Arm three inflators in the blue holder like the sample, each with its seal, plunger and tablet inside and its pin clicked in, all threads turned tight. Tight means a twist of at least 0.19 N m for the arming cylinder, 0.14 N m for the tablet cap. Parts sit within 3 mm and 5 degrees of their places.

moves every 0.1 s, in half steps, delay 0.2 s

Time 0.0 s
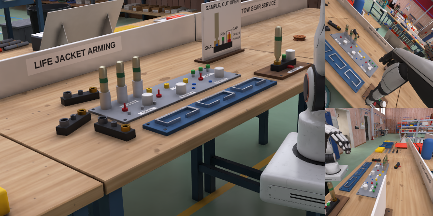C521 R584555657500600500411500545136t521485675i530648677m506649678r482650673l460647646e604512547

hold
R490488494
R476472485500502500500
R451472473502508498500
R425490460502514498500
R409510451500516500500
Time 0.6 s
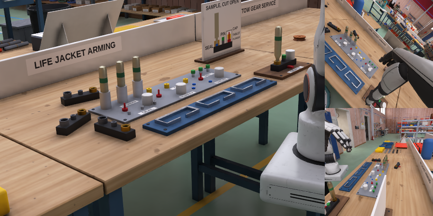C521 R580551655500600500412500547136t521484675i530648677m506649678r482650673l460647646e604512546

R405522447500518502500
R407526449502520502500
R407526449502522502500
R405526449502524502500
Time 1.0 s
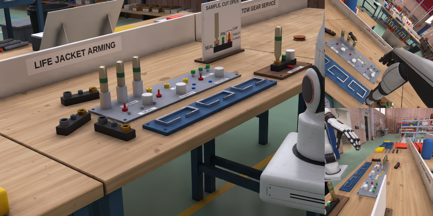C521 R563553647501600500417501556136t521484675i530648677m506649678r482650673l460647646e605512533

R407526449502524502500
R405526449502524504500
R405526449502524504500
R407526449500526502500
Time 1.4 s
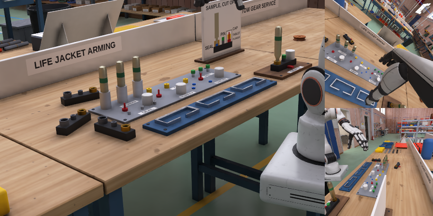C521 R541560635501600500431501572136t521484675i530648677m506649678r482650673l460647646e612514525

R405528449500526502500
R405528449500526502500
R407526449500526502500
R407526451500528504500
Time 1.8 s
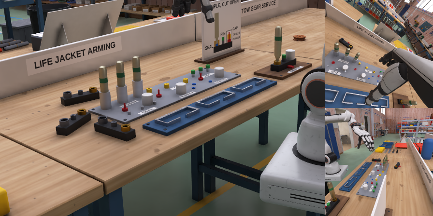C521 R520566624501600500447500585136t521484675i530648677m506649678r482650673l460647646e618514529

R407528451500528504500
R405528449500528502500
R409526451498528502500
R409528451498526502500
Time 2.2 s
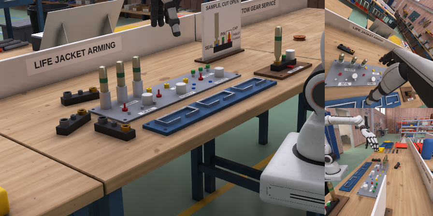C521 R500572613500600501466499594136t521484675i530648677m506649678r482650673l460647646e611512539

R409528451498526500500
R407528451498528500500
R407526451498526502500
R409528451498526502500
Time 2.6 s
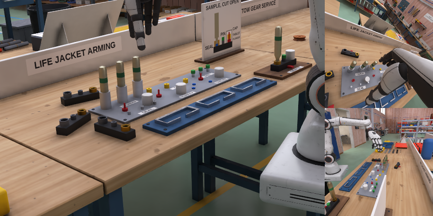C521 R479578602501600501488499599136t521484675i530649677m506649678r482650673l460647646e592513546

R411526453498524502500
R411526451498524502500
R413526453498522500500
R419528458498520500500
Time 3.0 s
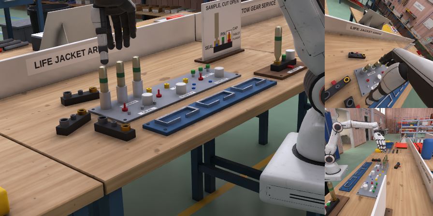C521 R459584592500600501508499600136t521484675i530648677m506649678r482650673l460647646e567520547

R425534462500518502500
R433542464500518502500
R445562470498518502500
R455582479498518502500
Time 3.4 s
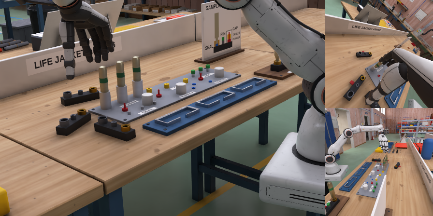C521 R441591582500600501525498597136t521484675i530648677m506649678r482650673l460647646e543536545

R472594491498516502500
R490592498498512502500
R500576500498506502500
R502554502
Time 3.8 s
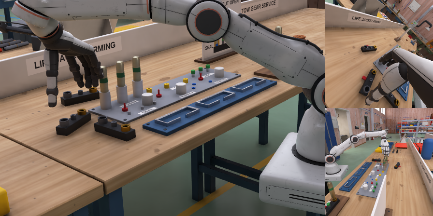C521 R432610578500600501538499593136t521484675i530649677m506649678r482650673l460647646e528554543

R504524502
R504504502500500500500
hold
R502498500
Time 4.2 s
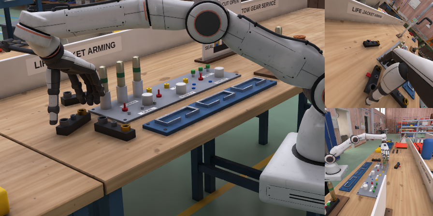C521 R432620577500600500539500592136t521484675i530649677m506649678r482650673l460647646e528555544

R502502500
R504514500
R504526502498502500500
R504532502
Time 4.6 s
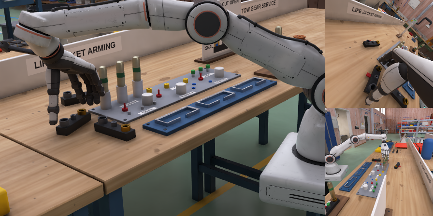C521 R432620577500600501539499592136t521484675i530649677m506649678r482650673l460647646e527555544

R504530502
R504514500
R502502500
hold
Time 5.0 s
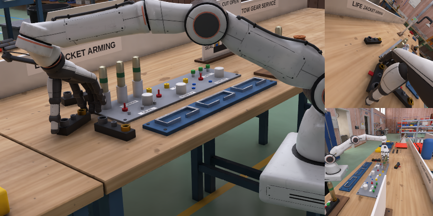C521 R432627578500600500540500592136t521484675i530649677m506649678r482650673l460647646e527556544

Rt500503501i500497501m500497500r500497500l500498501
Rt500508501i500492501m500491500r500491500l500494503
Rt500511501i500489501m500488500r500488500l500492504
Rt500507502i500497501m500497500r500494500l500496502
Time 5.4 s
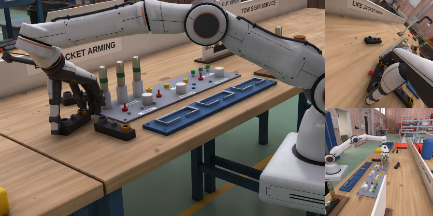C521 R432627578500600500540500592136t521486676i530647678m506647678r482648673l460645647e527556544

Rt500515503i500494502m500497501r500496500l500497502
Rt500525503i500488502m500495500
Rt501525502i500486502m500493500
Rt501522502m500492500
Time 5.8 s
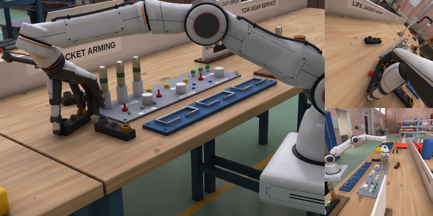C521 R432627577500600500540500592125t521495678i530641679m506641678r482638673l460639650e527556544

hold
Rt500521502i499486502
hold
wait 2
R504496502
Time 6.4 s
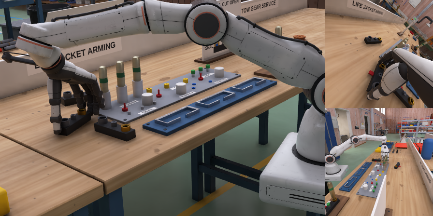C521 R432627578500600500540500592123t522496678i530640678m506641678r482637673l460638651e527556544

R506496502
hold
hold
R502492500
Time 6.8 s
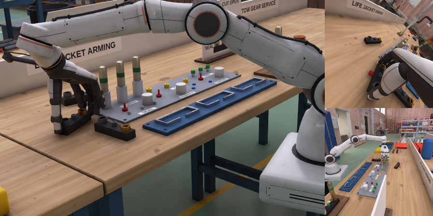C521 R433627578500600500540500592123t522496678i530640678m506641678r482637673l460638651e527555544

R506470500
R510450498500496500500
R522448493500484500500
R536460489500470500500
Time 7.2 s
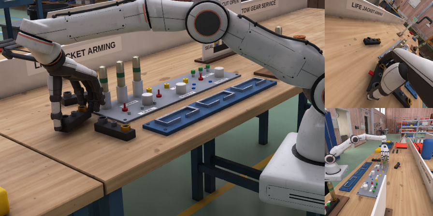C521 R433623578500600500540500592123t522496678i530640678m506641678r482637673l460638651e528555544

R544466485500464500500
R547470483500460500500
R551478483500454500500
R555484484500448500500
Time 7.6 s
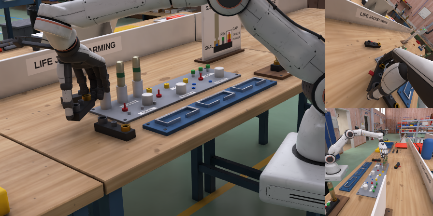C521 R440615575500600500517500598123t522496678i530640678m506641678r482637673l460638651e540539542

R561488480500442500500
R563490480500436500500
R562492484500434500500
R560492488500436500500
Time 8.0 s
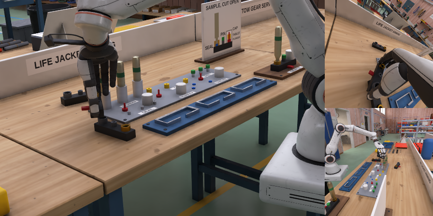C521 R452613571501600500475500597123t521496678i530640678m506641678r482637673l460638651e561523542

R558494492498436500500
R558492494498436500500
R552494500498442500500
R544494501498450500500
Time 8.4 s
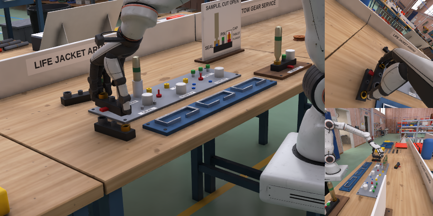C521 R465612568501600500431500572123t521496678i530640678m506641678r482637673l460638651e586514543

R540496503500454500500
R536496507500460500500
R532496507498464500500
R530496507498466500500
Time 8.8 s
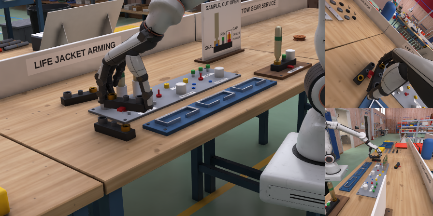C521 R474611567500600501409500541123t521496678i530640678m506641678r482637673l460638651e601512543

R530496509498466500500
R530498509498468498500
R528498509498468498500
R528498509498466500500
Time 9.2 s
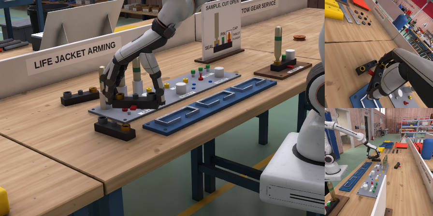C521 R481611569500600501401500515123t521496678i530640678m506641678r482637673l460638651e607512542

R532498511498464500500
R536498515498460498500t499520502i500485503
R538498517498458498500
R541500519498454498500
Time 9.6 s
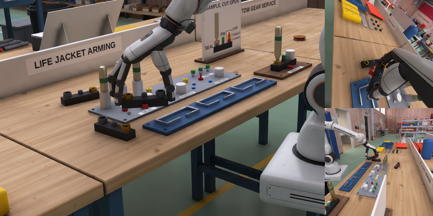C521 R487611570500600500401500488123t521496678i530640678m506641678r482637673l460638651e609512540

R551502522498446498500
R557506526498442498500
R567516532498438498500
R565528530498446496500
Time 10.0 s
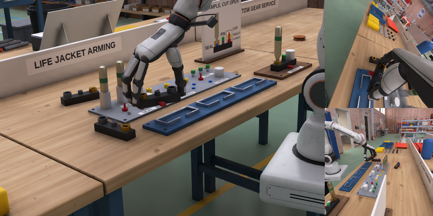C521 R497611574499600501412499452123t520496678i530640679m506641678r482637673l460638651e606512541

R543540519498470496500
R522540511500488494500t501520502
R510524504
hold
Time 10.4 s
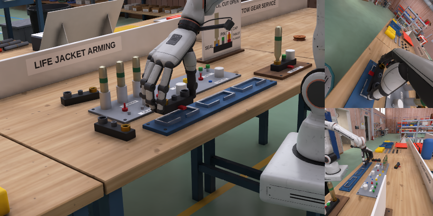C521 R508618579498600500432498427123t520496678i530640679m506641678r482637673l460638651e600512546

hold
hold
Rt502521503i499486502
hold
R500498500
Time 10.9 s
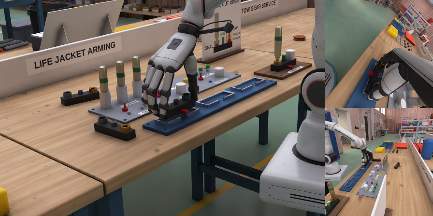C521 R509620580500600500432500427123t521496677i530640679m506640678r482637673l460638651e599512547

hold
R500500500
hold
hold
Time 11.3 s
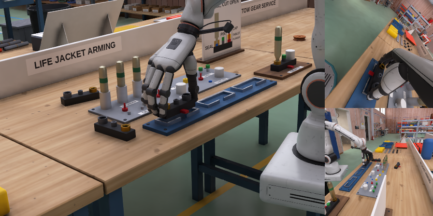C521 R509620580500600500432500427123t522495678i530640679m506640678r482637673l460638651e599512547

R504502500
R506508500500502500500
R504512500
R502514500
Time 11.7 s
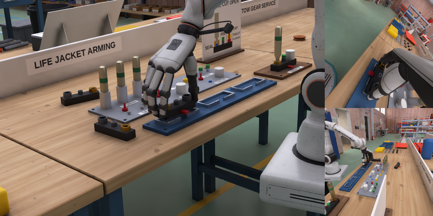C521 R509620580500600500432500427123t522495678i530640679m506640678r482637673l460638651e598512547

R502510500
R502506500t500516502i500490502m500495501
Rt500505501i500497501m500498500
R500500500t500499500i500501500m500501500r500501500
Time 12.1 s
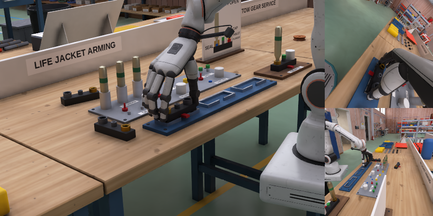C521 R509623580500600500432500427123t522495678i530640679m506640678r482637673l460638651e598512548

Rt500499500i500501500m500501500r500502500l500501499
Rt500499500i500501500m500502500r500503500l500502499
Rt500499500i500502500m500503500r500503500l500503499
Rt500498500i500502500m500503500r500503500l500503499
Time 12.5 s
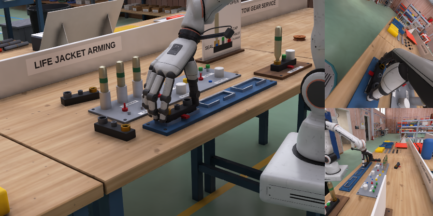C521 R509624580500600500431500427128t521493677i530642678m506642678r482638673l460638650e598512548

Rt500498500m500504500r500504500l500503499
Rt500497499i500501500r500507500l500504498
Rt500497499i500502500
Rt500497499r500503500
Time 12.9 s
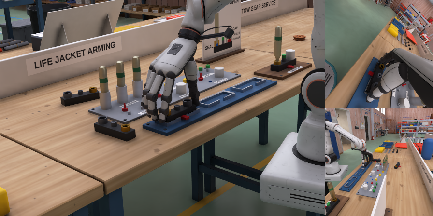C521 R509623580500600500431500427133t521491677i530644678m506646678r482643673l460642649e598512548

Rl500501499
hold
Rt500499500
hold
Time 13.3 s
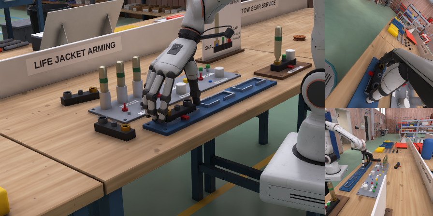C521 R509623580500600500431500427136t521488676i530646678m506647678r482647673l460643648e598512548

R502496500t500499500i500501500r500501500l499505497
R502472500t500498499i500503499m500502500r500503500l499507496
R496446498500504502500r500502500
R470438487500522502500m500502500l499506497
R445448476500542500500
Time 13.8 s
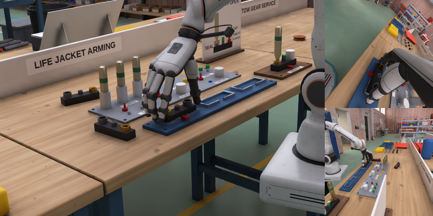C521 R509621580500600500431500427136t521485676i530648677m506647678r482649673l461641649e598512547

R437466472500552500500
R441484472500558500500
R449496476500556502500
R455498479500550504500
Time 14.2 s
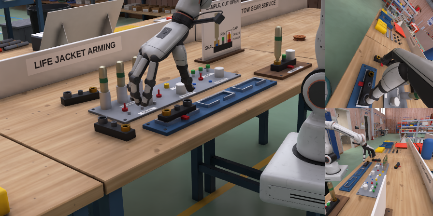C521 R499610576501600500415501448136t521484675i530644678m505649678r482650673l460647646e604512542

R461500481500546504500
R464498483502542504500
R468498485502538504500
R470500485502534502500
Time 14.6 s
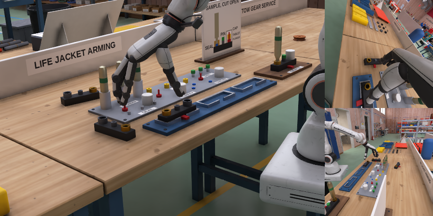C521 R490610572502600499402502480136t521484675i530644678m505649678r482650673l460647646e608512541

R472500487502532502500
R470500487502532502500
R470500485500534502500
R470502485500532502500
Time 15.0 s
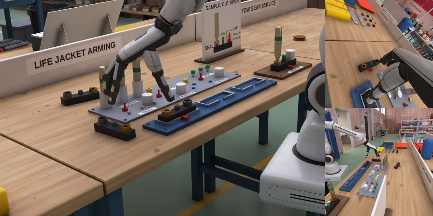C521 R482610568501600500401501513136t521484675i530644678m505649678r482650673l460647646e608512541

R468502487502532502500
R464506485502536500500
R458512483500538500500
R455518481500540500500
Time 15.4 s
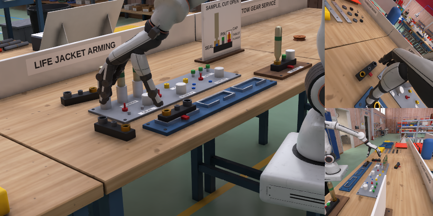C521 R475611565500600500407501537136t521484675i530644678m506649678r482650673l460647646e604512543

R460526483502534502500
R472538487502520502500
R486538492500508500500
R496520498
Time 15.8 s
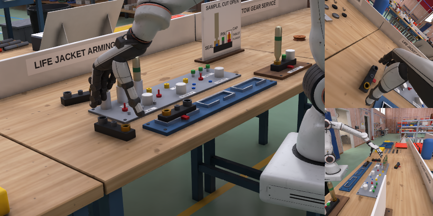C521 R466614562500600500422500562136t521484675i530644678m505649678r482650673l460647646e591513543

hold
hold
hold
R502514500500500502500
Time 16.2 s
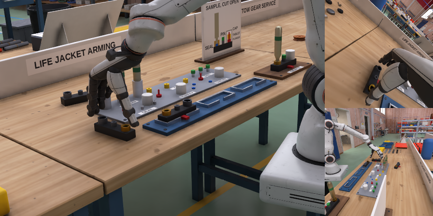C521 R464620561501600500424501565136t521484675i530644678m506649678r482650673l460647646e586513543

R502528500
R504534500
R502530500
R502518502
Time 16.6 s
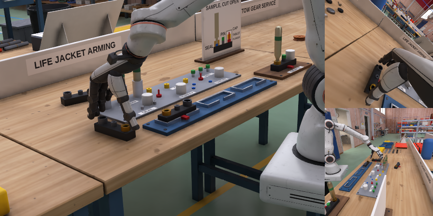C521 R464623560500600500424500565136t521484675i530644678m506649678r482650673l460647646e585514543

R502504502
hold
Rt500506502i500500499m500497500r500497500l500498501
Rt500508502i500494500m500492500r500492500l500494503
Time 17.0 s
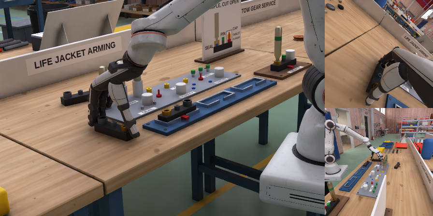C521 R464627561500600500424500565136t521484675i530644678m506649678r482650673l460647646e584514543

Ri500494499m500488500r500488500l500492504
Ri500506498m500495500r500496500
Rt500498500m500496500r500496500
Rt500507502i500495501m500499500r500496500l500498501
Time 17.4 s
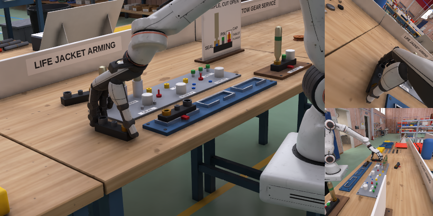C521 R464627561500600500424500565129t521490676i530639679m506641678r482641673l460641649e584514543

Rt500517503i500485502m500496500
Rt500525504i500483502m500494500
R502498500m500492501
Rt501523503i500486502m500490500r500498500l501498501
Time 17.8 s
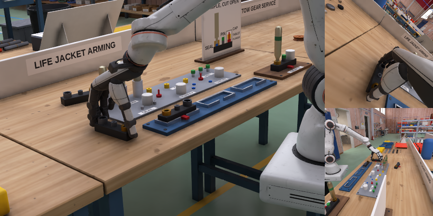C521 R464627561500600500424500565125t521493678i530639678m506640678r482636673l460637651e584514543

hold
Rr500499500
Rt500522503
R502494502
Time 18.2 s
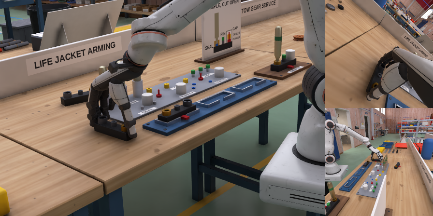C521 R464627561500600500424500565123t521495678i530639678m506639678r482634673l461636652e584514543

R504472504
R510448510500502500500
R527438535500516500500
R546446561500530500500
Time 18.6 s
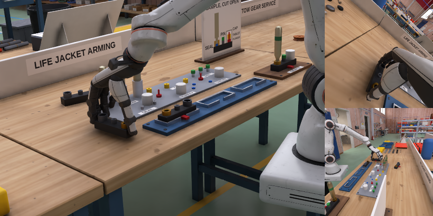C521 R464623561500600500424500565123t521494678i530639678m506639678r482634673l461635652e585514543

R558462580500540500500
R564476586500548500500
R566486586500554498500
R570490586502560498500
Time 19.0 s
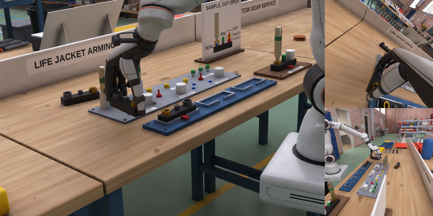C521 R472614572499600500438500579123t521494678i530639678m506639678r482634673l461635652e594512543

R574494580502562498500
R580496574502562498500
R588496569502564496500
R594496563502564496500
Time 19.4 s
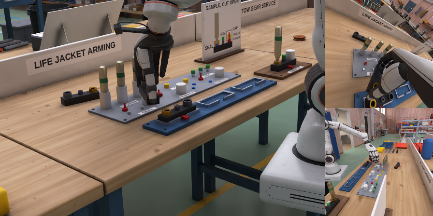C521 R489611592498600499483501598123t521494678i530639678m506639678r482634673l461635652e597512544

R597498553500562498500
R601500545500560496500
R603502539502556496500
R603506535502552496500
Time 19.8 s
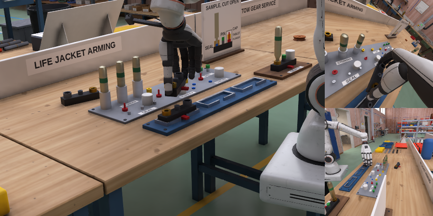C521 R510611604498600499530502595123t521494678i530639678m506639678r482634673l461635652e599512544

R603516533500546496500
R593526531500540496500
R565538522502524496500
R534542511502510496500
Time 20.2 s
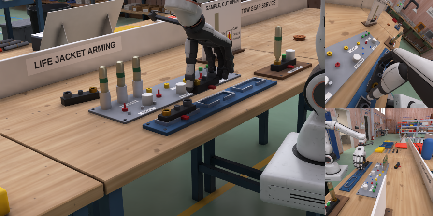C521 R531613612498600499562502578123t521494678i530639678m506639678r482634673l461635652e603512543

R514528504
R504510500500500498500
hold
Rt500521503i499486502
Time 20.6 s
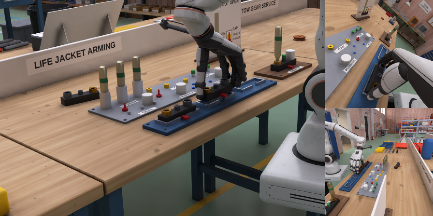C521 R538620614500600500568500573123t521494678i530639678m506639678r482634673l461635652e603512543

hold
R500504502
R498508502
R500512500
R502512498
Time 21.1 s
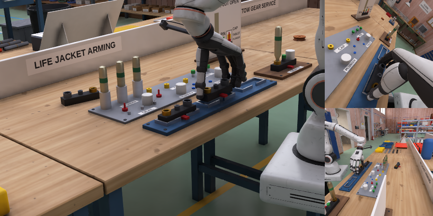C521 R538620614500600500568500573123t521494678i529638678m505639678r482634673l461635652e602512544

R502510500
R500508500t499516502i500489501m501493500
Rt500505501i500496501m500498500
Rt500499500i500501500m500501500
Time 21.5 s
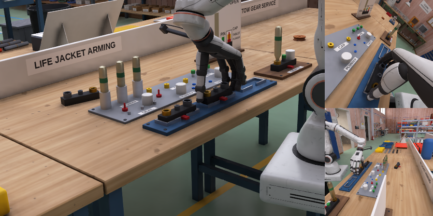C521 R538623614500600500568500573123t521494678i529638678m505639678r482634673l461635652e601512544

Rt500499500i500501500m500501500r500502500l500501499
Rt500499500i500502500m500502500r500503500l500502499
Rt500499499i500502500m500502500r500503500l500503499
Rt500497499i500503500m500503500r500504500l500503499
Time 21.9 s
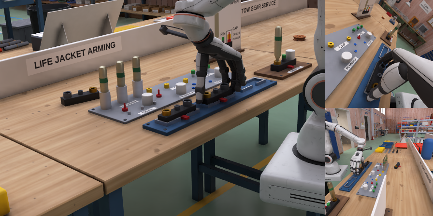C521 R538624614500600500568500573127t521492677i530640678m506640678r482635673l461635652e600512544

Ri500504500m500505500r500505500l500504498
Rr500509500l499507496
Rt500498500
Rl499506497
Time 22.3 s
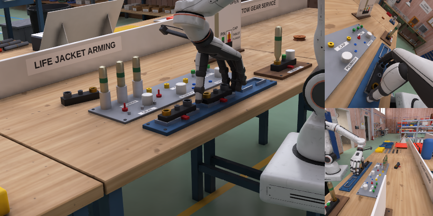C521 R538624614500600500568500573132t521490677i530644678m506643678r482639673l461638650e601512544

hold
Rt500499500r500501500
Ri500501500
hold
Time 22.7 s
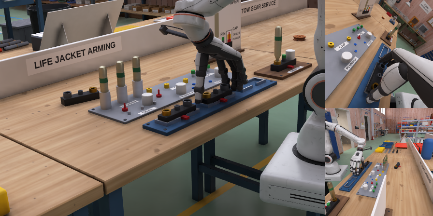C521 R538624614500600500568500573136t521487676i530646678m505646678r482647673l460644647e601512544

hold
hold
R502478500
R502458500
R500452500
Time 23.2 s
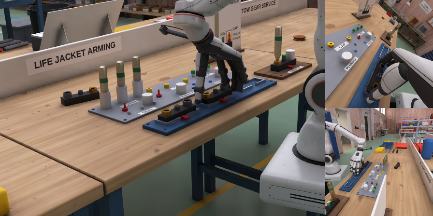C521 R538624614500600500568500573136t521487676i530645678m505646678r482647673l460646647e601512544

R500462500
R500478500
hold
hold
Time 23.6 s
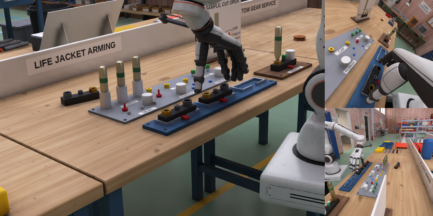C521 R538615614500600500568500573136t521487676i530645678m505646678r482647673l460646647e604512542

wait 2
Rt500499500i501503499m501501500r500489501l500498501
Ri503503499m502502500r500447492l503471509
Rt500498499i504504499m503502500r502419461l508428496
Rm502502500r504430427l510416457
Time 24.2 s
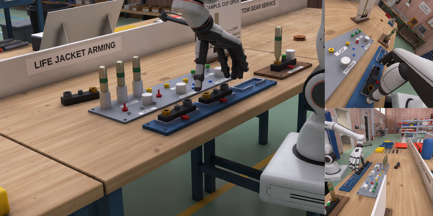C521 R538614614500600500568500573136t521486676i530645678m506647678r482644673l460645647e604512542

Rr502468435l506448431
hold
Rr501500491l500501482
Rr501500497l501500497
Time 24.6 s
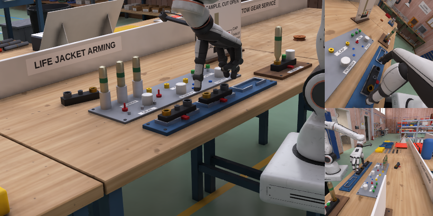C521 R538614614500600500568500573136t521485675i534648677m508649678r485556604l470553607e604512542

Rl501500497
Rl500501496
Rl500501498
hold
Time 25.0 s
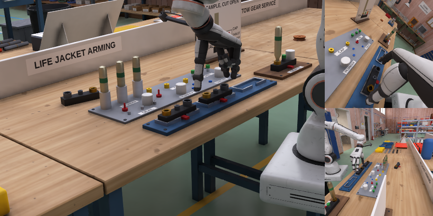C521 R538614614500600500568500573136t521484675i534648677m508649678r486557594l470555586e604512542

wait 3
R494490514t500510502i500496501m501496500
R483484528t500516502i500490501m501490500
R473486541t500516501i500489500m500488500
R466490553t500511500i500493499m500488500
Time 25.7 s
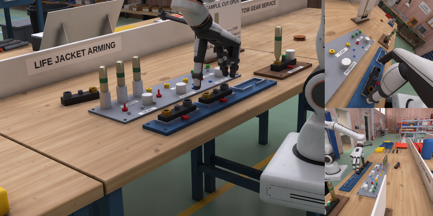C521 R537613616500600500568500573134t521490676i534644679m509647678r486557594l470555585e604512543

R462492563t500511500i500492499m500488500
R460494565t500513500i500489500m500488500
R458496565t500513500i500489500m500488500
R458496565t500511500i500488500m500488500
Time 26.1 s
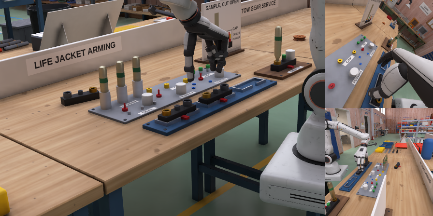C521 R529611628500600499568500573101t521508677i533631678m509630678r486557594l470555585e594512548

R458498565t500509500i500489500m500488500
R458498565t500508500i500488500m500488500
R454498563t500508500i500488500m500488500
R452498561t500508500i500488500m500489500
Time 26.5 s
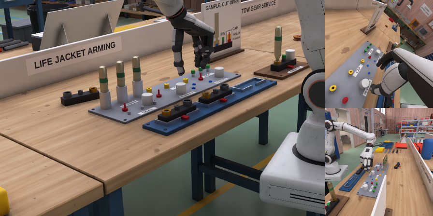C521 R520610642501600499568500573071t521522677i533615678m509614678r486557594l470555585e583516557

R448500555502498502500t500501500i500499500m500499500r500500499
R445500550502494502500t501509498i500495499m500495499r500501497l501501497
R439498544502486502500t500502500i500496500m500497500r499500500l501500500
R433498536502476502500t500504500i500496500m500497500r499500500l501500500
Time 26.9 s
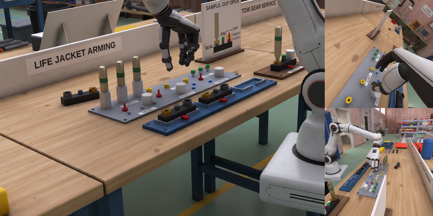C521 R508610655501600499567501574055t521529677i533605678m509604678r486557594l470555585e571522567

R427498524502468502500t501512498i499493499m500493498r500500497l500500498
R424500514502462502500t500501500i500499500m500499500r500500501l500500501
R422500500502460504500t500496501i500501501m500502501
R424500490502458504500
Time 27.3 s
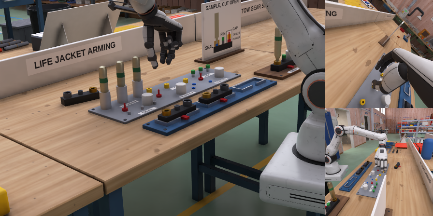C521 R493611663501600499552501585037t522539675i533598677m509597677r486557591l470556583e563528573

R427498480502456504500i500501500
R425500472502456504500
R427500466502456504500
R431500460502454502500
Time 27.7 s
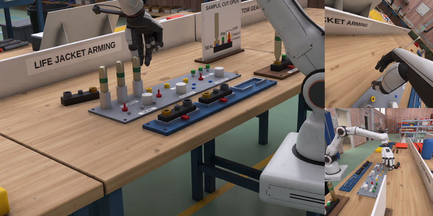C521 R477611661501600499523501597047t521533677i533600678m509601678r486557594l470556585e559530572

R433500456500454502500
R433500456500454504500
R433502456500456504500
R433504456500460504500
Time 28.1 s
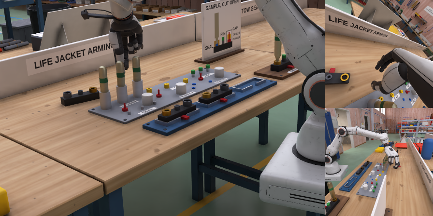C521 R461612653502600500489500599047t522533677i533600678m509601678r486557594l470556585e557530570

R433506458500462504500
R435508458500464504500
R439512460500470504500
R449516465498476502500
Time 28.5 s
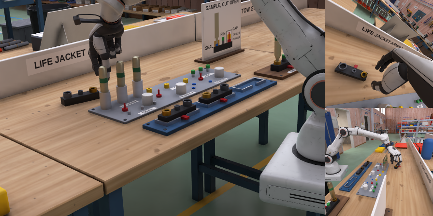C521 R446614645501600500460500592047t522533677i533600678m509601678r486557594l470556585e555531569

R465522475498486502500
R484524486
R496514492
hold
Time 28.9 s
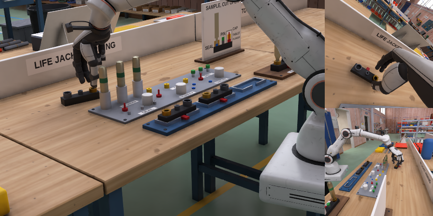C521 R437618639501600500447501585047t522533677i533600678m509601678r486557594l470556585e550535569

hold
R502500500
R502502500
R502512498
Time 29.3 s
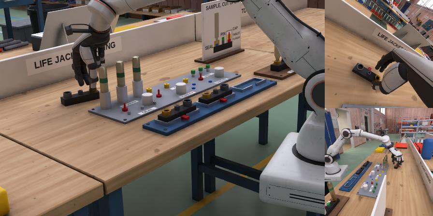C521 R436619638500600500447500585047t522532677i533600678m509601678r486557594l470556585e550535569

R502526498
R502534500
R502530500
R502516500
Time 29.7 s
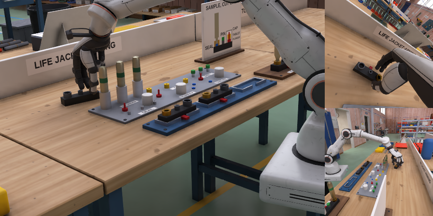C521 R436624638500600500447501585047t522532677i533600678m509601678r486557594l470556585e549536569

R502504498
hold
Rt500504500i500497500m500497500
Rt500509500i500492500m500491500
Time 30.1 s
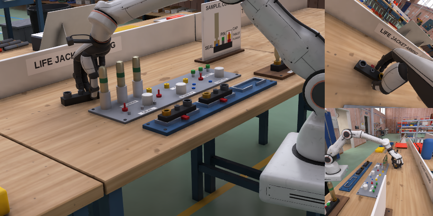C521 R436627638500600500447500585047t522532677i533600678m509601678r486557594l470556585e548537570

Rt500504500i500496500m500496500
Rt500509498i500496499m500496498r500500498l500500498
Rt501521494i499491497m500491496r500500496l501500496
Rt503532489i498484495m499485494r500500496
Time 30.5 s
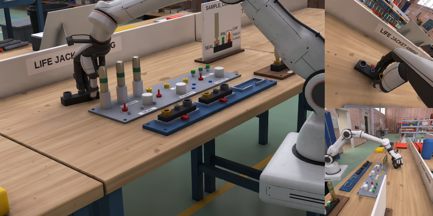C521 R436627638500600500447500585035t522538677i533595678m509595678r486557594l470556585e548537570

Rt503532489i498483495m499484494r500500496l501501496
Rm499485495r500500496l501501496
Rt503530490r500501496
Rr500501496l501501497
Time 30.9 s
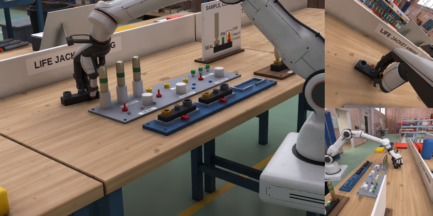C521 R436627638500600500447500585030t522542676i533594677m509594677r486557590l470556581e548537570

Rr500501496l500501497
hold
Rr500501496l500501497
R502496500
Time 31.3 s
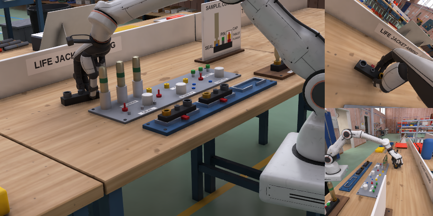C521 R436627638500600500447500585030t521542676i533593677m509593677r486558584l470558576e548537570

hold
Rr499502499l500501499
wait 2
R506472502r500502499
R516448506500504500500
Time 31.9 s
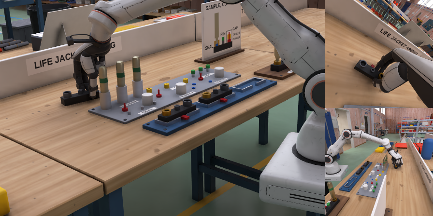C521 R436627638500600500447500585030t521542676i533593677m509593677r486560580l469559573e548537570

R547444521500520502500
R577462536500538500500
R593474547500548500500
R597480549500556498500
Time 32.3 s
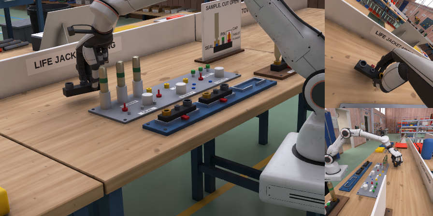C521 R441619640499600500453500588030t521542676i533593677m509593677r486561580l469559572e552533569

R599486549500562498500
R595490547500564498500
R595494545500566496500
R595494543500568496500
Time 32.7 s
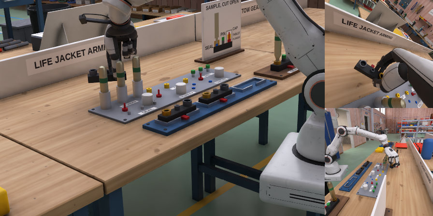C521 R461615650498600500492500600030t521542676i533593677m509593677r486561580l469559572e558529568

R591494535498566496500
R593494529498568496500
R593496521500568496500
R594496513500568496500
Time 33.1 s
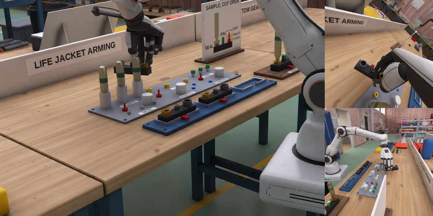C521 R481613659498600500541501591030t521542676i533593677m509593677r486561580l469559572e559530572

R592496505498568496500
R594498499498568496500
R594500491498568496500
R594498485498568498500
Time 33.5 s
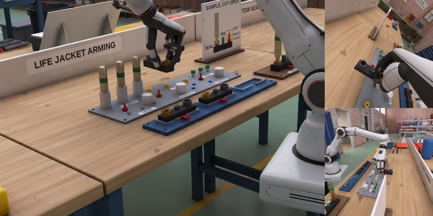C521 R498612662498600500577501564030t521542676i533593677m509593677r486561580l469559572e560531576

R595498477498566498500
R597500469498566498500
R597500461498566496500
R597500459496566496500
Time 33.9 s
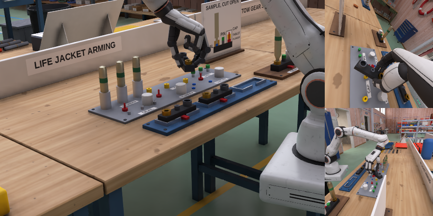C521 R521612659498600501599502512030t521542676i533593677m509593677r486561580l469559572e564530580

R601502455496566498500
R603504455496562498500
R601506455498554498500
R593512459498546498500
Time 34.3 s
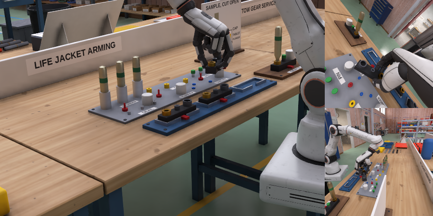C521 R542612650499600501593502463030t521542676i533593677m509593677r486561580l469559572e574525579

R569520468496532498500
R543526479496518498500
R520518491
hold
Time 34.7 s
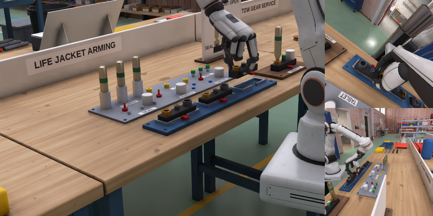C521 R561615642499600501575502434030t521542676i533593677m509593677r486561580l469559572e584520575

hold
R500500498
hold
R502504498
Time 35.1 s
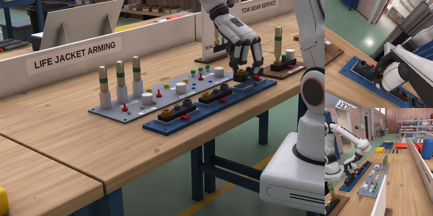C521 R564617641499600500573500432030t521542676i533593677m509593677r486561580l469559572e585520575

R502508498500502498500
R502514498
R500518498
R500518498
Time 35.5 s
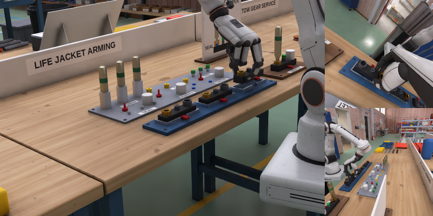C521 R564618641500600500573500432030t521542676i533593677m509593677r486561580l469559572e585520576

R500516498
R502512498502500502500
R502508498t502523493i499488497m500489496
Rt501508498i500496499m500496499
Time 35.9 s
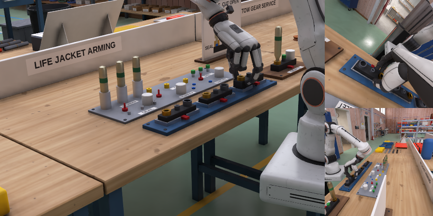C521 R564623641500600499573499432030t521542676i533593677m509593677r486561580l469559572e584521577

Rt500499500i500501500m500501500
Rt500499500i500501500
Rt500499500i500502500m500502500
Rt500499500i500502500m500503500
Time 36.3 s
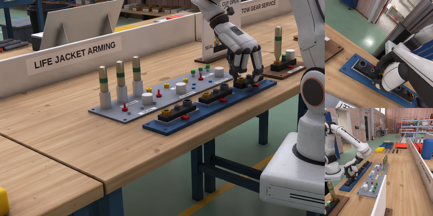C521 R564624641500600500573500432032t522540676i534594678m509594677r486561580l469559572e584521577

Rt500499500i500502500
Rm500503501
Ri500499500m499500500
Rt500497500i499500500m500500501r500497504l501497503
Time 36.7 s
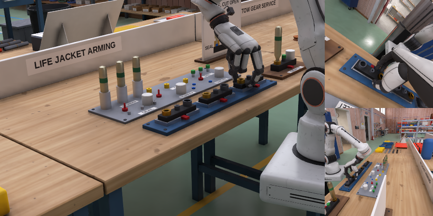C521 R564624641500600500573500432037t522539676i534596678m509597677r486561580l469559572e584521577

Ri500501500r500496505l500498504
Rr500498509l501498508
Rr500499506l501499506
Rt500499500l500500503
Rr500500503l500500502
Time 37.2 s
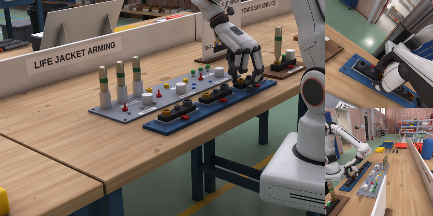C521 R564624641500600500573500432041t521536676i533597678m509598678r486557586l469557577e584521577

Rm500501500r500500503l500500502
R500500498r500500503l501500502
Rr500500503l501500502
hold
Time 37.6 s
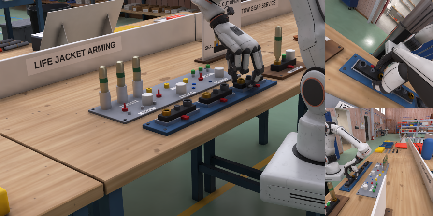C521 R564624641500600500573500432042t521535676i534598678m509598678r486557591l469556582e584521577

Rl500499501
Rl500499501
R500488498
R500470498
R500458498
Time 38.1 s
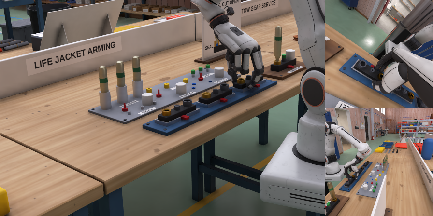C521 R564624641500600500573500432042t521535676i534598678m509598678r486557594l470556584e584521577

R502460500
R500474500
R500488500
hold
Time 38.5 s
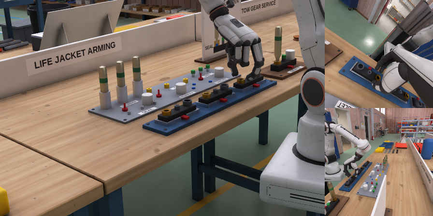C521 R564617640499600500573501432042t521535676i534598678m509599678r486557594l470555585e585520575

hold
R502498498
R502488498e500490500
R502474498e500474502
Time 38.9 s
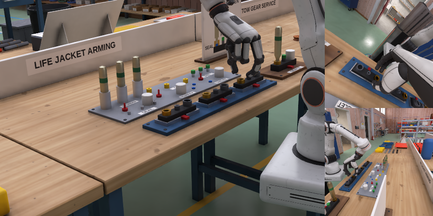C521 R563615641500600500573500432042t521535676i534598678m509598678r486557594l470555585e585520574

R500464500e498464502
R500466500e498466502
R500478498e498478502
hold
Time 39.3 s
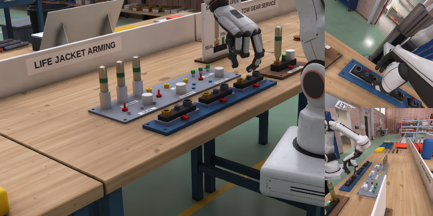C521 R564609641500600500573500432042t521535676i534598678m509598678r486557594l470555585e585515574

hold
hold
hold
B499500500
B491502500
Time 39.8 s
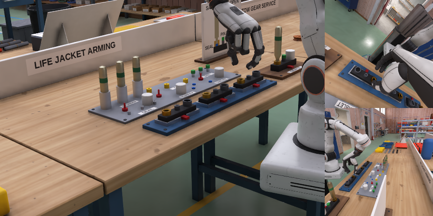C521 R563608640500600500573500432042t521535676i534598678m509598678r486557594l470555585e585512574

B480505500
B473506500
B478505500
hold
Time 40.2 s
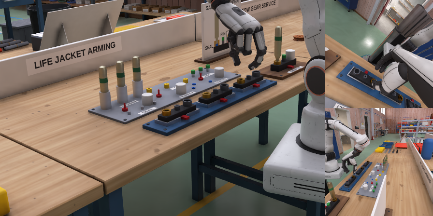C521 R566608638500600500573500432042t521535676i534598678m509598678r486557594l470555585e588512572

hold
hold
hold
hold
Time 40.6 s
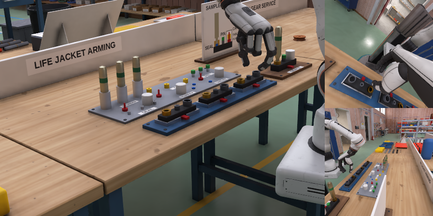C521 R571608634499600500573501432042t521535676i534598678m509599678r486557594l470555585e593512568

Ri500501500
Rt500496501i500506502m500497498
Rt500483503i497521504m498480485
Rt500467502i495534502m498465459
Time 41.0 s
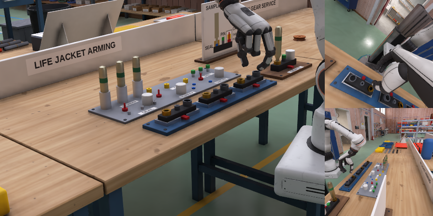C521 R571608634500600500573500432042t521535676i534598678m509598678r486557594l470555585e593512568

Rt501461499i494540497m500471443
Rt500467496i492528495m501487449
Ri493514496m501497476
Rm501499491
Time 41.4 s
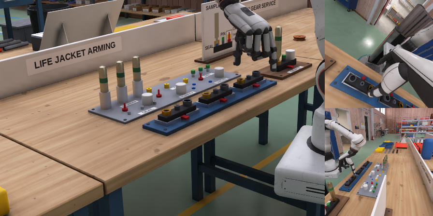C521 R571608634500600500573500432084t522496678i528641679m508562624r486557594l470555585e593512568

Rm501500496
Rt500501500i499499500
R500496500t500507502i499493502m500501498
R496492500t500512502i499488502
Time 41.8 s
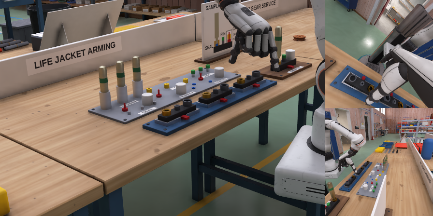C521 R571608634500600500573500432099t521484675i522649676m509561607r486557594l470555585e593512568

R492490502t500515501i500485501
R490492504500498500500i500488500
R486496506500496500500t500508499i500490499
R482498507500494500500t500510500i500489500
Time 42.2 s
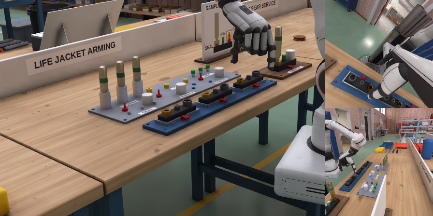C521 R570606635500600500573501432077t521499677i521632678m509562606r486557594l470555585e593512568

R480500507500492500500t500511500i500488500
R480502507500492500500t500511500i500487497
R478502509500490500500t500510500i500488491
R476502511500490500500t500509497i501488482
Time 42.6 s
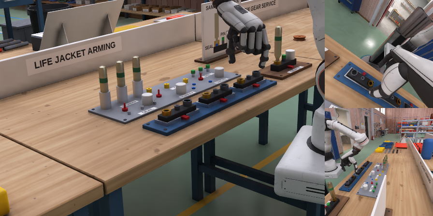C521 R566606636500600500576500435057t521511677i521618678m509562606r486557594l470555585e590514570

R474504511502488500500t500509491i502489482
R476506511502486500500t501510483i502490489
R476506511500486502500i502490497
R476504511500488502500t500504490i501490500
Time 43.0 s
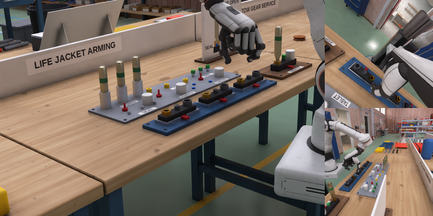C521 R560607639500600500582500442035t522525671i523600658m509562606r486557594l470555585e587516572

R474506509500486500500t501507493i501495500
R474506509502486500500t502511496i501496500
R476506511502486502500t502510498i500498500
R476506511502486502500t501507500
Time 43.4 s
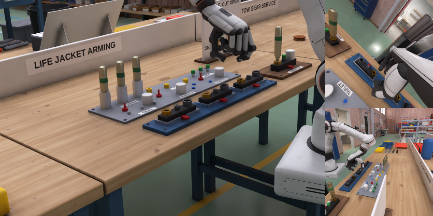C521 R554609642500600499587499451021t523534656i525591657m509562606r486557594l470555585e583518574

R476506509500484500500t500502500
R474506509500484500500t500502500
R474506511502484502500t500503499
R476504511502484502500t500502498i500496498m500500499r500500499l501500499
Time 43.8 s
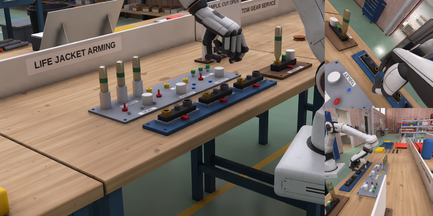C521 R549610644500600500592500460012t524542655i525589657m509562606r486557594l470555585e579520576

R476504511500484500500t500501500i500499500m499500500r499500500l501500500
R476506511500484500500m500500501
R474508509502486500500m500500501
R476506509502486502500
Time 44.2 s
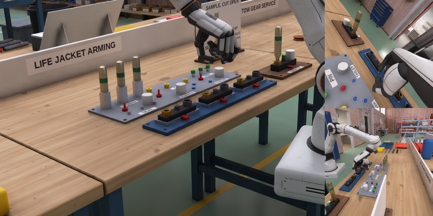C521 R543612647500600499596500472009t524544654i525587656m509562605r486557594l470555584e576522577

R476506509502484502500r501500500
R476506511500484502500
R476508511500486500500
R478510511502486500500
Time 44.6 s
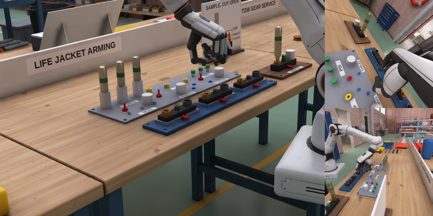C521 R536614650500600500599500484009t524544655i525588657m509562606r486557594l470555585e573524577

R478510509502486502500
R478512507500488502500
R478512507500488500500
R478514509502488500500
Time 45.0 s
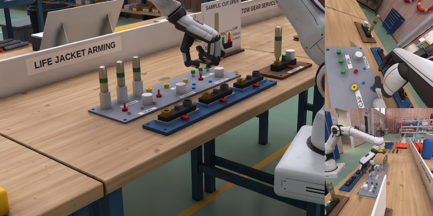C521 R531617652500600500600500495009t524544655i525588657m509562606r486557594l470555585e569527578

R482518507502488502500
R484520508500490502500
R488518504500492500500
R492518504502492500500
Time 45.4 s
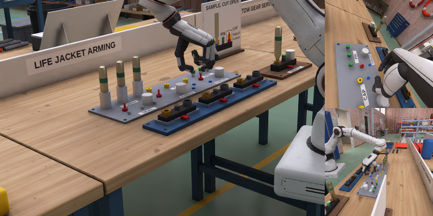C521 R526621654500600500600500504009t524544655i525588657m509562606r486557594l470555585e566530579

R494516502502494502500
R496516502500496502500
R500514500
R502512500
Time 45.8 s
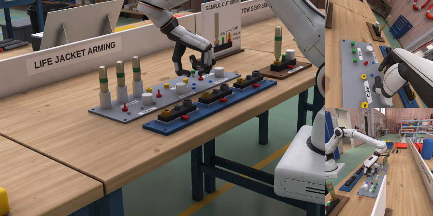C521 R524625655500600500600500509009t524544655i525588657m509562606r486557594l470555585e564531580

R502510498
R502510498
hold
hold
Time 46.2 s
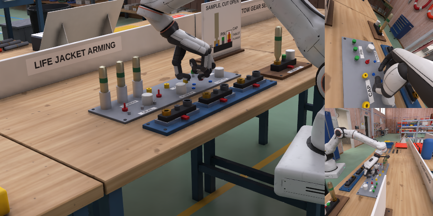C521 R524628656500600500600500509009t524544655i525588657m509562606r486557594l470555585e564532581

hold
hold
R500506508
R498514516502500500500
R500520512
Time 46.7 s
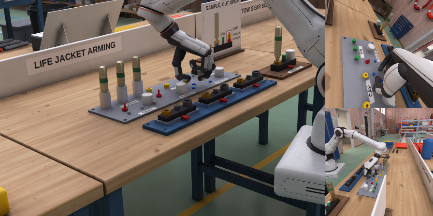C521 R524629656500600500600500509009t524544655i525588657m509562606r486557594l470555585e564532581

R500520504
hold
R500502500
Rt500503499i500498500
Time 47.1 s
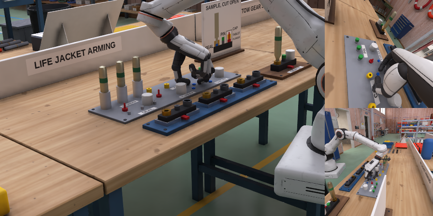C521 R524633658500600500600500509009t524544655i525588656m509562606r486557594l470555585e562535583

Rt500505499i501495500
Rt500505500
R502500498i500496500
Rt500502500i500496500
Rt500503500i500496501
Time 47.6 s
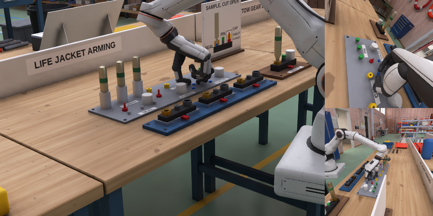C521 R524633658500600501600500509003t524549654i526584656m509562606r486557594l470555585e562535583

Rt500503500i500496501
Rt500504500i500496501
Rt500504500i501495500
Rt500500499i500499499
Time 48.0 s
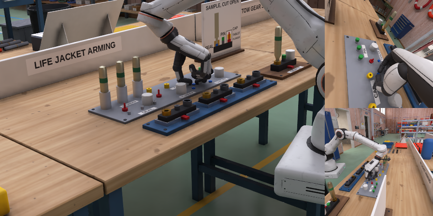C521 R524633658500600501600500509000t524552655i526580656m509562606r486557594l470555585e562535583

Rt500503498i500497498m500500497r499500497l500501497
Rm500499495r500500496l501500496
Ri501496499r500500496l501500496
Rm500500495r500500496l501501496
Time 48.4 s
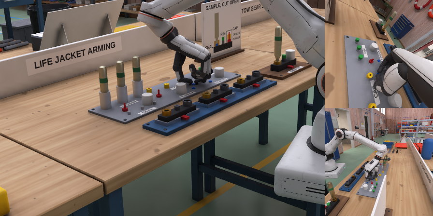C521 R524633658500600501600500509000t524552655i526579656m509562605r486557593l470556584e562535583

Rm500500495r500500496l500501496
Rm500500496r500501496
Rm500500496r500501496l500501497
R502498498
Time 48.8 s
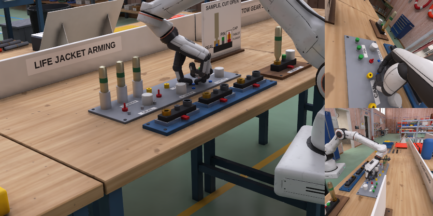C521 R524633658500600501600500509000t524552655i526579657m509561598r486557587l470557578e562535583

R502482498m500501497r499501497l500501498
R508462494
R531448483m500502498r499502498l500501499
R557446470
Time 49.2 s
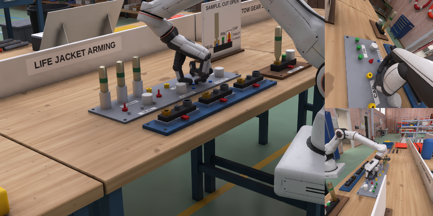C521 R524632658500600500600500509000t524552655i526578657m509561594r486558583l470558575e563535582

R575456460
R583468454
R587476451498498498500
R589478451
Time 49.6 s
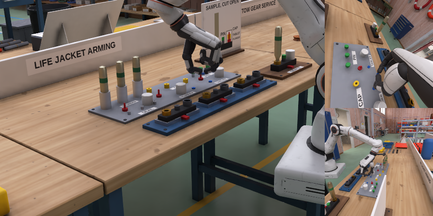C521 R532622654499600501600501509000t524552655i526578657m509563592r485560582l469559574e572523575

R587484451
R581492454
R561508466
R537520481
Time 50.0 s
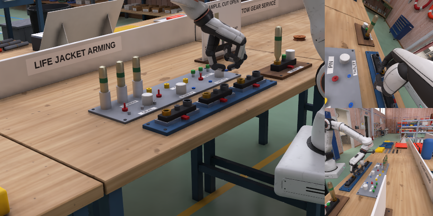C521 R553617642499600501599501511000t524552655i526578657m509563592r485560582l469559574e586512563

R516518492
hold
hold
hold
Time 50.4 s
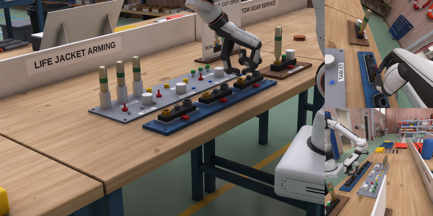C521 R562620637499600500599501511000t524552655i526578657m509563592r485560582l469559574e591509559

R500512500
R502522500
R502516498
hold
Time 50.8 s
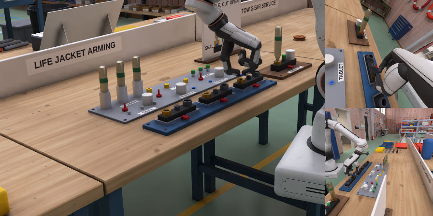C521 R562621637500600500599500510000t524552655i526578657m509563592r485560582l469559574e591510560

hold
Rt501502499i500499499
Rt501500500i500500499
Rt500499500i500501500
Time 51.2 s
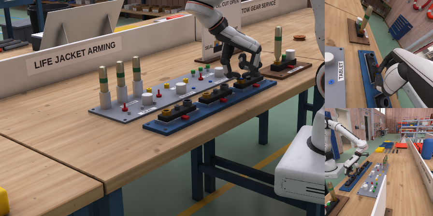C521 R562623637500600500599500510000t524552655i527578657m509563592r485560582l469559574e590510560

Rt500498500i500502500
Rt500497500i500503500
Rt500496500i500504500
Rt500495500i499506501m500499505r500498503l500499502
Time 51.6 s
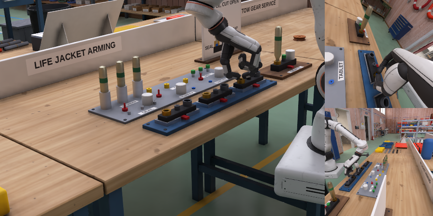C521 R562623637500600500599500510000t525551655i527579656m509563592r485560582l469559574e590510560

Rm500499508r500498506
Rt500498500i499504501m500499510l501497505
Rt500501500i499502500m500500508l501499504
Rm500499504r500500503
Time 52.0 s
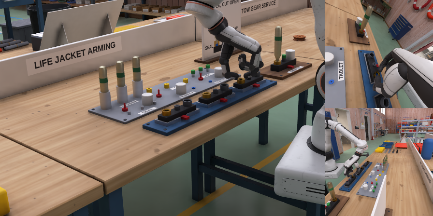C521 R562623637500600500599500510006t524546655i526585657m509562597r486558585l469558576e590510560

Rm500500503r500500503l500500502
Rr500500503l500500502
Rr500500503l500500502
Rr500500503l501500502
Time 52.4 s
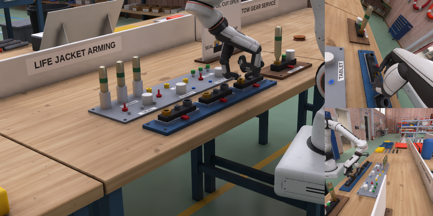C521 R562623637500600500599500510006t524547655i525587657m509561604r486558589l469557580e590510560

R496492504t500498500i500501500l501500502
R490476512
R475474527500498500500l500499501
R455486549500496500500
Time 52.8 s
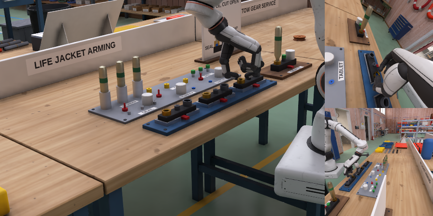C521 R562622637500600500599500510007t524547655i525588657m509562605r486557593l470556583e590510560

R440500564500496500500l501499501
R436510568500496500500
R438518568502494500500
R442526564502494502500
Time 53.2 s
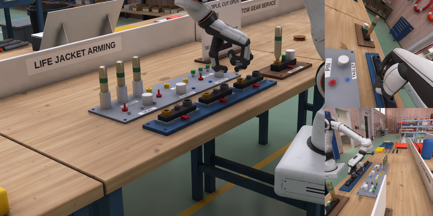C521 R553619647500600500599500512009t524545655i525588657m509562605r486557593l469555584e584514567

R455532549502496502500
R475538527
R492530512
R500512502
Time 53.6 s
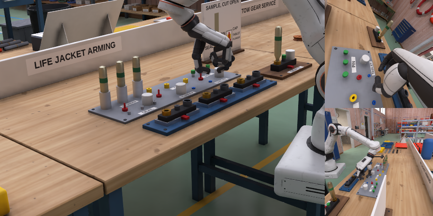C521 R540625660501600499599499515009t524545655i525588657m509562605r486557593l470555585e573525579

hold
hold
hold
R500506506
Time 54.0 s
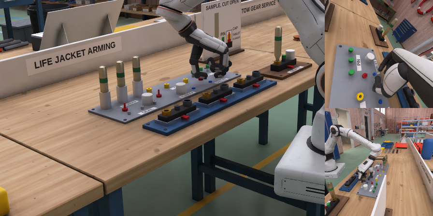C521 R539629662500600500599500516009t524545655i525588657m509562605r486557593l470555585e571527580

R498514514
R500520512
R500518506
R502510500
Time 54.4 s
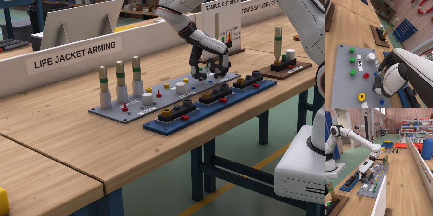C521 R539630663500600500599500516009t524545655i525588657m509562605r486557593l470555585e571528582

hold
R502500498500498502500
R500500498
Ri499501501
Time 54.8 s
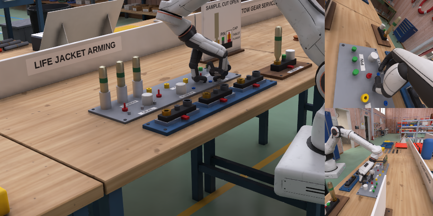C521 R539633664500600500599500516009t524545655i525588656m509562605r486557593l470555585e570529583

Rt500503500i500498501
Rt500505500i500495501
Rt500505500i501495500
Rt500504500i501495500
Rt500503500i501495500
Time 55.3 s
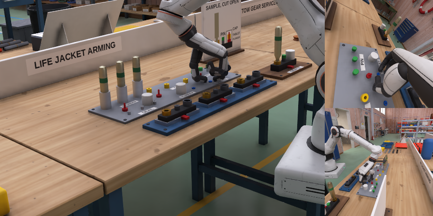C521 R539633664500600500599500517005t524547655i525586657m509562605r486557593l470555585e570529582

Rt500503500
Rt500503500i500496501
Rt500499499i500501500
Rt500501498i500499499m500500499r500500499l500500499
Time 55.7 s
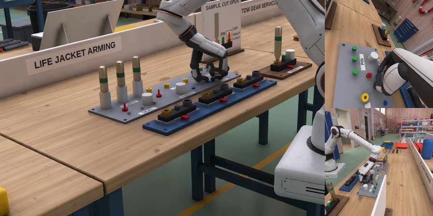C521 R538633664500600500599500517000t524552655i526579656m509562605r486557593l470555585e570529582

Rt500503498i500497498m500499495r500500496l501500496
hold
Rm500500495r500500496l501501496
Rt501504499m500500495r500500496l501501496
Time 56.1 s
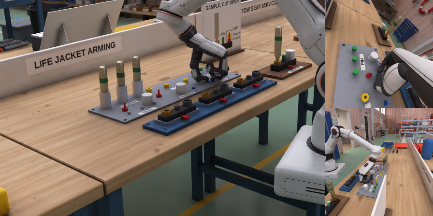C521 R538633664500600500599500517000t524552654i526579656m509562604r486557592l470555583e570529582

Rr500501496
Rm500500496r500501496l500501497
R502496498m500500496r500501496l500501497
R502478496
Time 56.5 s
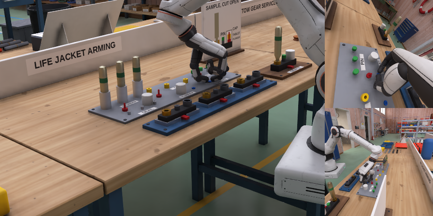C521 R538633664499600500599500517000t524552654i526579656m509561597r486557587l470556578e570529582

R500458488m500501497r499501498l500501498
R495448458t500502499m500502499r499502499l500501500
R492450426i500498500m500501501r500501501l500500501
R491462404m499500503r500500502l501499502
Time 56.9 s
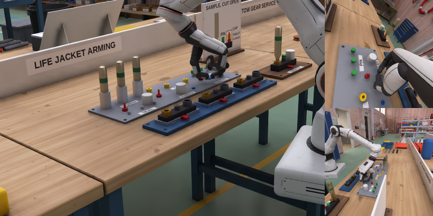C521 R538629663499600500599501517000t525552655i526579656m510562593r486558583l470558575e571527581

R489474396m499500503l501499502
R489482392t500503499i501497499r500500501
R489484390i501496498
R489484390m500500499r500501499l500501499
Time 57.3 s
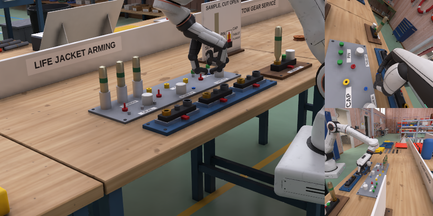C521 R536620645499600501599501517000t524553655i526579657m509562594r486559584l470557576e576518569

R489486392t500504499m500500498r500501498
R491490394m500500498r500501497l500501498
R491496400t501504498m500501498
R492510426
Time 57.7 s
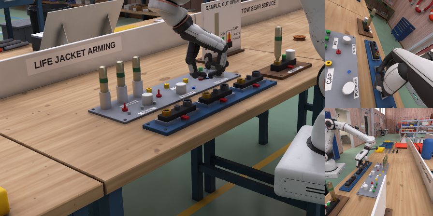C521 R533617621499600501599501517000t524552655i526578657m509563594r486560584l469558576e581512557

R495522456
R499520480
hold
hold
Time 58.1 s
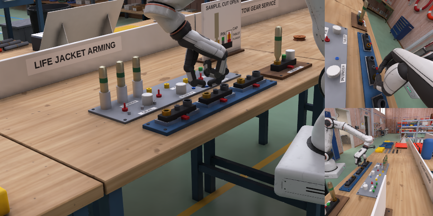C521 R531619605500600501599500517000t524552655i526578657m509564592r486560582l469558574e583510551

hold
hold
R502510498
R502520498
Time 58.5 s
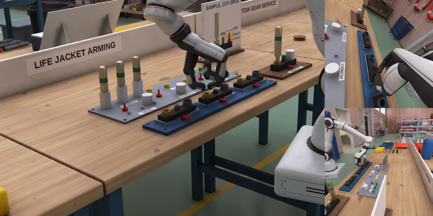C521 R531620604500600500599500517000t524552655i526578657m509564592r486560582l469558574e582510551

R502516498
R502502500500500500500
hold
hold
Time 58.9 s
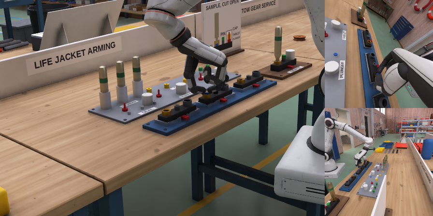C521 R531623604500600500599500516000t524552655i526578657m509564592r486560582l469558574e581511552

hold
hold
hold
R502498502
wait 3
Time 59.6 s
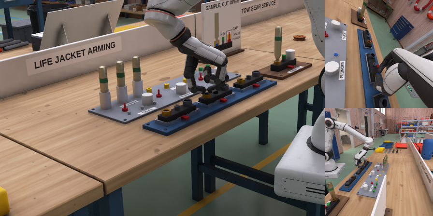C521 R531623604500600500599500516000t524552655i526578657m509564592r486560582l469558574e581511552

Rt500502499i500498499
Rt501500500i500499500
Rt500499500i500501500
Rt500498500i500502500
Rt500497500i500503500
Rt500495500i499507500m500498505r500498504l501498503
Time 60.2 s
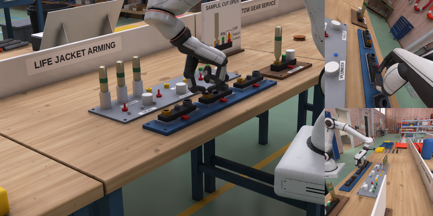C521 R531623604500600500599500516000t525552655i526578657m509564592r486560582l469558574e581511552

Rm500499507r500496505l501497504
Rm500500509r500496505l501497505
Rm500500507r500498504l501498504
Rm500499505l500500502
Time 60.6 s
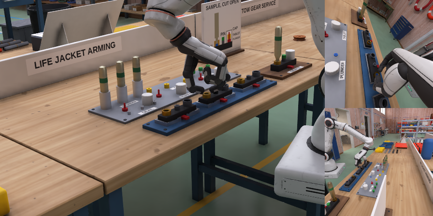C521 R531623604500600500599500516004t524548655i526584657m509562595r486558584l469557576e581511552

Rm500500503r500500503l501500503
Rm500500502
Rr500501502l501500502
Rr500501502l500501502
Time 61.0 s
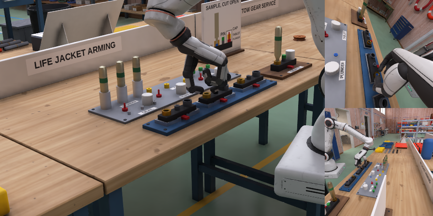C521 R531623604500600500599500516007t524546655i525587657m509562604r486555591l470555582e581511552

hold
R500490508500496500500t500498500i499502500r499501502
R497474522500490500500
R497472542500474500500
R494484562500454500500
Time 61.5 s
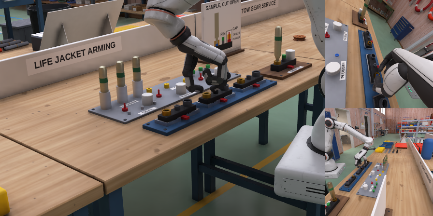C521 R531622605500600500598500518007t524546655i525587657m509561605r486557593l470555584e581511552

R492498572500440500500
R494502572502434500500
R494504566502432500500
R494504562502432502500
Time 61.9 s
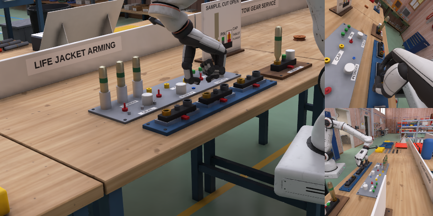C521 R530619617500600499588500547009t524544655i525588657m509562605r486557594l470555585e584510552

R494504560504434502500
R494506562504432502500
R494512566502434502500
R494518572502436502500
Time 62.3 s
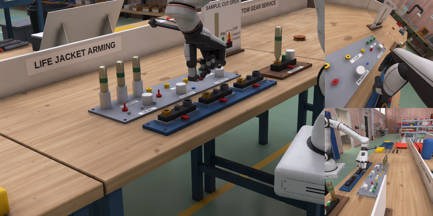C521 R528620633501600499549501587009t524544655i525588657m509562605r486557594l470555585e590508550

R494526562504448502500
R497538538504468504500
R499534518502486504500
hold
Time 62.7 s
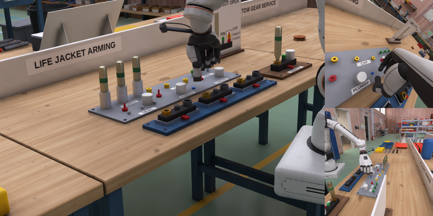C521 R526625647501600499507501600009t524544655i525588657m509562605r486557594l470555585e593508553

R502502500502500502500
hold
R502500498502500500500
hold
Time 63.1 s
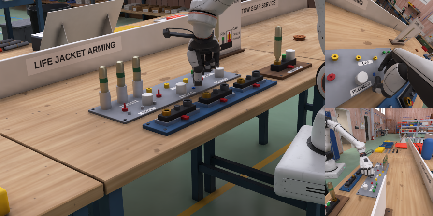C521 R526629648500600499504501600009t524544655i525588657m509562605r486557594l470555585e592508555

hold
R492506500
R484514500
R488520500
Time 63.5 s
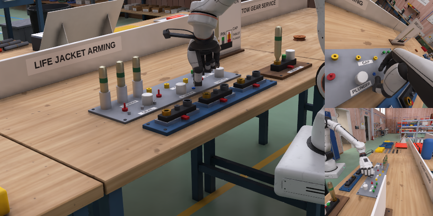C521 R526629648500600500504500600009t524544655i525588657m509562605r486557594l470555585e592508555

R496518500
R500510500
hold
hold
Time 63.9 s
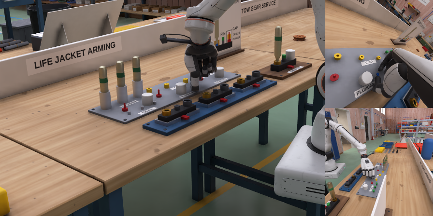C521 R524633649500600500504500600009t524544655i525588657m509562605r486557594l470555585e589509557

hold
Rt500506499i501495500
hold
Rt500505500i500495500
R500500498t500503500i500496500
Ri500496500
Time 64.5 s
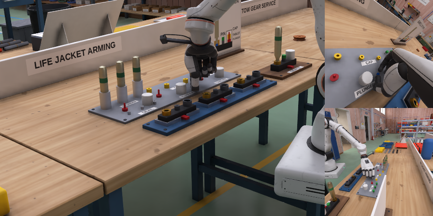C521 R524633649500600500504500600003t524549654i526585656m509562605r486557594l470555585e589509557

Rt500503500i501496501
Rt500503500i500496500
Rt500504500i500496500
Rt500501499i500499499r500500499
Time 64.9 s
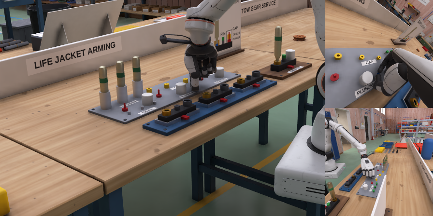C521 R524633648500600500504500600000t524552655i526580656m509561605r486557594l470555585e589509557

Rt501503498i501497498m500500496r500500496l500500496
Rm500500495l501500496
Rt501504498i501496499r500500496l501501496
Ri500496499m500500495r500500496l501501496
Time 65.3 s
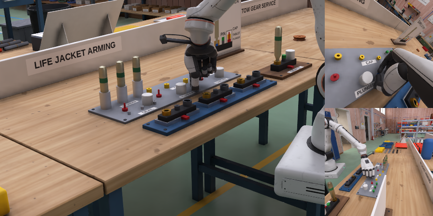C521 R524633648500600500504500600000t524552655i526579656m509562604r486557592l470556583e589509557

Rr500501496
Rm500500496r500501496l500501497
R502490498m500500496r500501496l500501497
R502470494
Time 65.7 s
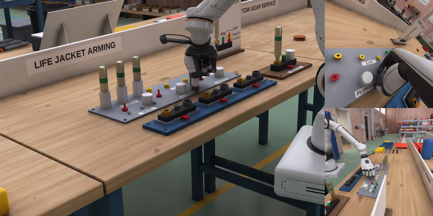C521 R524633648500600500504500600000t524552655i526579656m509562598r486557587l470557579e589509557

R503452474m500501497r500502498l500501498
R506444444502498500500t500503499i500498499
R508450418m500501501r500501501l501500501
R509460402498498500500m500500502l501499502
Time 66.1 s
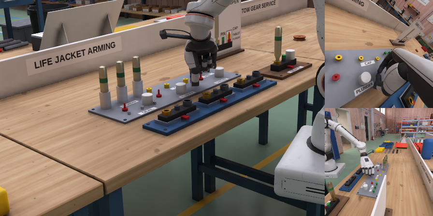C521 R524627646500600500504500600000t524552655i526579657m509562593r486558583l469558575e592508554

R507472396498496500500i501497498
R503478394t501504498i501496498
R495482396496496500500m500500499r499501499l500500499
R483486393r499501498l500501498
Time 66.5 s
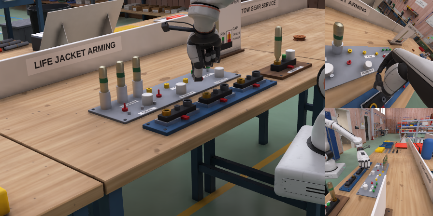C521 R525619626499600502502498600000t524553655i526579657m509562594r486559584l470558576e605505541

R471490399496498498500m500501498
R461492401496496498500
R451496407
R443498408496496500500
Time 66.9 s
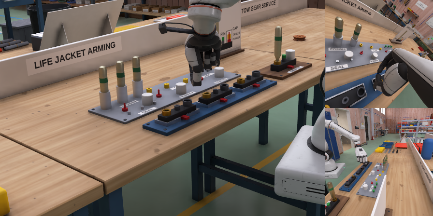C521 R522615603499600502500498600000t524553655i526579657m509563593r485560582l469558575e613504536

R439504412
R436508416
R448516432496498500500
R463528455
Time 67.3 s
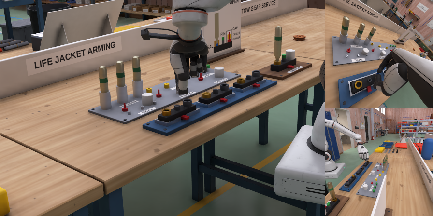C521 R510615583500600502498498600000t524553655i526579657m509563592r485560582l469558574e607504537

R481526477
R494514492
hold
Rt500503499i500497499
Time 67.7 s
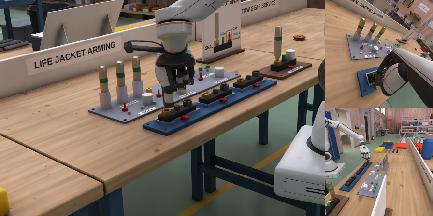C521 R502620573500600501497499600000t524553655i526579657m509563592r485560582l469558574e597505537

Rm500499502r500500501l501499501
R502504500m500499503r500499502l501499502
R502516500498500500500m500499503r500499503l501499502
R502518500m500500503l501500502
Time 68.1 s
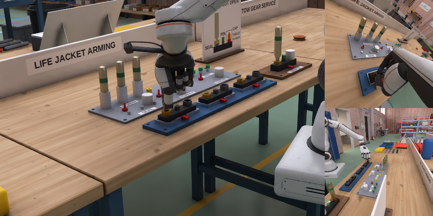C521 R501620572500600501497499600000t524553655i526579657m509563592r485560582l469558574e598505537

hold
R502500500
hold
hold
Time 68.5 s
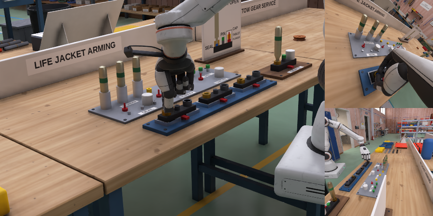C521 R501623572500600500497500600000t524553655i526579657m509562596r486559585l470557577e596505537

Rt500501499i500499499
Rt500501500i500499500
Rt500499500i500501500
Rt500498500i500502500
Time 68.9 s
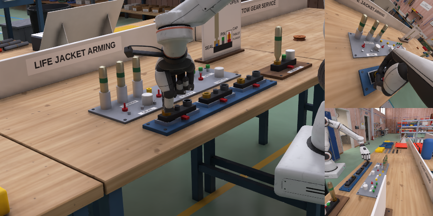C521 R501623572500600500497500600000t524552655i526579657m509562596r486559585l470558577e596505537

Rt500497500i500503500
Rt500496500i499504500
Rt500496500i498508500m500500503r500500503l500499502
Ri498508501l501498504
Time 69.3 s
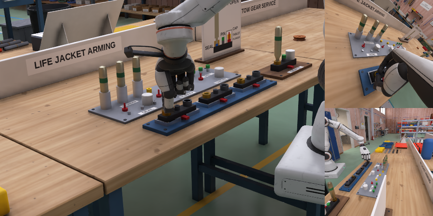C521 R501623572500600500497500600000t524550655i526581656m509562596r486559585l470558577e596505537

Rm500500503r500500503l501499505
Ri500501500m499500503r500500503l501499503
Ri500498500m499500503r500500503l500500503
Rm500500503
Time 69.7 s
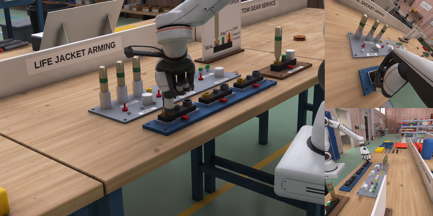C521 R501623572500600500497500600008t524547655i525589657m509562599r486559589l470556581e596505537

Rm500500503r500499502
Ri500498499m500500503
Rr500499502
R502488502
R502468502m500500501
R500458500
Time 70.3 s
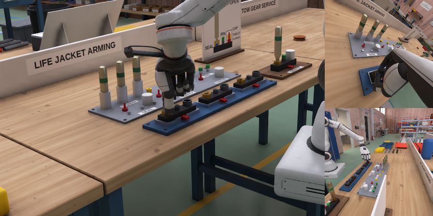C521 R501623572500600500497500600007t524546655i525587657m509562604r486558593l469556584e596505537

R500460500
R502472500
hold
hold
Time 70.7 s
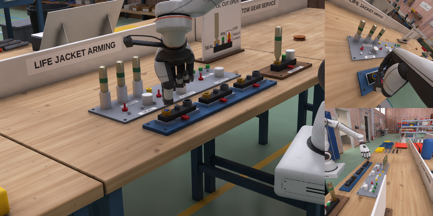C521 R501616572500600500497500600006t524547655i525587657m509561605r486557594l469556584e600505537

R500500500
hold
Rt500499501i499502503
Rt500489511i497514514
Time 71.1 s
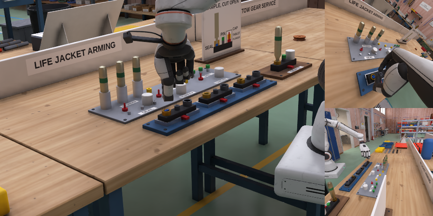C521 R501614572500600500497500600006t524547655i525587657m509561605r486557594l469556584e601505537

Rt500471521i496537521
Rt500454519i496550514
Rt500457509i500541504
Rt498470499
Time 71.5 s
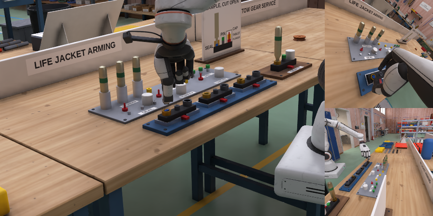C521 R501614572500600500497500600029t524533668i521606673m509562605r486557594l469556584e601505537

Rt498486498i502508499
Rt498492498
Ri500501500
hold
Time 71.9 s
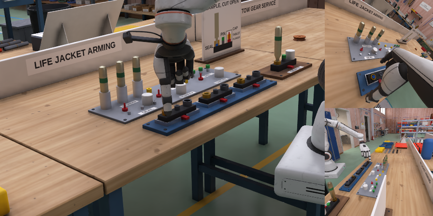C521 R501614572500600500497500600096t522488676i521648676m509562605r486557594l469556584e601505537

hold
R500496502t500507502i500498501
R500492504t500513502i500493502
R498490506t500516501i500489502
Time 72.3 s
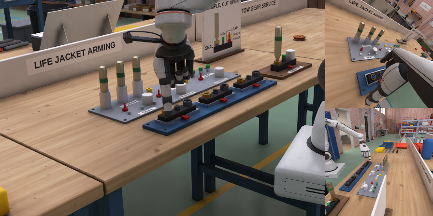C521 R501614572500600500497500600100t521484675i522648676m509562605r486557594l469556584e601505537

R496492506t500511500i500489500
R494494506t500509499i500494498
R492494508500502500500t500511500
R492494510500504500500t500512500i500494499
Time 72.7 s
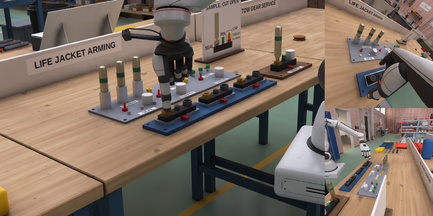C521 R501613573500600500497500600076t522501677i522634680m509562605r486557594l469556584e600505537

R492496512500504500500t500512500i500489500
R490496514500504502500t500510500i500486500
R488498514500506502500t500509500i500487500
R486498514502506500500t500509500i500487500
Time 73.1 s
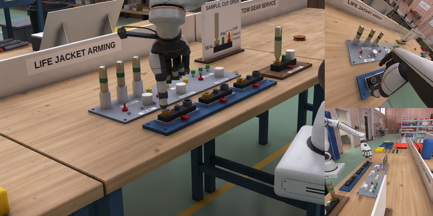C521 R499612575500600499499501600061t522513677i522627678m509562605r486557594l469556584e598505537

R484498514502506500500t500508500i500488500
R486498516500506500500t500509500i500488500
R486498516500508500500t500509500i500489500
R486498516500508500500t500510500i500489500
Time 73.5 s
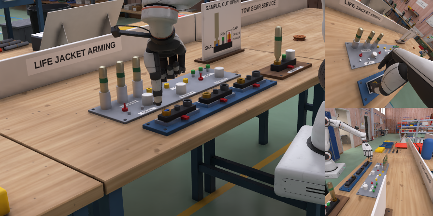C521 R495611578500600500504500600037t522526677i522608678m509562605r486557594l469556584e594506538

R486500516500508500500t500511500i500489500
R484500516500508502500t500511500i500489500
R484502516500508502500t500503500i499500500
R486500516500508500500t500503499i500496499m500500498r500500498l501500499
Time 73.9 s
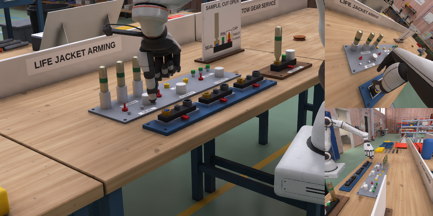C521 R491611581500600500509500600018t522538677i522594678m509562605r486557594l469556584e588507539

R486500516500508500500t500501500i500497500m500501500r500499500l501500500
R486500516502508500500t499504500r500500501
R486500516502510500500i500498500m500500501r500500501l500500501
R486500516500510500500t500503499i500497499
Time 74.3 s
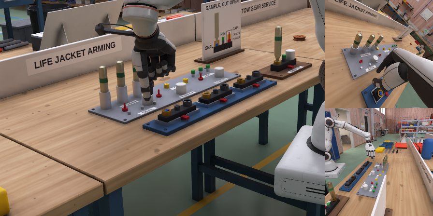C521 R488612585500600499516501599010t522544676i522587678m509562604r486557593l470556584e583509540

R486500516500508502500t501506498i501494498m500500496r500500496l500500497
R484500516500508502500t500501500i500501500m499500500r500500499l501500500
R486500516500508500500t500503500i500499500m500500499r500500499l501500499
R485502518500508500500t500503500i500498500m500500495r500501496l501501497
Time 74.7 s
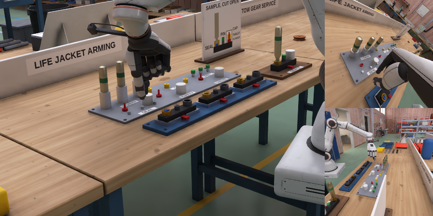C521 R484612588500600500523500597003t522549676i523583677m509562604r486557593l470556584e577511541

R485502518500508500500m500500495r500500496
R486500516500508500500t499497501i499503501m500500503r500500503l500500502
R486502514502508502500t499496501m500500503r500500503l500500502
R486502514502508502500m500500503r500500503l500500503
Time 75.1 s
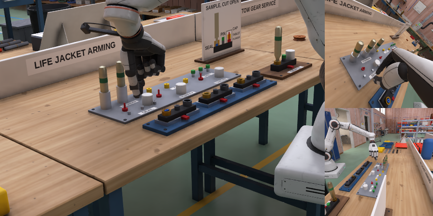C521 R480613592500600499529500596000t522552676i523580677m509562600r486558589l470557580e572514543

R486502516500508500500m500500502r500500502l500499502
R486502516500506500500t500499500
R488506514500506500500
R488504514500506502500
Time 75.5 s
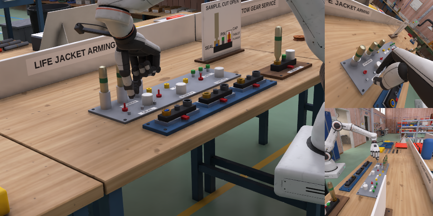C521 R476613595500600500535500594004t521548677i522585678m509562604r486557593l470556584e566517544

R488506514500506502500
R490506512500504500500
R492508510500504500500
R492506508
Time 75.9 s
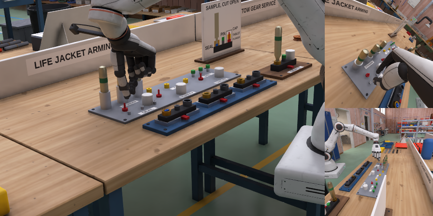C521 R473615598500600500539500592005t521548676i522585678m509562605r486557594l470555585e562520546

R496508506500502500500
R498508506
R498508504
R500508502
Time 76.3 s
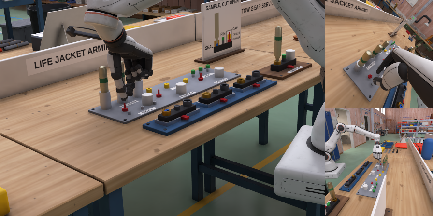C521 R471617599500600500541500591005t521548676i522585678m509562605r486557594l470555585e559522547

R502508502
R502508502
R502506500
hold
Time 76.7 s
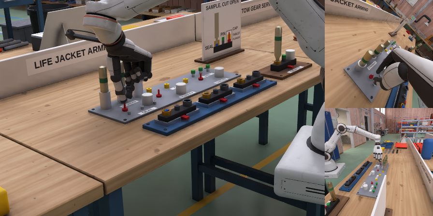C521 R470619600500600500541500591005t521548676i522585678m509562605r486557594l470555585e558523548

hold
hold
R496506504
R488516506
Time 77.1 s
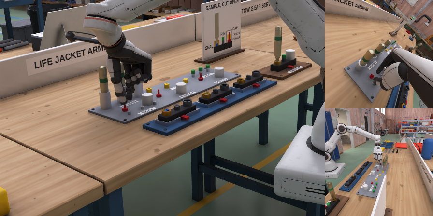C521 R470620600500600500541500591005t521548676i522585678m509562605r486557594l470555585e557523548

R490522506
R498518504
R502508502
R502502500500500502500
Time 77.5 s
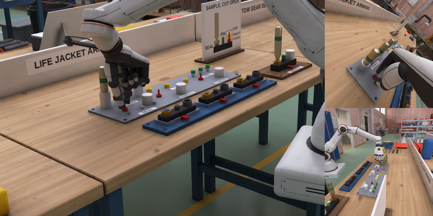C521 R468624601500600500541500591005t521548676i522585678m509562605r486557594l470555585e555525548

hold
Rt500503500i500498500
Rt500505500i500496500
Ri500495500
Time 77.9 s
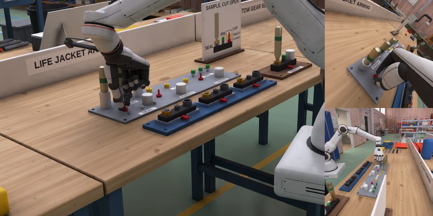C521 R468625601500600500541500591005t521548677i522585678m509562605r486557594l470555585e555526549

Rt500504500i500495500
Rt500504500i500495500
Rt500504500i501495500
Rt500500499i500499500
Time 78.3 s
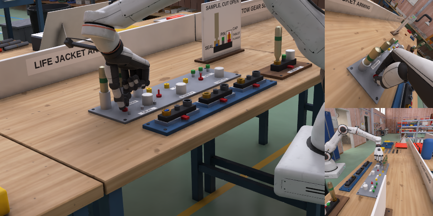C521 R468625601500600500541500591000t521553677i523580678m509562605r486557594l470555585e555526549

Rt501504498i501495498m500500499r500500499l500500499
Rt501508498i501492497m500500495r500500496l501501496
Rt501510497i501491496
Rm500500495r500500496l501501496
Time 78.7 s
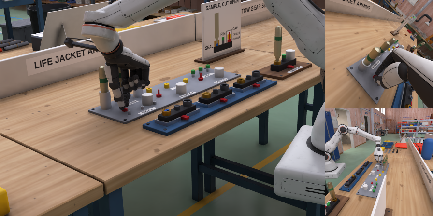C521 R468625601500600500541500591000t521554676i523577678m509562604r486557593l469555584e555526549

Rt501510497i502491497m500500496r500500496l501501496
Rm500500496r500500496
Rm500500496r500501496l500501497
Rt501508498i501490497m500500496r499501496l500501497
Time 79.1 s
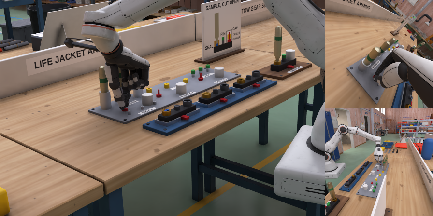C521 R468625601500600500541500591000t521556676i523578678m509562598r486557588l470557578e555526549

R504494500m500500496r499501496l500501497
R508474498t501509497m500500496r499501496l500501497
R518452497500502500500
R546442489m500501497r500502498l500501498
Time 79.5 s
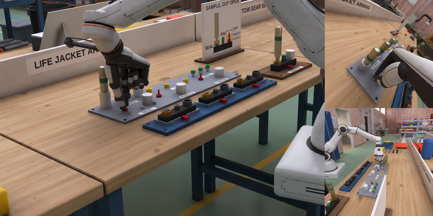C521 R469624601500600500541500591000t521555676i523577678m509563593r486558583l469558575e555525548

R577448480500504500500
R595458475500504500500
R601472475500506498500t502509497r499502499
R601478475500506498500
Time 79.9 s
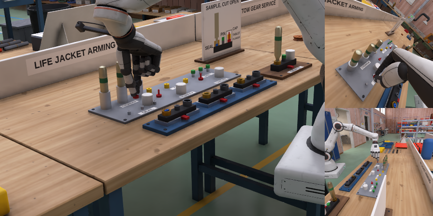C521 R480613598499600500543500590000t521555676i523577678m509564589r486560580l469559572e565518546

R603480473500506498500
R603484473
R597492475498504496500
R573506482498504496500
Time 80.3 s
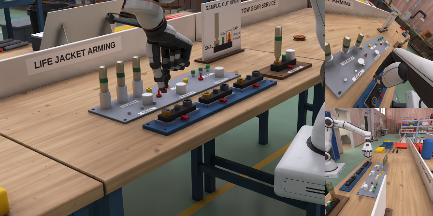C521 R502608592498600501547500588000t521555676i523577678m509564589r485561580l469560572e585508542

R542520489
R520518495
hold
hold
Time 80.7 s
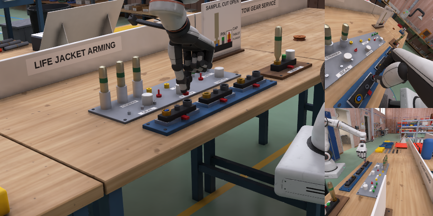C521 R515610588499600500548500588000t521555676i523577678m509564589r485561580l469560572e598505539

hold
R500512502
R500522504
R502526504
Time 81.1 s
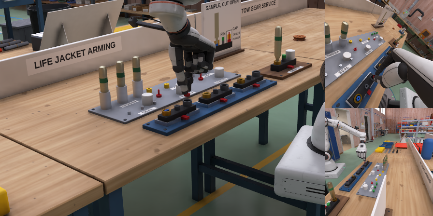C521 R516611588500600500548500588000t521555676i523577678m509564589r485561580l469560572e597505539

R502524502t501507498i501493498
R502516500t500502499i500498499
Rt500499500i500501500
Rt500499500i500501500
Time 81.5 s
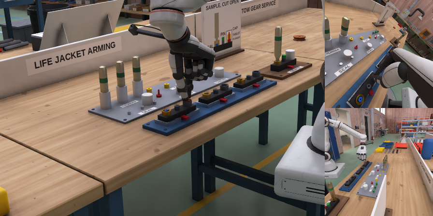C521 R516616589500600500548500587000t521555676i523577678m509564589r485561580l469560572e595506540

Rt500498500i500502500
Rt500498500i499502500
Rt500496500i499504500
Rt500498500
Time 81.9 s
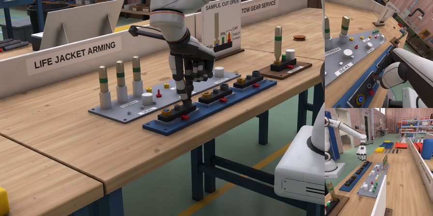C521 R515617589500600500548500588000t521552676i523579678m509564589r485561580l469560572e594506540

hold
Ri500501500r501500500l499500500
hold
Ri500502500m500500503r501499502l500499502
Rm500499507r500496505l501499503
Rm500496508r499497509l502497508
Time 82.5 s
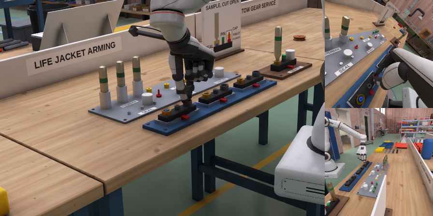C521 R515617589500600500548500588001t521550676i523582678m509564589r486561580l468560572e594506540

Rm500499509r499499506l501499504
R502494502t500498500i499501500m499501506r500500503l502497505
R500476504m499502505r500500503l501498504
R496458512m500500503
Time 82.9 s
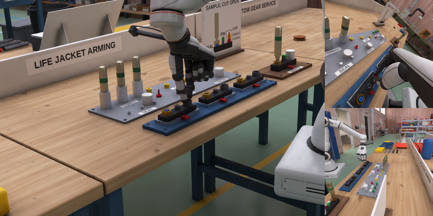C521 R515617589500600500548500588001t521550676i523584678m509561598r486558588l469557579e594506540

R481464541m500500503r500500503l500500503
R466482571r500500503
R459500587m500500502
R457506593
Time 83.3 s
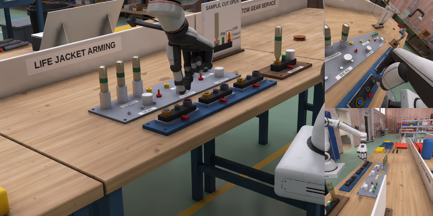C521 R513610593500600500548500588004t521548676i522585678m509562604r486557591l470555583e595506540

R457510591
R457512591
R459520587
R464528577
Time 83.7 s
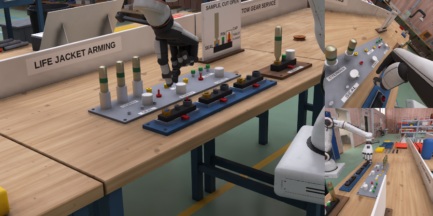C521 R504611612501600499548501587004t521548676i522585678m509562606r486557593l469555584e583510547

R476534551
R489536526
R498524508
hold
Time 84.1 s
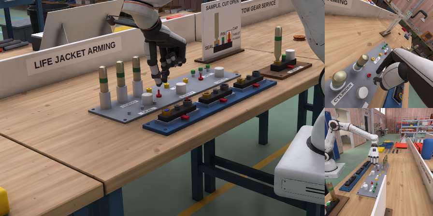C521 R497617628501600499548501587004t521548676i522585678m509562606r486557593l469555584e572516555

hold
hold
R494506504
R488514508
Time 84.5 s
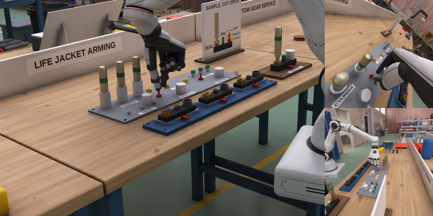C521 R496620629500600500548500588004t521548676i522585678m509562606r486557593l469555584e571517556

R490520506
R496518502
R500512500
hold
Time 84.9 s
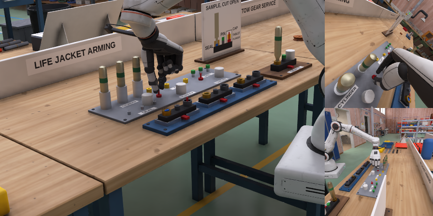C521 R494623630500600500548500588004t521548676i522585678m509562606r486557593l469555584e568518557

hold
Rt500502500i500497500
Rt501504500i501495500
Ri501494500
Rt500503500i501494500
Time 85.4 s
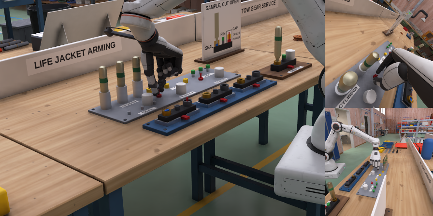C521 R494625630500600500548500588003t521548676i522584678m509562606r486557593l469555584e567519558

Rt500503500i501494500
Rt500503501i501495500
Rt500500499i500498499
Rt500504498i500494497m500500498r500500499l501501499
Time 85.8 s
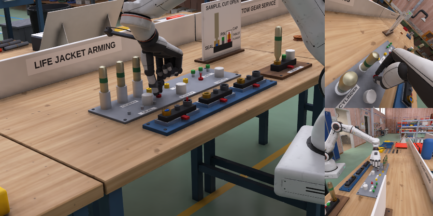C521 R494625630500600500548500588000t521552676i523577679m509562606r486557593l469555584e567519558

Rt501508497i501491497m500499495r500500496l501501496
Ri501492497
Rt501509498m500500495r500500496l501501496
Ri501492497m500500495r500500496l501501497
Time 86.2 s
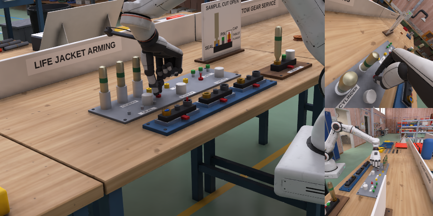C521 R494625630500600500548500588000t521552676i523575678m509562604r486558593l470556583e567519558

Rr500501496l501501497
Rm500500496r500501496l500501497
Rm500500496r500501496l500501497
R504494500
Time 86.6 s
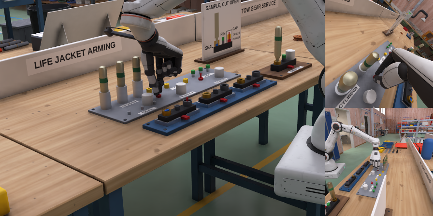C521 R494625630500600500548500588000t521554676i523576678m509561597r486558586l470557578e567519558

R506476498m500500496r499501496l500501497
R514456496
R540448493500502500500m500501497r499502498l500501498
R566452490500504500500
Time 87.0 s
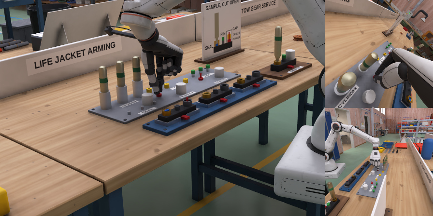C521 R494623630500600500548500588000t521554676i523575678m509562593r486559582l470558574e568518557

R584460486t502509497i502491497m500502498r500502499
R592472485500504500500
R594480485
R596482485500504498500
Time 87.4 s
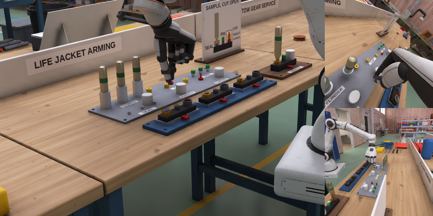C521 R506613628499600500550500587000t521554676i523575678m509563590r485560580l469559572e581511552

R596482485500506498500
R594484485
R592488485498504498500
R584496484
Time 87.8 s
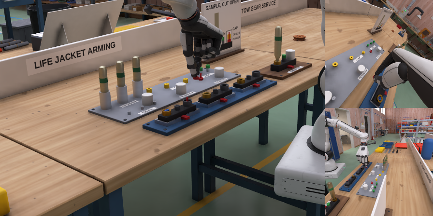C521 R527609625498600501552500585000t522554676i524576678m509564589r486561580l469559572e597506545

R562510488
R536522493500502496500
R514518498
hold
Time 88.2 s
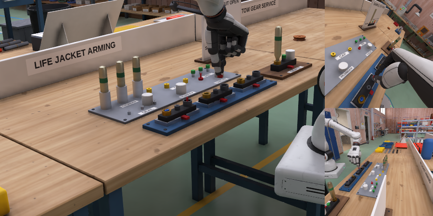C521 R543608622498600500554501584000t522554676i524576678m509564589r486561580l469559572e610504537

hold
hold
R502510502
R502522504
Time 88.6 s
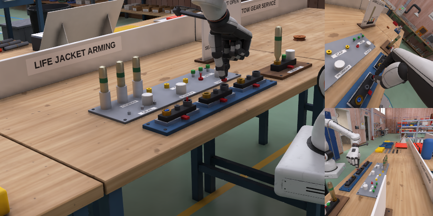C521 R546611621500600500554500584000t522554676i524576678m509564589r486561580l469559572e610504537

R502528504
R502524502t501506498i500493498
R502514500t500502499i500498499
Rt500499500i500501500
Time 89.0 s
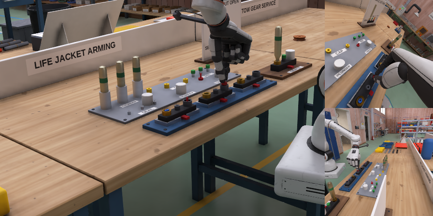C521 R546614622500600500554500584000t522554676i524576678m509564589r486561580l469559572e608504538

Rt500499500
Rt500499500i500502500
Rt500498500i500502500
Rt501497500i500504500
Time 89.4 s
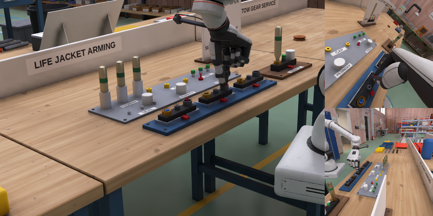C521 R546616622500600500554500584000t521552676i524577678m509564589r486561580l469559572e608504539

Ri500504500m500499502r500499501l500499501
Rt500499500i499504500m500498507r500496504l501498505
Ri499503500m500499505r500497509l500498504
Ri499502500m500499510l501498508
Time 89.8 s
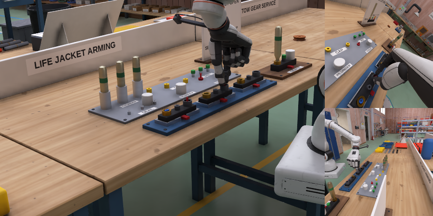C521 R546616622500600500554500584001t522550676i524580678m509564589r486561580l469559572e608504539

Rm500500506r500500505
Rt500500501m499501506r500500503l500500504
Rm499500503r500500503l500500503
Rm500500503r500500503
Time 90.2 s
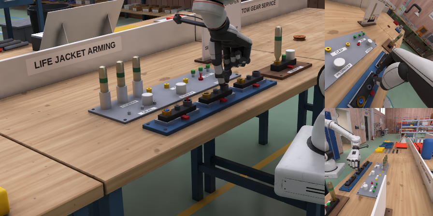C521 R546616622500600500554500584002t521549676i523584678m509562600r486557589l469556581e608504539

R500496500t500499500i499502500m500500503r500500503l501500502
R500476506m500500503l501500501
R495458518
R486464552t500499500
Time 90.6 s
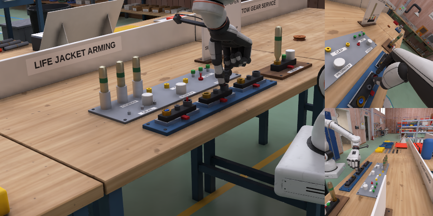C521 R546616622500600500554500584003t521549677i523584678m509562604r486557593l469556584e608504539

R477484587500498500500
R471502603500496500500
R471508605500496500500
R471508605502496500500
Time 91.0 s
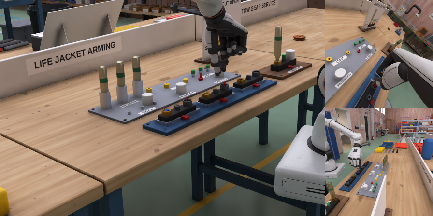C521 R544609630500600500554500584004t521548677i522585678m509562606r486557594l470556584e604505543

R473510605504496500500
R473518601504496502500
R475526593504496502500
R482536564
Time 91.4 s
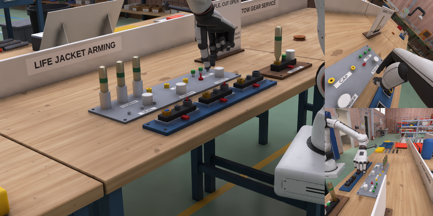C521 R537611656501600499551501586005t521548677i522585678m509562606r486557594l470556584e591509557

R491540534
R498526512
hold
R500498496
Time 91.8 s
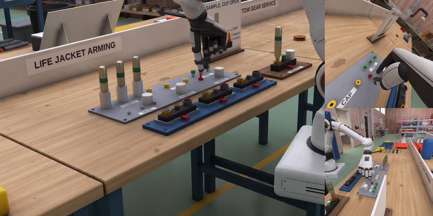C521 R533619671500600499550501587005t521548677i522585678m509562606r486557594l470556584e584515568

hold
hold
hold
hold
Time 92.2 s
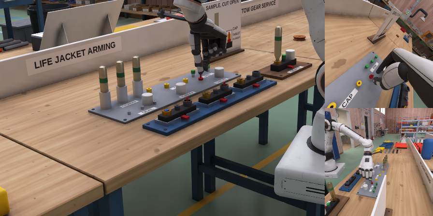C521 R533620671500600500550500587005t521548677i522585678m509562606r486557594l470556584e583515568

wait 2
R494506502
R486514504
R488520504
R496518502
R502512500
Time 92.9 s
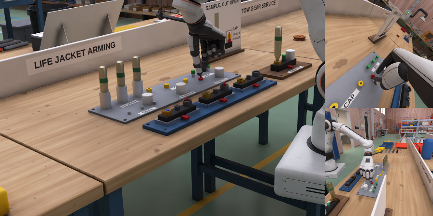C521 R531622672500600500550500587005t521548677i522585678m509562606r486557594l470556584e582516569

hold
hold
Rt500504500i500497500
Rt500506500i501495500
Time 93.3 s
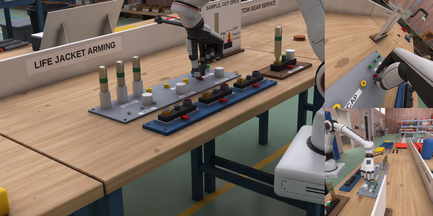C521 R531625672500600500550500587005t521548677i522585678m509562606r486557594l470556584e581517571

Rt500506500i501494500
Rt500505500i501494500
Rt500505500i500494500
Rt500501500i500498500
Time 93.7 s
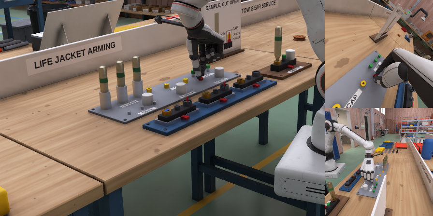C521 R531625672500600500550500587000t521554677i523580678m509562606r486557594l470556584e581517571

Rt501504498i501495498m500500499r500500499
Rt501508497i502492497m500500495r500500496l500500497
Rt501511496i502490496l501500496
Rm500500495r500500496l501501496
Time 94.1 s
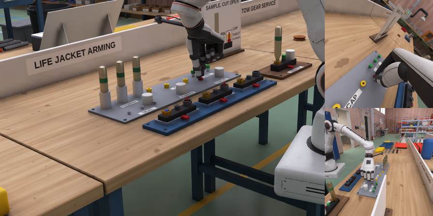C521 R531625672500600500550500587000t522554677i523578678m509562605r486557593l470556584e581517571

Rt501511497m500500496r500500496l501501496
Rt501510497i501490497m500500496r500500496
Rm500500496r500501496l500501497
R502494498m500500496r500501496l500501497
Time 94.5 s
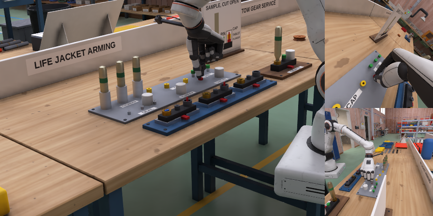C521 R531625672500600500550500587000t521556676i524578678m509562599r486557588l470557579e581517571

R506472496m500500496r500501496l500501497
R518450493m500500496r499501496l500501497
R547442481m500500496l500501497
R573450470498504500500m500501497r499502498l500501498
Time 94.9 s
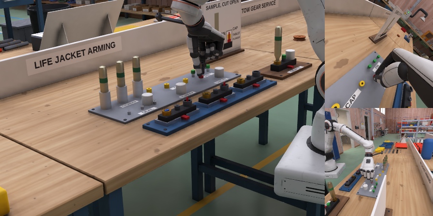C521 R531621672500600500550500587000t521556676i523578678m509562593r486558582l470558575e582516570

R591460465498506500500
R597470463
R599478463500504498500
R601480461500506498500
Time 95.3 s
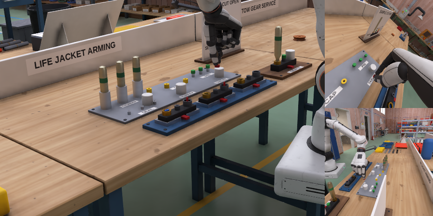C521 R547611665499600500552500585000t521556676i523578678m509563590r485560580l469559572e592510560

R599484461498506498500
R593490465498504498500
R569508474498504498500
R543520483
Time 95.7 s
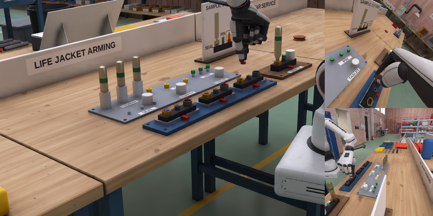C521 R569607657499600500555500584000t521556676i523578678m509564590r485560580l469559572e605505547

R518518493
hold
hold
hold
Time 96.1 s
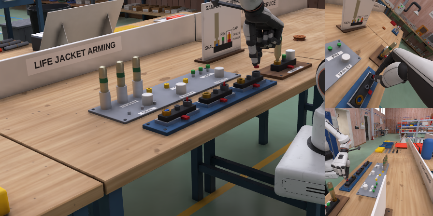C521 R577610654499600500556501583000t521556676i523578678m509564590r485560580l469559572e609504541

hold
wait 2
R500500502
hold
hold
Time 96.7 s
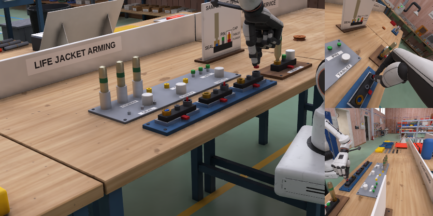C521 R577611654500600500556500583000t521556676i523578678m509564590r485560580l469559572e608504541

hold
R500510500
R500520500
R502526500
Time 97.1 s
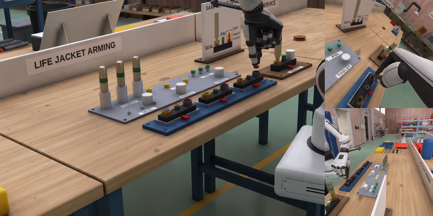C521 R577611654500600499556500583000t521556676i523578678m509564590r485560580l469559572e608504542

R502524500502500500500t501507498i501492497m500500499r500501499
R500516500t500502499i500497499
Rt500499500i500501500m500500501r500499500
Rt500499500i500502500m500500501r500499500
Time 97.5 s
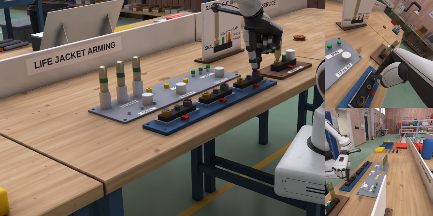C521 R577616655500600500556500583000t521556676i523578678m509564590r485560580l469559572e607505544

R500498498t500499500i500502500
Rt500498500i499503500
Rt500496500i499505500m500499502r500500502l500499502
Rm500498507r500499505
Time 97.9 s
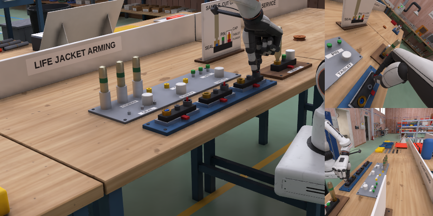C521 R577616655500600500556500583000t521553677i523579678m509564591r486559580l469559572e607505544

Ri500503500m500500506l501497507
Ri500501500m500501506r500498509l501499504
Rm500501505r500499507l501498507
Rm500500503r500499506l501499506
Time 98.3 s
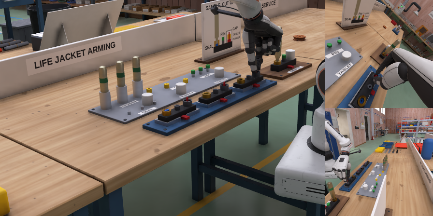C521 R577616655500600500556500583002t521550677i522584678m509562596r486558584l469558576e607505544

Rm499500503r500500503l501498504
Rm499500503r500500502l501500502
Rm500500503
R500496500r500500501
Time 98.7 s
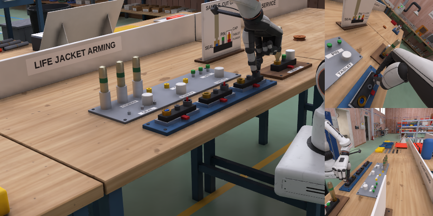C521 R577616655500600500556500583003t521550677i522584678m509563601r486557592l470556583e607505544

R502484500m500499502l500500501
R502472500
R500470498
R500476498
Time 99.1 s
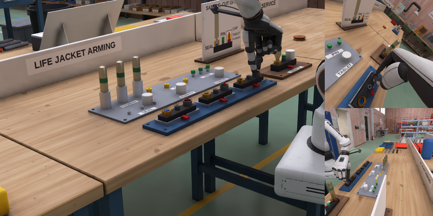C521 R577615655500600500556500583003t521550677i522584678m509563604r486557594l470555584e607505544

R500486500
hold
hold
hold
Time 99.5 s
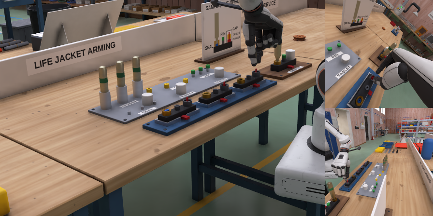C521 R577610655500600500556500583002t521550677i522584678m509562605r486557594l470555585e608504542

hold
Rt500493502i500509502m500500506
Rt500473504i500528504m499507532
Rt500453502i504543503m497539561
Rt501449497i508545498m497571560
Rt501462494i508535494m498572534
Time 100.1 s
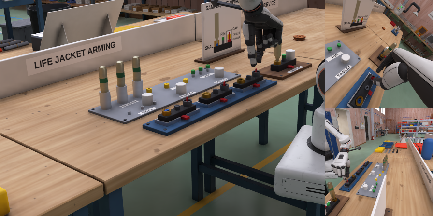C521 R577610655500600500556500583018t521540679i522596681m509562618r486557594l470555585e608504542

Ri507519496m504547509
Rt500492498m504521500
hold
hold
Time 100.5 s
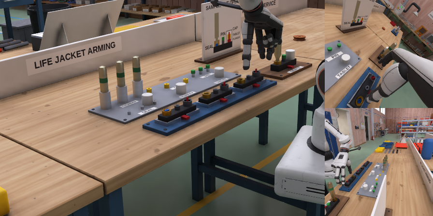C521 R577610655500600500556500583134t522487675i531643679m506642678r486557594l470555585e608504542

hold
hold
R498494500t500511501i500491501m500494500
R494490500t500517501i500485501m500488500
R490490500t500516501i500486500m500487500
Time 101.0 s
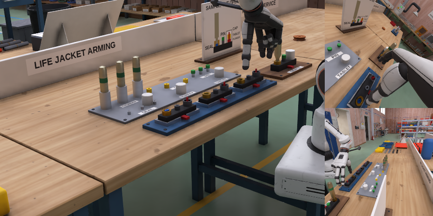C521 R577610655500600500556500583136t522485675i533648677m509649678r486557594l470555585e608504542

R486492502t500513500i500488500m500487500
R480494503t500513500i500488500m500487500
R476496503t500514500i500487500m500488500
R474496503t500513500i500488500m500488500
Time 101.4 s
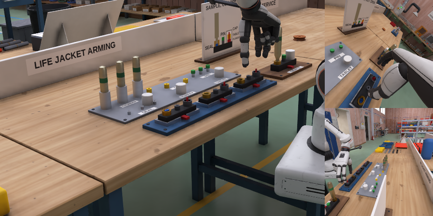C521 R574608655500600500556500583103t522506676i533628678m509632678r486557594l470555585e608504542

R472498503t500511500i500488500m500488500
R470500505t500509500i500488500m500488500
R468502505t500509500i500488500m500488500
R468502505500500502500t500508500i500488500m500488500
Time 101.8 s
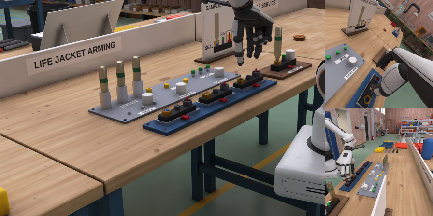C521 R569608656500600500556500583074t522520676i533614678m509618678r486557594l470555585e606505545

R468502505t500509500i500488500m500488500
R468502503t500509500i500488500m500488500
R468502503t500509500i500495500m500488500
R468504503t500510500i500495500m500494500
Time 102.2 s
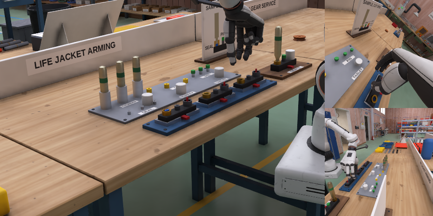C521 R561609657500600500556500583044t522532677i533596678m509600678r486557594l470555585e603505549

R468504505t500504500m500495500
R468502505t500504500m500497500
R468502505t500501500m500499500
R470504503t500505499i500497499m500498499r500500498l501500498
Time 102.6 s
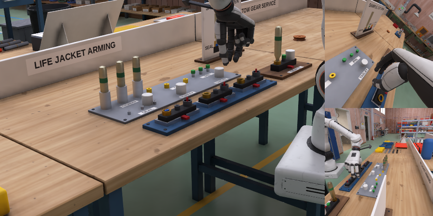C521 R553609659500600500556500583027t522542677i533589678m509590678r486557594l470555585e599506552

R468504503t499500500i500499500m500499500r499500500l501500500
R468502505t500503499i500498500m500498500r500500499l500500499
R468502505t500500501i500501501m500500501r500500501l500500501
R470504505i500501500
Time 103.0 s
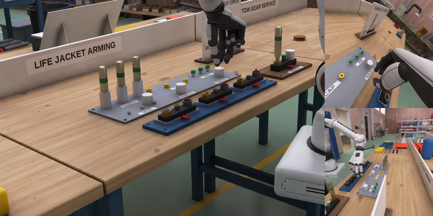C521 R546610660500600500556500583022t521544676i533587678m509588677r486557593l470555584e595508556

R470504503
R468502503
R468502505
R468502505
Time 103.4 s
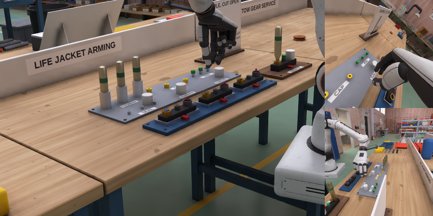C521 R539611661500600500556500583023t522544677i533588678m509588678r486557594l470555585e591510559

R470504503
R470504503
R470506505
R470506505
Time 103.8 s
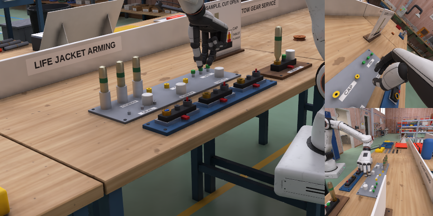C521 R532612662500600500556500583023t522544677i533588678m509588678r486557594l470555585e586512562

R470508503
R470508503
R472510503
R476514503
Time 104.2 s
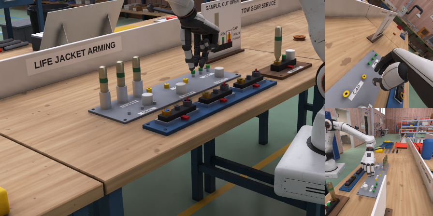C521 R525614663500600500556500583023t522544677i533588678m509588678r486557594l470555585e582514565

R480516501
R486516502
R490516502
R496516500
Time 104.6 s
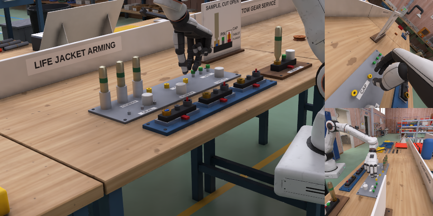C521 R519618664500600500556500583023t522544677i533588678m509588678r486557594l470555585e577517568

R498514500
R500510498
R502508498
R502504498
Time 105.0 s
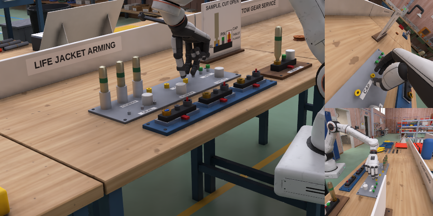C521 R518621665500600500556500583023t522544677i533588678m509588678r486557594l470555585e575519569

R502500500
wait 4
R502498498
hold
hold
hold
R496506504
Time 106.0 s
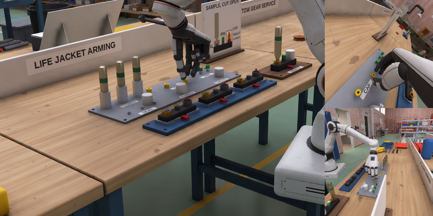C521 R518622664499600500556500583023t522544677i533588678m509588678r486557594l470555585e575519569

R490514508
R490520506
R496518502500502500500
R500510498
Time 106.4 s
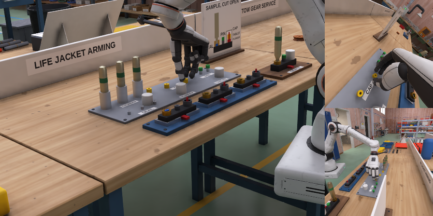C521 R517625666500600500556500583023t522544677i533588678m509588678r486557594l470555585e574520571

hold
hold
Rt500505500i500498500m500497500
R502498500t500507500i500495500m500494500
Rt500507499
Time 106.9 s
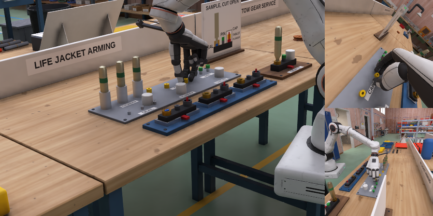C521 R516627666500600500556500583023t522544677i533588678m509588678r486557594l470555585e572521572

Rt500505499i500495500m500494499
Rt500501499i500495500m500499499
Rt500503499i500499500m500498499
Rt500507498i500499499m500497499r500501498l500500498
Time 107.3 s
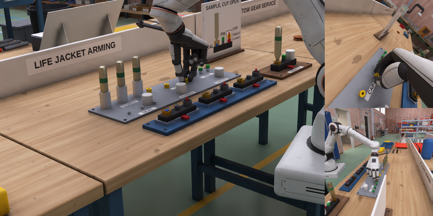C521 R516627666500600500556500583011t522551677i533583678m509583678r486557594l470555585e572521572

Rt500508498r500500496l501501496
Rr500500496
Ri499497499m499496498r500500496l501501496
Rr500500496l501501497
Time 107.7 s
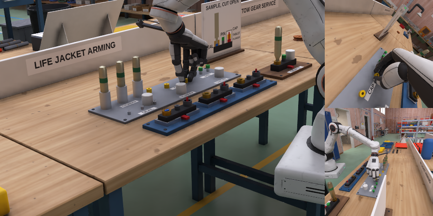C521 R516627666500600500556500583010t522552676i534583678m509583678r486557592l470556583e572521572

Rr500501496l501501497
Rr500501496l500501497
R502494498
R508474498r499501496l500501497
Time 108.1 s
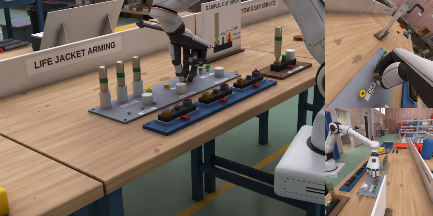C521 R516627666500600500556500583009t522552676i533583678m508582678r486557586l470557578e572521572

R518452497
R548442489r500501497l500501497
R578448484r500502498
R599462481
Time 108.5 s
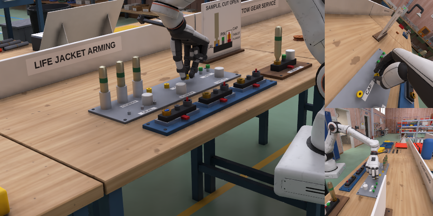C521 R518622665500600500556500583009t522552676i533583678m508582678r486558582l469559574e575519570

R603474481t500508498m500496499r499502499
R605480479t500509497i499496498m500495498
R605480479500498498500
R605480479r500501499
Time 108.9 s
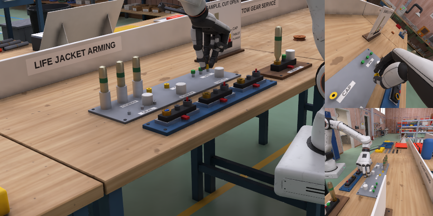C521 R537613662499600500556500583009t522552676i533583678m508582678r486560580l469559573e589511561

R605482479
R603486481
R597494481
R570508486
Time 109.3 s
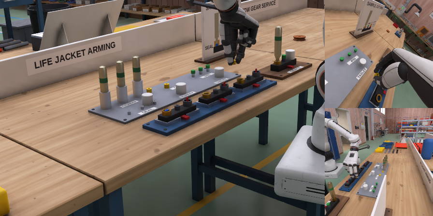C521 R560609657499600500555500583009t522552676i533582677m509582678r486561580l469559572e602506549

R542522491
R518518497
hold
hold
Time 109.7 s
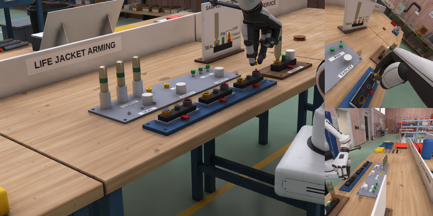C521 R576611654499600500555500583008t522552676i533582677m509582678r486561579l469559572e608504541

Rt500506499i500498500m500496499
hold
R500500500
Rm500496498
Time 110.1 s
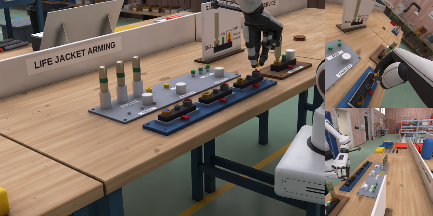C521 R576612654500600500556500583009t522552676i533583677m509582678r486561579l469559572e608504542

R500500500
hold
Rt500507498i499497499
hold
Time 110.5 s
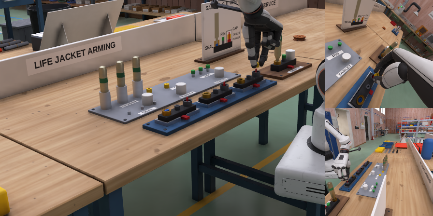C521 R576612654500600500556500583009t522552677i534583678m509582678r486561579l469559572e608504542

R500504498
R500512498
R500518498t500508497m500495498
R500520498
R500516498t500504499i500498499m500498499
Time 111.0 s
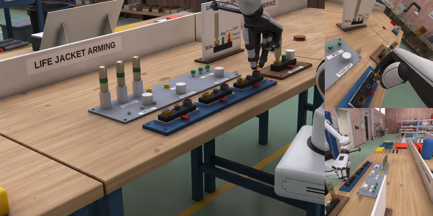C521 R576614654500600500556500583009t522552677i533583678m509582678r486561579l469559572e608504542

Rt500500501i500499500m499500500
Rt500499500i500501500m500501500
Rt500499500i500502500m500502500
Rt500498499i500503500m500503500
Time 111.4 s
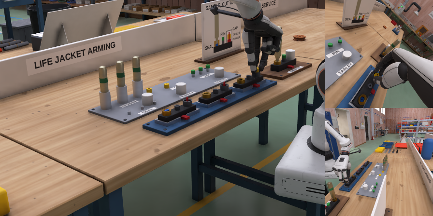C521 R576616654500600500556500583011t522551677i533583678m508582678r486561579l469559572e607505544

Rt500498500i500503500m500504501
Ri500501500
Ri500499500m500503501
Rm500503501
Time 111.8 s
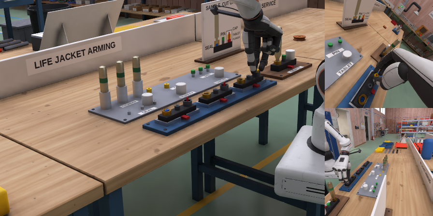C521 R576617654500600500556500583015t521549677i533586678m508584678r486561579l469559572e607505544

Rm500503501
hold
Rm501503501r501500500l499500500
hold
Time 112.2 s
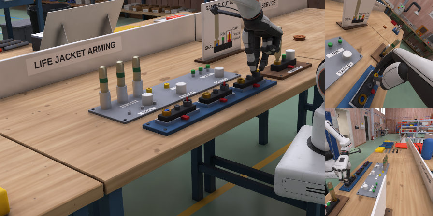C521 R576616654500600500556500583016t521548677i533585678m508586678r486561579l469559572e607505544

R496490500t500496500i500503500m501506501r500498503l500498503
R486468500m500502500r500496505l501499504
R460462499m500500499r499497508l502498508
R424474498500502500500i500501500l501499505
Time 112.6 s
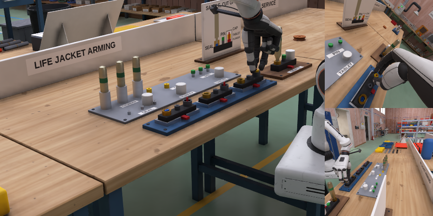C521 R576615654500600500556500583021t521546677i533586678m509590679r486560581l468558574e607505543

R398494497m500498500l500500504
R390504497498502500500r500500503l500500502
R392508495r500500503l501500502
R390508495500502502500r500500503l501500502
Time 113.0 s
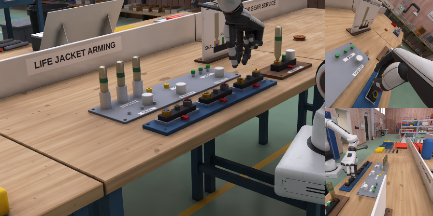C521 R558611653500600501557499582023t521544677i533588678m509589678r486558588l469557581e603505547

R392508495500502502500r500500503l501500502
R392508497r500500503
R392508497500502502500l500499501
R394508497l500499501
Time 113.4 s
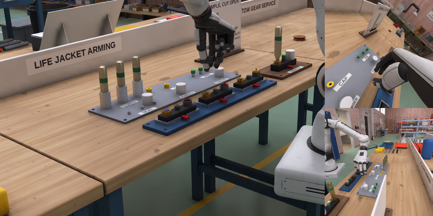C521 R534612653501600500558499581022t521544677i533588678m509588678r486557592l469557583e591509556

R396512495
R398520495500502502500
R420530498l501500500
R452540499
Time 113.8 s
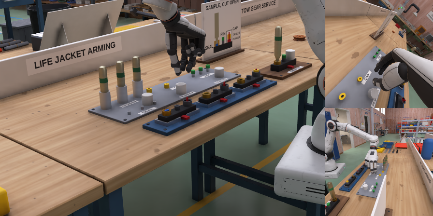C521 R511615652501600500560499580022t521544677i533588678m509588678r486557594l469556584e576516563

R484534500
hold
R502500500
R502496500
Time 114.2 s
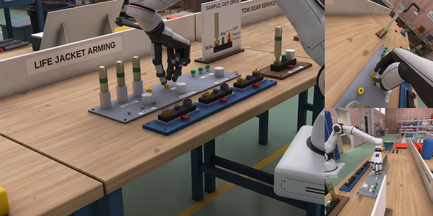C521 R502623652501600500560499580022t521544677i533588678m509588678r486557594l470556584e566523567

hold
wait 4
R496506504
R490514508
R492520508
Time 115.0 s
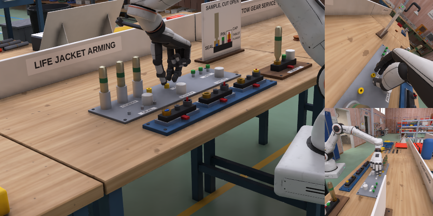C521 R502622652500600500560500580022t521544677i533588678m509588678r486557594l470556584e566523567

R498518504
R500510500500500502500
hold
hold
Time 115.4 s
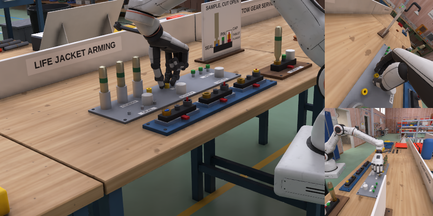C521 R500627653500600500560500580022t521544677i533588678m509588678r486557594l470556584e564526569

Rt500504500i500499501m500496500
Rt500506500i500496501m500494500
Rt500506500i500495500m500494500
Rt500506499i500493499m500495499
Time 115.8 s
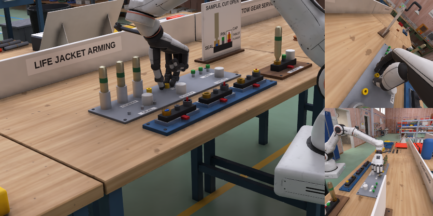C521 R500627653499600500560500580019t521546677i533587678m509586678r486557594l470556584e564525569

Rt500502499i500498499m500498499
Rt500505498i500498499m499497498r500500497l500500498
Rt500506498i500498499m499497498r500500496l501500496
Rr500500496
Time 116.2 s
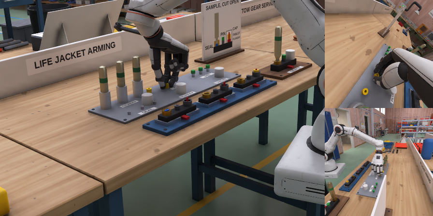C521 R500627653499600500560500580010t522550676i534582678m509582678r486557594l470556584e564525569

Ri499497499r500500496l501501496
Rr500500496l501501496
Rr500501496
R502494498r500501496l500501497
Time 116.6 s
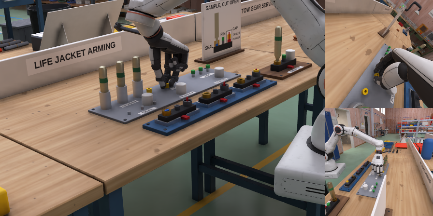C521 R500627653499600500560500580008t521552676i534581677m508581677r486557588l470557579e564525569

R506476496r500501496l500501497
R514454492
R537444477500498500500r499501497l500501498
R559448460
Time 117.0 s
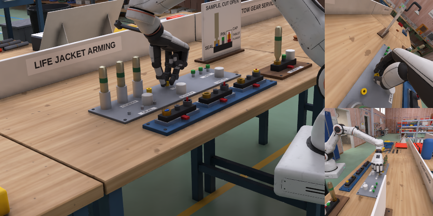C521 R500624653499600500560500580008t521552676i533581677m508581677r486558583l470558575e565525568

R574460448500496500500r499502498l500501498
R580472444t500506498
R584478442498496498500t501507498i499496499m500497499r500502498
R584480442498496498500
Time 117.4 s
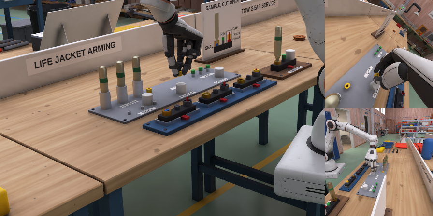C521 R511614646499600501558500581008t521552676i533581677m508581677r486559581l469559573e577515560

R584482442
R584484442498498498500
R582488444498496498500t500507498
R578494448
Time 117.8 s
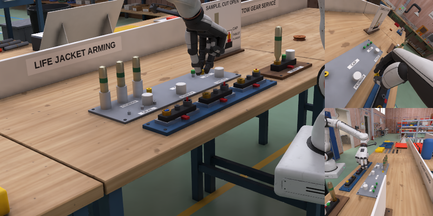C521 R531610632499600500556500583007t521552676i533581678m509581677r486560580l469559572e594507548

R557508462
R531522477
R512518490
R504506498t501505499
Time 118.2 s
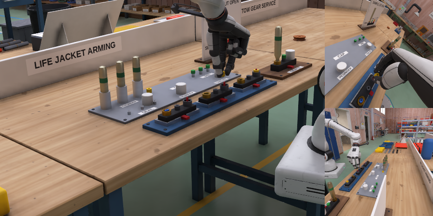C521 R545610622498600500554501584007t521552676i533581678m509581677r486561580l469559572e609504538

Rt501506498
Rt501504499i500497499m500498500
hold
Rt500504499
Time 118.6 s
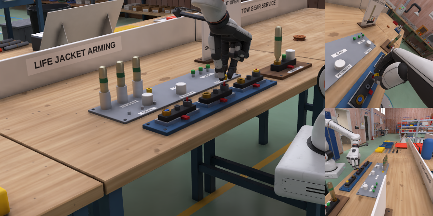C521 R546612621499600500555501584007t521552676i533581678m509581677r486561580l469559572e610504537

R500504500
R500514500
R500520498500498500500
R502522498
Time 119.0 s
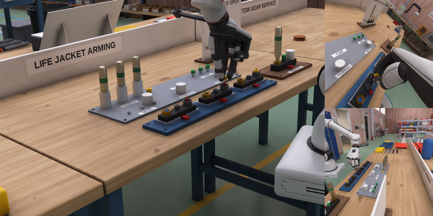C521 R546613621499600500555501584008t521552676i534581677m509581678r486561580l469559572e609504538

R502516500t500503499i500498499m500499499
R502508500t501500500i500500501m500499500
Rt500499500i500501500m500502500
Rt500499500i500502500m500503501
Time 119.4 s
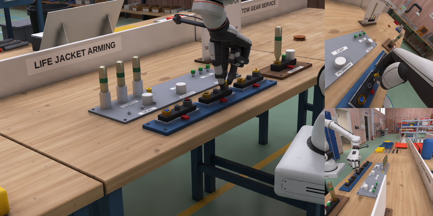C521 R546617621500600500554500584008t521551676i534581677m509580677r486561580l469559572e608504539

Rt500498500i500503500m500504501
Ri500502500
Rt500499500m500504501
Rm500504501
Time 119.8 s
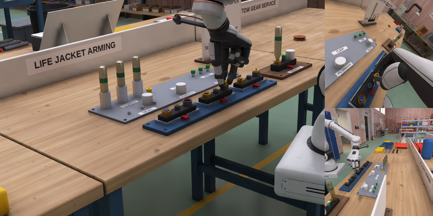C521 R546617621500600500554500584012t521549676i534584678m508581677r486561580l469559572e608504539

hold
Rm500504502r501500500l499500500
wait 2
R492480504t500497500i500503500m500509502r499499502l501499503
R478462509500494500500i500504500r500496505l501499504
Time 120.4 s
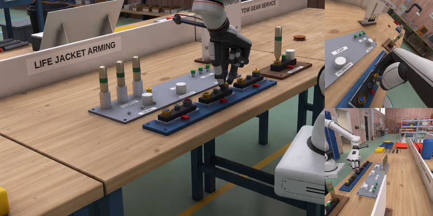C521 R546617621500600500554500584014t521549676i534584678m508584677r487560580l468559572e608504539

R445468520500478500500t500497500m501503499r499498508l502496506
R417486532500462500500m501498499r500499505l501498507
R401500537500450500500r500500503l500500505
R399506539502442502500r500500503l500501504
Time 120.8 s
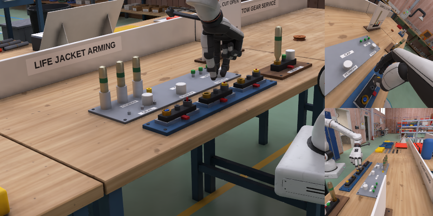C521 R538611624500600500544500590022t521546676i534588678m509591678r486557586l469556578e607504539

R401506539502438502500m500499500
R401506539502436504500r500500503
R403508537502438504500r500500503l501499501
R401510537502438504500r500500503l501499501
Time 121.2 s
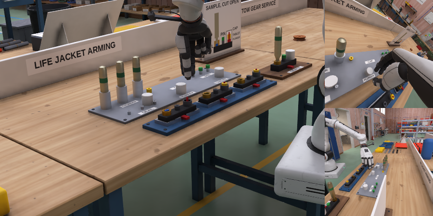C521 R516612633502600499502501600022t521545676i534588678m509589678r486558590l469557583e598506546

R405516537500446504500l501499501
R415524536502456506500
R443534524502472506500
R472538511502486506500
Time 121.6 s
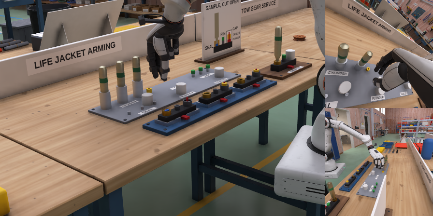C521 R494616641502600499460502592022t521545676i534588678m509589678r486557593l470555584e588509554

R490524504502494504500
hold
R502498500
hold
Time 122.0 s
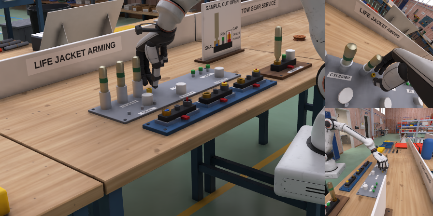C521 R488622643501600499450501587022t521545676i534588678m509589678r486557593l470555584e581513560

R500502500
R494508496
R490514492
R492518492
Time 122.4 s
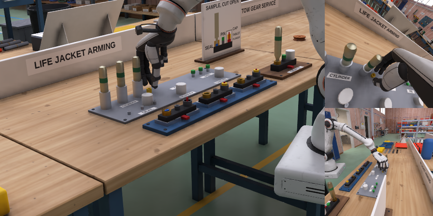C521 R488622643500600500451500587022t521545676i534588678m509589678r486557593l470555584e581513560

R496516496
R500510498
R502502500500500502500
hold
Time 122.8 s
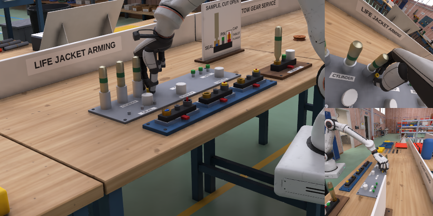C521 R485627642500600500451500587022t521545676i534588678m509589678r486557593l470555584e579514561

Rt500501501i500498501m500496500
Rt500504501i500496501m500494500
Ri500495500m500494500
Rt500506500i500493500m500494500
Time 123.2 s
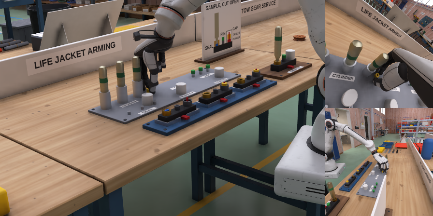C521 R486627642499600500451500587021t521545676i534588678m509588678r486557593l470555584e579514561

Rt500503499i500498499m500498499
Rt500506498i499497499m499498498r500500499l500500499
Rt500509497i499497499m499496498r500500496l501500496
Ri499497499
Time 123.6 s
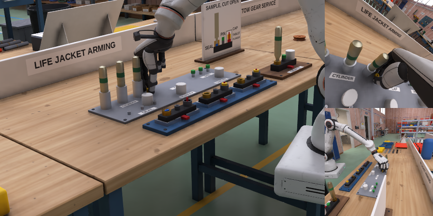C521 R486627642499600500451500587010t522550677i534581678m509582678r486557593l470555584e579514561

Ri499496499m500495498r500500496l501501496
Rt500505499i500497499m500496498r500500496l501501496
Rr499500496
Rt499505498i500498499r499501496l500501497
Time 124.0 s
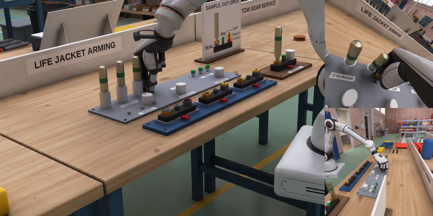C521 R486627642499600500451500587008t522552676i533580678m509581678r486557588l470556580e579514561

Rt499506498r500501496l500501497
R502494498
R506476496r500501497l500501497
R512454492
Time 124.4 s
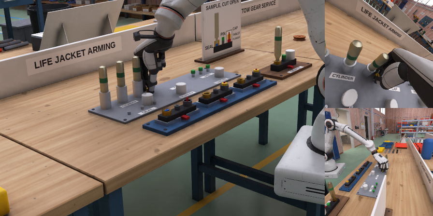C521 R486627642499600500451500587008t522551676i534580677m509581678r486558583l470557575e579514561

R535440477r499502498l500501498
R557442462
R571450450500498500500
R576462444t498507498i499497499m500496498r500502499l500501500
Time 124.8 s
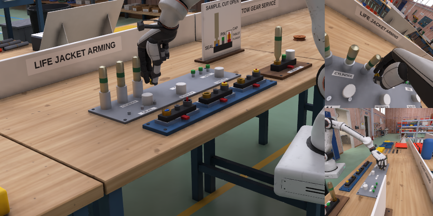C521 R491617639499600500451499587008t522551676i534580677m509581678r486559580l469559573e585511557

R574470436t498508498m500495498
R568476426
R556482418498498496500
R545486409
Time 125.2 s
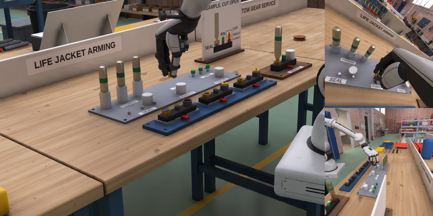C521 R506609626498600501450498587007t521552676i534580677m509581678r486561580l469560572e602505544

R529492403498498498500
R517498400
R511504400496498498500
R507512406
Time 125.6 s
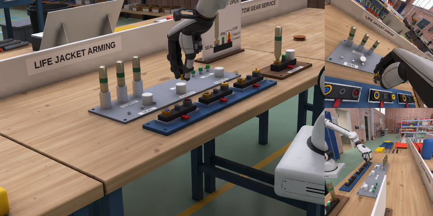C521 R514607606499600502449498586007t521552676i533580677m509581678r486561580l469560572e618505532

R504524432
R501530462
R500522484
hold
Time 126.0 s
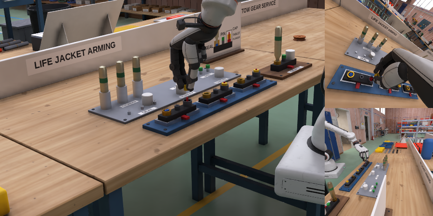C521 R516610589499600501449498586007t521552676i533580677m509581678r486561580l469560572e627506530

hold
hold
hold
hold
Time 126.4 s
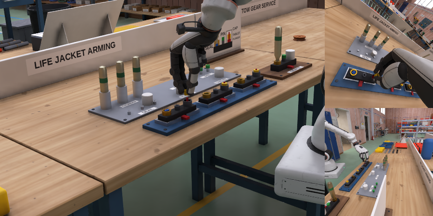C521 R516612588500600500448500586007t521552676i533580677m509581678r486561580l469560572e626506531

R500500500
hold
R500500500
R500500500
hold
R500500500
R500508500
R502518500
R502522502
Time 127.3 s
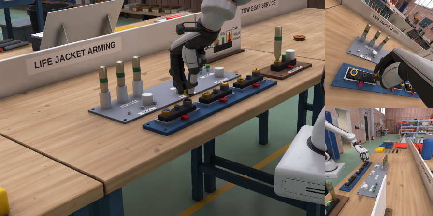C521 R516612588500600500448500586007t521552676i533580677m509581678r486561580l469560572e626506531

R502520502t499506498m500497499
R502512500t500502500i500499500m500499500
Rt500499500i500501500m500501500
Rt500499500i500502500m500502500
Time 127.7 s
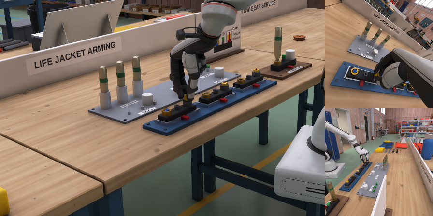C521 R516616588500600500448500586007t521552676i533580677m509581678r486561580l469560572e624505532

Rt500499500i500502500m500503500
Rt500498500i500503500
Rm500503501
Rm500504501
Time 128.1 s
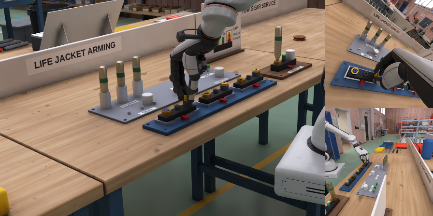C521 R516617588500600500448500586011t522550677i534582678m509582677r486561580l469560572e624505532

hold
Rm500504501
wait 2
R500480510500498500500t500494500i500506500m500508501r500498503l501498503
R499460524500494500500t500489500i500512500m500515501r500496505l500498504
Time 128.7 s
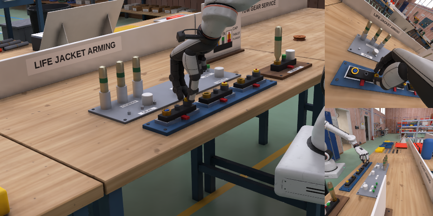C521 R516617588500600500448500586015t521548677i534584678m509585677r486561580l469560572e624505532

R499466546500486500500t500489500i500512501r500497509l501497508
R498486566500476500500m500505500r500500506l500499505
R498496574500472500500t500497500i500503500m500499500r500500504l500500504
R498498566500474500500r500500503l501500502
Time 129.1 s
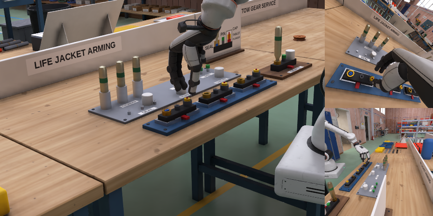C521 R515611591500600500445500584033t521540677i534592678m509596678r486558584l469558576e625505530

R498500554500476502500r500499504l501500502
R498500552502476502500l501500502
R500500552502478502500r500500503l500500502
R500502552502476500500l500499502
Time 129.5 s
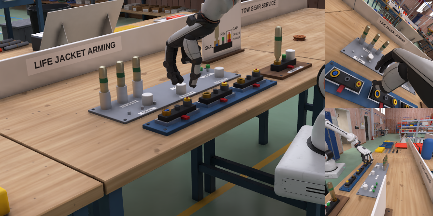C521 R515611607500600499428501569040t521536677i534597678m509598678r486557591l469556582e617504532

R498502552502476500500
R498502552502476502500l501499501
R498502552500474502500
R498508562500472502500
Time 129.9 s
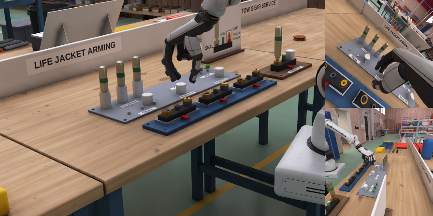C521 R514611618501600499417501555040t521536677i534597678m509598678r486557594l469556584e610504538

R498514578502468500500
R498522574502472500500
R499532550500482502500
R501534526500492502500
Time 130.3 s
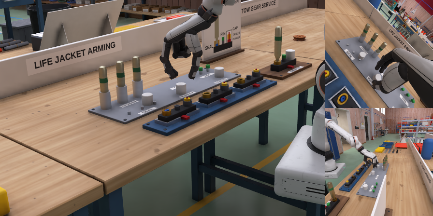C521 R513613633500600500407500536040t521536677i534597678m509597678r486557594l470555585e601506550

R502516508502498500500
R502502500
hold
hold
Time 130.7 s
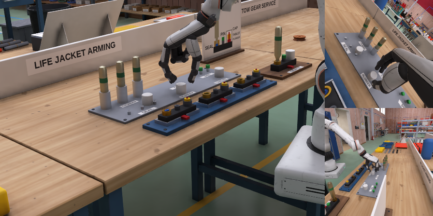C521 R513619640500600499404500527040t521536677i534597678m509597678r486557594l470555585e597508559

hold
hold
R502496498
hold
hold
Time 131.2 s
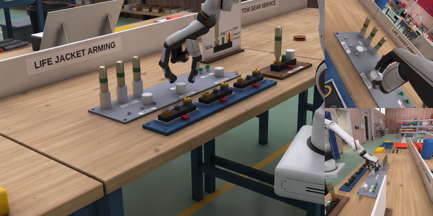C521 R513619640500600500404500527040t521536677i534597678m509597678r486557594l470555585e597508559

hold
R498508490
R497516482
R498520486
R500520492
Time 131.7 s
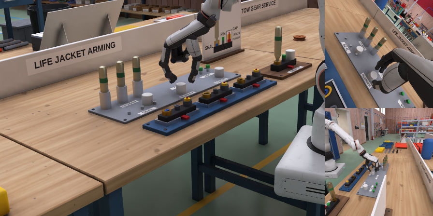C521 R513619639500600500404500528040t521536677i534597678m509597678r486557594l470555585e597508559

R500512496
R500504498
hold
Rt500503500i500498500m500497500
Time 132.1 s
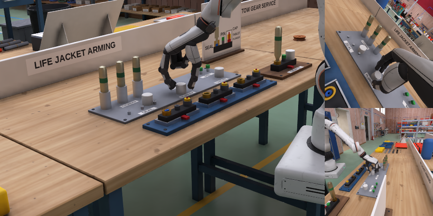C521 R513624637500600500404500528040t521536677i534597678m509597678r486557594l470555585e596508559

Rt500505500i500496500m500495500
Rt500505500i500496500m500495500
Rt500505500i500496500m500495500
Ri500496500
Rt500503499i500499500m500498499r500500499l500500499
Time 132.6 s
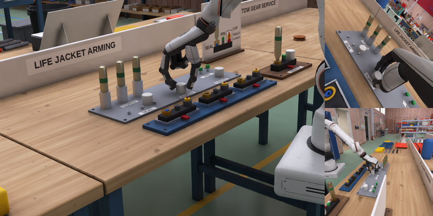C521 R513624637500600500404500528032t521540677i534594678m509593678r486557594l470555585e596508559

Rt500507498i500499499m500497498r500500496l500500497
Rt500508498i499499499l501500496
Rt500508498i499497499m500495498r500500496l501501496
Rr500500496l501501496
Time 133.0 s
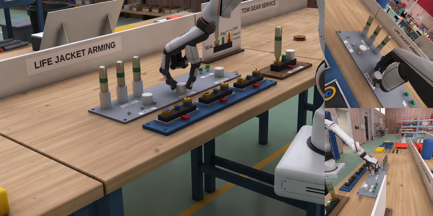C521 R513624637500600500404500527028t522542676i534592678m509592678r486557593l470555584e596508559

Rr500500496l501501496
Rr499501496l500501497
Rr499501496l500501497
R502494498
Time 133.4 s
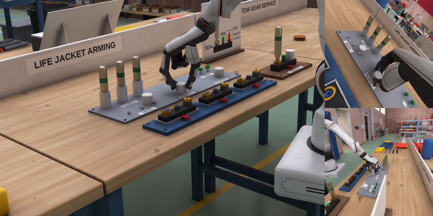C521 R513624637500600500404500528027t522543676i533592677m509592678r486557587l470556578e596508559

R502476494500494500500r500501496l500501497
R502456488500486502500
R503448470500468502500t500508498i500496499m500494498r500501497l500501498
R505452452500448500500t500509498r500502498
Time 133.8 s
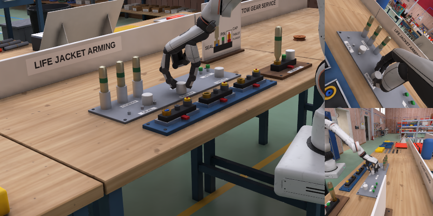C521 R513622637500600500403500526027t522543676i533592677m509592678r486558583l470558575e597508558

R506464442500440498500t500511497i500495499m500493498l500501499
R504474442498438498500r499502499
R504482444496438500500
R504486446496438500500i499496499
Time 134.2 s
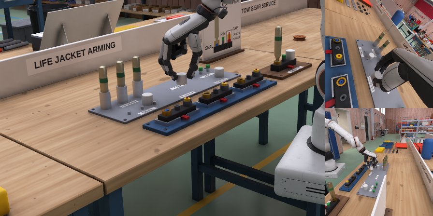C521 R513612628499600502400500493027t522543676i534591677m509591678r486560580l469559573e599507556

R506488446496436498500
R506490446496438498500
R504490448496438498500
R504490446498438498500
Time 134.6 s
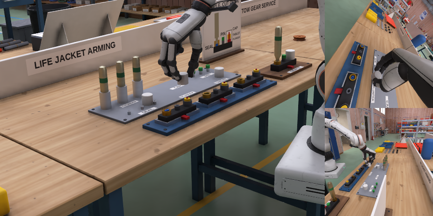C521 R514609616499600501415500448027t522543676i534591677m509591678r485561580l469560572e596508558

R504488444498438498500
R504488440496438498500
R504492434496440498500
R506498430498444496500
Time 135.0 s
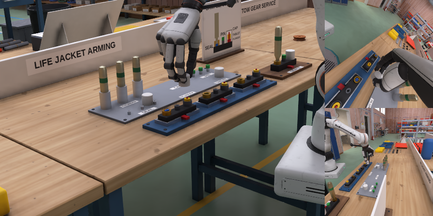C521 R515606604499600502448501415027t522543676i534591677m509591678r485561580l469560572e592510560

R506510442498460496500
R503520464498480498500
R502516484
R502506494498498500500
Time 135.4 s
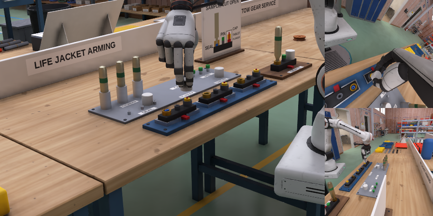C521 R515606591499600501484501401027t522543676i534591677m509591678r485561580l469560572e588510558

Rt500508498i499497499m500494498
R502498500498500500500t500506498m500495498
hold
Ri500498500
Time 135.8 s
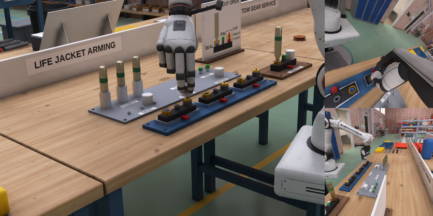C521 R516608589499600500488500401027t522543676i534591677m509591678r485561580l469560572e588510558

R502500498t501508499
R502508500
R502516500
R502520500
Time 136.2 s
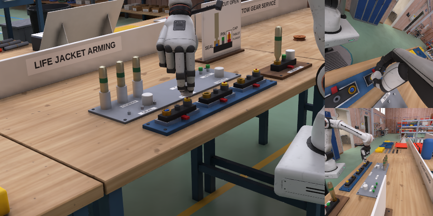C521 R516608589499600500488500401027t521542676i534591678m509591678r485561580l469560572e587510558

R502520500
R502520500
R502518500
R502510498
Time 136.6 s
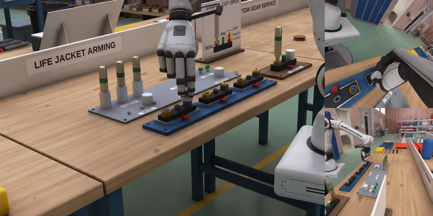C521 R516613589500600500488500401027t522543677i534591678m509591678r485561580l469560572e586511559

R502502498
hold
Rt500509497i499497499m500495498
R502500500500508500500t500511497i499496499m500494498
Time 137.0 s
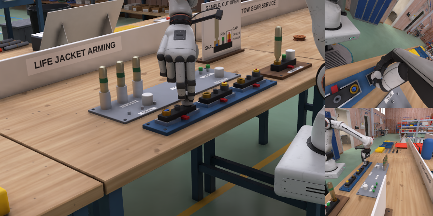C521 R516615589500600500488500401027t522543677i534591678m509591678r485561580l469560572e586511559

R502502498500548500500
R502502498500592500500
R504502498500610502500
R504502496502610502500
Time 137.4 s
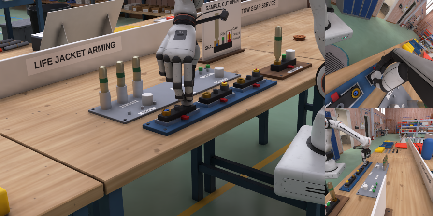C521 R516615589500600500464500407027t522543676i533591677m509591677r485561580l469560572e588510558

R502502496502598502500
R502502498502586502500
R502502498502578502500
R502502498504566502500
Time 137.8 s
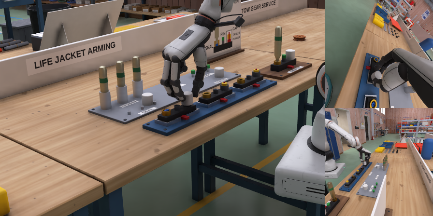C521 R516616588501600499409500459027t521543676i533591677m509591677r485561580l469560572e605505543

R502502498504548502500
R502502498502540502500
R502502498502538500500
R502502498502538500500
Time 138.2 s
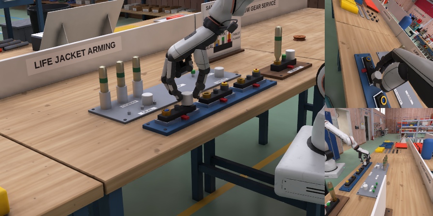C521 R516616588500600499400500503027t521543676i533591678m509591678r485561580l469560572e616504532

R502502498502538500500
R502502498502534500500
R500502498500530500500
R500502498500528500500
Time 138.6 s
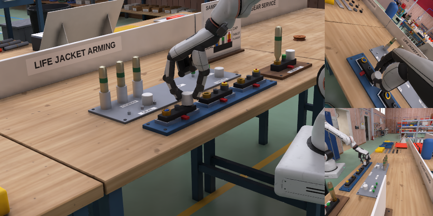C521 R516616588500600499405500532027t521543676i533591678m509591678r485561580l469560572e622505528

R500502498500530498500
R500502498502528498500
R500502498502528500500
R500502500500530500500
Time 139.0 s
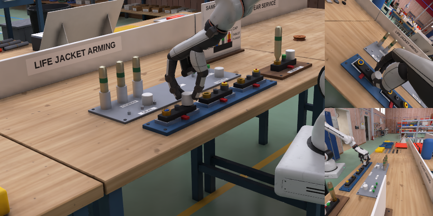C521 R516616588500600499413500549027t521543676i533591678m509591678r485561580l469560572e626506527

R500502500500530498500
R500502500500532498500t503511498m499493498
R500502498500538498500
R500502500500544498500
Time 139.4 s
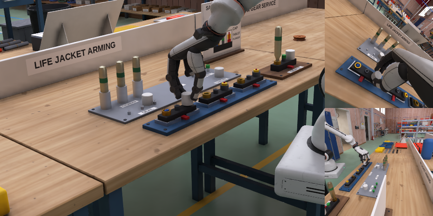C521 R516616588500600499428500569027t521543676i533591678m509591678r485561580l469560572e627506528

R500502500502546500500
R498502500502544500500
R498502500500552498500
R498502500500574498500
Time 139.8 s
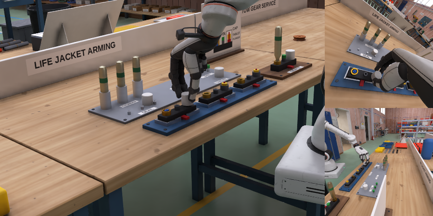C521 R516616588499600500454500589027t522543676i533591678m508591678r485561580l469560572e625505532

R498502500500592498500
R498502502500602498500
R498504502498608498500
R498504502498614498500
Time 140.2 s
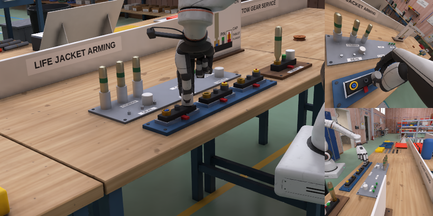C521 R515616588498600500510500599027t522543677i533591678m508591678r485561580l469560572e611504536

R498502502498616496500
R500502502498618496500
R500504502498614498500t500509497m500495498
R502502502498576500500t500504499i500498499m500498499
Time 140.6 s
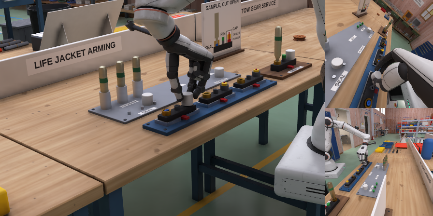C521 R515616588499600501583500556027t522543677i533591678m508591678r485561580l469560572e586508542

R502500500t500499500i500501500m500501500
R502498500498502500500t501499500
R502498498498492500500t501498500i500502500m500502500
R502498498498456500500t500498500i500503500m500502500
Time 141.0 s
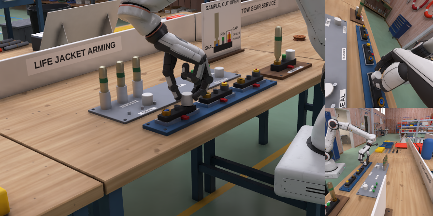C521 R515616589500600501599500515028t521542676i534591677m508592678r485561580l469560572e574513548

R500498498500412500500t500496500i500504500m500504500
R502496496502390500500t500497500i500502500
R504496496502386500500t500497500r500499502l501498503
R504496498500386502500r500499505l500498504
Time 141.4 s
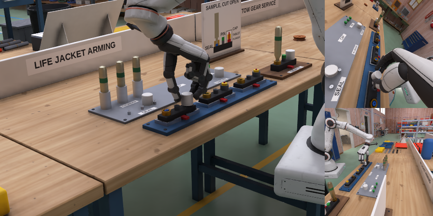C521 R515616588500600500583500556036t522538677i534596678m508596678r485561580l469560572e580510545

R504496498500388502500r501498505l500497508
R504496498502392502500r500498509l501499505
R504496498502400502500m501500500l501500504
R504496498502412502500r500499507l501500502
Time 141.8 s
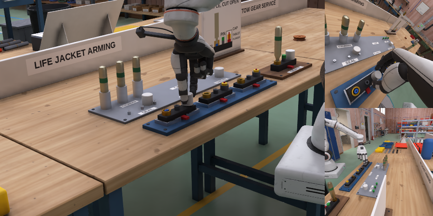C521 R515616588500600499522501598038t522537676i534596678m508597678r486559584l468557577e603505538

R504496500502432504500r500500503l500500502
R504498500500450504500r500500502l500500502
R504498500500456502500r500500501l501500502
R502498502500456502500
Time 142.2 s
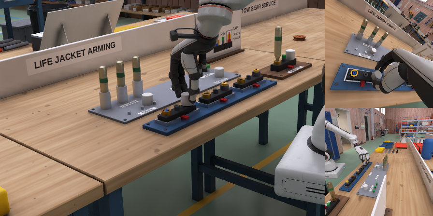C521 R516616588500600500453500588038t522537676i534596678m509597678r486557593l469557582e622505533

R502498502500458502500l501499501
R502498502500464502500l500499501
R502498502500470502500t499500500
R502498504500472502500
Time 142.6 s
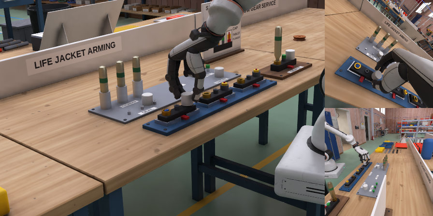C521 R516616587500600500428500569038t522537676i534596678m509597678r486557594l470556584e627506529

R502498502500472500500
R502498502498472500500
R502498502498472500500
R502500502500472502500
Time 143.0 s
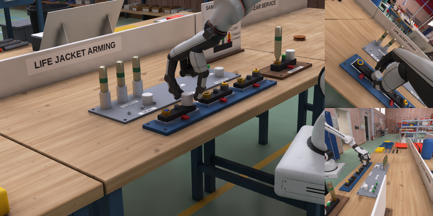C521 R516616588500600500414500551039t521537676i534596678m509597678r486557594l469555584e627506527

R500500500500470502500
R500500500498466500500
R500500502498464500500
R502500502500462500500
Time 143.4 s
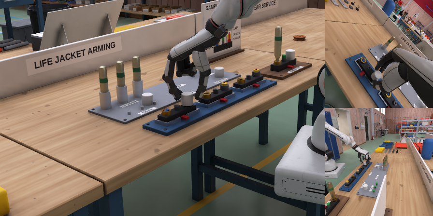C521 R516616588500600500405500531039t521537676i534596678m509597678r486557594l469555584e624506527

R502500502500462500500
R500498502498462502500
R500500502498458500500
R502500502500444500500
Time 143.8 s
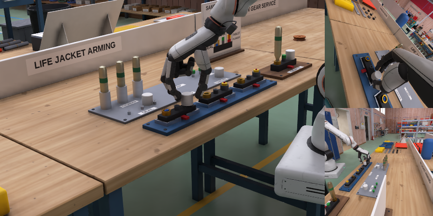C521 R516616588500600501400500506039t521537676i534596678m509597678r486557594l469555584e618505530

R502500502500430500500
R500500504498422498500
R500502504498408498500
R500502504498396498500
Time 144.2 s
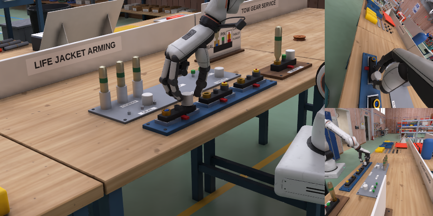C521 R516615588499600501409499458039t521537676i534596678m509597678r486557594l469555584e610504538

R500502502500388496500
R500502502500394496500t500502500i500499500m500497500
R500502502498432496500t500505500i500496500m500495500
R502500502498472496500m500495500
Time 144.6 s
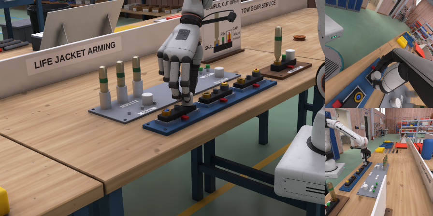C521 R516615589498600501466500406038t521537676i534596678m509597678r486557594l469555584e593508554

R504500500498492496500t500504500i500496500m500496500
Rt501500500i500501500m500499500l501500500
Rt501505499i500499500m500498499r500500498l501500499
Rt501510497i499497499m499496498r500500496l501501496
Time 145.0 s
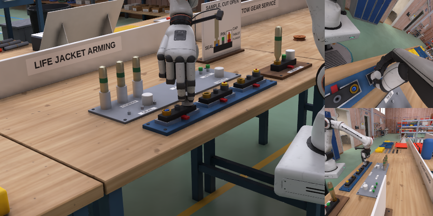C521 R516616589499600499488499401030t521541677i534592678m509591678r486557594l469555584e586511559

Rt501511497i499495499m499495498r500500496
Rt501511498i499494499m500494498r500500496l501501496
Rr500500496l501501497
Rt500508498i500496499r500500496l501501497
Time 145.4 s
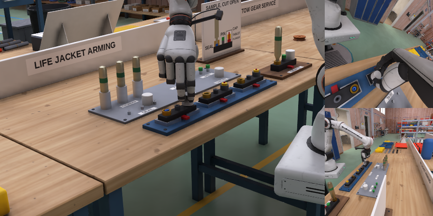C521 R516616589500600499488499401027t521543676i533592678m508591678r486557590l470556581e585511560

R502500500502526500500t500506498i500497499m500496499r500501496l500501497
R504502498502572500500r500501496l500501497
R504502498500602500500t501507498i499497499r500501496l500501497
R504500498500610502500t501509498i499497499m500495498r499501496l500501497
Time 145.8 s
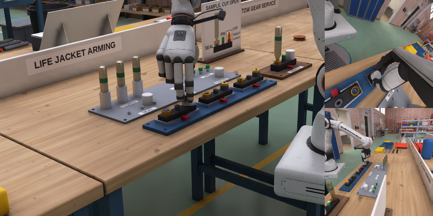C521 R516616589500600500480500402027t521543676i534592678m509591678r486557586l470558577e587511559

R504500496502606504500t502511497i499496499r499501497
R504500496502594504500r499502498
R504500496502584502500
R502500496502574502500t502511498r500502499l500500499
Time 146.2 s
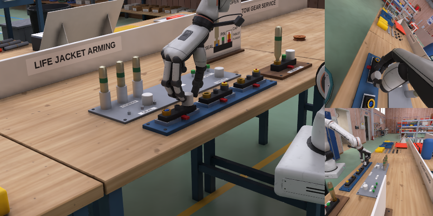C521 R516616589501600499412500452027t521542676i534591677m509591677r486559581l469559573e603505545

R502500496504556502500
R502500496504542502500
R502502496502538502500
R502502496500538500500
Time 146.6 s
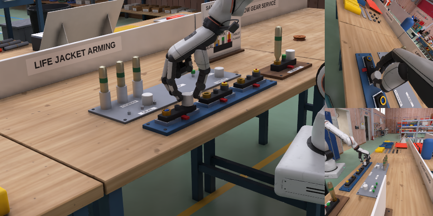C521 R516616589500600499400500499027t521543676i534591677m509591677r486561580l469559572e615504533

R502502498500538500500
R502502498502538500500
R500502496502534500500
R500502496502528500500
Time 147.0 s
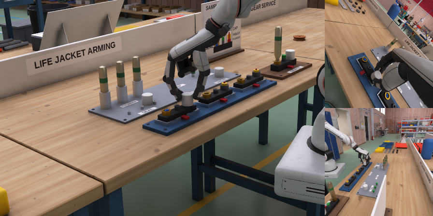C521 R516616588500600499404500528027t521543676i534592678m509591677r486561580l469559572e621505528

R500502498500528500500
R500502498500528500500
R500502498500528498500
R500502496502528498500
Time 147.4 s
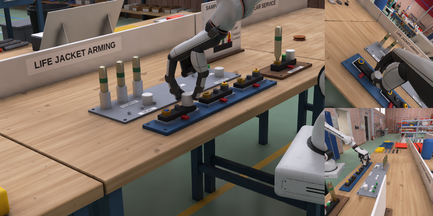C521 R516616588499600499413500549027t521543676i534592678m509591677r486561580l469559572e625506527

R500502498502528500500
R500502498500530500500
R500502498500536498500
R500502498500542498500
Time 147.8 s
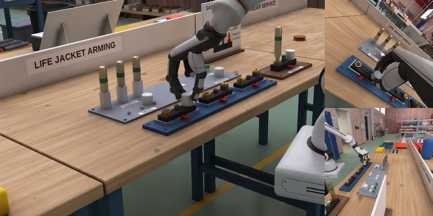C521 R516616588499600500425500566027t520543676i534592678m509591677r486561580l469559572e627506528

R498502498500544500500
R498502498500544500500
R498500498502544498500
R498502500500560498500
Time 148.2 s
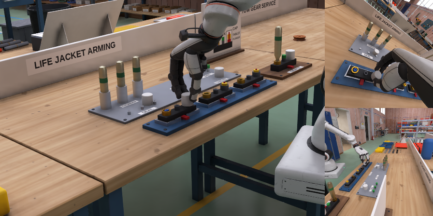C521 R516616588499600499449500586027t520543676i534592678m509592677r486561580l469559572e625505531

R498502500500582500500
R496502500500596498500
R496502500500606498500
R496502502498612498500
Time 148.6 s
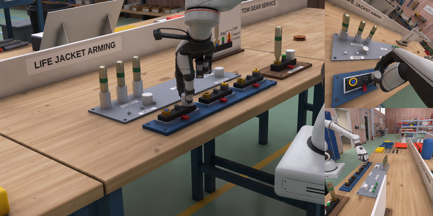C521 R516616588498600500499500600027t521543676i534592678m509592678r486561580l469559572e615504536

R498502502498616498500
R498502502498618498500
R500502502498618498500
R500502502498602498500t502506498i499496499m499496499
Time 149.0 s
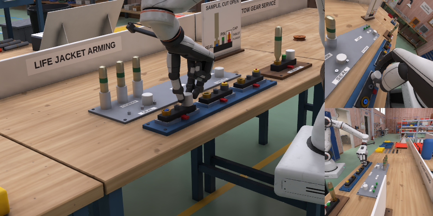C521 R515616588498600501574501567027t521543676i534592678m509591677r486561580l469559572e589507541

R500500502498558498500t500502500i500499500m500499500
R502498502498514500500t500499500i500501500m500501500
R502498500498496500500t500499500i500502500m501502500
R502500498498482500500t500498500i500502500m500502500
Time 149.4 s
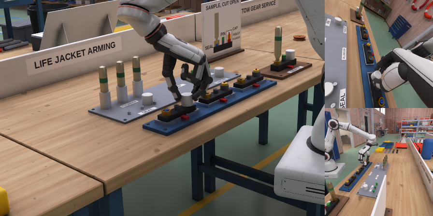C521 R515616589500600501599500515029t520542676i534592678m509592678r486561580l469559572e574513548

R502500498500440500500t500498500i500503500m500503500
R504498498500400502500t500497500
R504496496500386502500i500501500
R504496498502384500500t501498500r500497504l500499502
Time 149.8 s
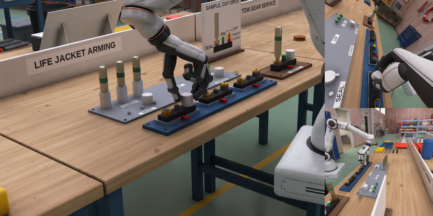C521 R515617588500600500589500545034t520540676i534595678m509595678r486561580l469559572e577512546

R504496498502384500500t501498500r500497509l501497508
R504496498500386502500r500497509l501498506
R504496498500394502500r500499503l502497505
R504498498502404502500r500500503l501498504
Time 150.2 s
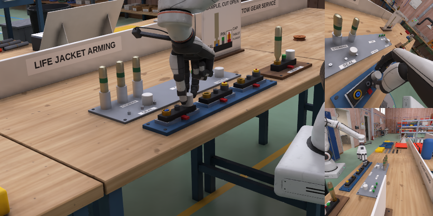C521 R515617588501600499522501597037t521537676i534596678m509596678r486557586l469557577e599505539

R504498498502422502500r500500503
R504496500502442504500
R504496500500454504500r500500503l500501502
R504498500500456502500
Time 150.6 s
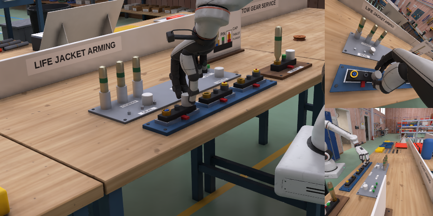C521 R516617588501600500462501593038t521537676i534596678m509596678r486557590l470554582e620505534

R502498502500458502500r500500502l500501502
R502498502500462502500
R502498502500468502500
R502498502498470502500
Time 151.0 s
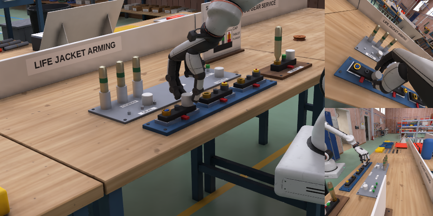C521 R516616588500600500430500572038t521537676i534596678m509596678r486557593l469555584e626506530

R502498504498472500500
R502498504500472500500
R502500502500472502500
R502500500500472502500
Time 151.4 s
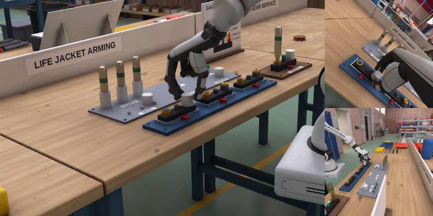C521 R516616588501600500416500554038t521537676i534596678m509596678r486557594l469556585e626506528

R502500500500472500500
R500500500498470500500
R500500502498466500500
R500498502500462500500
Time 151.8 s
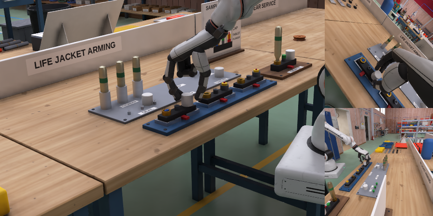C521 R516616588500600501406500534038t521537676i534596678m509596678r486557594l469556585e624506527

R502498502500462500500
R502500502498462500500
R500500502498462502500
R500500502500454500500
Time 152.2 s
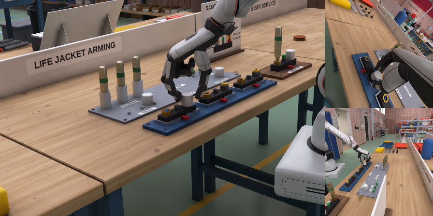C521 R516616588500600501400500507038t521537676i534596678m509596678r486557594l469556585e619505529

R502500502500438500500
R502502502498428498500
R502502502498416498500
R500502504498400498500
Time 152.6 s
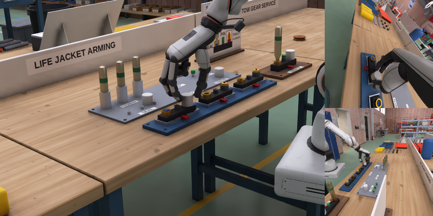C521 R516616588499600501406499467038t521537676i534596678m509596678r486557594l469556585e611504536

R500502504498392498500
R500502504500386496500
R500500502500408496500t500504500i500496500m500495500
R500500502498450496500
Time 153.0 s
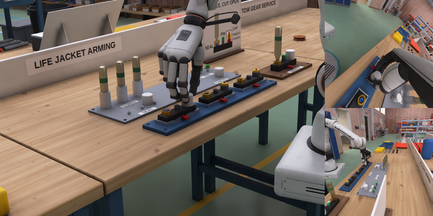C521 R516616589498600501454500411038t521537676i534596678m509596678r486557594l469556585e596507553

R502502500498482496500t500504500i500496500m500495500
R504500500500494496500t500503500i500497500
Ri500499500l501500499
R502500500t501506499i499498499m500497499r500501496l501500497
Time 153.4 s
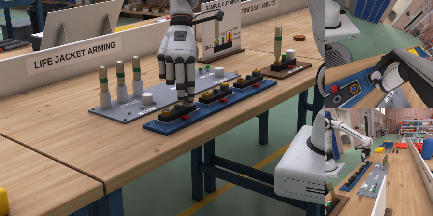C521 R516616589499600500487500401030t521541676i534592678m509591678r486557594l469556585e586511559

Rt501510498i499496499m499495498r500500496l501501496
R502500500500498500500t501510497i499495498r500500496l501501496
Rt501509498i499494499m500494498r500500496l501501496
R502500500500500500500t501506498i500495499r500500496
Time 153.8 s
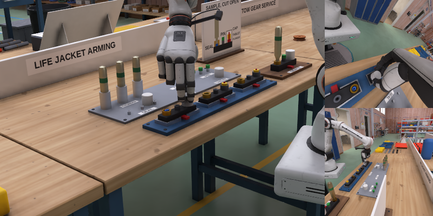C521 R516616589500600500488500401027t521543676i533592678m509591678r486557590l470556581e585511560

Rm500495499r500501496l500501497
R504500500500506500500t500508498r500501496l500501497
R504502500500540500500t501514496i499493498m500493497r499501496l500501497
R504502500500580500500t502519495i498491497m500490496r499501496l500501497
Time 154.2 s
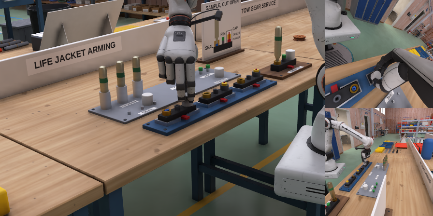C521 R515616589500600500488500401027t521542676i534591678m509590678r486558585l470558577e585511560

R506502498500600502500t502521494i498490497m500490496l500501497
R506502496502604502500r500502498l500501498
R506502496502600502500
R504502496502596502500r500502499
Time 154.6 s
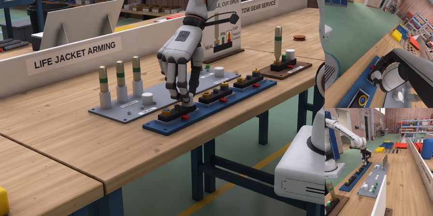C521 R516616589501600499435500424026t520543676i534590677m509590677r486558581l469559573e595507553

R504502496502584502500
R504502496502568502500
R502502496502556502500
R502502496502552502500
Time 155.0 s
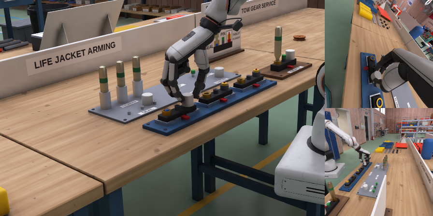C521 R516617589501600499402501482026t520543676i534590677m509590677r486560580l469560572e610504537

R502502496502544502500t504520495r499501499
R502502496502534500500
R502502496502530500500
R502502496502530500500
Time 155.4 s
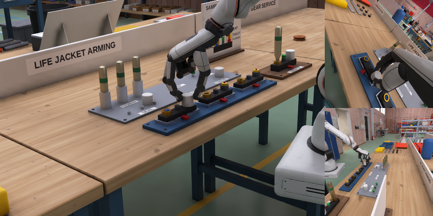C521 R516617589500600499402500517026t520543676i534590677m509590677r486561579l469560572e619505530

R502502496500530500500
R500504496500528500500
R500504496500528500500
R502502496500528500500
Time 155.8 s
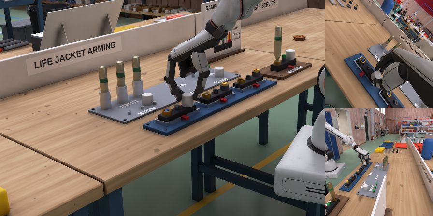C521 R516617588500600499408500539026t521543676i534590677m509590677r485561579l469560572e623505527

R500502498500528498500
R500504498500528498500
R500504498500528500500
R500502496500530500500
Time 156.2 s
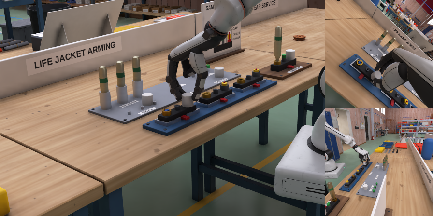C521 R516617588500600499418500557026t521543676i534590677m509590677r485561579l469560572e626506528

R500502496500530498500
R500504498502528498500
R500504498500534500500
R500502496500548500500t504520494
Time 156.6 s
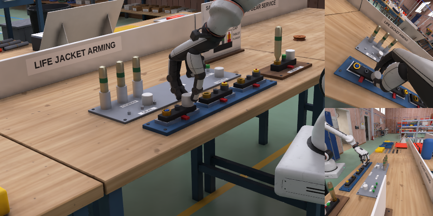C521 R516617588500600499432500574026t520543676i534590677m509590677r485561579l469560572e626506529

R498502498500560498500
R496502498500566498500
R496504498500580498500
R496502498500586500500
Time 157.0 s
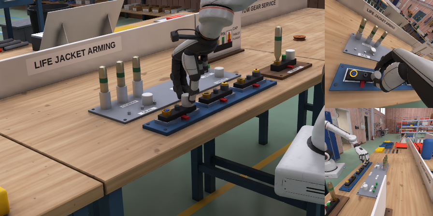C521 R516617588499600500459500591026t521543676i534590677m509590677r485561579l469560572e622505533

R496502498500556498500
R498502498500520498500
hold
hold
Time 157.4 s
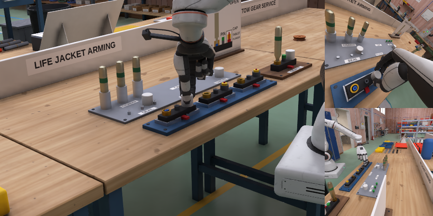C521 R516617588499600500512500599025t521544676i534591678m509590677r485561579l469560572e607504537

R498502498500504500500
R498502498500512500500
R498502498498518500500
R498502500498520500500
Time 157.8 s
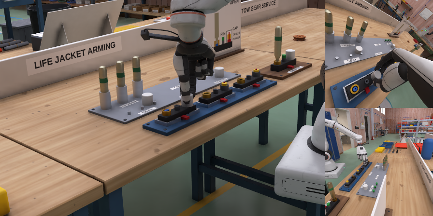C521 R516617588499600501515500599025t521544676i534591678m509590677r485561579l469560572e606504537

R498502500500522500500
R500502498500522500500
R498502498500522500500
R498502500498522500500
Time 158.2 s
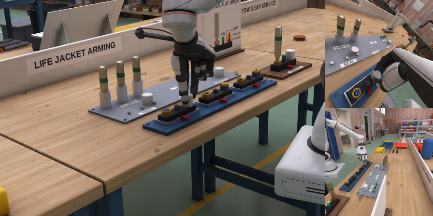C521 R516617588499600500530500595025t521544676i534591678m509590677r485561579l469560572e601505538

R498502500498522500500
R500502500500524500500
R500502500500524500500
R500502500500522500500t506520494i498489497m499489496
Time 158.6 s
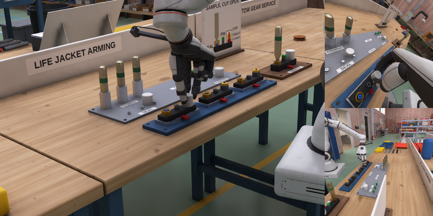C521 R515617588499600500545500589025t520544676i534591678m509590677r485561579l469560572e596506539

R500502500498522500500
R500502500498522500500
R500502500500524500500
R500502500500524500500
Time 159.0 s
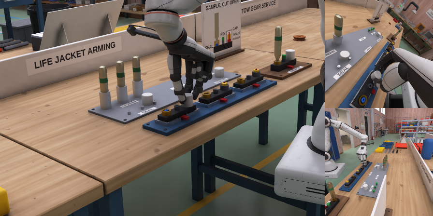C521 R515617588499600500559500580025t520544676i534590678m508590677r485561579l469560572e591507540

R500502500498524500500
R500502500498522500500
R500502500500518500500
R500502500500512500500t508520494m500488496
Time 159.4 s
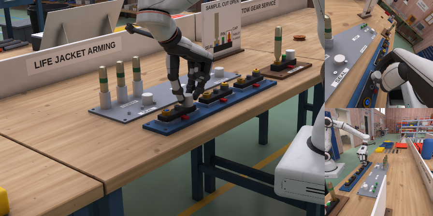C521 R515617588500600500572500570025t519544676i534590678m508591678r485561579l469560572e587508542

R502502500498510500500
R502498500500498500500
hold
Rt509520494
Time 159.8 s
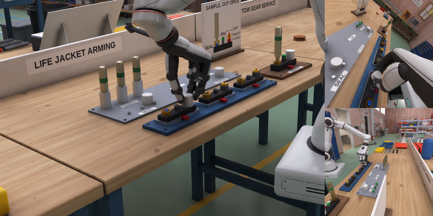C521 R515617588500600500577500564025t519544676i534590677m509591678r485561579l469560572e584509542

hold
R500500500
Rt505512497i498493498m500493498
Rt501502500i500499500m500499500
Rt500499500i500501500m500501500
Rt500499500i500501500m500501500
Rt501498500i500502500m500502500
Rt501498500i500502500m500502500
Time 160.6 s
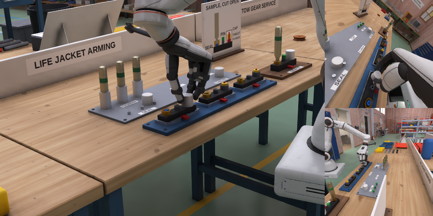C521 R515617588500600501575500566028t519542676i534591678m509592678r485561579l469560572e585508542

Rt500496500i500504500m500504500
Rt500497500
Rr500499502l500499502
Rt501499500r501495505l499500505
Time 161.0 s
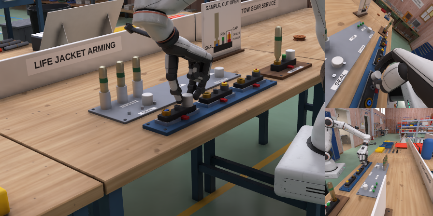C521 R515617588500600501575500566034t520539676i534594678m509595678r485561579l469560572e585509542

Rt501499500i499500500r501497508l500498505
Rr500499505l502497508
Rr500500504l502497505
Rt501499501r500500503l501500502
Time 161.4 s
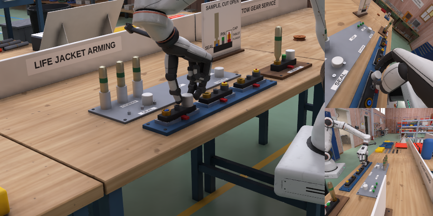C521 R515617588500600501575500566038t520537676i534596678m509597678r486557585l468559577e585509542

Rr500500503l500500503
Rr500500503
Rr500500503
R504500502r500500503
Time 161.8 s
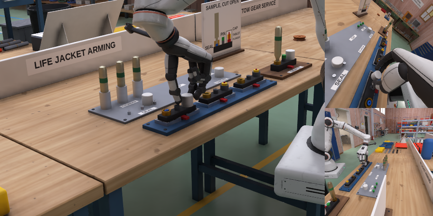C521 R515617588500600501575500566039t521536677i534596678m509597678r486557590l470556582e585509542

hold
hold
hold
R500498500500498500500m500499500
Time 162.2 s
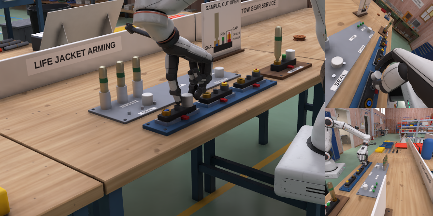C521 R515617588500600501575500566039t521536677i534596678m509597678r486557593l469556584e585508542

R500496500498494500500
R502496500498494500500
R504498500500490502500
R502500498500464502500
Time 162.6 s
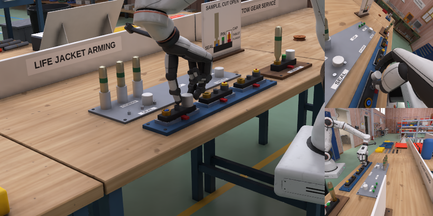C521 R515617588500600500573500568039t521536677i534596678m509596678r486557594l469556584e585508542

R502498498500436500500
R504498498500422500500
R504498498502418500500
R504498500502420502500
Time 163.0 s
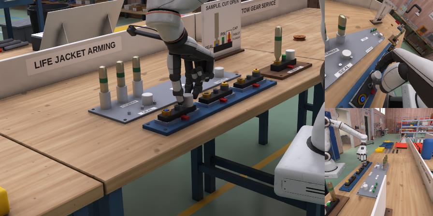C521 R515617588500600499547501588039t522536677i534596678m509596678r486557594l469556584e592506540

R504496498500424502500t500504500i500498500m500496500
R504496498500452502500t500510500i500492500m500491500
R504498500502482502500t500506500i500489500m500494500
R500500502502494502500t500506499i500495500m500500499
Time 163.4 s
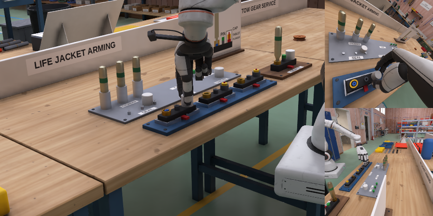C521 R516617588500600499492501600035t522538677i534595678m509594678r486557594l469556584e611504536

R500500500500496500500t500506498i500499499m500496498
Rt501515496i499496498m500492497r500501496l501500497
Rt501516495i498493497m499490496r500500496l501501496
Rm499490497r500500496
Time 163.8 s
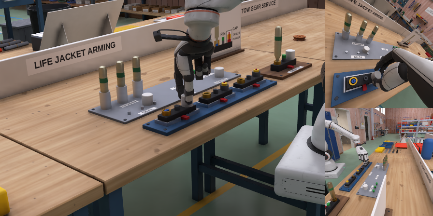C521 R516617588500600500486500599028t522543677i534591678m509592678r486557593l469556584e614504536

Rt501516496i499492498r499500496l501501497
Rr499500496l501501497
Rt501517495r500501496l500501497
Rt501518495i499492498r500501496l500501497
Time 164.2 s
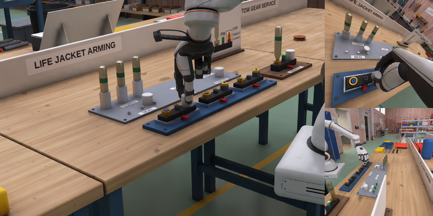C521 R516617588500600500486500599026t522543676i534591678m508591678r486557588l470557579e614504536

R500500500500506502500m500490496r500501496l500501497
R500502500500512502500i498491497r500501496l500501497
R500502500500516500500t501519494m500489496l500501497
R500502500500520500500t502521493i498490497m500488495r499502498
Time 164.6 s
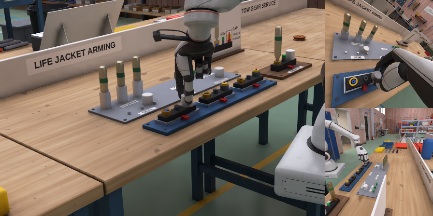C521 R516617588499600500490500599026t521544676i534591678m508591678r486558583l469559575e614504536

R500500500500522500500t504522493r499502498
R500500500498522500500
R500500500498522500500r500501499
R502500500500522500500
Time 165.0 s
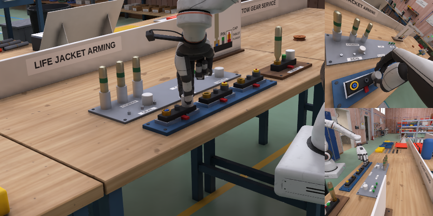C521 R515617588499600500502500600026t518544676i534590677m509591678r486560580l469560573e610504537

R502500500500518498500t508522493m499486495
R502500500500512498500
R502500500498508500500t510522494
R502498500500498500500
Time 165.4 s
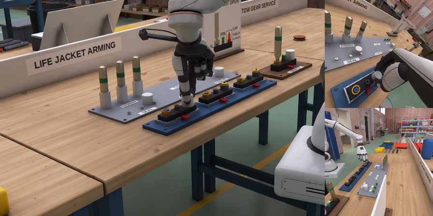C521 R515617588500600500518500598025t516544676i534589677m509592678r486561580l469560572e605504538

hold
Rt512523494
hold
hold
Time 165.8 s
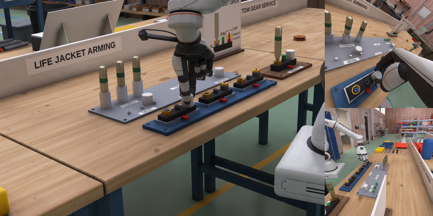C521 R515617588500600501516499599025t517544676i534589677m509592678r486561580l469560572e605504538

Rt506511497i499496499m500493498
Rt499500500i500499500m500499500
Rt500499500i500501500m500501500
Rt500499500i500502500m500501500
Rt501499500i500503500m500502500
Rt501498500i500503500m500502500
Rt502494500i500506500m500504499r500500504l501497503
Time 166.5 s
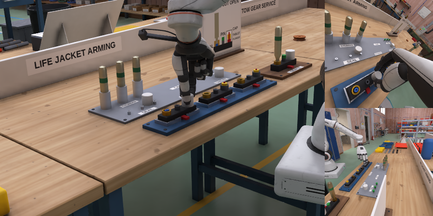C521 R515617588500600501517499599030t517541676i534591678m509594679r486561580l469560572e605504538

Rt503495500m500502499r500498505l500498504
Rt503497500i500502500r500497510l501497508
Rl500499505
Rr500500505
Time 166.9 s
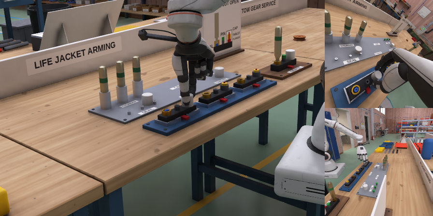C521 R515617588500600501517500598039t519537676i534597678m509597678r486560583l469557575e604504538

Rt501500500r500500503l501500502
Rr500500503l501500502
Rl501500502
Rr500500502l500500502
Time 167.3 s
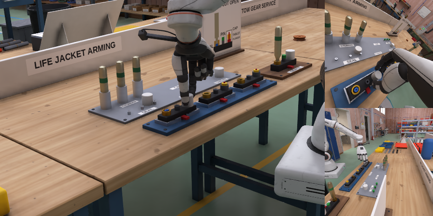C521 R515617588500600501517500598040t521536676i534596678m509597678r486558591l469556581e604504538

R502486504t500499500i500501500l500500502
R504462508498498502500
R513454530498494502500l501499501
R528468567500488500500
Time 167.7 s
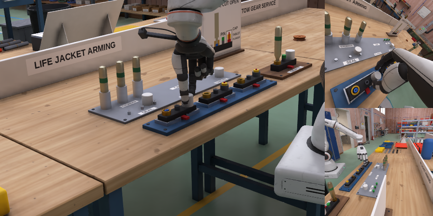C521 R515615588500600500517500599040t521536676i534597678m509597678r486558594l469556584e605504538

R537486595500484498500
R539496603500480500500
R539502603502478500500
R541504605504476502500
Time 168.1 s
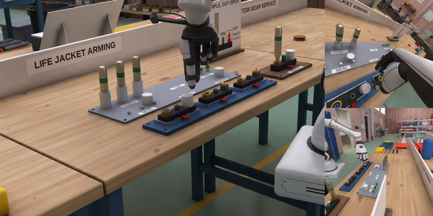C521 R521609604500600498507502600041t521535677i534597678m509597678r486557594l470555585e612504536

R541504603504474502500
R541504603504472500500
R539504603504472500500
R539504603504472502500
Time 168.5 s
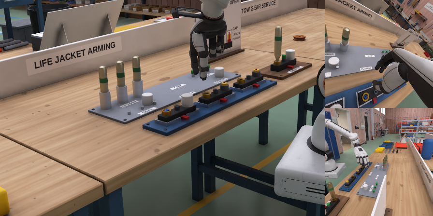C521 R530610626499600498487502599041t521535677i534597678m509597678r486557594l470555585e613504535

R539502601504474502500
R535502593504478500500
R533502587504478500500
R533504587504480502500
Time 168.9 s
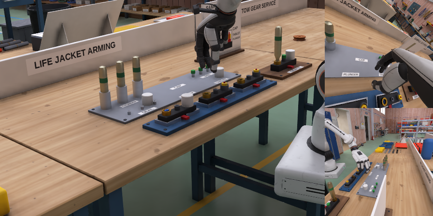C521 R538611648500600498467502594041t521535677i534597678m509597678r486557594l470555585e608504541

R533504587504482502500
R533510589502482500500
R535516591502482500500
R530528575502486502500
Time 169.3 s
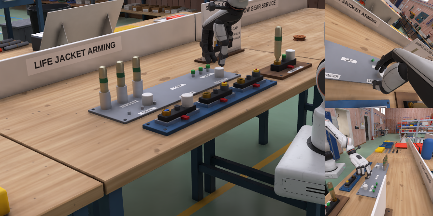C521 R545612667500600499452501588041t521535677i534597678m509597678r486557594l470555585e604506552

R519538547502492502500
R507532520
hold
R500502498
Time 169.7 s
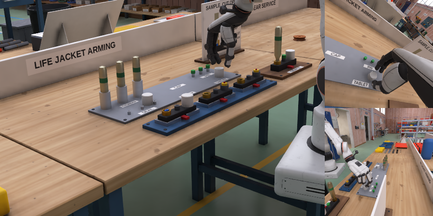C521 R550618681499600499444501583041t521535677i534597678m509597678r486557594l470555585e602510567

hold
hold
hold
R498498498
R498498496
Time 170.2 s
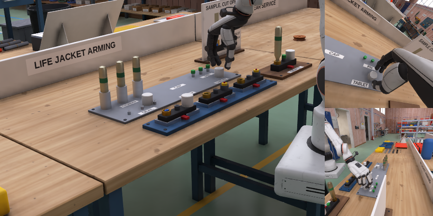C521 R550619681499600500445500583041t521535677i534597678m509597678r486557594l470555585e601511568

R498498496
hold
hold
R500500498
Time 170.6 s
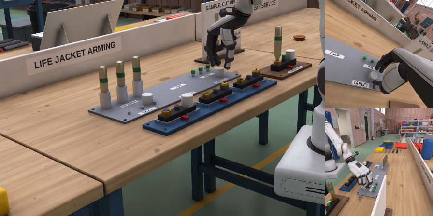C521 R550619681499600500445500583041t521535677i534597678m509597678r486557594l470555585e601511568

R494506494
R488514490
R490518490
R496518494
R500512498
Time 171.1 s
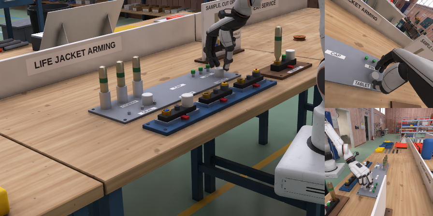C521 R548621680499600499445500583041t521535677i534597678m509597678r486557594l470555585e601511568

hold
hold
Rt500503500i500498500m500497500
Rt500505500i500496500m500495500
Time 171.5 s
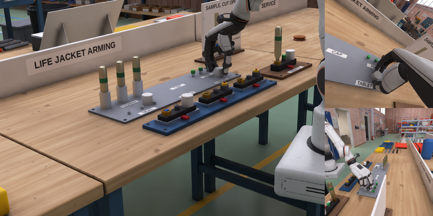C521 R548624680499600499445500583041t521535677i534597678m509597678r486557594l470555585e600511569

Rm500495500
Rt500504500i500496500m500495500
Rt500504500i500496500
Rt500501499i499501500m500499499
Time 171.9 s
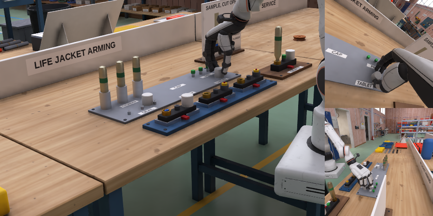C521 R548624680499600500445500583032t521540677i534594678m509592678r486557594l470555585e600511569

Rt500505499i499500500m500498499r500500498l500501498
Rt501509498i499498499m499496498r500500496l501500496
Rt501510498m499495498r500500496l501501496
Rt500510498i500496499m500493498r500500496l501501496
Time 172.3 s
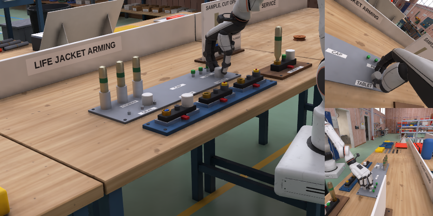C521 R548624680499600500445500583030t521541676i533593678m509592678r486557594l470555584e600511569

Rt500507498m500494498r500500496l501501496
Rt500506499i500498500r500500496
Rr500501496l500501497
R500494498500498500500r500501496l500501497
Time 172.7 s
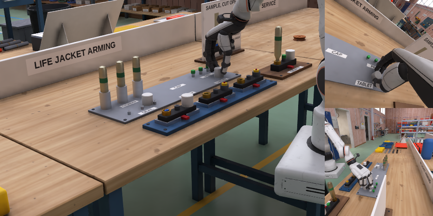C521 R548624680499600500445500583028t522542676i534591677m509591678r486557587l471557578e600511569

R500474494500494500500
R502454486500486500500t500507498r499501496l500501497
R503450468500472500500
R501460454500458500500t500508497i499498499r499502498
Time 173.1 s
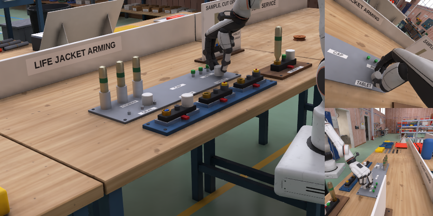C521 R548622679499600499443500582028t522542677i534591678m509591678r486558583l470558575e601511568

R498468446500446500500t500509498i499497499m500494498r500502498l500501499
R500476440498440500500t500511498i499496499m500493498
R500482440498438500500r500502499
R500486440498436502500i500496499
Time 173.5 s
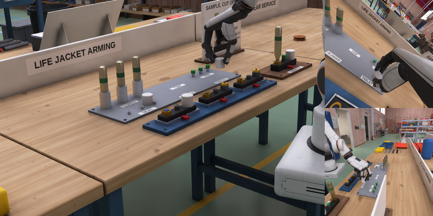C521 R548612669500600501418499557028t522542676i533591677m509591678r486560580l469559572e604509563

R500488442496436500500t500511497
R500490444496436500500
R500490444496436500500
R500492444496436500500
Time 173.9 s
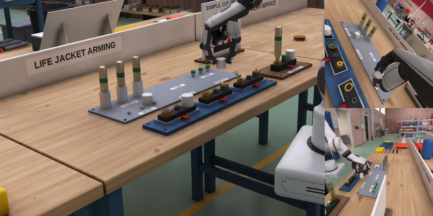C521 R547609657500600502401500513027t521543676i533590677m509591678r486561579l469560572e605508562

R498492444496438500500
R498492442494438498500
R500490440494436498500
R500490438496436498500
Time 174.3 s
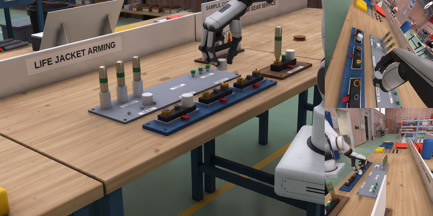C521 R547607645499600502406500466027t521543676i534590677m509591678r486561579l469560572e604509565

R498492432496438498500
R496494426496438498500
R498504432496448498500
R499518452496468498500
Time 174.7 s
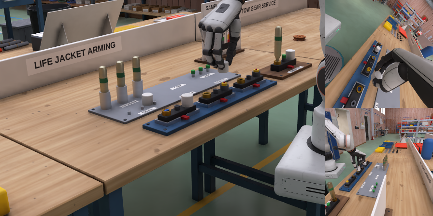C521 R547605631499600502432500427027t521543676i534590677m509591678r486561579l469560572e601510566

R501522472496486498500
R500514488
hold
Rt500506499i499498500m500494498
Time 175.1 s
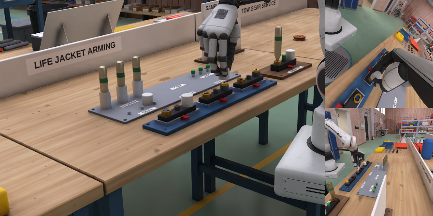C521 R546608622499600501449500414027t521543676i534590677m509591678r486561579l469560572e599510564

R502498498
Rt500507498
hold
hold
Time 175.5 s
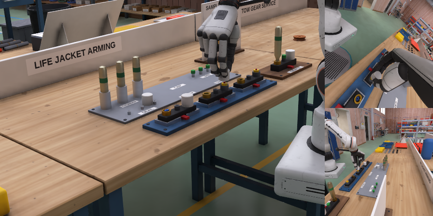C521 R546608622500600500449500414028t521542677i533590678m509591678r486561579l469560572e599510565

R502498498
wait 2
R502500500
hold
R502508498
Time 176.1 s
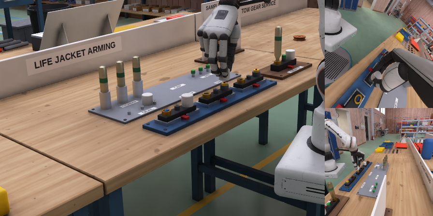C521 R546608622500600500449500414028t521542676i533591678m509591678r486561579l469560572e599510564

R500516498
R500522498
R500520500
R502520500
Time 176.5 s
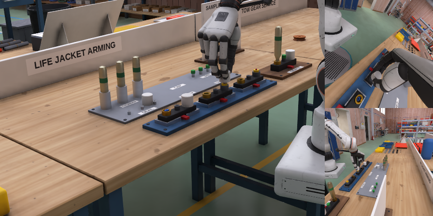C521 R547610622500600500449499414028t521542676i533591678m509591678r486561579l469560572e599510565

R502520498
R502512498
hold
Rt500509498i500498499
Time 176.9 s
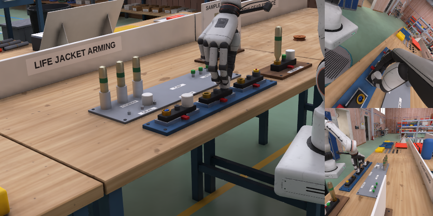C521 R547615622500600500449499414028t521542676i533591678m509591678r486561579l469560572e598511567

Rt500510498i500497499m500494498
R500500500500508500500t500511498m500493498
R500502498500548500500
R500502496502592500500
R502502496502608500500t501511497
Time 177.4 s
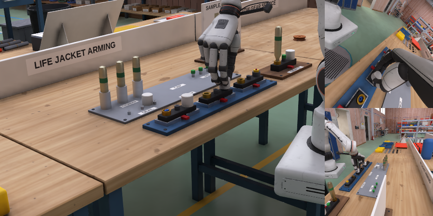C521 R547615622500600499447499415027t521542676i533590677m509591678r486561579l469560572e598510566

R502502496502610502500
R502502498502598502500
R502502498502588502500
R500502498504578500500
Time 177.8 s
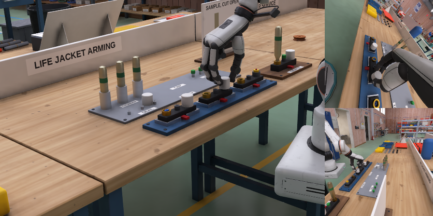C521 R546616621501600499404500474027t520542676i533590677m509591678r486561579l469560572e607505549

R500500496504564500500
R500502498504550502500
R500502498502542500500
R500502498502538498500
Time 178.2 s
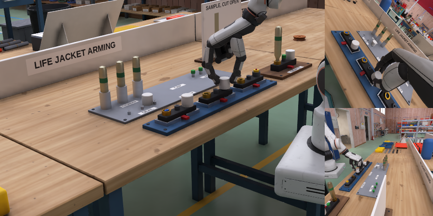C521 R546616621500600499405500532027t521542676i533590677m509591678r486561579l469560572e613504531

R500502498502538500500
R500502498500538500500
R500502498500536500500
R500502500502532498500
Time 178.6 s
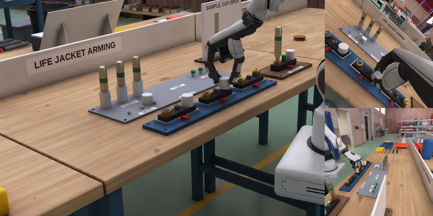C521 R546616621499600500419500559027t521542676i533590677m509591678r486561579l469560572e618505524

R500502498500530498500
R500502498500528500500
R500502500500528500500
R500502500500528498500
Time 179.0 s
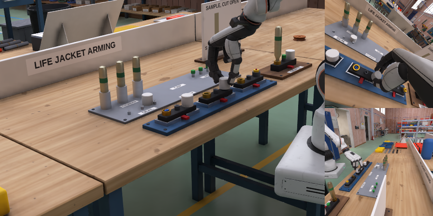C521 R546616621499600499437500577027t521543676i533590677m509591678r486561579l469560572e621506521

R500502498500528498500
R500502498500530498500
R500502500500534498500t502510498i499496499m499492497
R500502500500538498500
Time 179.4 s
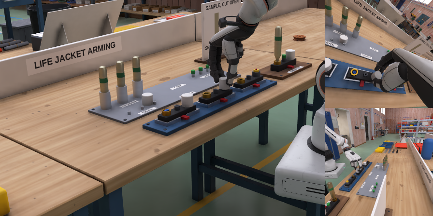C521 R546616621499600500454500589027t521543676i533590677m509591678r486561579l469560572e623506521

R500502500500542500500
R500502500500544500500
R500502500500544498500
R500502500500552498500
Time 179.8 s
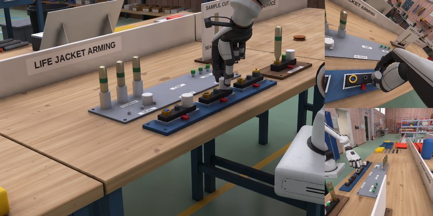C521 R546616621499600500481500598027t521542676i533590677m509591678r486561579l469560572e623506524

R500502500498574498500
R500502502498592498500
R498502502498602498500
R500502502498608498500
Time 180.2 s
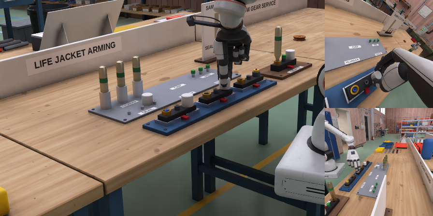C521 R546616621499600500524500597027t522542676i533590677m509591678r486561579l469560572e617504532

R500502502498614498500
R500502500496616498500
R502502500496618500500
R502502500496614500500t501510498i500497499m500494498
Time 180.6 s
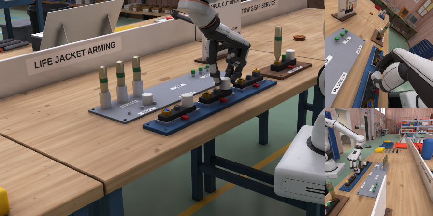C521 R546616622499600502587500550027t522542677i533590677m509590678r486561579l469560572e596506547

R500502500496578500500t500504499i500499500m500498499
R500500500t500499500i500501500m500501500
R502498498498500500500m500501500
R500498498498492500500t501498500i500502500m500501500
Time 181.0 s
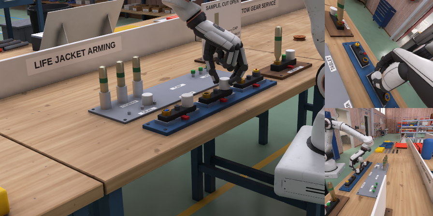C521 R546616622500600501598500479027t521542677i533590677m509591678r486561579l469560572e584512561

R498498498500458502500t501498500i500503500m500502500
R498498496500414502500t500497500i500504500m500503500
R500496494500388500500i500502500m500503500
R500496496502384500500t500498500i500501500r500498503l501498503
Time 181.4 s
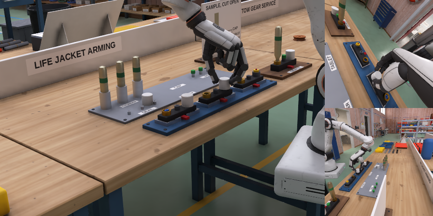C521 R546616622500600500598500480031t521540677i533592678m509593678r486561579l469560572e585511559

R502496496502384500500i500501500r500496505l500498505
R502496496502386500500r500497509l501497508
R504496496502390502500r500500506
R504498494502396502500r500500504l500500504
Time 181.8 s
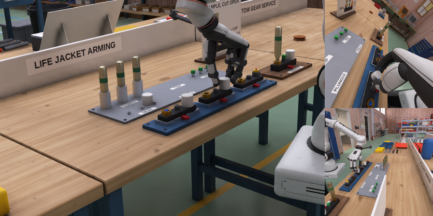C521 R546616622500600499575501567037t521537677i533595678m509596678r486559583l469558575e600505544

R504498496502412502500r500500503l500500502
R502496498502436502500r500500503l500500502
R502496500502452502500r500500503l501500502
R502498500500458502500r500500503l501500502
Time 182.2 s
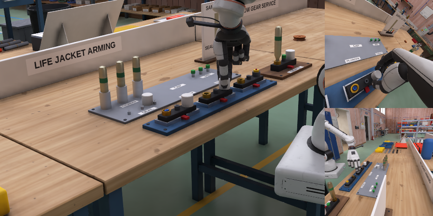C521 R546616621500600499507501600038t521537677i533596678m509596678r486558590l469556581e620505529

R502498500500458502500r500499502
R502498500502458502500l500499501
R502496500502464502500
R504496502500470502500
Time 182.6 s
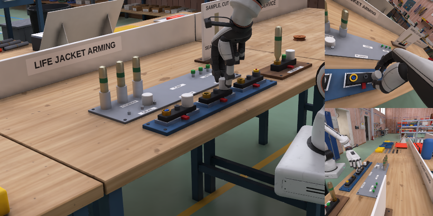C521 R546616621500600499472501596038t521537677i533596678m509596678r486558593l470556584e624506523

R502500502500472502500i500501501
R502500502500472502500
R502500500500472500500
R502498500500472500500
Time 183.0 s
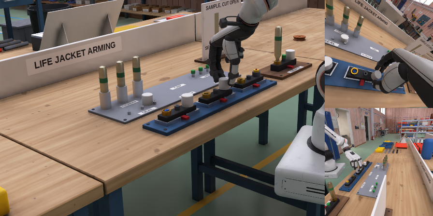C521 R547616621500600500449500586038t521537677i533596678m509596678r486557594l469555584e623506520

R502500500498472500500
R502500502498470502500
R500498502500466502500
R500498500500462500500
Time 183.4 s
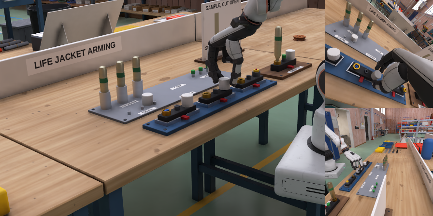C521 R547616621500600500431500573039t521537677i533597679m509596678r486557594l469555584e620506521

R500500500500462500500
R502500502500462502500
R502500502500462502500
R502500502498456500500
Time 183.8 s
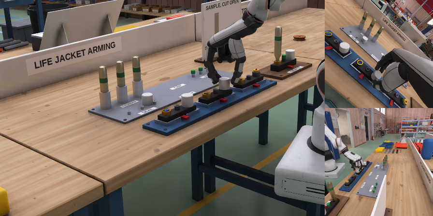C521 R547616621500600500416500554039t521537677i533597679m509596678r486557594l469555584e617505525

R502500500498440498500
R502500502500428500500
R502502502498418500500
R502502502498404498500
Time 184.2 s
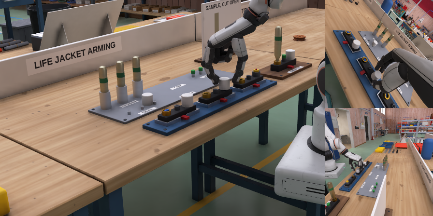C521 R547615621500600501402500517039t521537677i533597679m509596678r486557594l469555584e612504534

R500502504498394498500
R500502504498388498500
R500502502496400496500t500504500i500494500m500496500
R500502502496442496500t500505500i500493500m500495500
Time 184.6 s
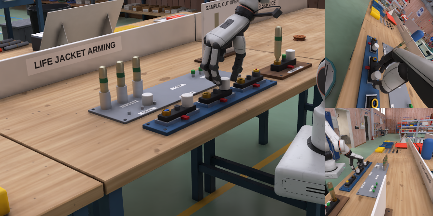C521 R547615622499600502414500449039t521536677i533597679m509596678r486557594l469555584e605506555

R502502500498480496500t500505500m500495500
R504500498498494498500t500501500i500498499m500499500
R502500500498496498500t500504499i500496499m500498499r500500498l501500499
Rt501509497i499494498m500496498r500500496l501501496
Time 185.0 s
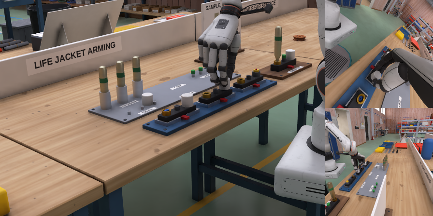C521 R546616622499600501447500415030t521541677i534592679m509592678r486557594l469555584e598510566

Rr500500496
Rt500506499i499495499m500497499r500500496l501501496
Rt500505499r500500496l501501497
R502500498502514500500t500506499r500500496l501501497
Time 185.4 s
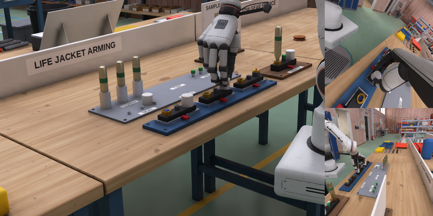C521 R546616622500600499449499414027t522542676i534591678m509591677r486557590l470556581e598511567

R504502498502558500500t501507498i499495498r500501496l500501497
R504502496500598500500t501509498i499494498m500496498r499501496l500501497
R504500496500614502500t502509498m500495498r499501496l500501497
R504500496502612502500r499501496l500501497
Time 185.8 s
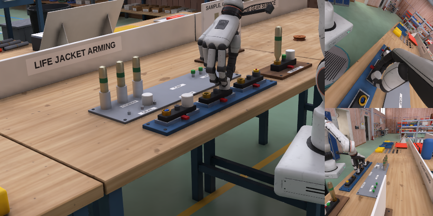C521 R547616622500600500434500425027t521542676i534591678m509591678r486557585l470557577e600509564

R502500496504598502500
R502500496504586500500r500502498l500501498
R502500496504576500500
R502500496504560502500
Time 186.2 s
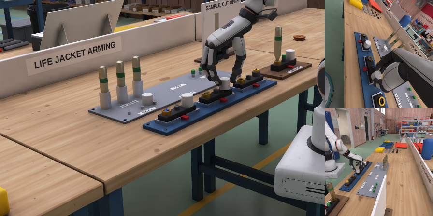C521 R547616622500600499400500496027t521543676i534591678m509591677r486558581l469559573e609504543

R502500496502546502500r499502499
R500500498502540500500
R500502498502538498500
R500502496502538500500
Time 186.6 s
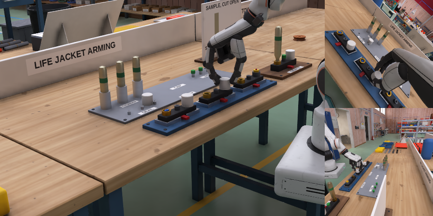C521 R547616621499600499409500542027t521543676i534591678m509591677r486560580l469560572e615505528

R500502498502538500500
R500500498500536500500
R500500498500532500500
R500502498502528498500
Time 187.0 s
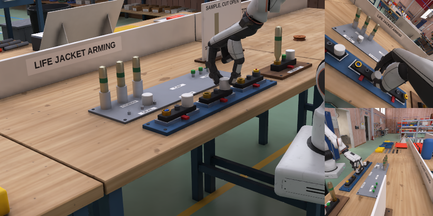C521 R547616621499600500425500566027t521543676i534591678m509591677r485561579l469560572e619506522

R500502498502528498500
R500502498500528500500
R500502498500528500500
R500502498500528498500
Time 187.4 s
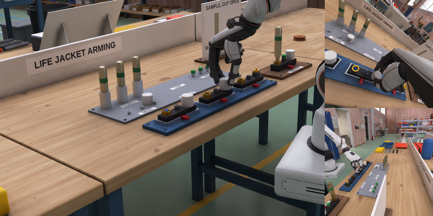C521 R547616621500600500442500582027t521543676i534591678m509591677r485561579l469560572e622506520

R500502498500530498500
R498502498500536498500
R498502498500540500500
R500502500500542500500
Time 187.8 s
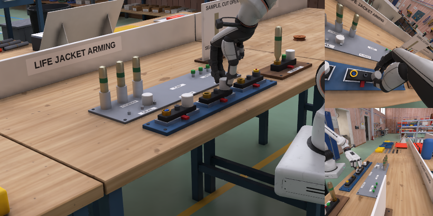C521 R547616621499600500461500592027t521543676i534591678m509591677r485561579l469560572e624506521

R500500500500544498500
R498500500500546498500
R498502500498558498500
R498502500498578498500
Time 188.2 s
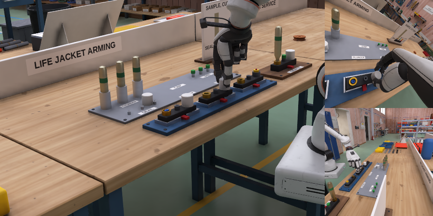C521 R546616621499600500492499600027t521542676i534590678m509591677r485561579l469560572e623506526

R498502502498596498500
R498502502498604498500
R498502502498612498500
R498502502498614498500
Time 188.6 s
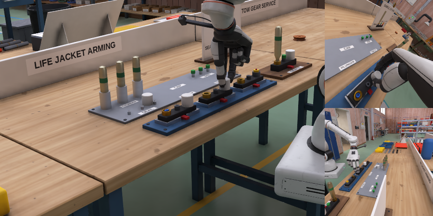C521 R546616621499600501546500589027t521542676i534590678m509591677r485561579l469560572e611504537

R500502502496616500500
R500502502496616500500t503510498m500496499
R500502502496606500500t502507498i499496499m500497499
R500500500496562500500t500502500i500499500m500499500
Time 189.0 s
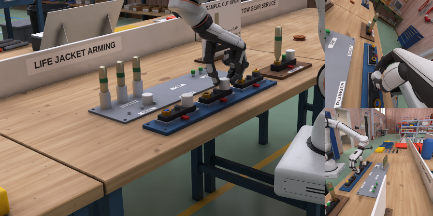C521 R546616622499600502594500534027t521542676i534590678m509591677r485561579l469560572e590508552

Rt500499500i500501500m500501500
R502498498498498502500t500499500i500501500m500501500
R502498498500484500500t500498500i500502500m500502500
R500498498500444500500t500498500i500503500m500503500
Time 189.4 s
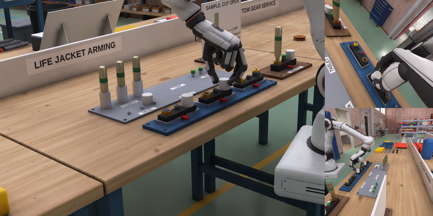C521 R546616622500600500596500473029t521541676i534591678m509592678r485561579l469560572e583513562

R500498496500404500500t500497500
R502496494500386500500t500498500
R502496496500384500500i500502500r500498506l501498505
R502498496502384500500t501499500m500501500r501498505l500498504
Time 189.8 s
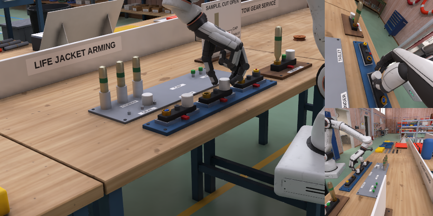C521 R546616622500600500600500502034t521539676i534594678m509595678r485561579l469560572e588509555

R502498496502384502500r501497509l500497508
R504496496502394502500r501500506l500499505
R504496496502402502500r499500505l501500504
R502498496502420502500r499500503l501500502
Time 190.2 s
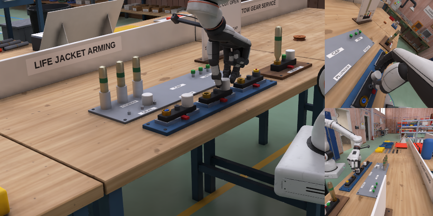C521 R546617621500600499553501585038t521537676i534596678m509596678r486558586l469557577e608504539

R502498498502440502500r499500503l501500502
R502498500502454502500r500500502l500500502
R504498500500456502500r500499502l500500502
R504498500500458502500
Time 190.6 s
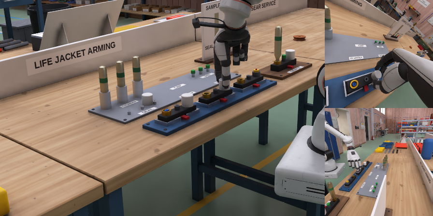C521 R546617621500600499495501600038t521537676i534596678m509596678r486558591l469556582e621505527

R502498500502462502500l501499501
R502496502502466502500
R502498502500470502500
R502500502500472502500
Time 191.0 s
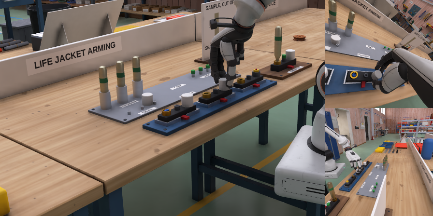C521 R546617621500600500463500593038t521537676i534596678m509596678r486557593l469556584e624506522

R502500500500472500500
R502500500500472500500
R502498502498472502500
R502500500498472502500
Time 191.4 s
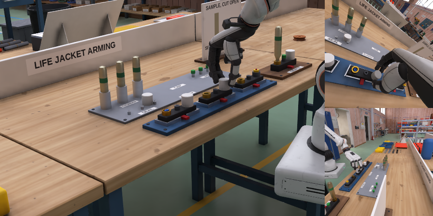C521 R547616621500600500443500582038t521537676i534596678m509596678r486557594l470556584e622506520

R500500500500470500500
R500498500500466500500
R502498502500462500500
R502500502500460500500
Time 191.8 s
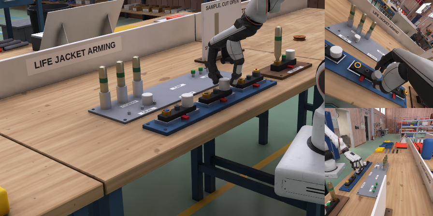C521 R547616621500600500427500568038t521537676i534596678m509596678r486557594l470556584e619506522

R500500502500462502500
R500500500498462502500
R502500500498454500500
R502500502498440500500
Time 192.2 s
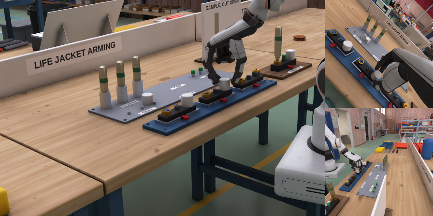C521 R547616621500600501412500547038t521537676i534596678m509596678r486557594l470556584e615505527

R502500502498428500500
R502502502500416498500
R502502502500404498500
R502502504498392498500
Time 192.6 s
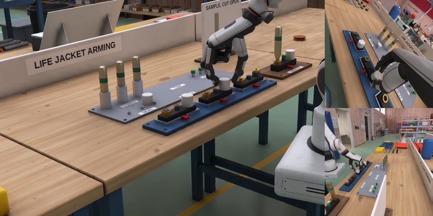C521 R547616621499600501400499502038t521537676i534596678m509596678r486557594l470556584e610504539

R500502504496388498500
R500502502496402496500t500503500i500495500m500496500
R500502502496448496500t500504500
R502502500498482496500i500495500m500496500
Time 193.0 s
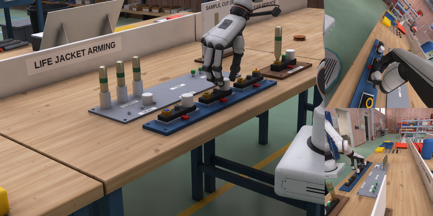C521 R547616622498600502421500438038t521537676i534596678m509596678r486557594l470555584e602508561

R502502498498494496500t500503500i500499500m500496500
R502500498498496498500t500499500i500498499m500499500
Rt500503499i499497499m500498499r500500499l500500499
R504500500t500509498i499495499m500497499r500500496l501500496
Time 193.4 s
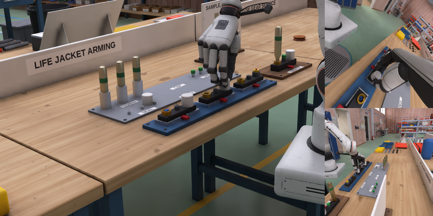C521 R546616622499600500448500415030t522541676i534592678m509592678r486557594l470555584e598511567

Rt501511497i499494498m500496498l501501496
Rt501509498m500495498r500500496l501501496
R502500498502516500500t501514497i499491498m500492498r500500496l501501496
R502502498502556500500t502518495i498488497m500490497r500501496
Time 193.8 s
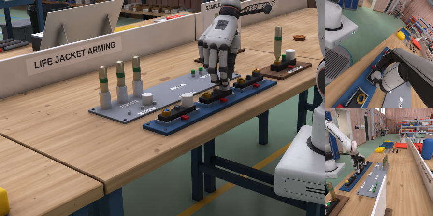C521 R547616622500600500449499414028t521542676i534591678m509592678r486557591l470556582e598511567

R504502496500590500500t502519494r500501496l500501497
R504502496500602500500m499490496r500501496l500501497
R504502496502602502500r500501496l500501497
R502502496504600502500t503519495r500501496l500501497
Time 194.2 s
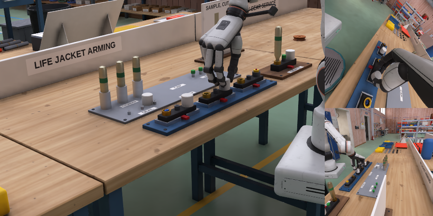C521 R547616622500600500427500432026t521543676i534590678m509591677r486557586l470557577e602508560

R502502496504592500500
R502502496502578500500r499502498l500501498
R502502496504564502500
R502502496504556500500
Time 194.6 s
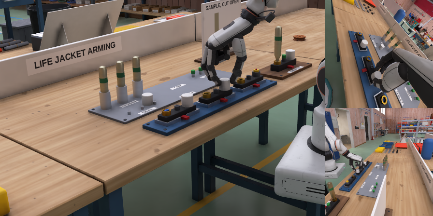C521 R547617621500600499400500508026t521543676i534590678m508591677r486558581l469559573e610504539

R502502496502550500500
R500502498502540500500
R500502498502532498500
R500502498502528498500
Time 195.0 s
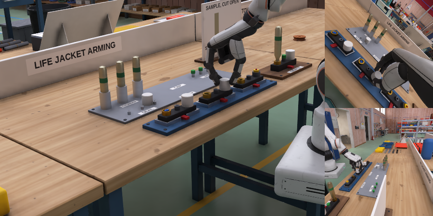C521 R547617621500600499411500546026t521543676i534590678m508591677r485560580l469559572e616505526

R502502498500528500500
R502502496500530500500
R500502496500530498500
R500502498500528498500
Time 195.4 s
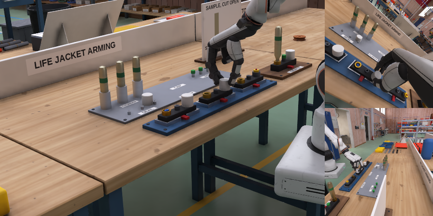C521 R547617621499600499427500568026t521543676i534590678m508591677r485560580l469559572e619506522

R500502498500528500500
R500502498500528500500
R500502498500528498500
R500502498500528498500
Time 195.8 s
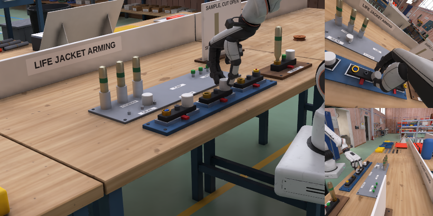C521 R547617621499600499444500583026t521543676i534590678m508591677r485560580l469559572e622506521

R500502498500528498500
R500502498500528498500
R500504498500530500500
R500504498500542500500
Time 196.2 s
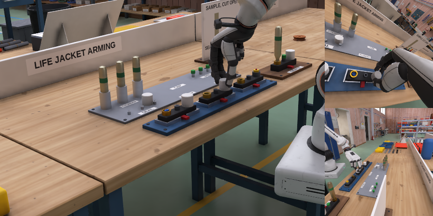C521 R547617621499600500463500593026t521543676i534590678m508591677r485560580l469559572e623506522

R500502498500554498500
R498502498500560498500
R498502500500570498500
R498502500498586498500
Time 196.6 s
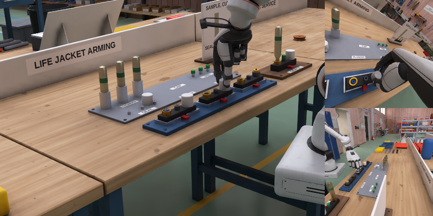C521 R546617621499600500493500600026t521543676i534590678m508591677r485560580l469559572e622505526

R498502500498576498500
R498502500498540498500
R500502498
hold
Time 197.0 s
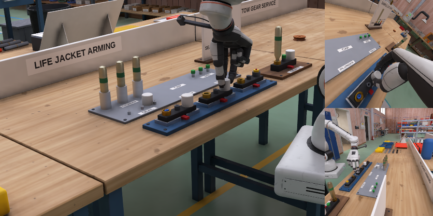C521 R546617621499600501547500588026t521543676i534590678m508591677r485560580l469559572e611504537

hold
R500502498500506500500
R500502498500514500500
R500502500500518500500
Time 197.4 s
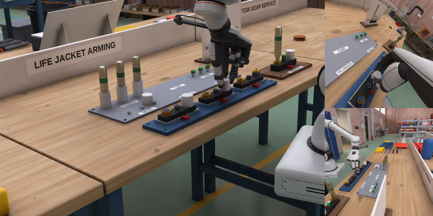C521 R546617621500600500551500586026t521543676i534590678m508591677r485560580l469559572e609504538

R500502500500520500500t502519494i498488496m500491497r500501499
R500502500498522500500
R500502500498522500500
R500502500500522500500
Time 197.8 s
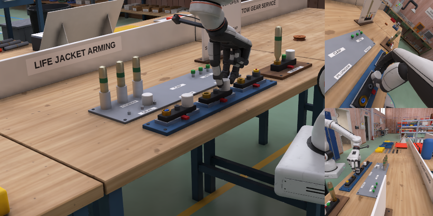C521 R546617621499600501561500579026t521543676i534590678m508591677r485560580l469559572e606504540

R500500498500522500500
R500502498500524500500
R500502500498524500500
R500502500498522500500
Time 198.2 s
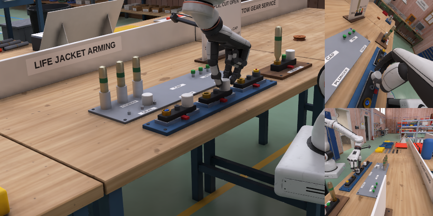C521 R546617621499600501573500568026t520543676i534589677m508591677r486561579l469559572e601505543

R500502500500522500500
R500500498500522500500
R502500498498522500500
R502502500498524500500
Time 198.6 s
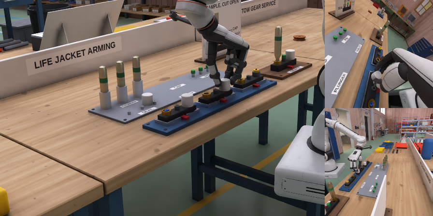C521 R546617621499600501584500555026t519543676i534589677m508591677r486561579l469559572e597506546

R500502500500524500500t506519495
R500502498500524500500
R502502498500522500500
R502500498500522500500
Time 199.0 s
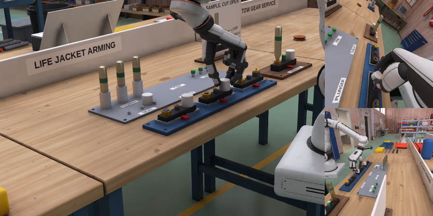C521 R546617622500600501592500540025t518543675i534589677m508591677r486561579l469559572e593507550

R500500498498522500500t508520495i498489497
R500502498498518500500
R502502498500512500500
R502500498500510500500
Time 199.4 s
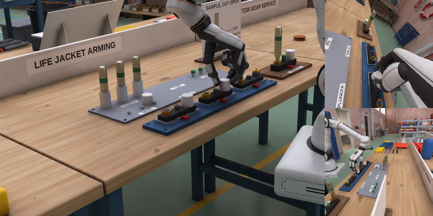C521 R546617622500600500597500525025t518544676i534589677m509592677r486561579l469559572e590508553

R502500498500510500500t509519495
R502502498500510500500
R502502498500508502500
R500500498500508502500t510520495
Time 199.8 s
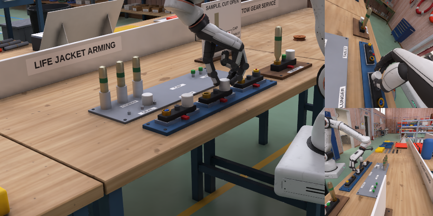C521 R546617622500600500598500518025t518543676i534588677m509592677r486561579l469559572e588509554

R500500498500510500500
R502498500500500500500
hold
hold
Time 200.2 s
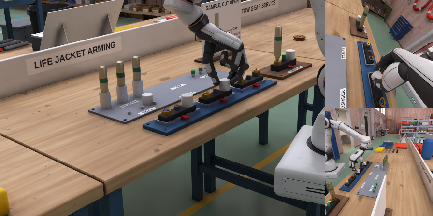C521 R546617622500600501599500513025t519544676i534588677m509592677r486561579l469559572e588509555

hold
Rt510520494
Rt509517495i498491497m500491497
Rt504507498i499496499m500496499
Rt499500500i500501500m500501500
Rt500499500
R500500498t500499500i500502500m500502500
Rt500498500i500502500m500502500
Rt500495500i500505500m500504500r500500501l500500501
Rt501495500i499506500m500504500r500496504l500499502
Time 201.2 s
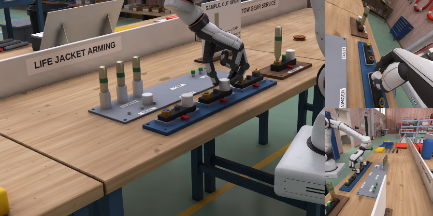C521 R546617622500600501599500514029t519541676i535590678m509593678r486561579l469559572e588509554

Rt502497500m500502500r500497509l501497507
Rr500499506l502496507
Rm500499500r500500504l501498507
Rr500500503l501499505
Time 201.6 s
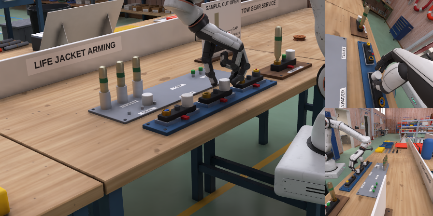C521 R546617622500600501599500514040t520536676i534596678m509598678r486557584l469558575e588509554

Rl500501504
Rr500500503l501500503
Rr500500503
Rr500500503
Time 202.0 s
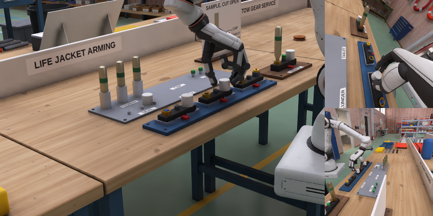C521 R546617622500600501599500514039t521536676i534597678m509597678r486557590l470555583e588509554

hold
hold
R502500502r500500501
hold
hold
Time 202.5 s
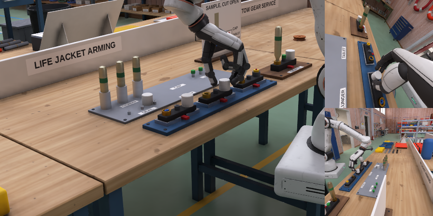C521 R546617622500600501599500514039t521536676i534597678m509597678r486557593l470555585e588509554

hold
R496472496500498500500t501499500i500501500m500501500
R488450490500494500500
R461454471500474500500
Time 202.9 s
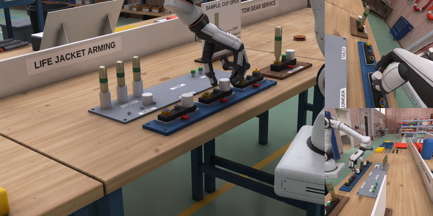C521 R546617622500600501599500514039t521536676i534597678m509597678r486557594l470555585e588509555

R431474450500452500500
R418488442500438500500
R423496450500434500500
R423502462500430500500
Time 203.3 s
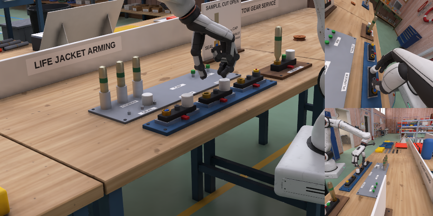C521 R535608614500600501592500539041t522535676i534598678m509598678r486557594l470555585e590508549

R423502472500430502500
R422504486498430502500
R420504498498430502500
R420506510500432504500
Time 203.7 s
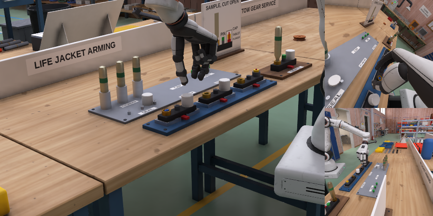C521 R517609607501600500560499580041t522535676i534598678m509598678r486557594l470555585e591507544

R417510520500432504500
R415516528500434504500
R417524532500440504500
R439534524502460504500
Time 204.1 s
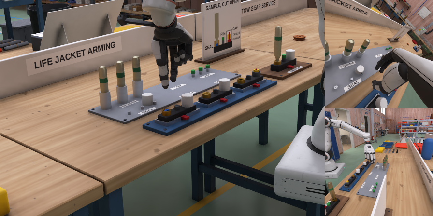C521 R499611610502600499513500599041t522535676i534598678m509598678r486557594l470555585e590507544

R468540515502478506500
R490526506
R500506502
hold
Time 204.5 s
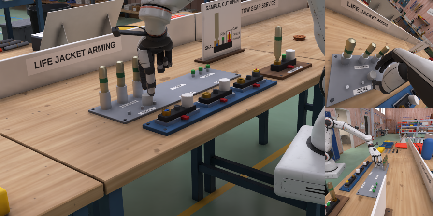C521 R488619614501600500486501599041t522535676i534598678m509598678r486557594l470555585e584509547

hold
R502500500500500500500
hold
R498504500
R490512500
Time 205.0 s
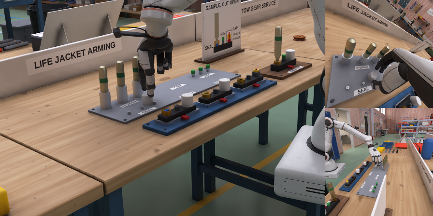C521 R487619614500600500486500599041t522535676i534598678m509598678r486557594l470555585e584509547

R488520500
R492522498
R498516498
R502506500
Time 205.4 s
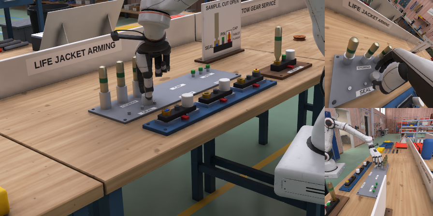C521 R486621614500600500486500599041t522535676i534598678m509598678r486557594l470555585e581510548

hold
hold
Rt500504500i500496500m500495500
hold
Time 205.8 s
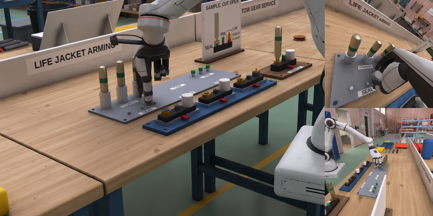C521 R485624614500600500486500599041t522535676i534598678m509598678r486557594l470555585e580511549

Rt500504500i500496500m500495500
Rt500503500i500496500m500496500
Rt500503500i500496500
Rt499503500
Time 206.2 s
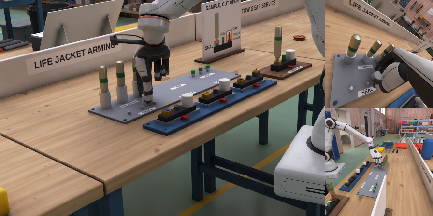C521 R485624614500600500486500599032t522539676i534593678m509592678r486557594l470555585e580511549

Rt500502500i500501500r500500499
Rt500505499i500499500m500497499r500500496l500501497
R502500500t501507498i499498499m500496498l501500496
Rr500500496l501501496
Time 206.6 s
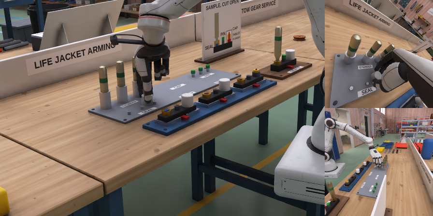C521 R485624614500600500486500599030t522541677i534591678m509591678r486557593l470555584e580511549

Rt500508498i499496499m500494498r500500496l501501496
Rr500500496
Rt500509498r500501496l500501497
Ri500496499r500501496l500501497
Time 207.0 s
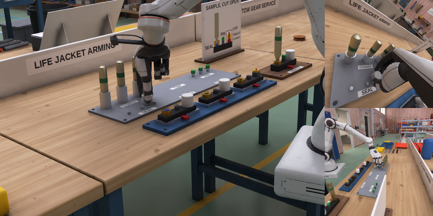C521 R485624614500600500486500599028t522542676i533591677m509591678r486557588l470556580e580511549

Rm500494498r500501496l500501497
R504486500t500510498r499501496l500501497
R510462504500496500500l500501497
R530446513500482500500r499502498
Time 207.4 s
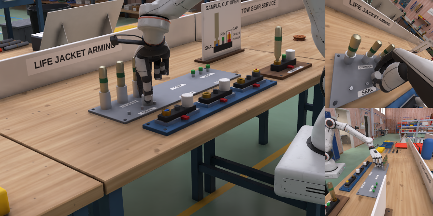C521 R485624614500600500486500599027t522542676i534590678m509590678r486558583l470558575e580511549

R559448526500466500500l500501499
R575462532500460500500t500511497i499495499m500493498r500502499
R573476530498458500500
R565488526498460500500
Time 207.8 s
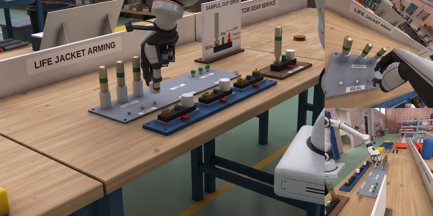C521 R494614618500600500469500595027t522542676i534590678m509590678r486560580l469559573e590507546

R557492526500464500500
R547492521500472500500
R542494517500474500500
R538494515500474500500
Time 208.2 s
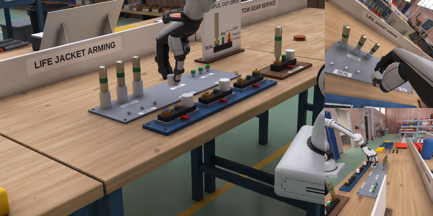C521 R507611623500600499443501582027t522542676i533590678m509590678r486561580l469560572e604505542

R538494517500476500500
R538494517500474500500
R538496515500474500500
R536496515500474500500
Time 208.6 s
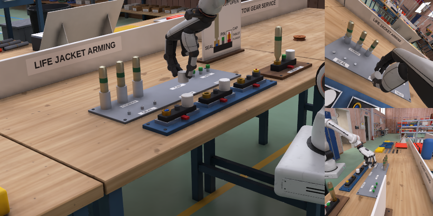C521 R515610627500600500428500570027t522542676i533590678m509590678r486561580l469560572e608504540

R538496515500472500500
R538496517500472500500
R542494517500470500500
R549494521500464500500
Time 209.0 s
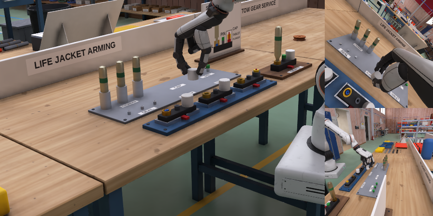C521 R523609630500600500415500553027t522542676i533590678m509590678r486561580l469560572e609504540

R553492524500460500500
R561494528498452498500
R573492534498444498500
R581492538498440498500
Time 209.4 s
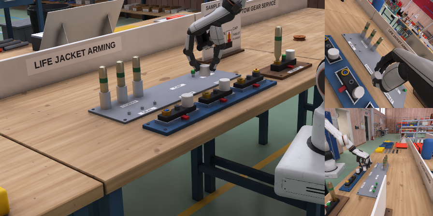C521 R534608635499600501404499528027t522542676i533590678m509590678r486561580l469560572e608504543

R589492541498436498500
R593492541498436496500
R597492543498438496500
R597494543496442496500
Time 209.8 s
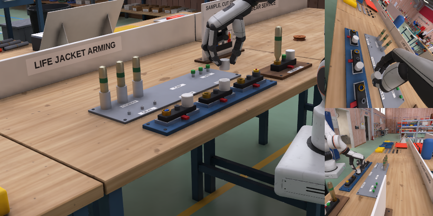C521 R551606643498600501402498482027t522542676i533590678m509590678r486561580l469560572e606507557

R595498541496450496500
R581508534496462494500
R553522522498476494500
R528528511
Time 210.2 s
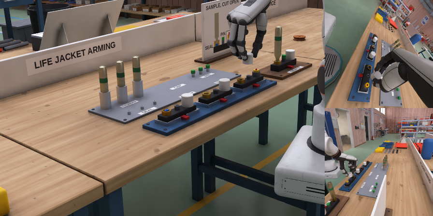C521 R569604651497600501415498448027t522542676i533590678m509590678r486561580l469560572e607513574

R512516502498496494500
hold
R500498498500500498500
hold
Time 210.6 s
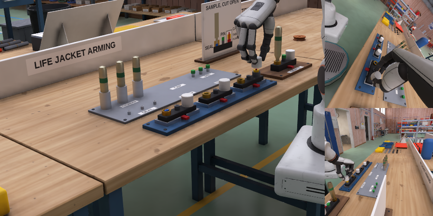C521 R577608655499600500421499438027t522542676i533590678m509590678r486561580l469560572e608516581

hold
R500508498
R500516498
R500520498
R500520498
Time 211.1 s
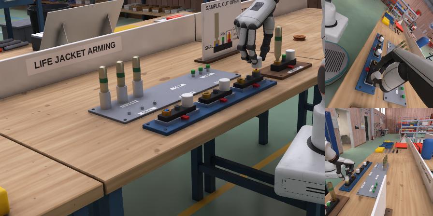C521 R577609655500600500421499438027t522542676i533590678m509590678r486561580l469560572e608516581

R500522498
R500518498i500496499m499493497
R500510498
R500502498502500500500
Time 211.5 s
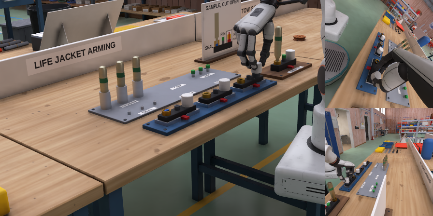C521 R577613655500600499421499438027t522542676i533590678m509590678r486561580l469560572e608517582

hold
hold
R500500498500544500500
R500502498500590500500
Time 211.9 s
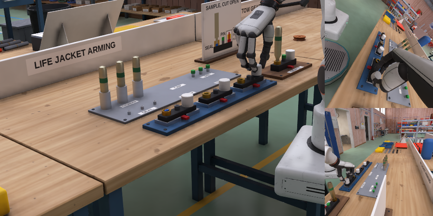C521 R577615655500600500421500438027t522542676i534590678m508590678r486561580l469560572e608517582

R502502496502606500500
R502500496502608500500
R502500496502602500500
R502502496504590500500
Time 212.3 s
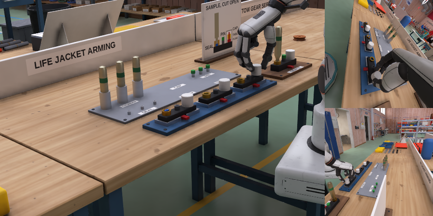C521 R577615655501600499401500486026t522542676i534590678m508590677r486561580l469560572e611511570

R500502496504584500500
R500500496504568500500
R500500496504552500500
R500502498504544498500
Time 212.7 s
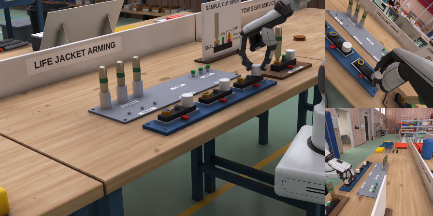C521 R577616654500600498416501554027t522542676i534590678m508590677r486561580l469560572e611505550

R500502498502540498500
R500502496502538498500
R500502496502538498500
R500502498500536500500
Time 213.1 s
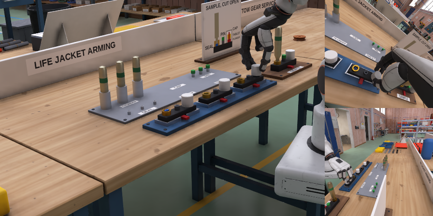C521 R577616654499600499440500580027t522542676i534590678m508590678r486561580l469560572e611504540

R500502498500532500500
R500502498500530498500
R500502498500530498500
R500502498500530498500
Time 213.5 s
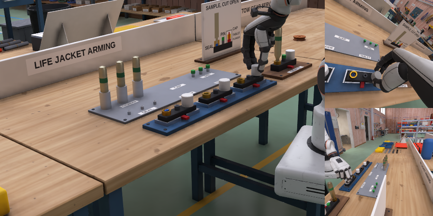C521 R577616654499600500461500592027t522542676i534590678m508590678r486561580l469560572e611504535

R500502498500530498500
R500502498500530500500
R500502498500530500500
R500502498500534498500
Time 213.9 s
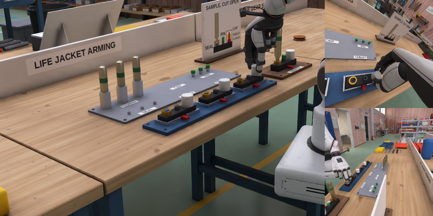C521 R577616654499600500485500599027t522542676i534590678m508590678r486561580l469560572e612504534

R498502498500542498500
R500502498500546498500
R500502500500546498500
R500502500500546498500
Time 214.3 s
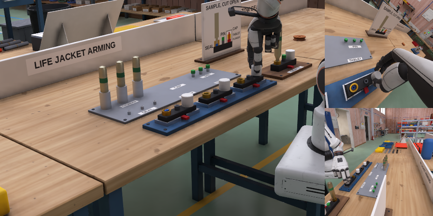C521 R577616654499600500512500599026t522542676i534590678m508590678r486561580l469560572e612504535

R500502500498562498500
R500502500498582500500
R500502500498596500500
R500502500498602498500
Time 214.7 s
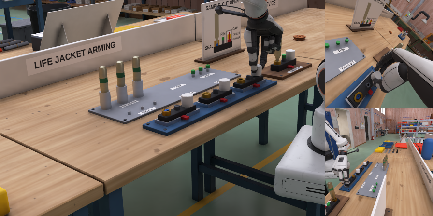C521 R577616654499600501549500587027t522542676i534590678m508590678r486561580l469560572e609504542

R500502502498608498500
R500502502498614498500
R500502500496618500500
R500502500496618502500
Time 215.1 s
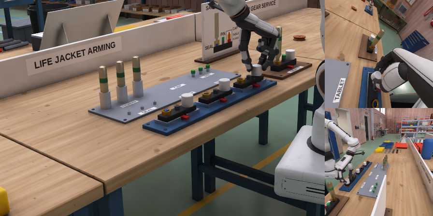C521 R577616655499600502595500530027t521542676i534590678m508590678r486561580l469560572e597508559

R500502500498604500500t501508498i499497499m500495498
R500500500498562500500t500502500i500499500m500499500
R500498498498518502500t500499500i500501500m500501500
R500498498498498502500t500499500i500501500m500501500
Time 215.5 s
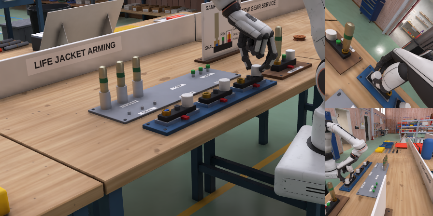C521 R577616655500600501585500448027t522542676i534590678m508590678r486561580l469560572e589519580

R500498498500484500500t500498500i500502500m500502500
R500498498500444500500t500498500i500503500m500502500
R498498498500404500500t500497500i500503500m500503500
R498496496500386500500t500498500i500503500m500503500r500499501l500499501
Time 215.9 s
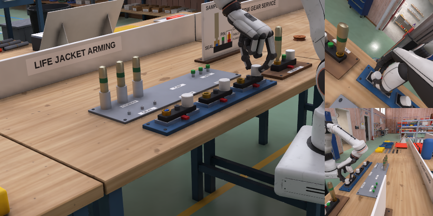C521 R577616655500600500583500445031t521540676i534592678m508592678r486561580l469560572e589519581

R498496494502384500500r500499502l501497504
R500496494502390500500r500497509l502496506
R500496494502394500500t500499500i500501500r500498506l501498507
R500496496502398500500r500499504
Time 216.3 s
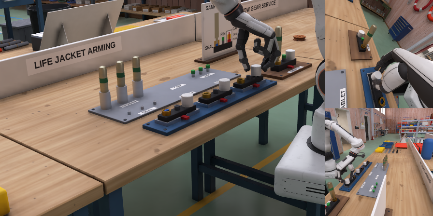C521 R576616655500600499598500520037t521538676i534595678m508596678r486560581l469558574e595510563

R502496494502402502500r500500503l500500502
R502496496502416502500l501500502
R502496498504438502500r500500503l501500502
R502496498504450502500r500500503l501500503
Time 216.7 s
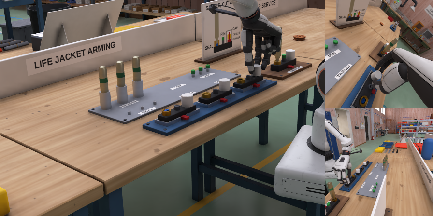C521 R576616654500600499555501584038t521537676i534596678m508596678r486558588l469556581e607505544

R502498498502456502500r500500503
R502498498500456502500r500500503l500500502
R500498500500458502500
R502496500502466502500
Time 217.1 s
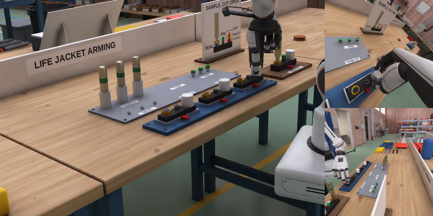C521 R577616654500600500515500599038t521537676i534596678m508596678r486558592l470556584e612504536

R502496500502470502500
R502498500502470500500
R502498500500472500500
R502498500500472502500
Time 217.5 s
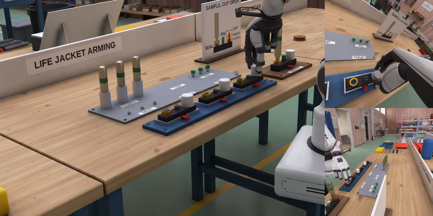C521 R577616654500600500487500599038t521537676i534596678m508596678r486558594l470556585e612504534

R502500500500472502500
R502500500500472500500
R502498500500468500500
R502498500500464502500
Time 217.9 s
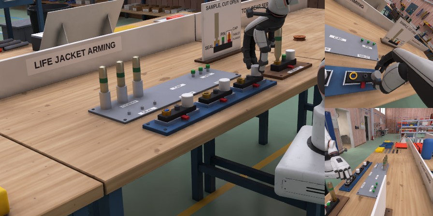C521 R577616654500600500466500594038t521537676i534596678m508596678r486558594l470556585e612504535

R502500500500464502500
R500500500500462500500
R500500500498462500500
R502500502498462502500
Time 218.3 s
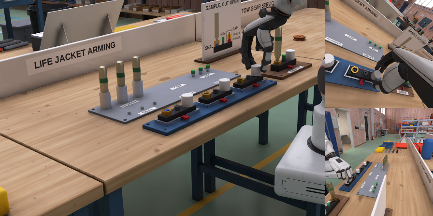C521 R577616654500600501443500582038t521537676i534596678m508596678r486558594l470556585e611504538

R502500500500450502500
R502500500500434500500
R502500500498424500500
R502502502498414500500
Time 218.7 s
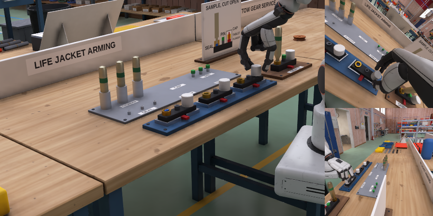C521 R577615654500600501419499559038t521537676i534596678m508596678r486558594l470556585e611505546

R502502502498402500500
R500502502496396498500
R500502502496392498500
R502502500496412498500t500504500i500495500m500495500
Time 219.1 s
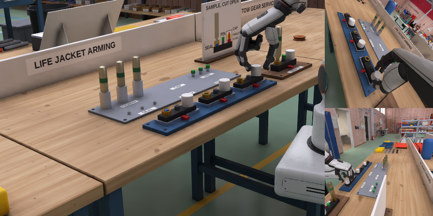C521 R577615655499600502400499498038t521537676i534596678m508596678r486558594l470556585e611509565

R500502500496452498500
R500500498496484496500i500495500m501495500
Rt500503500i499500500m501500500
R502500498498498498500t501500500i499499500m500499500
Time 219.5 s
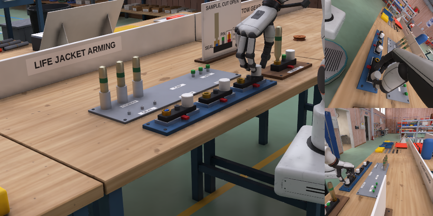C521 R577616655499600501419500441032t521540676i534593678m508592678r486558594l470556585e608516581

Rt501504499i499497499m500497499r500500498l501500498
R502500498t501509498i499494499m500494498r500500496l501500496
Rt501510497i499493498r500500496
Rt500510498m499494498r500500496l501501496
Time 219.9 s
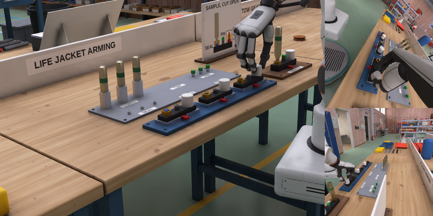C521 R577616655500600500421500439029t522541676i533592678m509591678r486558594l470556584e608517583

R502500498500520500500i499493498r500500496l501501496
R502502496500562500500m500494498r500500496
R502502494502594500500t502510498r499501496l500501497
R502500494502606500500r499501496l500501497
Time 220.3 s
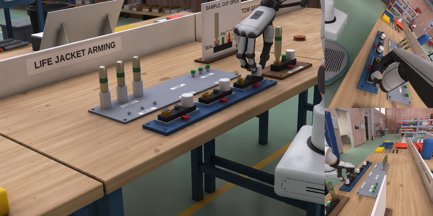C521 R577616655500600500420500440027t521543676i533591678m509591678r486557589l470556580e608517582

R502500494502606500500
R502502494504598500500r500501496l500501497
R500502494504586500500
R500502494504578500500
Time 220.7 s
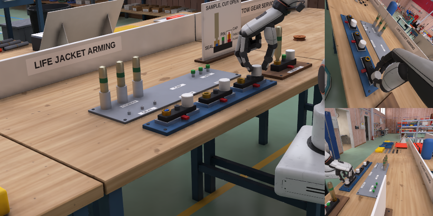C521 R577616655501600498401501514027t520543676i533591678m509591678r486558583l470558575e611508563

R500502494504562500500r499502499l500501499
R500500494504546500500
R498502496502542500500
R498502496500540498500
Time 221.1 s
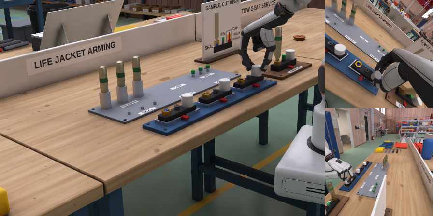C521 R577616654500600499425500566027t521543676i533591678m509591678r486559580l469559573e611505545

R498502496500538498500
R498502496502538498500
R498502496502534500500
R498502496500530500500
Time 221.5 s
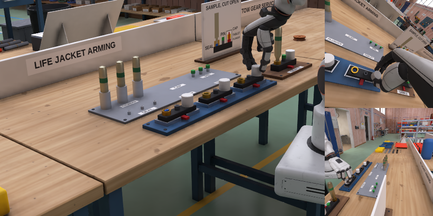C521 R577616654499600499448500585027t521543676i533591678m509591678r485560580l469560573e611504538

R498502496500530498500t503510498r500501499
R498502496500530498500
R498502498500528500500
R498502498500530500500
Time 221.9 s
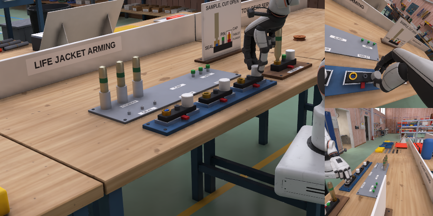C521 R577616654499600500470500596027t521543676i533591678m509591678r485560580l469560573e612504534

R498502496500530498500
R498502496500530498500
R498502498500536500500
R498502498500542500500
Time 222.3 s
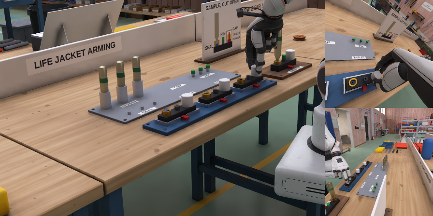C521 R577616654499600500492500600027t521543676i533591678m509591678r486561579l469560572e612504534

R496502498500546498500
R496502498500546498500
R498502500500548498500
R498502500498566500500
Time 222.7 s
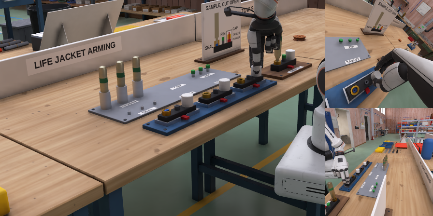C521 R577616654499600501522500597027t521543676i533591678m509591678r486561579l469560572e611504536

R496502500498584500500
R496502502498596498500
R498502502498606498500
R498502502498610498500
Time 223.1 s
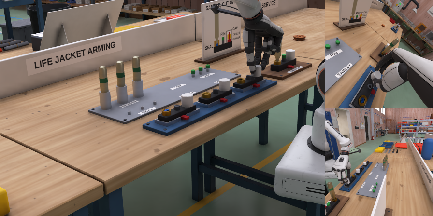C521 R577616654499600501565500576027t522543676i533591678m509590678r486561579l469560572e606505546

R498502502498612500500
R500502502498616500500t503511497m499494498
R502504502496618500500
R500502502496598500500t502507498i500497499m500497499
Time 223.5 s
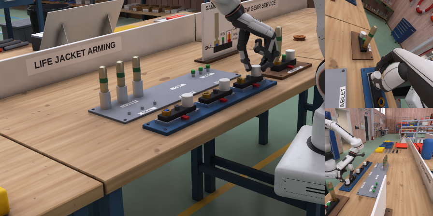C521 R576616655499600502600501504027t522542676i533591678m509590678r486561579l469560572e593511566

R500500500498550500500t500501500i500499500m501500500
Rt500499500i500501500m501501500
R502498498500498502500t500498500i500502500m500501500
R502498498500478502500t500498500i500502500m500502500
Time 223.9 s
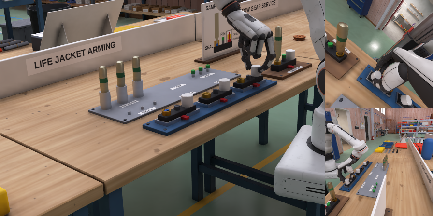C521 R576616655501600500581500441028t521542676i534591678m509591678r486561579l469560572e589520582

R500498498500434500500t500498500i500503500m500503500
R498498496500398500500t500497500m500504500
R498496494500384500500
R500496494502388500500r500499502l501498503
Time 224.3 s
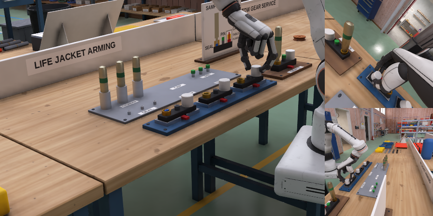C521 R577616655500600500592500461033t521539676i534594678m509594678r486561579l469560572e590517577

R500496494502392500500i500501500r500499505l500498504
R500496494502396500500r501495507l501497508
R500496494502398500500r500498508l500499505
R502498496502404500500l500500504
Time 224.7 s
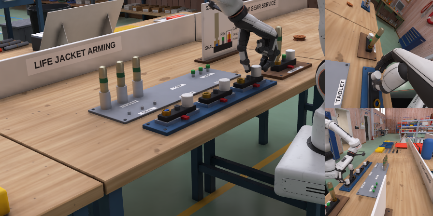C521 R576617655499600499594501534037t521537676i534595678m509596678r486560581l469558574e598508557

R502498496504420502500r500501505l501500502
R502496496504442502500r500500503l501500502
R502496498502452502500r500500503l501500502
R500498500500456502500l500500502
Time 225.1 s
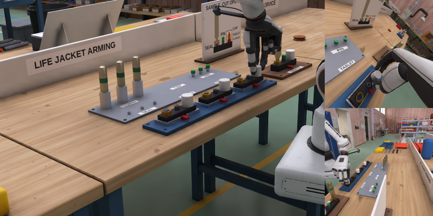C521 R577617654500600499540501592038t521537676i534596678m509596678r486557590l469557581e609504541

R502498500502456502500l500499502
R502498498502460502500r500500501
R502498498502468502500l501499501
R502498500500472502500
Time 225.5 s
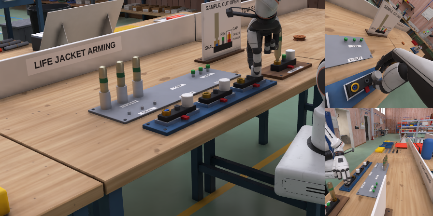C521 R576616654500600500505500600038t521537676i534596678m509596678r486557593l469556584e612504535

R502498500500472500500
R502498502500472500500
R502500500500472500500
R502500500500472502500
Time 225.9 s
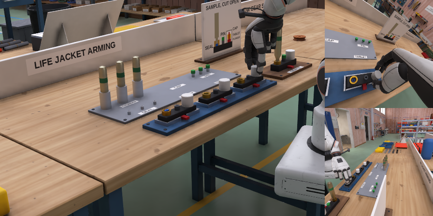C521 R577616654500600500481500598038t521537676i534596678m509596678r486557594l470555585e612504534

R502498500500470502500
R502498500500468500500
R500500498500464500500
R500500498500462502500
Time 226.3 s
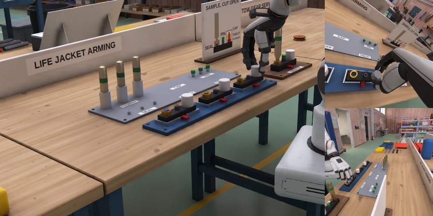C521 R577616654500600500460500592038t521537676i534596678m509596678r486557594l470555585e611504536

R500500500500462502500
R500500500498462500500
R502500502498460500500
R502500500500450500500
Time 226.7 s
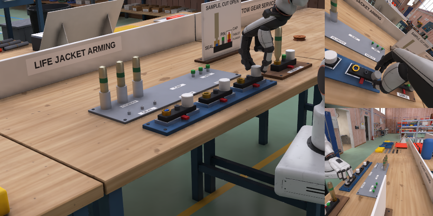C521 R577616654500600501437499577038t521537676i534596678m509596678r486557594l470555585e611504540

R502500500500434500500
R502500500498422500500
R502502502496410500500
R502502502496402500500
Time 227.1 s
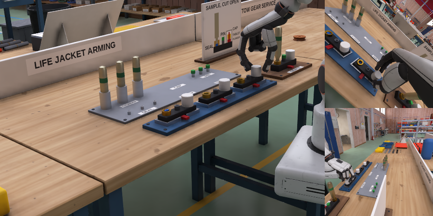C521 R577616654500600501412500547038t521537676i534596678m509596678r486557594l470555585e611505550

R502502502496396500500
R500502500496392498500
R500502500496414498500t500504500i500495500m500495500
R500500500496458498500
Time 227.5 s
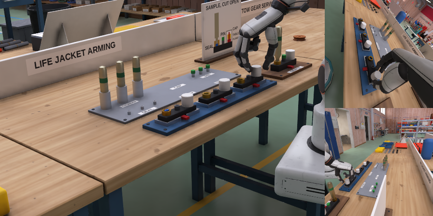C521 R577616655499600502403500476038t521537676i534596678m509596678r486557594l470555585e611512572

R502500498496486498500t500504500i500495500m500495500
R502500496498494498500t500499500i500499500m500499500
R502500498t500502499i500498499m500498499r500500499l500500499
Rt501507498i499496499m500496498r500500496l501500496
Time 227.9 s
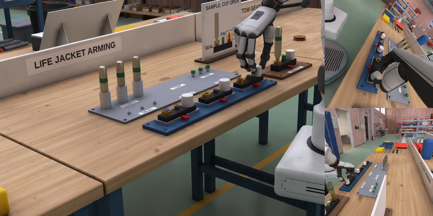C521 R577616655499600501420500440030t521541676i534592678m509592678r486557594l470555585e608517582

Rt501511498i499494499m500494498
Rt501510498r500500496l501501496
Ri499494498m499494498r500500496l501501496
R502500498500524500500t501516496i499491497m499491497r500500496
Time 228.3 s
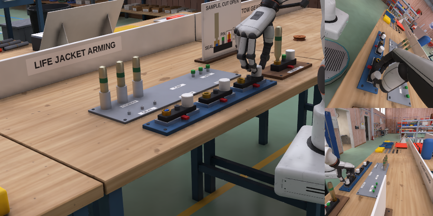C521 R577616655500600500421500439028t522542676i534591678m509591678r486557591l470556581e608517583

R502502496500566500500t501519495i499489497m499490496r500501496l500501497
R502502494500596500500t502520494m500489496r500501496l500501497
R502502494502608500500r499501496l500501497
R502502494502606500500t504519494i498490497r499501496l500501497
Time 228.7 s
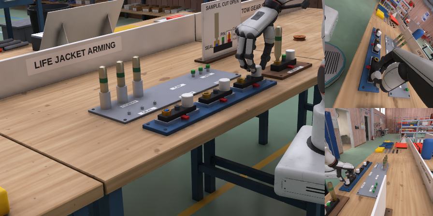C521 R577616655500600499409500458026t520543676i534590678m508591678r486557586l470557577e610515578

R500502494504594500500
R500502494504586500500r500502498l500501498
R500502494504578500500
R500502496504560500500
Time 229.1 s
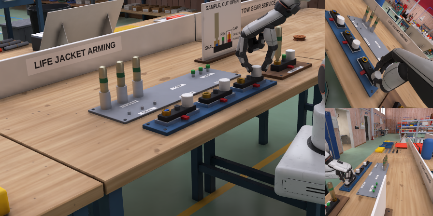C521 R577617654500600499405500532026t521543676i534590678m509590677r486558581l469558573e611507557

R500500496502546498500r499502499
R500502496502538498500
R498502496502538498500
R500502496500538498500
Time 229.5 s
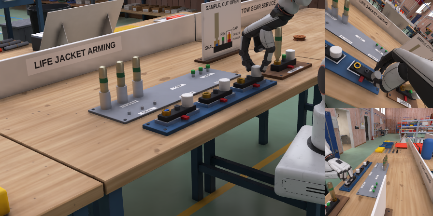C521 R577617654499600499431500572026t521543676i534590678m509590677r486560580l469559572e611504543

R500502496500538498500
R498502496500534500500
R498502496500530500500
R500502496500528498500
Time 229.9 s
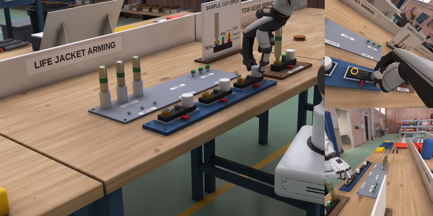C521 R577617654500600499455500589026t521544676i534590678m509590678r485561580l469559572e611504537

R498502496500528498500
R498502498500528498500
R498502498500528498500
R498502498500530498500
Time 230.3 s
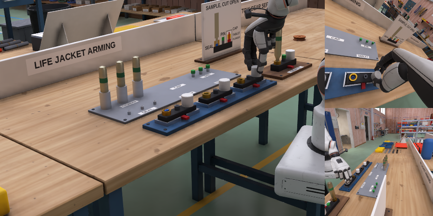C521 R577617654499600500475500597026t521544675i534590678m509590678r485561580l469559572e612504534

R500502498500530500500
R500502498500534500500
R498502498500542498500
R498502498500546498500
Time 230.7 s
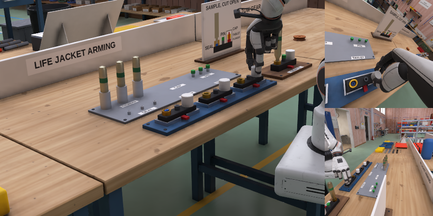C521 R577617654499600500497500600026t521543676i534590678m509590678r485561580l469559572e612504534

R498502498500548498500
R498502500498548498500
R498502500498562500500
R498502500500582500500
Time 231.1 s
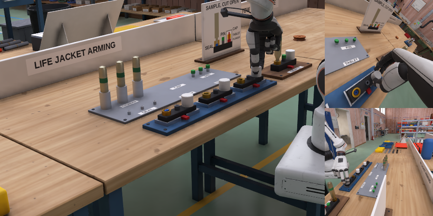C521 R577617654499600501530499595026t521544675i534590678m509590678r485561580l469559572e611504538

R498502500500580498500
R498502500498546498500
hold
hold
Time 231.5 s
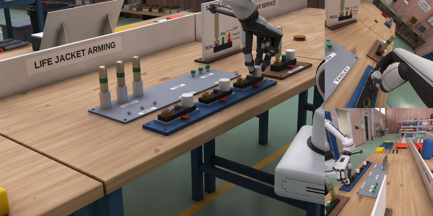C521 R576617654499600501575500566026t521543676i534590678m509590678r485561580l469559572e603505549

R500502498498506500500
R500502498500512500500
R500502500500516500500
R500500500500520500500
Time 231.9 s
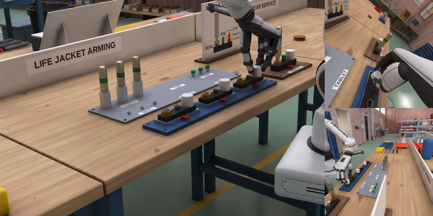C521 R576617654500600500580500560026t521543676i534590678m509590677r485561580l469559572e602506552

R498502500498522500500
R498502500500522500500
R500502498500522500500
R500500498500522500500
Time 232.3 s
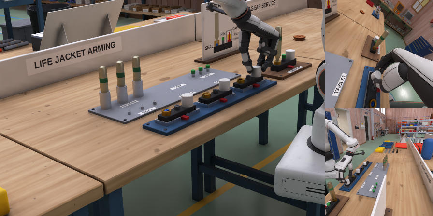C521 R576617654500600500588500548026t521543676i534590678m509590677r485561580l469559572e599507555

R500502500498522500500
R500502500498522500500
R500500500500524500500
R500500498500524500500
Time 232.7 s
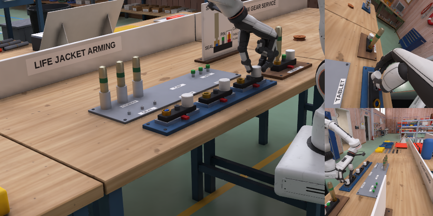C521 R576617654500600500594500533026t521543675i534590678m509590678r485561580l469559572e597509560

R500502498500522500500
R500500500500522500500
R500500500500524502500
R500502500500524502500t506519495i498490497
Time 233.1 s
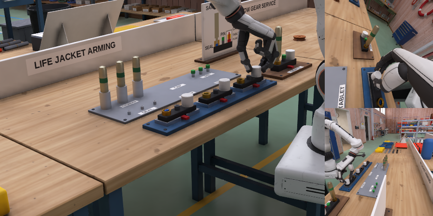C521 R576617655500600501599500517026t519543675i534590678m509591678r485561580l469559572e594510564

R500500498500522500500
R500500498498522500500
R500502498498518500500
R500502498500512500500t508520495
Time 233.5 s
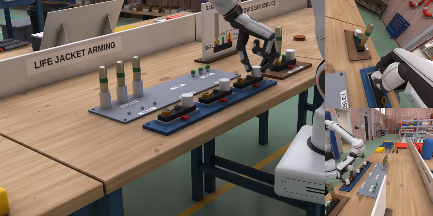C521 R576617655500600501600500501026t518543675i534589677m509591678r485561580l469559572e592512568

R500500498500508500500
R500500498500508502500
R500498498500500500500
Rt509520495m499488496
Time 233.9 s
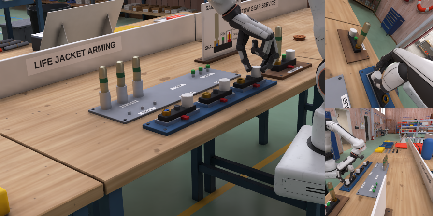C521 R576617655500600500600500491026t518543676i534589677m509591678r485561580l469559572e591513570

hold
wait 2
Rt508517495i498491497m500490496
Rt503507498i499496499m500496498
Rt500499500i500501500m499500500
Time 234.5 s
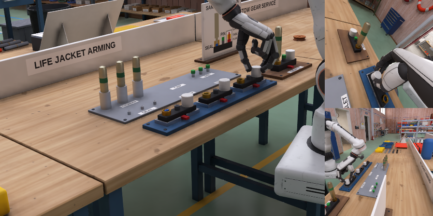C521 R576617655500600500600500492026t519543676i534590678m509591678r485561580l469559572e591513570

Rt500499500i500501500m500501500
Rt500499500i500502500m500502500
Rt501498500i500502500m500502500
Rt501496500i500504500m500504500r500500501l500500501
Rt502495500i499504500r500500504l500499502
Rr500499506l501497507
Rr500497509l501498505
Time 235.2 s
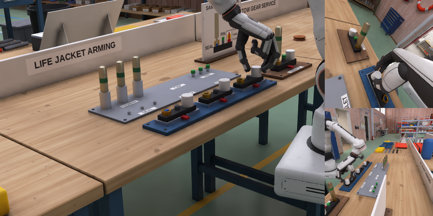C521 R576617655501600500600500491035t519539676i534594678m509596678r485561580l469559573e591513570

Rr500498505l502497505
Rt501500501r500500503l501498504
Rr500500503l501499504
hold
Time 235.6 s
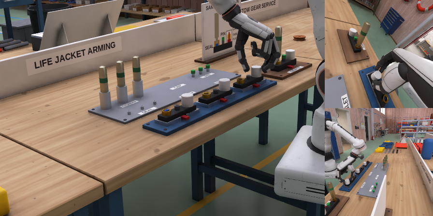C521 R576617655501600500600499491039t520536676i534596678m509597678r486558589l470555580e591513570

Rr500499502l501500502
Rt500503500i500499501m500498500r500499502l500501502
R500478502500498500500t500506500i500494501m500494500r500499502
R496456508500496502500i500495500
R477456527500476502500t500505500i500492500m500494500
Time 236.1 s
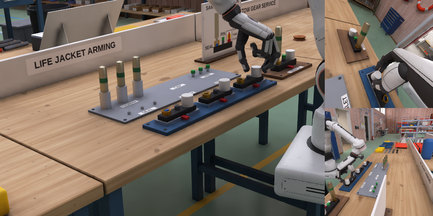C521 R576617655501600500600499491038t521537677i534596678m509597678r486558592l470555584e591513570

R459476551500450500500t500501500i500498500m500499500
R450494559500434500500t500505499i500495499m500497499r500500499l501500499
R452502555502432500500t500501500i500498500m500498500r500500501l501500500
R459502549504432500500t500504499i500497499m500497499r500500499
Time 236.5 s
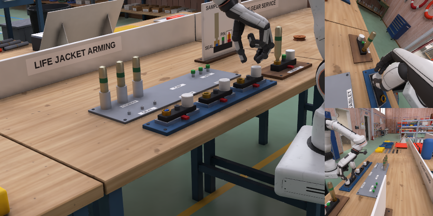C521 R573610659500600500600500504025t521543677i534589679m509590678r486557594l469555585e591513569

R461502545504430502500t501511497i499494498m500494498r500500497l500501497
R463504543502430502500t500501500i500501500m500499500r500500501l500500501
R465504543502430502500m500501501r500500501l500500501
R465502545504432502500r500500502
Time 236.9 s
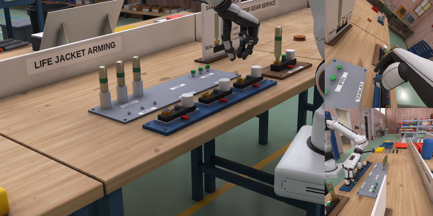C521 R563610671501600499585500553019t522546676i533585678m509587677r486557593l470555584e591512567

R463502545504432504500
R463506545502430504500
R463506547502432502500
R463510547504438504500
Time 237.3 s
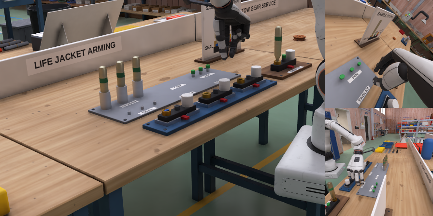C521 R554611683501600499540501591019t521546676i534587678m509587678r486557594l469556585e594512567

R465514545504446504500
R469518543502452504500
R477530533502466504500
R485536520504480504500
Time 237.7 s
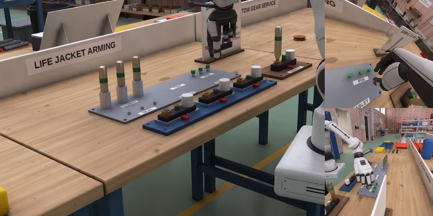C521 R545614693501600499494501600019t521546676i534587678m509587678r486557594l469556585e594514573

R494524508
R500508500502498502500
hold
hold
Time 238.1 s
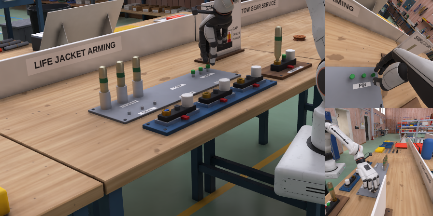C521 R541620698500600500476500597020t521546676i534587678m509587678r486557594l469556585e593518579

hold
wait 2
R500496496
hold
R500498498
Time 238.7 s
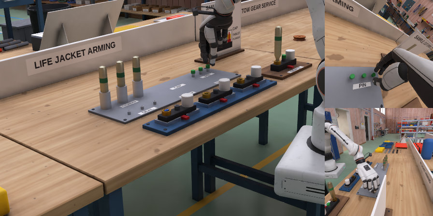C521 R541620698500600500476500597020t521546676i534587678m509587678r486557594l469556585e593517579

hold
hold
R496502496
R488510494
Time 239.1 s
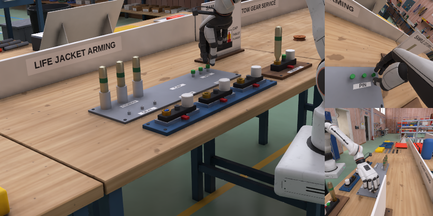C521 R541620698500600500476500597020t521546676i534587678m509587678r486557594l469556585e593517579

R486518494
R492520496
R498514498
hold
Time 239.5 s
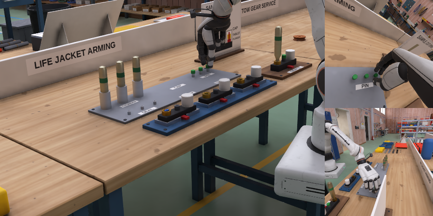C521 R539622697500600500476500597020t521546676i534587678m509587678r486557594l469556585e592518580

hold
Rt500504500i500496500m500497500
Rt500505500i500495500m500495500
Rt500505500i500494500m500495500
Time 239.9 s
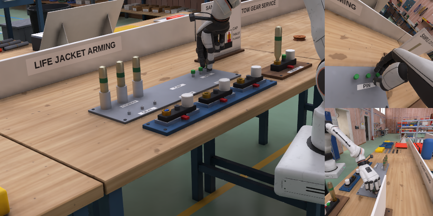C521 R539625697500600500476500597019t521546676i534587678m509587678r486557594l469556585e591519580

Rt500504500i500494500m500495500
Rt500504500i500494500m500500499
Rt500499500i500494500
Rt500501499i500498499m500497499
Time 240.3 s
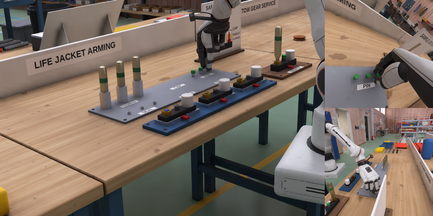C521 R539625697500600500476500597008t522552677i534580678m509582679r486557594l469556585e591519580

Rt500507498i499497498m500494499r500500498l501500498
Rt501510497i499497498r500500496l501501496
Rt501511497i499496498m499495498r500500496
Rm499494497r500500496l501501496
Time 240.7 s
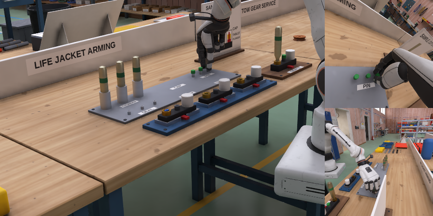C521 R539625697500600500476500597006t521552676i534577678m509582678r486557593l470556583e591519580

Rr500500496l501501497
Ri499496499r500501496l501501497
Rt501510497m500494497r500501496l500501497
hold
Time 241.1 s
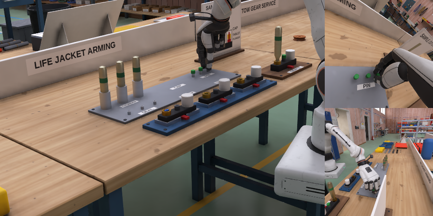C521 R539625697500600500476500597005t522553676i534577677m508581678r486557587l470557578e591519580

R502492498i498495498m500493497r500501496l500501497
R502470496t501511497r500501496l500501497
R508448486500496500500l500501497
R525442457500486500500t501512496m500492497r499502498
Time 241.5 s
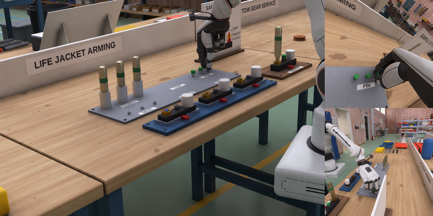C521 R539624697500600500476500597004t522554676i533577678m509581678r486558583l470559575e591518580

R544452429500476500500
R552466415500470500500t501513496i499494498m499491496r499502499
R553478413498468500500m499491496
R553486413498466500500r500501499
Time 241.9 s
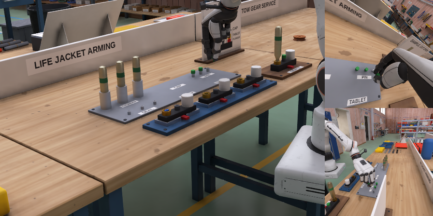C521 R544614689500600501467499594004t522554676i533577678m509582678r486560580l469559573e597512570

R553488413496464500500
R553490413496464500500
R555490410496464500500
R555492410496468500500
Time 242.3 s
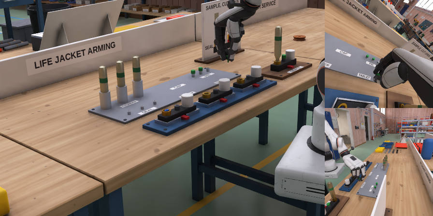C521 R556610668500600502441499581004t522554676i534577678m508581678r486561580l469559572e606506554

R553496411496472500500
R540510431496480500500
R525526457496488500500
R513524480
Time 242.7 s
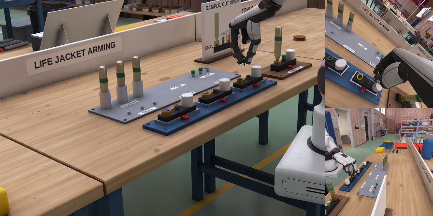C521 R567608649499600502425498566004t522554676i534577678m508581678r486561580l469559572e611504538

R504510494
R500502498
hold
hold
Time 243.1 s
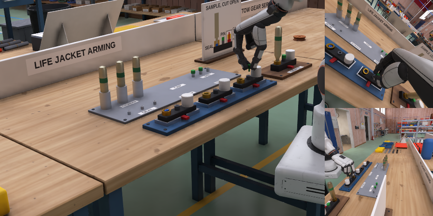C521 R570612645499600501422499563004t522554676i534577678m508581678r486561580l469559572e611504535

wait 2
R500500502
hold
Rt500512496m500490495
hold
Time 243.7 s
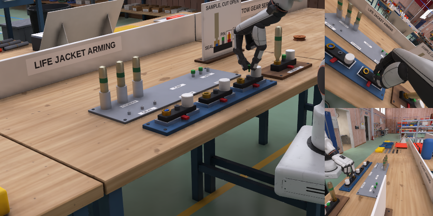C521 R570612645499600500422499563004t522554676i534577678m508581678r486561580l469559572e611504536

hold
R500508498t500516495m499489495
R500518498t501520493i498492497m499488494
R500524500m499487494
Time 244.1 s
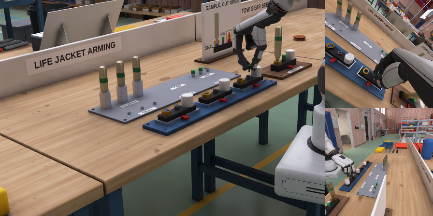C521 R570612646499600500422499563004t522554676i534577678m509581678r486561580l469559572e611504536

R500522500t501520493
R500516498
R500516496
R500516498
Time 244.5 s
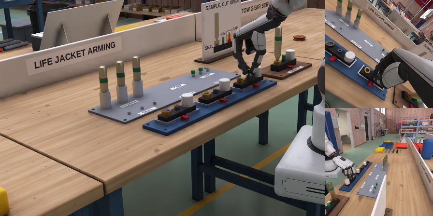C521 R570616646499600500422499563003t522554676i533576677m508581678r486561580l469559572e611504538

R502518498
R502522496
R502524496
Rt502520493i498491497m500489496
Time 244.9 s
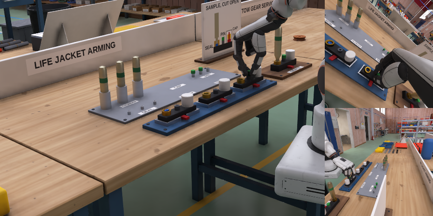C521 R570618646499600501423499563002t522555676i533576677m508581677r486561580l469559572e611504539

R502516496498500498500
hold
hold
hold
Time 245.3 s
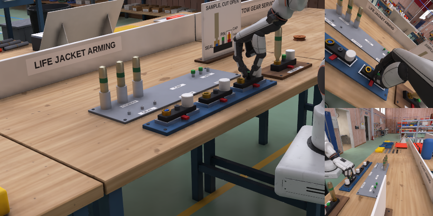C521 R570619646499600501423499563002t522555676i534576678m508581678r486561580l469559572e611504539

R502508498
R500498500t501515495i498493497m500491496
R500498500t500505499i499497499m500497499
Rt500499500i500501500m500500499
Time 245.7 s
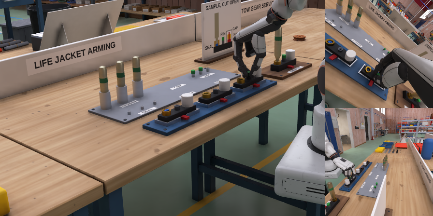C521 R570618646499600501423499563002t522555676i534576678m508581678r486561580l469559572e611504539

Rt500499500i500501500m500501500
Rt500498500i500502500m500501500
Rt500498500i500502500m500502500
Rt500497500i500504500m500504500
hold
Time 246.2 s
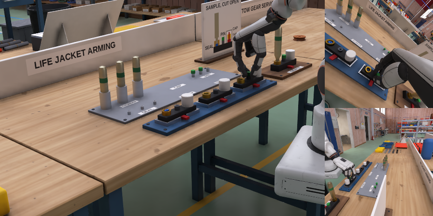C521 R570618646500600500423500563007t522553676i534578678m508583678r486561580l469559572e611504539

hold
Rm500499500
Ri500503500r500498503l501498503
Rt500499500r500499505l501497504
Rt499498500r501496507l500497507
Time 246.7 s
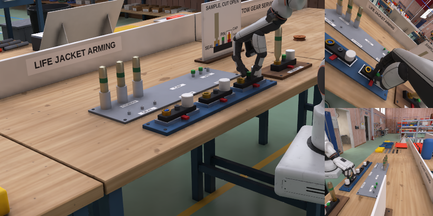C521 R570618646500600500423500563013t522550676i534582678m508587678r486561580l469559572e611504539

Rr500498508
Rr500499506l500499503
R500496500t500497500i499502500m500502500r499501505l501500502
R498474502r500500503l501500502
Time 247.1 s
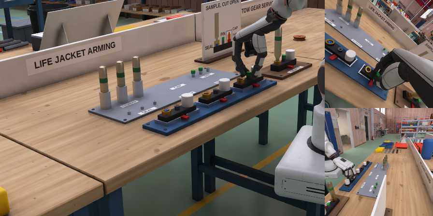C521 R570618646500600500423500563015t522548676i534585678m508586678r487557588l469556579e611504539

R492450508i500502500r500500503l501500502
R467448527l500500503
R441462550
R424482566
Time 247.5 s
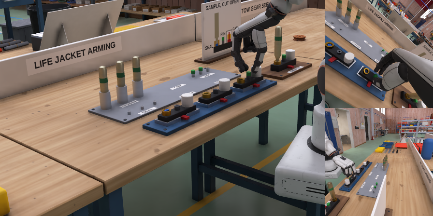C521 R569613646499600500423499563020t521546676i533587678m508587678r486557593l470556582e611504537

R418496572l501500501
R418504572
R418506570
R418506570
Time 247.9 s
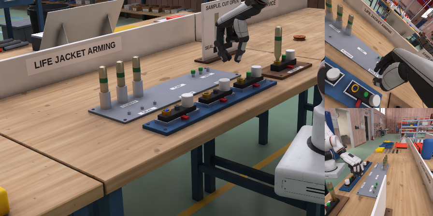C521 R556608657500600499422501563020t521546676i534587678m508587678r486557594l469556584e608505550

R420510570
R426524564
R434538556
R457548537
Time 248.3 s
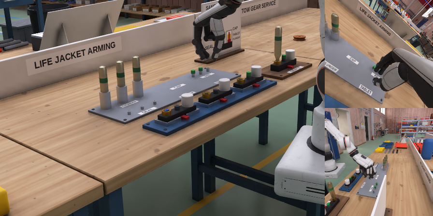C521 R536610675501600499422501563020t521546676i534587678m508587678r486557594l470555585e600511568

R482546515
R496526502
R500508498
hold
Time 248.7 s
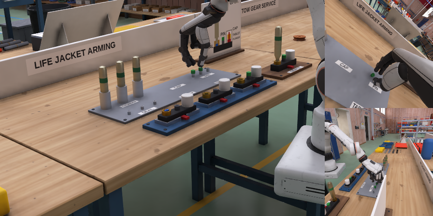C521 R527619684501600499422501563020t521546676i534587678m508588678r486557594l470555585e593517579

hold
hold
hold
R502496498
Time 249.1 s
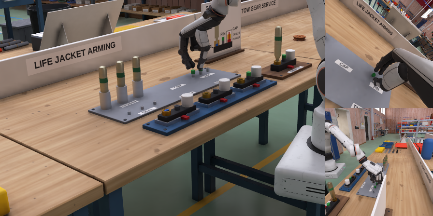C521 R526620684500600500423500563020t521546676i534587678m508588678r486557594l470555585e593517579

hold
hold
hold
R496506492
R490514486
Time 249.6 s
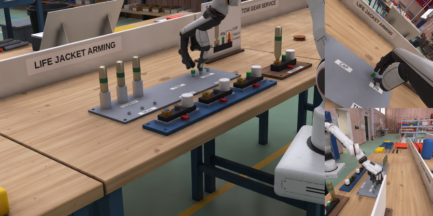C521 R526620684500600500423500563020t521546676i534587678m508588678r486557594l470555585e593517579

R492518488
R498518494
R500512496
hold
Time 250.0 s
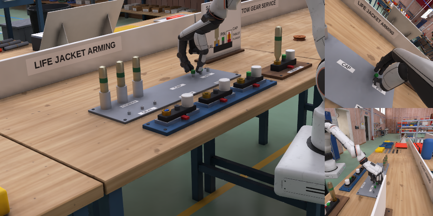C521 R525623682500600500423500563020t521546676i534587678m508588678r486557594l470555585e593517579

hold
Rt500501500i500497500m500497500
Rt500504500i500495500m500495500
Ri500495500m501495500
Ri500495500m501495500
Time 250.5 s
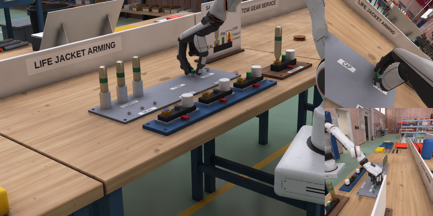C521 R525625682500600500423500563020t521546676i534586678m508587678r486557594l470555585e592518579

Rt500503501i500495500m500494500
Rt500503500i500495500m500500499
Rt500504500i500494500
Rt500504499i499498499m500496499r500500499
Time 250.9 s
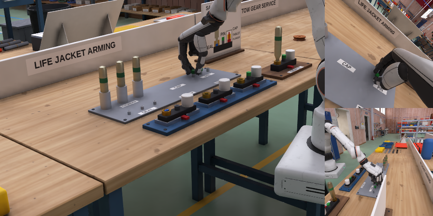C521 R525625682500600500423500563010t522550677i534580678m509581679r486557594l470555585e592518579

Rt501507497i498497498m499492498r500500496l500501497
Rt501510497i498496498m499491498l501500496
Ri499495498m500493497r500500496l501501496
Rt501510497i499494498r500500496l501501496
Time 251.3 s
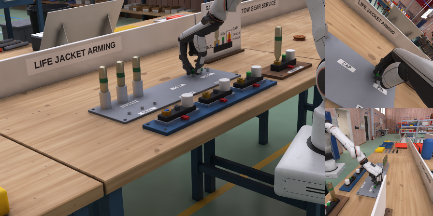C521 R525625682500600500423500563007t521551677i534578678m509581678r486557593l470556584e592518579

Rt501509497i499495498r500500496
Rt501510497i499495498r500501496l500501497
Rt501512497i498494498m499493497r500501496l500501497
R502494496t501513496i498493498m499492497r499501496l500501497
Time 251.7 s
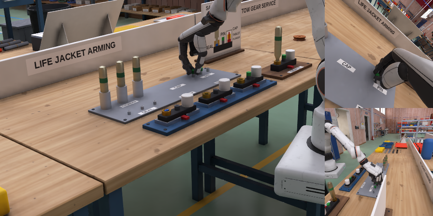C521 R525625682500600500423500563005t522552676i534578678m509579678r486557588l470557579e592518579

R502472494r499501496l500501497
R504450486t500511496l500501497
R509440456t501512496i498492497m499491496r500502498l500501498
R516450424t500508497i499495498m500494497r500502498
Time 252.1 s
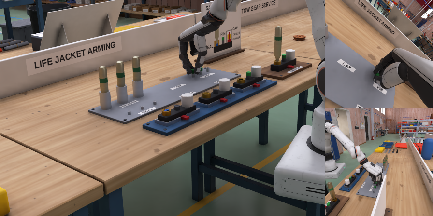C521 R525623682500600500423500563005t522553676i534578678m509580679r486558582l470559574e593517578

R519466407500498500500t500509497
R521480399t500511497i499495498r499501499
R523488395t501513496i499494498m499494497
R523488395498496498500t501514496m499493497
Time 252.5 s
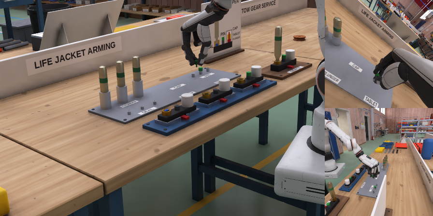C521 R528612668499600501422499563005t522551676i534577678m509579678r486560580l469560572e598510564

R523488397
R521490397t500513496
R523490395496498500500
R523490395496496500500
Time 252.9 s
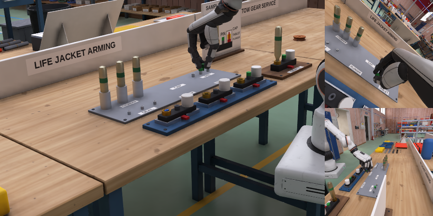C521 R532610648499600502421498562004t522553676i534577678m508579678r485560580l469560572e607505545

R521494399
R519502405496498498500
R516516430
R509526458
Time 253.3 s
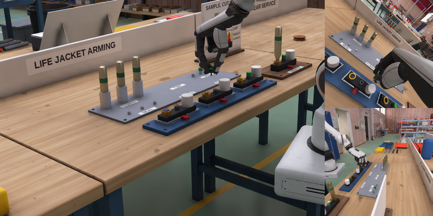C521 R537608623499600501421498561004t522553676i534577678m508579678r485560580l469560572e618505525

R503520482
R500506496t499510497i498495498m500493497r500501499
Rt499508497i498496498m500494497
Rt499507498
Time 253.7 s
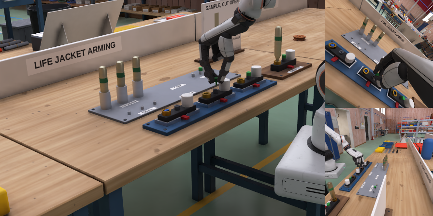C521 R539612612499600500420499560004t522553676i534577678m508579678r485560580l469560572e624507519

hold
Rm500495498
R500500500
R500502502
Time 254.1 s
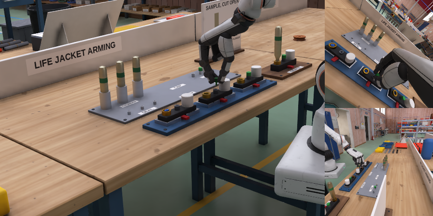C521 R539612612500600500420500560005t522552676i533577677m509579678r486561579l469560572e623507519

hold
R500500500
hold
hold
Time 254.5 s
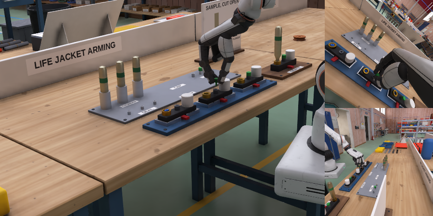C521 R539612613500600500420500560005t522552676i533577677m509579678r486561579l469560572e623507520

R500508500t499512496i499494498m500493496
R500518500t499513496m500492496
R500524500t499514496
R500522500
R500516500
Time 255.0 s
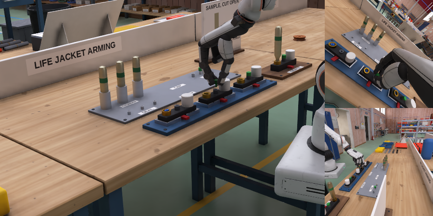C521 R539614612500600500420500560004t521552676i534577677m509579678r486561579l469560572e622506520

R502516496t500516495i498493498m499491496
R502516496t500518494i498491497m499490496
R504518496t500520493i498490496m500489495
R504522496
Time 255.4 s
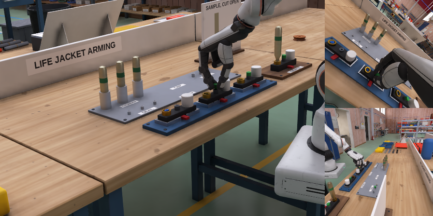C521 R539617613499600500420500560004t521553676i534577678m509579678r486561579l469560572e621506522

R504524496t502520493
R504524494
R504524494
hold
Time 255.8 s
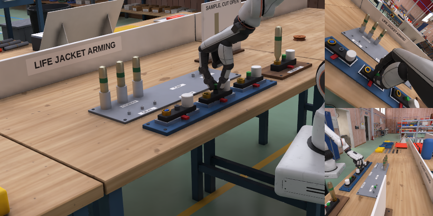C521 R539618613499600501420498560003t522553676i534576677m509578677r486561579l469560572e621506522

hold
R502510496
R500498498t501516495i498494498m499492498
R500498500t500505498i499498499m500497498
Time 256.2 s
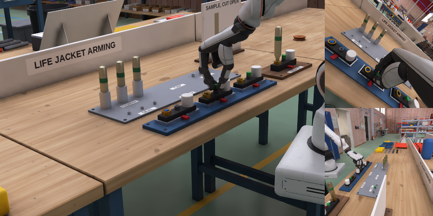C521 R539618613499600501420498560003t522553676i534576677m509578677r486561579l469560572e622506522

Rt500499500i500500499m500500499
Rt500498500i500500499m500501499
Rt500498500i500501500m500501499
Rt500498500i500502500m500502500
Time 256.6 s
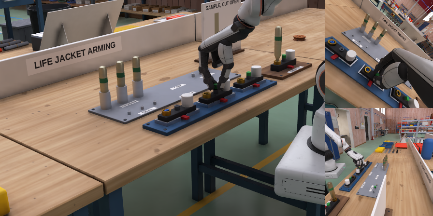C521 R539617613500600500420500560005t522552676i534577678m509579678r486561579l469560572e621506522

Rt500497500i500503500m500503500
Rt500499500
R500498500m501502500
Ri499501500
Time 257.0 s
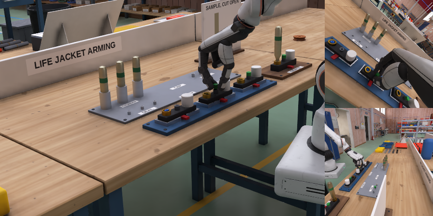C521 R539617612500600500420500560011t522549676i535580677m509582677r486561579l469560572e621506522

hold
Ri500499500r501500500l499500500
Rm500499499
hold
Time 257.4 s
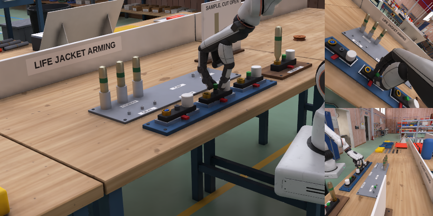C521 R539617612500600500420500560013t522549676i534582677m510584677r486561579l469560572e621506522

R500494500
R502490498t499502501i499499501m499500502r499496515l502496512
R502492498t499504501i499497501m499498502
R500496500t499505500i499496500m499497501
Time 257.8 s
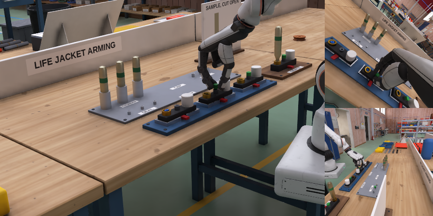C521 R539617612500600500420500560012t522549676i535581677m510583676r487561579l468560572e622506521

Rt500506500i500494500m500495500
Rt501508498i499496499m500497499
Rt502521492i498491496m499491495r500501496l501500498
Rt504534485i496486493m499485491r500500496l501501496
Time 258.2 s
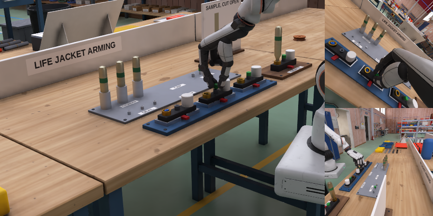C521 R539616612500600500420500560007t521551677i534578679m509581678r486557594l469555584e622506521

Rt504537484i496483493m499483491r500500496
R500500500t504535485i496483493r500500496l501501496
R500506500m499482491r500500496l501501497
R502512498r500501496l501501497
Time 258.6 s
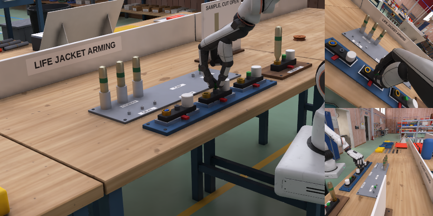C521 R539616612500600500420500560002t522555676i534577678m509581678r486557590l470556581e622506521

R502516498r500501496l500501497
R502522498
R502526498r500501496l500501497
R502528496
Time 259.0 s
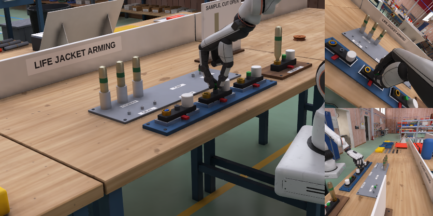C521 R539616612499600500420499560002t522555676i534577678m510580677r486558585l470558577e622506521

R502526496t504535484m498483492r500501497l500501497
hold
Rr499502498
hold
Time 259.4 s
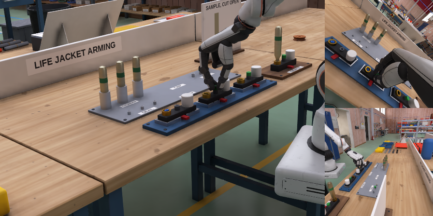C521 R539617612499600501420499560002t522555676i534577678m509580677r486559581l469559573e622506521

hold
R502506498
R500494500t503526490i497487495m500487495
R500494502t501509497i499495498m500495498
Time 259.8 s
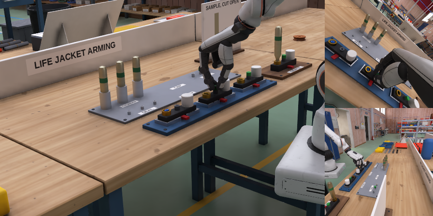C521 R539617612499600501420499560001t522556676i534577678m508580677r485560580l469559572e622506521

Rt500499500i500500499m500500499
Rt500499500i500501500m500501499
Rt500499499i499502500m500501499
R500498500t500499499i499502500m500502499
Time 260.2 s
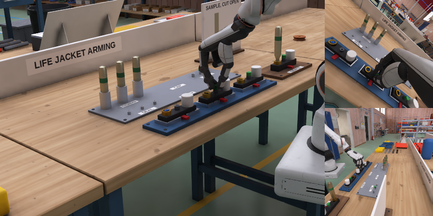C521 R539617612500600500420500560004t522554676i534578678m509581678r485560580l469559572e622506521

Rt500497500i500504500m500503500
Rt500497500i500504500m500503500
Rr500499501l500499501
Rt500498500i500502500m500499500r501500505l500498505
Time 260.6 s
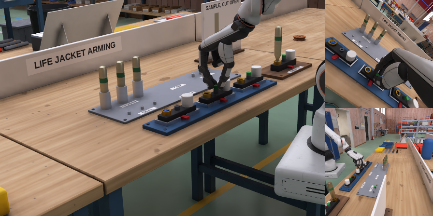C521 R539616612500600500420500560010t522552676i534581678m509584677r485560580l469559572e622506521

R500500500t500498501r501498505
Rr501498510l501498508
Rr499498507l501500505
R500496502t500498500i500502500m500503500r499499506l500501504
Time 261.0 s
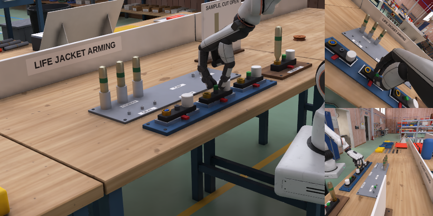C521 R539616612500600500420500560015t521549676i534584678m509585677r486559584l469557576e622506521

R498476506r499500503l500500502
R491458518t500498500i500502500r500500503
R479462547502498500500l501499501
R466480577l501499501
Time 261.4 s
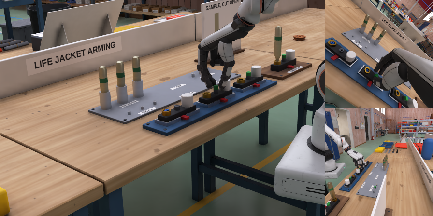C521 R539615613500600500420500560018t521547676i534586678m509587677r486557592l469557582e622506521

R457492593498498500500l501499501
R457496597500498500500l501499501
R463500599502498500500
R469500601502498502500
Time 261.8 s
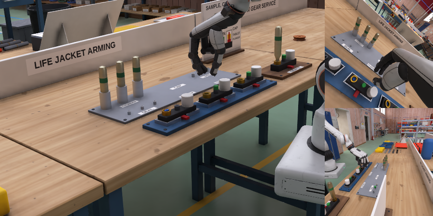C521 R532609627500600499419500559020t521546676i534587678m509588677r486557594l470556584e614504533

R479502603502498502500
R491504604504496502500
R503506604
R513508604502498502500
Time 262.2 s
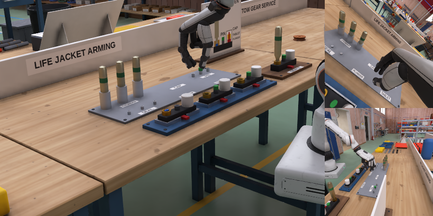C521 R525609650501600499418501557020t521546676i534587678m509588677r486557594l470555584e602506552

R521510601502498502500
R527512599
R529518597504498502500
R527526587
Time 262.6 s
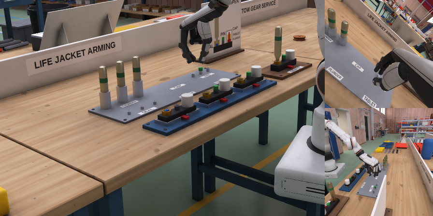C521 R527611672500600499417501555020t521546676i534587678m509588677r486557594l470555584e597512570

R520534559
R511536530502500500500
R504522510
R502506500
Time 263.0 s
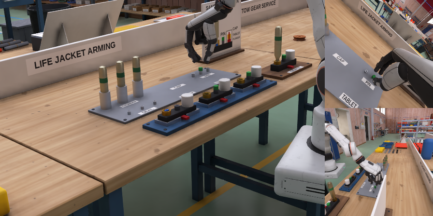C521 R533617691500600499416500554020t521546676i534587678m509588677r486557594l470555584e595520585

hold
hold
R500498498
hold
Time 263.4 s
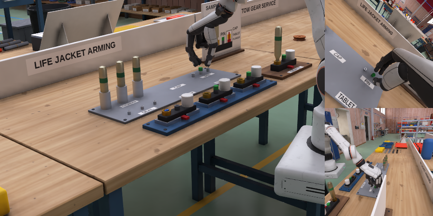C521 R533620692500600500416500554020t521546676i534587678m509588677r486557594l470555584e595521586

hold
R500496496
hold
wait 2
R496506490
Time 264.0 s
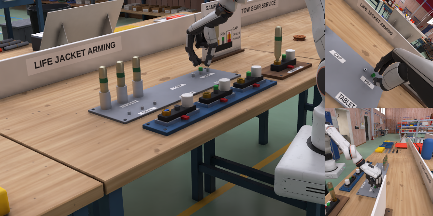C521 R533620692500600500416500554020t521546676i534587678m509588677r486557594l470555584e595521586

R492514484
R494520486
R498518494
R500512496
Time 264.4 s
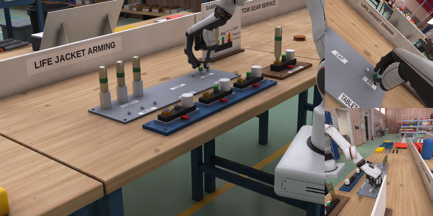C521 R532622690500600500416500554020t521546676i534587678m509588677r486557594l470555584e595521586

hold
hold
Rt500502500i500497500m500498500
Rt500505500i500495500m500496500
Ri500495500
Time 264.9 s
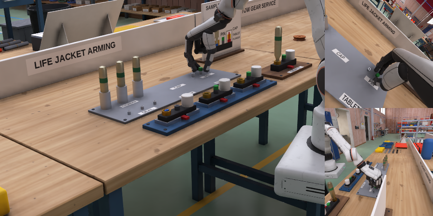C521 R532625690500600500416500554020t521546676i534587678m509588677r486557594l470555584e594521586

Rt500504500i500495500m500496500
Rt500504500i500495500m500496500
Rt500504500i500495500m500496500
Rt500499500i500495500m500501500
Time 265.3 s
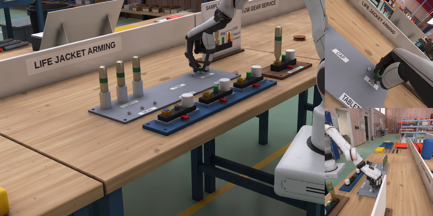C521 R532625690500600500416500554010t521551677i534581678m509583677r486557594l470555584e594521586

Rt500502500i499499500m500499500
Rt500508498i499498499m500497499r500500498l500500499
Rt501513496i499496498m500494498r500500496l501500496
Rt501511496r500500496
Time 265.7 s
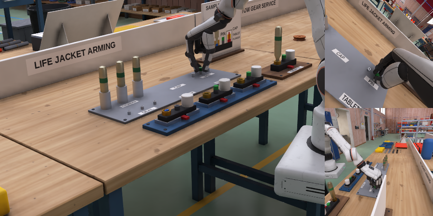C521 R532625690500600500416500554008t521551677i534577679m509583678r486557594l470555584e594521586

Rt501511497i499494498m500493498r500500496l501501496
Rm500493497r500500496l501501496
Rr500500496
Rr500501496l500501497
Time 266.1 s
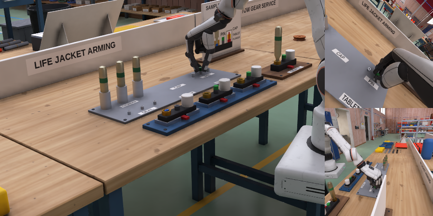C521 R532625690500600500416500554004t522554676i534577678m509582678r486557590l470556580e594521586

R500494498r500501496l500501497
R500474496
R496452488r499501496l500501497
R481444459t500512496
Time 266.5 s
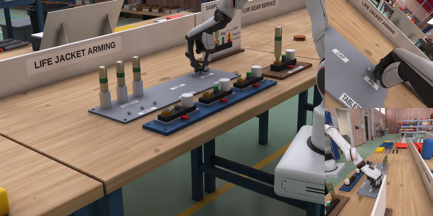C521 R532624690500600500416500554004t522553677i534577678m509581678r486557585l470557576e594521586

R466448429t500511496r499502498l500501498
R459462413t500512496r500502499l500501499
R457474409t500513496i498494498m499493497r500502499
R455484407t500514496m499492497r500502499
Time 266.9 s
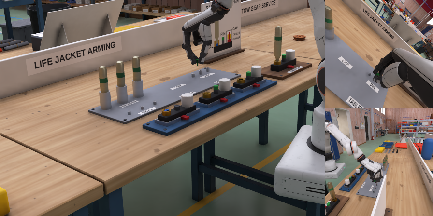C521 R528614682499600500416500554004t522553677i534577678m509581678r486558581l469558573e595516577

R455484405t500515495i498493497
R457486405
R461486405m500492496
R465488401
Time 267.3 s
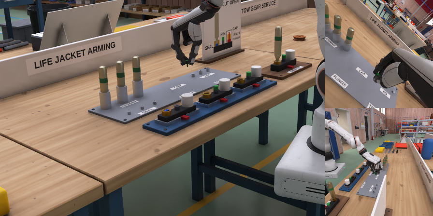C521 R518610662500600501416500554004t522554677i534577678m508581678r486561580l469559572e596510563

R471490399
R477492399
R483492397
R489494396
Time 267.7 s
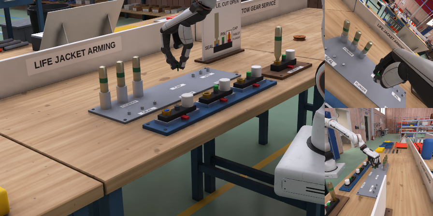C521 R510608641500600501416500554004t522554676i534577678m509581678r486561580l469559572e600506551

R495496396498500500500
R501498398
R505498398
R507500398
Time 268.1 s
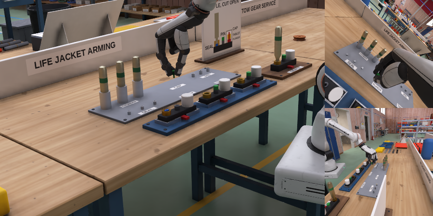C521 R507607618500600501416499555004t522554676i534577678m509581678r486561580l469559572e608504539

R507502396
R507506398
R505512406
R504522432
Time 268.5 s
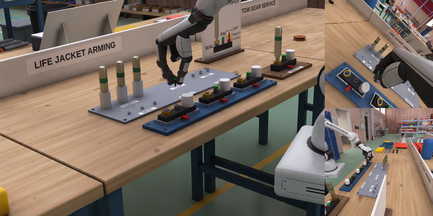C521 R508607595500600501416499555004t522554676i534577678m509581678r486561580l469559572e621505531

R503526460
R501520482
hold
Rt500512496i499495498
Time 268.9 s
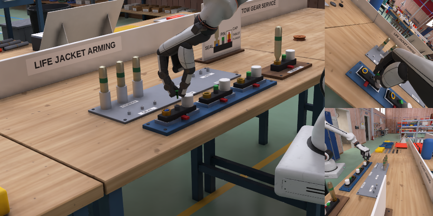C521 R509611580500600501416499555004t522554676i534577678m509581678r486561580l469559572e627506530

Rt500510497i499496499m500494497
hold
hold
R502500502
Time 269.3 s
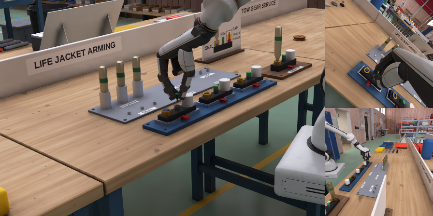C521 R509612579500600500416500554004t522554677i534577678m509581678r486561580l469559572e627506530

R502500504500502500500
hold
hold
hold
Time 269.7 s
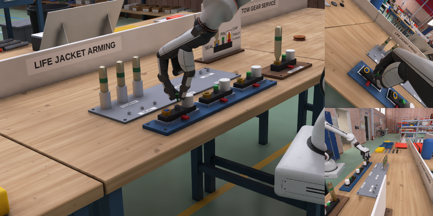C521 R509612580500600500416500555004t522554677i534577678m509581678r486561580l469559572e627506530

R500508500t500514495i499494497m499491496
R498518500t500515495i498493497
R498524500
R500522500i498494498
R502516500
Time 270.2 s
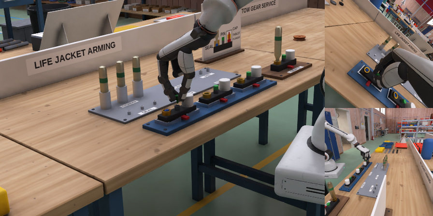C521 R509614580500600500417500555003t522554676i534576678m508581678r486561580l469559572e625505531

R504516500t501517495i499493498m500490496
R504518500t501519493i498492497m500489495
R506518498t501521493i498491497m500488495
R506522498t501521492
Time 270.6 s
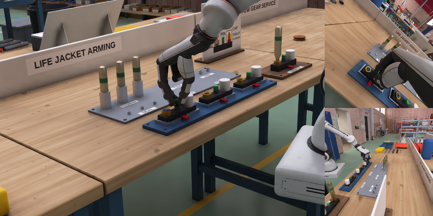C521 R508617580500600500417500555003t522554676i534576678m508581677r486561580l469559572e624505531

R506524500
R506524500t502522492i497490496m500490496
R506524500498500498500
hold
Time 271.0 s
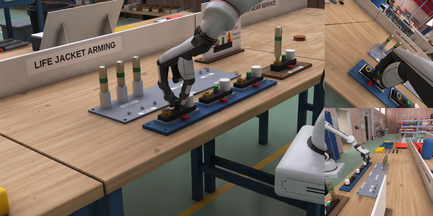C521 R508618579499600501417499555002t522555676i534576678m509581677r486561580l469559572e624505531

hold
R502506500
R500498500t501516494i498493497m499492497
R500498500t500506498i499497499m500497499
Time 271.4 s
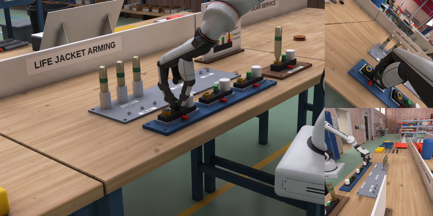C521 R508619579499600500416499555002t522555676i534576678m509581677r486561580l469559572e623505531

Rt500499500i500501500m500500499
Rt500499500m501501500
Rt500499500i500502500m500502500
Rt500498500i500502500m500502500
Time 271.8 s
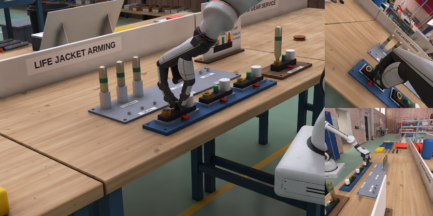C521 R508618579500600500417500555006t522553676i534577678m509582677r486561580l469559572e623505531

Rt500496500i500504500m500504500
hold
Rt500499500
Rt500499500i500503500m500499500r500499502l501498505
Ri500503500m500498500r500497509l500498505
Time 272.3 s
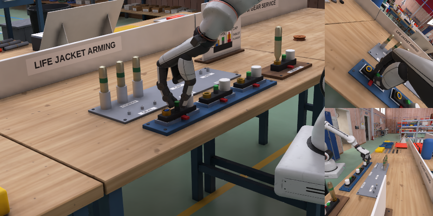C521 R508618579500600500417500555013t522549676i534581678m509586678r486561580l469559572e623505531

Rr500498506l501497508
hold
Rr500500503l500500504
Rl500500503
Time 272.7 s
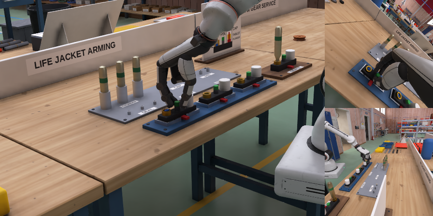C521 R508618579500600500417500555015t522549676i534584678m509585678r486558586l469557577e623505531

R502494502t500496500i500503500m500503500r500500503
R500474502t500492500i500508500m500508500r500500503l501500502
R498450504r500500503l501500502
R488428514
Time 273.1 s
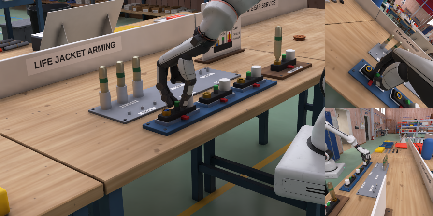C521 R508618579500600500417500555017t522547676i534585678m509586678r486558590l469556583e623505531

R475418529500498500500r500499502
R457428547
R442446560500498498500
R434462570500498500500
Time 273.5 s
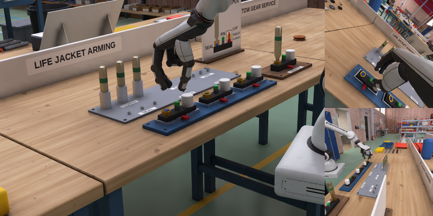C521 R506604583499600500416499555031t522541676i534592678m509593678r486558593l470556585e626506530

R430470574500498502500
R432474574500498502500
R432476572502498502500
R432476574502498502500
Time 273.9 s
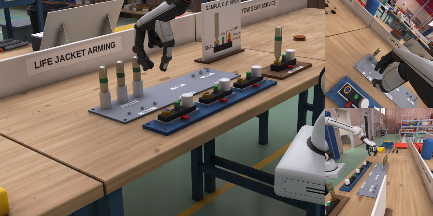C521 R492594597500600499415501553031t522541676i534593678m509593678r486557594l470556585e610504537

R434478572502498502500
R432486572502498502500
R438502566
R457524547
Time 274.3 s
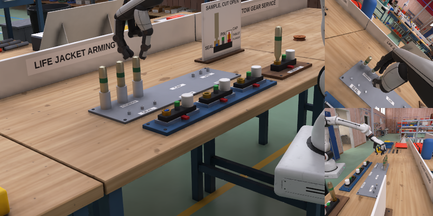C521 R476589613501600499414501551031t522541676i534593678m509593678r486557594l470556585e594507547

R481534521
R496524506
hold
hold
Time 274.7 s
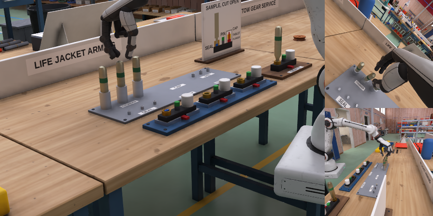C521 R467592623501600499414502551031t522541676i534593678m509593678r486557594l470556585e582511556

hold
hold
hold
R504498498
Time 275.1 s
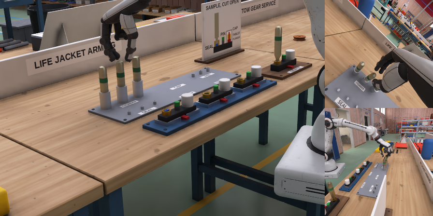C521 R466594624500600500414500551031t522541676i534593678m509593678r486557594l470556585e583511555

hold
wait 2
R498510492
R494524484
R494534486
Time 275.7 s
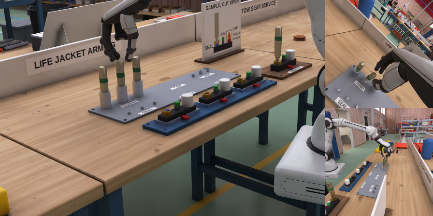C521 R467594623500600500414500551031t522541676i534593678m509593678r486557594l470556585e583511555

R498532496
R502518500
hold
R502498498
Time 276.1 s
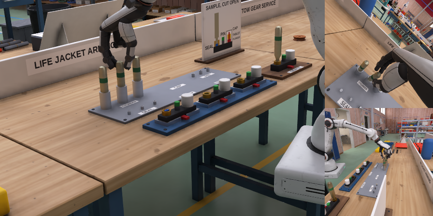C521 R465600621500600500414500551031t522541676i534593678m509593678r486557594l470556585e581512555

Rt500502500i500497500m500498500
Rt500504500i500495500m500496500
Rm500496500
Rt500504500i500495500m500496500
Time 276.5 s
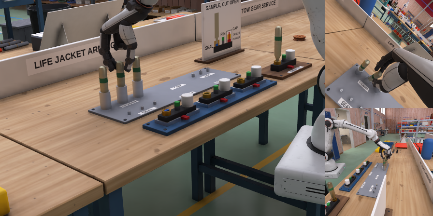C521 R465602621500600500414500551030t522541676i534592678m509592678r486557594l470556585e581512555

Ri500496500m500496500
Rt499503500m500496500
Rt499499500m500501500
R502498500t500503499i499498499m500499499r500500499l500500499
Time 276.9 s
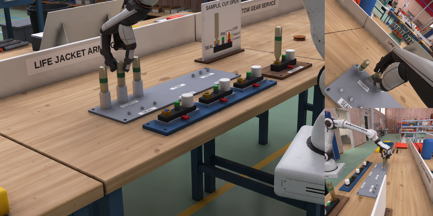C521 R465602621500600500414500551020t522546676i534585678m509587678r486557594l470556585e581512555

Rt501508498i499497499m500497499r500500496l501500496
Rt501507498m500496499
Rt500507498i499496499r500500496l501501496
Rt500507498m500496498r500500496l501501496
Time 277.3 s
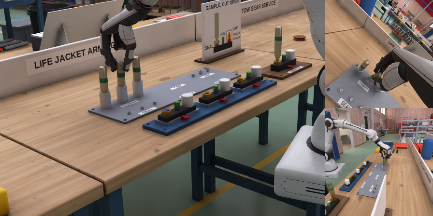C521 R465602621500600500414500551017t522547676i534584678m509587678r486557592l470556583e581512555

Rt500508498i499495499m500495498r500500496
Rr500501496l500501497
Rr500501496l500501497
R502494500
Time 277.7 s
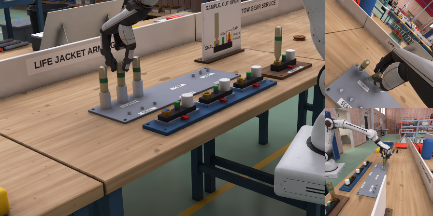C521 R465602621500600500414500551016t522547676i533584678m509586678r486557587l470557578e581512555

R502472500r499501496l500501497
R504444498
R506418494500498500500t500510497r499502498l500501498
R512410486500492500500t500509497r500502499
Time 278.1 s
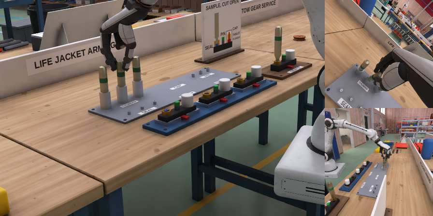C521 R465600621500600500414500551016t522547676i533583678m509586678r486558582l470558575e582511555

R525434469500472500500t500510497i499495498m499495498r500502499l500501499
R537470451500452500500t501512497i499494498m499493498r500502499
R540490447498442500500
R539494451498440500500i499494498m500493497
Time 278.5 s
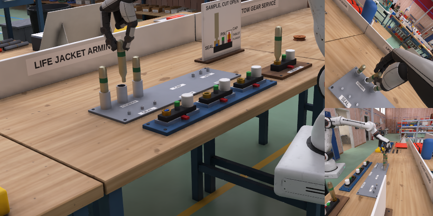C521 R468583618500600500409499542016t521548676i533583678m509586678r486560580l469559573e587509552

R537498453498438500500t501513497i499493498
R537500453498434498500
R535500455496434498500
R535500457496434498500
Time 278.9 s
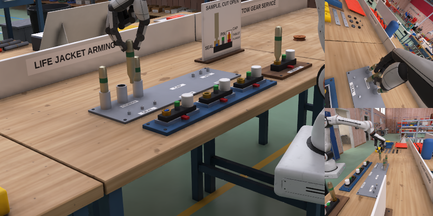C521 R476582607499600501400499499015t522548676i533583678m509585678r486561579l469560572e592507550

R533500457496432498500
R533500455496432498500t500512496i499494498
R533500455496434498500
R535502455498434496500
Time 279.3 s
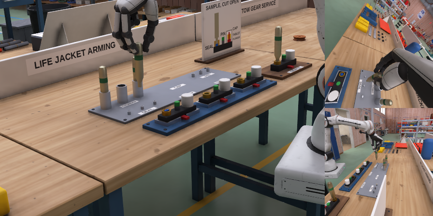C521 R483582597499600501413500450015t522548676i534583678m509586678r486561579l469560572e590508553

R535502455498434496500
R537502451496432496500
R540504447498434496500
R544508441498434496500
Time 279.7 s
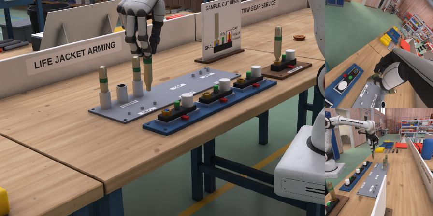C521 R490582587498600501448500415015t521548676i534583678m509586678r486561579l469560572e586510555

R540516445498446496500
R529528461498466494500
R519528479498482494500
hold
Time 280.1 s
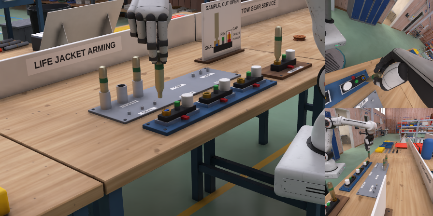C521 R498584575498600501492501400015t521548676i534583678m509586678r486561579l469560572e584510553

R504502498
hold
hold
R504510496t500519494i498491497m500490496
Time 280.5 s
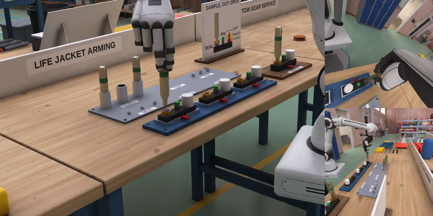C521 R500588572500600500500500400015t521548676i534583678m509586678r486561579l469560572e583510553

R506522494t501522493i498490496m500489495
R504528496t501523492i498489496m499488495
R504524500
R504518500
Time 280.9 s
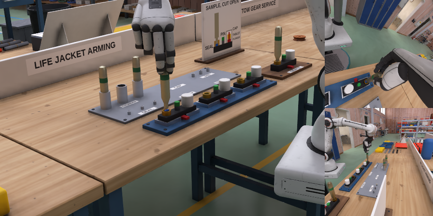C521 R501591572500600500500500400014t521548676i534582678m509585678r486561579l469560572e583510553

hold
R502512500
hold
R502510500498506500500t501521493i498491497m500489496
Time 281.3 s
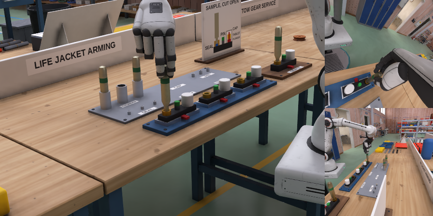C521 R501593572500600500500500400013t521549676i534581677m508585677r486561579l469560572e583510553

R502506502500540500500t500518495i498493498m500491497
R502502504500576498500t500517495
R502502502500594500500t500516495i499494498
R502502500500596502500t501515496m501492497
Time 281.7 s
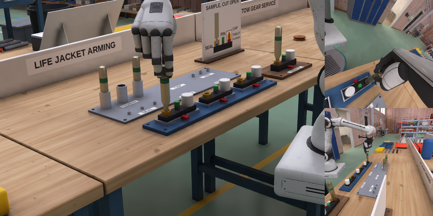C521 R501593572500600500480500402013t521548676i534581677m508585677r486561579l469560572e586509552

R504502498502592504500i499495498
R504502498502584504500t501515496
R504502498502574502500t502514496
R502502500502570502500i499496499m499493498
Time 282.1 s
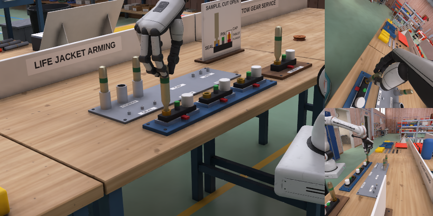C521 R501593572501600499422500438014t520548676i534580677m509586677r486561579l469560572e603505542

R502502500502562502500
R504502500502552502500t502513496m500492497
R504502500502548502500m500492497
R504502500502546500500t502511497
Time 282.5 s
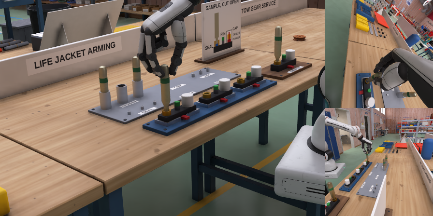C521 R501593572501600498403500477014t520548676i534581678m508586678r486561579l469560572e617504533

R502502500502546500500
R502502500502546500500t501511497
R502502500502542500500
R502502500502542500500
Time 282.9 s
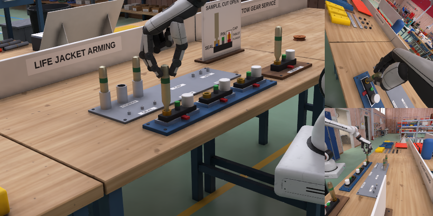C521 R501593571500600499401500513014t521548676i534581678m509586677r486561579l469560572e625506530

R502502500502542498500
R502502500502542498500
R502502500500544498500
R502502500500550500500
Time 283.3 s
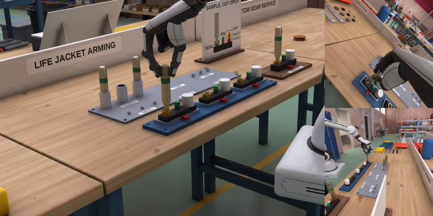C521 R501593571500600499412500547014t521548676i534581678m509586677r486561579l469560572e629506530

R500502500502554500500
R500502500502556498500
R500502500500562498500
R500502502500576498500
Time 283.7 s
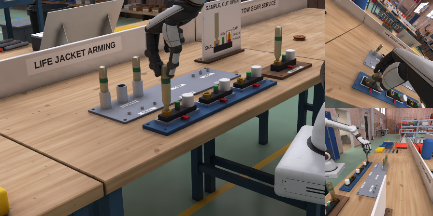C521 R501593571499600500435500576014t521548676i534581678m509586677r486561579l469560572e627506533

R498502502500592498500
R498502502500602496500
R498502500498606496500t502511497m500493498
R498502502498610498500
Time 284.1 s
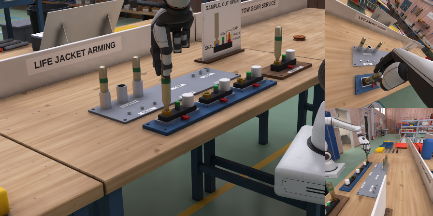C521 R501593571498600500481500598014t521548676i534581678m509586677r486561579l469560572e613504536

R498502502498612498500i498496499
R498504502498616496500t502510497m500494498
R498504502498616496500t502509498i499497499
R500504502498584498500t501504499i500498499m500497499
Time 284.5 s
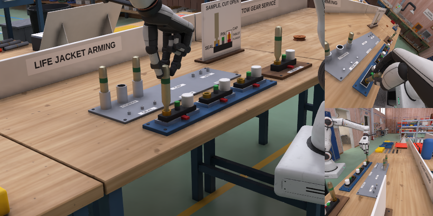C521 R500593571498600500567501574015t521548676i534581678m509586678r486561579l469560572e587508537

R502502502t499500500i501500500m500500501
R504500500t499499500i500501500m500501500
R502500498498498500500t500499500i500502500m500502500
R502500498498466500500t500498500i499503500m500502500
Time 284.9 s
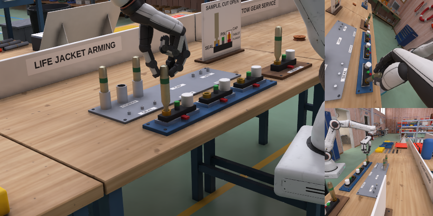C521 R500593572500600501594500534016t521547677i535582678m509587678r486561579l469560572e572514542

R504498498500420500500t500497500i500504500m500503500
R506494496500392500500t500496500i499508500m500505500r500500504l500500503
R504494496500386502500i499507500r500499506l501497507
R504496498500386502500m500501500r500497510l502495506
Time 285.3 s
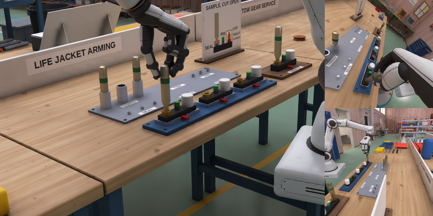C521 R500593571500600500574500567023t521544677i534587678m509590678r486561580l469560572e578511539

R506496498502390502500i500501500m500499500r500498506l501498506
R506496500502394502500i500499500l500501504
R506496500500396504500r500500503l500501504
R504496502500404504500
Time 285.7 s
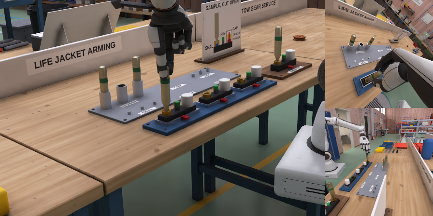C521 R500593571501600500498500600029t521542676i533592678m509592678r486558589l470556581e602505536

R504494502500422504500r500500503
R504496500500438504500r500499502l501499501
R504498500500446504500
R504498502500448504500
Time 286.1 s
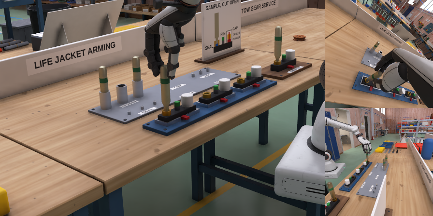C521 R501593571501600499438501578028t521542676i533591678m509592678r486558592l470556584e623505535

R504496504500452502500
R502496504500454502500
R502496504500458502500
R502498504498458502500
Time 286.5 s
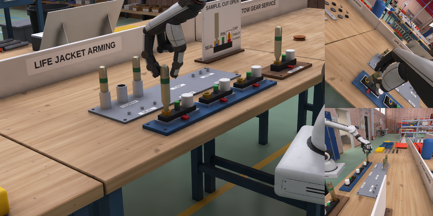C521 R501593571501600500415501552028t521542676i533591678m509592678r486557593l470556584e629506531

R502498502498458502500
R502498504498458502500
R502498504498456502500
R500498504498454502500
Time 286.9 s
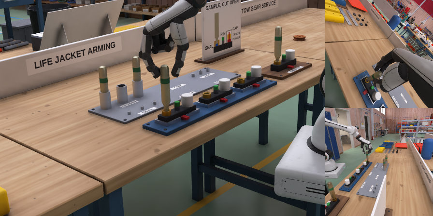C521 R501593571501600500402501522028t521542676i533591678m509592678r486557593l470556584e627506530

R500498502500454502500
R500498502500454500500
R500500502498448500500
R500500504498438500500
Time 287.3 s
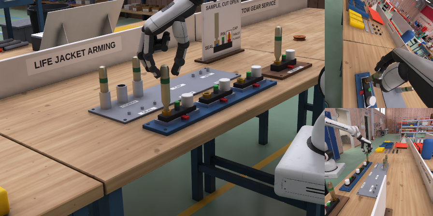C521 R501592572500600501401500488028t521542676i533591678m509592678r486557593l470556584e621505531

R500500504498430498500
R500500504498426498500
R500500504498418498500
R500500504498410498500
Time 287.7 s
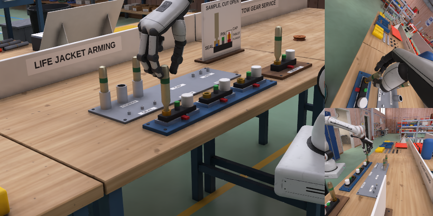C521 R501592572499600501421500439028t521542676i533591678m509592678r486557593l470556584e609504538

R500500502498408496500
R500500502498406496500
R498500502500422496500t500505500i500495500m500495500
R500502500500460494500
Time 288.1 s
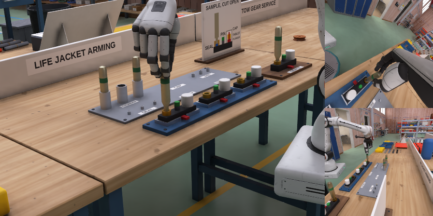C521 R501592572498600501468500405028t521542676i533591678m509592678r486557593l470556584e592507549

R502500500500486494500i500495500m500495500
Rt501500500i500499500m500499500
R504498500500498498500t501505499i500497499m500498499r500500499l500500499
Rt501511497i499495498m500495497r500500496l500500496
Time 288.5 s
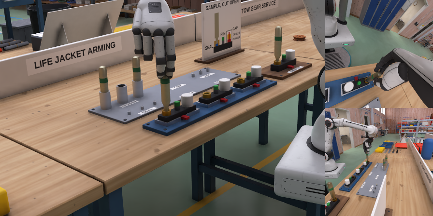C521 R500592572499600500506500400020t521546677i533587678m509587678r486557593l470556584e582511554

R502500500t501514496i499493498m500494497l501500496
Ri499494498r500500496l501501496
R502498500t501513496i499493498m500493498r499500496l501501496
R502498500500518500500r499500496
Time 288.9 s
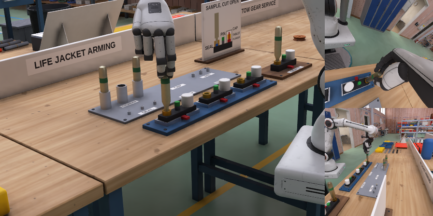C521 R500593572500600500507500400016t521548676i533586678m509586677r486557590l470556581e581511554

R504500500500554500500r500501496l500501497
R506500498500584502500r500501496l500501497
R506500498500594502500
R504500498500594502500r500501497l500501497
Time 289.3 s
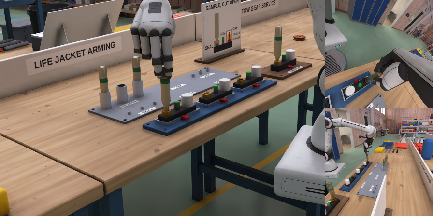C521 R500593572501600500480500402016t521548676i534585678m509585678r486558584l470557576e585510553

R504500498502590504500
R504500498502584504500t504513496r499502498l500501498
R504500498502578504500
R504500498502570502500
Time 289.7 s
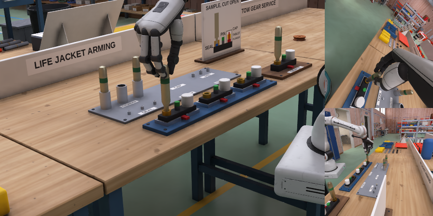C521 R501593572501600499422500437016t520548676i534584677m509585678r486559581l469558573e603505542

R504500498502560502500r500502499
R502500498502552502500
R502500498502546502500
R502500498502546500500
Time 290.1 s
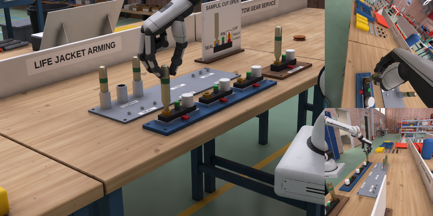C521 R501593572501600499402500482015t520548676i534584677m509585678r486561580l469559572e617504533

R502500498502548500500
R502500498502546500500
R502500498502544500500t505513496
R502502498502542500500
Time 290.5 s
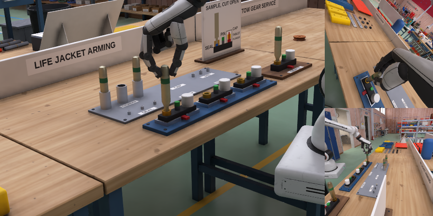C521 R501593572500600499401500517015t520548676i534585677m509585678r486561580l469559572e625505530

R500502498502542500500
R500500498502542500500
R500502498500546498500
R500502498500550498500
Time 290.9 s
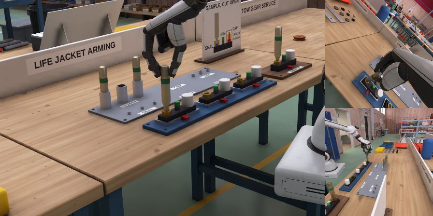C521 R501593571499600499412500547016t521548676i534585677m509585678r486561580l469559572e629506530

R500502500502552498500
R500500500502554500500
R498500500502562500500
R498502500500580498500
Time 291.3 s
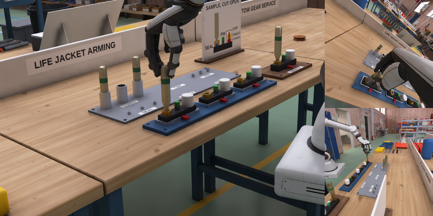C521 R501593571499600499436500576016t521548676i534585678m509585678r486561580l469559572e627506533

R496500500500596496500
R496500500500604496500
R496500500500608498500
R498500502500608498500
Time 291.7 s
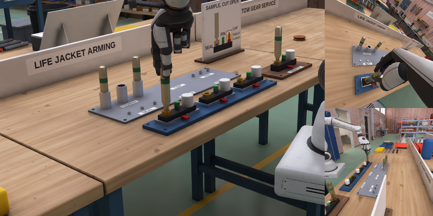C521 R501593571499600500493500600016t521548676i534585678m509585678r486561580l469559572e612504536

R498500502498610496500
R498502504498614498500
R500502504498614498500t503512497i499495498m499494497
R502500502498580498500t502505499i499498499m500497499
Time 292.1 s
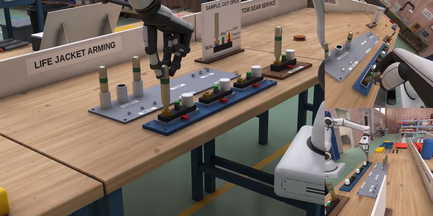C521 R500593571499600500569501572016t522548676i534585678m509585678r486561580l469559572e586508537

R500498502t500499500i500501500m501500500
Rm500501500
R504498500498494500500t500498500i500501500m500502500
R504498500500462500500t500498500i500502500m500502500
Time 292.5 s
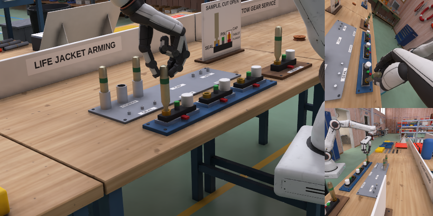C521 R499593572499600500594500534018t522547676i534586678m509586678r486561580l469559572e572514542

R504498498500418500500t500497500i500503500m500503500
R504496496500392500500t500498500i500502500
R504496496500384500500
R504496498502386502500i500501500m500502500r500497504l501498505
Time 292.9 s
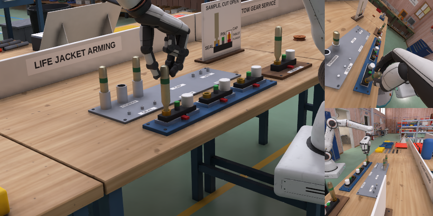C521 R500593572500600499572500569024t522544676i534589678m509589678r486561580l469559572e578511539

R506496498500390504500t500499500r500498504
R506496500500396504500i500501500m500501500r500497509l501498508
R506496500500398502500r500499506
R506496500502406504500t500499500r500499503l501499505
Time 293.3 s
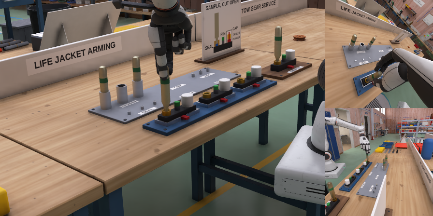C521 R500593571501600499496501600026t522543676i534590678m509591678r486559584l469557577e603505536

R504496500502424504500t500499501r500500503
R504496500500440504500r500500503l500500503
R504498502498446504500r500500503l500500502
R504498502498446504500r500500503
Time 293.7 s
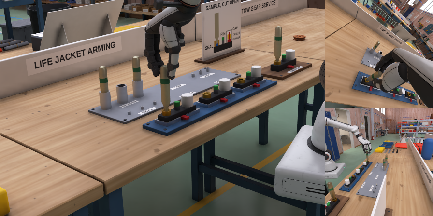C521 R501593571501600500437501578028t521542677i534591678m509591678r486558590l470556583e623505535

R502498502500450502500
R502496502500456502500
R502498504500458502500
R502498504498458502500
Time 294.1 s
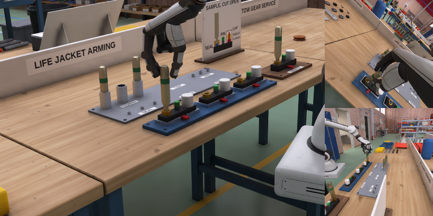C521 R501593571501600500412501548028t521542677i534591678m509591678r486558594l469556585e629506531

R502498502498458502500
R502498502498458502500
R502498504498456502500
R500500504498454500500
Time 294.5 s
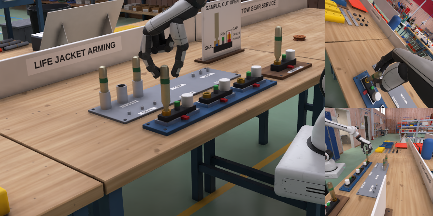C521 R501593571501600500401500517028t521542677i534591678m509591678r486558594l469556585e627506530

R500498502498454500500
R500498502498454502500
R502500502498446500500
R502500502498436498500
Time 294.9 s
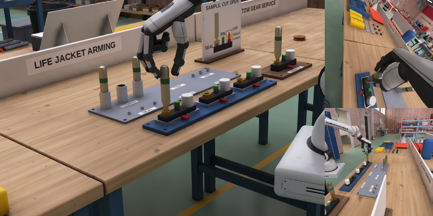C521 R501593572500600500402500482028t521542677i534591678m509591678r486558594l470556585e620505531

R500500504498430500500
R500500504498426500500
R500500502498416498500
R500500502498410496500
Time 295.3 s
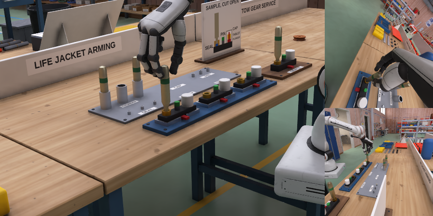C521 R501592572499600501422499438028t521542677i534591678m509591678r486558594l470556585e609504538

R500502504498406496500
R500502502500404496500
R498500502500428496500t500506500i500496500m500495500
R498500500498464494500
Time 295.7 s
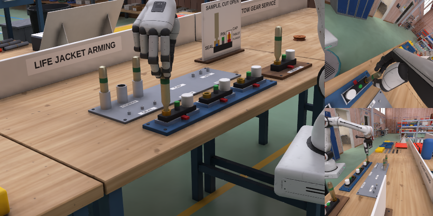C521 R501592572498600500471500404028t521542677i534591678m509591678r486558594l470556585e591508550

R502500500498488494500t500505500i500496500m500495500
R504500500500496496500t500502499i499500500m500499500
R504500500500498498500t500506498i499498500m500498499r500500498l501500498
R502500500500498500500t501511497i499496499m500496498r500500496l501501496
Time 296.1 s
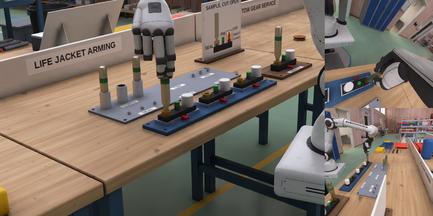C521 R500593572500600499506499400019t521547677i534587678m509587678r486558594l470556585e581511554

Rt501513496i499494498m500494497r500500496
Rr500500496l501501496
Rt501509498i500496499m499495499r500500496l501501497
R504498500500522500500r500500496l501501497
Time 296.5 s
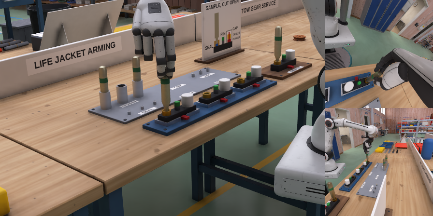C521 R500593573500600499507499400016t522549676i533586678m509586677r486558590l470557581e581512554

R504500500500560500500r500501496l500501497
R506502498500586500500t501510497i499495499m500495498r500501496l500500497
R506500498502594502500t501512496i499495498r499501496l500501497
R506500498502596502500t502513496i499494498m500494497r499501496l500501497
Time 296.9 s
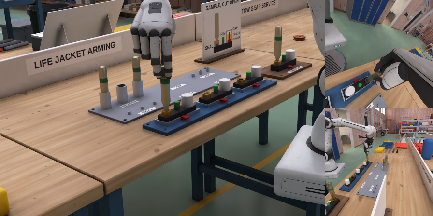C521 R500593573501600500478500402016t521549676i534586678m508586678r486558585l470558576e585510553

R506500496502590504500t503514496
R504500496502582504500r500502498l500501498
R504500498502578504500
R502500498502570504500
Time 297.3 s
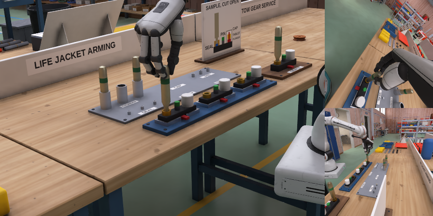C521 R501593572501600499422501438015t520549676i534585677m508586677r486559580l469559573e603505542

R502500496502560504500
R502500498502550502500
R502500498502548500500
R502500498502548500500
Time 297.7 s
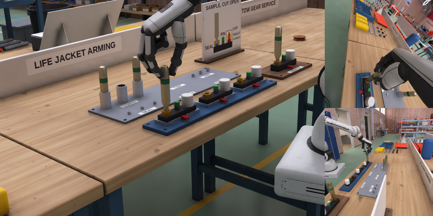C521 R501593572500600499402500478015t520549676i534585677m508586677r486560580l469560572e617504533

R502500496502546502500
R502500498502544502500
R500500498502542500500t504513496i498494498r499501499
R500500498502542500500
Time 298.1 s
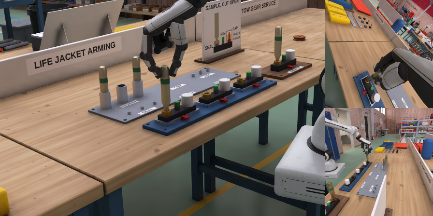C521 R501593572500600499402500517015t520549676i534585677m508586677r486560580l469560572e625506530

R500500498502542500500
R500500498502542500500
R500502498500546500500
R500502500500550500500
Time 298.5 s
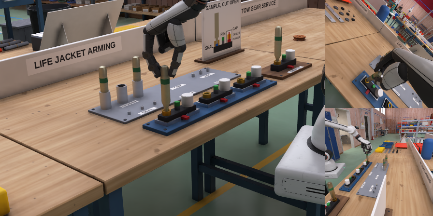C521 R501593571500600499412500547015t520550676i534586677m508586677r485561579l469560572e629506530

R500500500502552498500
R498500500502554498500
R496500500502562498500
R498500500500580498500
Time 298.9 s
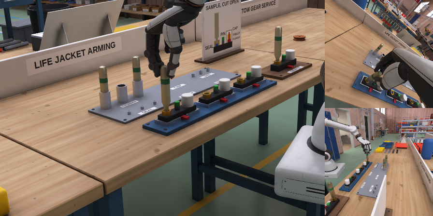C521 R501593571499600499436500576015t520550676i534586678m508586677r485561579l469560572e627506533

R498500500500596498500
R496500500500604498500
R496500502500606498500
R498500502500608496500
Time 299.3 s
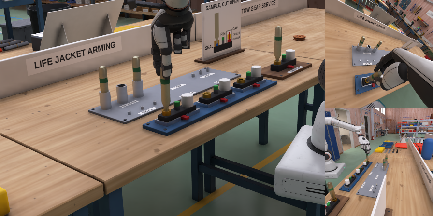C521 R501593571499600499493501600015t520550676i534586678m508586677r485561579l469560572e612504536

R498500502500610496500
R498500504498614498500t505513497i498493498
R500500504498616498500t504511497i499493498
R500500504498582498500t502505499i499497499m500497499
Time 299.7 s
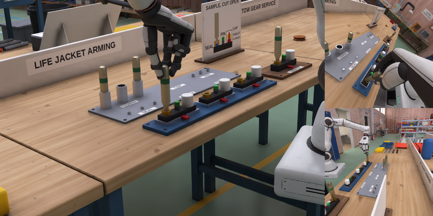C521 R500593571499600501569500573015t520550676i534586678m508586677r485561579l469560572e586508537

R500498502t499500500i500501500m500501500
Rt500499500
R504498500500494500500t500498500i500501500m500502500
R504498500500460500500t500498500i500502500m500502500
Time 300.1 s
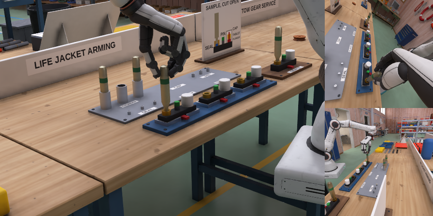C521 R499593572500600500594500534017t520548676i534587678m508587678r485561579l469560572e571514542

R504498498500416500500t500497500i500503500m500503500
R506496496500392500500i500502500
R504496496500384500500t500497500r500498503l501498503
R504496498500388502500t501497500r501499505l500498505
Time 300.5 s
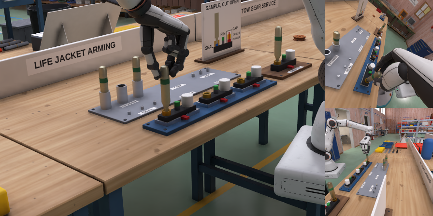C521 R500593571500600500572500569023t520545676i534590678m508590678r485561579l469560572e578511539

R506496498500392502500r501496507l500497508
R506496500502396504500i500501500m501501500r501498508
R506496500500396504500r500499506l501500504
R506496500500404504500r499501505l501500502
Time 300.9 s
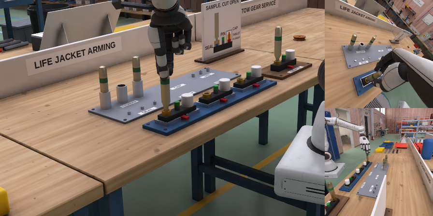C521 R500593571501600499497501600027t521542676i534590678m508590678r486557586l469556579e603505536

R504496502502424504500r499500503l501500502
R504496502500440504500r500500503l500500502
R504498500498446502500l500500502
R504498502500448502500r500500501
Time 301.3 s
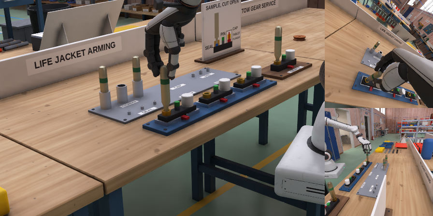C521 R501593571501600500437501578028t521542676i534591678m509591678r486557592l469556582e623505535

R502498502500452504500l501499501
R502496502498458504500l501499501
R502496504498458502500
R502498504500458502500
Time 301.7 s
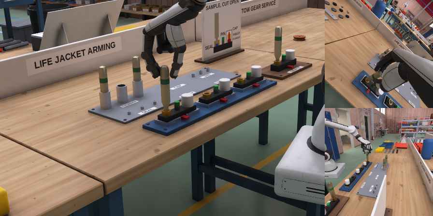C521 R501593571501600500412501548028t521542676i534591678m509591678r486557594l470556584e629506532

R502498504498460502500
R502498502498458502500
R500498502498456500500
R500500502498456500500
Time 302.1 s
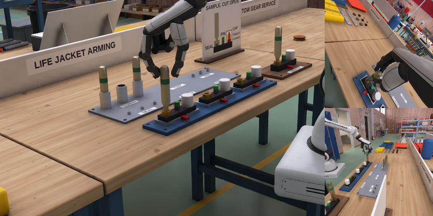C521 R501593571500600500402500518028t521542676i534591678m509591678r486557594l470555585e627506530

R500500504498456502500
R502498504498454502500
R502498502498450500500
R500500502498440498500
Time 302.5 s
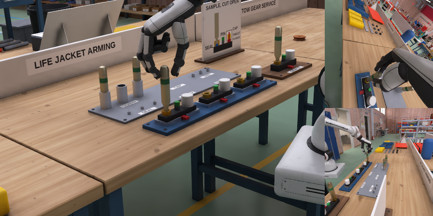C521 R501593572500600501401500484028t521542676i534591678m509591678r486557594l470555585e621505531

R500500502498432498500
R500500504498426498500
R500500504498416498500
R500500504498410498500
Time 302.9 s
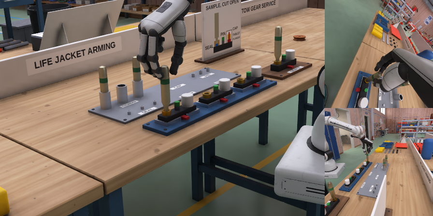C521 R501593572499600501420500441028t521542676i534591678m509591678r486557594l470555585e610504537

R500500502498408496500
R500500502498406496500
R498502502498420496500t500504500i500496500m500496500
R500502500498454496500m500495500
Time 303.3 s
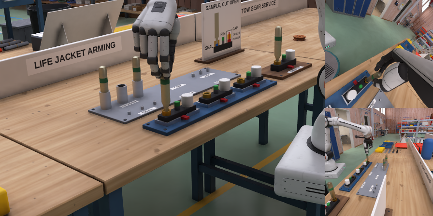C521 R501593572498600501475500403028t521542676i534591678m509591678r486557594l470555585e592507549

R502500500500484494500t500504500i500495500m500495500
R504498500500494496500t500501500i500499500m499500500
Rt500503499i499499499m499499499r500500499l500500499
Rt501507498i499498499m500497498r500500496l501500496
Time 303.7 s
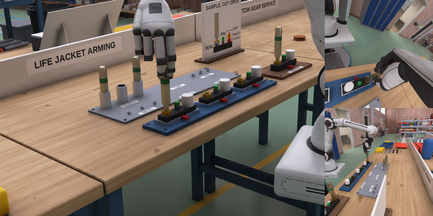C521 R500593573499600500506500400019t521546677i534587678m509587678r486557594l470555585e582511554

hold
Rt501507498i500497499m500497499r500500496l501501496
Ri500496499m500496499r500500496l501501496
R502498500500514500500t500507498r500500496
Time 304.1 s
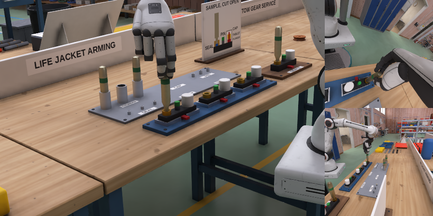C521 R501593573500600500507500400017t522548676i533586677m509586677r486557590l470555581e581512554

R502500500502550500500r500501496l500501497
R504500498502582500500t501509498i499496499m499496499r500501496l500501497
R506500498500594502500t502510497i499496499m499495498r500501496l500501497
R506500498500594504500t503512497i499496499m499494498r499501496l500501497
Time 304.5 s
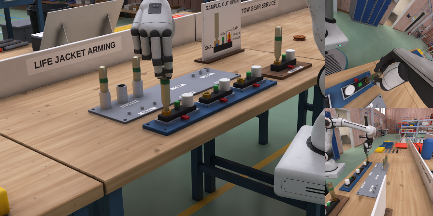C521 R500593573501600500482501402016t521548676i534585677m509586677r486557585l470557576e584510553

R506500498502592504500m500494498r499501497
R504500496502582504500i499495499r499502498l500501498
R504500498502576504500l500501499
R504500498502572504500
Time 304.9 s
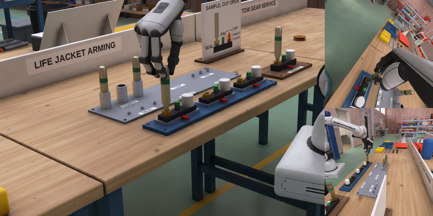C521 R501593572501600499423501436015t520549676i534585677m509586677r486558581l469558573e602505542

R502500496502562502500r500502499
R502500498502552502500
R502502498502548502500
R502502498502546500500
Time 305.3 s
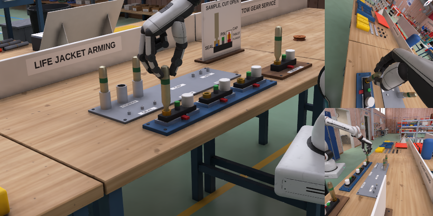C521 R501593572501600499403500476015t520549676i534585678m509586677r486560580l469559572e617504533

R502500498502546500500
R502500498502544500500
R502502498502544500500
R500502498502542500500
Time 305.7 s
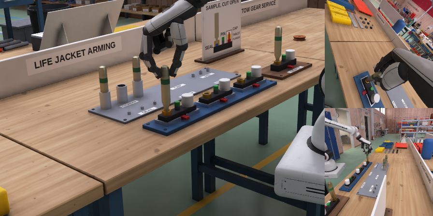C521 R501593572500600499401501515015t520549676i534585678m509586677r486561579l469559572e625505530

R500502498502542500500
R500502498502542500500t504512496m500493497
R500502498502544500500
R500502498502548498500
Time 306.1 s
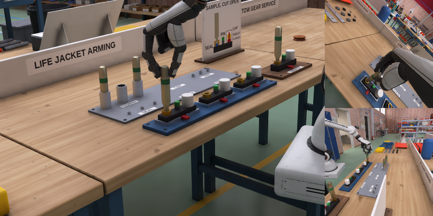C521 R501593571500600499411500546015t520549676i534585678m509586677r486561579l469559572e629506530

R500502500500552498500
R500500500500554498500
R500500500502560498500
R498502500502576498500
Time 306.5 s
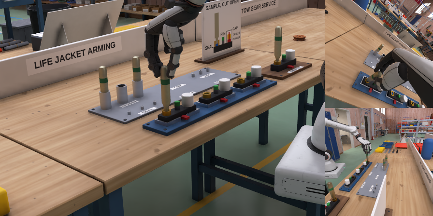C521 R501593571499600499434500575015t521549676i534585678m509586677r486561579l469559572e627506533

R496500500500594498500
R496500500500602498500
R496500500500604496500
R498500502500608496500
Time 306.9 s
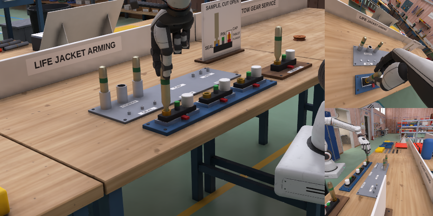C521 R500593571498600499489500599015t521549676i534585678m509586677r486561579l469559572e613504536

R498500502500610498500
R498500504498614498500
R500500504498616498500
R500500504498590498500t502506499i499497499m500497499
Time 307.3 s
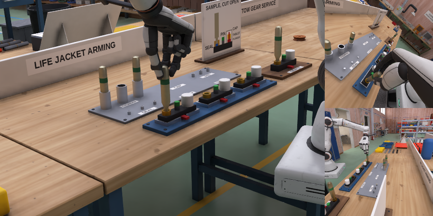C521 R500593571498600501565500576015t521549676i534585678m509586677r486561579l469559572e587507537

R500498502498542498500t499500500i500499500m500499500
R504498500498508498500t500499500i500501500m500501500
R504498500498496500500t500499500i500502500m500502500
R502498500498470500500t501498500i500503500m500502500
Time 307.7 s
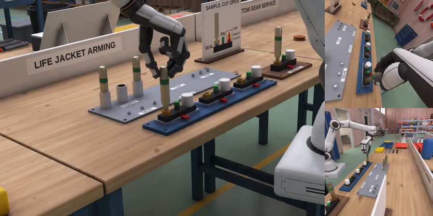C521 R499593572500600501594500533017t521547676i534586678m509586678r486561579l469559572e571514542

R502498498500426500500t500498500m500502500
R504496496500394500500i500502500
R506496496500384502500
R506496498500386502500r500500501l500500501
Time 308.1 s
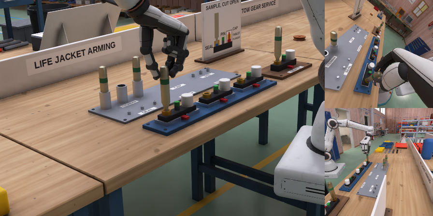C521 R500594571500600500575500566023t521545676i534589678m509589678r486561579l469559572e577511539

R506496498502390502500t500499500i500501500m500501500r500499502l500499502
R504496500502396502500t500498500r500499502
R504496500500398502500i500501500m500501500r500495505l501497505
R506496500500400504500m500501500r500498508l502496506
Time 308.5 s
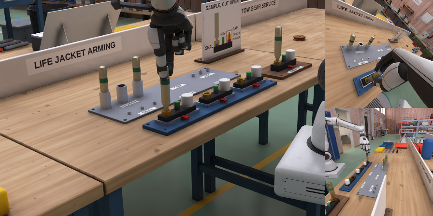C521 R500594571501600499510500599024t521545676i534590678m509589678r486561581l468559573e602505536

R506496500500420504500t500499500l501498507
R504496502500438504500r500499505l501500505
R504498502500446504500t500499501r500500503l500501504
R504498502500448504500r500500503
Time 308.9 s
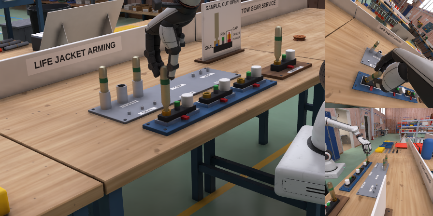C521 R501593571501600500438501579027t521543676i534591678m509591678r486558589l469555581e623505535

R504498502500450502500r500500503
R502496502498454502500r500500502
R502498502498458502500
R502498504500460502500
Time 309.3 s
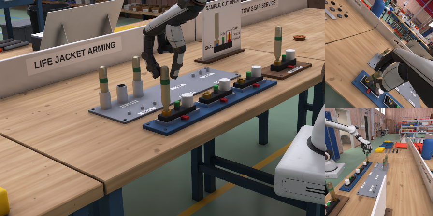C521 R501594571501600500413501549028t521542677i534591678m509591678r486557593l469556584e628506532

R502498504500460502500
R502498502498458502500
R502498502498456500500
R500498504498456500500
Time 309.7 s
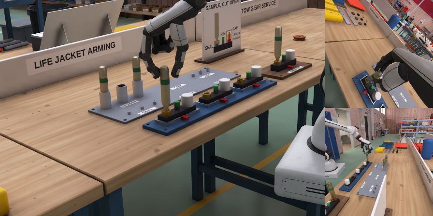C521 R501593571501600501403500524028t521542677i534591678m509591678r486557594l469556584e627506530

R500498504498454502500
R500500502498454502500
R500500502498452500500l501499501
R500500502498442498500
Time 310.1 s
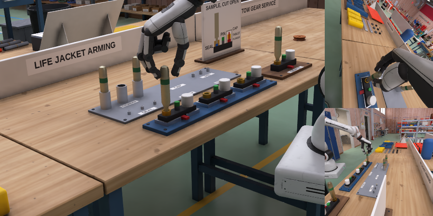C521 R501593572500600501401500485028t521542677i534591678m509591678r486557594l469556584e621505531

R502500502498432498500
R502500504498428498500
R500500504498420498500
R498500502498412498500
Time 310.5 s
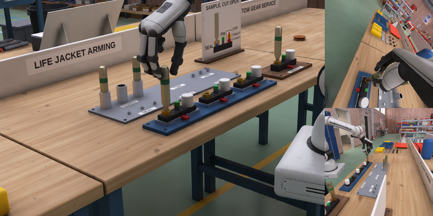C521 R501593572499600501418500442028t521542677i534591678m509591678r486557594l470555585e610504537

R500500502498408496500
R500500502498406496500
R498500502498412496500t500504500i500497500m500497500
R498502500498448494500t500506500i500496500m500495500
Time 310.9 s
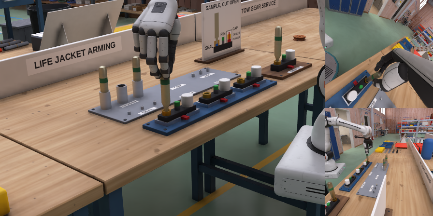C521 R501593572498600501472500404028t521542677i534591678m509591678r486557594l470555585e593507549

R502502500500480494500t500506500i500495500
R504500500500494496500t500502499i500499500m500499500
R504498500500498498500t501506498i499498499m500498499r500500498l500501498
Rt502512496i499495498m499495498r500500496l501500496
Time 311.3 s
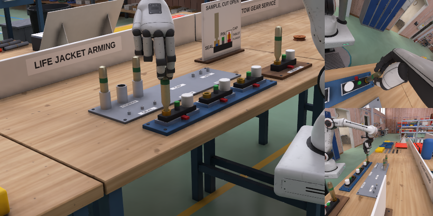C521 R500593573499600500505500400019t521547677i534587678m509587678r486557594l470555585e582511554

Rt502514496i499493498m499494497r500500496l501501496
Rt501511497i499495499m500495498r500500496l501501496
Rt501508498m500497499r500500496l501501496
R502498500500508500500r500500496
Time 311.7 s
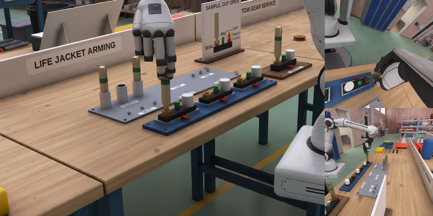C521 R500593573500600500506500400016t521549676i534587678m508586677r486557590l470556581e581511554

R502498500500542500500r500501496l500501497
R504500498500576500500t501508498r499501496l500500497
R506500498500592502500t501509498m500496499r499501496l500501497
R506500498500596504500t502510497i499495498m500495498l500501497
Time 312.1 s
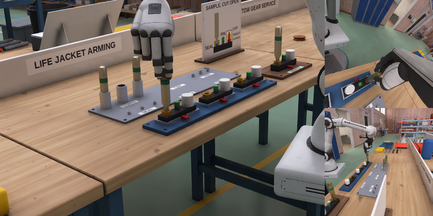C521 R500593573501600500485500401016t521549676i533586678m509586677r486557584l470557576e584510553

R504500498502594504500t503512497i499495498r500502498
R504500498502584504500t503513496i499495498r500502498l500501498
R504500496502576504500m500495498
R504500496502574502500r499502499
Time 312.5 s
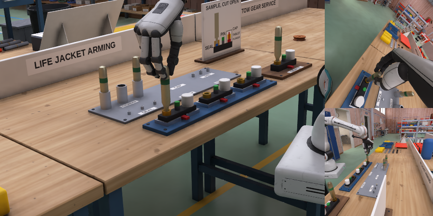C521 R501594572502600499425501434016t520549676i533586677m509586677r486559581l469558573e602505543

R502498496502564502500
R502498498502552504500
R502500498502548502500
R502500498502548500500
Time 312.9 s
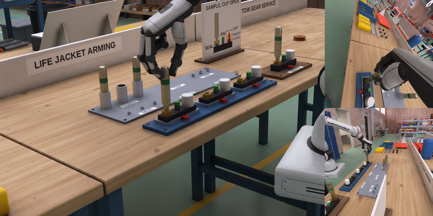C521 R501594572501600499402501479016t520549676i533586677m509586677r485561580l469559572e616504533

R500500498502546500500
R500500498502546502500
R500500498502544502500
R500498498502542500500
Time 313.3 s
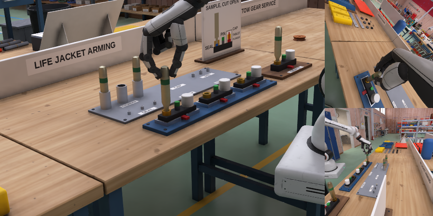C521 R501594572501600499401501514016t520549676i533586677m509586677r485561580l469559572e624505530

R500500498502540500500
R500500498502540500500t504512497m500494498r500501499
R500500498502544498500
R500500498502548498500
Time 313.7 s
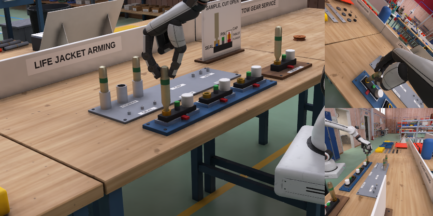C521 R501594571500600499410500544016t520549676i533586677m509586677r485561580l469559572e629506530

R498500500502552500500
R498500500502554500500
R498500500500556500500
R498500500500572498500
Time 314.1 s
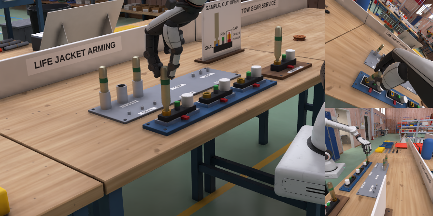C521 R501594571499600499433500574016t520549676i533586677m509586677r486561579l469559572e627506533

R498500500500590498500
R496500500502602498500
R496500500500604496500
R496500500500608496500
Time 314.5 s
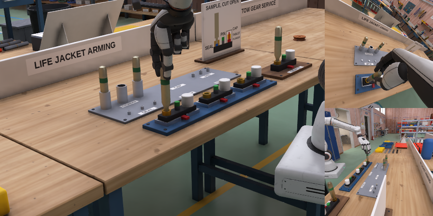C521 R501594571498600499485500599016t520549676i534586677m509586677r486561579l469559572e615504536

R498500502500610498500
R498500504498612498500
R500500504498616498500
R500500504498598498500t502507498i499496499m500496498
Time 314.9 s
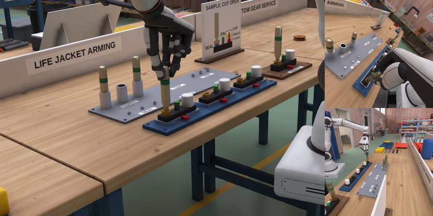C521 R500594571498600501562501578016t520549676i534586677m509586677r486561579l469559572e588507537

R500498502498550498500t500501500i500499500m500499500
Rt500499500i500501500m500501500
R504496500500498500500t500499500i500502500m500502500
R504498500500478500500t500498500i500502500m500502500
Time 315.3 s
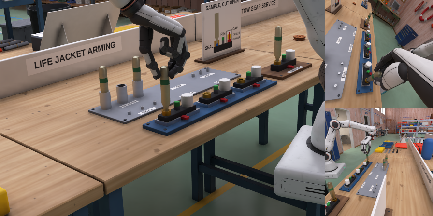C521 R499594572500600500594500534018t520548676i534587678m509587678r486561579l469559572e572514542

R502498500500434500500t500498500i500502500m500503500
R504496498500398500500t500498500
R506496496500386500500i500499500
R506496498500386500500t501497500i499500500r500498506l501498505
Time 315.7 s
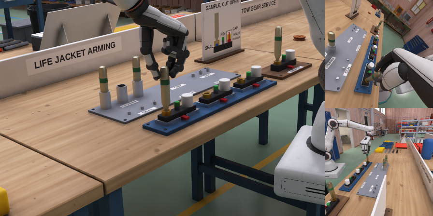C521 R499594572500600500578500563023t520546676i534590678m509590678r486561579l469559572e576512540

R504496500500388502500i500501500r500498505l500498505
R504496498500392504500r501497509l500498508
R506496498500396504500t501499500r500500505l501499506
R506496500500402504500r500500505l501500504
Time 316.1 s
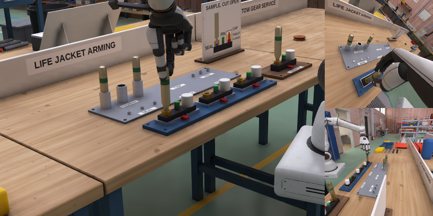C521 R500594571501600499504501600026t521543676i533590678m509591678r486559584l469557577e600505537

R506496502502418504500r499500503l501500502
R504496502502434504500r500500503l500500502
R504498500500444504500r500499502
R504498502498446502500r500499502l501499502
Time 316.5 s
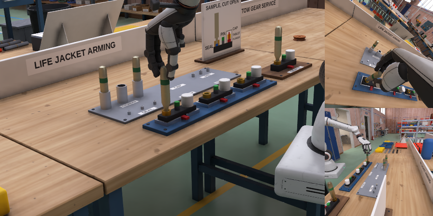C521 R501594571501600500440501580027t521542676i534591678m509591678r486558591l470556582e622505535

R504498502498450502500l501499501
R502496504500456504500
R502498502500458502500
R502498502498458502500
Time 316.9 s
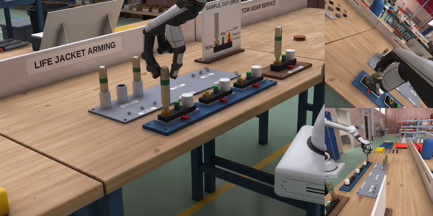C521 R501594571501600500414501551027t521542676i534591678m509591678r486557593l470555584e628506532

R502498504498458502500
R502498504498458502500
R502500502498458500500
R500500502498456500500
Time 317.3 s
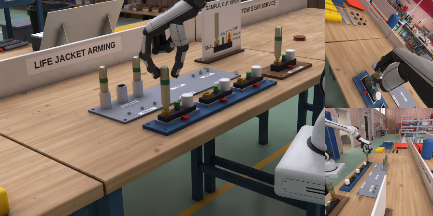C521 R501593571500600500403500525027t521542676i534591678m509591678r486557593l470555584e627506530

R500498502498454502500
R500498502498456502500
R500498504498454500500
R502500504498444498500
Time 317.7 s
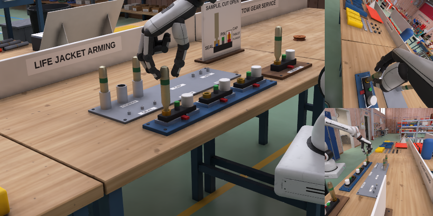C521 R501593572500600500401500487027t521542676i534591678m509591678r486557593l470555584e621505531

R502500502498434498500
R500500502498428500500
R500500504498422498500
R500502504498412498500
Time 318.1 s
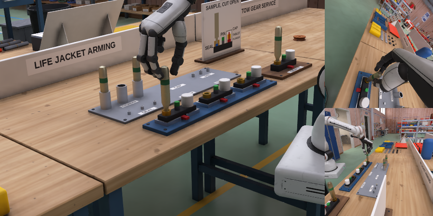C521 R501593572499600501417500445027t521542676i534591678m509591678r486557593l470555584e611504537

R498502504498408496500
R500500502498406496500
R500500500498408496500t500502500i500499500m500498500
R500500500498440496500t500504500i500496500m500495500
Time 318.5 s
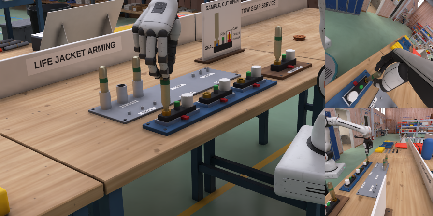C521 R501593573498600501468500405027t521542676i534591678m509591678r486557593l470555584e594507548

R500502500500476494500t500504500
R502500500500492496500t500504500i500496500m500495500
R502498500500496498500t500500499i500501500m500499500
Rt500504499i499499500m500498499r500500498l500500499
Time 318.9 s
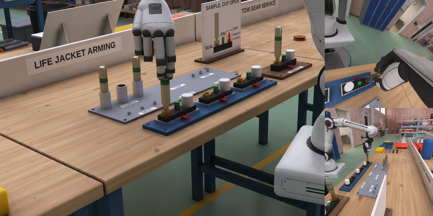C521 R500593572499600500506500400020t522546676i534587678m509587678r486557593l470555584e582511554

Rt500507498i499498499m500497498r500500496l501500496
Rt500505499i500498499m500498499r500500496l501501496
Rt500505499i500497499m500496499r500500496l501501496
R502500500500504500500t501508498i500496499m499495498r500500496l501501496
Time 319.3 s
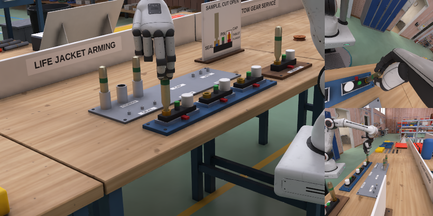C521 R500593573500600500507500400018t522547676i533586678m509586678r486557590l470555582e581512554

R504500500500536500500t501516495i499493498m499491496r500501496
R506502500500572500500t502524492i498489497m499488495r500501496l500501497
R506502498500590502500t503527490i498487496m500487494r500501496l500501497
R506500498500596502500t504530488i497486495m500485493r500501496l500501497
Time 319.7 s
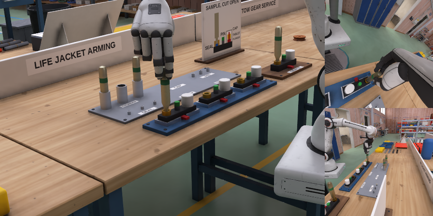C521 R500594573501600500488500401015t521549676i534585677m508585677r486558585l470557577e583511554

R506500498502596502500t505534486i497485494m499484492l500501497
R504502498502586504500r499502498l500501498
R504502498502578504500r499502498l500501499
R504500498502574502500t505533487m500484493
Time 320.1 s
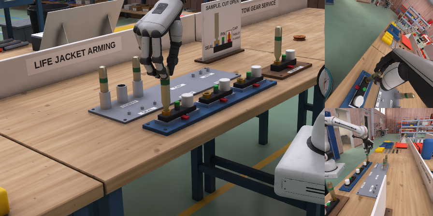C521 R501594572502600499427501432014t521550675i534584677m508585677r486559581l469558573e600505544

R502500496502566502500
R502500496502554502500
R502502496504548502500
R502502496502546500500
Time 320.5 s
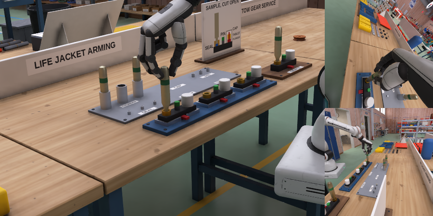C521 R501594572501600499403500477014t521550675i534585677m509585677r486560580l469559573e615504534

R502502496502546500500
R502502498502546500500
R502502496502544500500
R500502496500542500500
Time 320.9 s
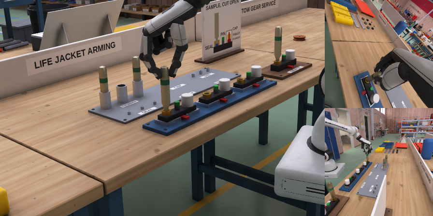C521 R501594572500600499401500512014t521550675i534585677m509585677r486560580l469559573e624505530

R500502498500540500500
R500502498500542500500
R500502496500544498500
R500502498502546498500
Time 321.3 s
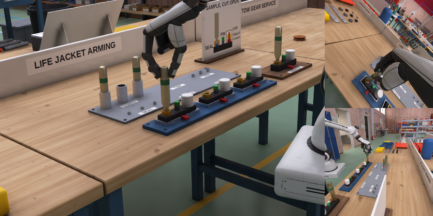C521 R501594572500600499410500543014t521550675i534585677m509585677r486560580l469559573e628506530

R500502498502550498500
R500502498500552500500
R498502500500554500500
R498502500500568498500
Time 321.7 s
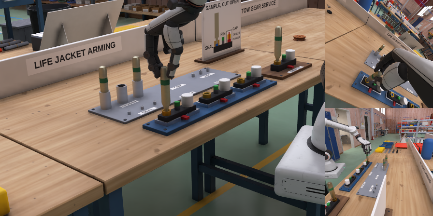C521 R501594571499600500431500572014t521550675i534585677m509585677r486560580l469559573e627506533

R498502498500586498500t506532487i497483494m499483492r500501499
R496502498500582498500
R498500500500548498500
R500500500
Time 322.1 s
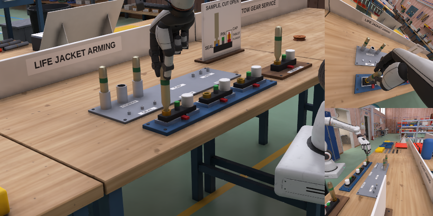C521 R501594571498600500479500598014t521550675i534585677m508585677r486561580l469559573e616504536

hold
Rt505531488i496484494m500484493
R500502500500502498500t504524492i497487496m500488495r499501499l500501499
R500502502500508498500t504525491i497486495m500487494
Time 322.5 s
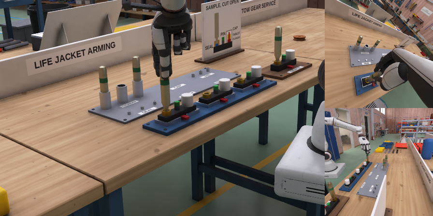C521 R500594571499600500491500600013t522550675i534585677m508585677r486561579l469559572e609504536

R500502502498514500500t505529489i497484494m499485493
R502502500498520500500t505533486i496483493m499483492l501499500
R502502500500526500500t505532487
R500502500500526500500
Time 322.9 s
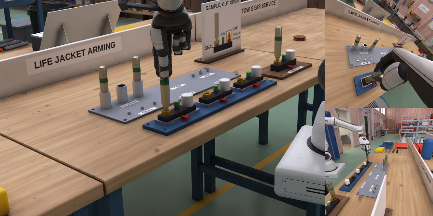C521 R500594571500600500499500600014t522550675i534585677m509585677r485561579l468560572e607504536

R500502500500526500500
R500502500500526500500
R500502500498526500500
R500502500498526500500
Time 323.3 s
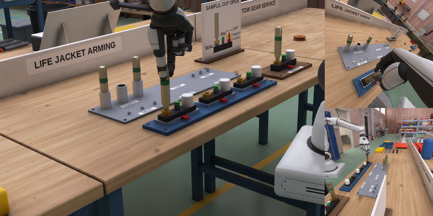C521 R500594571500600500518500598014t522550675i533585677m508585677r485561579l469559572e600505536

R500502502500526500500
R500502502500526498500
R500502500498526500500
R500502500498526500500
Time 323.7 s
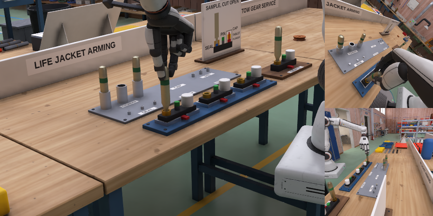C521 R500594571500600500537500593014t522550675i533585677m508585677r485561579l469559572e594506537

R502502502500528500500
R502502502500528500500
R500502500500526500500
R500500502498526500500
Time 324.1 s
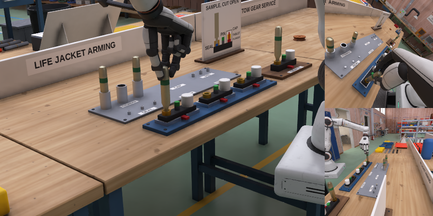C521 R500594571500600500552500585014t521550675i533585677m508585677r485561579l469559572e588507537

R502500502498526500500
R502502502500526500500
R502500500500526500500
R502500500500528500500
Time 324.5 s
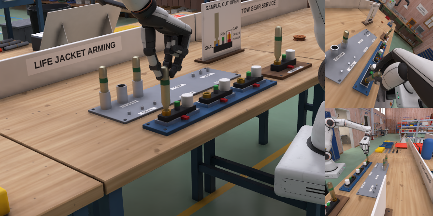C521 R500594571500600500569500572014t521550675i533585677m508585677r485561579l469559572e582509538

R502502502500528500500
R502502502498526500500
R502500500498526500500
R502500500500526500500
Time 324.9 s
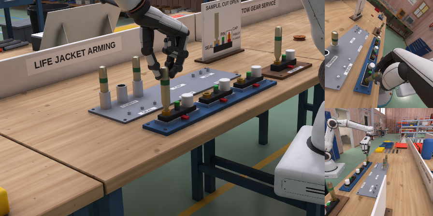C521 R500594572500600501582500557014t520550675i533585677m508585677r485561579l469559572e577511539

R502500500500526500500
R502500500500518500500t510532487
R502500502500512502500
R502500500498510502500
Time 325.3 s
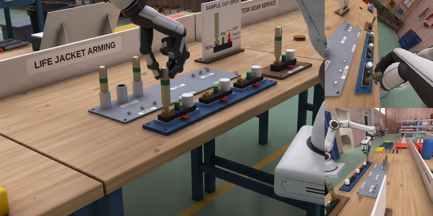C521 R499594572500600500591499541013t518550675i533584677m508586677r485561579l469559572e573513541

R502500500498510500500
R502500500500510500500
R502500500500508500500
hold
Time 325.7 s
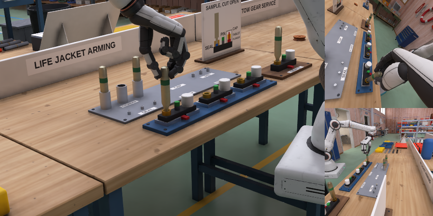C521 R499594572500600500594500535013t518550675i533584677m508586677r485561579l469559572e571514542

Rt512532487m499481491
R502498500500500500500
hold
hold
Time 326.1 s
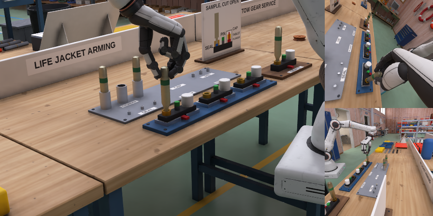C521 R499594572500600500594500534013t518550675i533584677m508586677r485561579l469559572e571514542

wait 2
Rt510526490i498486495m500485493
Rt504510497i499495498m500494497
Rt500499500i500501500m500501500l500500501
Rt500499500l500500501
Rt500498500i499502500m500501500l501500500
Rt500498500i499502500m500502500l501500500
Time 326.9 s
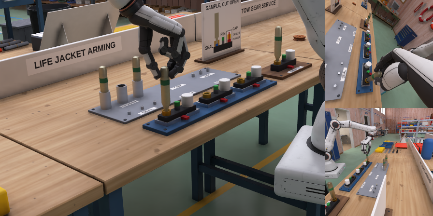C521 R499594572500600500594499534017t518549675i534586677m508588678r485561579l468559572e571514542

Rt500497500i500503500m500503500
hold
Ri500502500
Rt501498500i500501500r500499502l501499502
Rt502497501r500500505l500500504
Rt503497501i500500501r500499506l501499505
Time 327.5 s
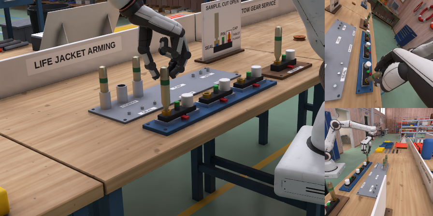C521 R499594572501600500594499533024t518545675i534590677m508591678r485561579l468559572e571514542

Ri500501501m501501500r501497509l501497508
R504496500r501497507
R504478500r500499503l501499503
R502456504500498502500t501498500i500502500m500501500r500500503l501500502
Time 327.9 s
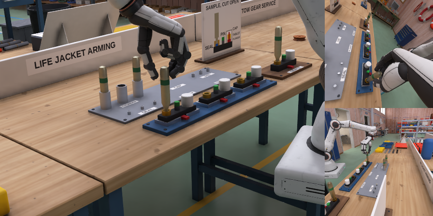C521 R499594572501600500594499533027t520542676i534591678m508591678r485560585l469558577e571514542

R493450528500486502500l501500502
R484458556500470500500i500501500
R478476575500454500500r500499502l500500502
R478492579500444500500
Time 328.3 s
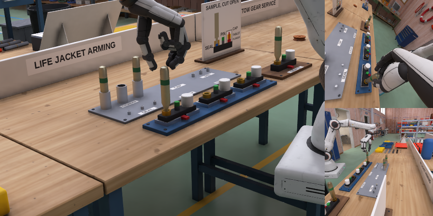C521 R499587574499600500593500538031t521540676i533592678m509592678r486558592l470556583e572514542

R478500575502438502500
R480502571502436502500
R482502566502438502500
R482502564502438504500
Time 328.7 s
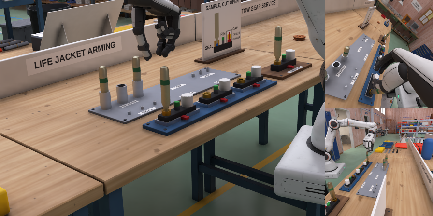C521 R493584591501600499571500571031t522540676i533593678m509593678r486557594l469556585e575513544

R480502563502438504500
R482502564504438504500
R482502564504438504500
R482502564502438504500
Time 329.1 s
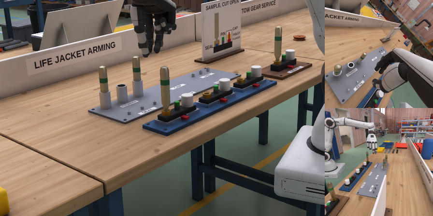C521 R490585603501600498536501593031t522540676i533593678m509593678r486557594l469556585e582510545

R480504567502438504500
R480506573502438504500
R478512575502440504500
R478520575502444506500
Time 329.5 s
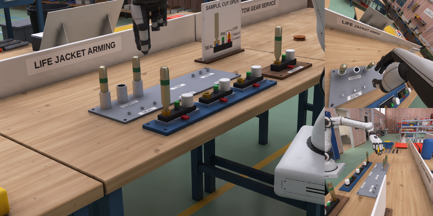C521 R484586619502600499484501599031t522540676i533593678m509593678r486557594l469556585e588508547

R484530558502462506500
R493534532502482506500
R498522510
R502508502
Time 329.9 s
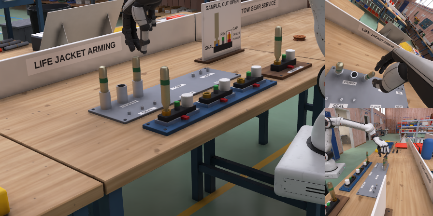C521 R480591634501600499447501585031t522540676i533593678m509593678r486557594l469556585e586509553

hold
hold
R492512494
R484526488
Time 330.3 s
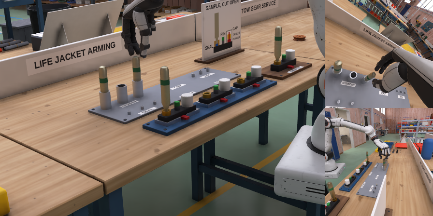C521 R479594636499600500445500584031t522540676i533593678m509593678r486557594l469556585e586510554

R488534492
R496532498
R502522498
hold
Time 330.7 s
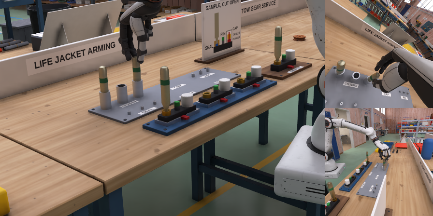C521 R477599634499600500445500584031t522540676i533593678m509593678r486557594l469556585e584510554

hold
Rt500502500i500498500m500498500
Rt500504500i500495500m500495500
hold
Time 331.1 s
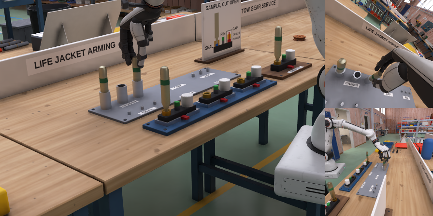C521 R477602634499600500445500584031t522540676i533593678m509593678r486557594l469556585e583511555

Rt500503500i500495500m500495500
Rt500503500i500496500m500496500
Rt499503500
Rt499503500m499500500
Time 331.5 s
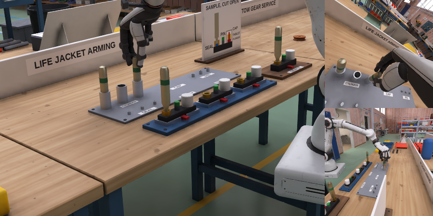C521 R477602634499600500445500584022t522544676i534587678m509587678r486557594l469556585e583511555

Rt500502499i500499499m500498499r500500499l501500499
Rt501506498i500497499m500496498r500500496l501500496
Rt501506498m500495498
Rt501507498i499497499r500500496l501501496
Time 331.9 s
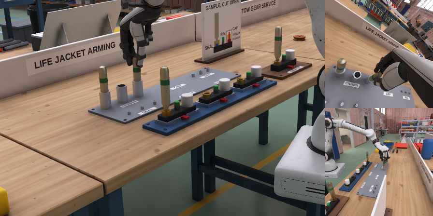C521 R477602634499600500445500584018t521546676i534585678m509586678r486557594l470556585e583511555

Rt500508498i499497499m500495498r500500496l501501496
Ri499496499r500500496
Rm500495498r500501496l500501497
Rr500501496l500501497
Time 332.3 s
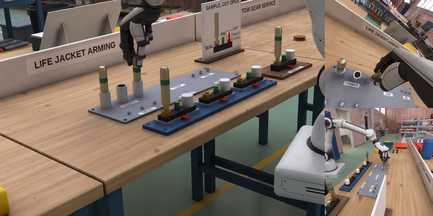C521 R477602634499600500445500584016t522547676i533584677m509585678r486557588l470557579e583511555

R502494500r499501496l500501497
R502470500
R504442500r499501497l500501497
R510418496500496500500t500509498r500502498
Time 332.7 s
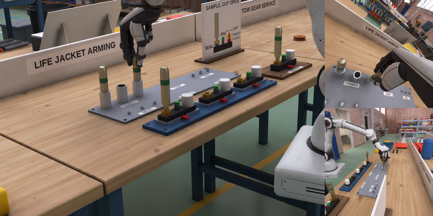C521 R477602634499600500445500584016t522547676i533583678m509585678r486558583l470558575e583511555

R518412491500490500500t500510498i499496499m500494498l500501498
R535436483500474500500t501512497i499495499m500493498r500502499
R549472473498458498500i499494498m499493497r499502499
R553492472498450498500m499492497
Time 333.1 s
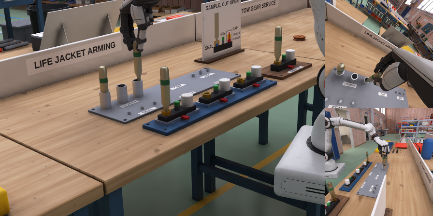C521 R479586633499600500442499582016t522547676i533583678m509585678r486559580l469559572e588509552

R549494475498450500500
R547496477498450500500
R545498479498450500500
R543500479498448500500
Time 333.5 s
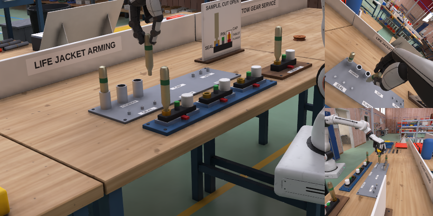C521 R489582628500600500418500557015t522547676i533583677m508585678r485561579l469560572e598506547

R543500479498446500500
R543502477498444500500
R545500477498440500500
R549500477496436500500
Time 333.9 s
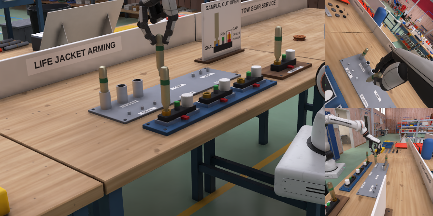C521 R498582623500600501402500521015t522547676i533583677m508584678r485561579l469560572e602505546

R551502475496432498500
R551502473496432498500
R551500473496432498500
R555502472496432496500
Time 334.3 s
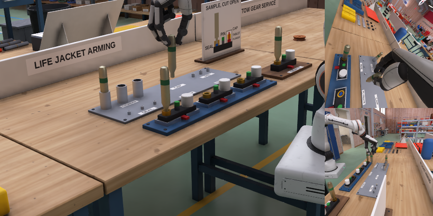C521 R508582618499600501403499474015t522547676i533583677m508584678r485561579l469560572e601506549

R557504472496432496500t500512496i499495498
R561506470496434496500
R565510466498434494500
R555522470498450494500
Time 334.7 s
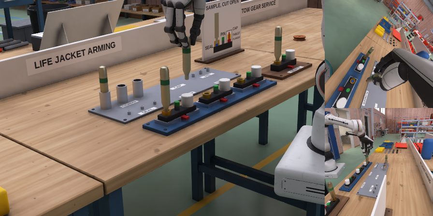C521 R519582612498600501429499430015t522547676i533583677m508584678r485561579l469560572e599507554

R539532479496470494500
R522526489496486494500
R508512494496496496500
hold
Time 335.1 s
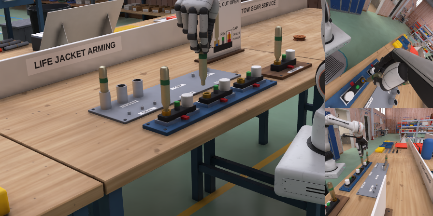C521 R530586606498600501459500409015t522547676i533583677m508584678r485561579l469560572e599507554

R502500500
hold
hold
R504510498t499515495i499494498m500492496
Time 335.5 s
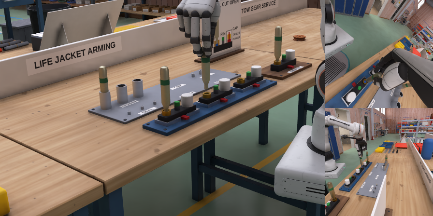C521 R531588605499600500461500408015t522547676i533583677m508584678r485561579l469560572e598507555

R504522498t500521493i499491497m500489495
R504526500
R502524500t501522493i498490497m499487495
R502514500
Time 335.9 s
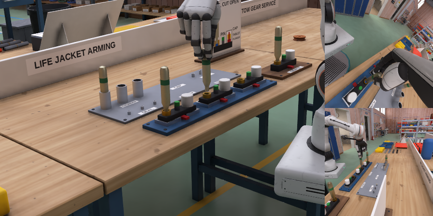C521 R531591605500600500461500408014t522548676i534582677m509585678r485561579l469560572e598507555

hold
Rm500488495
hold
R502510500500506498500t501520493i498492497m500489495
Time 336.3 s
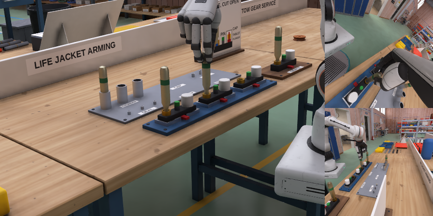C521 R531593605499600500461499408013t521548676i534581677m508584677r485561579l469560572e598507556

R502506500500542498500t500518495i499494498m500490496
R502502502500580500500t500516495i499495498m500491496
R504500500502594500500t500515496m500491497
R504500498502594500500t500514496
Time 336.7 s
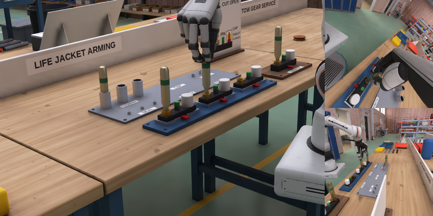C521 R531593605501600499442500419014t521548676i534581677m509585677r485561579l469560572e600507553

R504500498502592502500t500513496
R504500498504584502500
R504502498504574502500t500512496
R502502498504570502500i498495499
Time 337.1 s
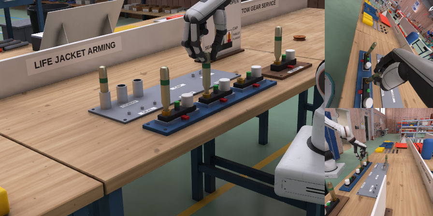C521 R532593605501600498403500475014t521548676i534582677m509585678r485561579l469560572e612504536

R504500500502562502500t500512497
R502500500502550500500
R502502500502546498500i499495498
R502502498502544498500
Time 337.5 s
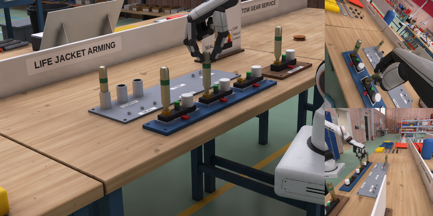C521 R532592604499600498403500523015t521548676i533582678m509585678r485561579l469560572e621506521

R504502500502544500500
R502502500502544500500
R502502500502544498500
R500502500502542498500
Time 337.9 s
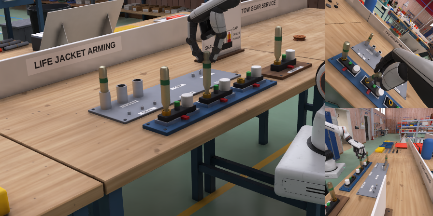C521 R532593604499600498416500554015t522548676i534582677m509585678r485561579l469560572e628508516

R500502500502542500500
R500502500502540500500
R500502500500542498500
R500502500500548498500
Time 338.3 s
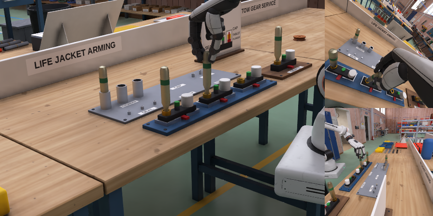C521 R531593604499600499438500578015t522548676i534582677m509585678r485561579l469560572e634509516

R500502500500554498500
R498502500500556498500
R498502502500560498500
R498502502498578498500
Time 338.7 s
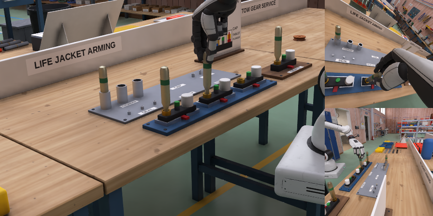C521 R531593604499600500471500596015t522548676i533582677m509585678r485561579l469560572e635508522

R498502500498594498500
R496502502498604496500
R496502502498610496500
R496502502498612498500
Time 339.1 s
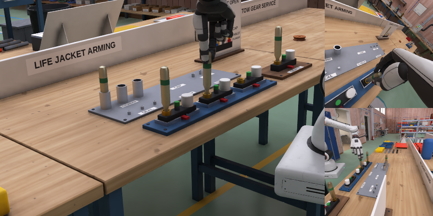C521 R531593604498600500532500595015t521548676i533582677m509585678r485561579l469560572e622505532

R498502500498614498500
R500502502496616498500
R500504502496614498500t501511497i499496499m500492497
R500502500496576500500t500505499i500498500m500497499
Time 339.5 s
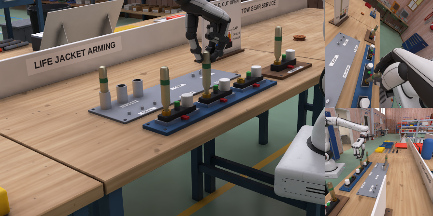C521 R531593605499600502593500538015t521548676i533582677m509585678r485561579l469560572e597506543

R500500498t500499500i500501500m500501500
R502500496496500500500t500499500m500501500
R500500498498492500500t500498500i500502500m500501500
R500498498498458500500t500498500i500502500m500502500
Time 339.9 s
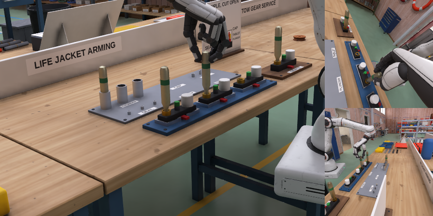C521 R530593605500600501600500495017t521546676i534583678m509586678r485561579l469560572e585509551

R502498496500414500500t500496500i500504500m500504500
R502496494500388502500t500497500m500504500
R502496494500384502500t500499500i500504500r500499502l500499502
R504496496502386500500r501496505
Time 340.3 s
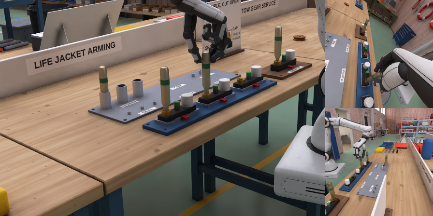C521 R530593605500600500593500537024t521543676i534587678m509589678r485561579l469560572e590507547

R504496496502388502500t500499500i500502500r501497509l500497507
R504496496500392502500t500499500r500500506l501496506
R504498498502392502500i500501500r500500504l501498507
R504498500502406504500r500499504l501500506
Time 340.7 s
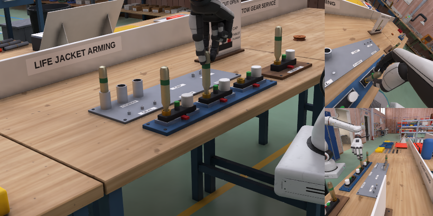C521 R531593604501600499532501595027t521542676i534590678m509591678r486557587l468557577e614504535

R504496498502428504500r500498504l501501504
R504496498502444504500r500500503l501500502
R502498500500448502500r500501502
R504498502500450502500
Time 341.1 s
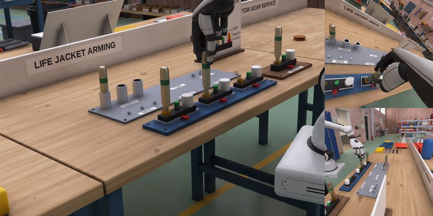C521 R531593604501600499474501596028t521542676i534591678m509591678r486556591l469556584e632507525

R502498502500454504500
R502498502500458504500
R502498502500460502500
R502498502500458502500
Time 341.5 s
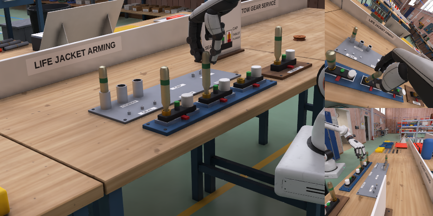C521 R531593604501600499437501577028t521542676i534591678m509591678r486557593l470556584e634509518

R502498502500458502500
R502498502500458502500
R502498502498456502500
R502498504498454502500
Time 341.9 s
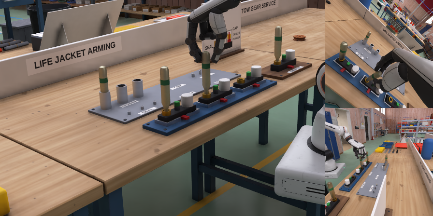C521 R532593604501600500418501557028t521542676i534591678m509591678r486557593l470556584e631509516

R500498504498454502500
R500498502498456502500
R500500502498448500500
R500500502498436500500
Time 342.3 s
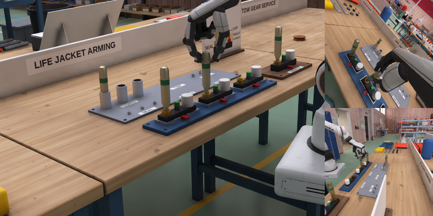C521 R532592605500600500402500521028t521542676i534591678m509591678r486557593l470556584e624507519

R500500504498430500500
R502500504498426500500
R502500502498418498500
R500500502498410498500
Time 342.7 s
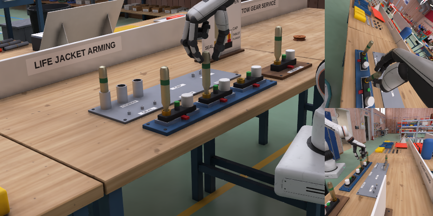C521 R532592605499600501404500473028t521542676i534591678m509591678r486557593l470556584e615504530

R498500502496406498500
R498502504496404496500m500499499
R498502502498426496500t500505500i500496500m500494499
R498500500498464496500m500495500
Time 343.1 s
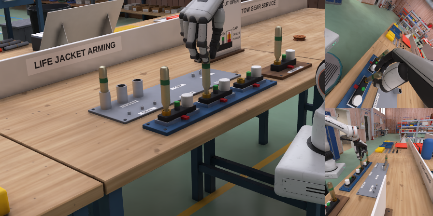C521 R532592605498600501443500418028t521542676i534591678m509591678r486557593l470556584e604505549

R502498500498490496500i500496500m500496500
R502500500498496498500t500501500i500499500m501500500
R502500500t500503499i499499500m500498499
Rt501507498i499498499m500496498r499500496l500500496
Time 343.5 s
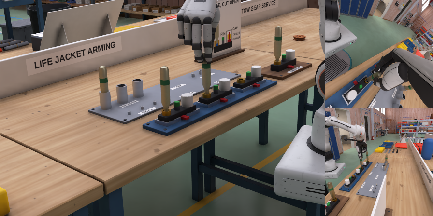C521 R531592606499600500467500406020t521546676i534587678m509587678r486557593l470556584e597508556

Rt501505498l501501496
Rt501506498i500497499r500500496l501501496
Rt501507498m500496498r500500496l501501496
R502500498500526500500i499497499r500501496
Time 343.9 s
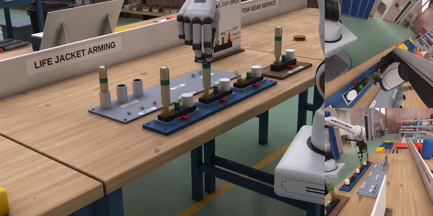C521 R531593606500600500467500405018t521548676i533587677m509587677r486557590l470556581e596508557

R504500498500564500500r500501496l500501497
R506500496500590500500t501508498i499496499m499495499r500501496l500501497
R504500496502596502500t501509498r500501496l500501497
R504500496502596502500t501511497i499495498m500494498r500501496l500501497
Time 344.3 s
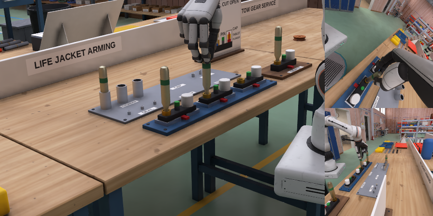C521 R531593606501600499440500420017t521548675i533586677m509586677r486558585l470558577e600507553

R504500496502590502500r499501497
R502500496504578502500i499494499m500494498r499502498l500501498
R502500496504572502500t502511497
R502500496502566502500
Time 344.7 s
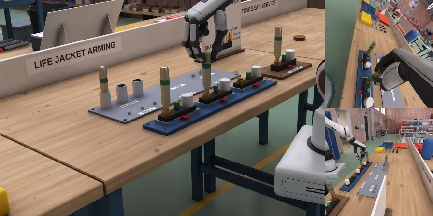C521 R532593605501600498403501476016t521549675i533586677m509586677r486559580l469559573e612504535

R500500498502556502500
R500500498504550500500
R502502498504548500500
R502502496502546500500
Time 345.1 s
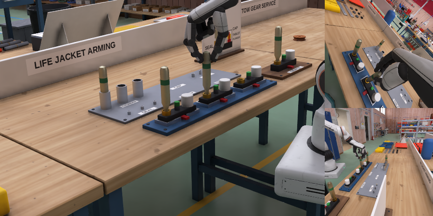C521 R532593605500600499403500523016t521548676i533585678m509586678r486560580l469559572e621506522

R500500498502546500500
R500502498502544500500
R500502498502542500500
R500502498500542500500
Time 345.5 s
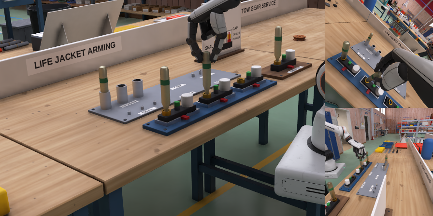C521 R532593604500600499416500555016t521548676i533585678m509586678r486560580l469559572e629508516

R498502498500542498500
R498502498500542498500
R498502498500546498500
R500502500500550498500
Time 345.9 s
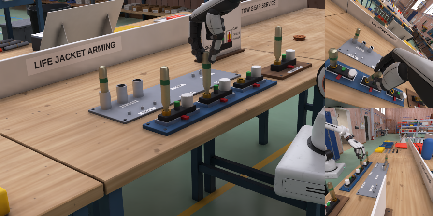C521 R532593604499600499434500576016t521548676i533585678m509586678r486560580l469559572e634509516

R498502500502552498500
R498500500502552498500
R498500500500560498500
R498502500498580498500
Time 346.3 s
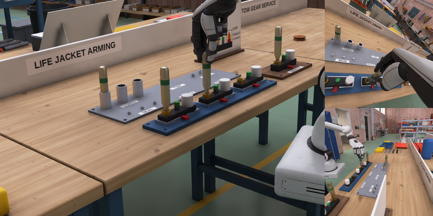C521 R531593604499600500471500596016t521548676i533585678m509586678r486560580l469559572e634508522

R496502502500596498500
R496502502500606498500
R498500502498610498500
R498500502496612496500
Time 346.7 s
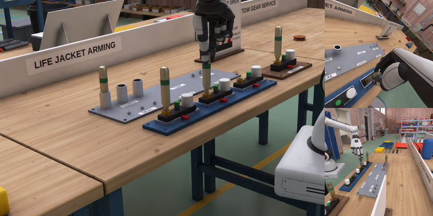C521 R531593604498600501533500594016t521548676i533585678m509586678r486560580l469559572e622505532

R498502502496616496500
R498502504498618498500
R500502504498614498500t501509498i499496498m500495498
R502500502498574498500t501503499i500498499m500498499
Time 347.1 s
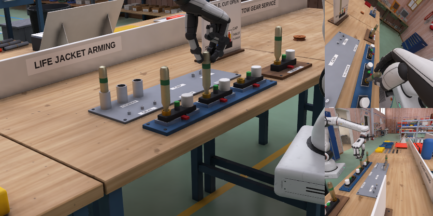C521 R530593605499600501593501537016t521548676i533585678m509586678r486560580l469559572e596506543

R502498500t500499500i500501500m500501500
R504498498498500500500i500502501
R502498498498490502500t500499500i500502500m500502500
R502498498498452500500t500498500i500502500m500503500
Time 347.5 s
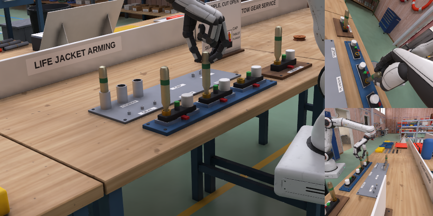C521 R530593605500600501600500494019t520547676i534586678m509587678r486560580l469559572e585510551

R502498498500410500500t500497500i500503500m500503500
R502496496502390500500m500503500r500500501l500500501
R504496496502384502500t501498500r500497504l500499502
R504498496500386502500i500501500r500498509l501497507
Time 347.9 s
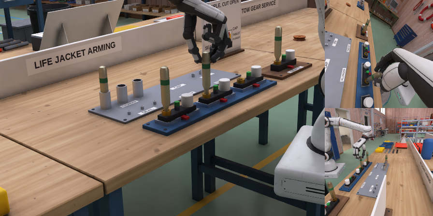C521 R530593605500600499592500540024t520544676i534590678m509590678r486560580l469559572e591507546

R504498496500386502500t501499501r500499506l501498504
R504496496502392502500r500500504l501498507
R504496496502394502500r500500503l501499506
R504498498502408502500
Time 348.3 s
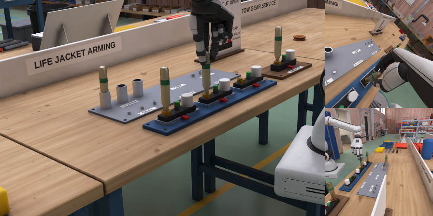C521 R531593605500600499540501592027t521543676i534591678m509591678r486558587l469557578e615504535

R504498498502430504500r500500503
R504498500502446504500r500500503l501500501
R504496500502450504500r500500503
R502498500500450502500r500499502
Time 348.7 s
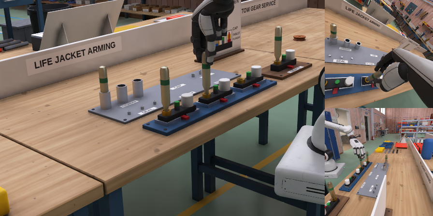C521 R531593604501600499468501595028t521542677i534591678m509591678r486558591l470556584e632508524

R502498502500454502500
R502498502500456502500
R504498502500458502500
R502498502500460502500
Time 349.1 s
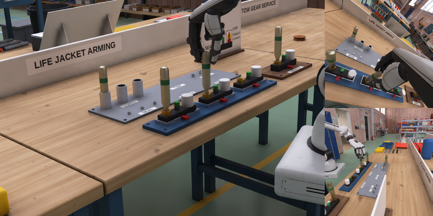C521 R531593604501600500436501577028t521542677i534591678m509591678r486557594l470556584e634509518

R502500502498460502500
R502500502498458502500
R502498502498456502500
R500498502500454502500
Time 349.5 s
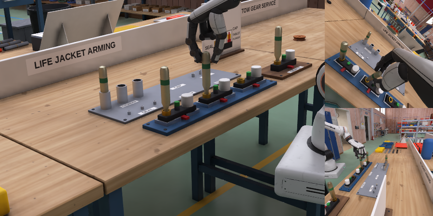C521 R532593604501600500415501553028t521542677i534591678m509592678r486557594l470556584e630509516

R500498502500454502500
R500500504498454502500
R500500502496448500500
R502500502498436500500
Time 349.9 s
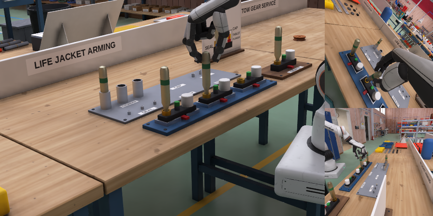C521 R532592604500600501402500520028t521542677i534591678m509592678r486557594l470556584e624507519

R502500504498430500500
R500500504498424498500
R500502504498414498500
R500502502496408498500
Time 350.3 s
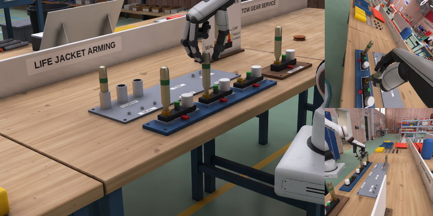C521 R532592605499600501404500472028t521542677i534591678m509592678r486557594l470556584e615504530

R500502502496406498500
R498500502498404496500t500502500i500499500m500499500
R498500502498430496500t500506500i500495500m500495500
R498500500496468496500
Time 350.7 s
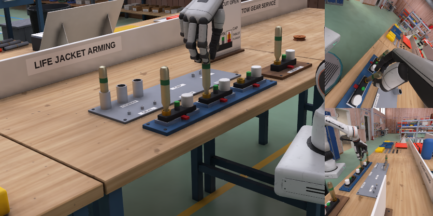C521 R532593606498600501445500417028t521542677i534591678m509592678r486557594l470556584e603505549

R502500500496490496500t500504500i500495500m500495500
Rt500502499i500499499m500499499
R502500498500498498500t501508497i499497498m500497498r500501497l500500498
Rt501513495i499495498m500495497r500500496l501500496
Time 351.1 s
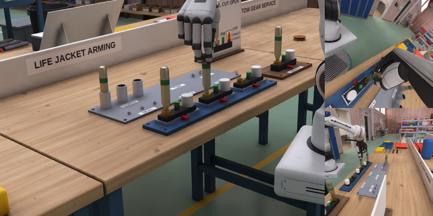C521 R531593606499600500467499406018t521547677i534586678m509587678r486557594l470556584e597508557

Rt501514496i499494499m500494498r500500496
R502498500r500500496l501501496
Rt501512497i499494498r500500496l501501496
R502500498500530500500r500501496
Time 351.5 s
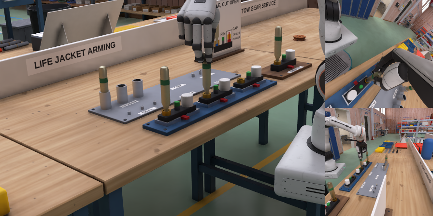C521 R531593606500600500468500405016t522549676i534586678m509587677r486557589l470556580e596508557

R502502498500570500500r500501496l500501497
R504502496500590500500
R504500496502594502500r500501496l500501497
R504500496502596502500
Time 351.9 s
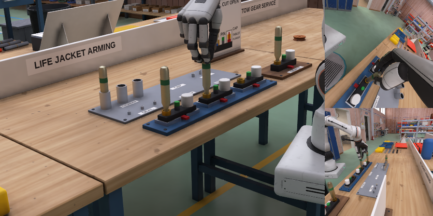C521 R531593606501600499438500421016t521549676i534585677m509586677r486558584l470557576e600506553

R504502496502588502500r499501497l500501498
R502502496504580502500
R502500496504576502500r499502499l500501499
R502500496504568502500
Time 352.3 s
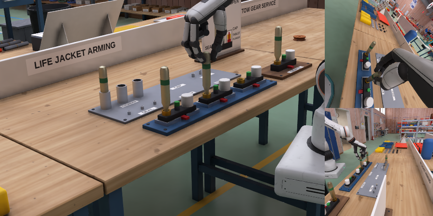C521 R532593605501600498403500477016t521549676i534585677m509587677r486558581l469559573e612504535

R502500496504554502500
R500502498502548500500r500502499
R500502498502548500500
R500502498502548500500
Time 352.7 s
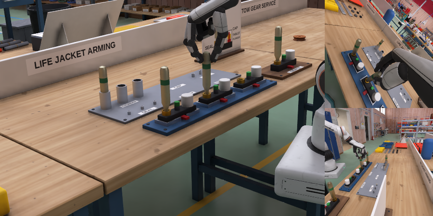C521 R532593605500600499403500524016t521549676i534585677m509587677r486560580l469559573e622506521

R502502496502546500500
R500502498502544500500
R500502498502542500500
R500502498500540500500
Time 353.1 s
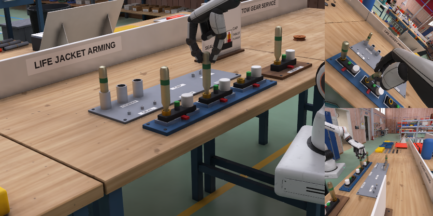C521 R532593604500600499418500557016t521549676i534585677m509587677r486561579l469559572e629508516

R500502498500542500500
R498502500500542498500
R498502498500546498500
R498502500500550498500
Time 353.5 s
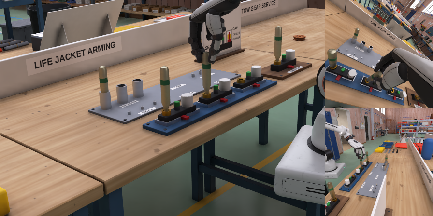C521 R532593604499600499439500579016t521549676i534585677m509587677r486561579l469559572e634510516

R498502500502552498500
R498502500502552498500
R498502500500564498500
R498502500498584498500
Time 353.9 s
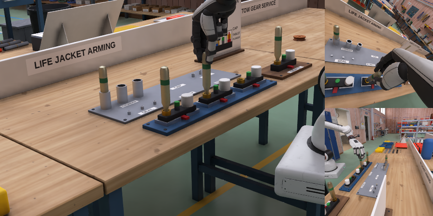C521 R531593604499600500468500595016t521549676i534585677m509587677r486561579l469559572e634508523

R496502502498598498500
R496502502500606498500
R498502502498610496500
R498502502498614496500
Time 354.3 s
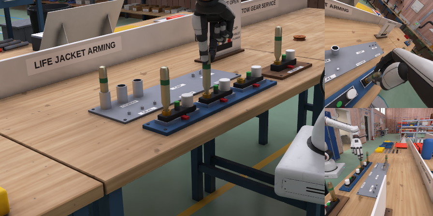C521 R531593604498600500537501593016t521549676i534585677m509587677r486561579l469559572e621505532

R498502504498616498500
R500502504498618498500
R502502504496608498500t502509497i499497499m500496498
R502500502496562500500t501503500i500499500m500499500
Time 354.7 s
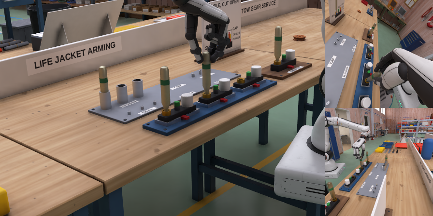C521 R530593605499600501594501533016t521549676i534585677m509587677r486561579l469559572e595506544

R502498500498518500500t500499500i500501500m500501500
Rt500499500i500501500m500501500
R502500500500484500500t500498500i500502500m500502500
R502500498500442500500t500498500i500503500m500502500
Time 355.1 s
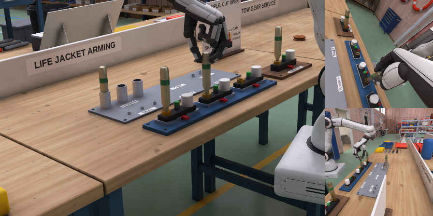C521 R530593605500600500600500495018t521548677i534587678m509588678r486561579l469559572e585509551

R502498496500404500500t500497500m500503500
R504496494500386500500t500497500i500501500m500501500r500499501l500499501
R504496496500386500500t501497500r500496504l501497504
R504496496502388502500i500501500r500497509l501496505
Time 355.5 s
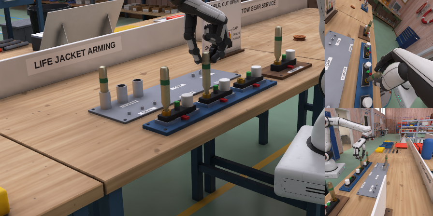C521 R530593605500600499590500544024t520545676i534590678m509591678r486561579l469559572e592507546

R504496498502390502500r500500507l501498507
R504496496502392502500t500499500m500501500r500500504
R504498496500396502500r500500503l501500503
R504498498502414504500r500500503l501500502
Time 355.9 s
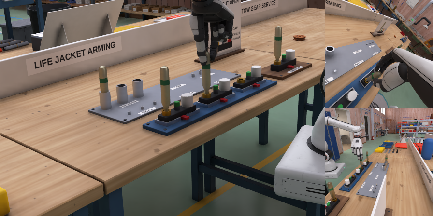C521 R531593605501600499526501597027t521542676i534590678m509591678r486558588l469556579e616504534

R504496500502434504500r500500503l500500503
R504498500502444504500r500500503
R502498500500448504500l500500502
R502498500500452502500r500499502
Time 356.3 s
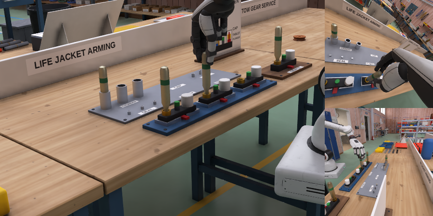C521 R531593604501600499466501594028t521542676i534591678m509592678r486558591l469555583e633508524

R502498502500454502500l501500501
R504498502500458502500
R504498502500460502500
R502498502500460502500
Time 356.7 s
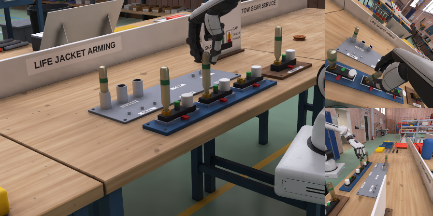C521 R531593604501600499437501578028t521542676i534591678m509592678r486557594l470555584e634509518

R502498502500458502500
R502500502498456502500
R500500502498456502500
R500498502498456502500
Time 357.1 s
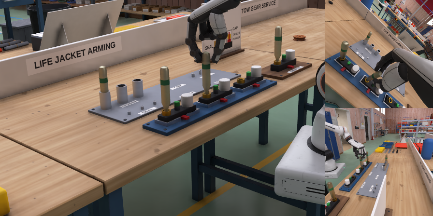C521 R532593604501600500414500551028t521542676i534591678m509592678r486557594l470555585e630509516

R502498502498454502500
R500500504498452502500
R500500502498444500500
R502500502498434500500
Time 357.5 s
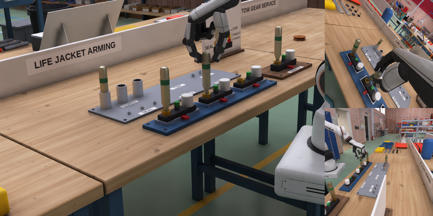C521 R532593604500600500403500523028t521542676i534591678m509592678r486557594l470555585e623507519

R502500504498430500500
R500502504498422498500
R500502502498414498500
R500502502498408498500
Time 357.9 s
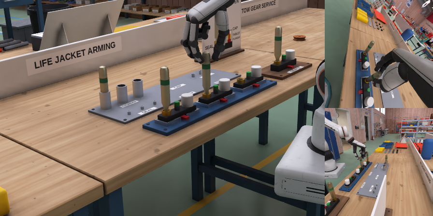C521 R532593605499600501405499469028t521542676i534591678m509592678r486557594l470555585e614504531

R500500502498404496500
R498500502496406496500t500502500i500499500m500498500
R498502502496436496500t500505500i500497500m500495500
R500502502498474496500
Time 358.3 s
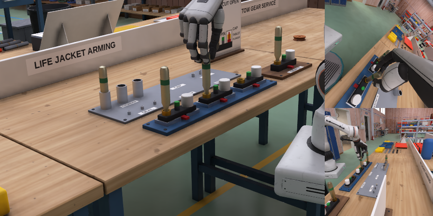C521 R532593605498600502448500415028t521542676i534591678m509592678r486557594l470555585e603506550

R502498498498492496500t500504500i500496500m500495500
R502500498498496498500t500503500i500496500m500499500
R502500500t500501500i500501500m500499499
Rt500505499i499500500m500498499r500500498l500500498
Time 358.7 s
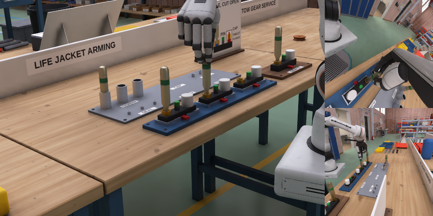C521 R531593606500600500467500405019t521547677i534587678m509587678r486557594l470555585e597508557

Rt501508497i499498499m500495498r500500496l501500496
Rt501506498m500496498r500500496
R502498498500504500500t501507498i499496499m499495498r500500496l501501496
R502500498500538500500r500500496l501501496
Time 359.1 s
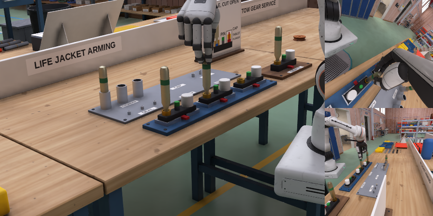C521 R531593606500600500468500405017t522549676i533587678m509587678r486557591l470556582e596508557

R504500498502576500500t501509498r500500496
R506500496502592500500t501510497i500496499m500495498r500501496l500501497
R504500496502596502500t502511497m500494498r499501496l500501497
R502500496502594502500t502512496i499495498m500493497r499501496l500501497
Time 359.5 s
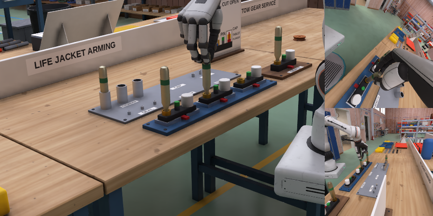C521 R531593606501600500443500418016t521549676i533586678m508586677r486557587l471556578e601506552

R502500496502586502500m500493498r499501497l500501497
R502500496504580504500i499495499r500502497
R502500496504574502500l500501498
R502500496502564502500
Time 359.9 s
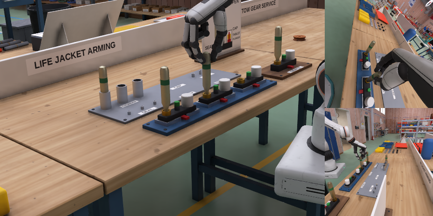C521 R532593605501600499402501480015t520549676i533586677m509586677r486558581l469558574e613504534

R500500498502554502500i499495498r499502499
R502500498502548500500
R502500498502546500500
R500500498502546500500
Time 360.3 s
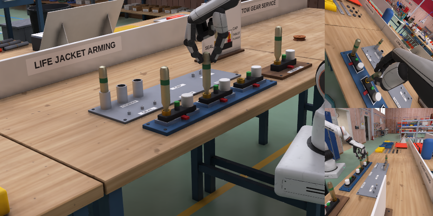C521 R532593605500600499403500526015t520549676i533585677m509586678r486560580l469559572e622506521

R500500498502544500500
R500500498502542498500
R500500498502542498500
R498500498502542500500
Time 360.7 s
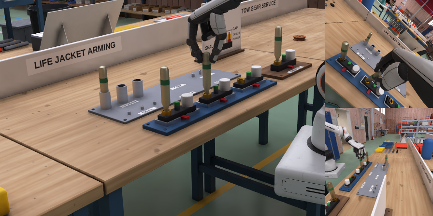C521 R532593604499600499416500554015t520549676i533586677m509586678r485561580l469559572e629508516

R500500498502542500500
R500502500500542498500
R498502500500546498500
R498500500500550498500
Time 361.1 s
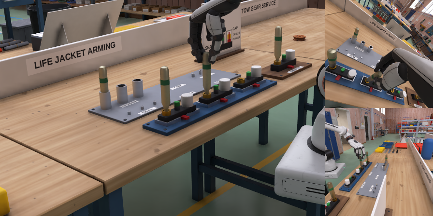C521 R532593604499600500440500580015t520549676i533586677m509586678r485561580l469559572e634510517

R498500500500552498500
R498500500500554498500t503513497m500493497
R498500500500566498500
R498502500500586498500
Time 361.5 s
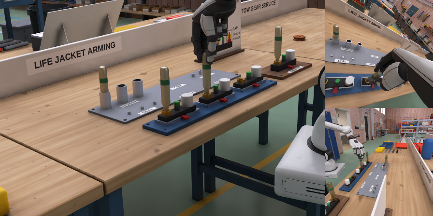C521 R531593604499600499473500596015t520549676i533586677m509586678r485561580l469559572e634508523

R496502502500600498500
R496502502498608498500
R498502502498612496500
R498502502498616496500
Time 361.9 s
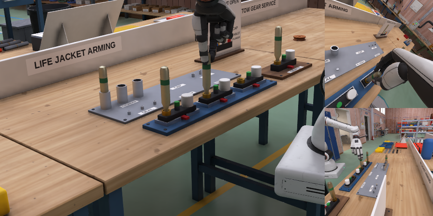C521 R531593604498600500538500592015t521549676i533586677m509586678r485561580l469559572e620505533

R498502504498618498500
R500502504498618498500
R500500504496604498500t502508497i499496499m499495498
R502500502496554498500t500502500i500499500m500499500
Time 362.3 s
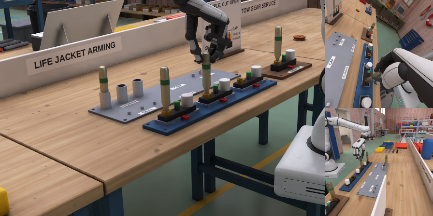C521 R530593605499600502596501530015t521549676i533586677m509586678r485561580l469559572e595506544

R504498500t500499500i500501500m500501500
R502498498500498500500t500499500i500502500m500502500
R502498500500482500500t500499500i500502500m500502500
R502498498500438500500t500498500i500503500m500502500
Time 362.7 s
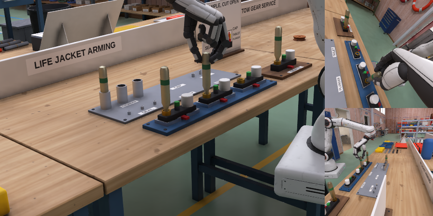C521 R530593605500600500600500495019t521547677i534587678m509587678r485561580l469559572e585510551

R502498496498402500500t500497500m500503500
R504498494500388500500i500500499
R504498496500384502500t501497500i500499500r501499502l500498503
R504496496500386502500i500500501r501499505l500498505
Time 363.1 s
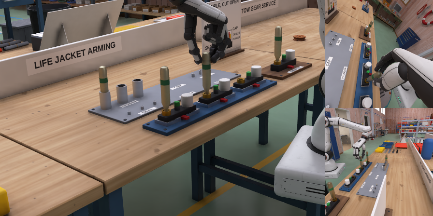C521 R530593605500600499589500546024t521545676i534590677m509590678r485561580l469559572e592507545

R504496496502390502500i500501501r501498505l501496506
R504498496502392502500t500499500i500501500r500498509l501499507
R504498496502398502500i500501500r499498507
R504496498502416504500r499499506l500501504
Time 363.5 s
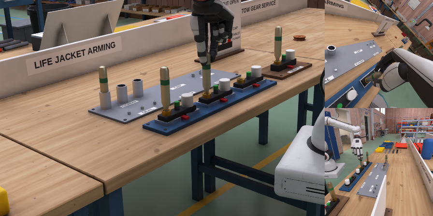C521 R531594604501600499524501597027t521542676i534590678m509591678r487559585l469555578e617504534

R504496500502436504500
R502498500500446504500r500500502l501500502
R502498500500448502500
R504498502500452502500r500500501l501499501
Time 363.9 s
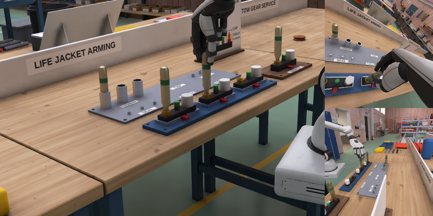C521 R531593604501600500465501594028t521542676i534591678m509591678r486557592l469556583e633508524

R504498502500456504500
R502498502500458504500
R502498502500458502500
R502498502500458502500
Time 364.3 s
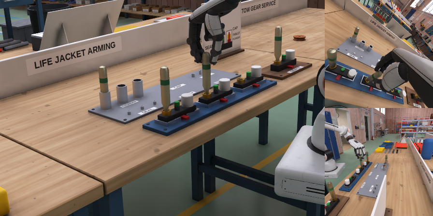C521 R532593604501600500434501575028t521542676i534591678m509591678r486557594l470555584e634509517

R502498502500460502500
R502500502498458502500
R500500502498456500500
R500498502498454502500
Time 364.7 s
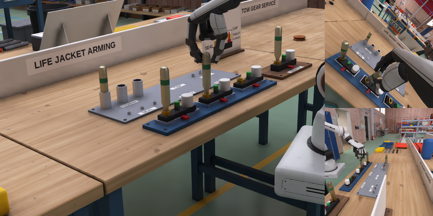C521 R532593604500600501414500551028t521542676i534591678m509591678r486557594l470555584e630509515

R500498502498454502500
R500500504498452502500
R502500502498444500500
R502500502498434500500
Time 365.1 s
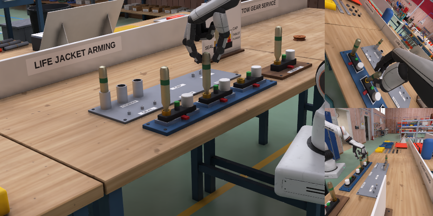C521 R532593604500600501402500518028t521542676i534591678m509591678r486557594l470555584e623507519

R500500504498428500500
R500500504498420498500
R500500502496412498500
R498500502496406498500
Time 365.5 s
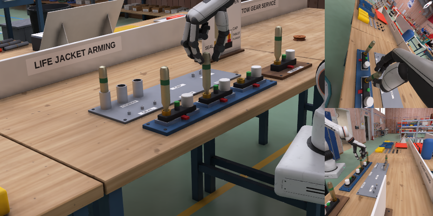C521 R532593605499600502406500467028t521542676i534591678m509591678r486557594l470555584e614504532

R498502504496402498500
R498502502498408496500t500503500i500497500m500497500
R498500502498444496500t500504500i500495500m500495500
R500500500496480496500t500504500i500495500m500495500
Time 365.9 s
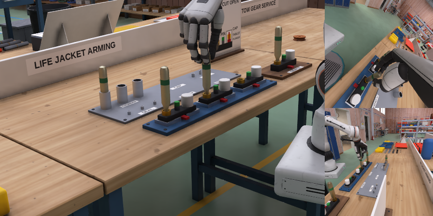C521 R532593606498600501451500413028t521542676i534591678m509591678r486557594l470555584e602506551

R504500500496494496500t500504500i500499500m500496500
R502500500498496498500t500500499i500499500m500499500
Rt500504499i499497499m500497499r500500498l500501499
Rt501510497i499494498m500495497r500500496l501500496
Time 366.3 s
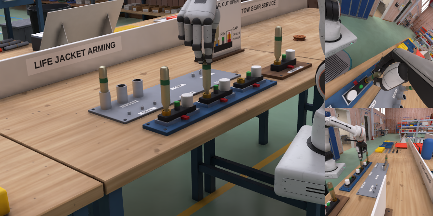C521 R531593606500600500467500405019t521547676i534587678m509587678r486557594l470555584e597508557

Rt501513497i499493498m500493497r500500496l501501496
Rt501509497i499494498m500495497r500500496l501501496
R502498498502510500500t500507498m500495498r500500496l501501496
R504500498502546500500r500501496
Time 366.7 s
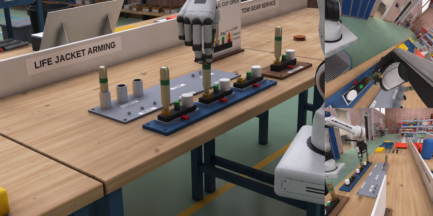C521 R531593606500600499468499405016t522549676i534586678m509586678r486557590l470556580e596508557

R504500496500580500500t501508498i499495499r500501496l500501497
R506500496500596502500t502510497i499495499m500494498r500501496l500501497
R504500496502598502500t503512497i499494499m499493498r500501496l500501497
R504500496502594502500i499494498l500501497
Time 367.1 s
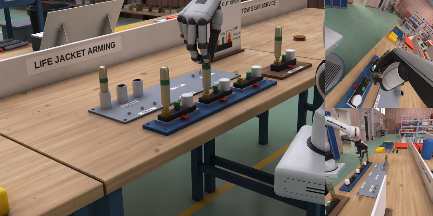C521 R531593605501600499433500426016t520548676i534585678m509586677r486558585l470558576e601506551

R504502498502582502500r499502498
R502502498504574502500r499502498l500501499
R502502496504572502500
R502500496502562502500r500502498
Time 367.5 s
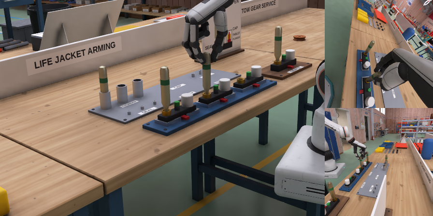C521 R532593605501600499401501483015t521549676i534585678m508585678r486559581l469559573e613504533

R502500496502552502500
R500502498502548500500
R500502498502546500500
R500502498502544500500
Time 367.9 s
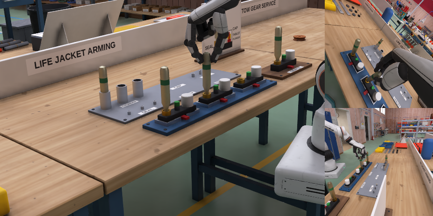C521 R532593605500600499404500527015t521549676i534585678m508585678r486561579l469559572e622506520

R500502498502544500500
R500502498502542500500
R500502498502542500500
R500502498502542500500
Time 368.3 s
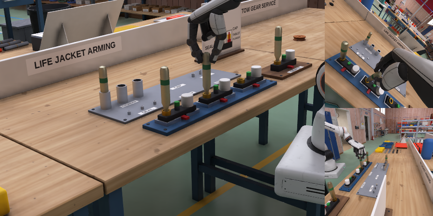C521 R532593604500600499418500558015t521549676i534585678m508585678r486561579l469559572e629508516

R500502498500542498500
R498502498500542498500
R498502498500546498500
R498502500500550498500
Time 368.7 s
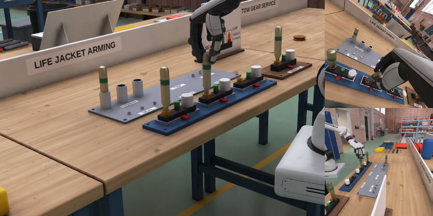C521 R532594604499600499440500580015t521549676i534585678m508585678r486561579l469559572e634509517

R498502500502552498500
R498502500502554498500
R498502500500568498500
R498502500498588498500
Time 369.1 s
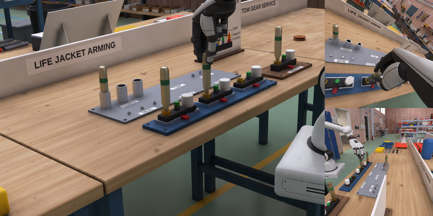C521 R531594604499600500474500597015t521549676i534585678m508585678r486561579l469559572e634508523

R496502502498602498500
R496502502500608498500
R498502502500614498500
R498502502498616498500
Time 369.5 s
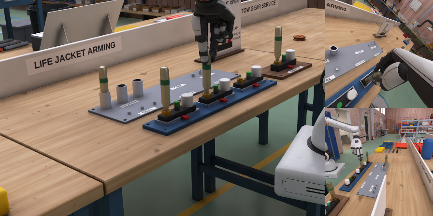C521 R531594604498600500530500595015t521548676i534585678m508585678r486561579l469559572e619505533

R498502504496618498500
R500502504496618498500
R502502502496598498500t502507498i499496499m500496499
R502500502498550498500t500501500i500499500m500499500
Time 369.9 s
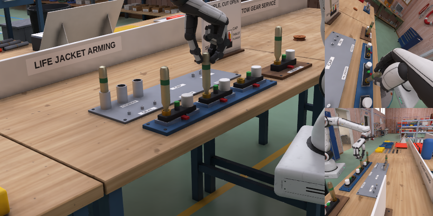C521 R530594605499600501596501527015t521548676i534585678m508585678r486561579l469559572e594506544

R502498500t500499500i500501500m500501500
R504498498498498500500t500499500i500502500m500502500
R502498498498478500500t500498500i500502500m500502500
R502498498500434500500t500498500i500503500m500503500
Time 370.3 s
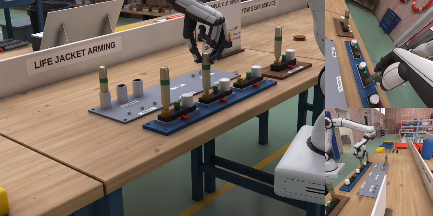C521 R530593605500600501600500495018t520547676i534586678m508586678r486561579l469559572e585510551

R502498496500398500500t500497500
R504498494500386500500t500499500i500502500m500503500r500499501l500499501
R504498496500386502500t501499500i500502500r500498506l501497504
R504496496502388502500t501499500r500498505l501496505
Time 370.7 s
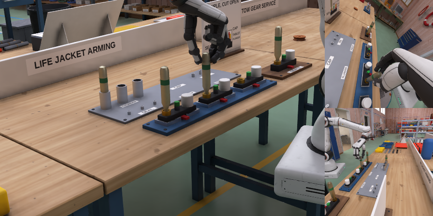C521 R530594605500600500588500548024t520544676i534589678m508590678r486561579l469559572e593507545

R504496496502390502500m501500500r500498509l501498507
R504498496502392502500t500498501
R504498498500398502500r499500505l501500503
R504496498502418504500r500500503l501500502
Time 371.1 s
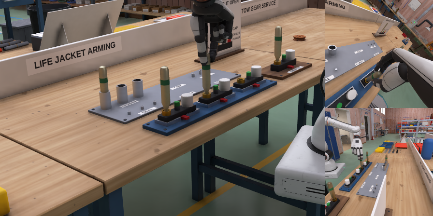C521 R531594604501600499522501598027t521543676i534591678m509591678r486558588l469556579e617504534

R504496500502438504500r500500503l500500503
R504498500500448502500
R502498500500450502500r500499502l500500502
R502498502500452504500
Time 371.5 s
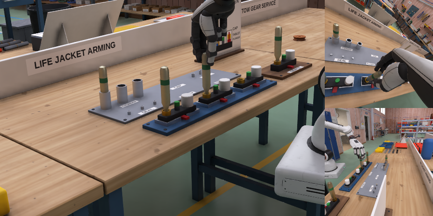C521 R531594604501600500464501593028t521542677i534591678m509591678r486558593l469555583e633508524

R504498502500456504500
R504498502500458502500
R502498502500458502500
R500500502498460502500
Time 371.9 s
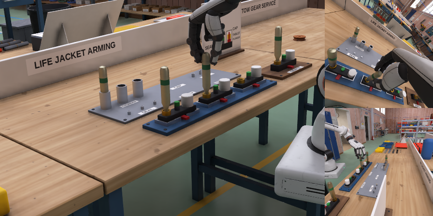C521 R532594604501600500433501575028t521542677i534591678m509591678r486557594l469555584e634509517

R502500502498460502500
R502498502498458502500
R500498502498456502500
R500498502500454502500
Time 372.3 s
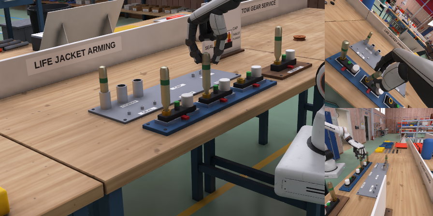C521 R532594604501600500413500550028t521542677i534591678m509591678r486557594l469555584e630509516

R502500502500454502500
R502500502498452500500
R500500502498444498500
R500500502498434500500
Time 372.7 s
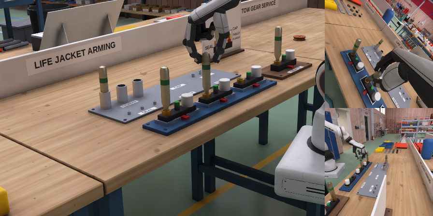C521 R532593605500600501401499517028t521542677i534591678m509591678r486557594l469555584e623507519

R502500502498428500500
R502502504496418498500
R500502504496408498500
R498502504496404498500
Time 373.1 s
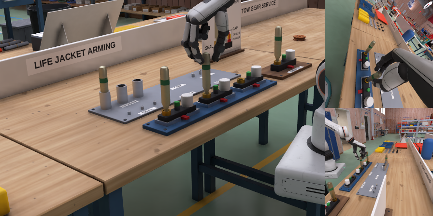C521 R532593605499600502406500466028t521542677i534591678m509591678r486557594l469555584e614504532

R498500502498404496500
R500500502498412496500t500505500i500496500m500495500
R500502500496450496500t500507500i500495500m500494500
R500502500496482496500i500495500m500494500
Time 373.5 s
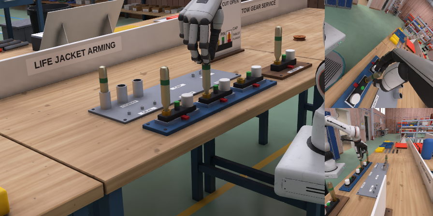C521 R531593606498600501452500412028t521542677i534591678m509591678r486557594l469555584e602506551

R502500500498494496500t501502499i499500500m500499499
R502500500500496498500t501506498i499499499m499497498r500501497l501500498
Rt501511496i499496498m499494497r500500496l501501496
Rt501512496i499495498r500500496
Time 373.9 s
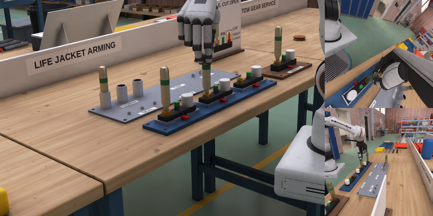C521 R531593606500600500467500405019t521547677i534587678m509587678r486557594l469555584e597508557

Rt500507498i500497499m500495498r500500496l501501496
Rt500507498i500496499r500500496l501501497
R502498498500512500500t501512497i499494499m500493497r500500496l501501497
R504500498500550500500t502521493i498490497m500489495r500501496l500501497
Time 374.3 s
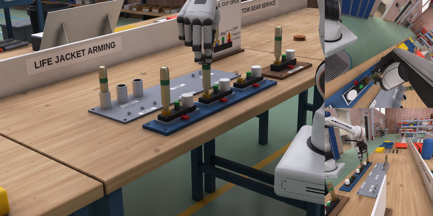C521 R531594606500600500468500405016t521549676i534586677m509586678r486557588l470557579e596508557

R504500496500582500500t503528490i498487496m499485494r500501496l500501497
R506500496502594500500t503531488i498486495m499484493r499501496l500501497
R504500496502596502500t504534486i497484494m499483492r499501497l500501497
R504500496502592502500i497485494r499501497
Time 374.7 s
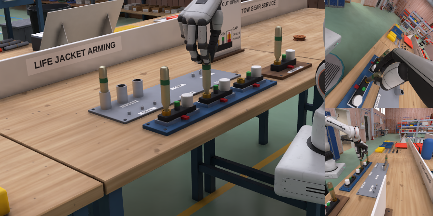C521 R532594605501600499431500427014t521549676i534584677m509585677r486558583l470558575e602506551

R504500496502582502500r500502498
R502500496504574502500
R502500496504570502500
R502500498504560502500t503534486r499502499
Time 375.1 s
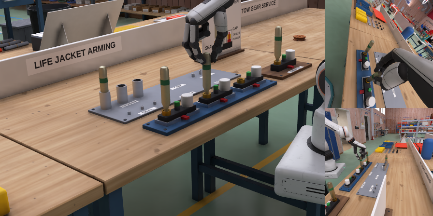C521 R532594605501600498401500484014t521550676i534584677m509585677r486559580l469559573e613504533

R500500498504552500500
R500500498502546500500
R500500498502546500500
R500500498502546500500
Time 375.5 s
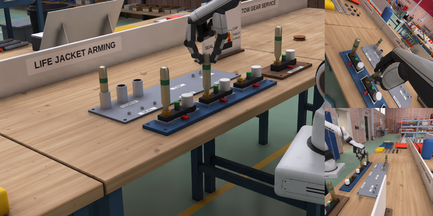C521 R532594605500600499404500528014t521550676i534584677m509586677r485561580l469559573e623506520

R500500498502544500500
R500500498502542500500
R500500498502540498500
R500500498502540498500
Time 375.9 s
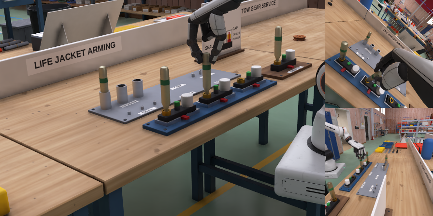C521 R532594604499600499419500559014t521550676i534584677m509586677r485561580l469559573e630509516

R498502500502542498500
R498502500500542498500
R498500498500546498500
R500500498500550498500
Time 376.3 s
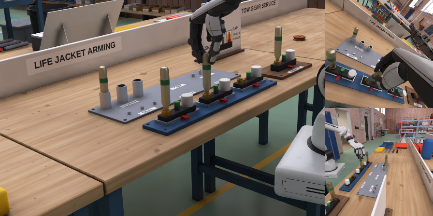C521 R532594604500600500441500581014t521550676i534584677m509586677r485561580l469559573e634509517

R498500500502552500500
R498500502502552498500
R498500502500568498500
R498502502498588498500
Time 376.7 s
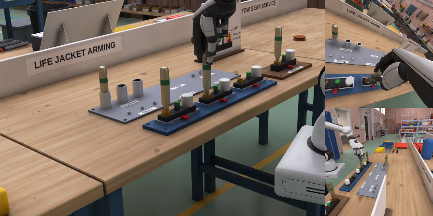C521 R531594604499600500475500597014t521550676i534584677m509586677r485561580l469559573e634508523

R496500500500580498500
R498500500500542496500
hold
R502500500t503531488m499484493l500500499
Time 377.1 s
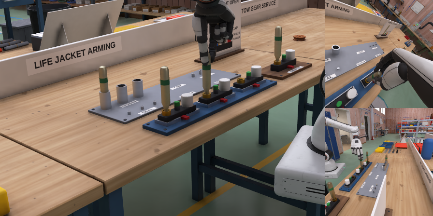C521 R531594604499600501530500596014t521550676i534584677m509586677r485561580l469559573e621505532

Rt502524491i498489496m500487495r500501499l500501499
R500500500500500500500t501522492i498490497m500488495
R502500500500502500500
R502500500500506500500
R500500502500512500500
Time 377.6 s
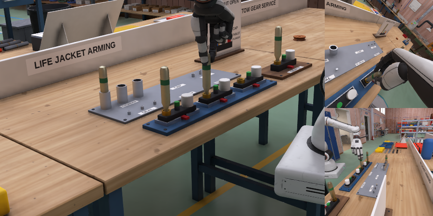C521 R531594604500600500531500595014t521550676i534585677m509586678r486562579l468560572e619505533

R500500502500518500500
R500500500498522500500
R502500500498526500500
R500500502500526500500
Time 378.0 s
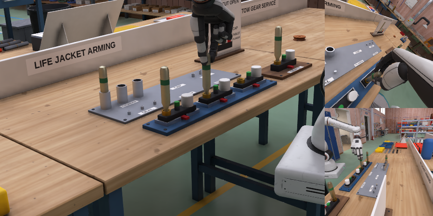C521 R531594604500600501538500592014t521550676i534585677m509586678r486562579l468560572e616504534

R500500502500526498500l501499500
R500500500500526498500t502527490i498488496m499486494
R502500500500526500500t502525491i498489496m499487494
R502500500498524500500t502524491
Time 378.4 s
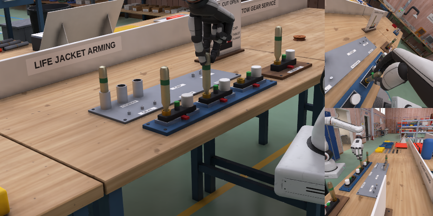C521 R531594604500600500556500583014t520550676i534584677m509586678r486562579l468560572e610504537

R500500502498524500500t502523492i498490496m500488495
R500500502500526500500
R500500502500526500500
R502500500500526500500t503525491i498489496m499486494
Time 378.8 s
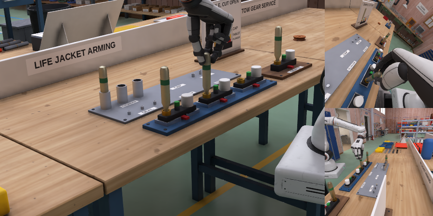C521 R531594604500600500571500571014t520550676i534584677m509586678r486562579l469559572e604505539

R502500500498526500500t503524491
R502500502498526500500t504525491
R500500502500524500500t504523492i497491497m499487495
R500500500500524500500t504527490i497489496m499485493
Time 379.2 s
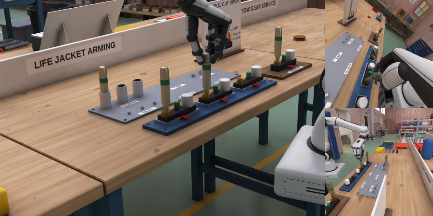C521 R530594604500600500583500555014t519550676i534584677m509586678r486562579l469559572e598505542

R502500500500526500500t504525491i498490496m499486494
R502500502500526500500t505528490i498487496m499484493
R502500502498526500500t507532488i497486495m499482492
R502500500498526500500t507533487i497486495m499481492
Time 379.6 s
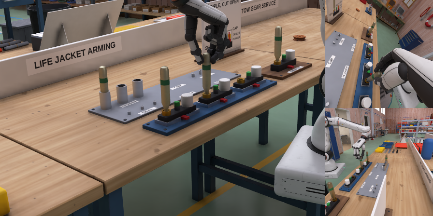C521 R530594605500600500591500541014t519550676i534584677m509586678r486562579l469559572e593506545

R502500500500526500500t508533487
R502500500500526500500t509533487
R502500500500526500500
R502500500500526500500
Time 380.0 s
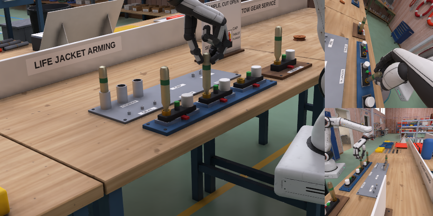C521 R530594605500600501598500520013t517550675i534583677m508586678r486562579l469559572e589508548

R502500502498526500500
R502500502498526502500
R502500500500516502500t512533487i497486495m499480491
R502500498500506500500
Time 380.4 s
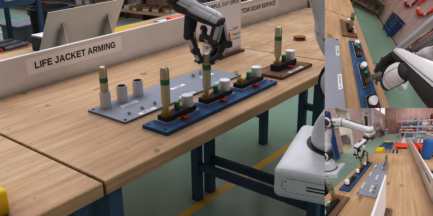C521 R530594605500600500600500500013t516551675i534583677m508587678r486562579l469559572e585509551

hold
hold
R502498500t508519494i498492497m500489495
R502496500500498500500t501502500i500499500m500499500
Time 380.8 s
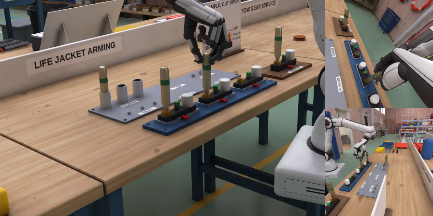C521 R530594605500600500600500494012t516551675i535582677m508586678r486562579l469559572e584510552

R502496500500496500500t500499500i500501500m500501500
R502496500500490500500t500499500i500502500m500501500
R502498498500456502500t500499500i500502500m500502500
R502498496500420502500t500498500i500502500m500502500
R502496494500404500500t502494500i499505500m500504499r500499502l500499502
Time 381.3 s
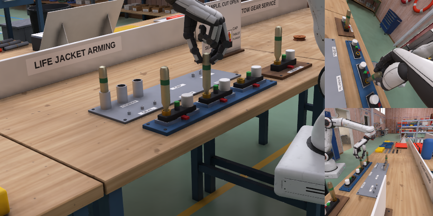C521 R530594605500600500600500498017t515548676i535584677m508588678r486562579l469559572e585509551

R502496496502400500500t504495500i499506500m501502499r501495505l501497507
R504498498502400500500t504496501i499505501r500498506l501498505
R504498496502400502500t503499501i499501501r500497506l501498508
R504498496500402502500r500499509
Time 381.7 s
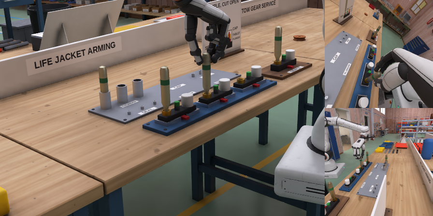C521 R530594605500600499580500560026t517543676i534590677m508592678r486560581l469558574e599505542

R504496496500408502500t502503500i500498500m500498500r500499508l501499506
R504496498502440502500t501506500i500495500m500496500
R502498500502476502500i500495500m500496500
R500500500502494502500t500505500i500495500m500496500
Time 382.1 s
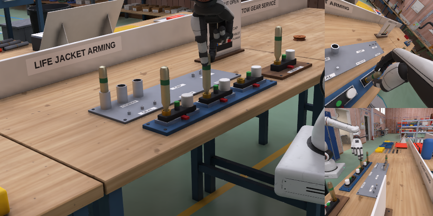C521 R531594604501600499519501598027t520543677i533591678m509591677r486557592l469555583e621505532

R500500500502496502500t500505500i500500499m500496501
Rt501506498i499496499m500498499
R502500500500500500500t502519493i498489496m500492496r500501497l500501497
Rt503526490i498485495m499488494r500500496l501501496
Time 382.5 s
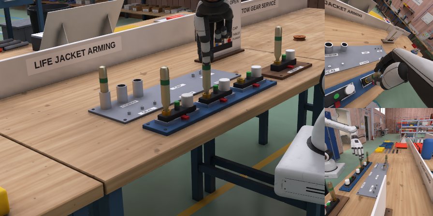C521 R531594604500600500507500600018t521548677i534587678m509587678r486557593l470555585e626506530

Rr500500496
Rr500500496l501501496
Rt503526491i497486496r500500496
Rt503527490m500488495r500501496l501501497
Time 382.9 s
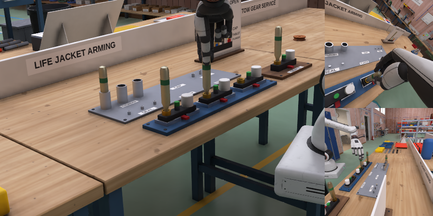C521 R531594604500600500507500600014t521550676i534585678m508586677r486557590l470556581e626506530

R500500502500506500500i497485495r500501496l500501497
R500502502500512500500t503528489r499501496l500501497
R500502500500518500500t503529488i497484494m500487494r499501496l500501497
R500502500498524500500l500501497
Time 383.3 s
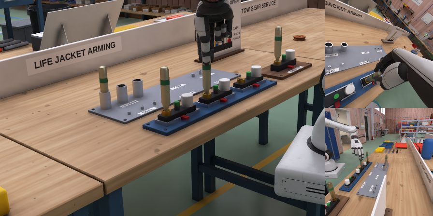C521 R531594604500600500509500600014t521550676i534585678m508586677r486558585l470558577e625505530

R500502500498526500500t505531488m499486494r500502498
R500502500500528500500t506535486i497483494m499484493r500502498
R502502500500528498500t508535485m499483492
R502502500498526498500r499501499
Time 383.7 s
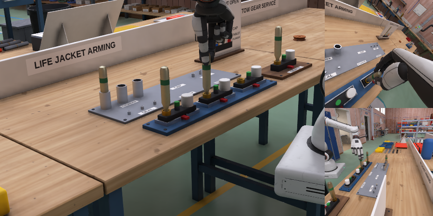C521 R531594604499600500525500597014t519550676i534584677m509586677r486559581l469559573e621505532

R500502500498528500500t510536485
R500502502498526500500
R502502502498520500500t513535486m499481492
R502502500498514498500
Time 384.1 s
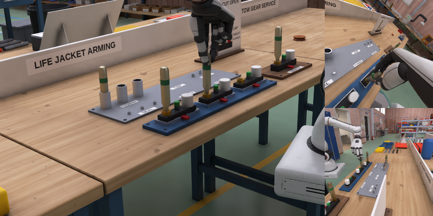C521 R531594604499600501544500590013t515551675i534582677m509587677r485560580l469559572e614504535

R502500500500510498500t515535485m498481491
R502502500500510500500
R502502500498510500500
R504500500498510500500t516535486m500482492
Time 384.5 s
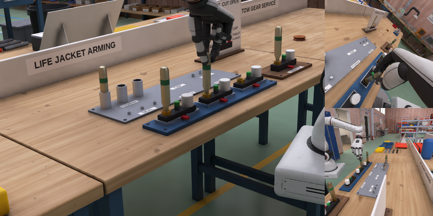C521 R530594604500600501554500584012t515551675i534582677m509587677r485560580l469559572e610504537

R502500500500510500500
R502500500500512500500t517535485i496485494
R502500502498512500500
R502500500500496500500
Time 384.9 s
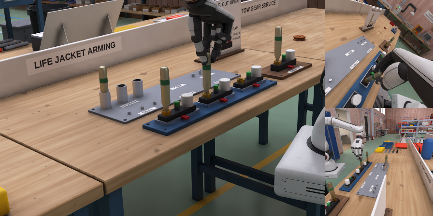C521 R530594604499600501559500581012t515551675i535582677m508586677r485560580l469559572e608504537

Rt518535485i496484494
hold
hold
Rt518535485i495483493
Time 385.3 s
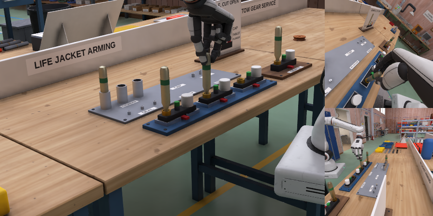C521 R530594604499600501558499581012t516551675i535583677m509586677r485560580l469559572e609504537

Rt510518494i497491497m500490496
Rt499500500i500499500m500499500
Rt500499500i500501500m500501500
Rt501499500i500502500m500502500
R500500500t501499500i500502500m500502500
Rt501498500i500502500m500503500
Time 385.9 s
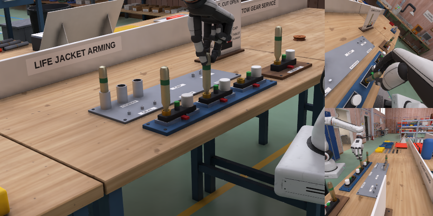C521 R531594604499600501559500581016t515549676i535584678m509588677r485560580l469559572e609504537

Rt503493500i499506500m500506500r500500504l501498503
Rt504493501i499507500m500506500r500498505l501496505
Rt504495501i499504500m500502500r501496506l500499506
Rm500498500r500498508l500499504
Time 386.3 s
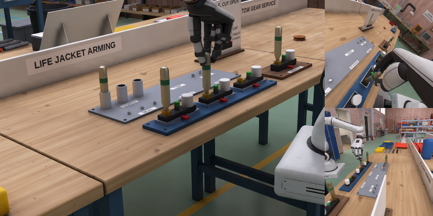C521 R530594604500600501559500581026t518544676i535589678m509593677r485560582l469558574e608504537

hold
Rr500501505l501500502
Rr500500503l501500502
Rr500500503l501500502
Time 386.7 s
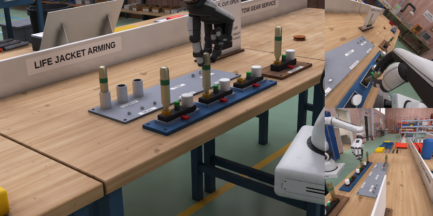C521 R530594604500600501559500581030t520541677i534592678m509592677r486557591l469556580e608504537

Rl500500502
R502486500l500500503
R502462500498500500500
R484450502t501499500i500501500l501500502
R452454503500498500500
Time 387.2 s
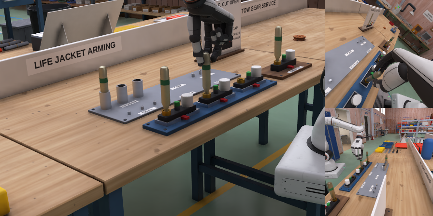C521 R530593604500600501559500581030t520541677i534592678m509592677r486557594l469556583e609504537

R422472504500494500500
R406490505500494500500
R400502505500494500500
R400506503500492500500
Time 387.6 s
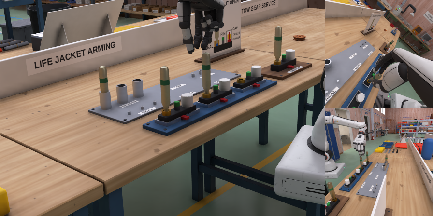C521 R521584605499600500557500582031t521540677i534593678m509592677r486557594l470556585e602505540

R398506503500490502500
R400506503500490502500
R402506503500490502500
R400506503500490504500
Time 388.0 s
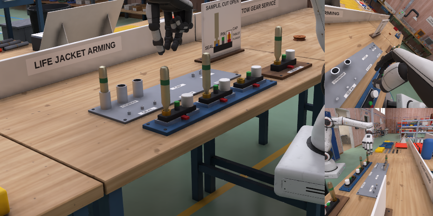C521 R499584606501600500553500585031t521540677i534593678m509592677r486557594l470556585e583509545

R398506503500490504500
R398506505500492504500
R402510505500492504500
R406520503500492504500
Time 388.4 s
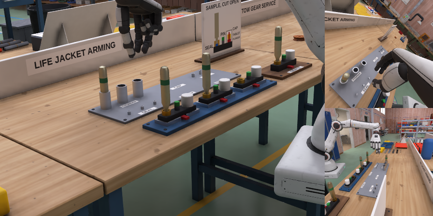C521 R477586606501600500547500588031t521540677i534593678m509592677r486557594l470556585e565518549

R426528502
R456538503502496502500
R482530503
R496514502
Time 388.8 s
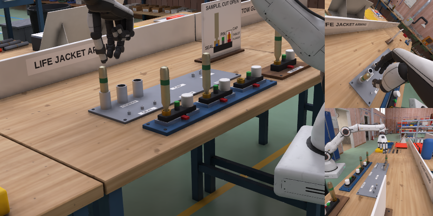C521 R457590607501600499543500590031t521540677i534593678m509592677r486557594l470556585e548533552

R500500500500500504500
hold
hold
R494512506
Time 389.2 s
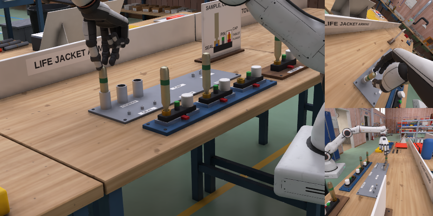C521 R455594607500600500542500591031t521540677i534593678m509592677r486557594l470556585e546535552

R486526508
R488534506
R498532502
R504518500
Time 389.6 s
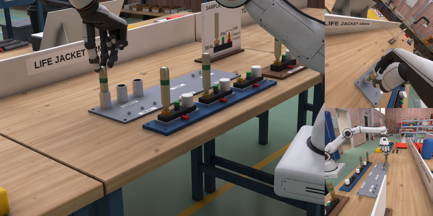C521 R453597608500600500542500591031t521540677i534593678m509592677r486557594l470556585e544537552

R504504500
hold
Rt500503500i500498500m500498500
Rt500505500i500496500m500496500
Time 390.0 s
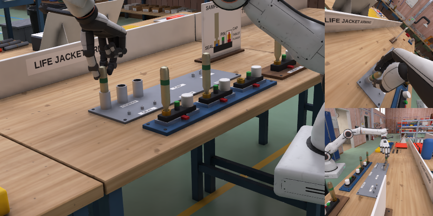C521 R452602608500600500542500591031t521540677i534593678m509592677r486557594l470556585e544537552

Rt500505500
Rt500505500i500496500m500496500
Rt500504500i500496500m500496500
Rt500503500i500496500
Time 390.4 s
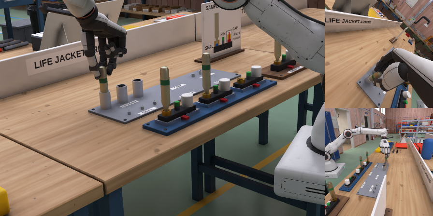C521 R452602608499600500542500591023t522545677i534589678m509588677r486557594l470556585e544537552

Rt500502499i499500500m500500499r500500499l500500499
Rt500506498i499499499m500499499r500500496l500500497
Rt500508498m500497499l501500496
Rt500508498i500497499m500496499r500500496l501501496
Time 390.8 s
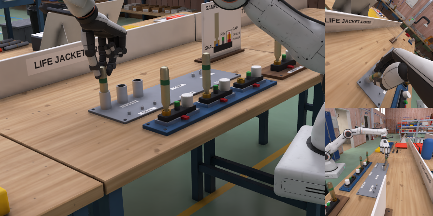C521 R452602608499600500542500591018t522547677i534586678m509587678r486557594l470556585e544537552

Rr500500496l501501496
Rt500507498i499495499m500494498r500500496
Rr500501496l501501497
R502494500t500508498r500501496l500501497
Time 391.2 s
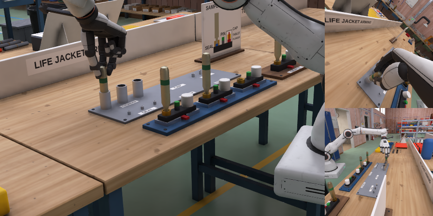C521 R452602608500600500542500591016t522549676i534586677m509587678r486557588l470557579e544537552

R502472500r500501496l500501497
R504444502
R510418502500498502500t500509497r499501497l500501497
R518412507500494500500t500511497m500494498
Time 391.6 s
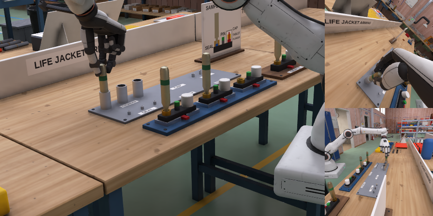C521 R452598608500600500542500591016t522548676i533585677m509586678r486558583l470558575e544537552

R532438511500486500500t501512496i499495498m500493497r500502498
R546474513498478500500t501513496
R554490514500474500500r500502499
R554490514500472500500
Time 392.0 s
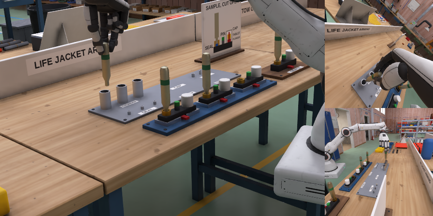C521 R457584610499600500535500594015t522549676i533585677m509586678r486560580l469559573e548532552

R562494516500464500500
R573496520500456500500
R580496518500450502500
R585496520502442502500
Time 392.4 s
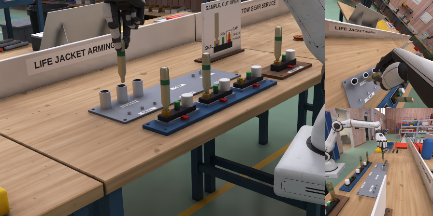C521 R469583613500600499511501599015t522549676i533585677m509586678r486561580l469559572e567517550

R587496523502436502500
R583498522500438500500
R575498520500442500500
R566498518500448502500
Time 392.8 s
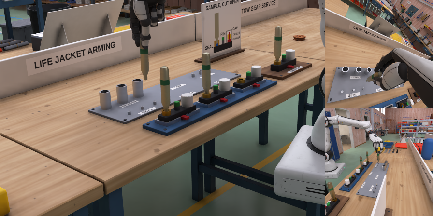C521 R487583618500600499466501594015t522549676i533585677m509586678r486561580l469559572e593507545

R558496516500454502500
R552496514500456500500
R550496513500460500500
R548498513500460500500
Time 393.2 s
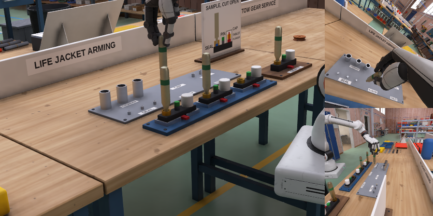C521 R500583621500600499433500574015t522549676i533585677m509586678r486561580l469559572e607504539

R548500513500460500500
R548498513500460500500
R550496515500458500500
R550498515498458500500
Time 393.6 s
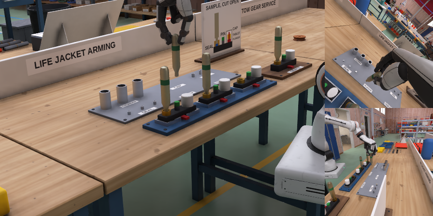C521 R511583624500600500413500550015t522549676i533585677m509586678r486561580l469559572e611504537

R554500516498454500500t500512497i500495499m499492497
R558500516498450500500
R566500518498446500500
R571500520498442498500
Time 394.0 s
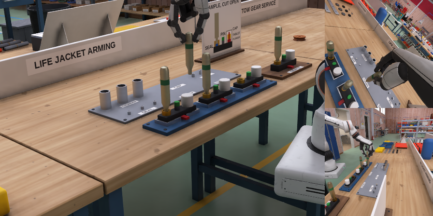C521 R522583627499600501402499518015t522549676i534585677m508586678r486561580l469559572e610504539

R579500522498438496500
R587500525498436496500
R593502525496434496500
R599506527496436496500
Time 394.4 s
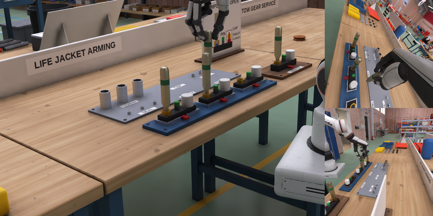C521 R538582632498600502403498474015t522549676i534585677m508586678r486561580l469559572e607505548

R597512527496444496500
R573522520496462494500
R544532511496480494500
R520524503
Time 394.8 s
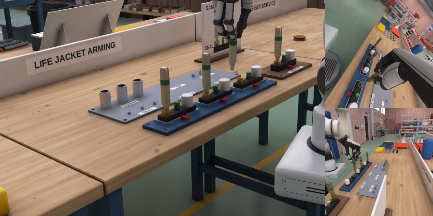C521 R558584638496600501424498435015t522549676i534585677m508586678r486561580l469559572e605508561

R506508498498498494500
hold
hold
hold
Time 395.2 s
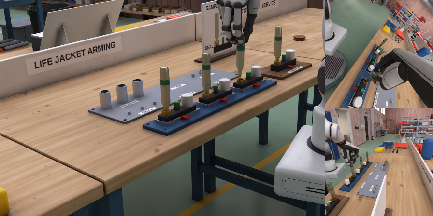C521 R562588639499600500428499431015t522549676i534585677m508586678r486561580l469559572e605509566

hold
R500500498
hold
hold
hold
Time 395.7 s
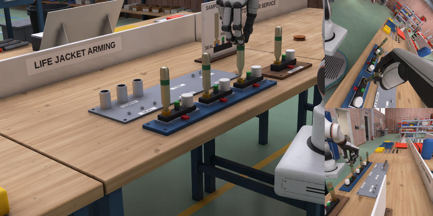C521 R562588639500600500428500431015t522549676i534585677m508586678r486561580l469559572e605509566

R502506496
R504514496
R504518498
R502516498
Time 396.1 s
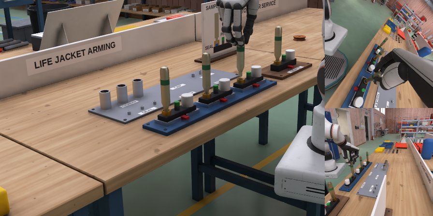C521 R562589638500600500428500431015t522549676i534585677m508586678r486561580l469559572e605509566

R500508498
hold
hold
hold
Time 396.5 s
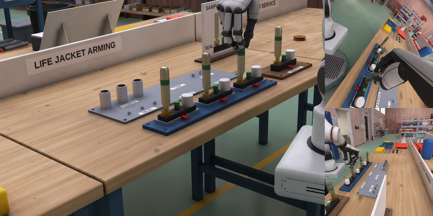C521 R562592638500600500428500431015t522549676i534584677m508586678r486561580l469559572e605510566

R500502498500540500500
R500502498500580500500
R500502496502594502500
R500502496502594502500
R502502496502592500500
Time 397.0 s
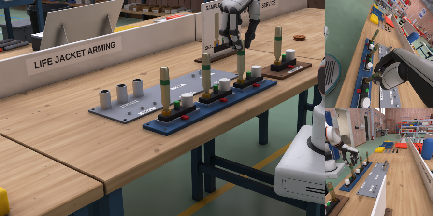C521 R562592638500600499407500463015t521549676i534584677m508586677r486561580l469559572e607507559

R500502496504584500500
R500502496504576500500
R500502496504570502500
R500502498504562500500
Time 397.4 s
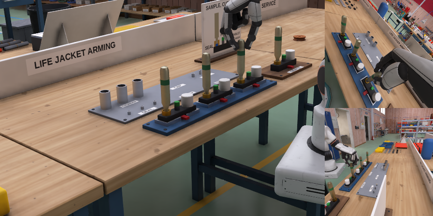C521 R562592638500600498402501520015t521549676i534584677m508586677r486561580l469559572e611504538

R500502498502552500500
R500502498502546500500
R500502498502546498500
R500502498502544498500
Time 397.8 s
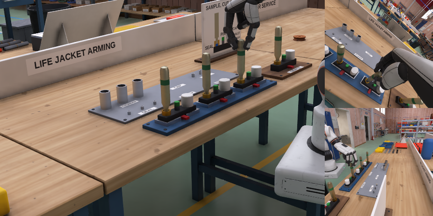C521 R562593637499600499425500566015t521549676i534584677m508586678r486561580l469559572e614505524

R498502500502544500500
R498502500500544500500
R500502498500542498500
R500502498500542498500t499511496i499497499m500491496
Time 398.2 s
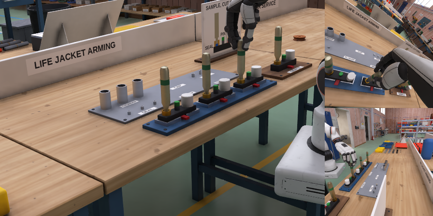C521 R561593637499600499451500587015t521549676i534584677m508586678r486561580l469559572e618507517

R498502500500542498500
R498502500500542498500
R498502500500548498500
R498502500500554498500
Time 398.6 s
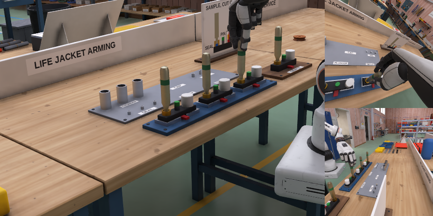C521 R561593637499600499480501598015t521549676i534584677m508586677r486561580l469559572e621507517

R498502502500556498500
R498502502500558498500
R498502500500574498500t501512496
R498502500498592498500
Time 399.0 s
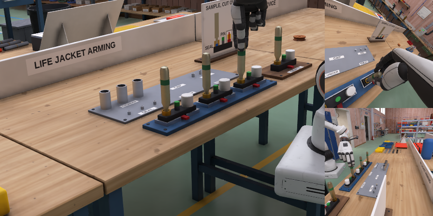C521 R561593637499600500520500598015t520549676i534584677m508586677r486561580l469559572e621506522

R496502504498604498500
R496502504498608498500
R498502504496612498500
R500502502496614500500
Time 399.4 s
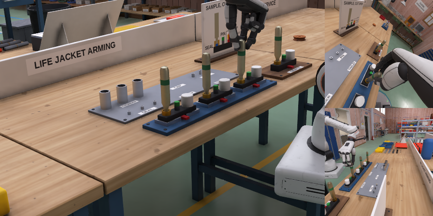C521 R561593638498600501572501570015t521549676i534584677m508586677r486561580l469559572e610504537

R500502504496614500500
R502502502496616500500t501511497
R500502502496586500500t500505499i500499500m500496499
R500500500t499500500i500501500m500501500
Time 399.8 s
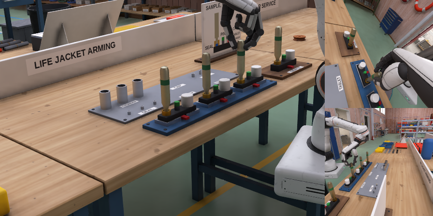C521 R561593638499600501598501481015t521549676i534584677m508586677r486561580l469559572e593509558

R500498498498504500500t500499500
R502500498500496500500t500499500i500502500m500502500
R502500498500466500500t500498500i500502500m500502500
R500498496500422500500t500497500i500503500m500502500
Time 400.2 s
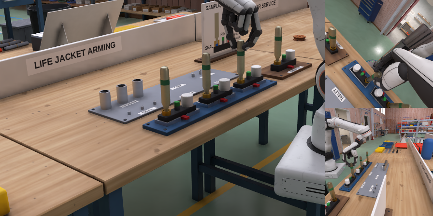C521 R561593638500600500590500457018t521547676i534585677m508588677r486561580l469559572e589512566

R500494494500392500500m500502500
R500494494502384500500m500501500r500499502l500499502
R502496496502388502500t500498500i500502500r500498506
R502496496502392502500r500498505l501497507
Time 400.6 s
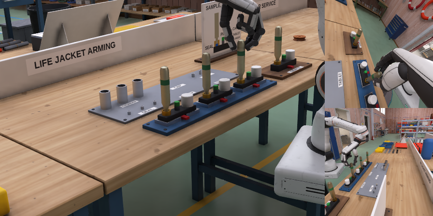C521 R561593638500600499599500516024t521544676i534588677m508590677r486561580l469559572e594508556

R502496496504394502500m501501500r500498509l501499504
R502496496504398502500t501499501i500501501l501497505
R502496496504404502500r500499506l501498504
R502496498504422502500
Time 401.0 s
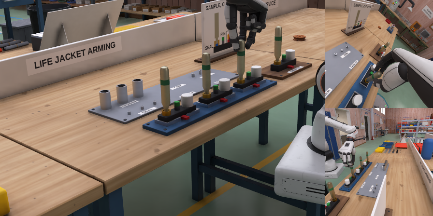C521 R561593638500600499563501577026t521543676i534590677m508591678r486558587l469556578e612504536

R504496498504440502500r500500502l501500502
R502498498502446502500l500501502
R502498498502448502500
R502498500502452502500l500501502
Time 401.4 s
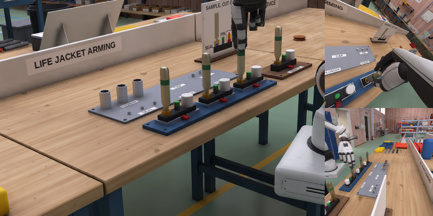C521 R561593637500600499503501600028t521542677i534591678m509591678r486557593l470555583e621506522

R504496502502456502500
R504496502500458502500
R504498500500458502500
R502498500502458502500
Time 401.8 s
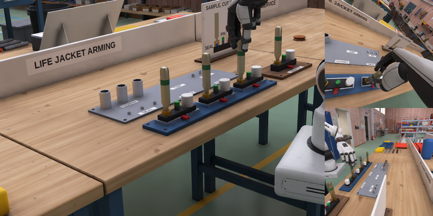C521 R561593637500600499467501595028t521542677i534591678m509591678r486557593l470556585e621507517

R502498502502456502500
R502498502500454502500
R502500502498454502500
R502500502500454502500
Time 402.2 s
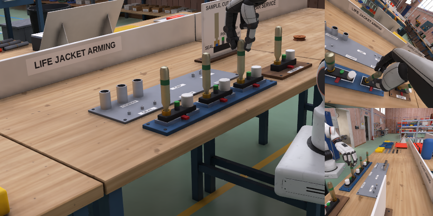C521 R562593637500600500438500579028t521542677i534591678m509591678r486557593l470556585e618506518

R500498502500454502500
R500498502498450500500
R502500502498438500500
R502500502498430500500
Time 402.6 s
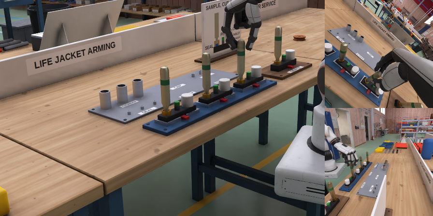C521 R562592637500600501415499552028t521542677i534591678m509591678r486557593l470556585e614505525

R502500502498426500500
R502500502498418500500
R500500502496412500500
R500502502496408500500
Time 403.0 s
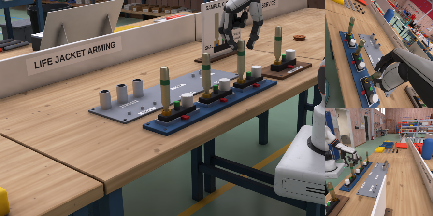C521 R562592638500600502400500500028t521542677i534591678m509591678r486557593l470556585e611504540

R500502502496406498500
R498500502496420498500t500506500i500495500m500496501
R498500502496454498500i500494500
R500500500496486498500t500505500i500494500m500495500
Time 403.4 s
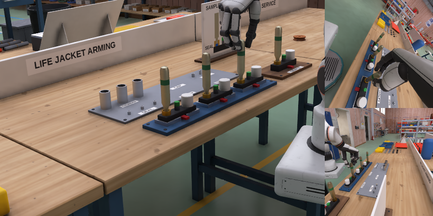C521 R562592638499600502423500436027t521542677i534591678m509591678r486557593l470556585e607508561

R502500498498496498500t500503499i499498499m500499499
R502500498498496498500t501507497i499497498m500497498r500500497l500500497
Rt501509497i499496498r500500496l501500496
Rt501510497i499495498m500496498r500500496l501501496
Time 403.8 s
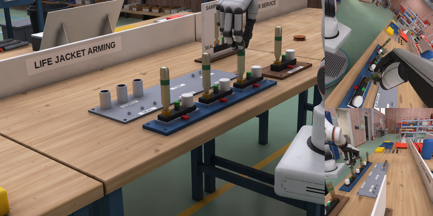C521 R562593639499600500433500426018t521547677i534586678m509587678r486557593l470556585e604510568

R500498498i499495499r500500496l501501496
Rr500500496
R500498498502516500500r499501496l500501497
R502500498502552500500r499501496l500501497
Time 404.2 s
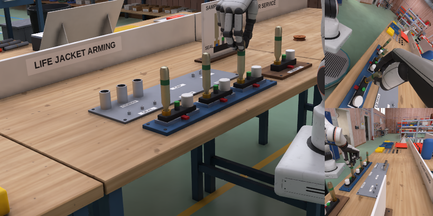C521 R562593638500600500433499426017t522549676i534586678m509587677r486557588l470557579e604510568

R502500496500580500500t501510497i499494498m499496499r500501496l500501497
R502500494500594500500t501512497r500501496l500501497
R502500494502596502500t502513496i499493498m499495498l500501497
R502498494504592502500m500495498r499502498
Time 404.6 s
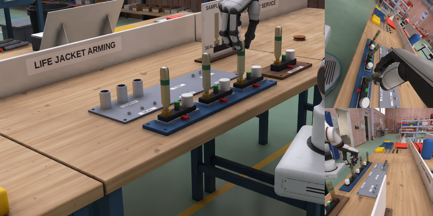C521 R562593638501600499408500460016t521549676i534586678m509586677r486558583l470558575e607508560

R500498496504584502500r499502498
R498500496504578500500
R498498496504572500500
R498498496504560500500
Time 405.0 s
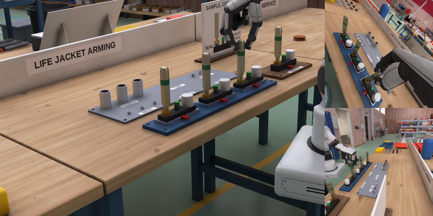C521 R562593638500600498403500525015t520549676i534586678m509586677r486560580l469559573e611504539

R500500496504552500500
R500500498502548500500
R498500498502548498500
R498500498502546498500
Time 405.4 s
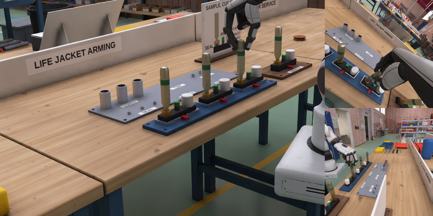C521 R562593637499600499424500564015t520549676i534586678m509586677r485560580l469559573e614505524

R498500498502544500500
R498500498502542500500
R498500498502542498500
R498500498500542498500
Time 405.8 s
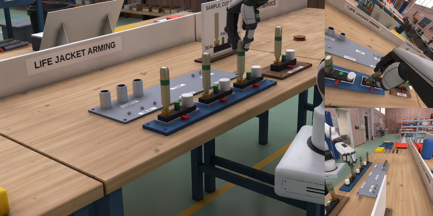C521 R562593637499600499450500587015t520549676i534586678m509586677r485560580l469559573e618506518

R498500498500542498500
R498500500500544498500
R498500500500548498500
R498500500500552498500t504512497r500501499
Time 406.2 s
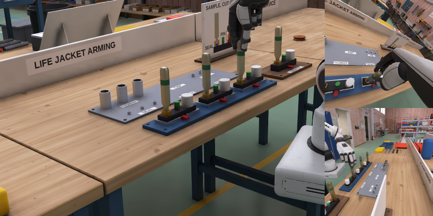C521 R561593637499600500480500598015t520549676i534586678m509586677r485560580l469559573e621507517

R498500502500552498500
R498500502500558498500
R498500502500576498500
R496500502498594498500
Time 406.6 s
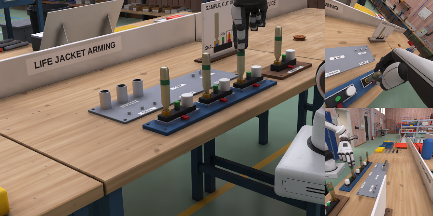C521 R561593637498600500519500598015t521549676i534586678m509586677r486561579l469559573e622506522

R496500504498602498500
R496500504498606498500i498492497
R498500502496610498500
R500500504496612498500
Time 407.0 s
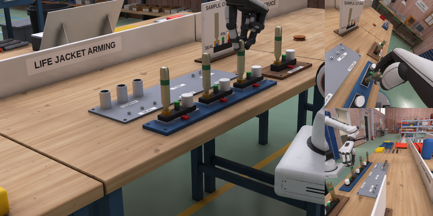C521 R561593638498600501578501562015t521549676i534586678m509586677r486561579l469559573e611504537

R500500504496616498500
R502500504496618498500m500496499
R500500502498586500500t501506498i499496499m500498499
R500498500498536500500t500499500i500501500m500500499
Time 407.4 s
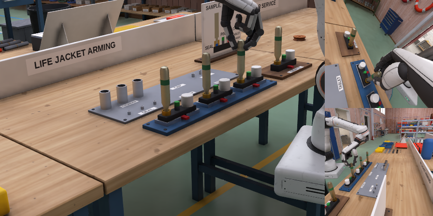C521 R561593638499600501598501481016t522549676i534586678m509586677r486561579l469559573e593509558

Rm500501500
R502498498498496500500t500499500i500502500m500502500
R502498498500464500500t500498500i500502500m500502500
R502498498500420500500t500497500i500503500m500503500
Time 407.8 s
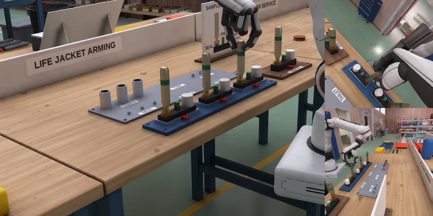C521 R560593638500600500590500456019t521547676i534588678m509587677r486561579l469559573e589512566

R500496494500394502500i500502500m500503500
R500496494502386502500t501497500m500501500r500499502l500499502
R502496494502386500500r500496504l501498505
R502496494502390500500t500498500r500498508l500498504
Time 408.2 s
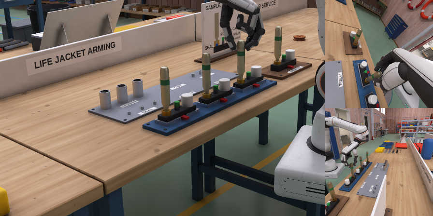C521 R561593638499600499599501515025t521545676i534590678m509591677r486561579l469559573e594508556

R502496496502394502500r500499506l501498508
R502496496504398502500m500501500r500500504
R502496496504404502500i500501500m500501501r500500503l501499506
R502498496504422502500r500500503
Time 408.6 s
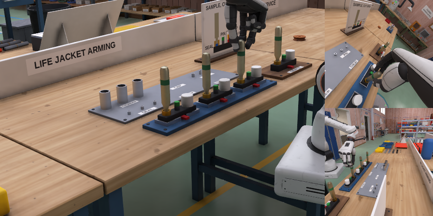C521 R561593638500600498564501577027t521542676i534590678m509590677r486558587l469556578e612504536

R502498498504440502500r500500503
R502498498502446502500r500500503
R502498498500448502500r500500503
R502498500502452502500
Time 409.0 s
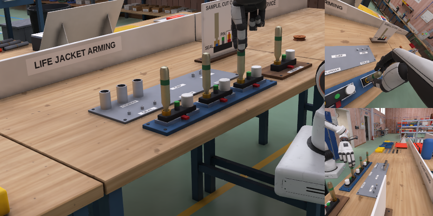C521 R561593637501600499503501600028t521542676i534591678m509592678r486557591l470555584e621506522

R502498500502456502500
R504498500500458502500
R504498502500458502500
R502498502500458502500
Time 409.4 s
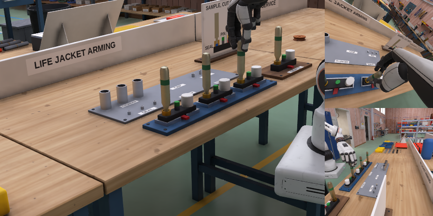C521 R561593637501600500471501596028t521542676i534591678m509592678r486557594l470555585e621507517

R502498500500458502500
R502500500500456502500
R502500502500456502500
R500500502500454502500
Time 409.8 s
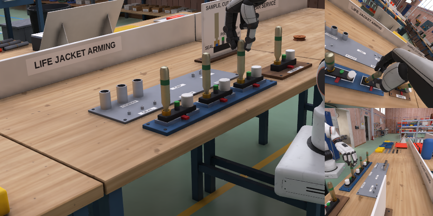C521 R562593637501600500439500579028t521542676i534591678m509592678r486557594l470555585e618506518

R500498502500454502500
R500500500498452502500
R502500500498442502500
R502500502498432500500
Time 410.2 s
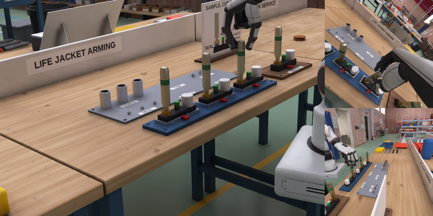C521 R562593637500600501416500554028t521542676i534591678m509591678r486557594l470555585e614505524

R502500502498428500500
R500502502496420500500
R500502502496412500500
R500500504496408498500
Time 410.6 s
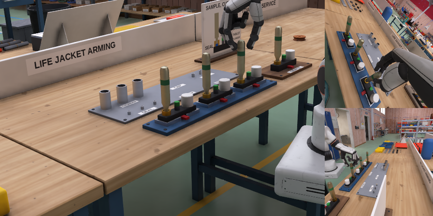C521 R562592638500600502400500504028t521542676i534591678m509591678r486557594l470555585e611504539

R500500502496406498500
R498502502496414498500t500502500i500497500m500496500
R498502500496448498500t500504500i500495500m500495500
R500500498496480498500m500494500
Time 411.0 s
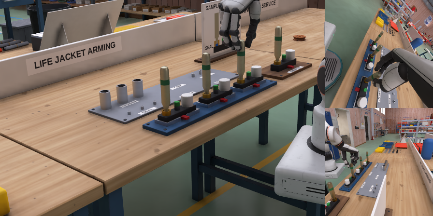C521 R562592638499600502421500439028t521542676i534591678m509591678r486557594l470555585e607508560

R502500498498494498500t500503500i500495500
R500500500498496498500t500503500
Rt500502499i499499499m500498498r500500499
R502500498t500506498i499498499m500496498r500500496l501501497
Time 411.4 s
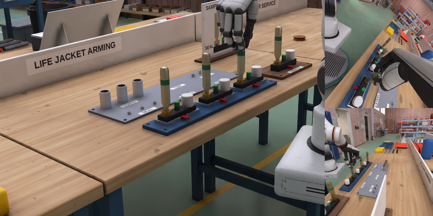C521 R562593639499600501432500426018t521546676i534586678m509586678r486557594l470555585e604510567

Rt501508498i499496499m500495498l501501496
Ri499496499r500500496
R500498498500510500500t501508498i499496499m500495498r500500496l501501496
R502500498500544500500i499495499r500500496
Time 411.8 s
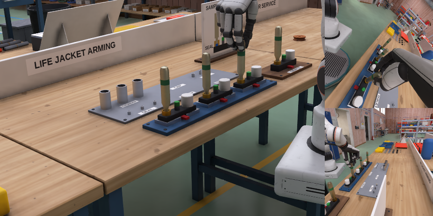C521 R562593638500600500433500426016t522547676i534585678m509585678r486557590l470556581e604510568

R504500496500576500500t501509497m500494498r500501496l500501497
R502500496502592500500r500501496l500501497
R502500496502596500500t501511497i499495498r500501496l500501497
R502500496504592502500t501512497i499494498m499493498r499501496l500501497
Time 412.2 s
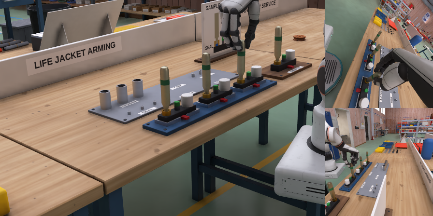C521 R562593638501600499410500457016t521548676i534585678m509585678r486558585l470557577e607508561

R502500494504586502500t501513497l500501497
R500500494504578500500r499502498
R500500496504572500500r500502498
R500500496504564500500
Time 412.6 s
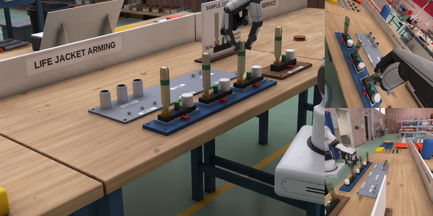C521 R562593638500600498401500515015t521548676i534584678m508584678r486559581l469559574e611504540

R498500496504554500500
R498502498502548500500
R498502498502546500500
R498502496502546498500
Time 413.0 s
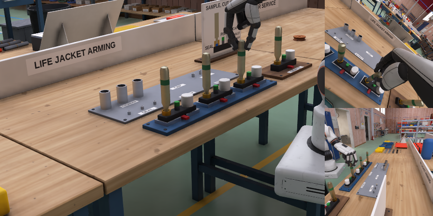C521 R562593638499600499423500563015t521548676i534584678m508584678r486560580l469559572e614505525

R498502496502544498500
R498502498500542500500
R498502498500542500500
R498502498500542498500
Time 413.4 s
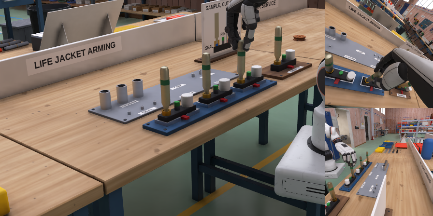C521 R562593637499600500448500586015t521548676i534584678m508584678r486560580l469559572e618506518

R498502498500540498500
R498502498500544498500
R498502498500548498500
R498502500500552498500
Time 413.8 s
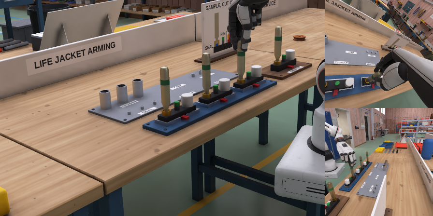C521 R562593637499600500478500597015t521548676i534584678m508584678r486560580l469559572e621507517

R498502500500552498500
R496502500500556498500
R496502500500572498500
R496502502498590498500
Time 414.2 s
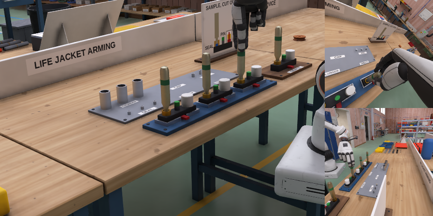C521 R561593637499600500517500599015t521548676i534584678m508584678r486560580l469559572e622506522

R496502502498602498500
R498502504498606498500
R498502504498608498500
R498502502498612500500
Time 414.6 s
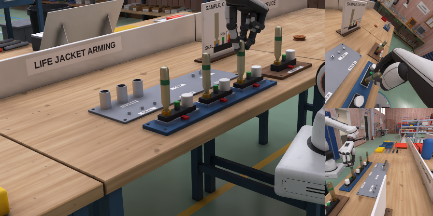C521 R561593638499600501576500565015t521548676i534584678m508585678r486560580l469559572e611504536

R498502502496616500500
R500502502496616500500
R500502504496594500500t501507498i499497499m500496498
R500500502498546500500t500501500i500499500m500499500
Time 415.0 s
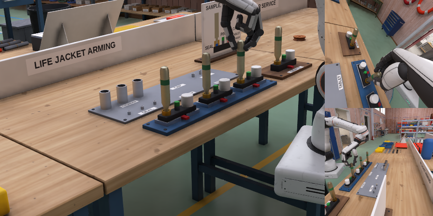C521 R561593638499600501599501485015t521548676i534584678m508585678r486560580l469559572e594508556

R502498498498510500500t500499500i500501500m500501500
Rt500499500i500502500m500502500
R500500498500474500500t500498500i500503500m500502500
R500498498500428500500t500498500i500503500m500503500
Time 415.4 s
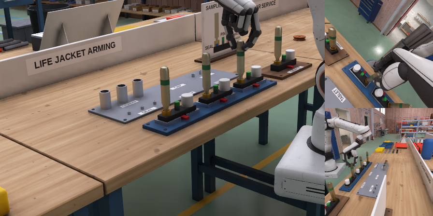C521 R561593638500600500590500456018t521546677i534586678m508586678r486560580l469559572e589512566

R500496494500396500500t500497500i500504500m500504500
R500496494500386500500
R500496496502386500500m500502500r500499502l500499502
R500496496502390502500t501499500r500499505l500498505
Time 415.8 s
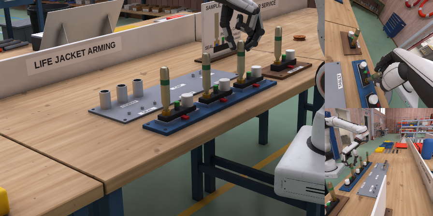C521 R561593638500600499599500511025t520543676i534590678m508590678r486560580l469559572e594508557

R502496494502396502500r500499505l500498504
R504496496502398502500r500498509l501498507
R502496496504402502500l501500505
R502496496504418502500r500499507l500500504
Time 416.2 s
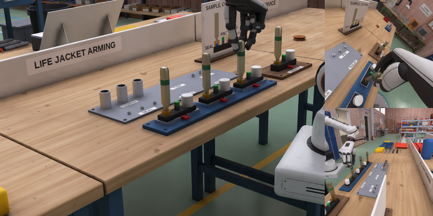C521 R561593638500600498567501574027t521542676i534591678m508591678r486559584l469557576e611504537

R502496498504436502500r500500503l500500502
R502498500502446502500r500500502l501500502
R502498498502448502500l501500502
R504498498502450502500r500500501l501499502
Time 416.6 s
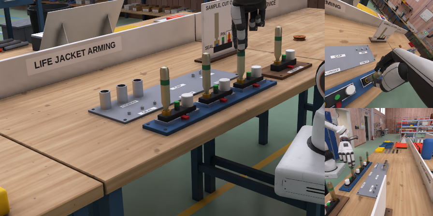C521 R561593637501600499505501600027t521542676i534591678m508591678r486557593l469556582e621506523

R504498500502454502500
R502498502500458502500
R502498502500460502500
R502498502500458502500
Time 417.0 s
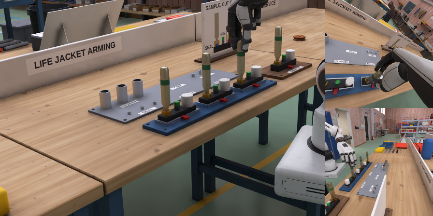C521 R562593637501600500469501595027t521542676i534591678m508591678r486557594l470556585e621507517

R502498500500458502500
R502498500500458502500
R502500500500456502500
R500500502500454502500
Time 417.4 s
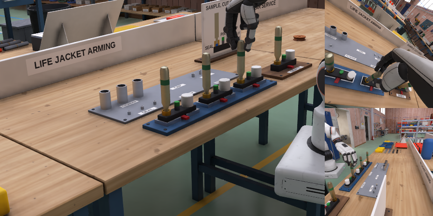C521 R562593637501600500441500580027t521542676i534591678m508591678r486557594l470555585e618506518

R500498502500454502500
R502498502498452502500
R502500502498444502500
R502500502498434500500
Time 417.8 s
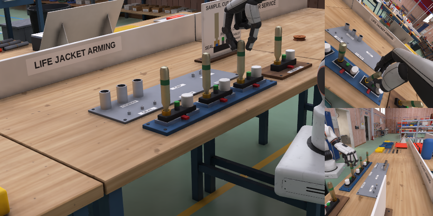C521 R562593637500600501416500555027t521542676i534591678m508591678r486557594l470555585e614505524

R502500502498430500500
R500500502498422500500
R500502502496410500500
R500502502496404498500
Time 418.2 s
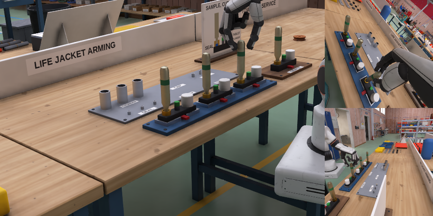C521 R562593638500600502400500507027t521542676i534591678m508591678r486557594l470555585e611504538

R500502502496404498500
R498500502496410498500t500502500i500497500m501497500
R498500502496444498500t500504500i500495500m501494500
R500500500496478498500t500504500i500495500
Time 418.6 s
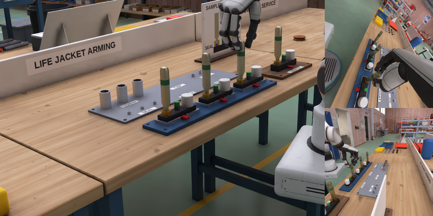C521 R562593638499600502420500440027t521542676i534591678m508591678r486557594l470555585e607507560

Rt500504500i500499500m500496500
R500500498498496498500t500500499i500499499m500499499
Rt501505498i499496498m499496498r500500498l500500498
Rt501510497i499493498m499494497r500500496l501500496
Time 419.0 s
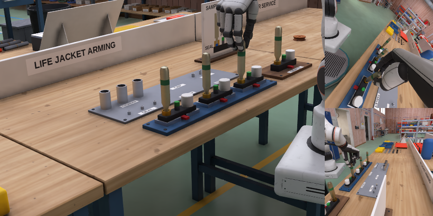C521 R562593639499600500432500426019t521546677i534587678m509586679r486557594l470555585e604510567

Rt501509498i499495499m500496498r500500496
R502498498r500500496l501501496
Rt500509498i499495499r500500496l501501496
Rm500496499r500500496
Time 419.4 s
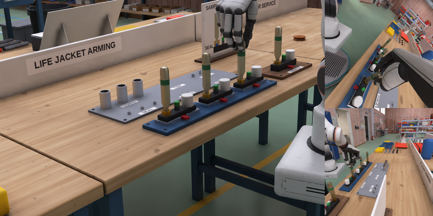C521 R562593639500600500433500426017t522547676i534586678m509584677r486557590l470556581e604510568

R502500498500522500500r500501496l500501497
R502500498500560500500i499494498r499501496l500501497
R502502496502586500500t502510497m499495498r499501496l500501497
R502502496502592500500t503512497i499494498m499494498r499501497l500501497
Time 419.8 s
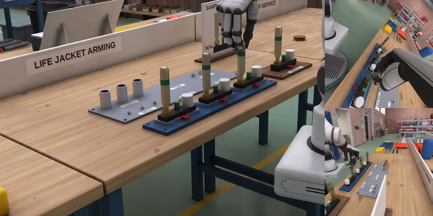C521 R562593639500600499424500435016t520547676i533586678m509585678r487557585l470557576e604510567

R502500494502594500500r500501497
R502500496504590502500m500494498r500502498l500501498
R500500496504584502500i499494498
R500502494504578502500
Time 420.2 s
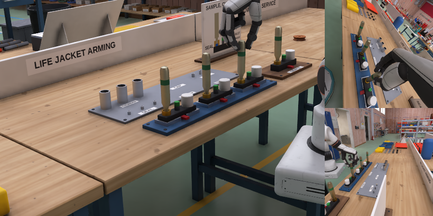C521 R562593638501600498400501498016t520548676i533585678m509584678r486558581l469559573e609505549

R498502494504570500500r499502499
R498500496504558500500
R498502498502550500500
R500502496502548500500
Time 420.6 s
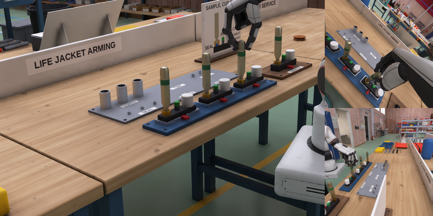C521 R562593638500600499414500551016t520548676i534585678m509584678r486560579l469559572e613504529

R498502496502546500500
R498502496502546498500
R498502498502544498500
R498502498502542500500
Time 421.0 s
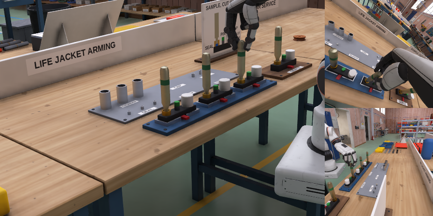C521 R562593637499600499438500578016t520548676i534585678m509584678r485561579l469559572e616506520

R498502498500542500500
R496502498500542498500
R496502498500540498500
R498502498500544498500
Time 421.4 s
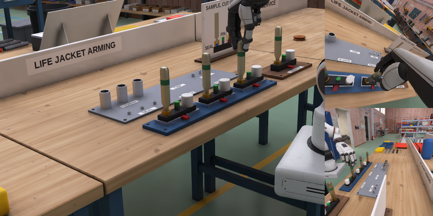C521 R562593637499600500466500594016t520548676i534585678m509584678r485561579l469559572e620507516

R498502500500550498500
R498502500500554498500
R498502500500554498500
R496502500500560498500
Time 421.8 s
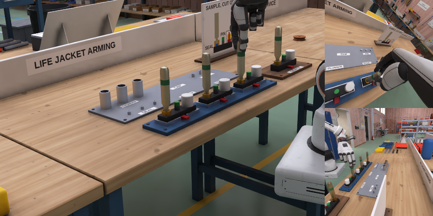C521 R561593637499600500501500600016t520548676i534585678m509584678r485561579l469559572e622507519

R496502502500578500500
R496502502498596500500
R496502502498604498500t504512496
R496502504498608498500
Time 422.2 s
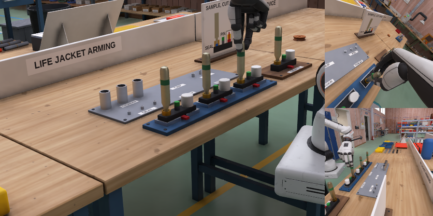C521 R561593637498600501551500586016t520548676i534585678m509584678r485561579l469559572e618505529

R498502504498610498500
R500502504496616498500
R500502504496616500500
R500502504496614500500t502511497m500496498
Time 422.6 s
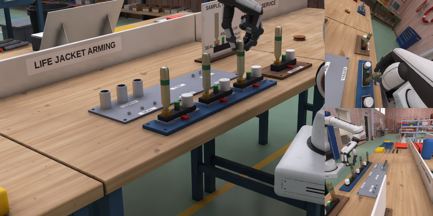C521 R561593638499600502598501521016t521548676i534585678m509584678r485561579l469559572e600506548

R500500502498576500500t501504499i500498499m500498499
Rt500499500i500501500m500501500
R502498498498502500500m500501500
R502498498498492500500t501499500i500502500m500502500
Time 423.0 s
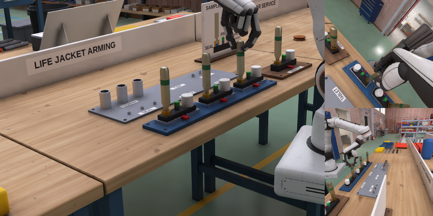C521 R560593639500600501590500456017t521547676i534585677m509584677r485561579l469559572e589512566

R502498498500458500500t501498500i500503500m500502500
R502498496500414500500t500497500i500503500m500503500
R500496494500390500500t500498500
R500496494502384500500t500500499
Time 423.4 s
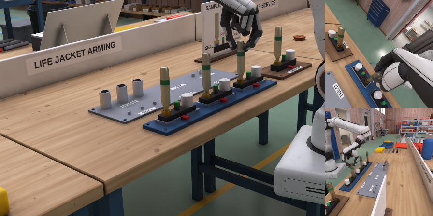C521 R561593639500600500597500477022t522544676i534589678m509587678r485561579l469559572e590511564

R500496496502386502500t500501500r501500500l499500500
R500496496502392502500
R502496496502396502500t500499501m500502500r501498506l500498505
R502498494502398502500l501498505
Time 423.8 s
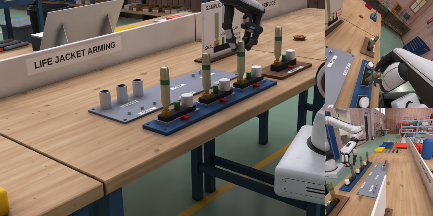C521 R561594638500600499581501558024t521544676i534590678m509589678r486561579l468559572e603505545

R502498496504406502500m500502500r499498506l502498505
R502496498504428502500i500501500r499499506l502499505
R502496498502442502500t500499500r499499506l501499506
R502498498502446502500r500498504l501499505
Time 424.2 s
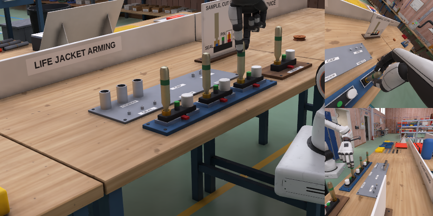C521 R561594637500600499522501598026t521543676i534590678m509591678r486558586l469557578e619505527

R502498498502448502500r500500503
R502498500502454502500r500500502l500500502
R502498500502456502500l500500501
R502498500500458502500r500500501
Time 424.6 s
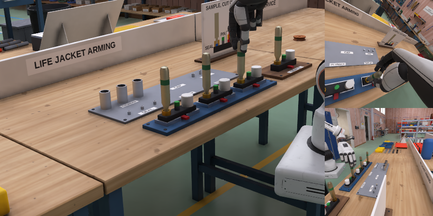C521 R561594637501600499482501598028t521542676i534591678m509591678r486557592l470555584e622507519

R504498500500460502500
R502498502500460502500
R502498502500458502500
R502498502500456502500
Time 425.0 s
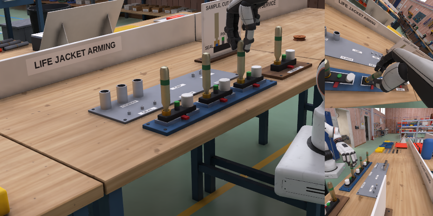C521 R562593637501600500452501588028t521542676i534591678m509591678r486557593l470555584e619507517

R500500500500454502500
R500500500498454502500
R500498502498454502500
R502498502498450502500
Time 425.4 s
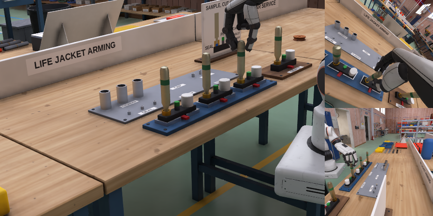C521 R562593637501600501425500566028t521542676i534591678m509591678r486557593l470555584e616506521

R502500502498440502500
R502500502498432500500
R502500502498424500500
R500500502498416500500
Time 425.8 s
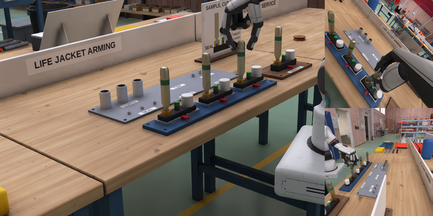C521 R562593638500600501405500530028t521542676i534591678m509591678r486557593l470555584e612504531

R500502502496408500500
R500502502496404498500
R498502502496404498500
R498500502496422498500t500504500i500496500m500495500
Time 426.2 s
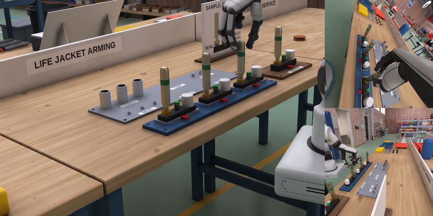C521 R562593638499600502406500465028t521542676i534591678m509591678r486557593l470555584e609506551

R498502502496460498500
R500500498496488496500t500504500i500496500m500495500
R502500496498496496500t500503500i500496500m500497500
R502498498498496498500t501500500i499500500m500499500
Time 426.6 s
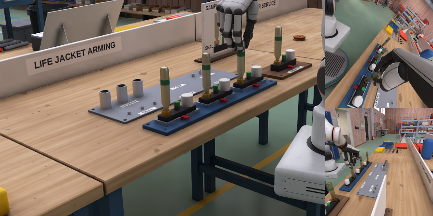C521 R562593639499600501432500427021t521545676i534588678m509587678r486557593l470555584e604510567

Rt500504499i499499500m500499499r500500498l501500499
R502500500500500500500t501508498i499497499m500497498r500500496l501501496
Rt501509497m500496498r500500496
Rt501509497i499495498m500494498r500500496l501501496
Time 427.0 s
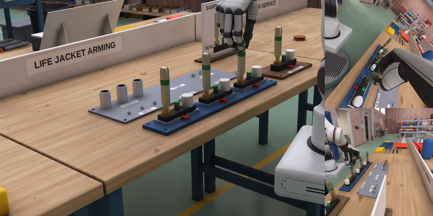C521 R562593639500600500433500426018t522547676i533587678m509586678r486557592l470555584e604510568

R500500498500518500500i499494498r500500496l501501497
R500500496500556500500r500501496l501501497
R504500496500584500500t501511497m499494498r500501496l500501497
R504500494502594502500t501513497i499494499r500501496l500500497
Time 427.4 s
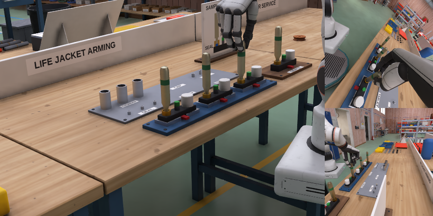C521 R562593639500600500425500433016t522548676i533586677m509585677r486557587l470557578e604510567

R502500494502596502500r500501496l500501497
R500500494502592500500i499494498r500501497l500501497
R500500496504582500500r499501497
R498500496504574500500r499502498l500501498
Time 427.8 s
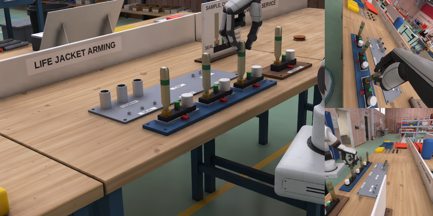C521 R562593638500600498400500497015t521548676i533585678m508584677r486559582l470558574e609505549

R498500494504570502500
R498500496504560500500
R498500496504552500500
R498502496502548500500
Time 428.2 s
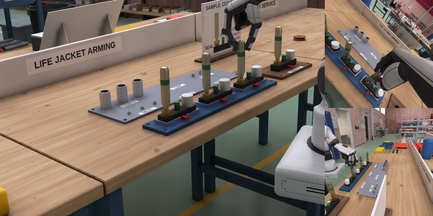C521 R562593638500600499413500550015t521548676i533586678m508584677r486560580l469559572e612504530

R498502496502546500500
R498502498502546498500
R498500498502544498500
R498500498502542500500
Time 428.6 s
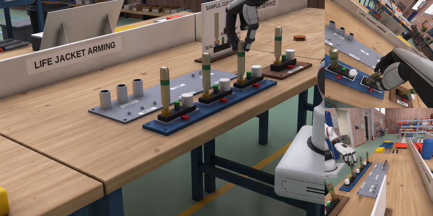C521 R562594637499600499433500575015t521549676i533586678m508585677r486560580l469559572e616506520

R498502498502542500500
R498502498500542498500
R498500498500542498500
R498502498500546500500
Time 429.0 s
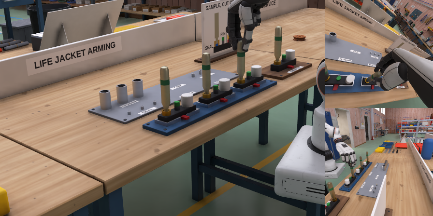C521 R562594637499600500465500594015t521549676i533586678m508585677r486560580l469559572e620507517

R496502500500550500500
R496502500500552498500
R498500500500554498500
R498500502500558498500
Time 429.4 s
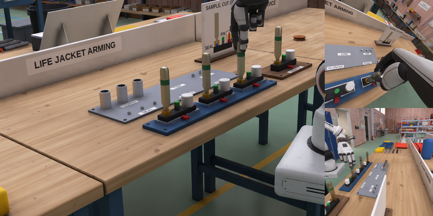C521 R561594637499600500500500600015t521549676i533586678m508585677r486560580l469559572e622507519

R496502502500578498500t503512497i499493498r500501499
R496500502498594498500
R496500502498602498500
R496502504498606498500
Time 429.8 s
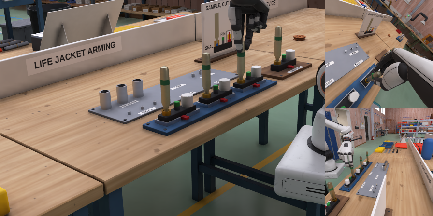C521 R561594637498600501550500587015t521549676i534586678m508585677r486561579l469559572e618505529

R498502504498612498500
R500500504498614498500
R500502504496618498500
R500502504496616500500t502511497m500495498
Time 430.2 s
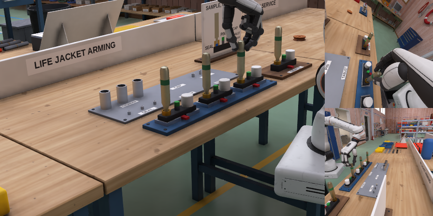C521 R561594638499600501597501522015t522549676i534586678m508584677r486561579l469559572e601506548

R500500502498582500500t501505499i499497499m500498499
Rt500499500i500501500m500501500
R502498498498502500500
R502498498498494500500t500498500i500502500m500502500
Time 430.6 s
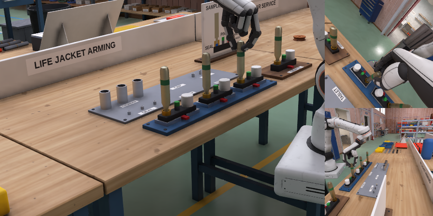C521 R560594639500600501590500455016t521548676i534586678m508585677r486561579l469559572e589512566

R502498498500462500500t500498500i500502500m500502500
R502498498500418500500t500497500i500504500m500504500
R500496494500392500500i500502500
R500496494502384500500r500500501l500500501
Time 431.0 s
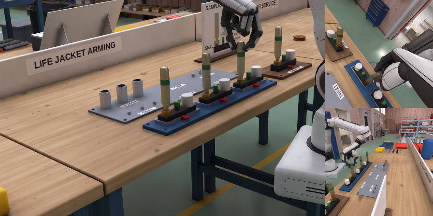C521 R561594639500600500597500475021t521546676i534589678m508587678r486561579l469559572e590511564

R500496496502386502500t500498500m500501500r500499502l500499502
R500496496502392502500r500497509l501497507
R502496494502396500500m501501500r500498506l501498505
R502498494502396502500l501498507
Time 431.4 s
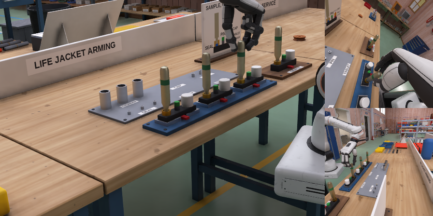C521 R561594638500600499588501548025t521544676i534591678m508590678r486560580l468559573e603505545

R502498496502404502500r500498505l501499506
R502496498504426502500
R502496498504442504500r500498504
R502498498502446504500r500500503l500500501
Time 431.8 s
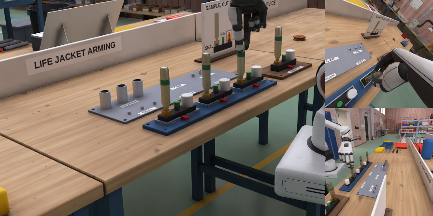C521 R561594637501600498523501597027t521542676i534591678m509591678r486557589l470556583e619505527

R502498498502448502500r500501502
R502498500502452502500r500501502
R502498500502456502500
R502498500500460502500
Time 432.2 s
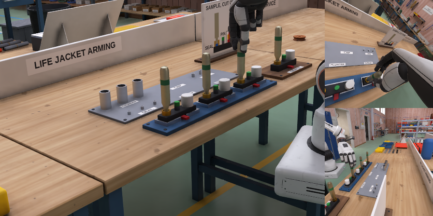C521 R561594637501600499483501598027t521542676i534591678m509591678r486556593l469556584e622507519

R502498500500460502500
R502498502500458502500
R502498502500458502500
R502498502500458502500
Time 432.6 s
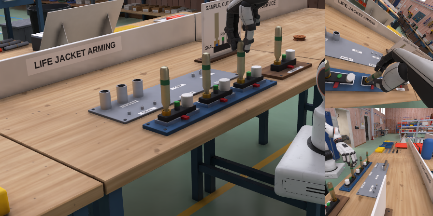C521 R562594637501600500452501588027t521542676i534591678m509591678r486557594l469556584e619507517

R502500500500456502500
R500500500500454502500
R500498502498454502500
R500498502498450502500
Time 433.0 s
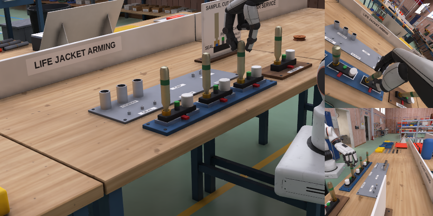C521 R562593637500600501426500567027t521542676i534591678m509591678r486557594l469556584e616506521

R502500502498440500500
R502502502498432500500
R502502502498428500500
R502500502498418500500
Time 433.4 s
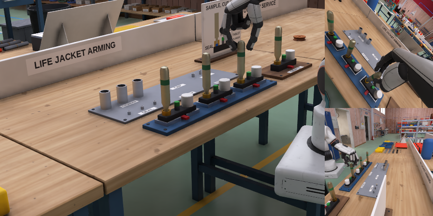C521 R562593638500600501405500531027t521542676i534591678m509591678r486557594l469556584e612504531

R502500502498408498500
R500502502496404498500
R498502502496402498500
R498502502496420498500t500504500i500496500m500496500
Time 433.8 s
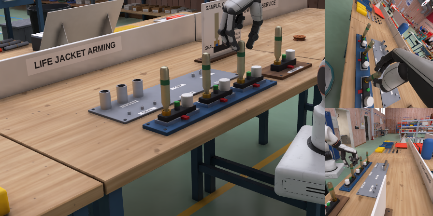C521 R562593638499600502406500467027t521542676i534591678m509591678r486557594l469556584e609505551

R500502500496454496500m500495500
R502500498496484496500t500504500i500495500m500495500
R502500498496496498500t500504500m500496500
R500500498498498498500t501502499i499499499m500499499r500500499
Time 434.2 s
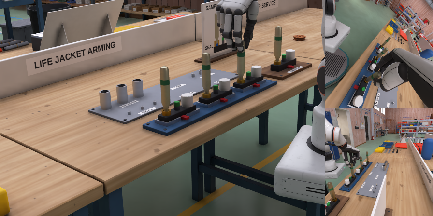C521 R562593639499600501432500427020t521546676i534587678m509587678r486557594l469556584e604510567

Rt501507497i499497498m499497498r500501496l501500497
Rt501512496i499494498m499495497r500500496l501501496
Rt501512497r500500496
Rr500500496l501501496
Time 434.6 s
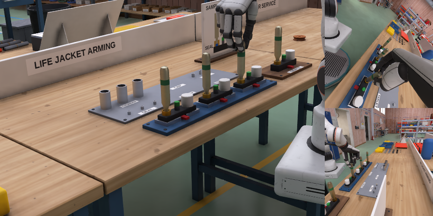C521 R562594638500600500433500426017t521547676i533586677m509585677r486557591l470556582e604510568

R502498498500514500500t502518494i498491497m500492497r500500496
R502500498500550500500t503530488i497485494m499486494r500501496l500501497
R502500496500582502500t504533487i497484494m499485493r499501496l500501497
R502500494502592502500i497483494m499484493r499501496l500501497
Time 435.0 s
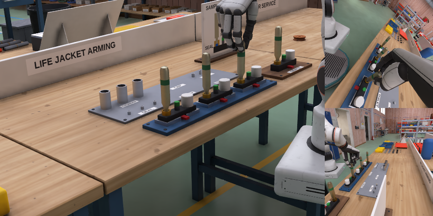C521 R562594639500600500430500429015t521549675i534585677m509585677r486557587l470557578e604510567

R502500494502594500500t505533487r500501496l500501497
R502500496504594500500l500501497
R500500496504584502500r500502498
R500500494504578502500
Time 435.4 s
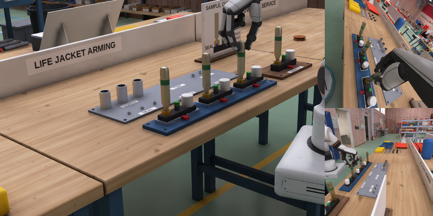C521 R562594638501600498400501495014t520550675i533585677m508585676r486558581l469559574e609505550

R500500496504572500500
R498500496504562500500r499502499
R498500496502550500500
R500500498502546498500
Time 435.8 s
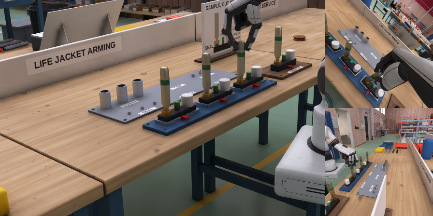C521 R562594638500600499413500549014t520550675i533585677m508585677r486560580l469559572e612504530

R500500498502546498500
R498500496502546500500
R498500498502544500500
R498500498502542498500
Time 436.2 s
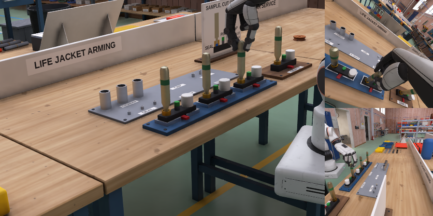C521 R562594637500600499433501574014t520550675i533585677m508585677r486561579l469559572e616506521

R498502498500542498500
R498500498500542498500
R498500498500540498500
R498502498500542498500
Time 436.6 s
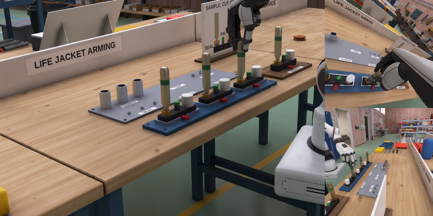C521 R562594637499600499464500593014t520550675i533585677m508585677r486561579l469559572e620507517

R498502500500548498500
R498502500500552498500
R498500500500554498500
R498500500500556498500
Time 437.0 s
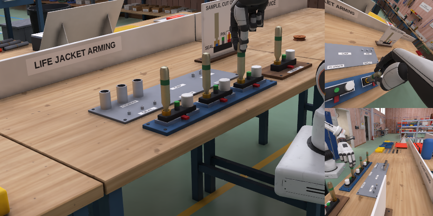C521 R561594637499600500497500600014t520550675i533585677m508585677r486561579l469559572e622507519

R498500502500572498500
R498500502500590498500
R496500502500574498500
R496500500498536498500
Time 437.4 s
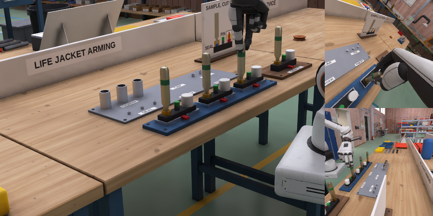C521 R561594637499600501545500589014t520550675i533585677m508585677r486561579l469559572e619505528

hold
hold
R500500500
R500500500500506500500
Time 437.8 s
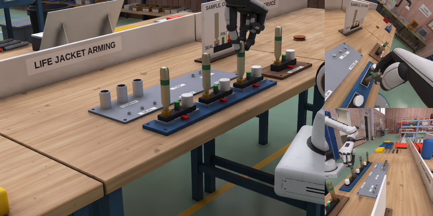C521 R561594637500600500566500575014t520550675i533585677m508585677r486561579l469559572e612504536

R500500500500512500500
R500500500500518500500
R500500500498524500500
R500500500498526500500
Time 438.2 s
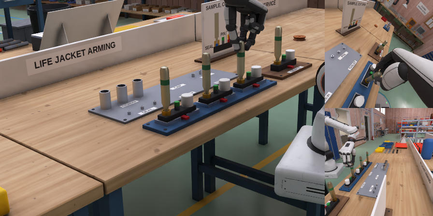C521 R561594638500600501571500571014t520550675i533585677m508585677r486561579l469559572e610504537

R500500500500526500500
R500500500500526500500
R500500500500526500500
R500500500498524500500
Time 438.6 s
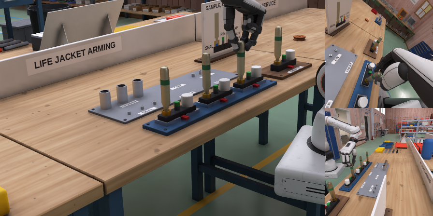C521 R561594638499600501583500556014t520550675i533585677m508585677r486561579l469559572e606505542

R500500500498524500500
R502500500500526500500
R502500500500526500500
R500500500498526500500
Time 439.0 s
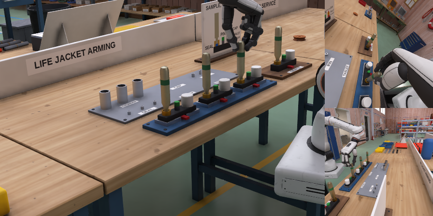C521 R561594638500600500592500539014t520550675i533585677m508585677r486561579l469559572e602505546

R500500502498526500500
R500500500500526500500
R500500500500526500500
R502500500500526500500
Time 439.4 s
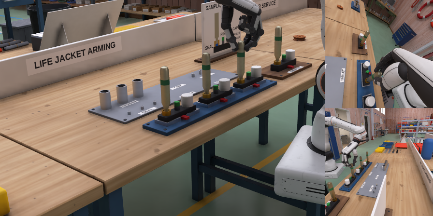C521 R561594638500600500598500520013t519550675i533584677m508585677r486561579l469559572e598507551

R502500500498524500500
R500500500498524500500
R500500500500526500500
R502500500500526500500
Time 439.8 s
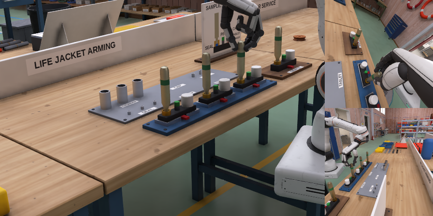C521 R561594638500600500600500504013t518550675i533584677m508585677r486561579l469559572e594508556

R502500500500526502500
R502500500500526502500
R502500498500526500500
R500500498498526500500t511532487i497484494
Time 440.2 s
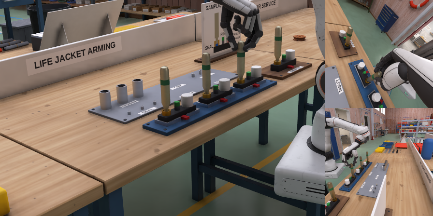C521 R561594639500600501598500482013t516550675i534583677m508585677r486561579l469559572e592510560

R500500500498526500500
R502500500500526500500
R502500500500526502500
R500500498500516502500t513532487
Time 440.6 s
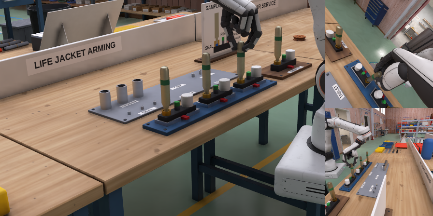C521 R561594639500600500593500463012t516551675i534583677m508585677r486561579l469559572e589512565

hold
R500500498500502500500
hold
Rt511524491i497488495m500487494
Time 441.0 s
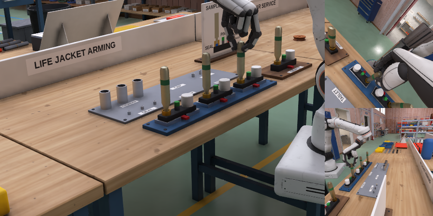C521 R561594639500600500589500455012t515551675i534582677m508585677r486561579l469559572e589513567

Rt504508498i499496499m500495499
Rt500499500i500501500m500501500
Rt500499500m500501500
Rt501499500i500502500m500502500
Rt501498500i500502500m500502500
Rt501496500i500504500m500504500
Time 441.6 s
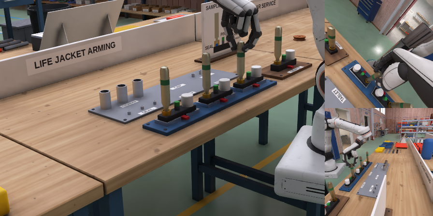C521 R561594639500600500589500454016t514548675i535584677m508587677r486561579l469559572e589513567

Ri500504500
Rm500501500
Rt501498500r500499502l500499502
Rt503498501i499501500r501498506l500498505
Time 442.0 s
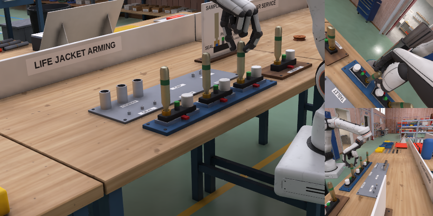C521 R561594639500600500589500454024t515545675i535589677m508591677r486561579l469559572e589513567

Rt504498501m501500500r501498504l501496506
Rt504498501i499502500m501501500r500498508l501498507
Ri500501501r499500506l501500505
Rt502499501i500501501r499500505l500501504
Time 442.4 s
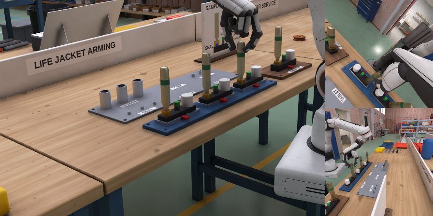C521 R561594639500600500589500454027t519542676i534590677m508591677r487559585l469556578e589513567

R502494498t501496501i500504501m500504501r500500503l501500502
R502474498t501490500i500510500m500510500l501500502
R502448500t500486500i500514500m500514500r500499502l501499502
R502424500t500486500i500514500m500514500r500499502
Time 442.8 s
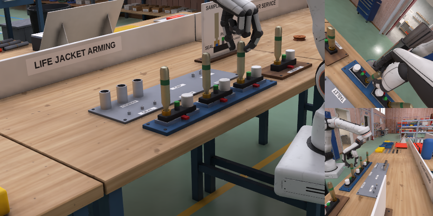C521 R561593638500600500589500454033t521539677i534594678m509594678r486558591l469556583e589513567

R502412498
R500428498
R500460498
R502488498500500500500
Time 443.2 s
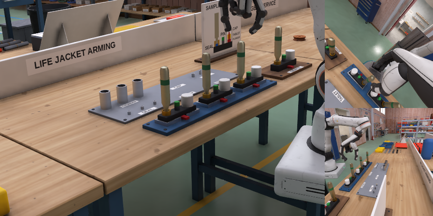C521 R561577639500600501589501454064t521524677i534609678m509609678r486557593l470555585e590512566

hold
R502500500
hold
hold
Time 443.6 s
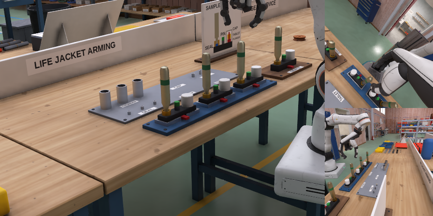C521 R561574639499600501589501454065t521524677i534610678m509610678r486557593l470555585e590512565

hold
hold
hold
hold
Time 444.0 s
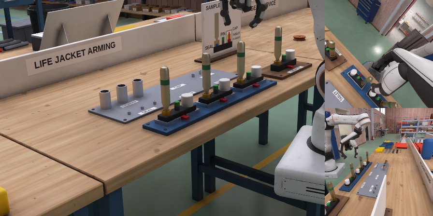C521 R561574639500600501589501454065t521524677i534610678m509610678r486557593l470555585e590512566

hold
hold
hold
hold
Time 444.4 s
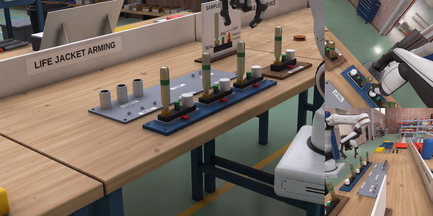C521 R561574639500600501589501454065t521524677i534610678m509610678r486557593l470555585e590512566

done
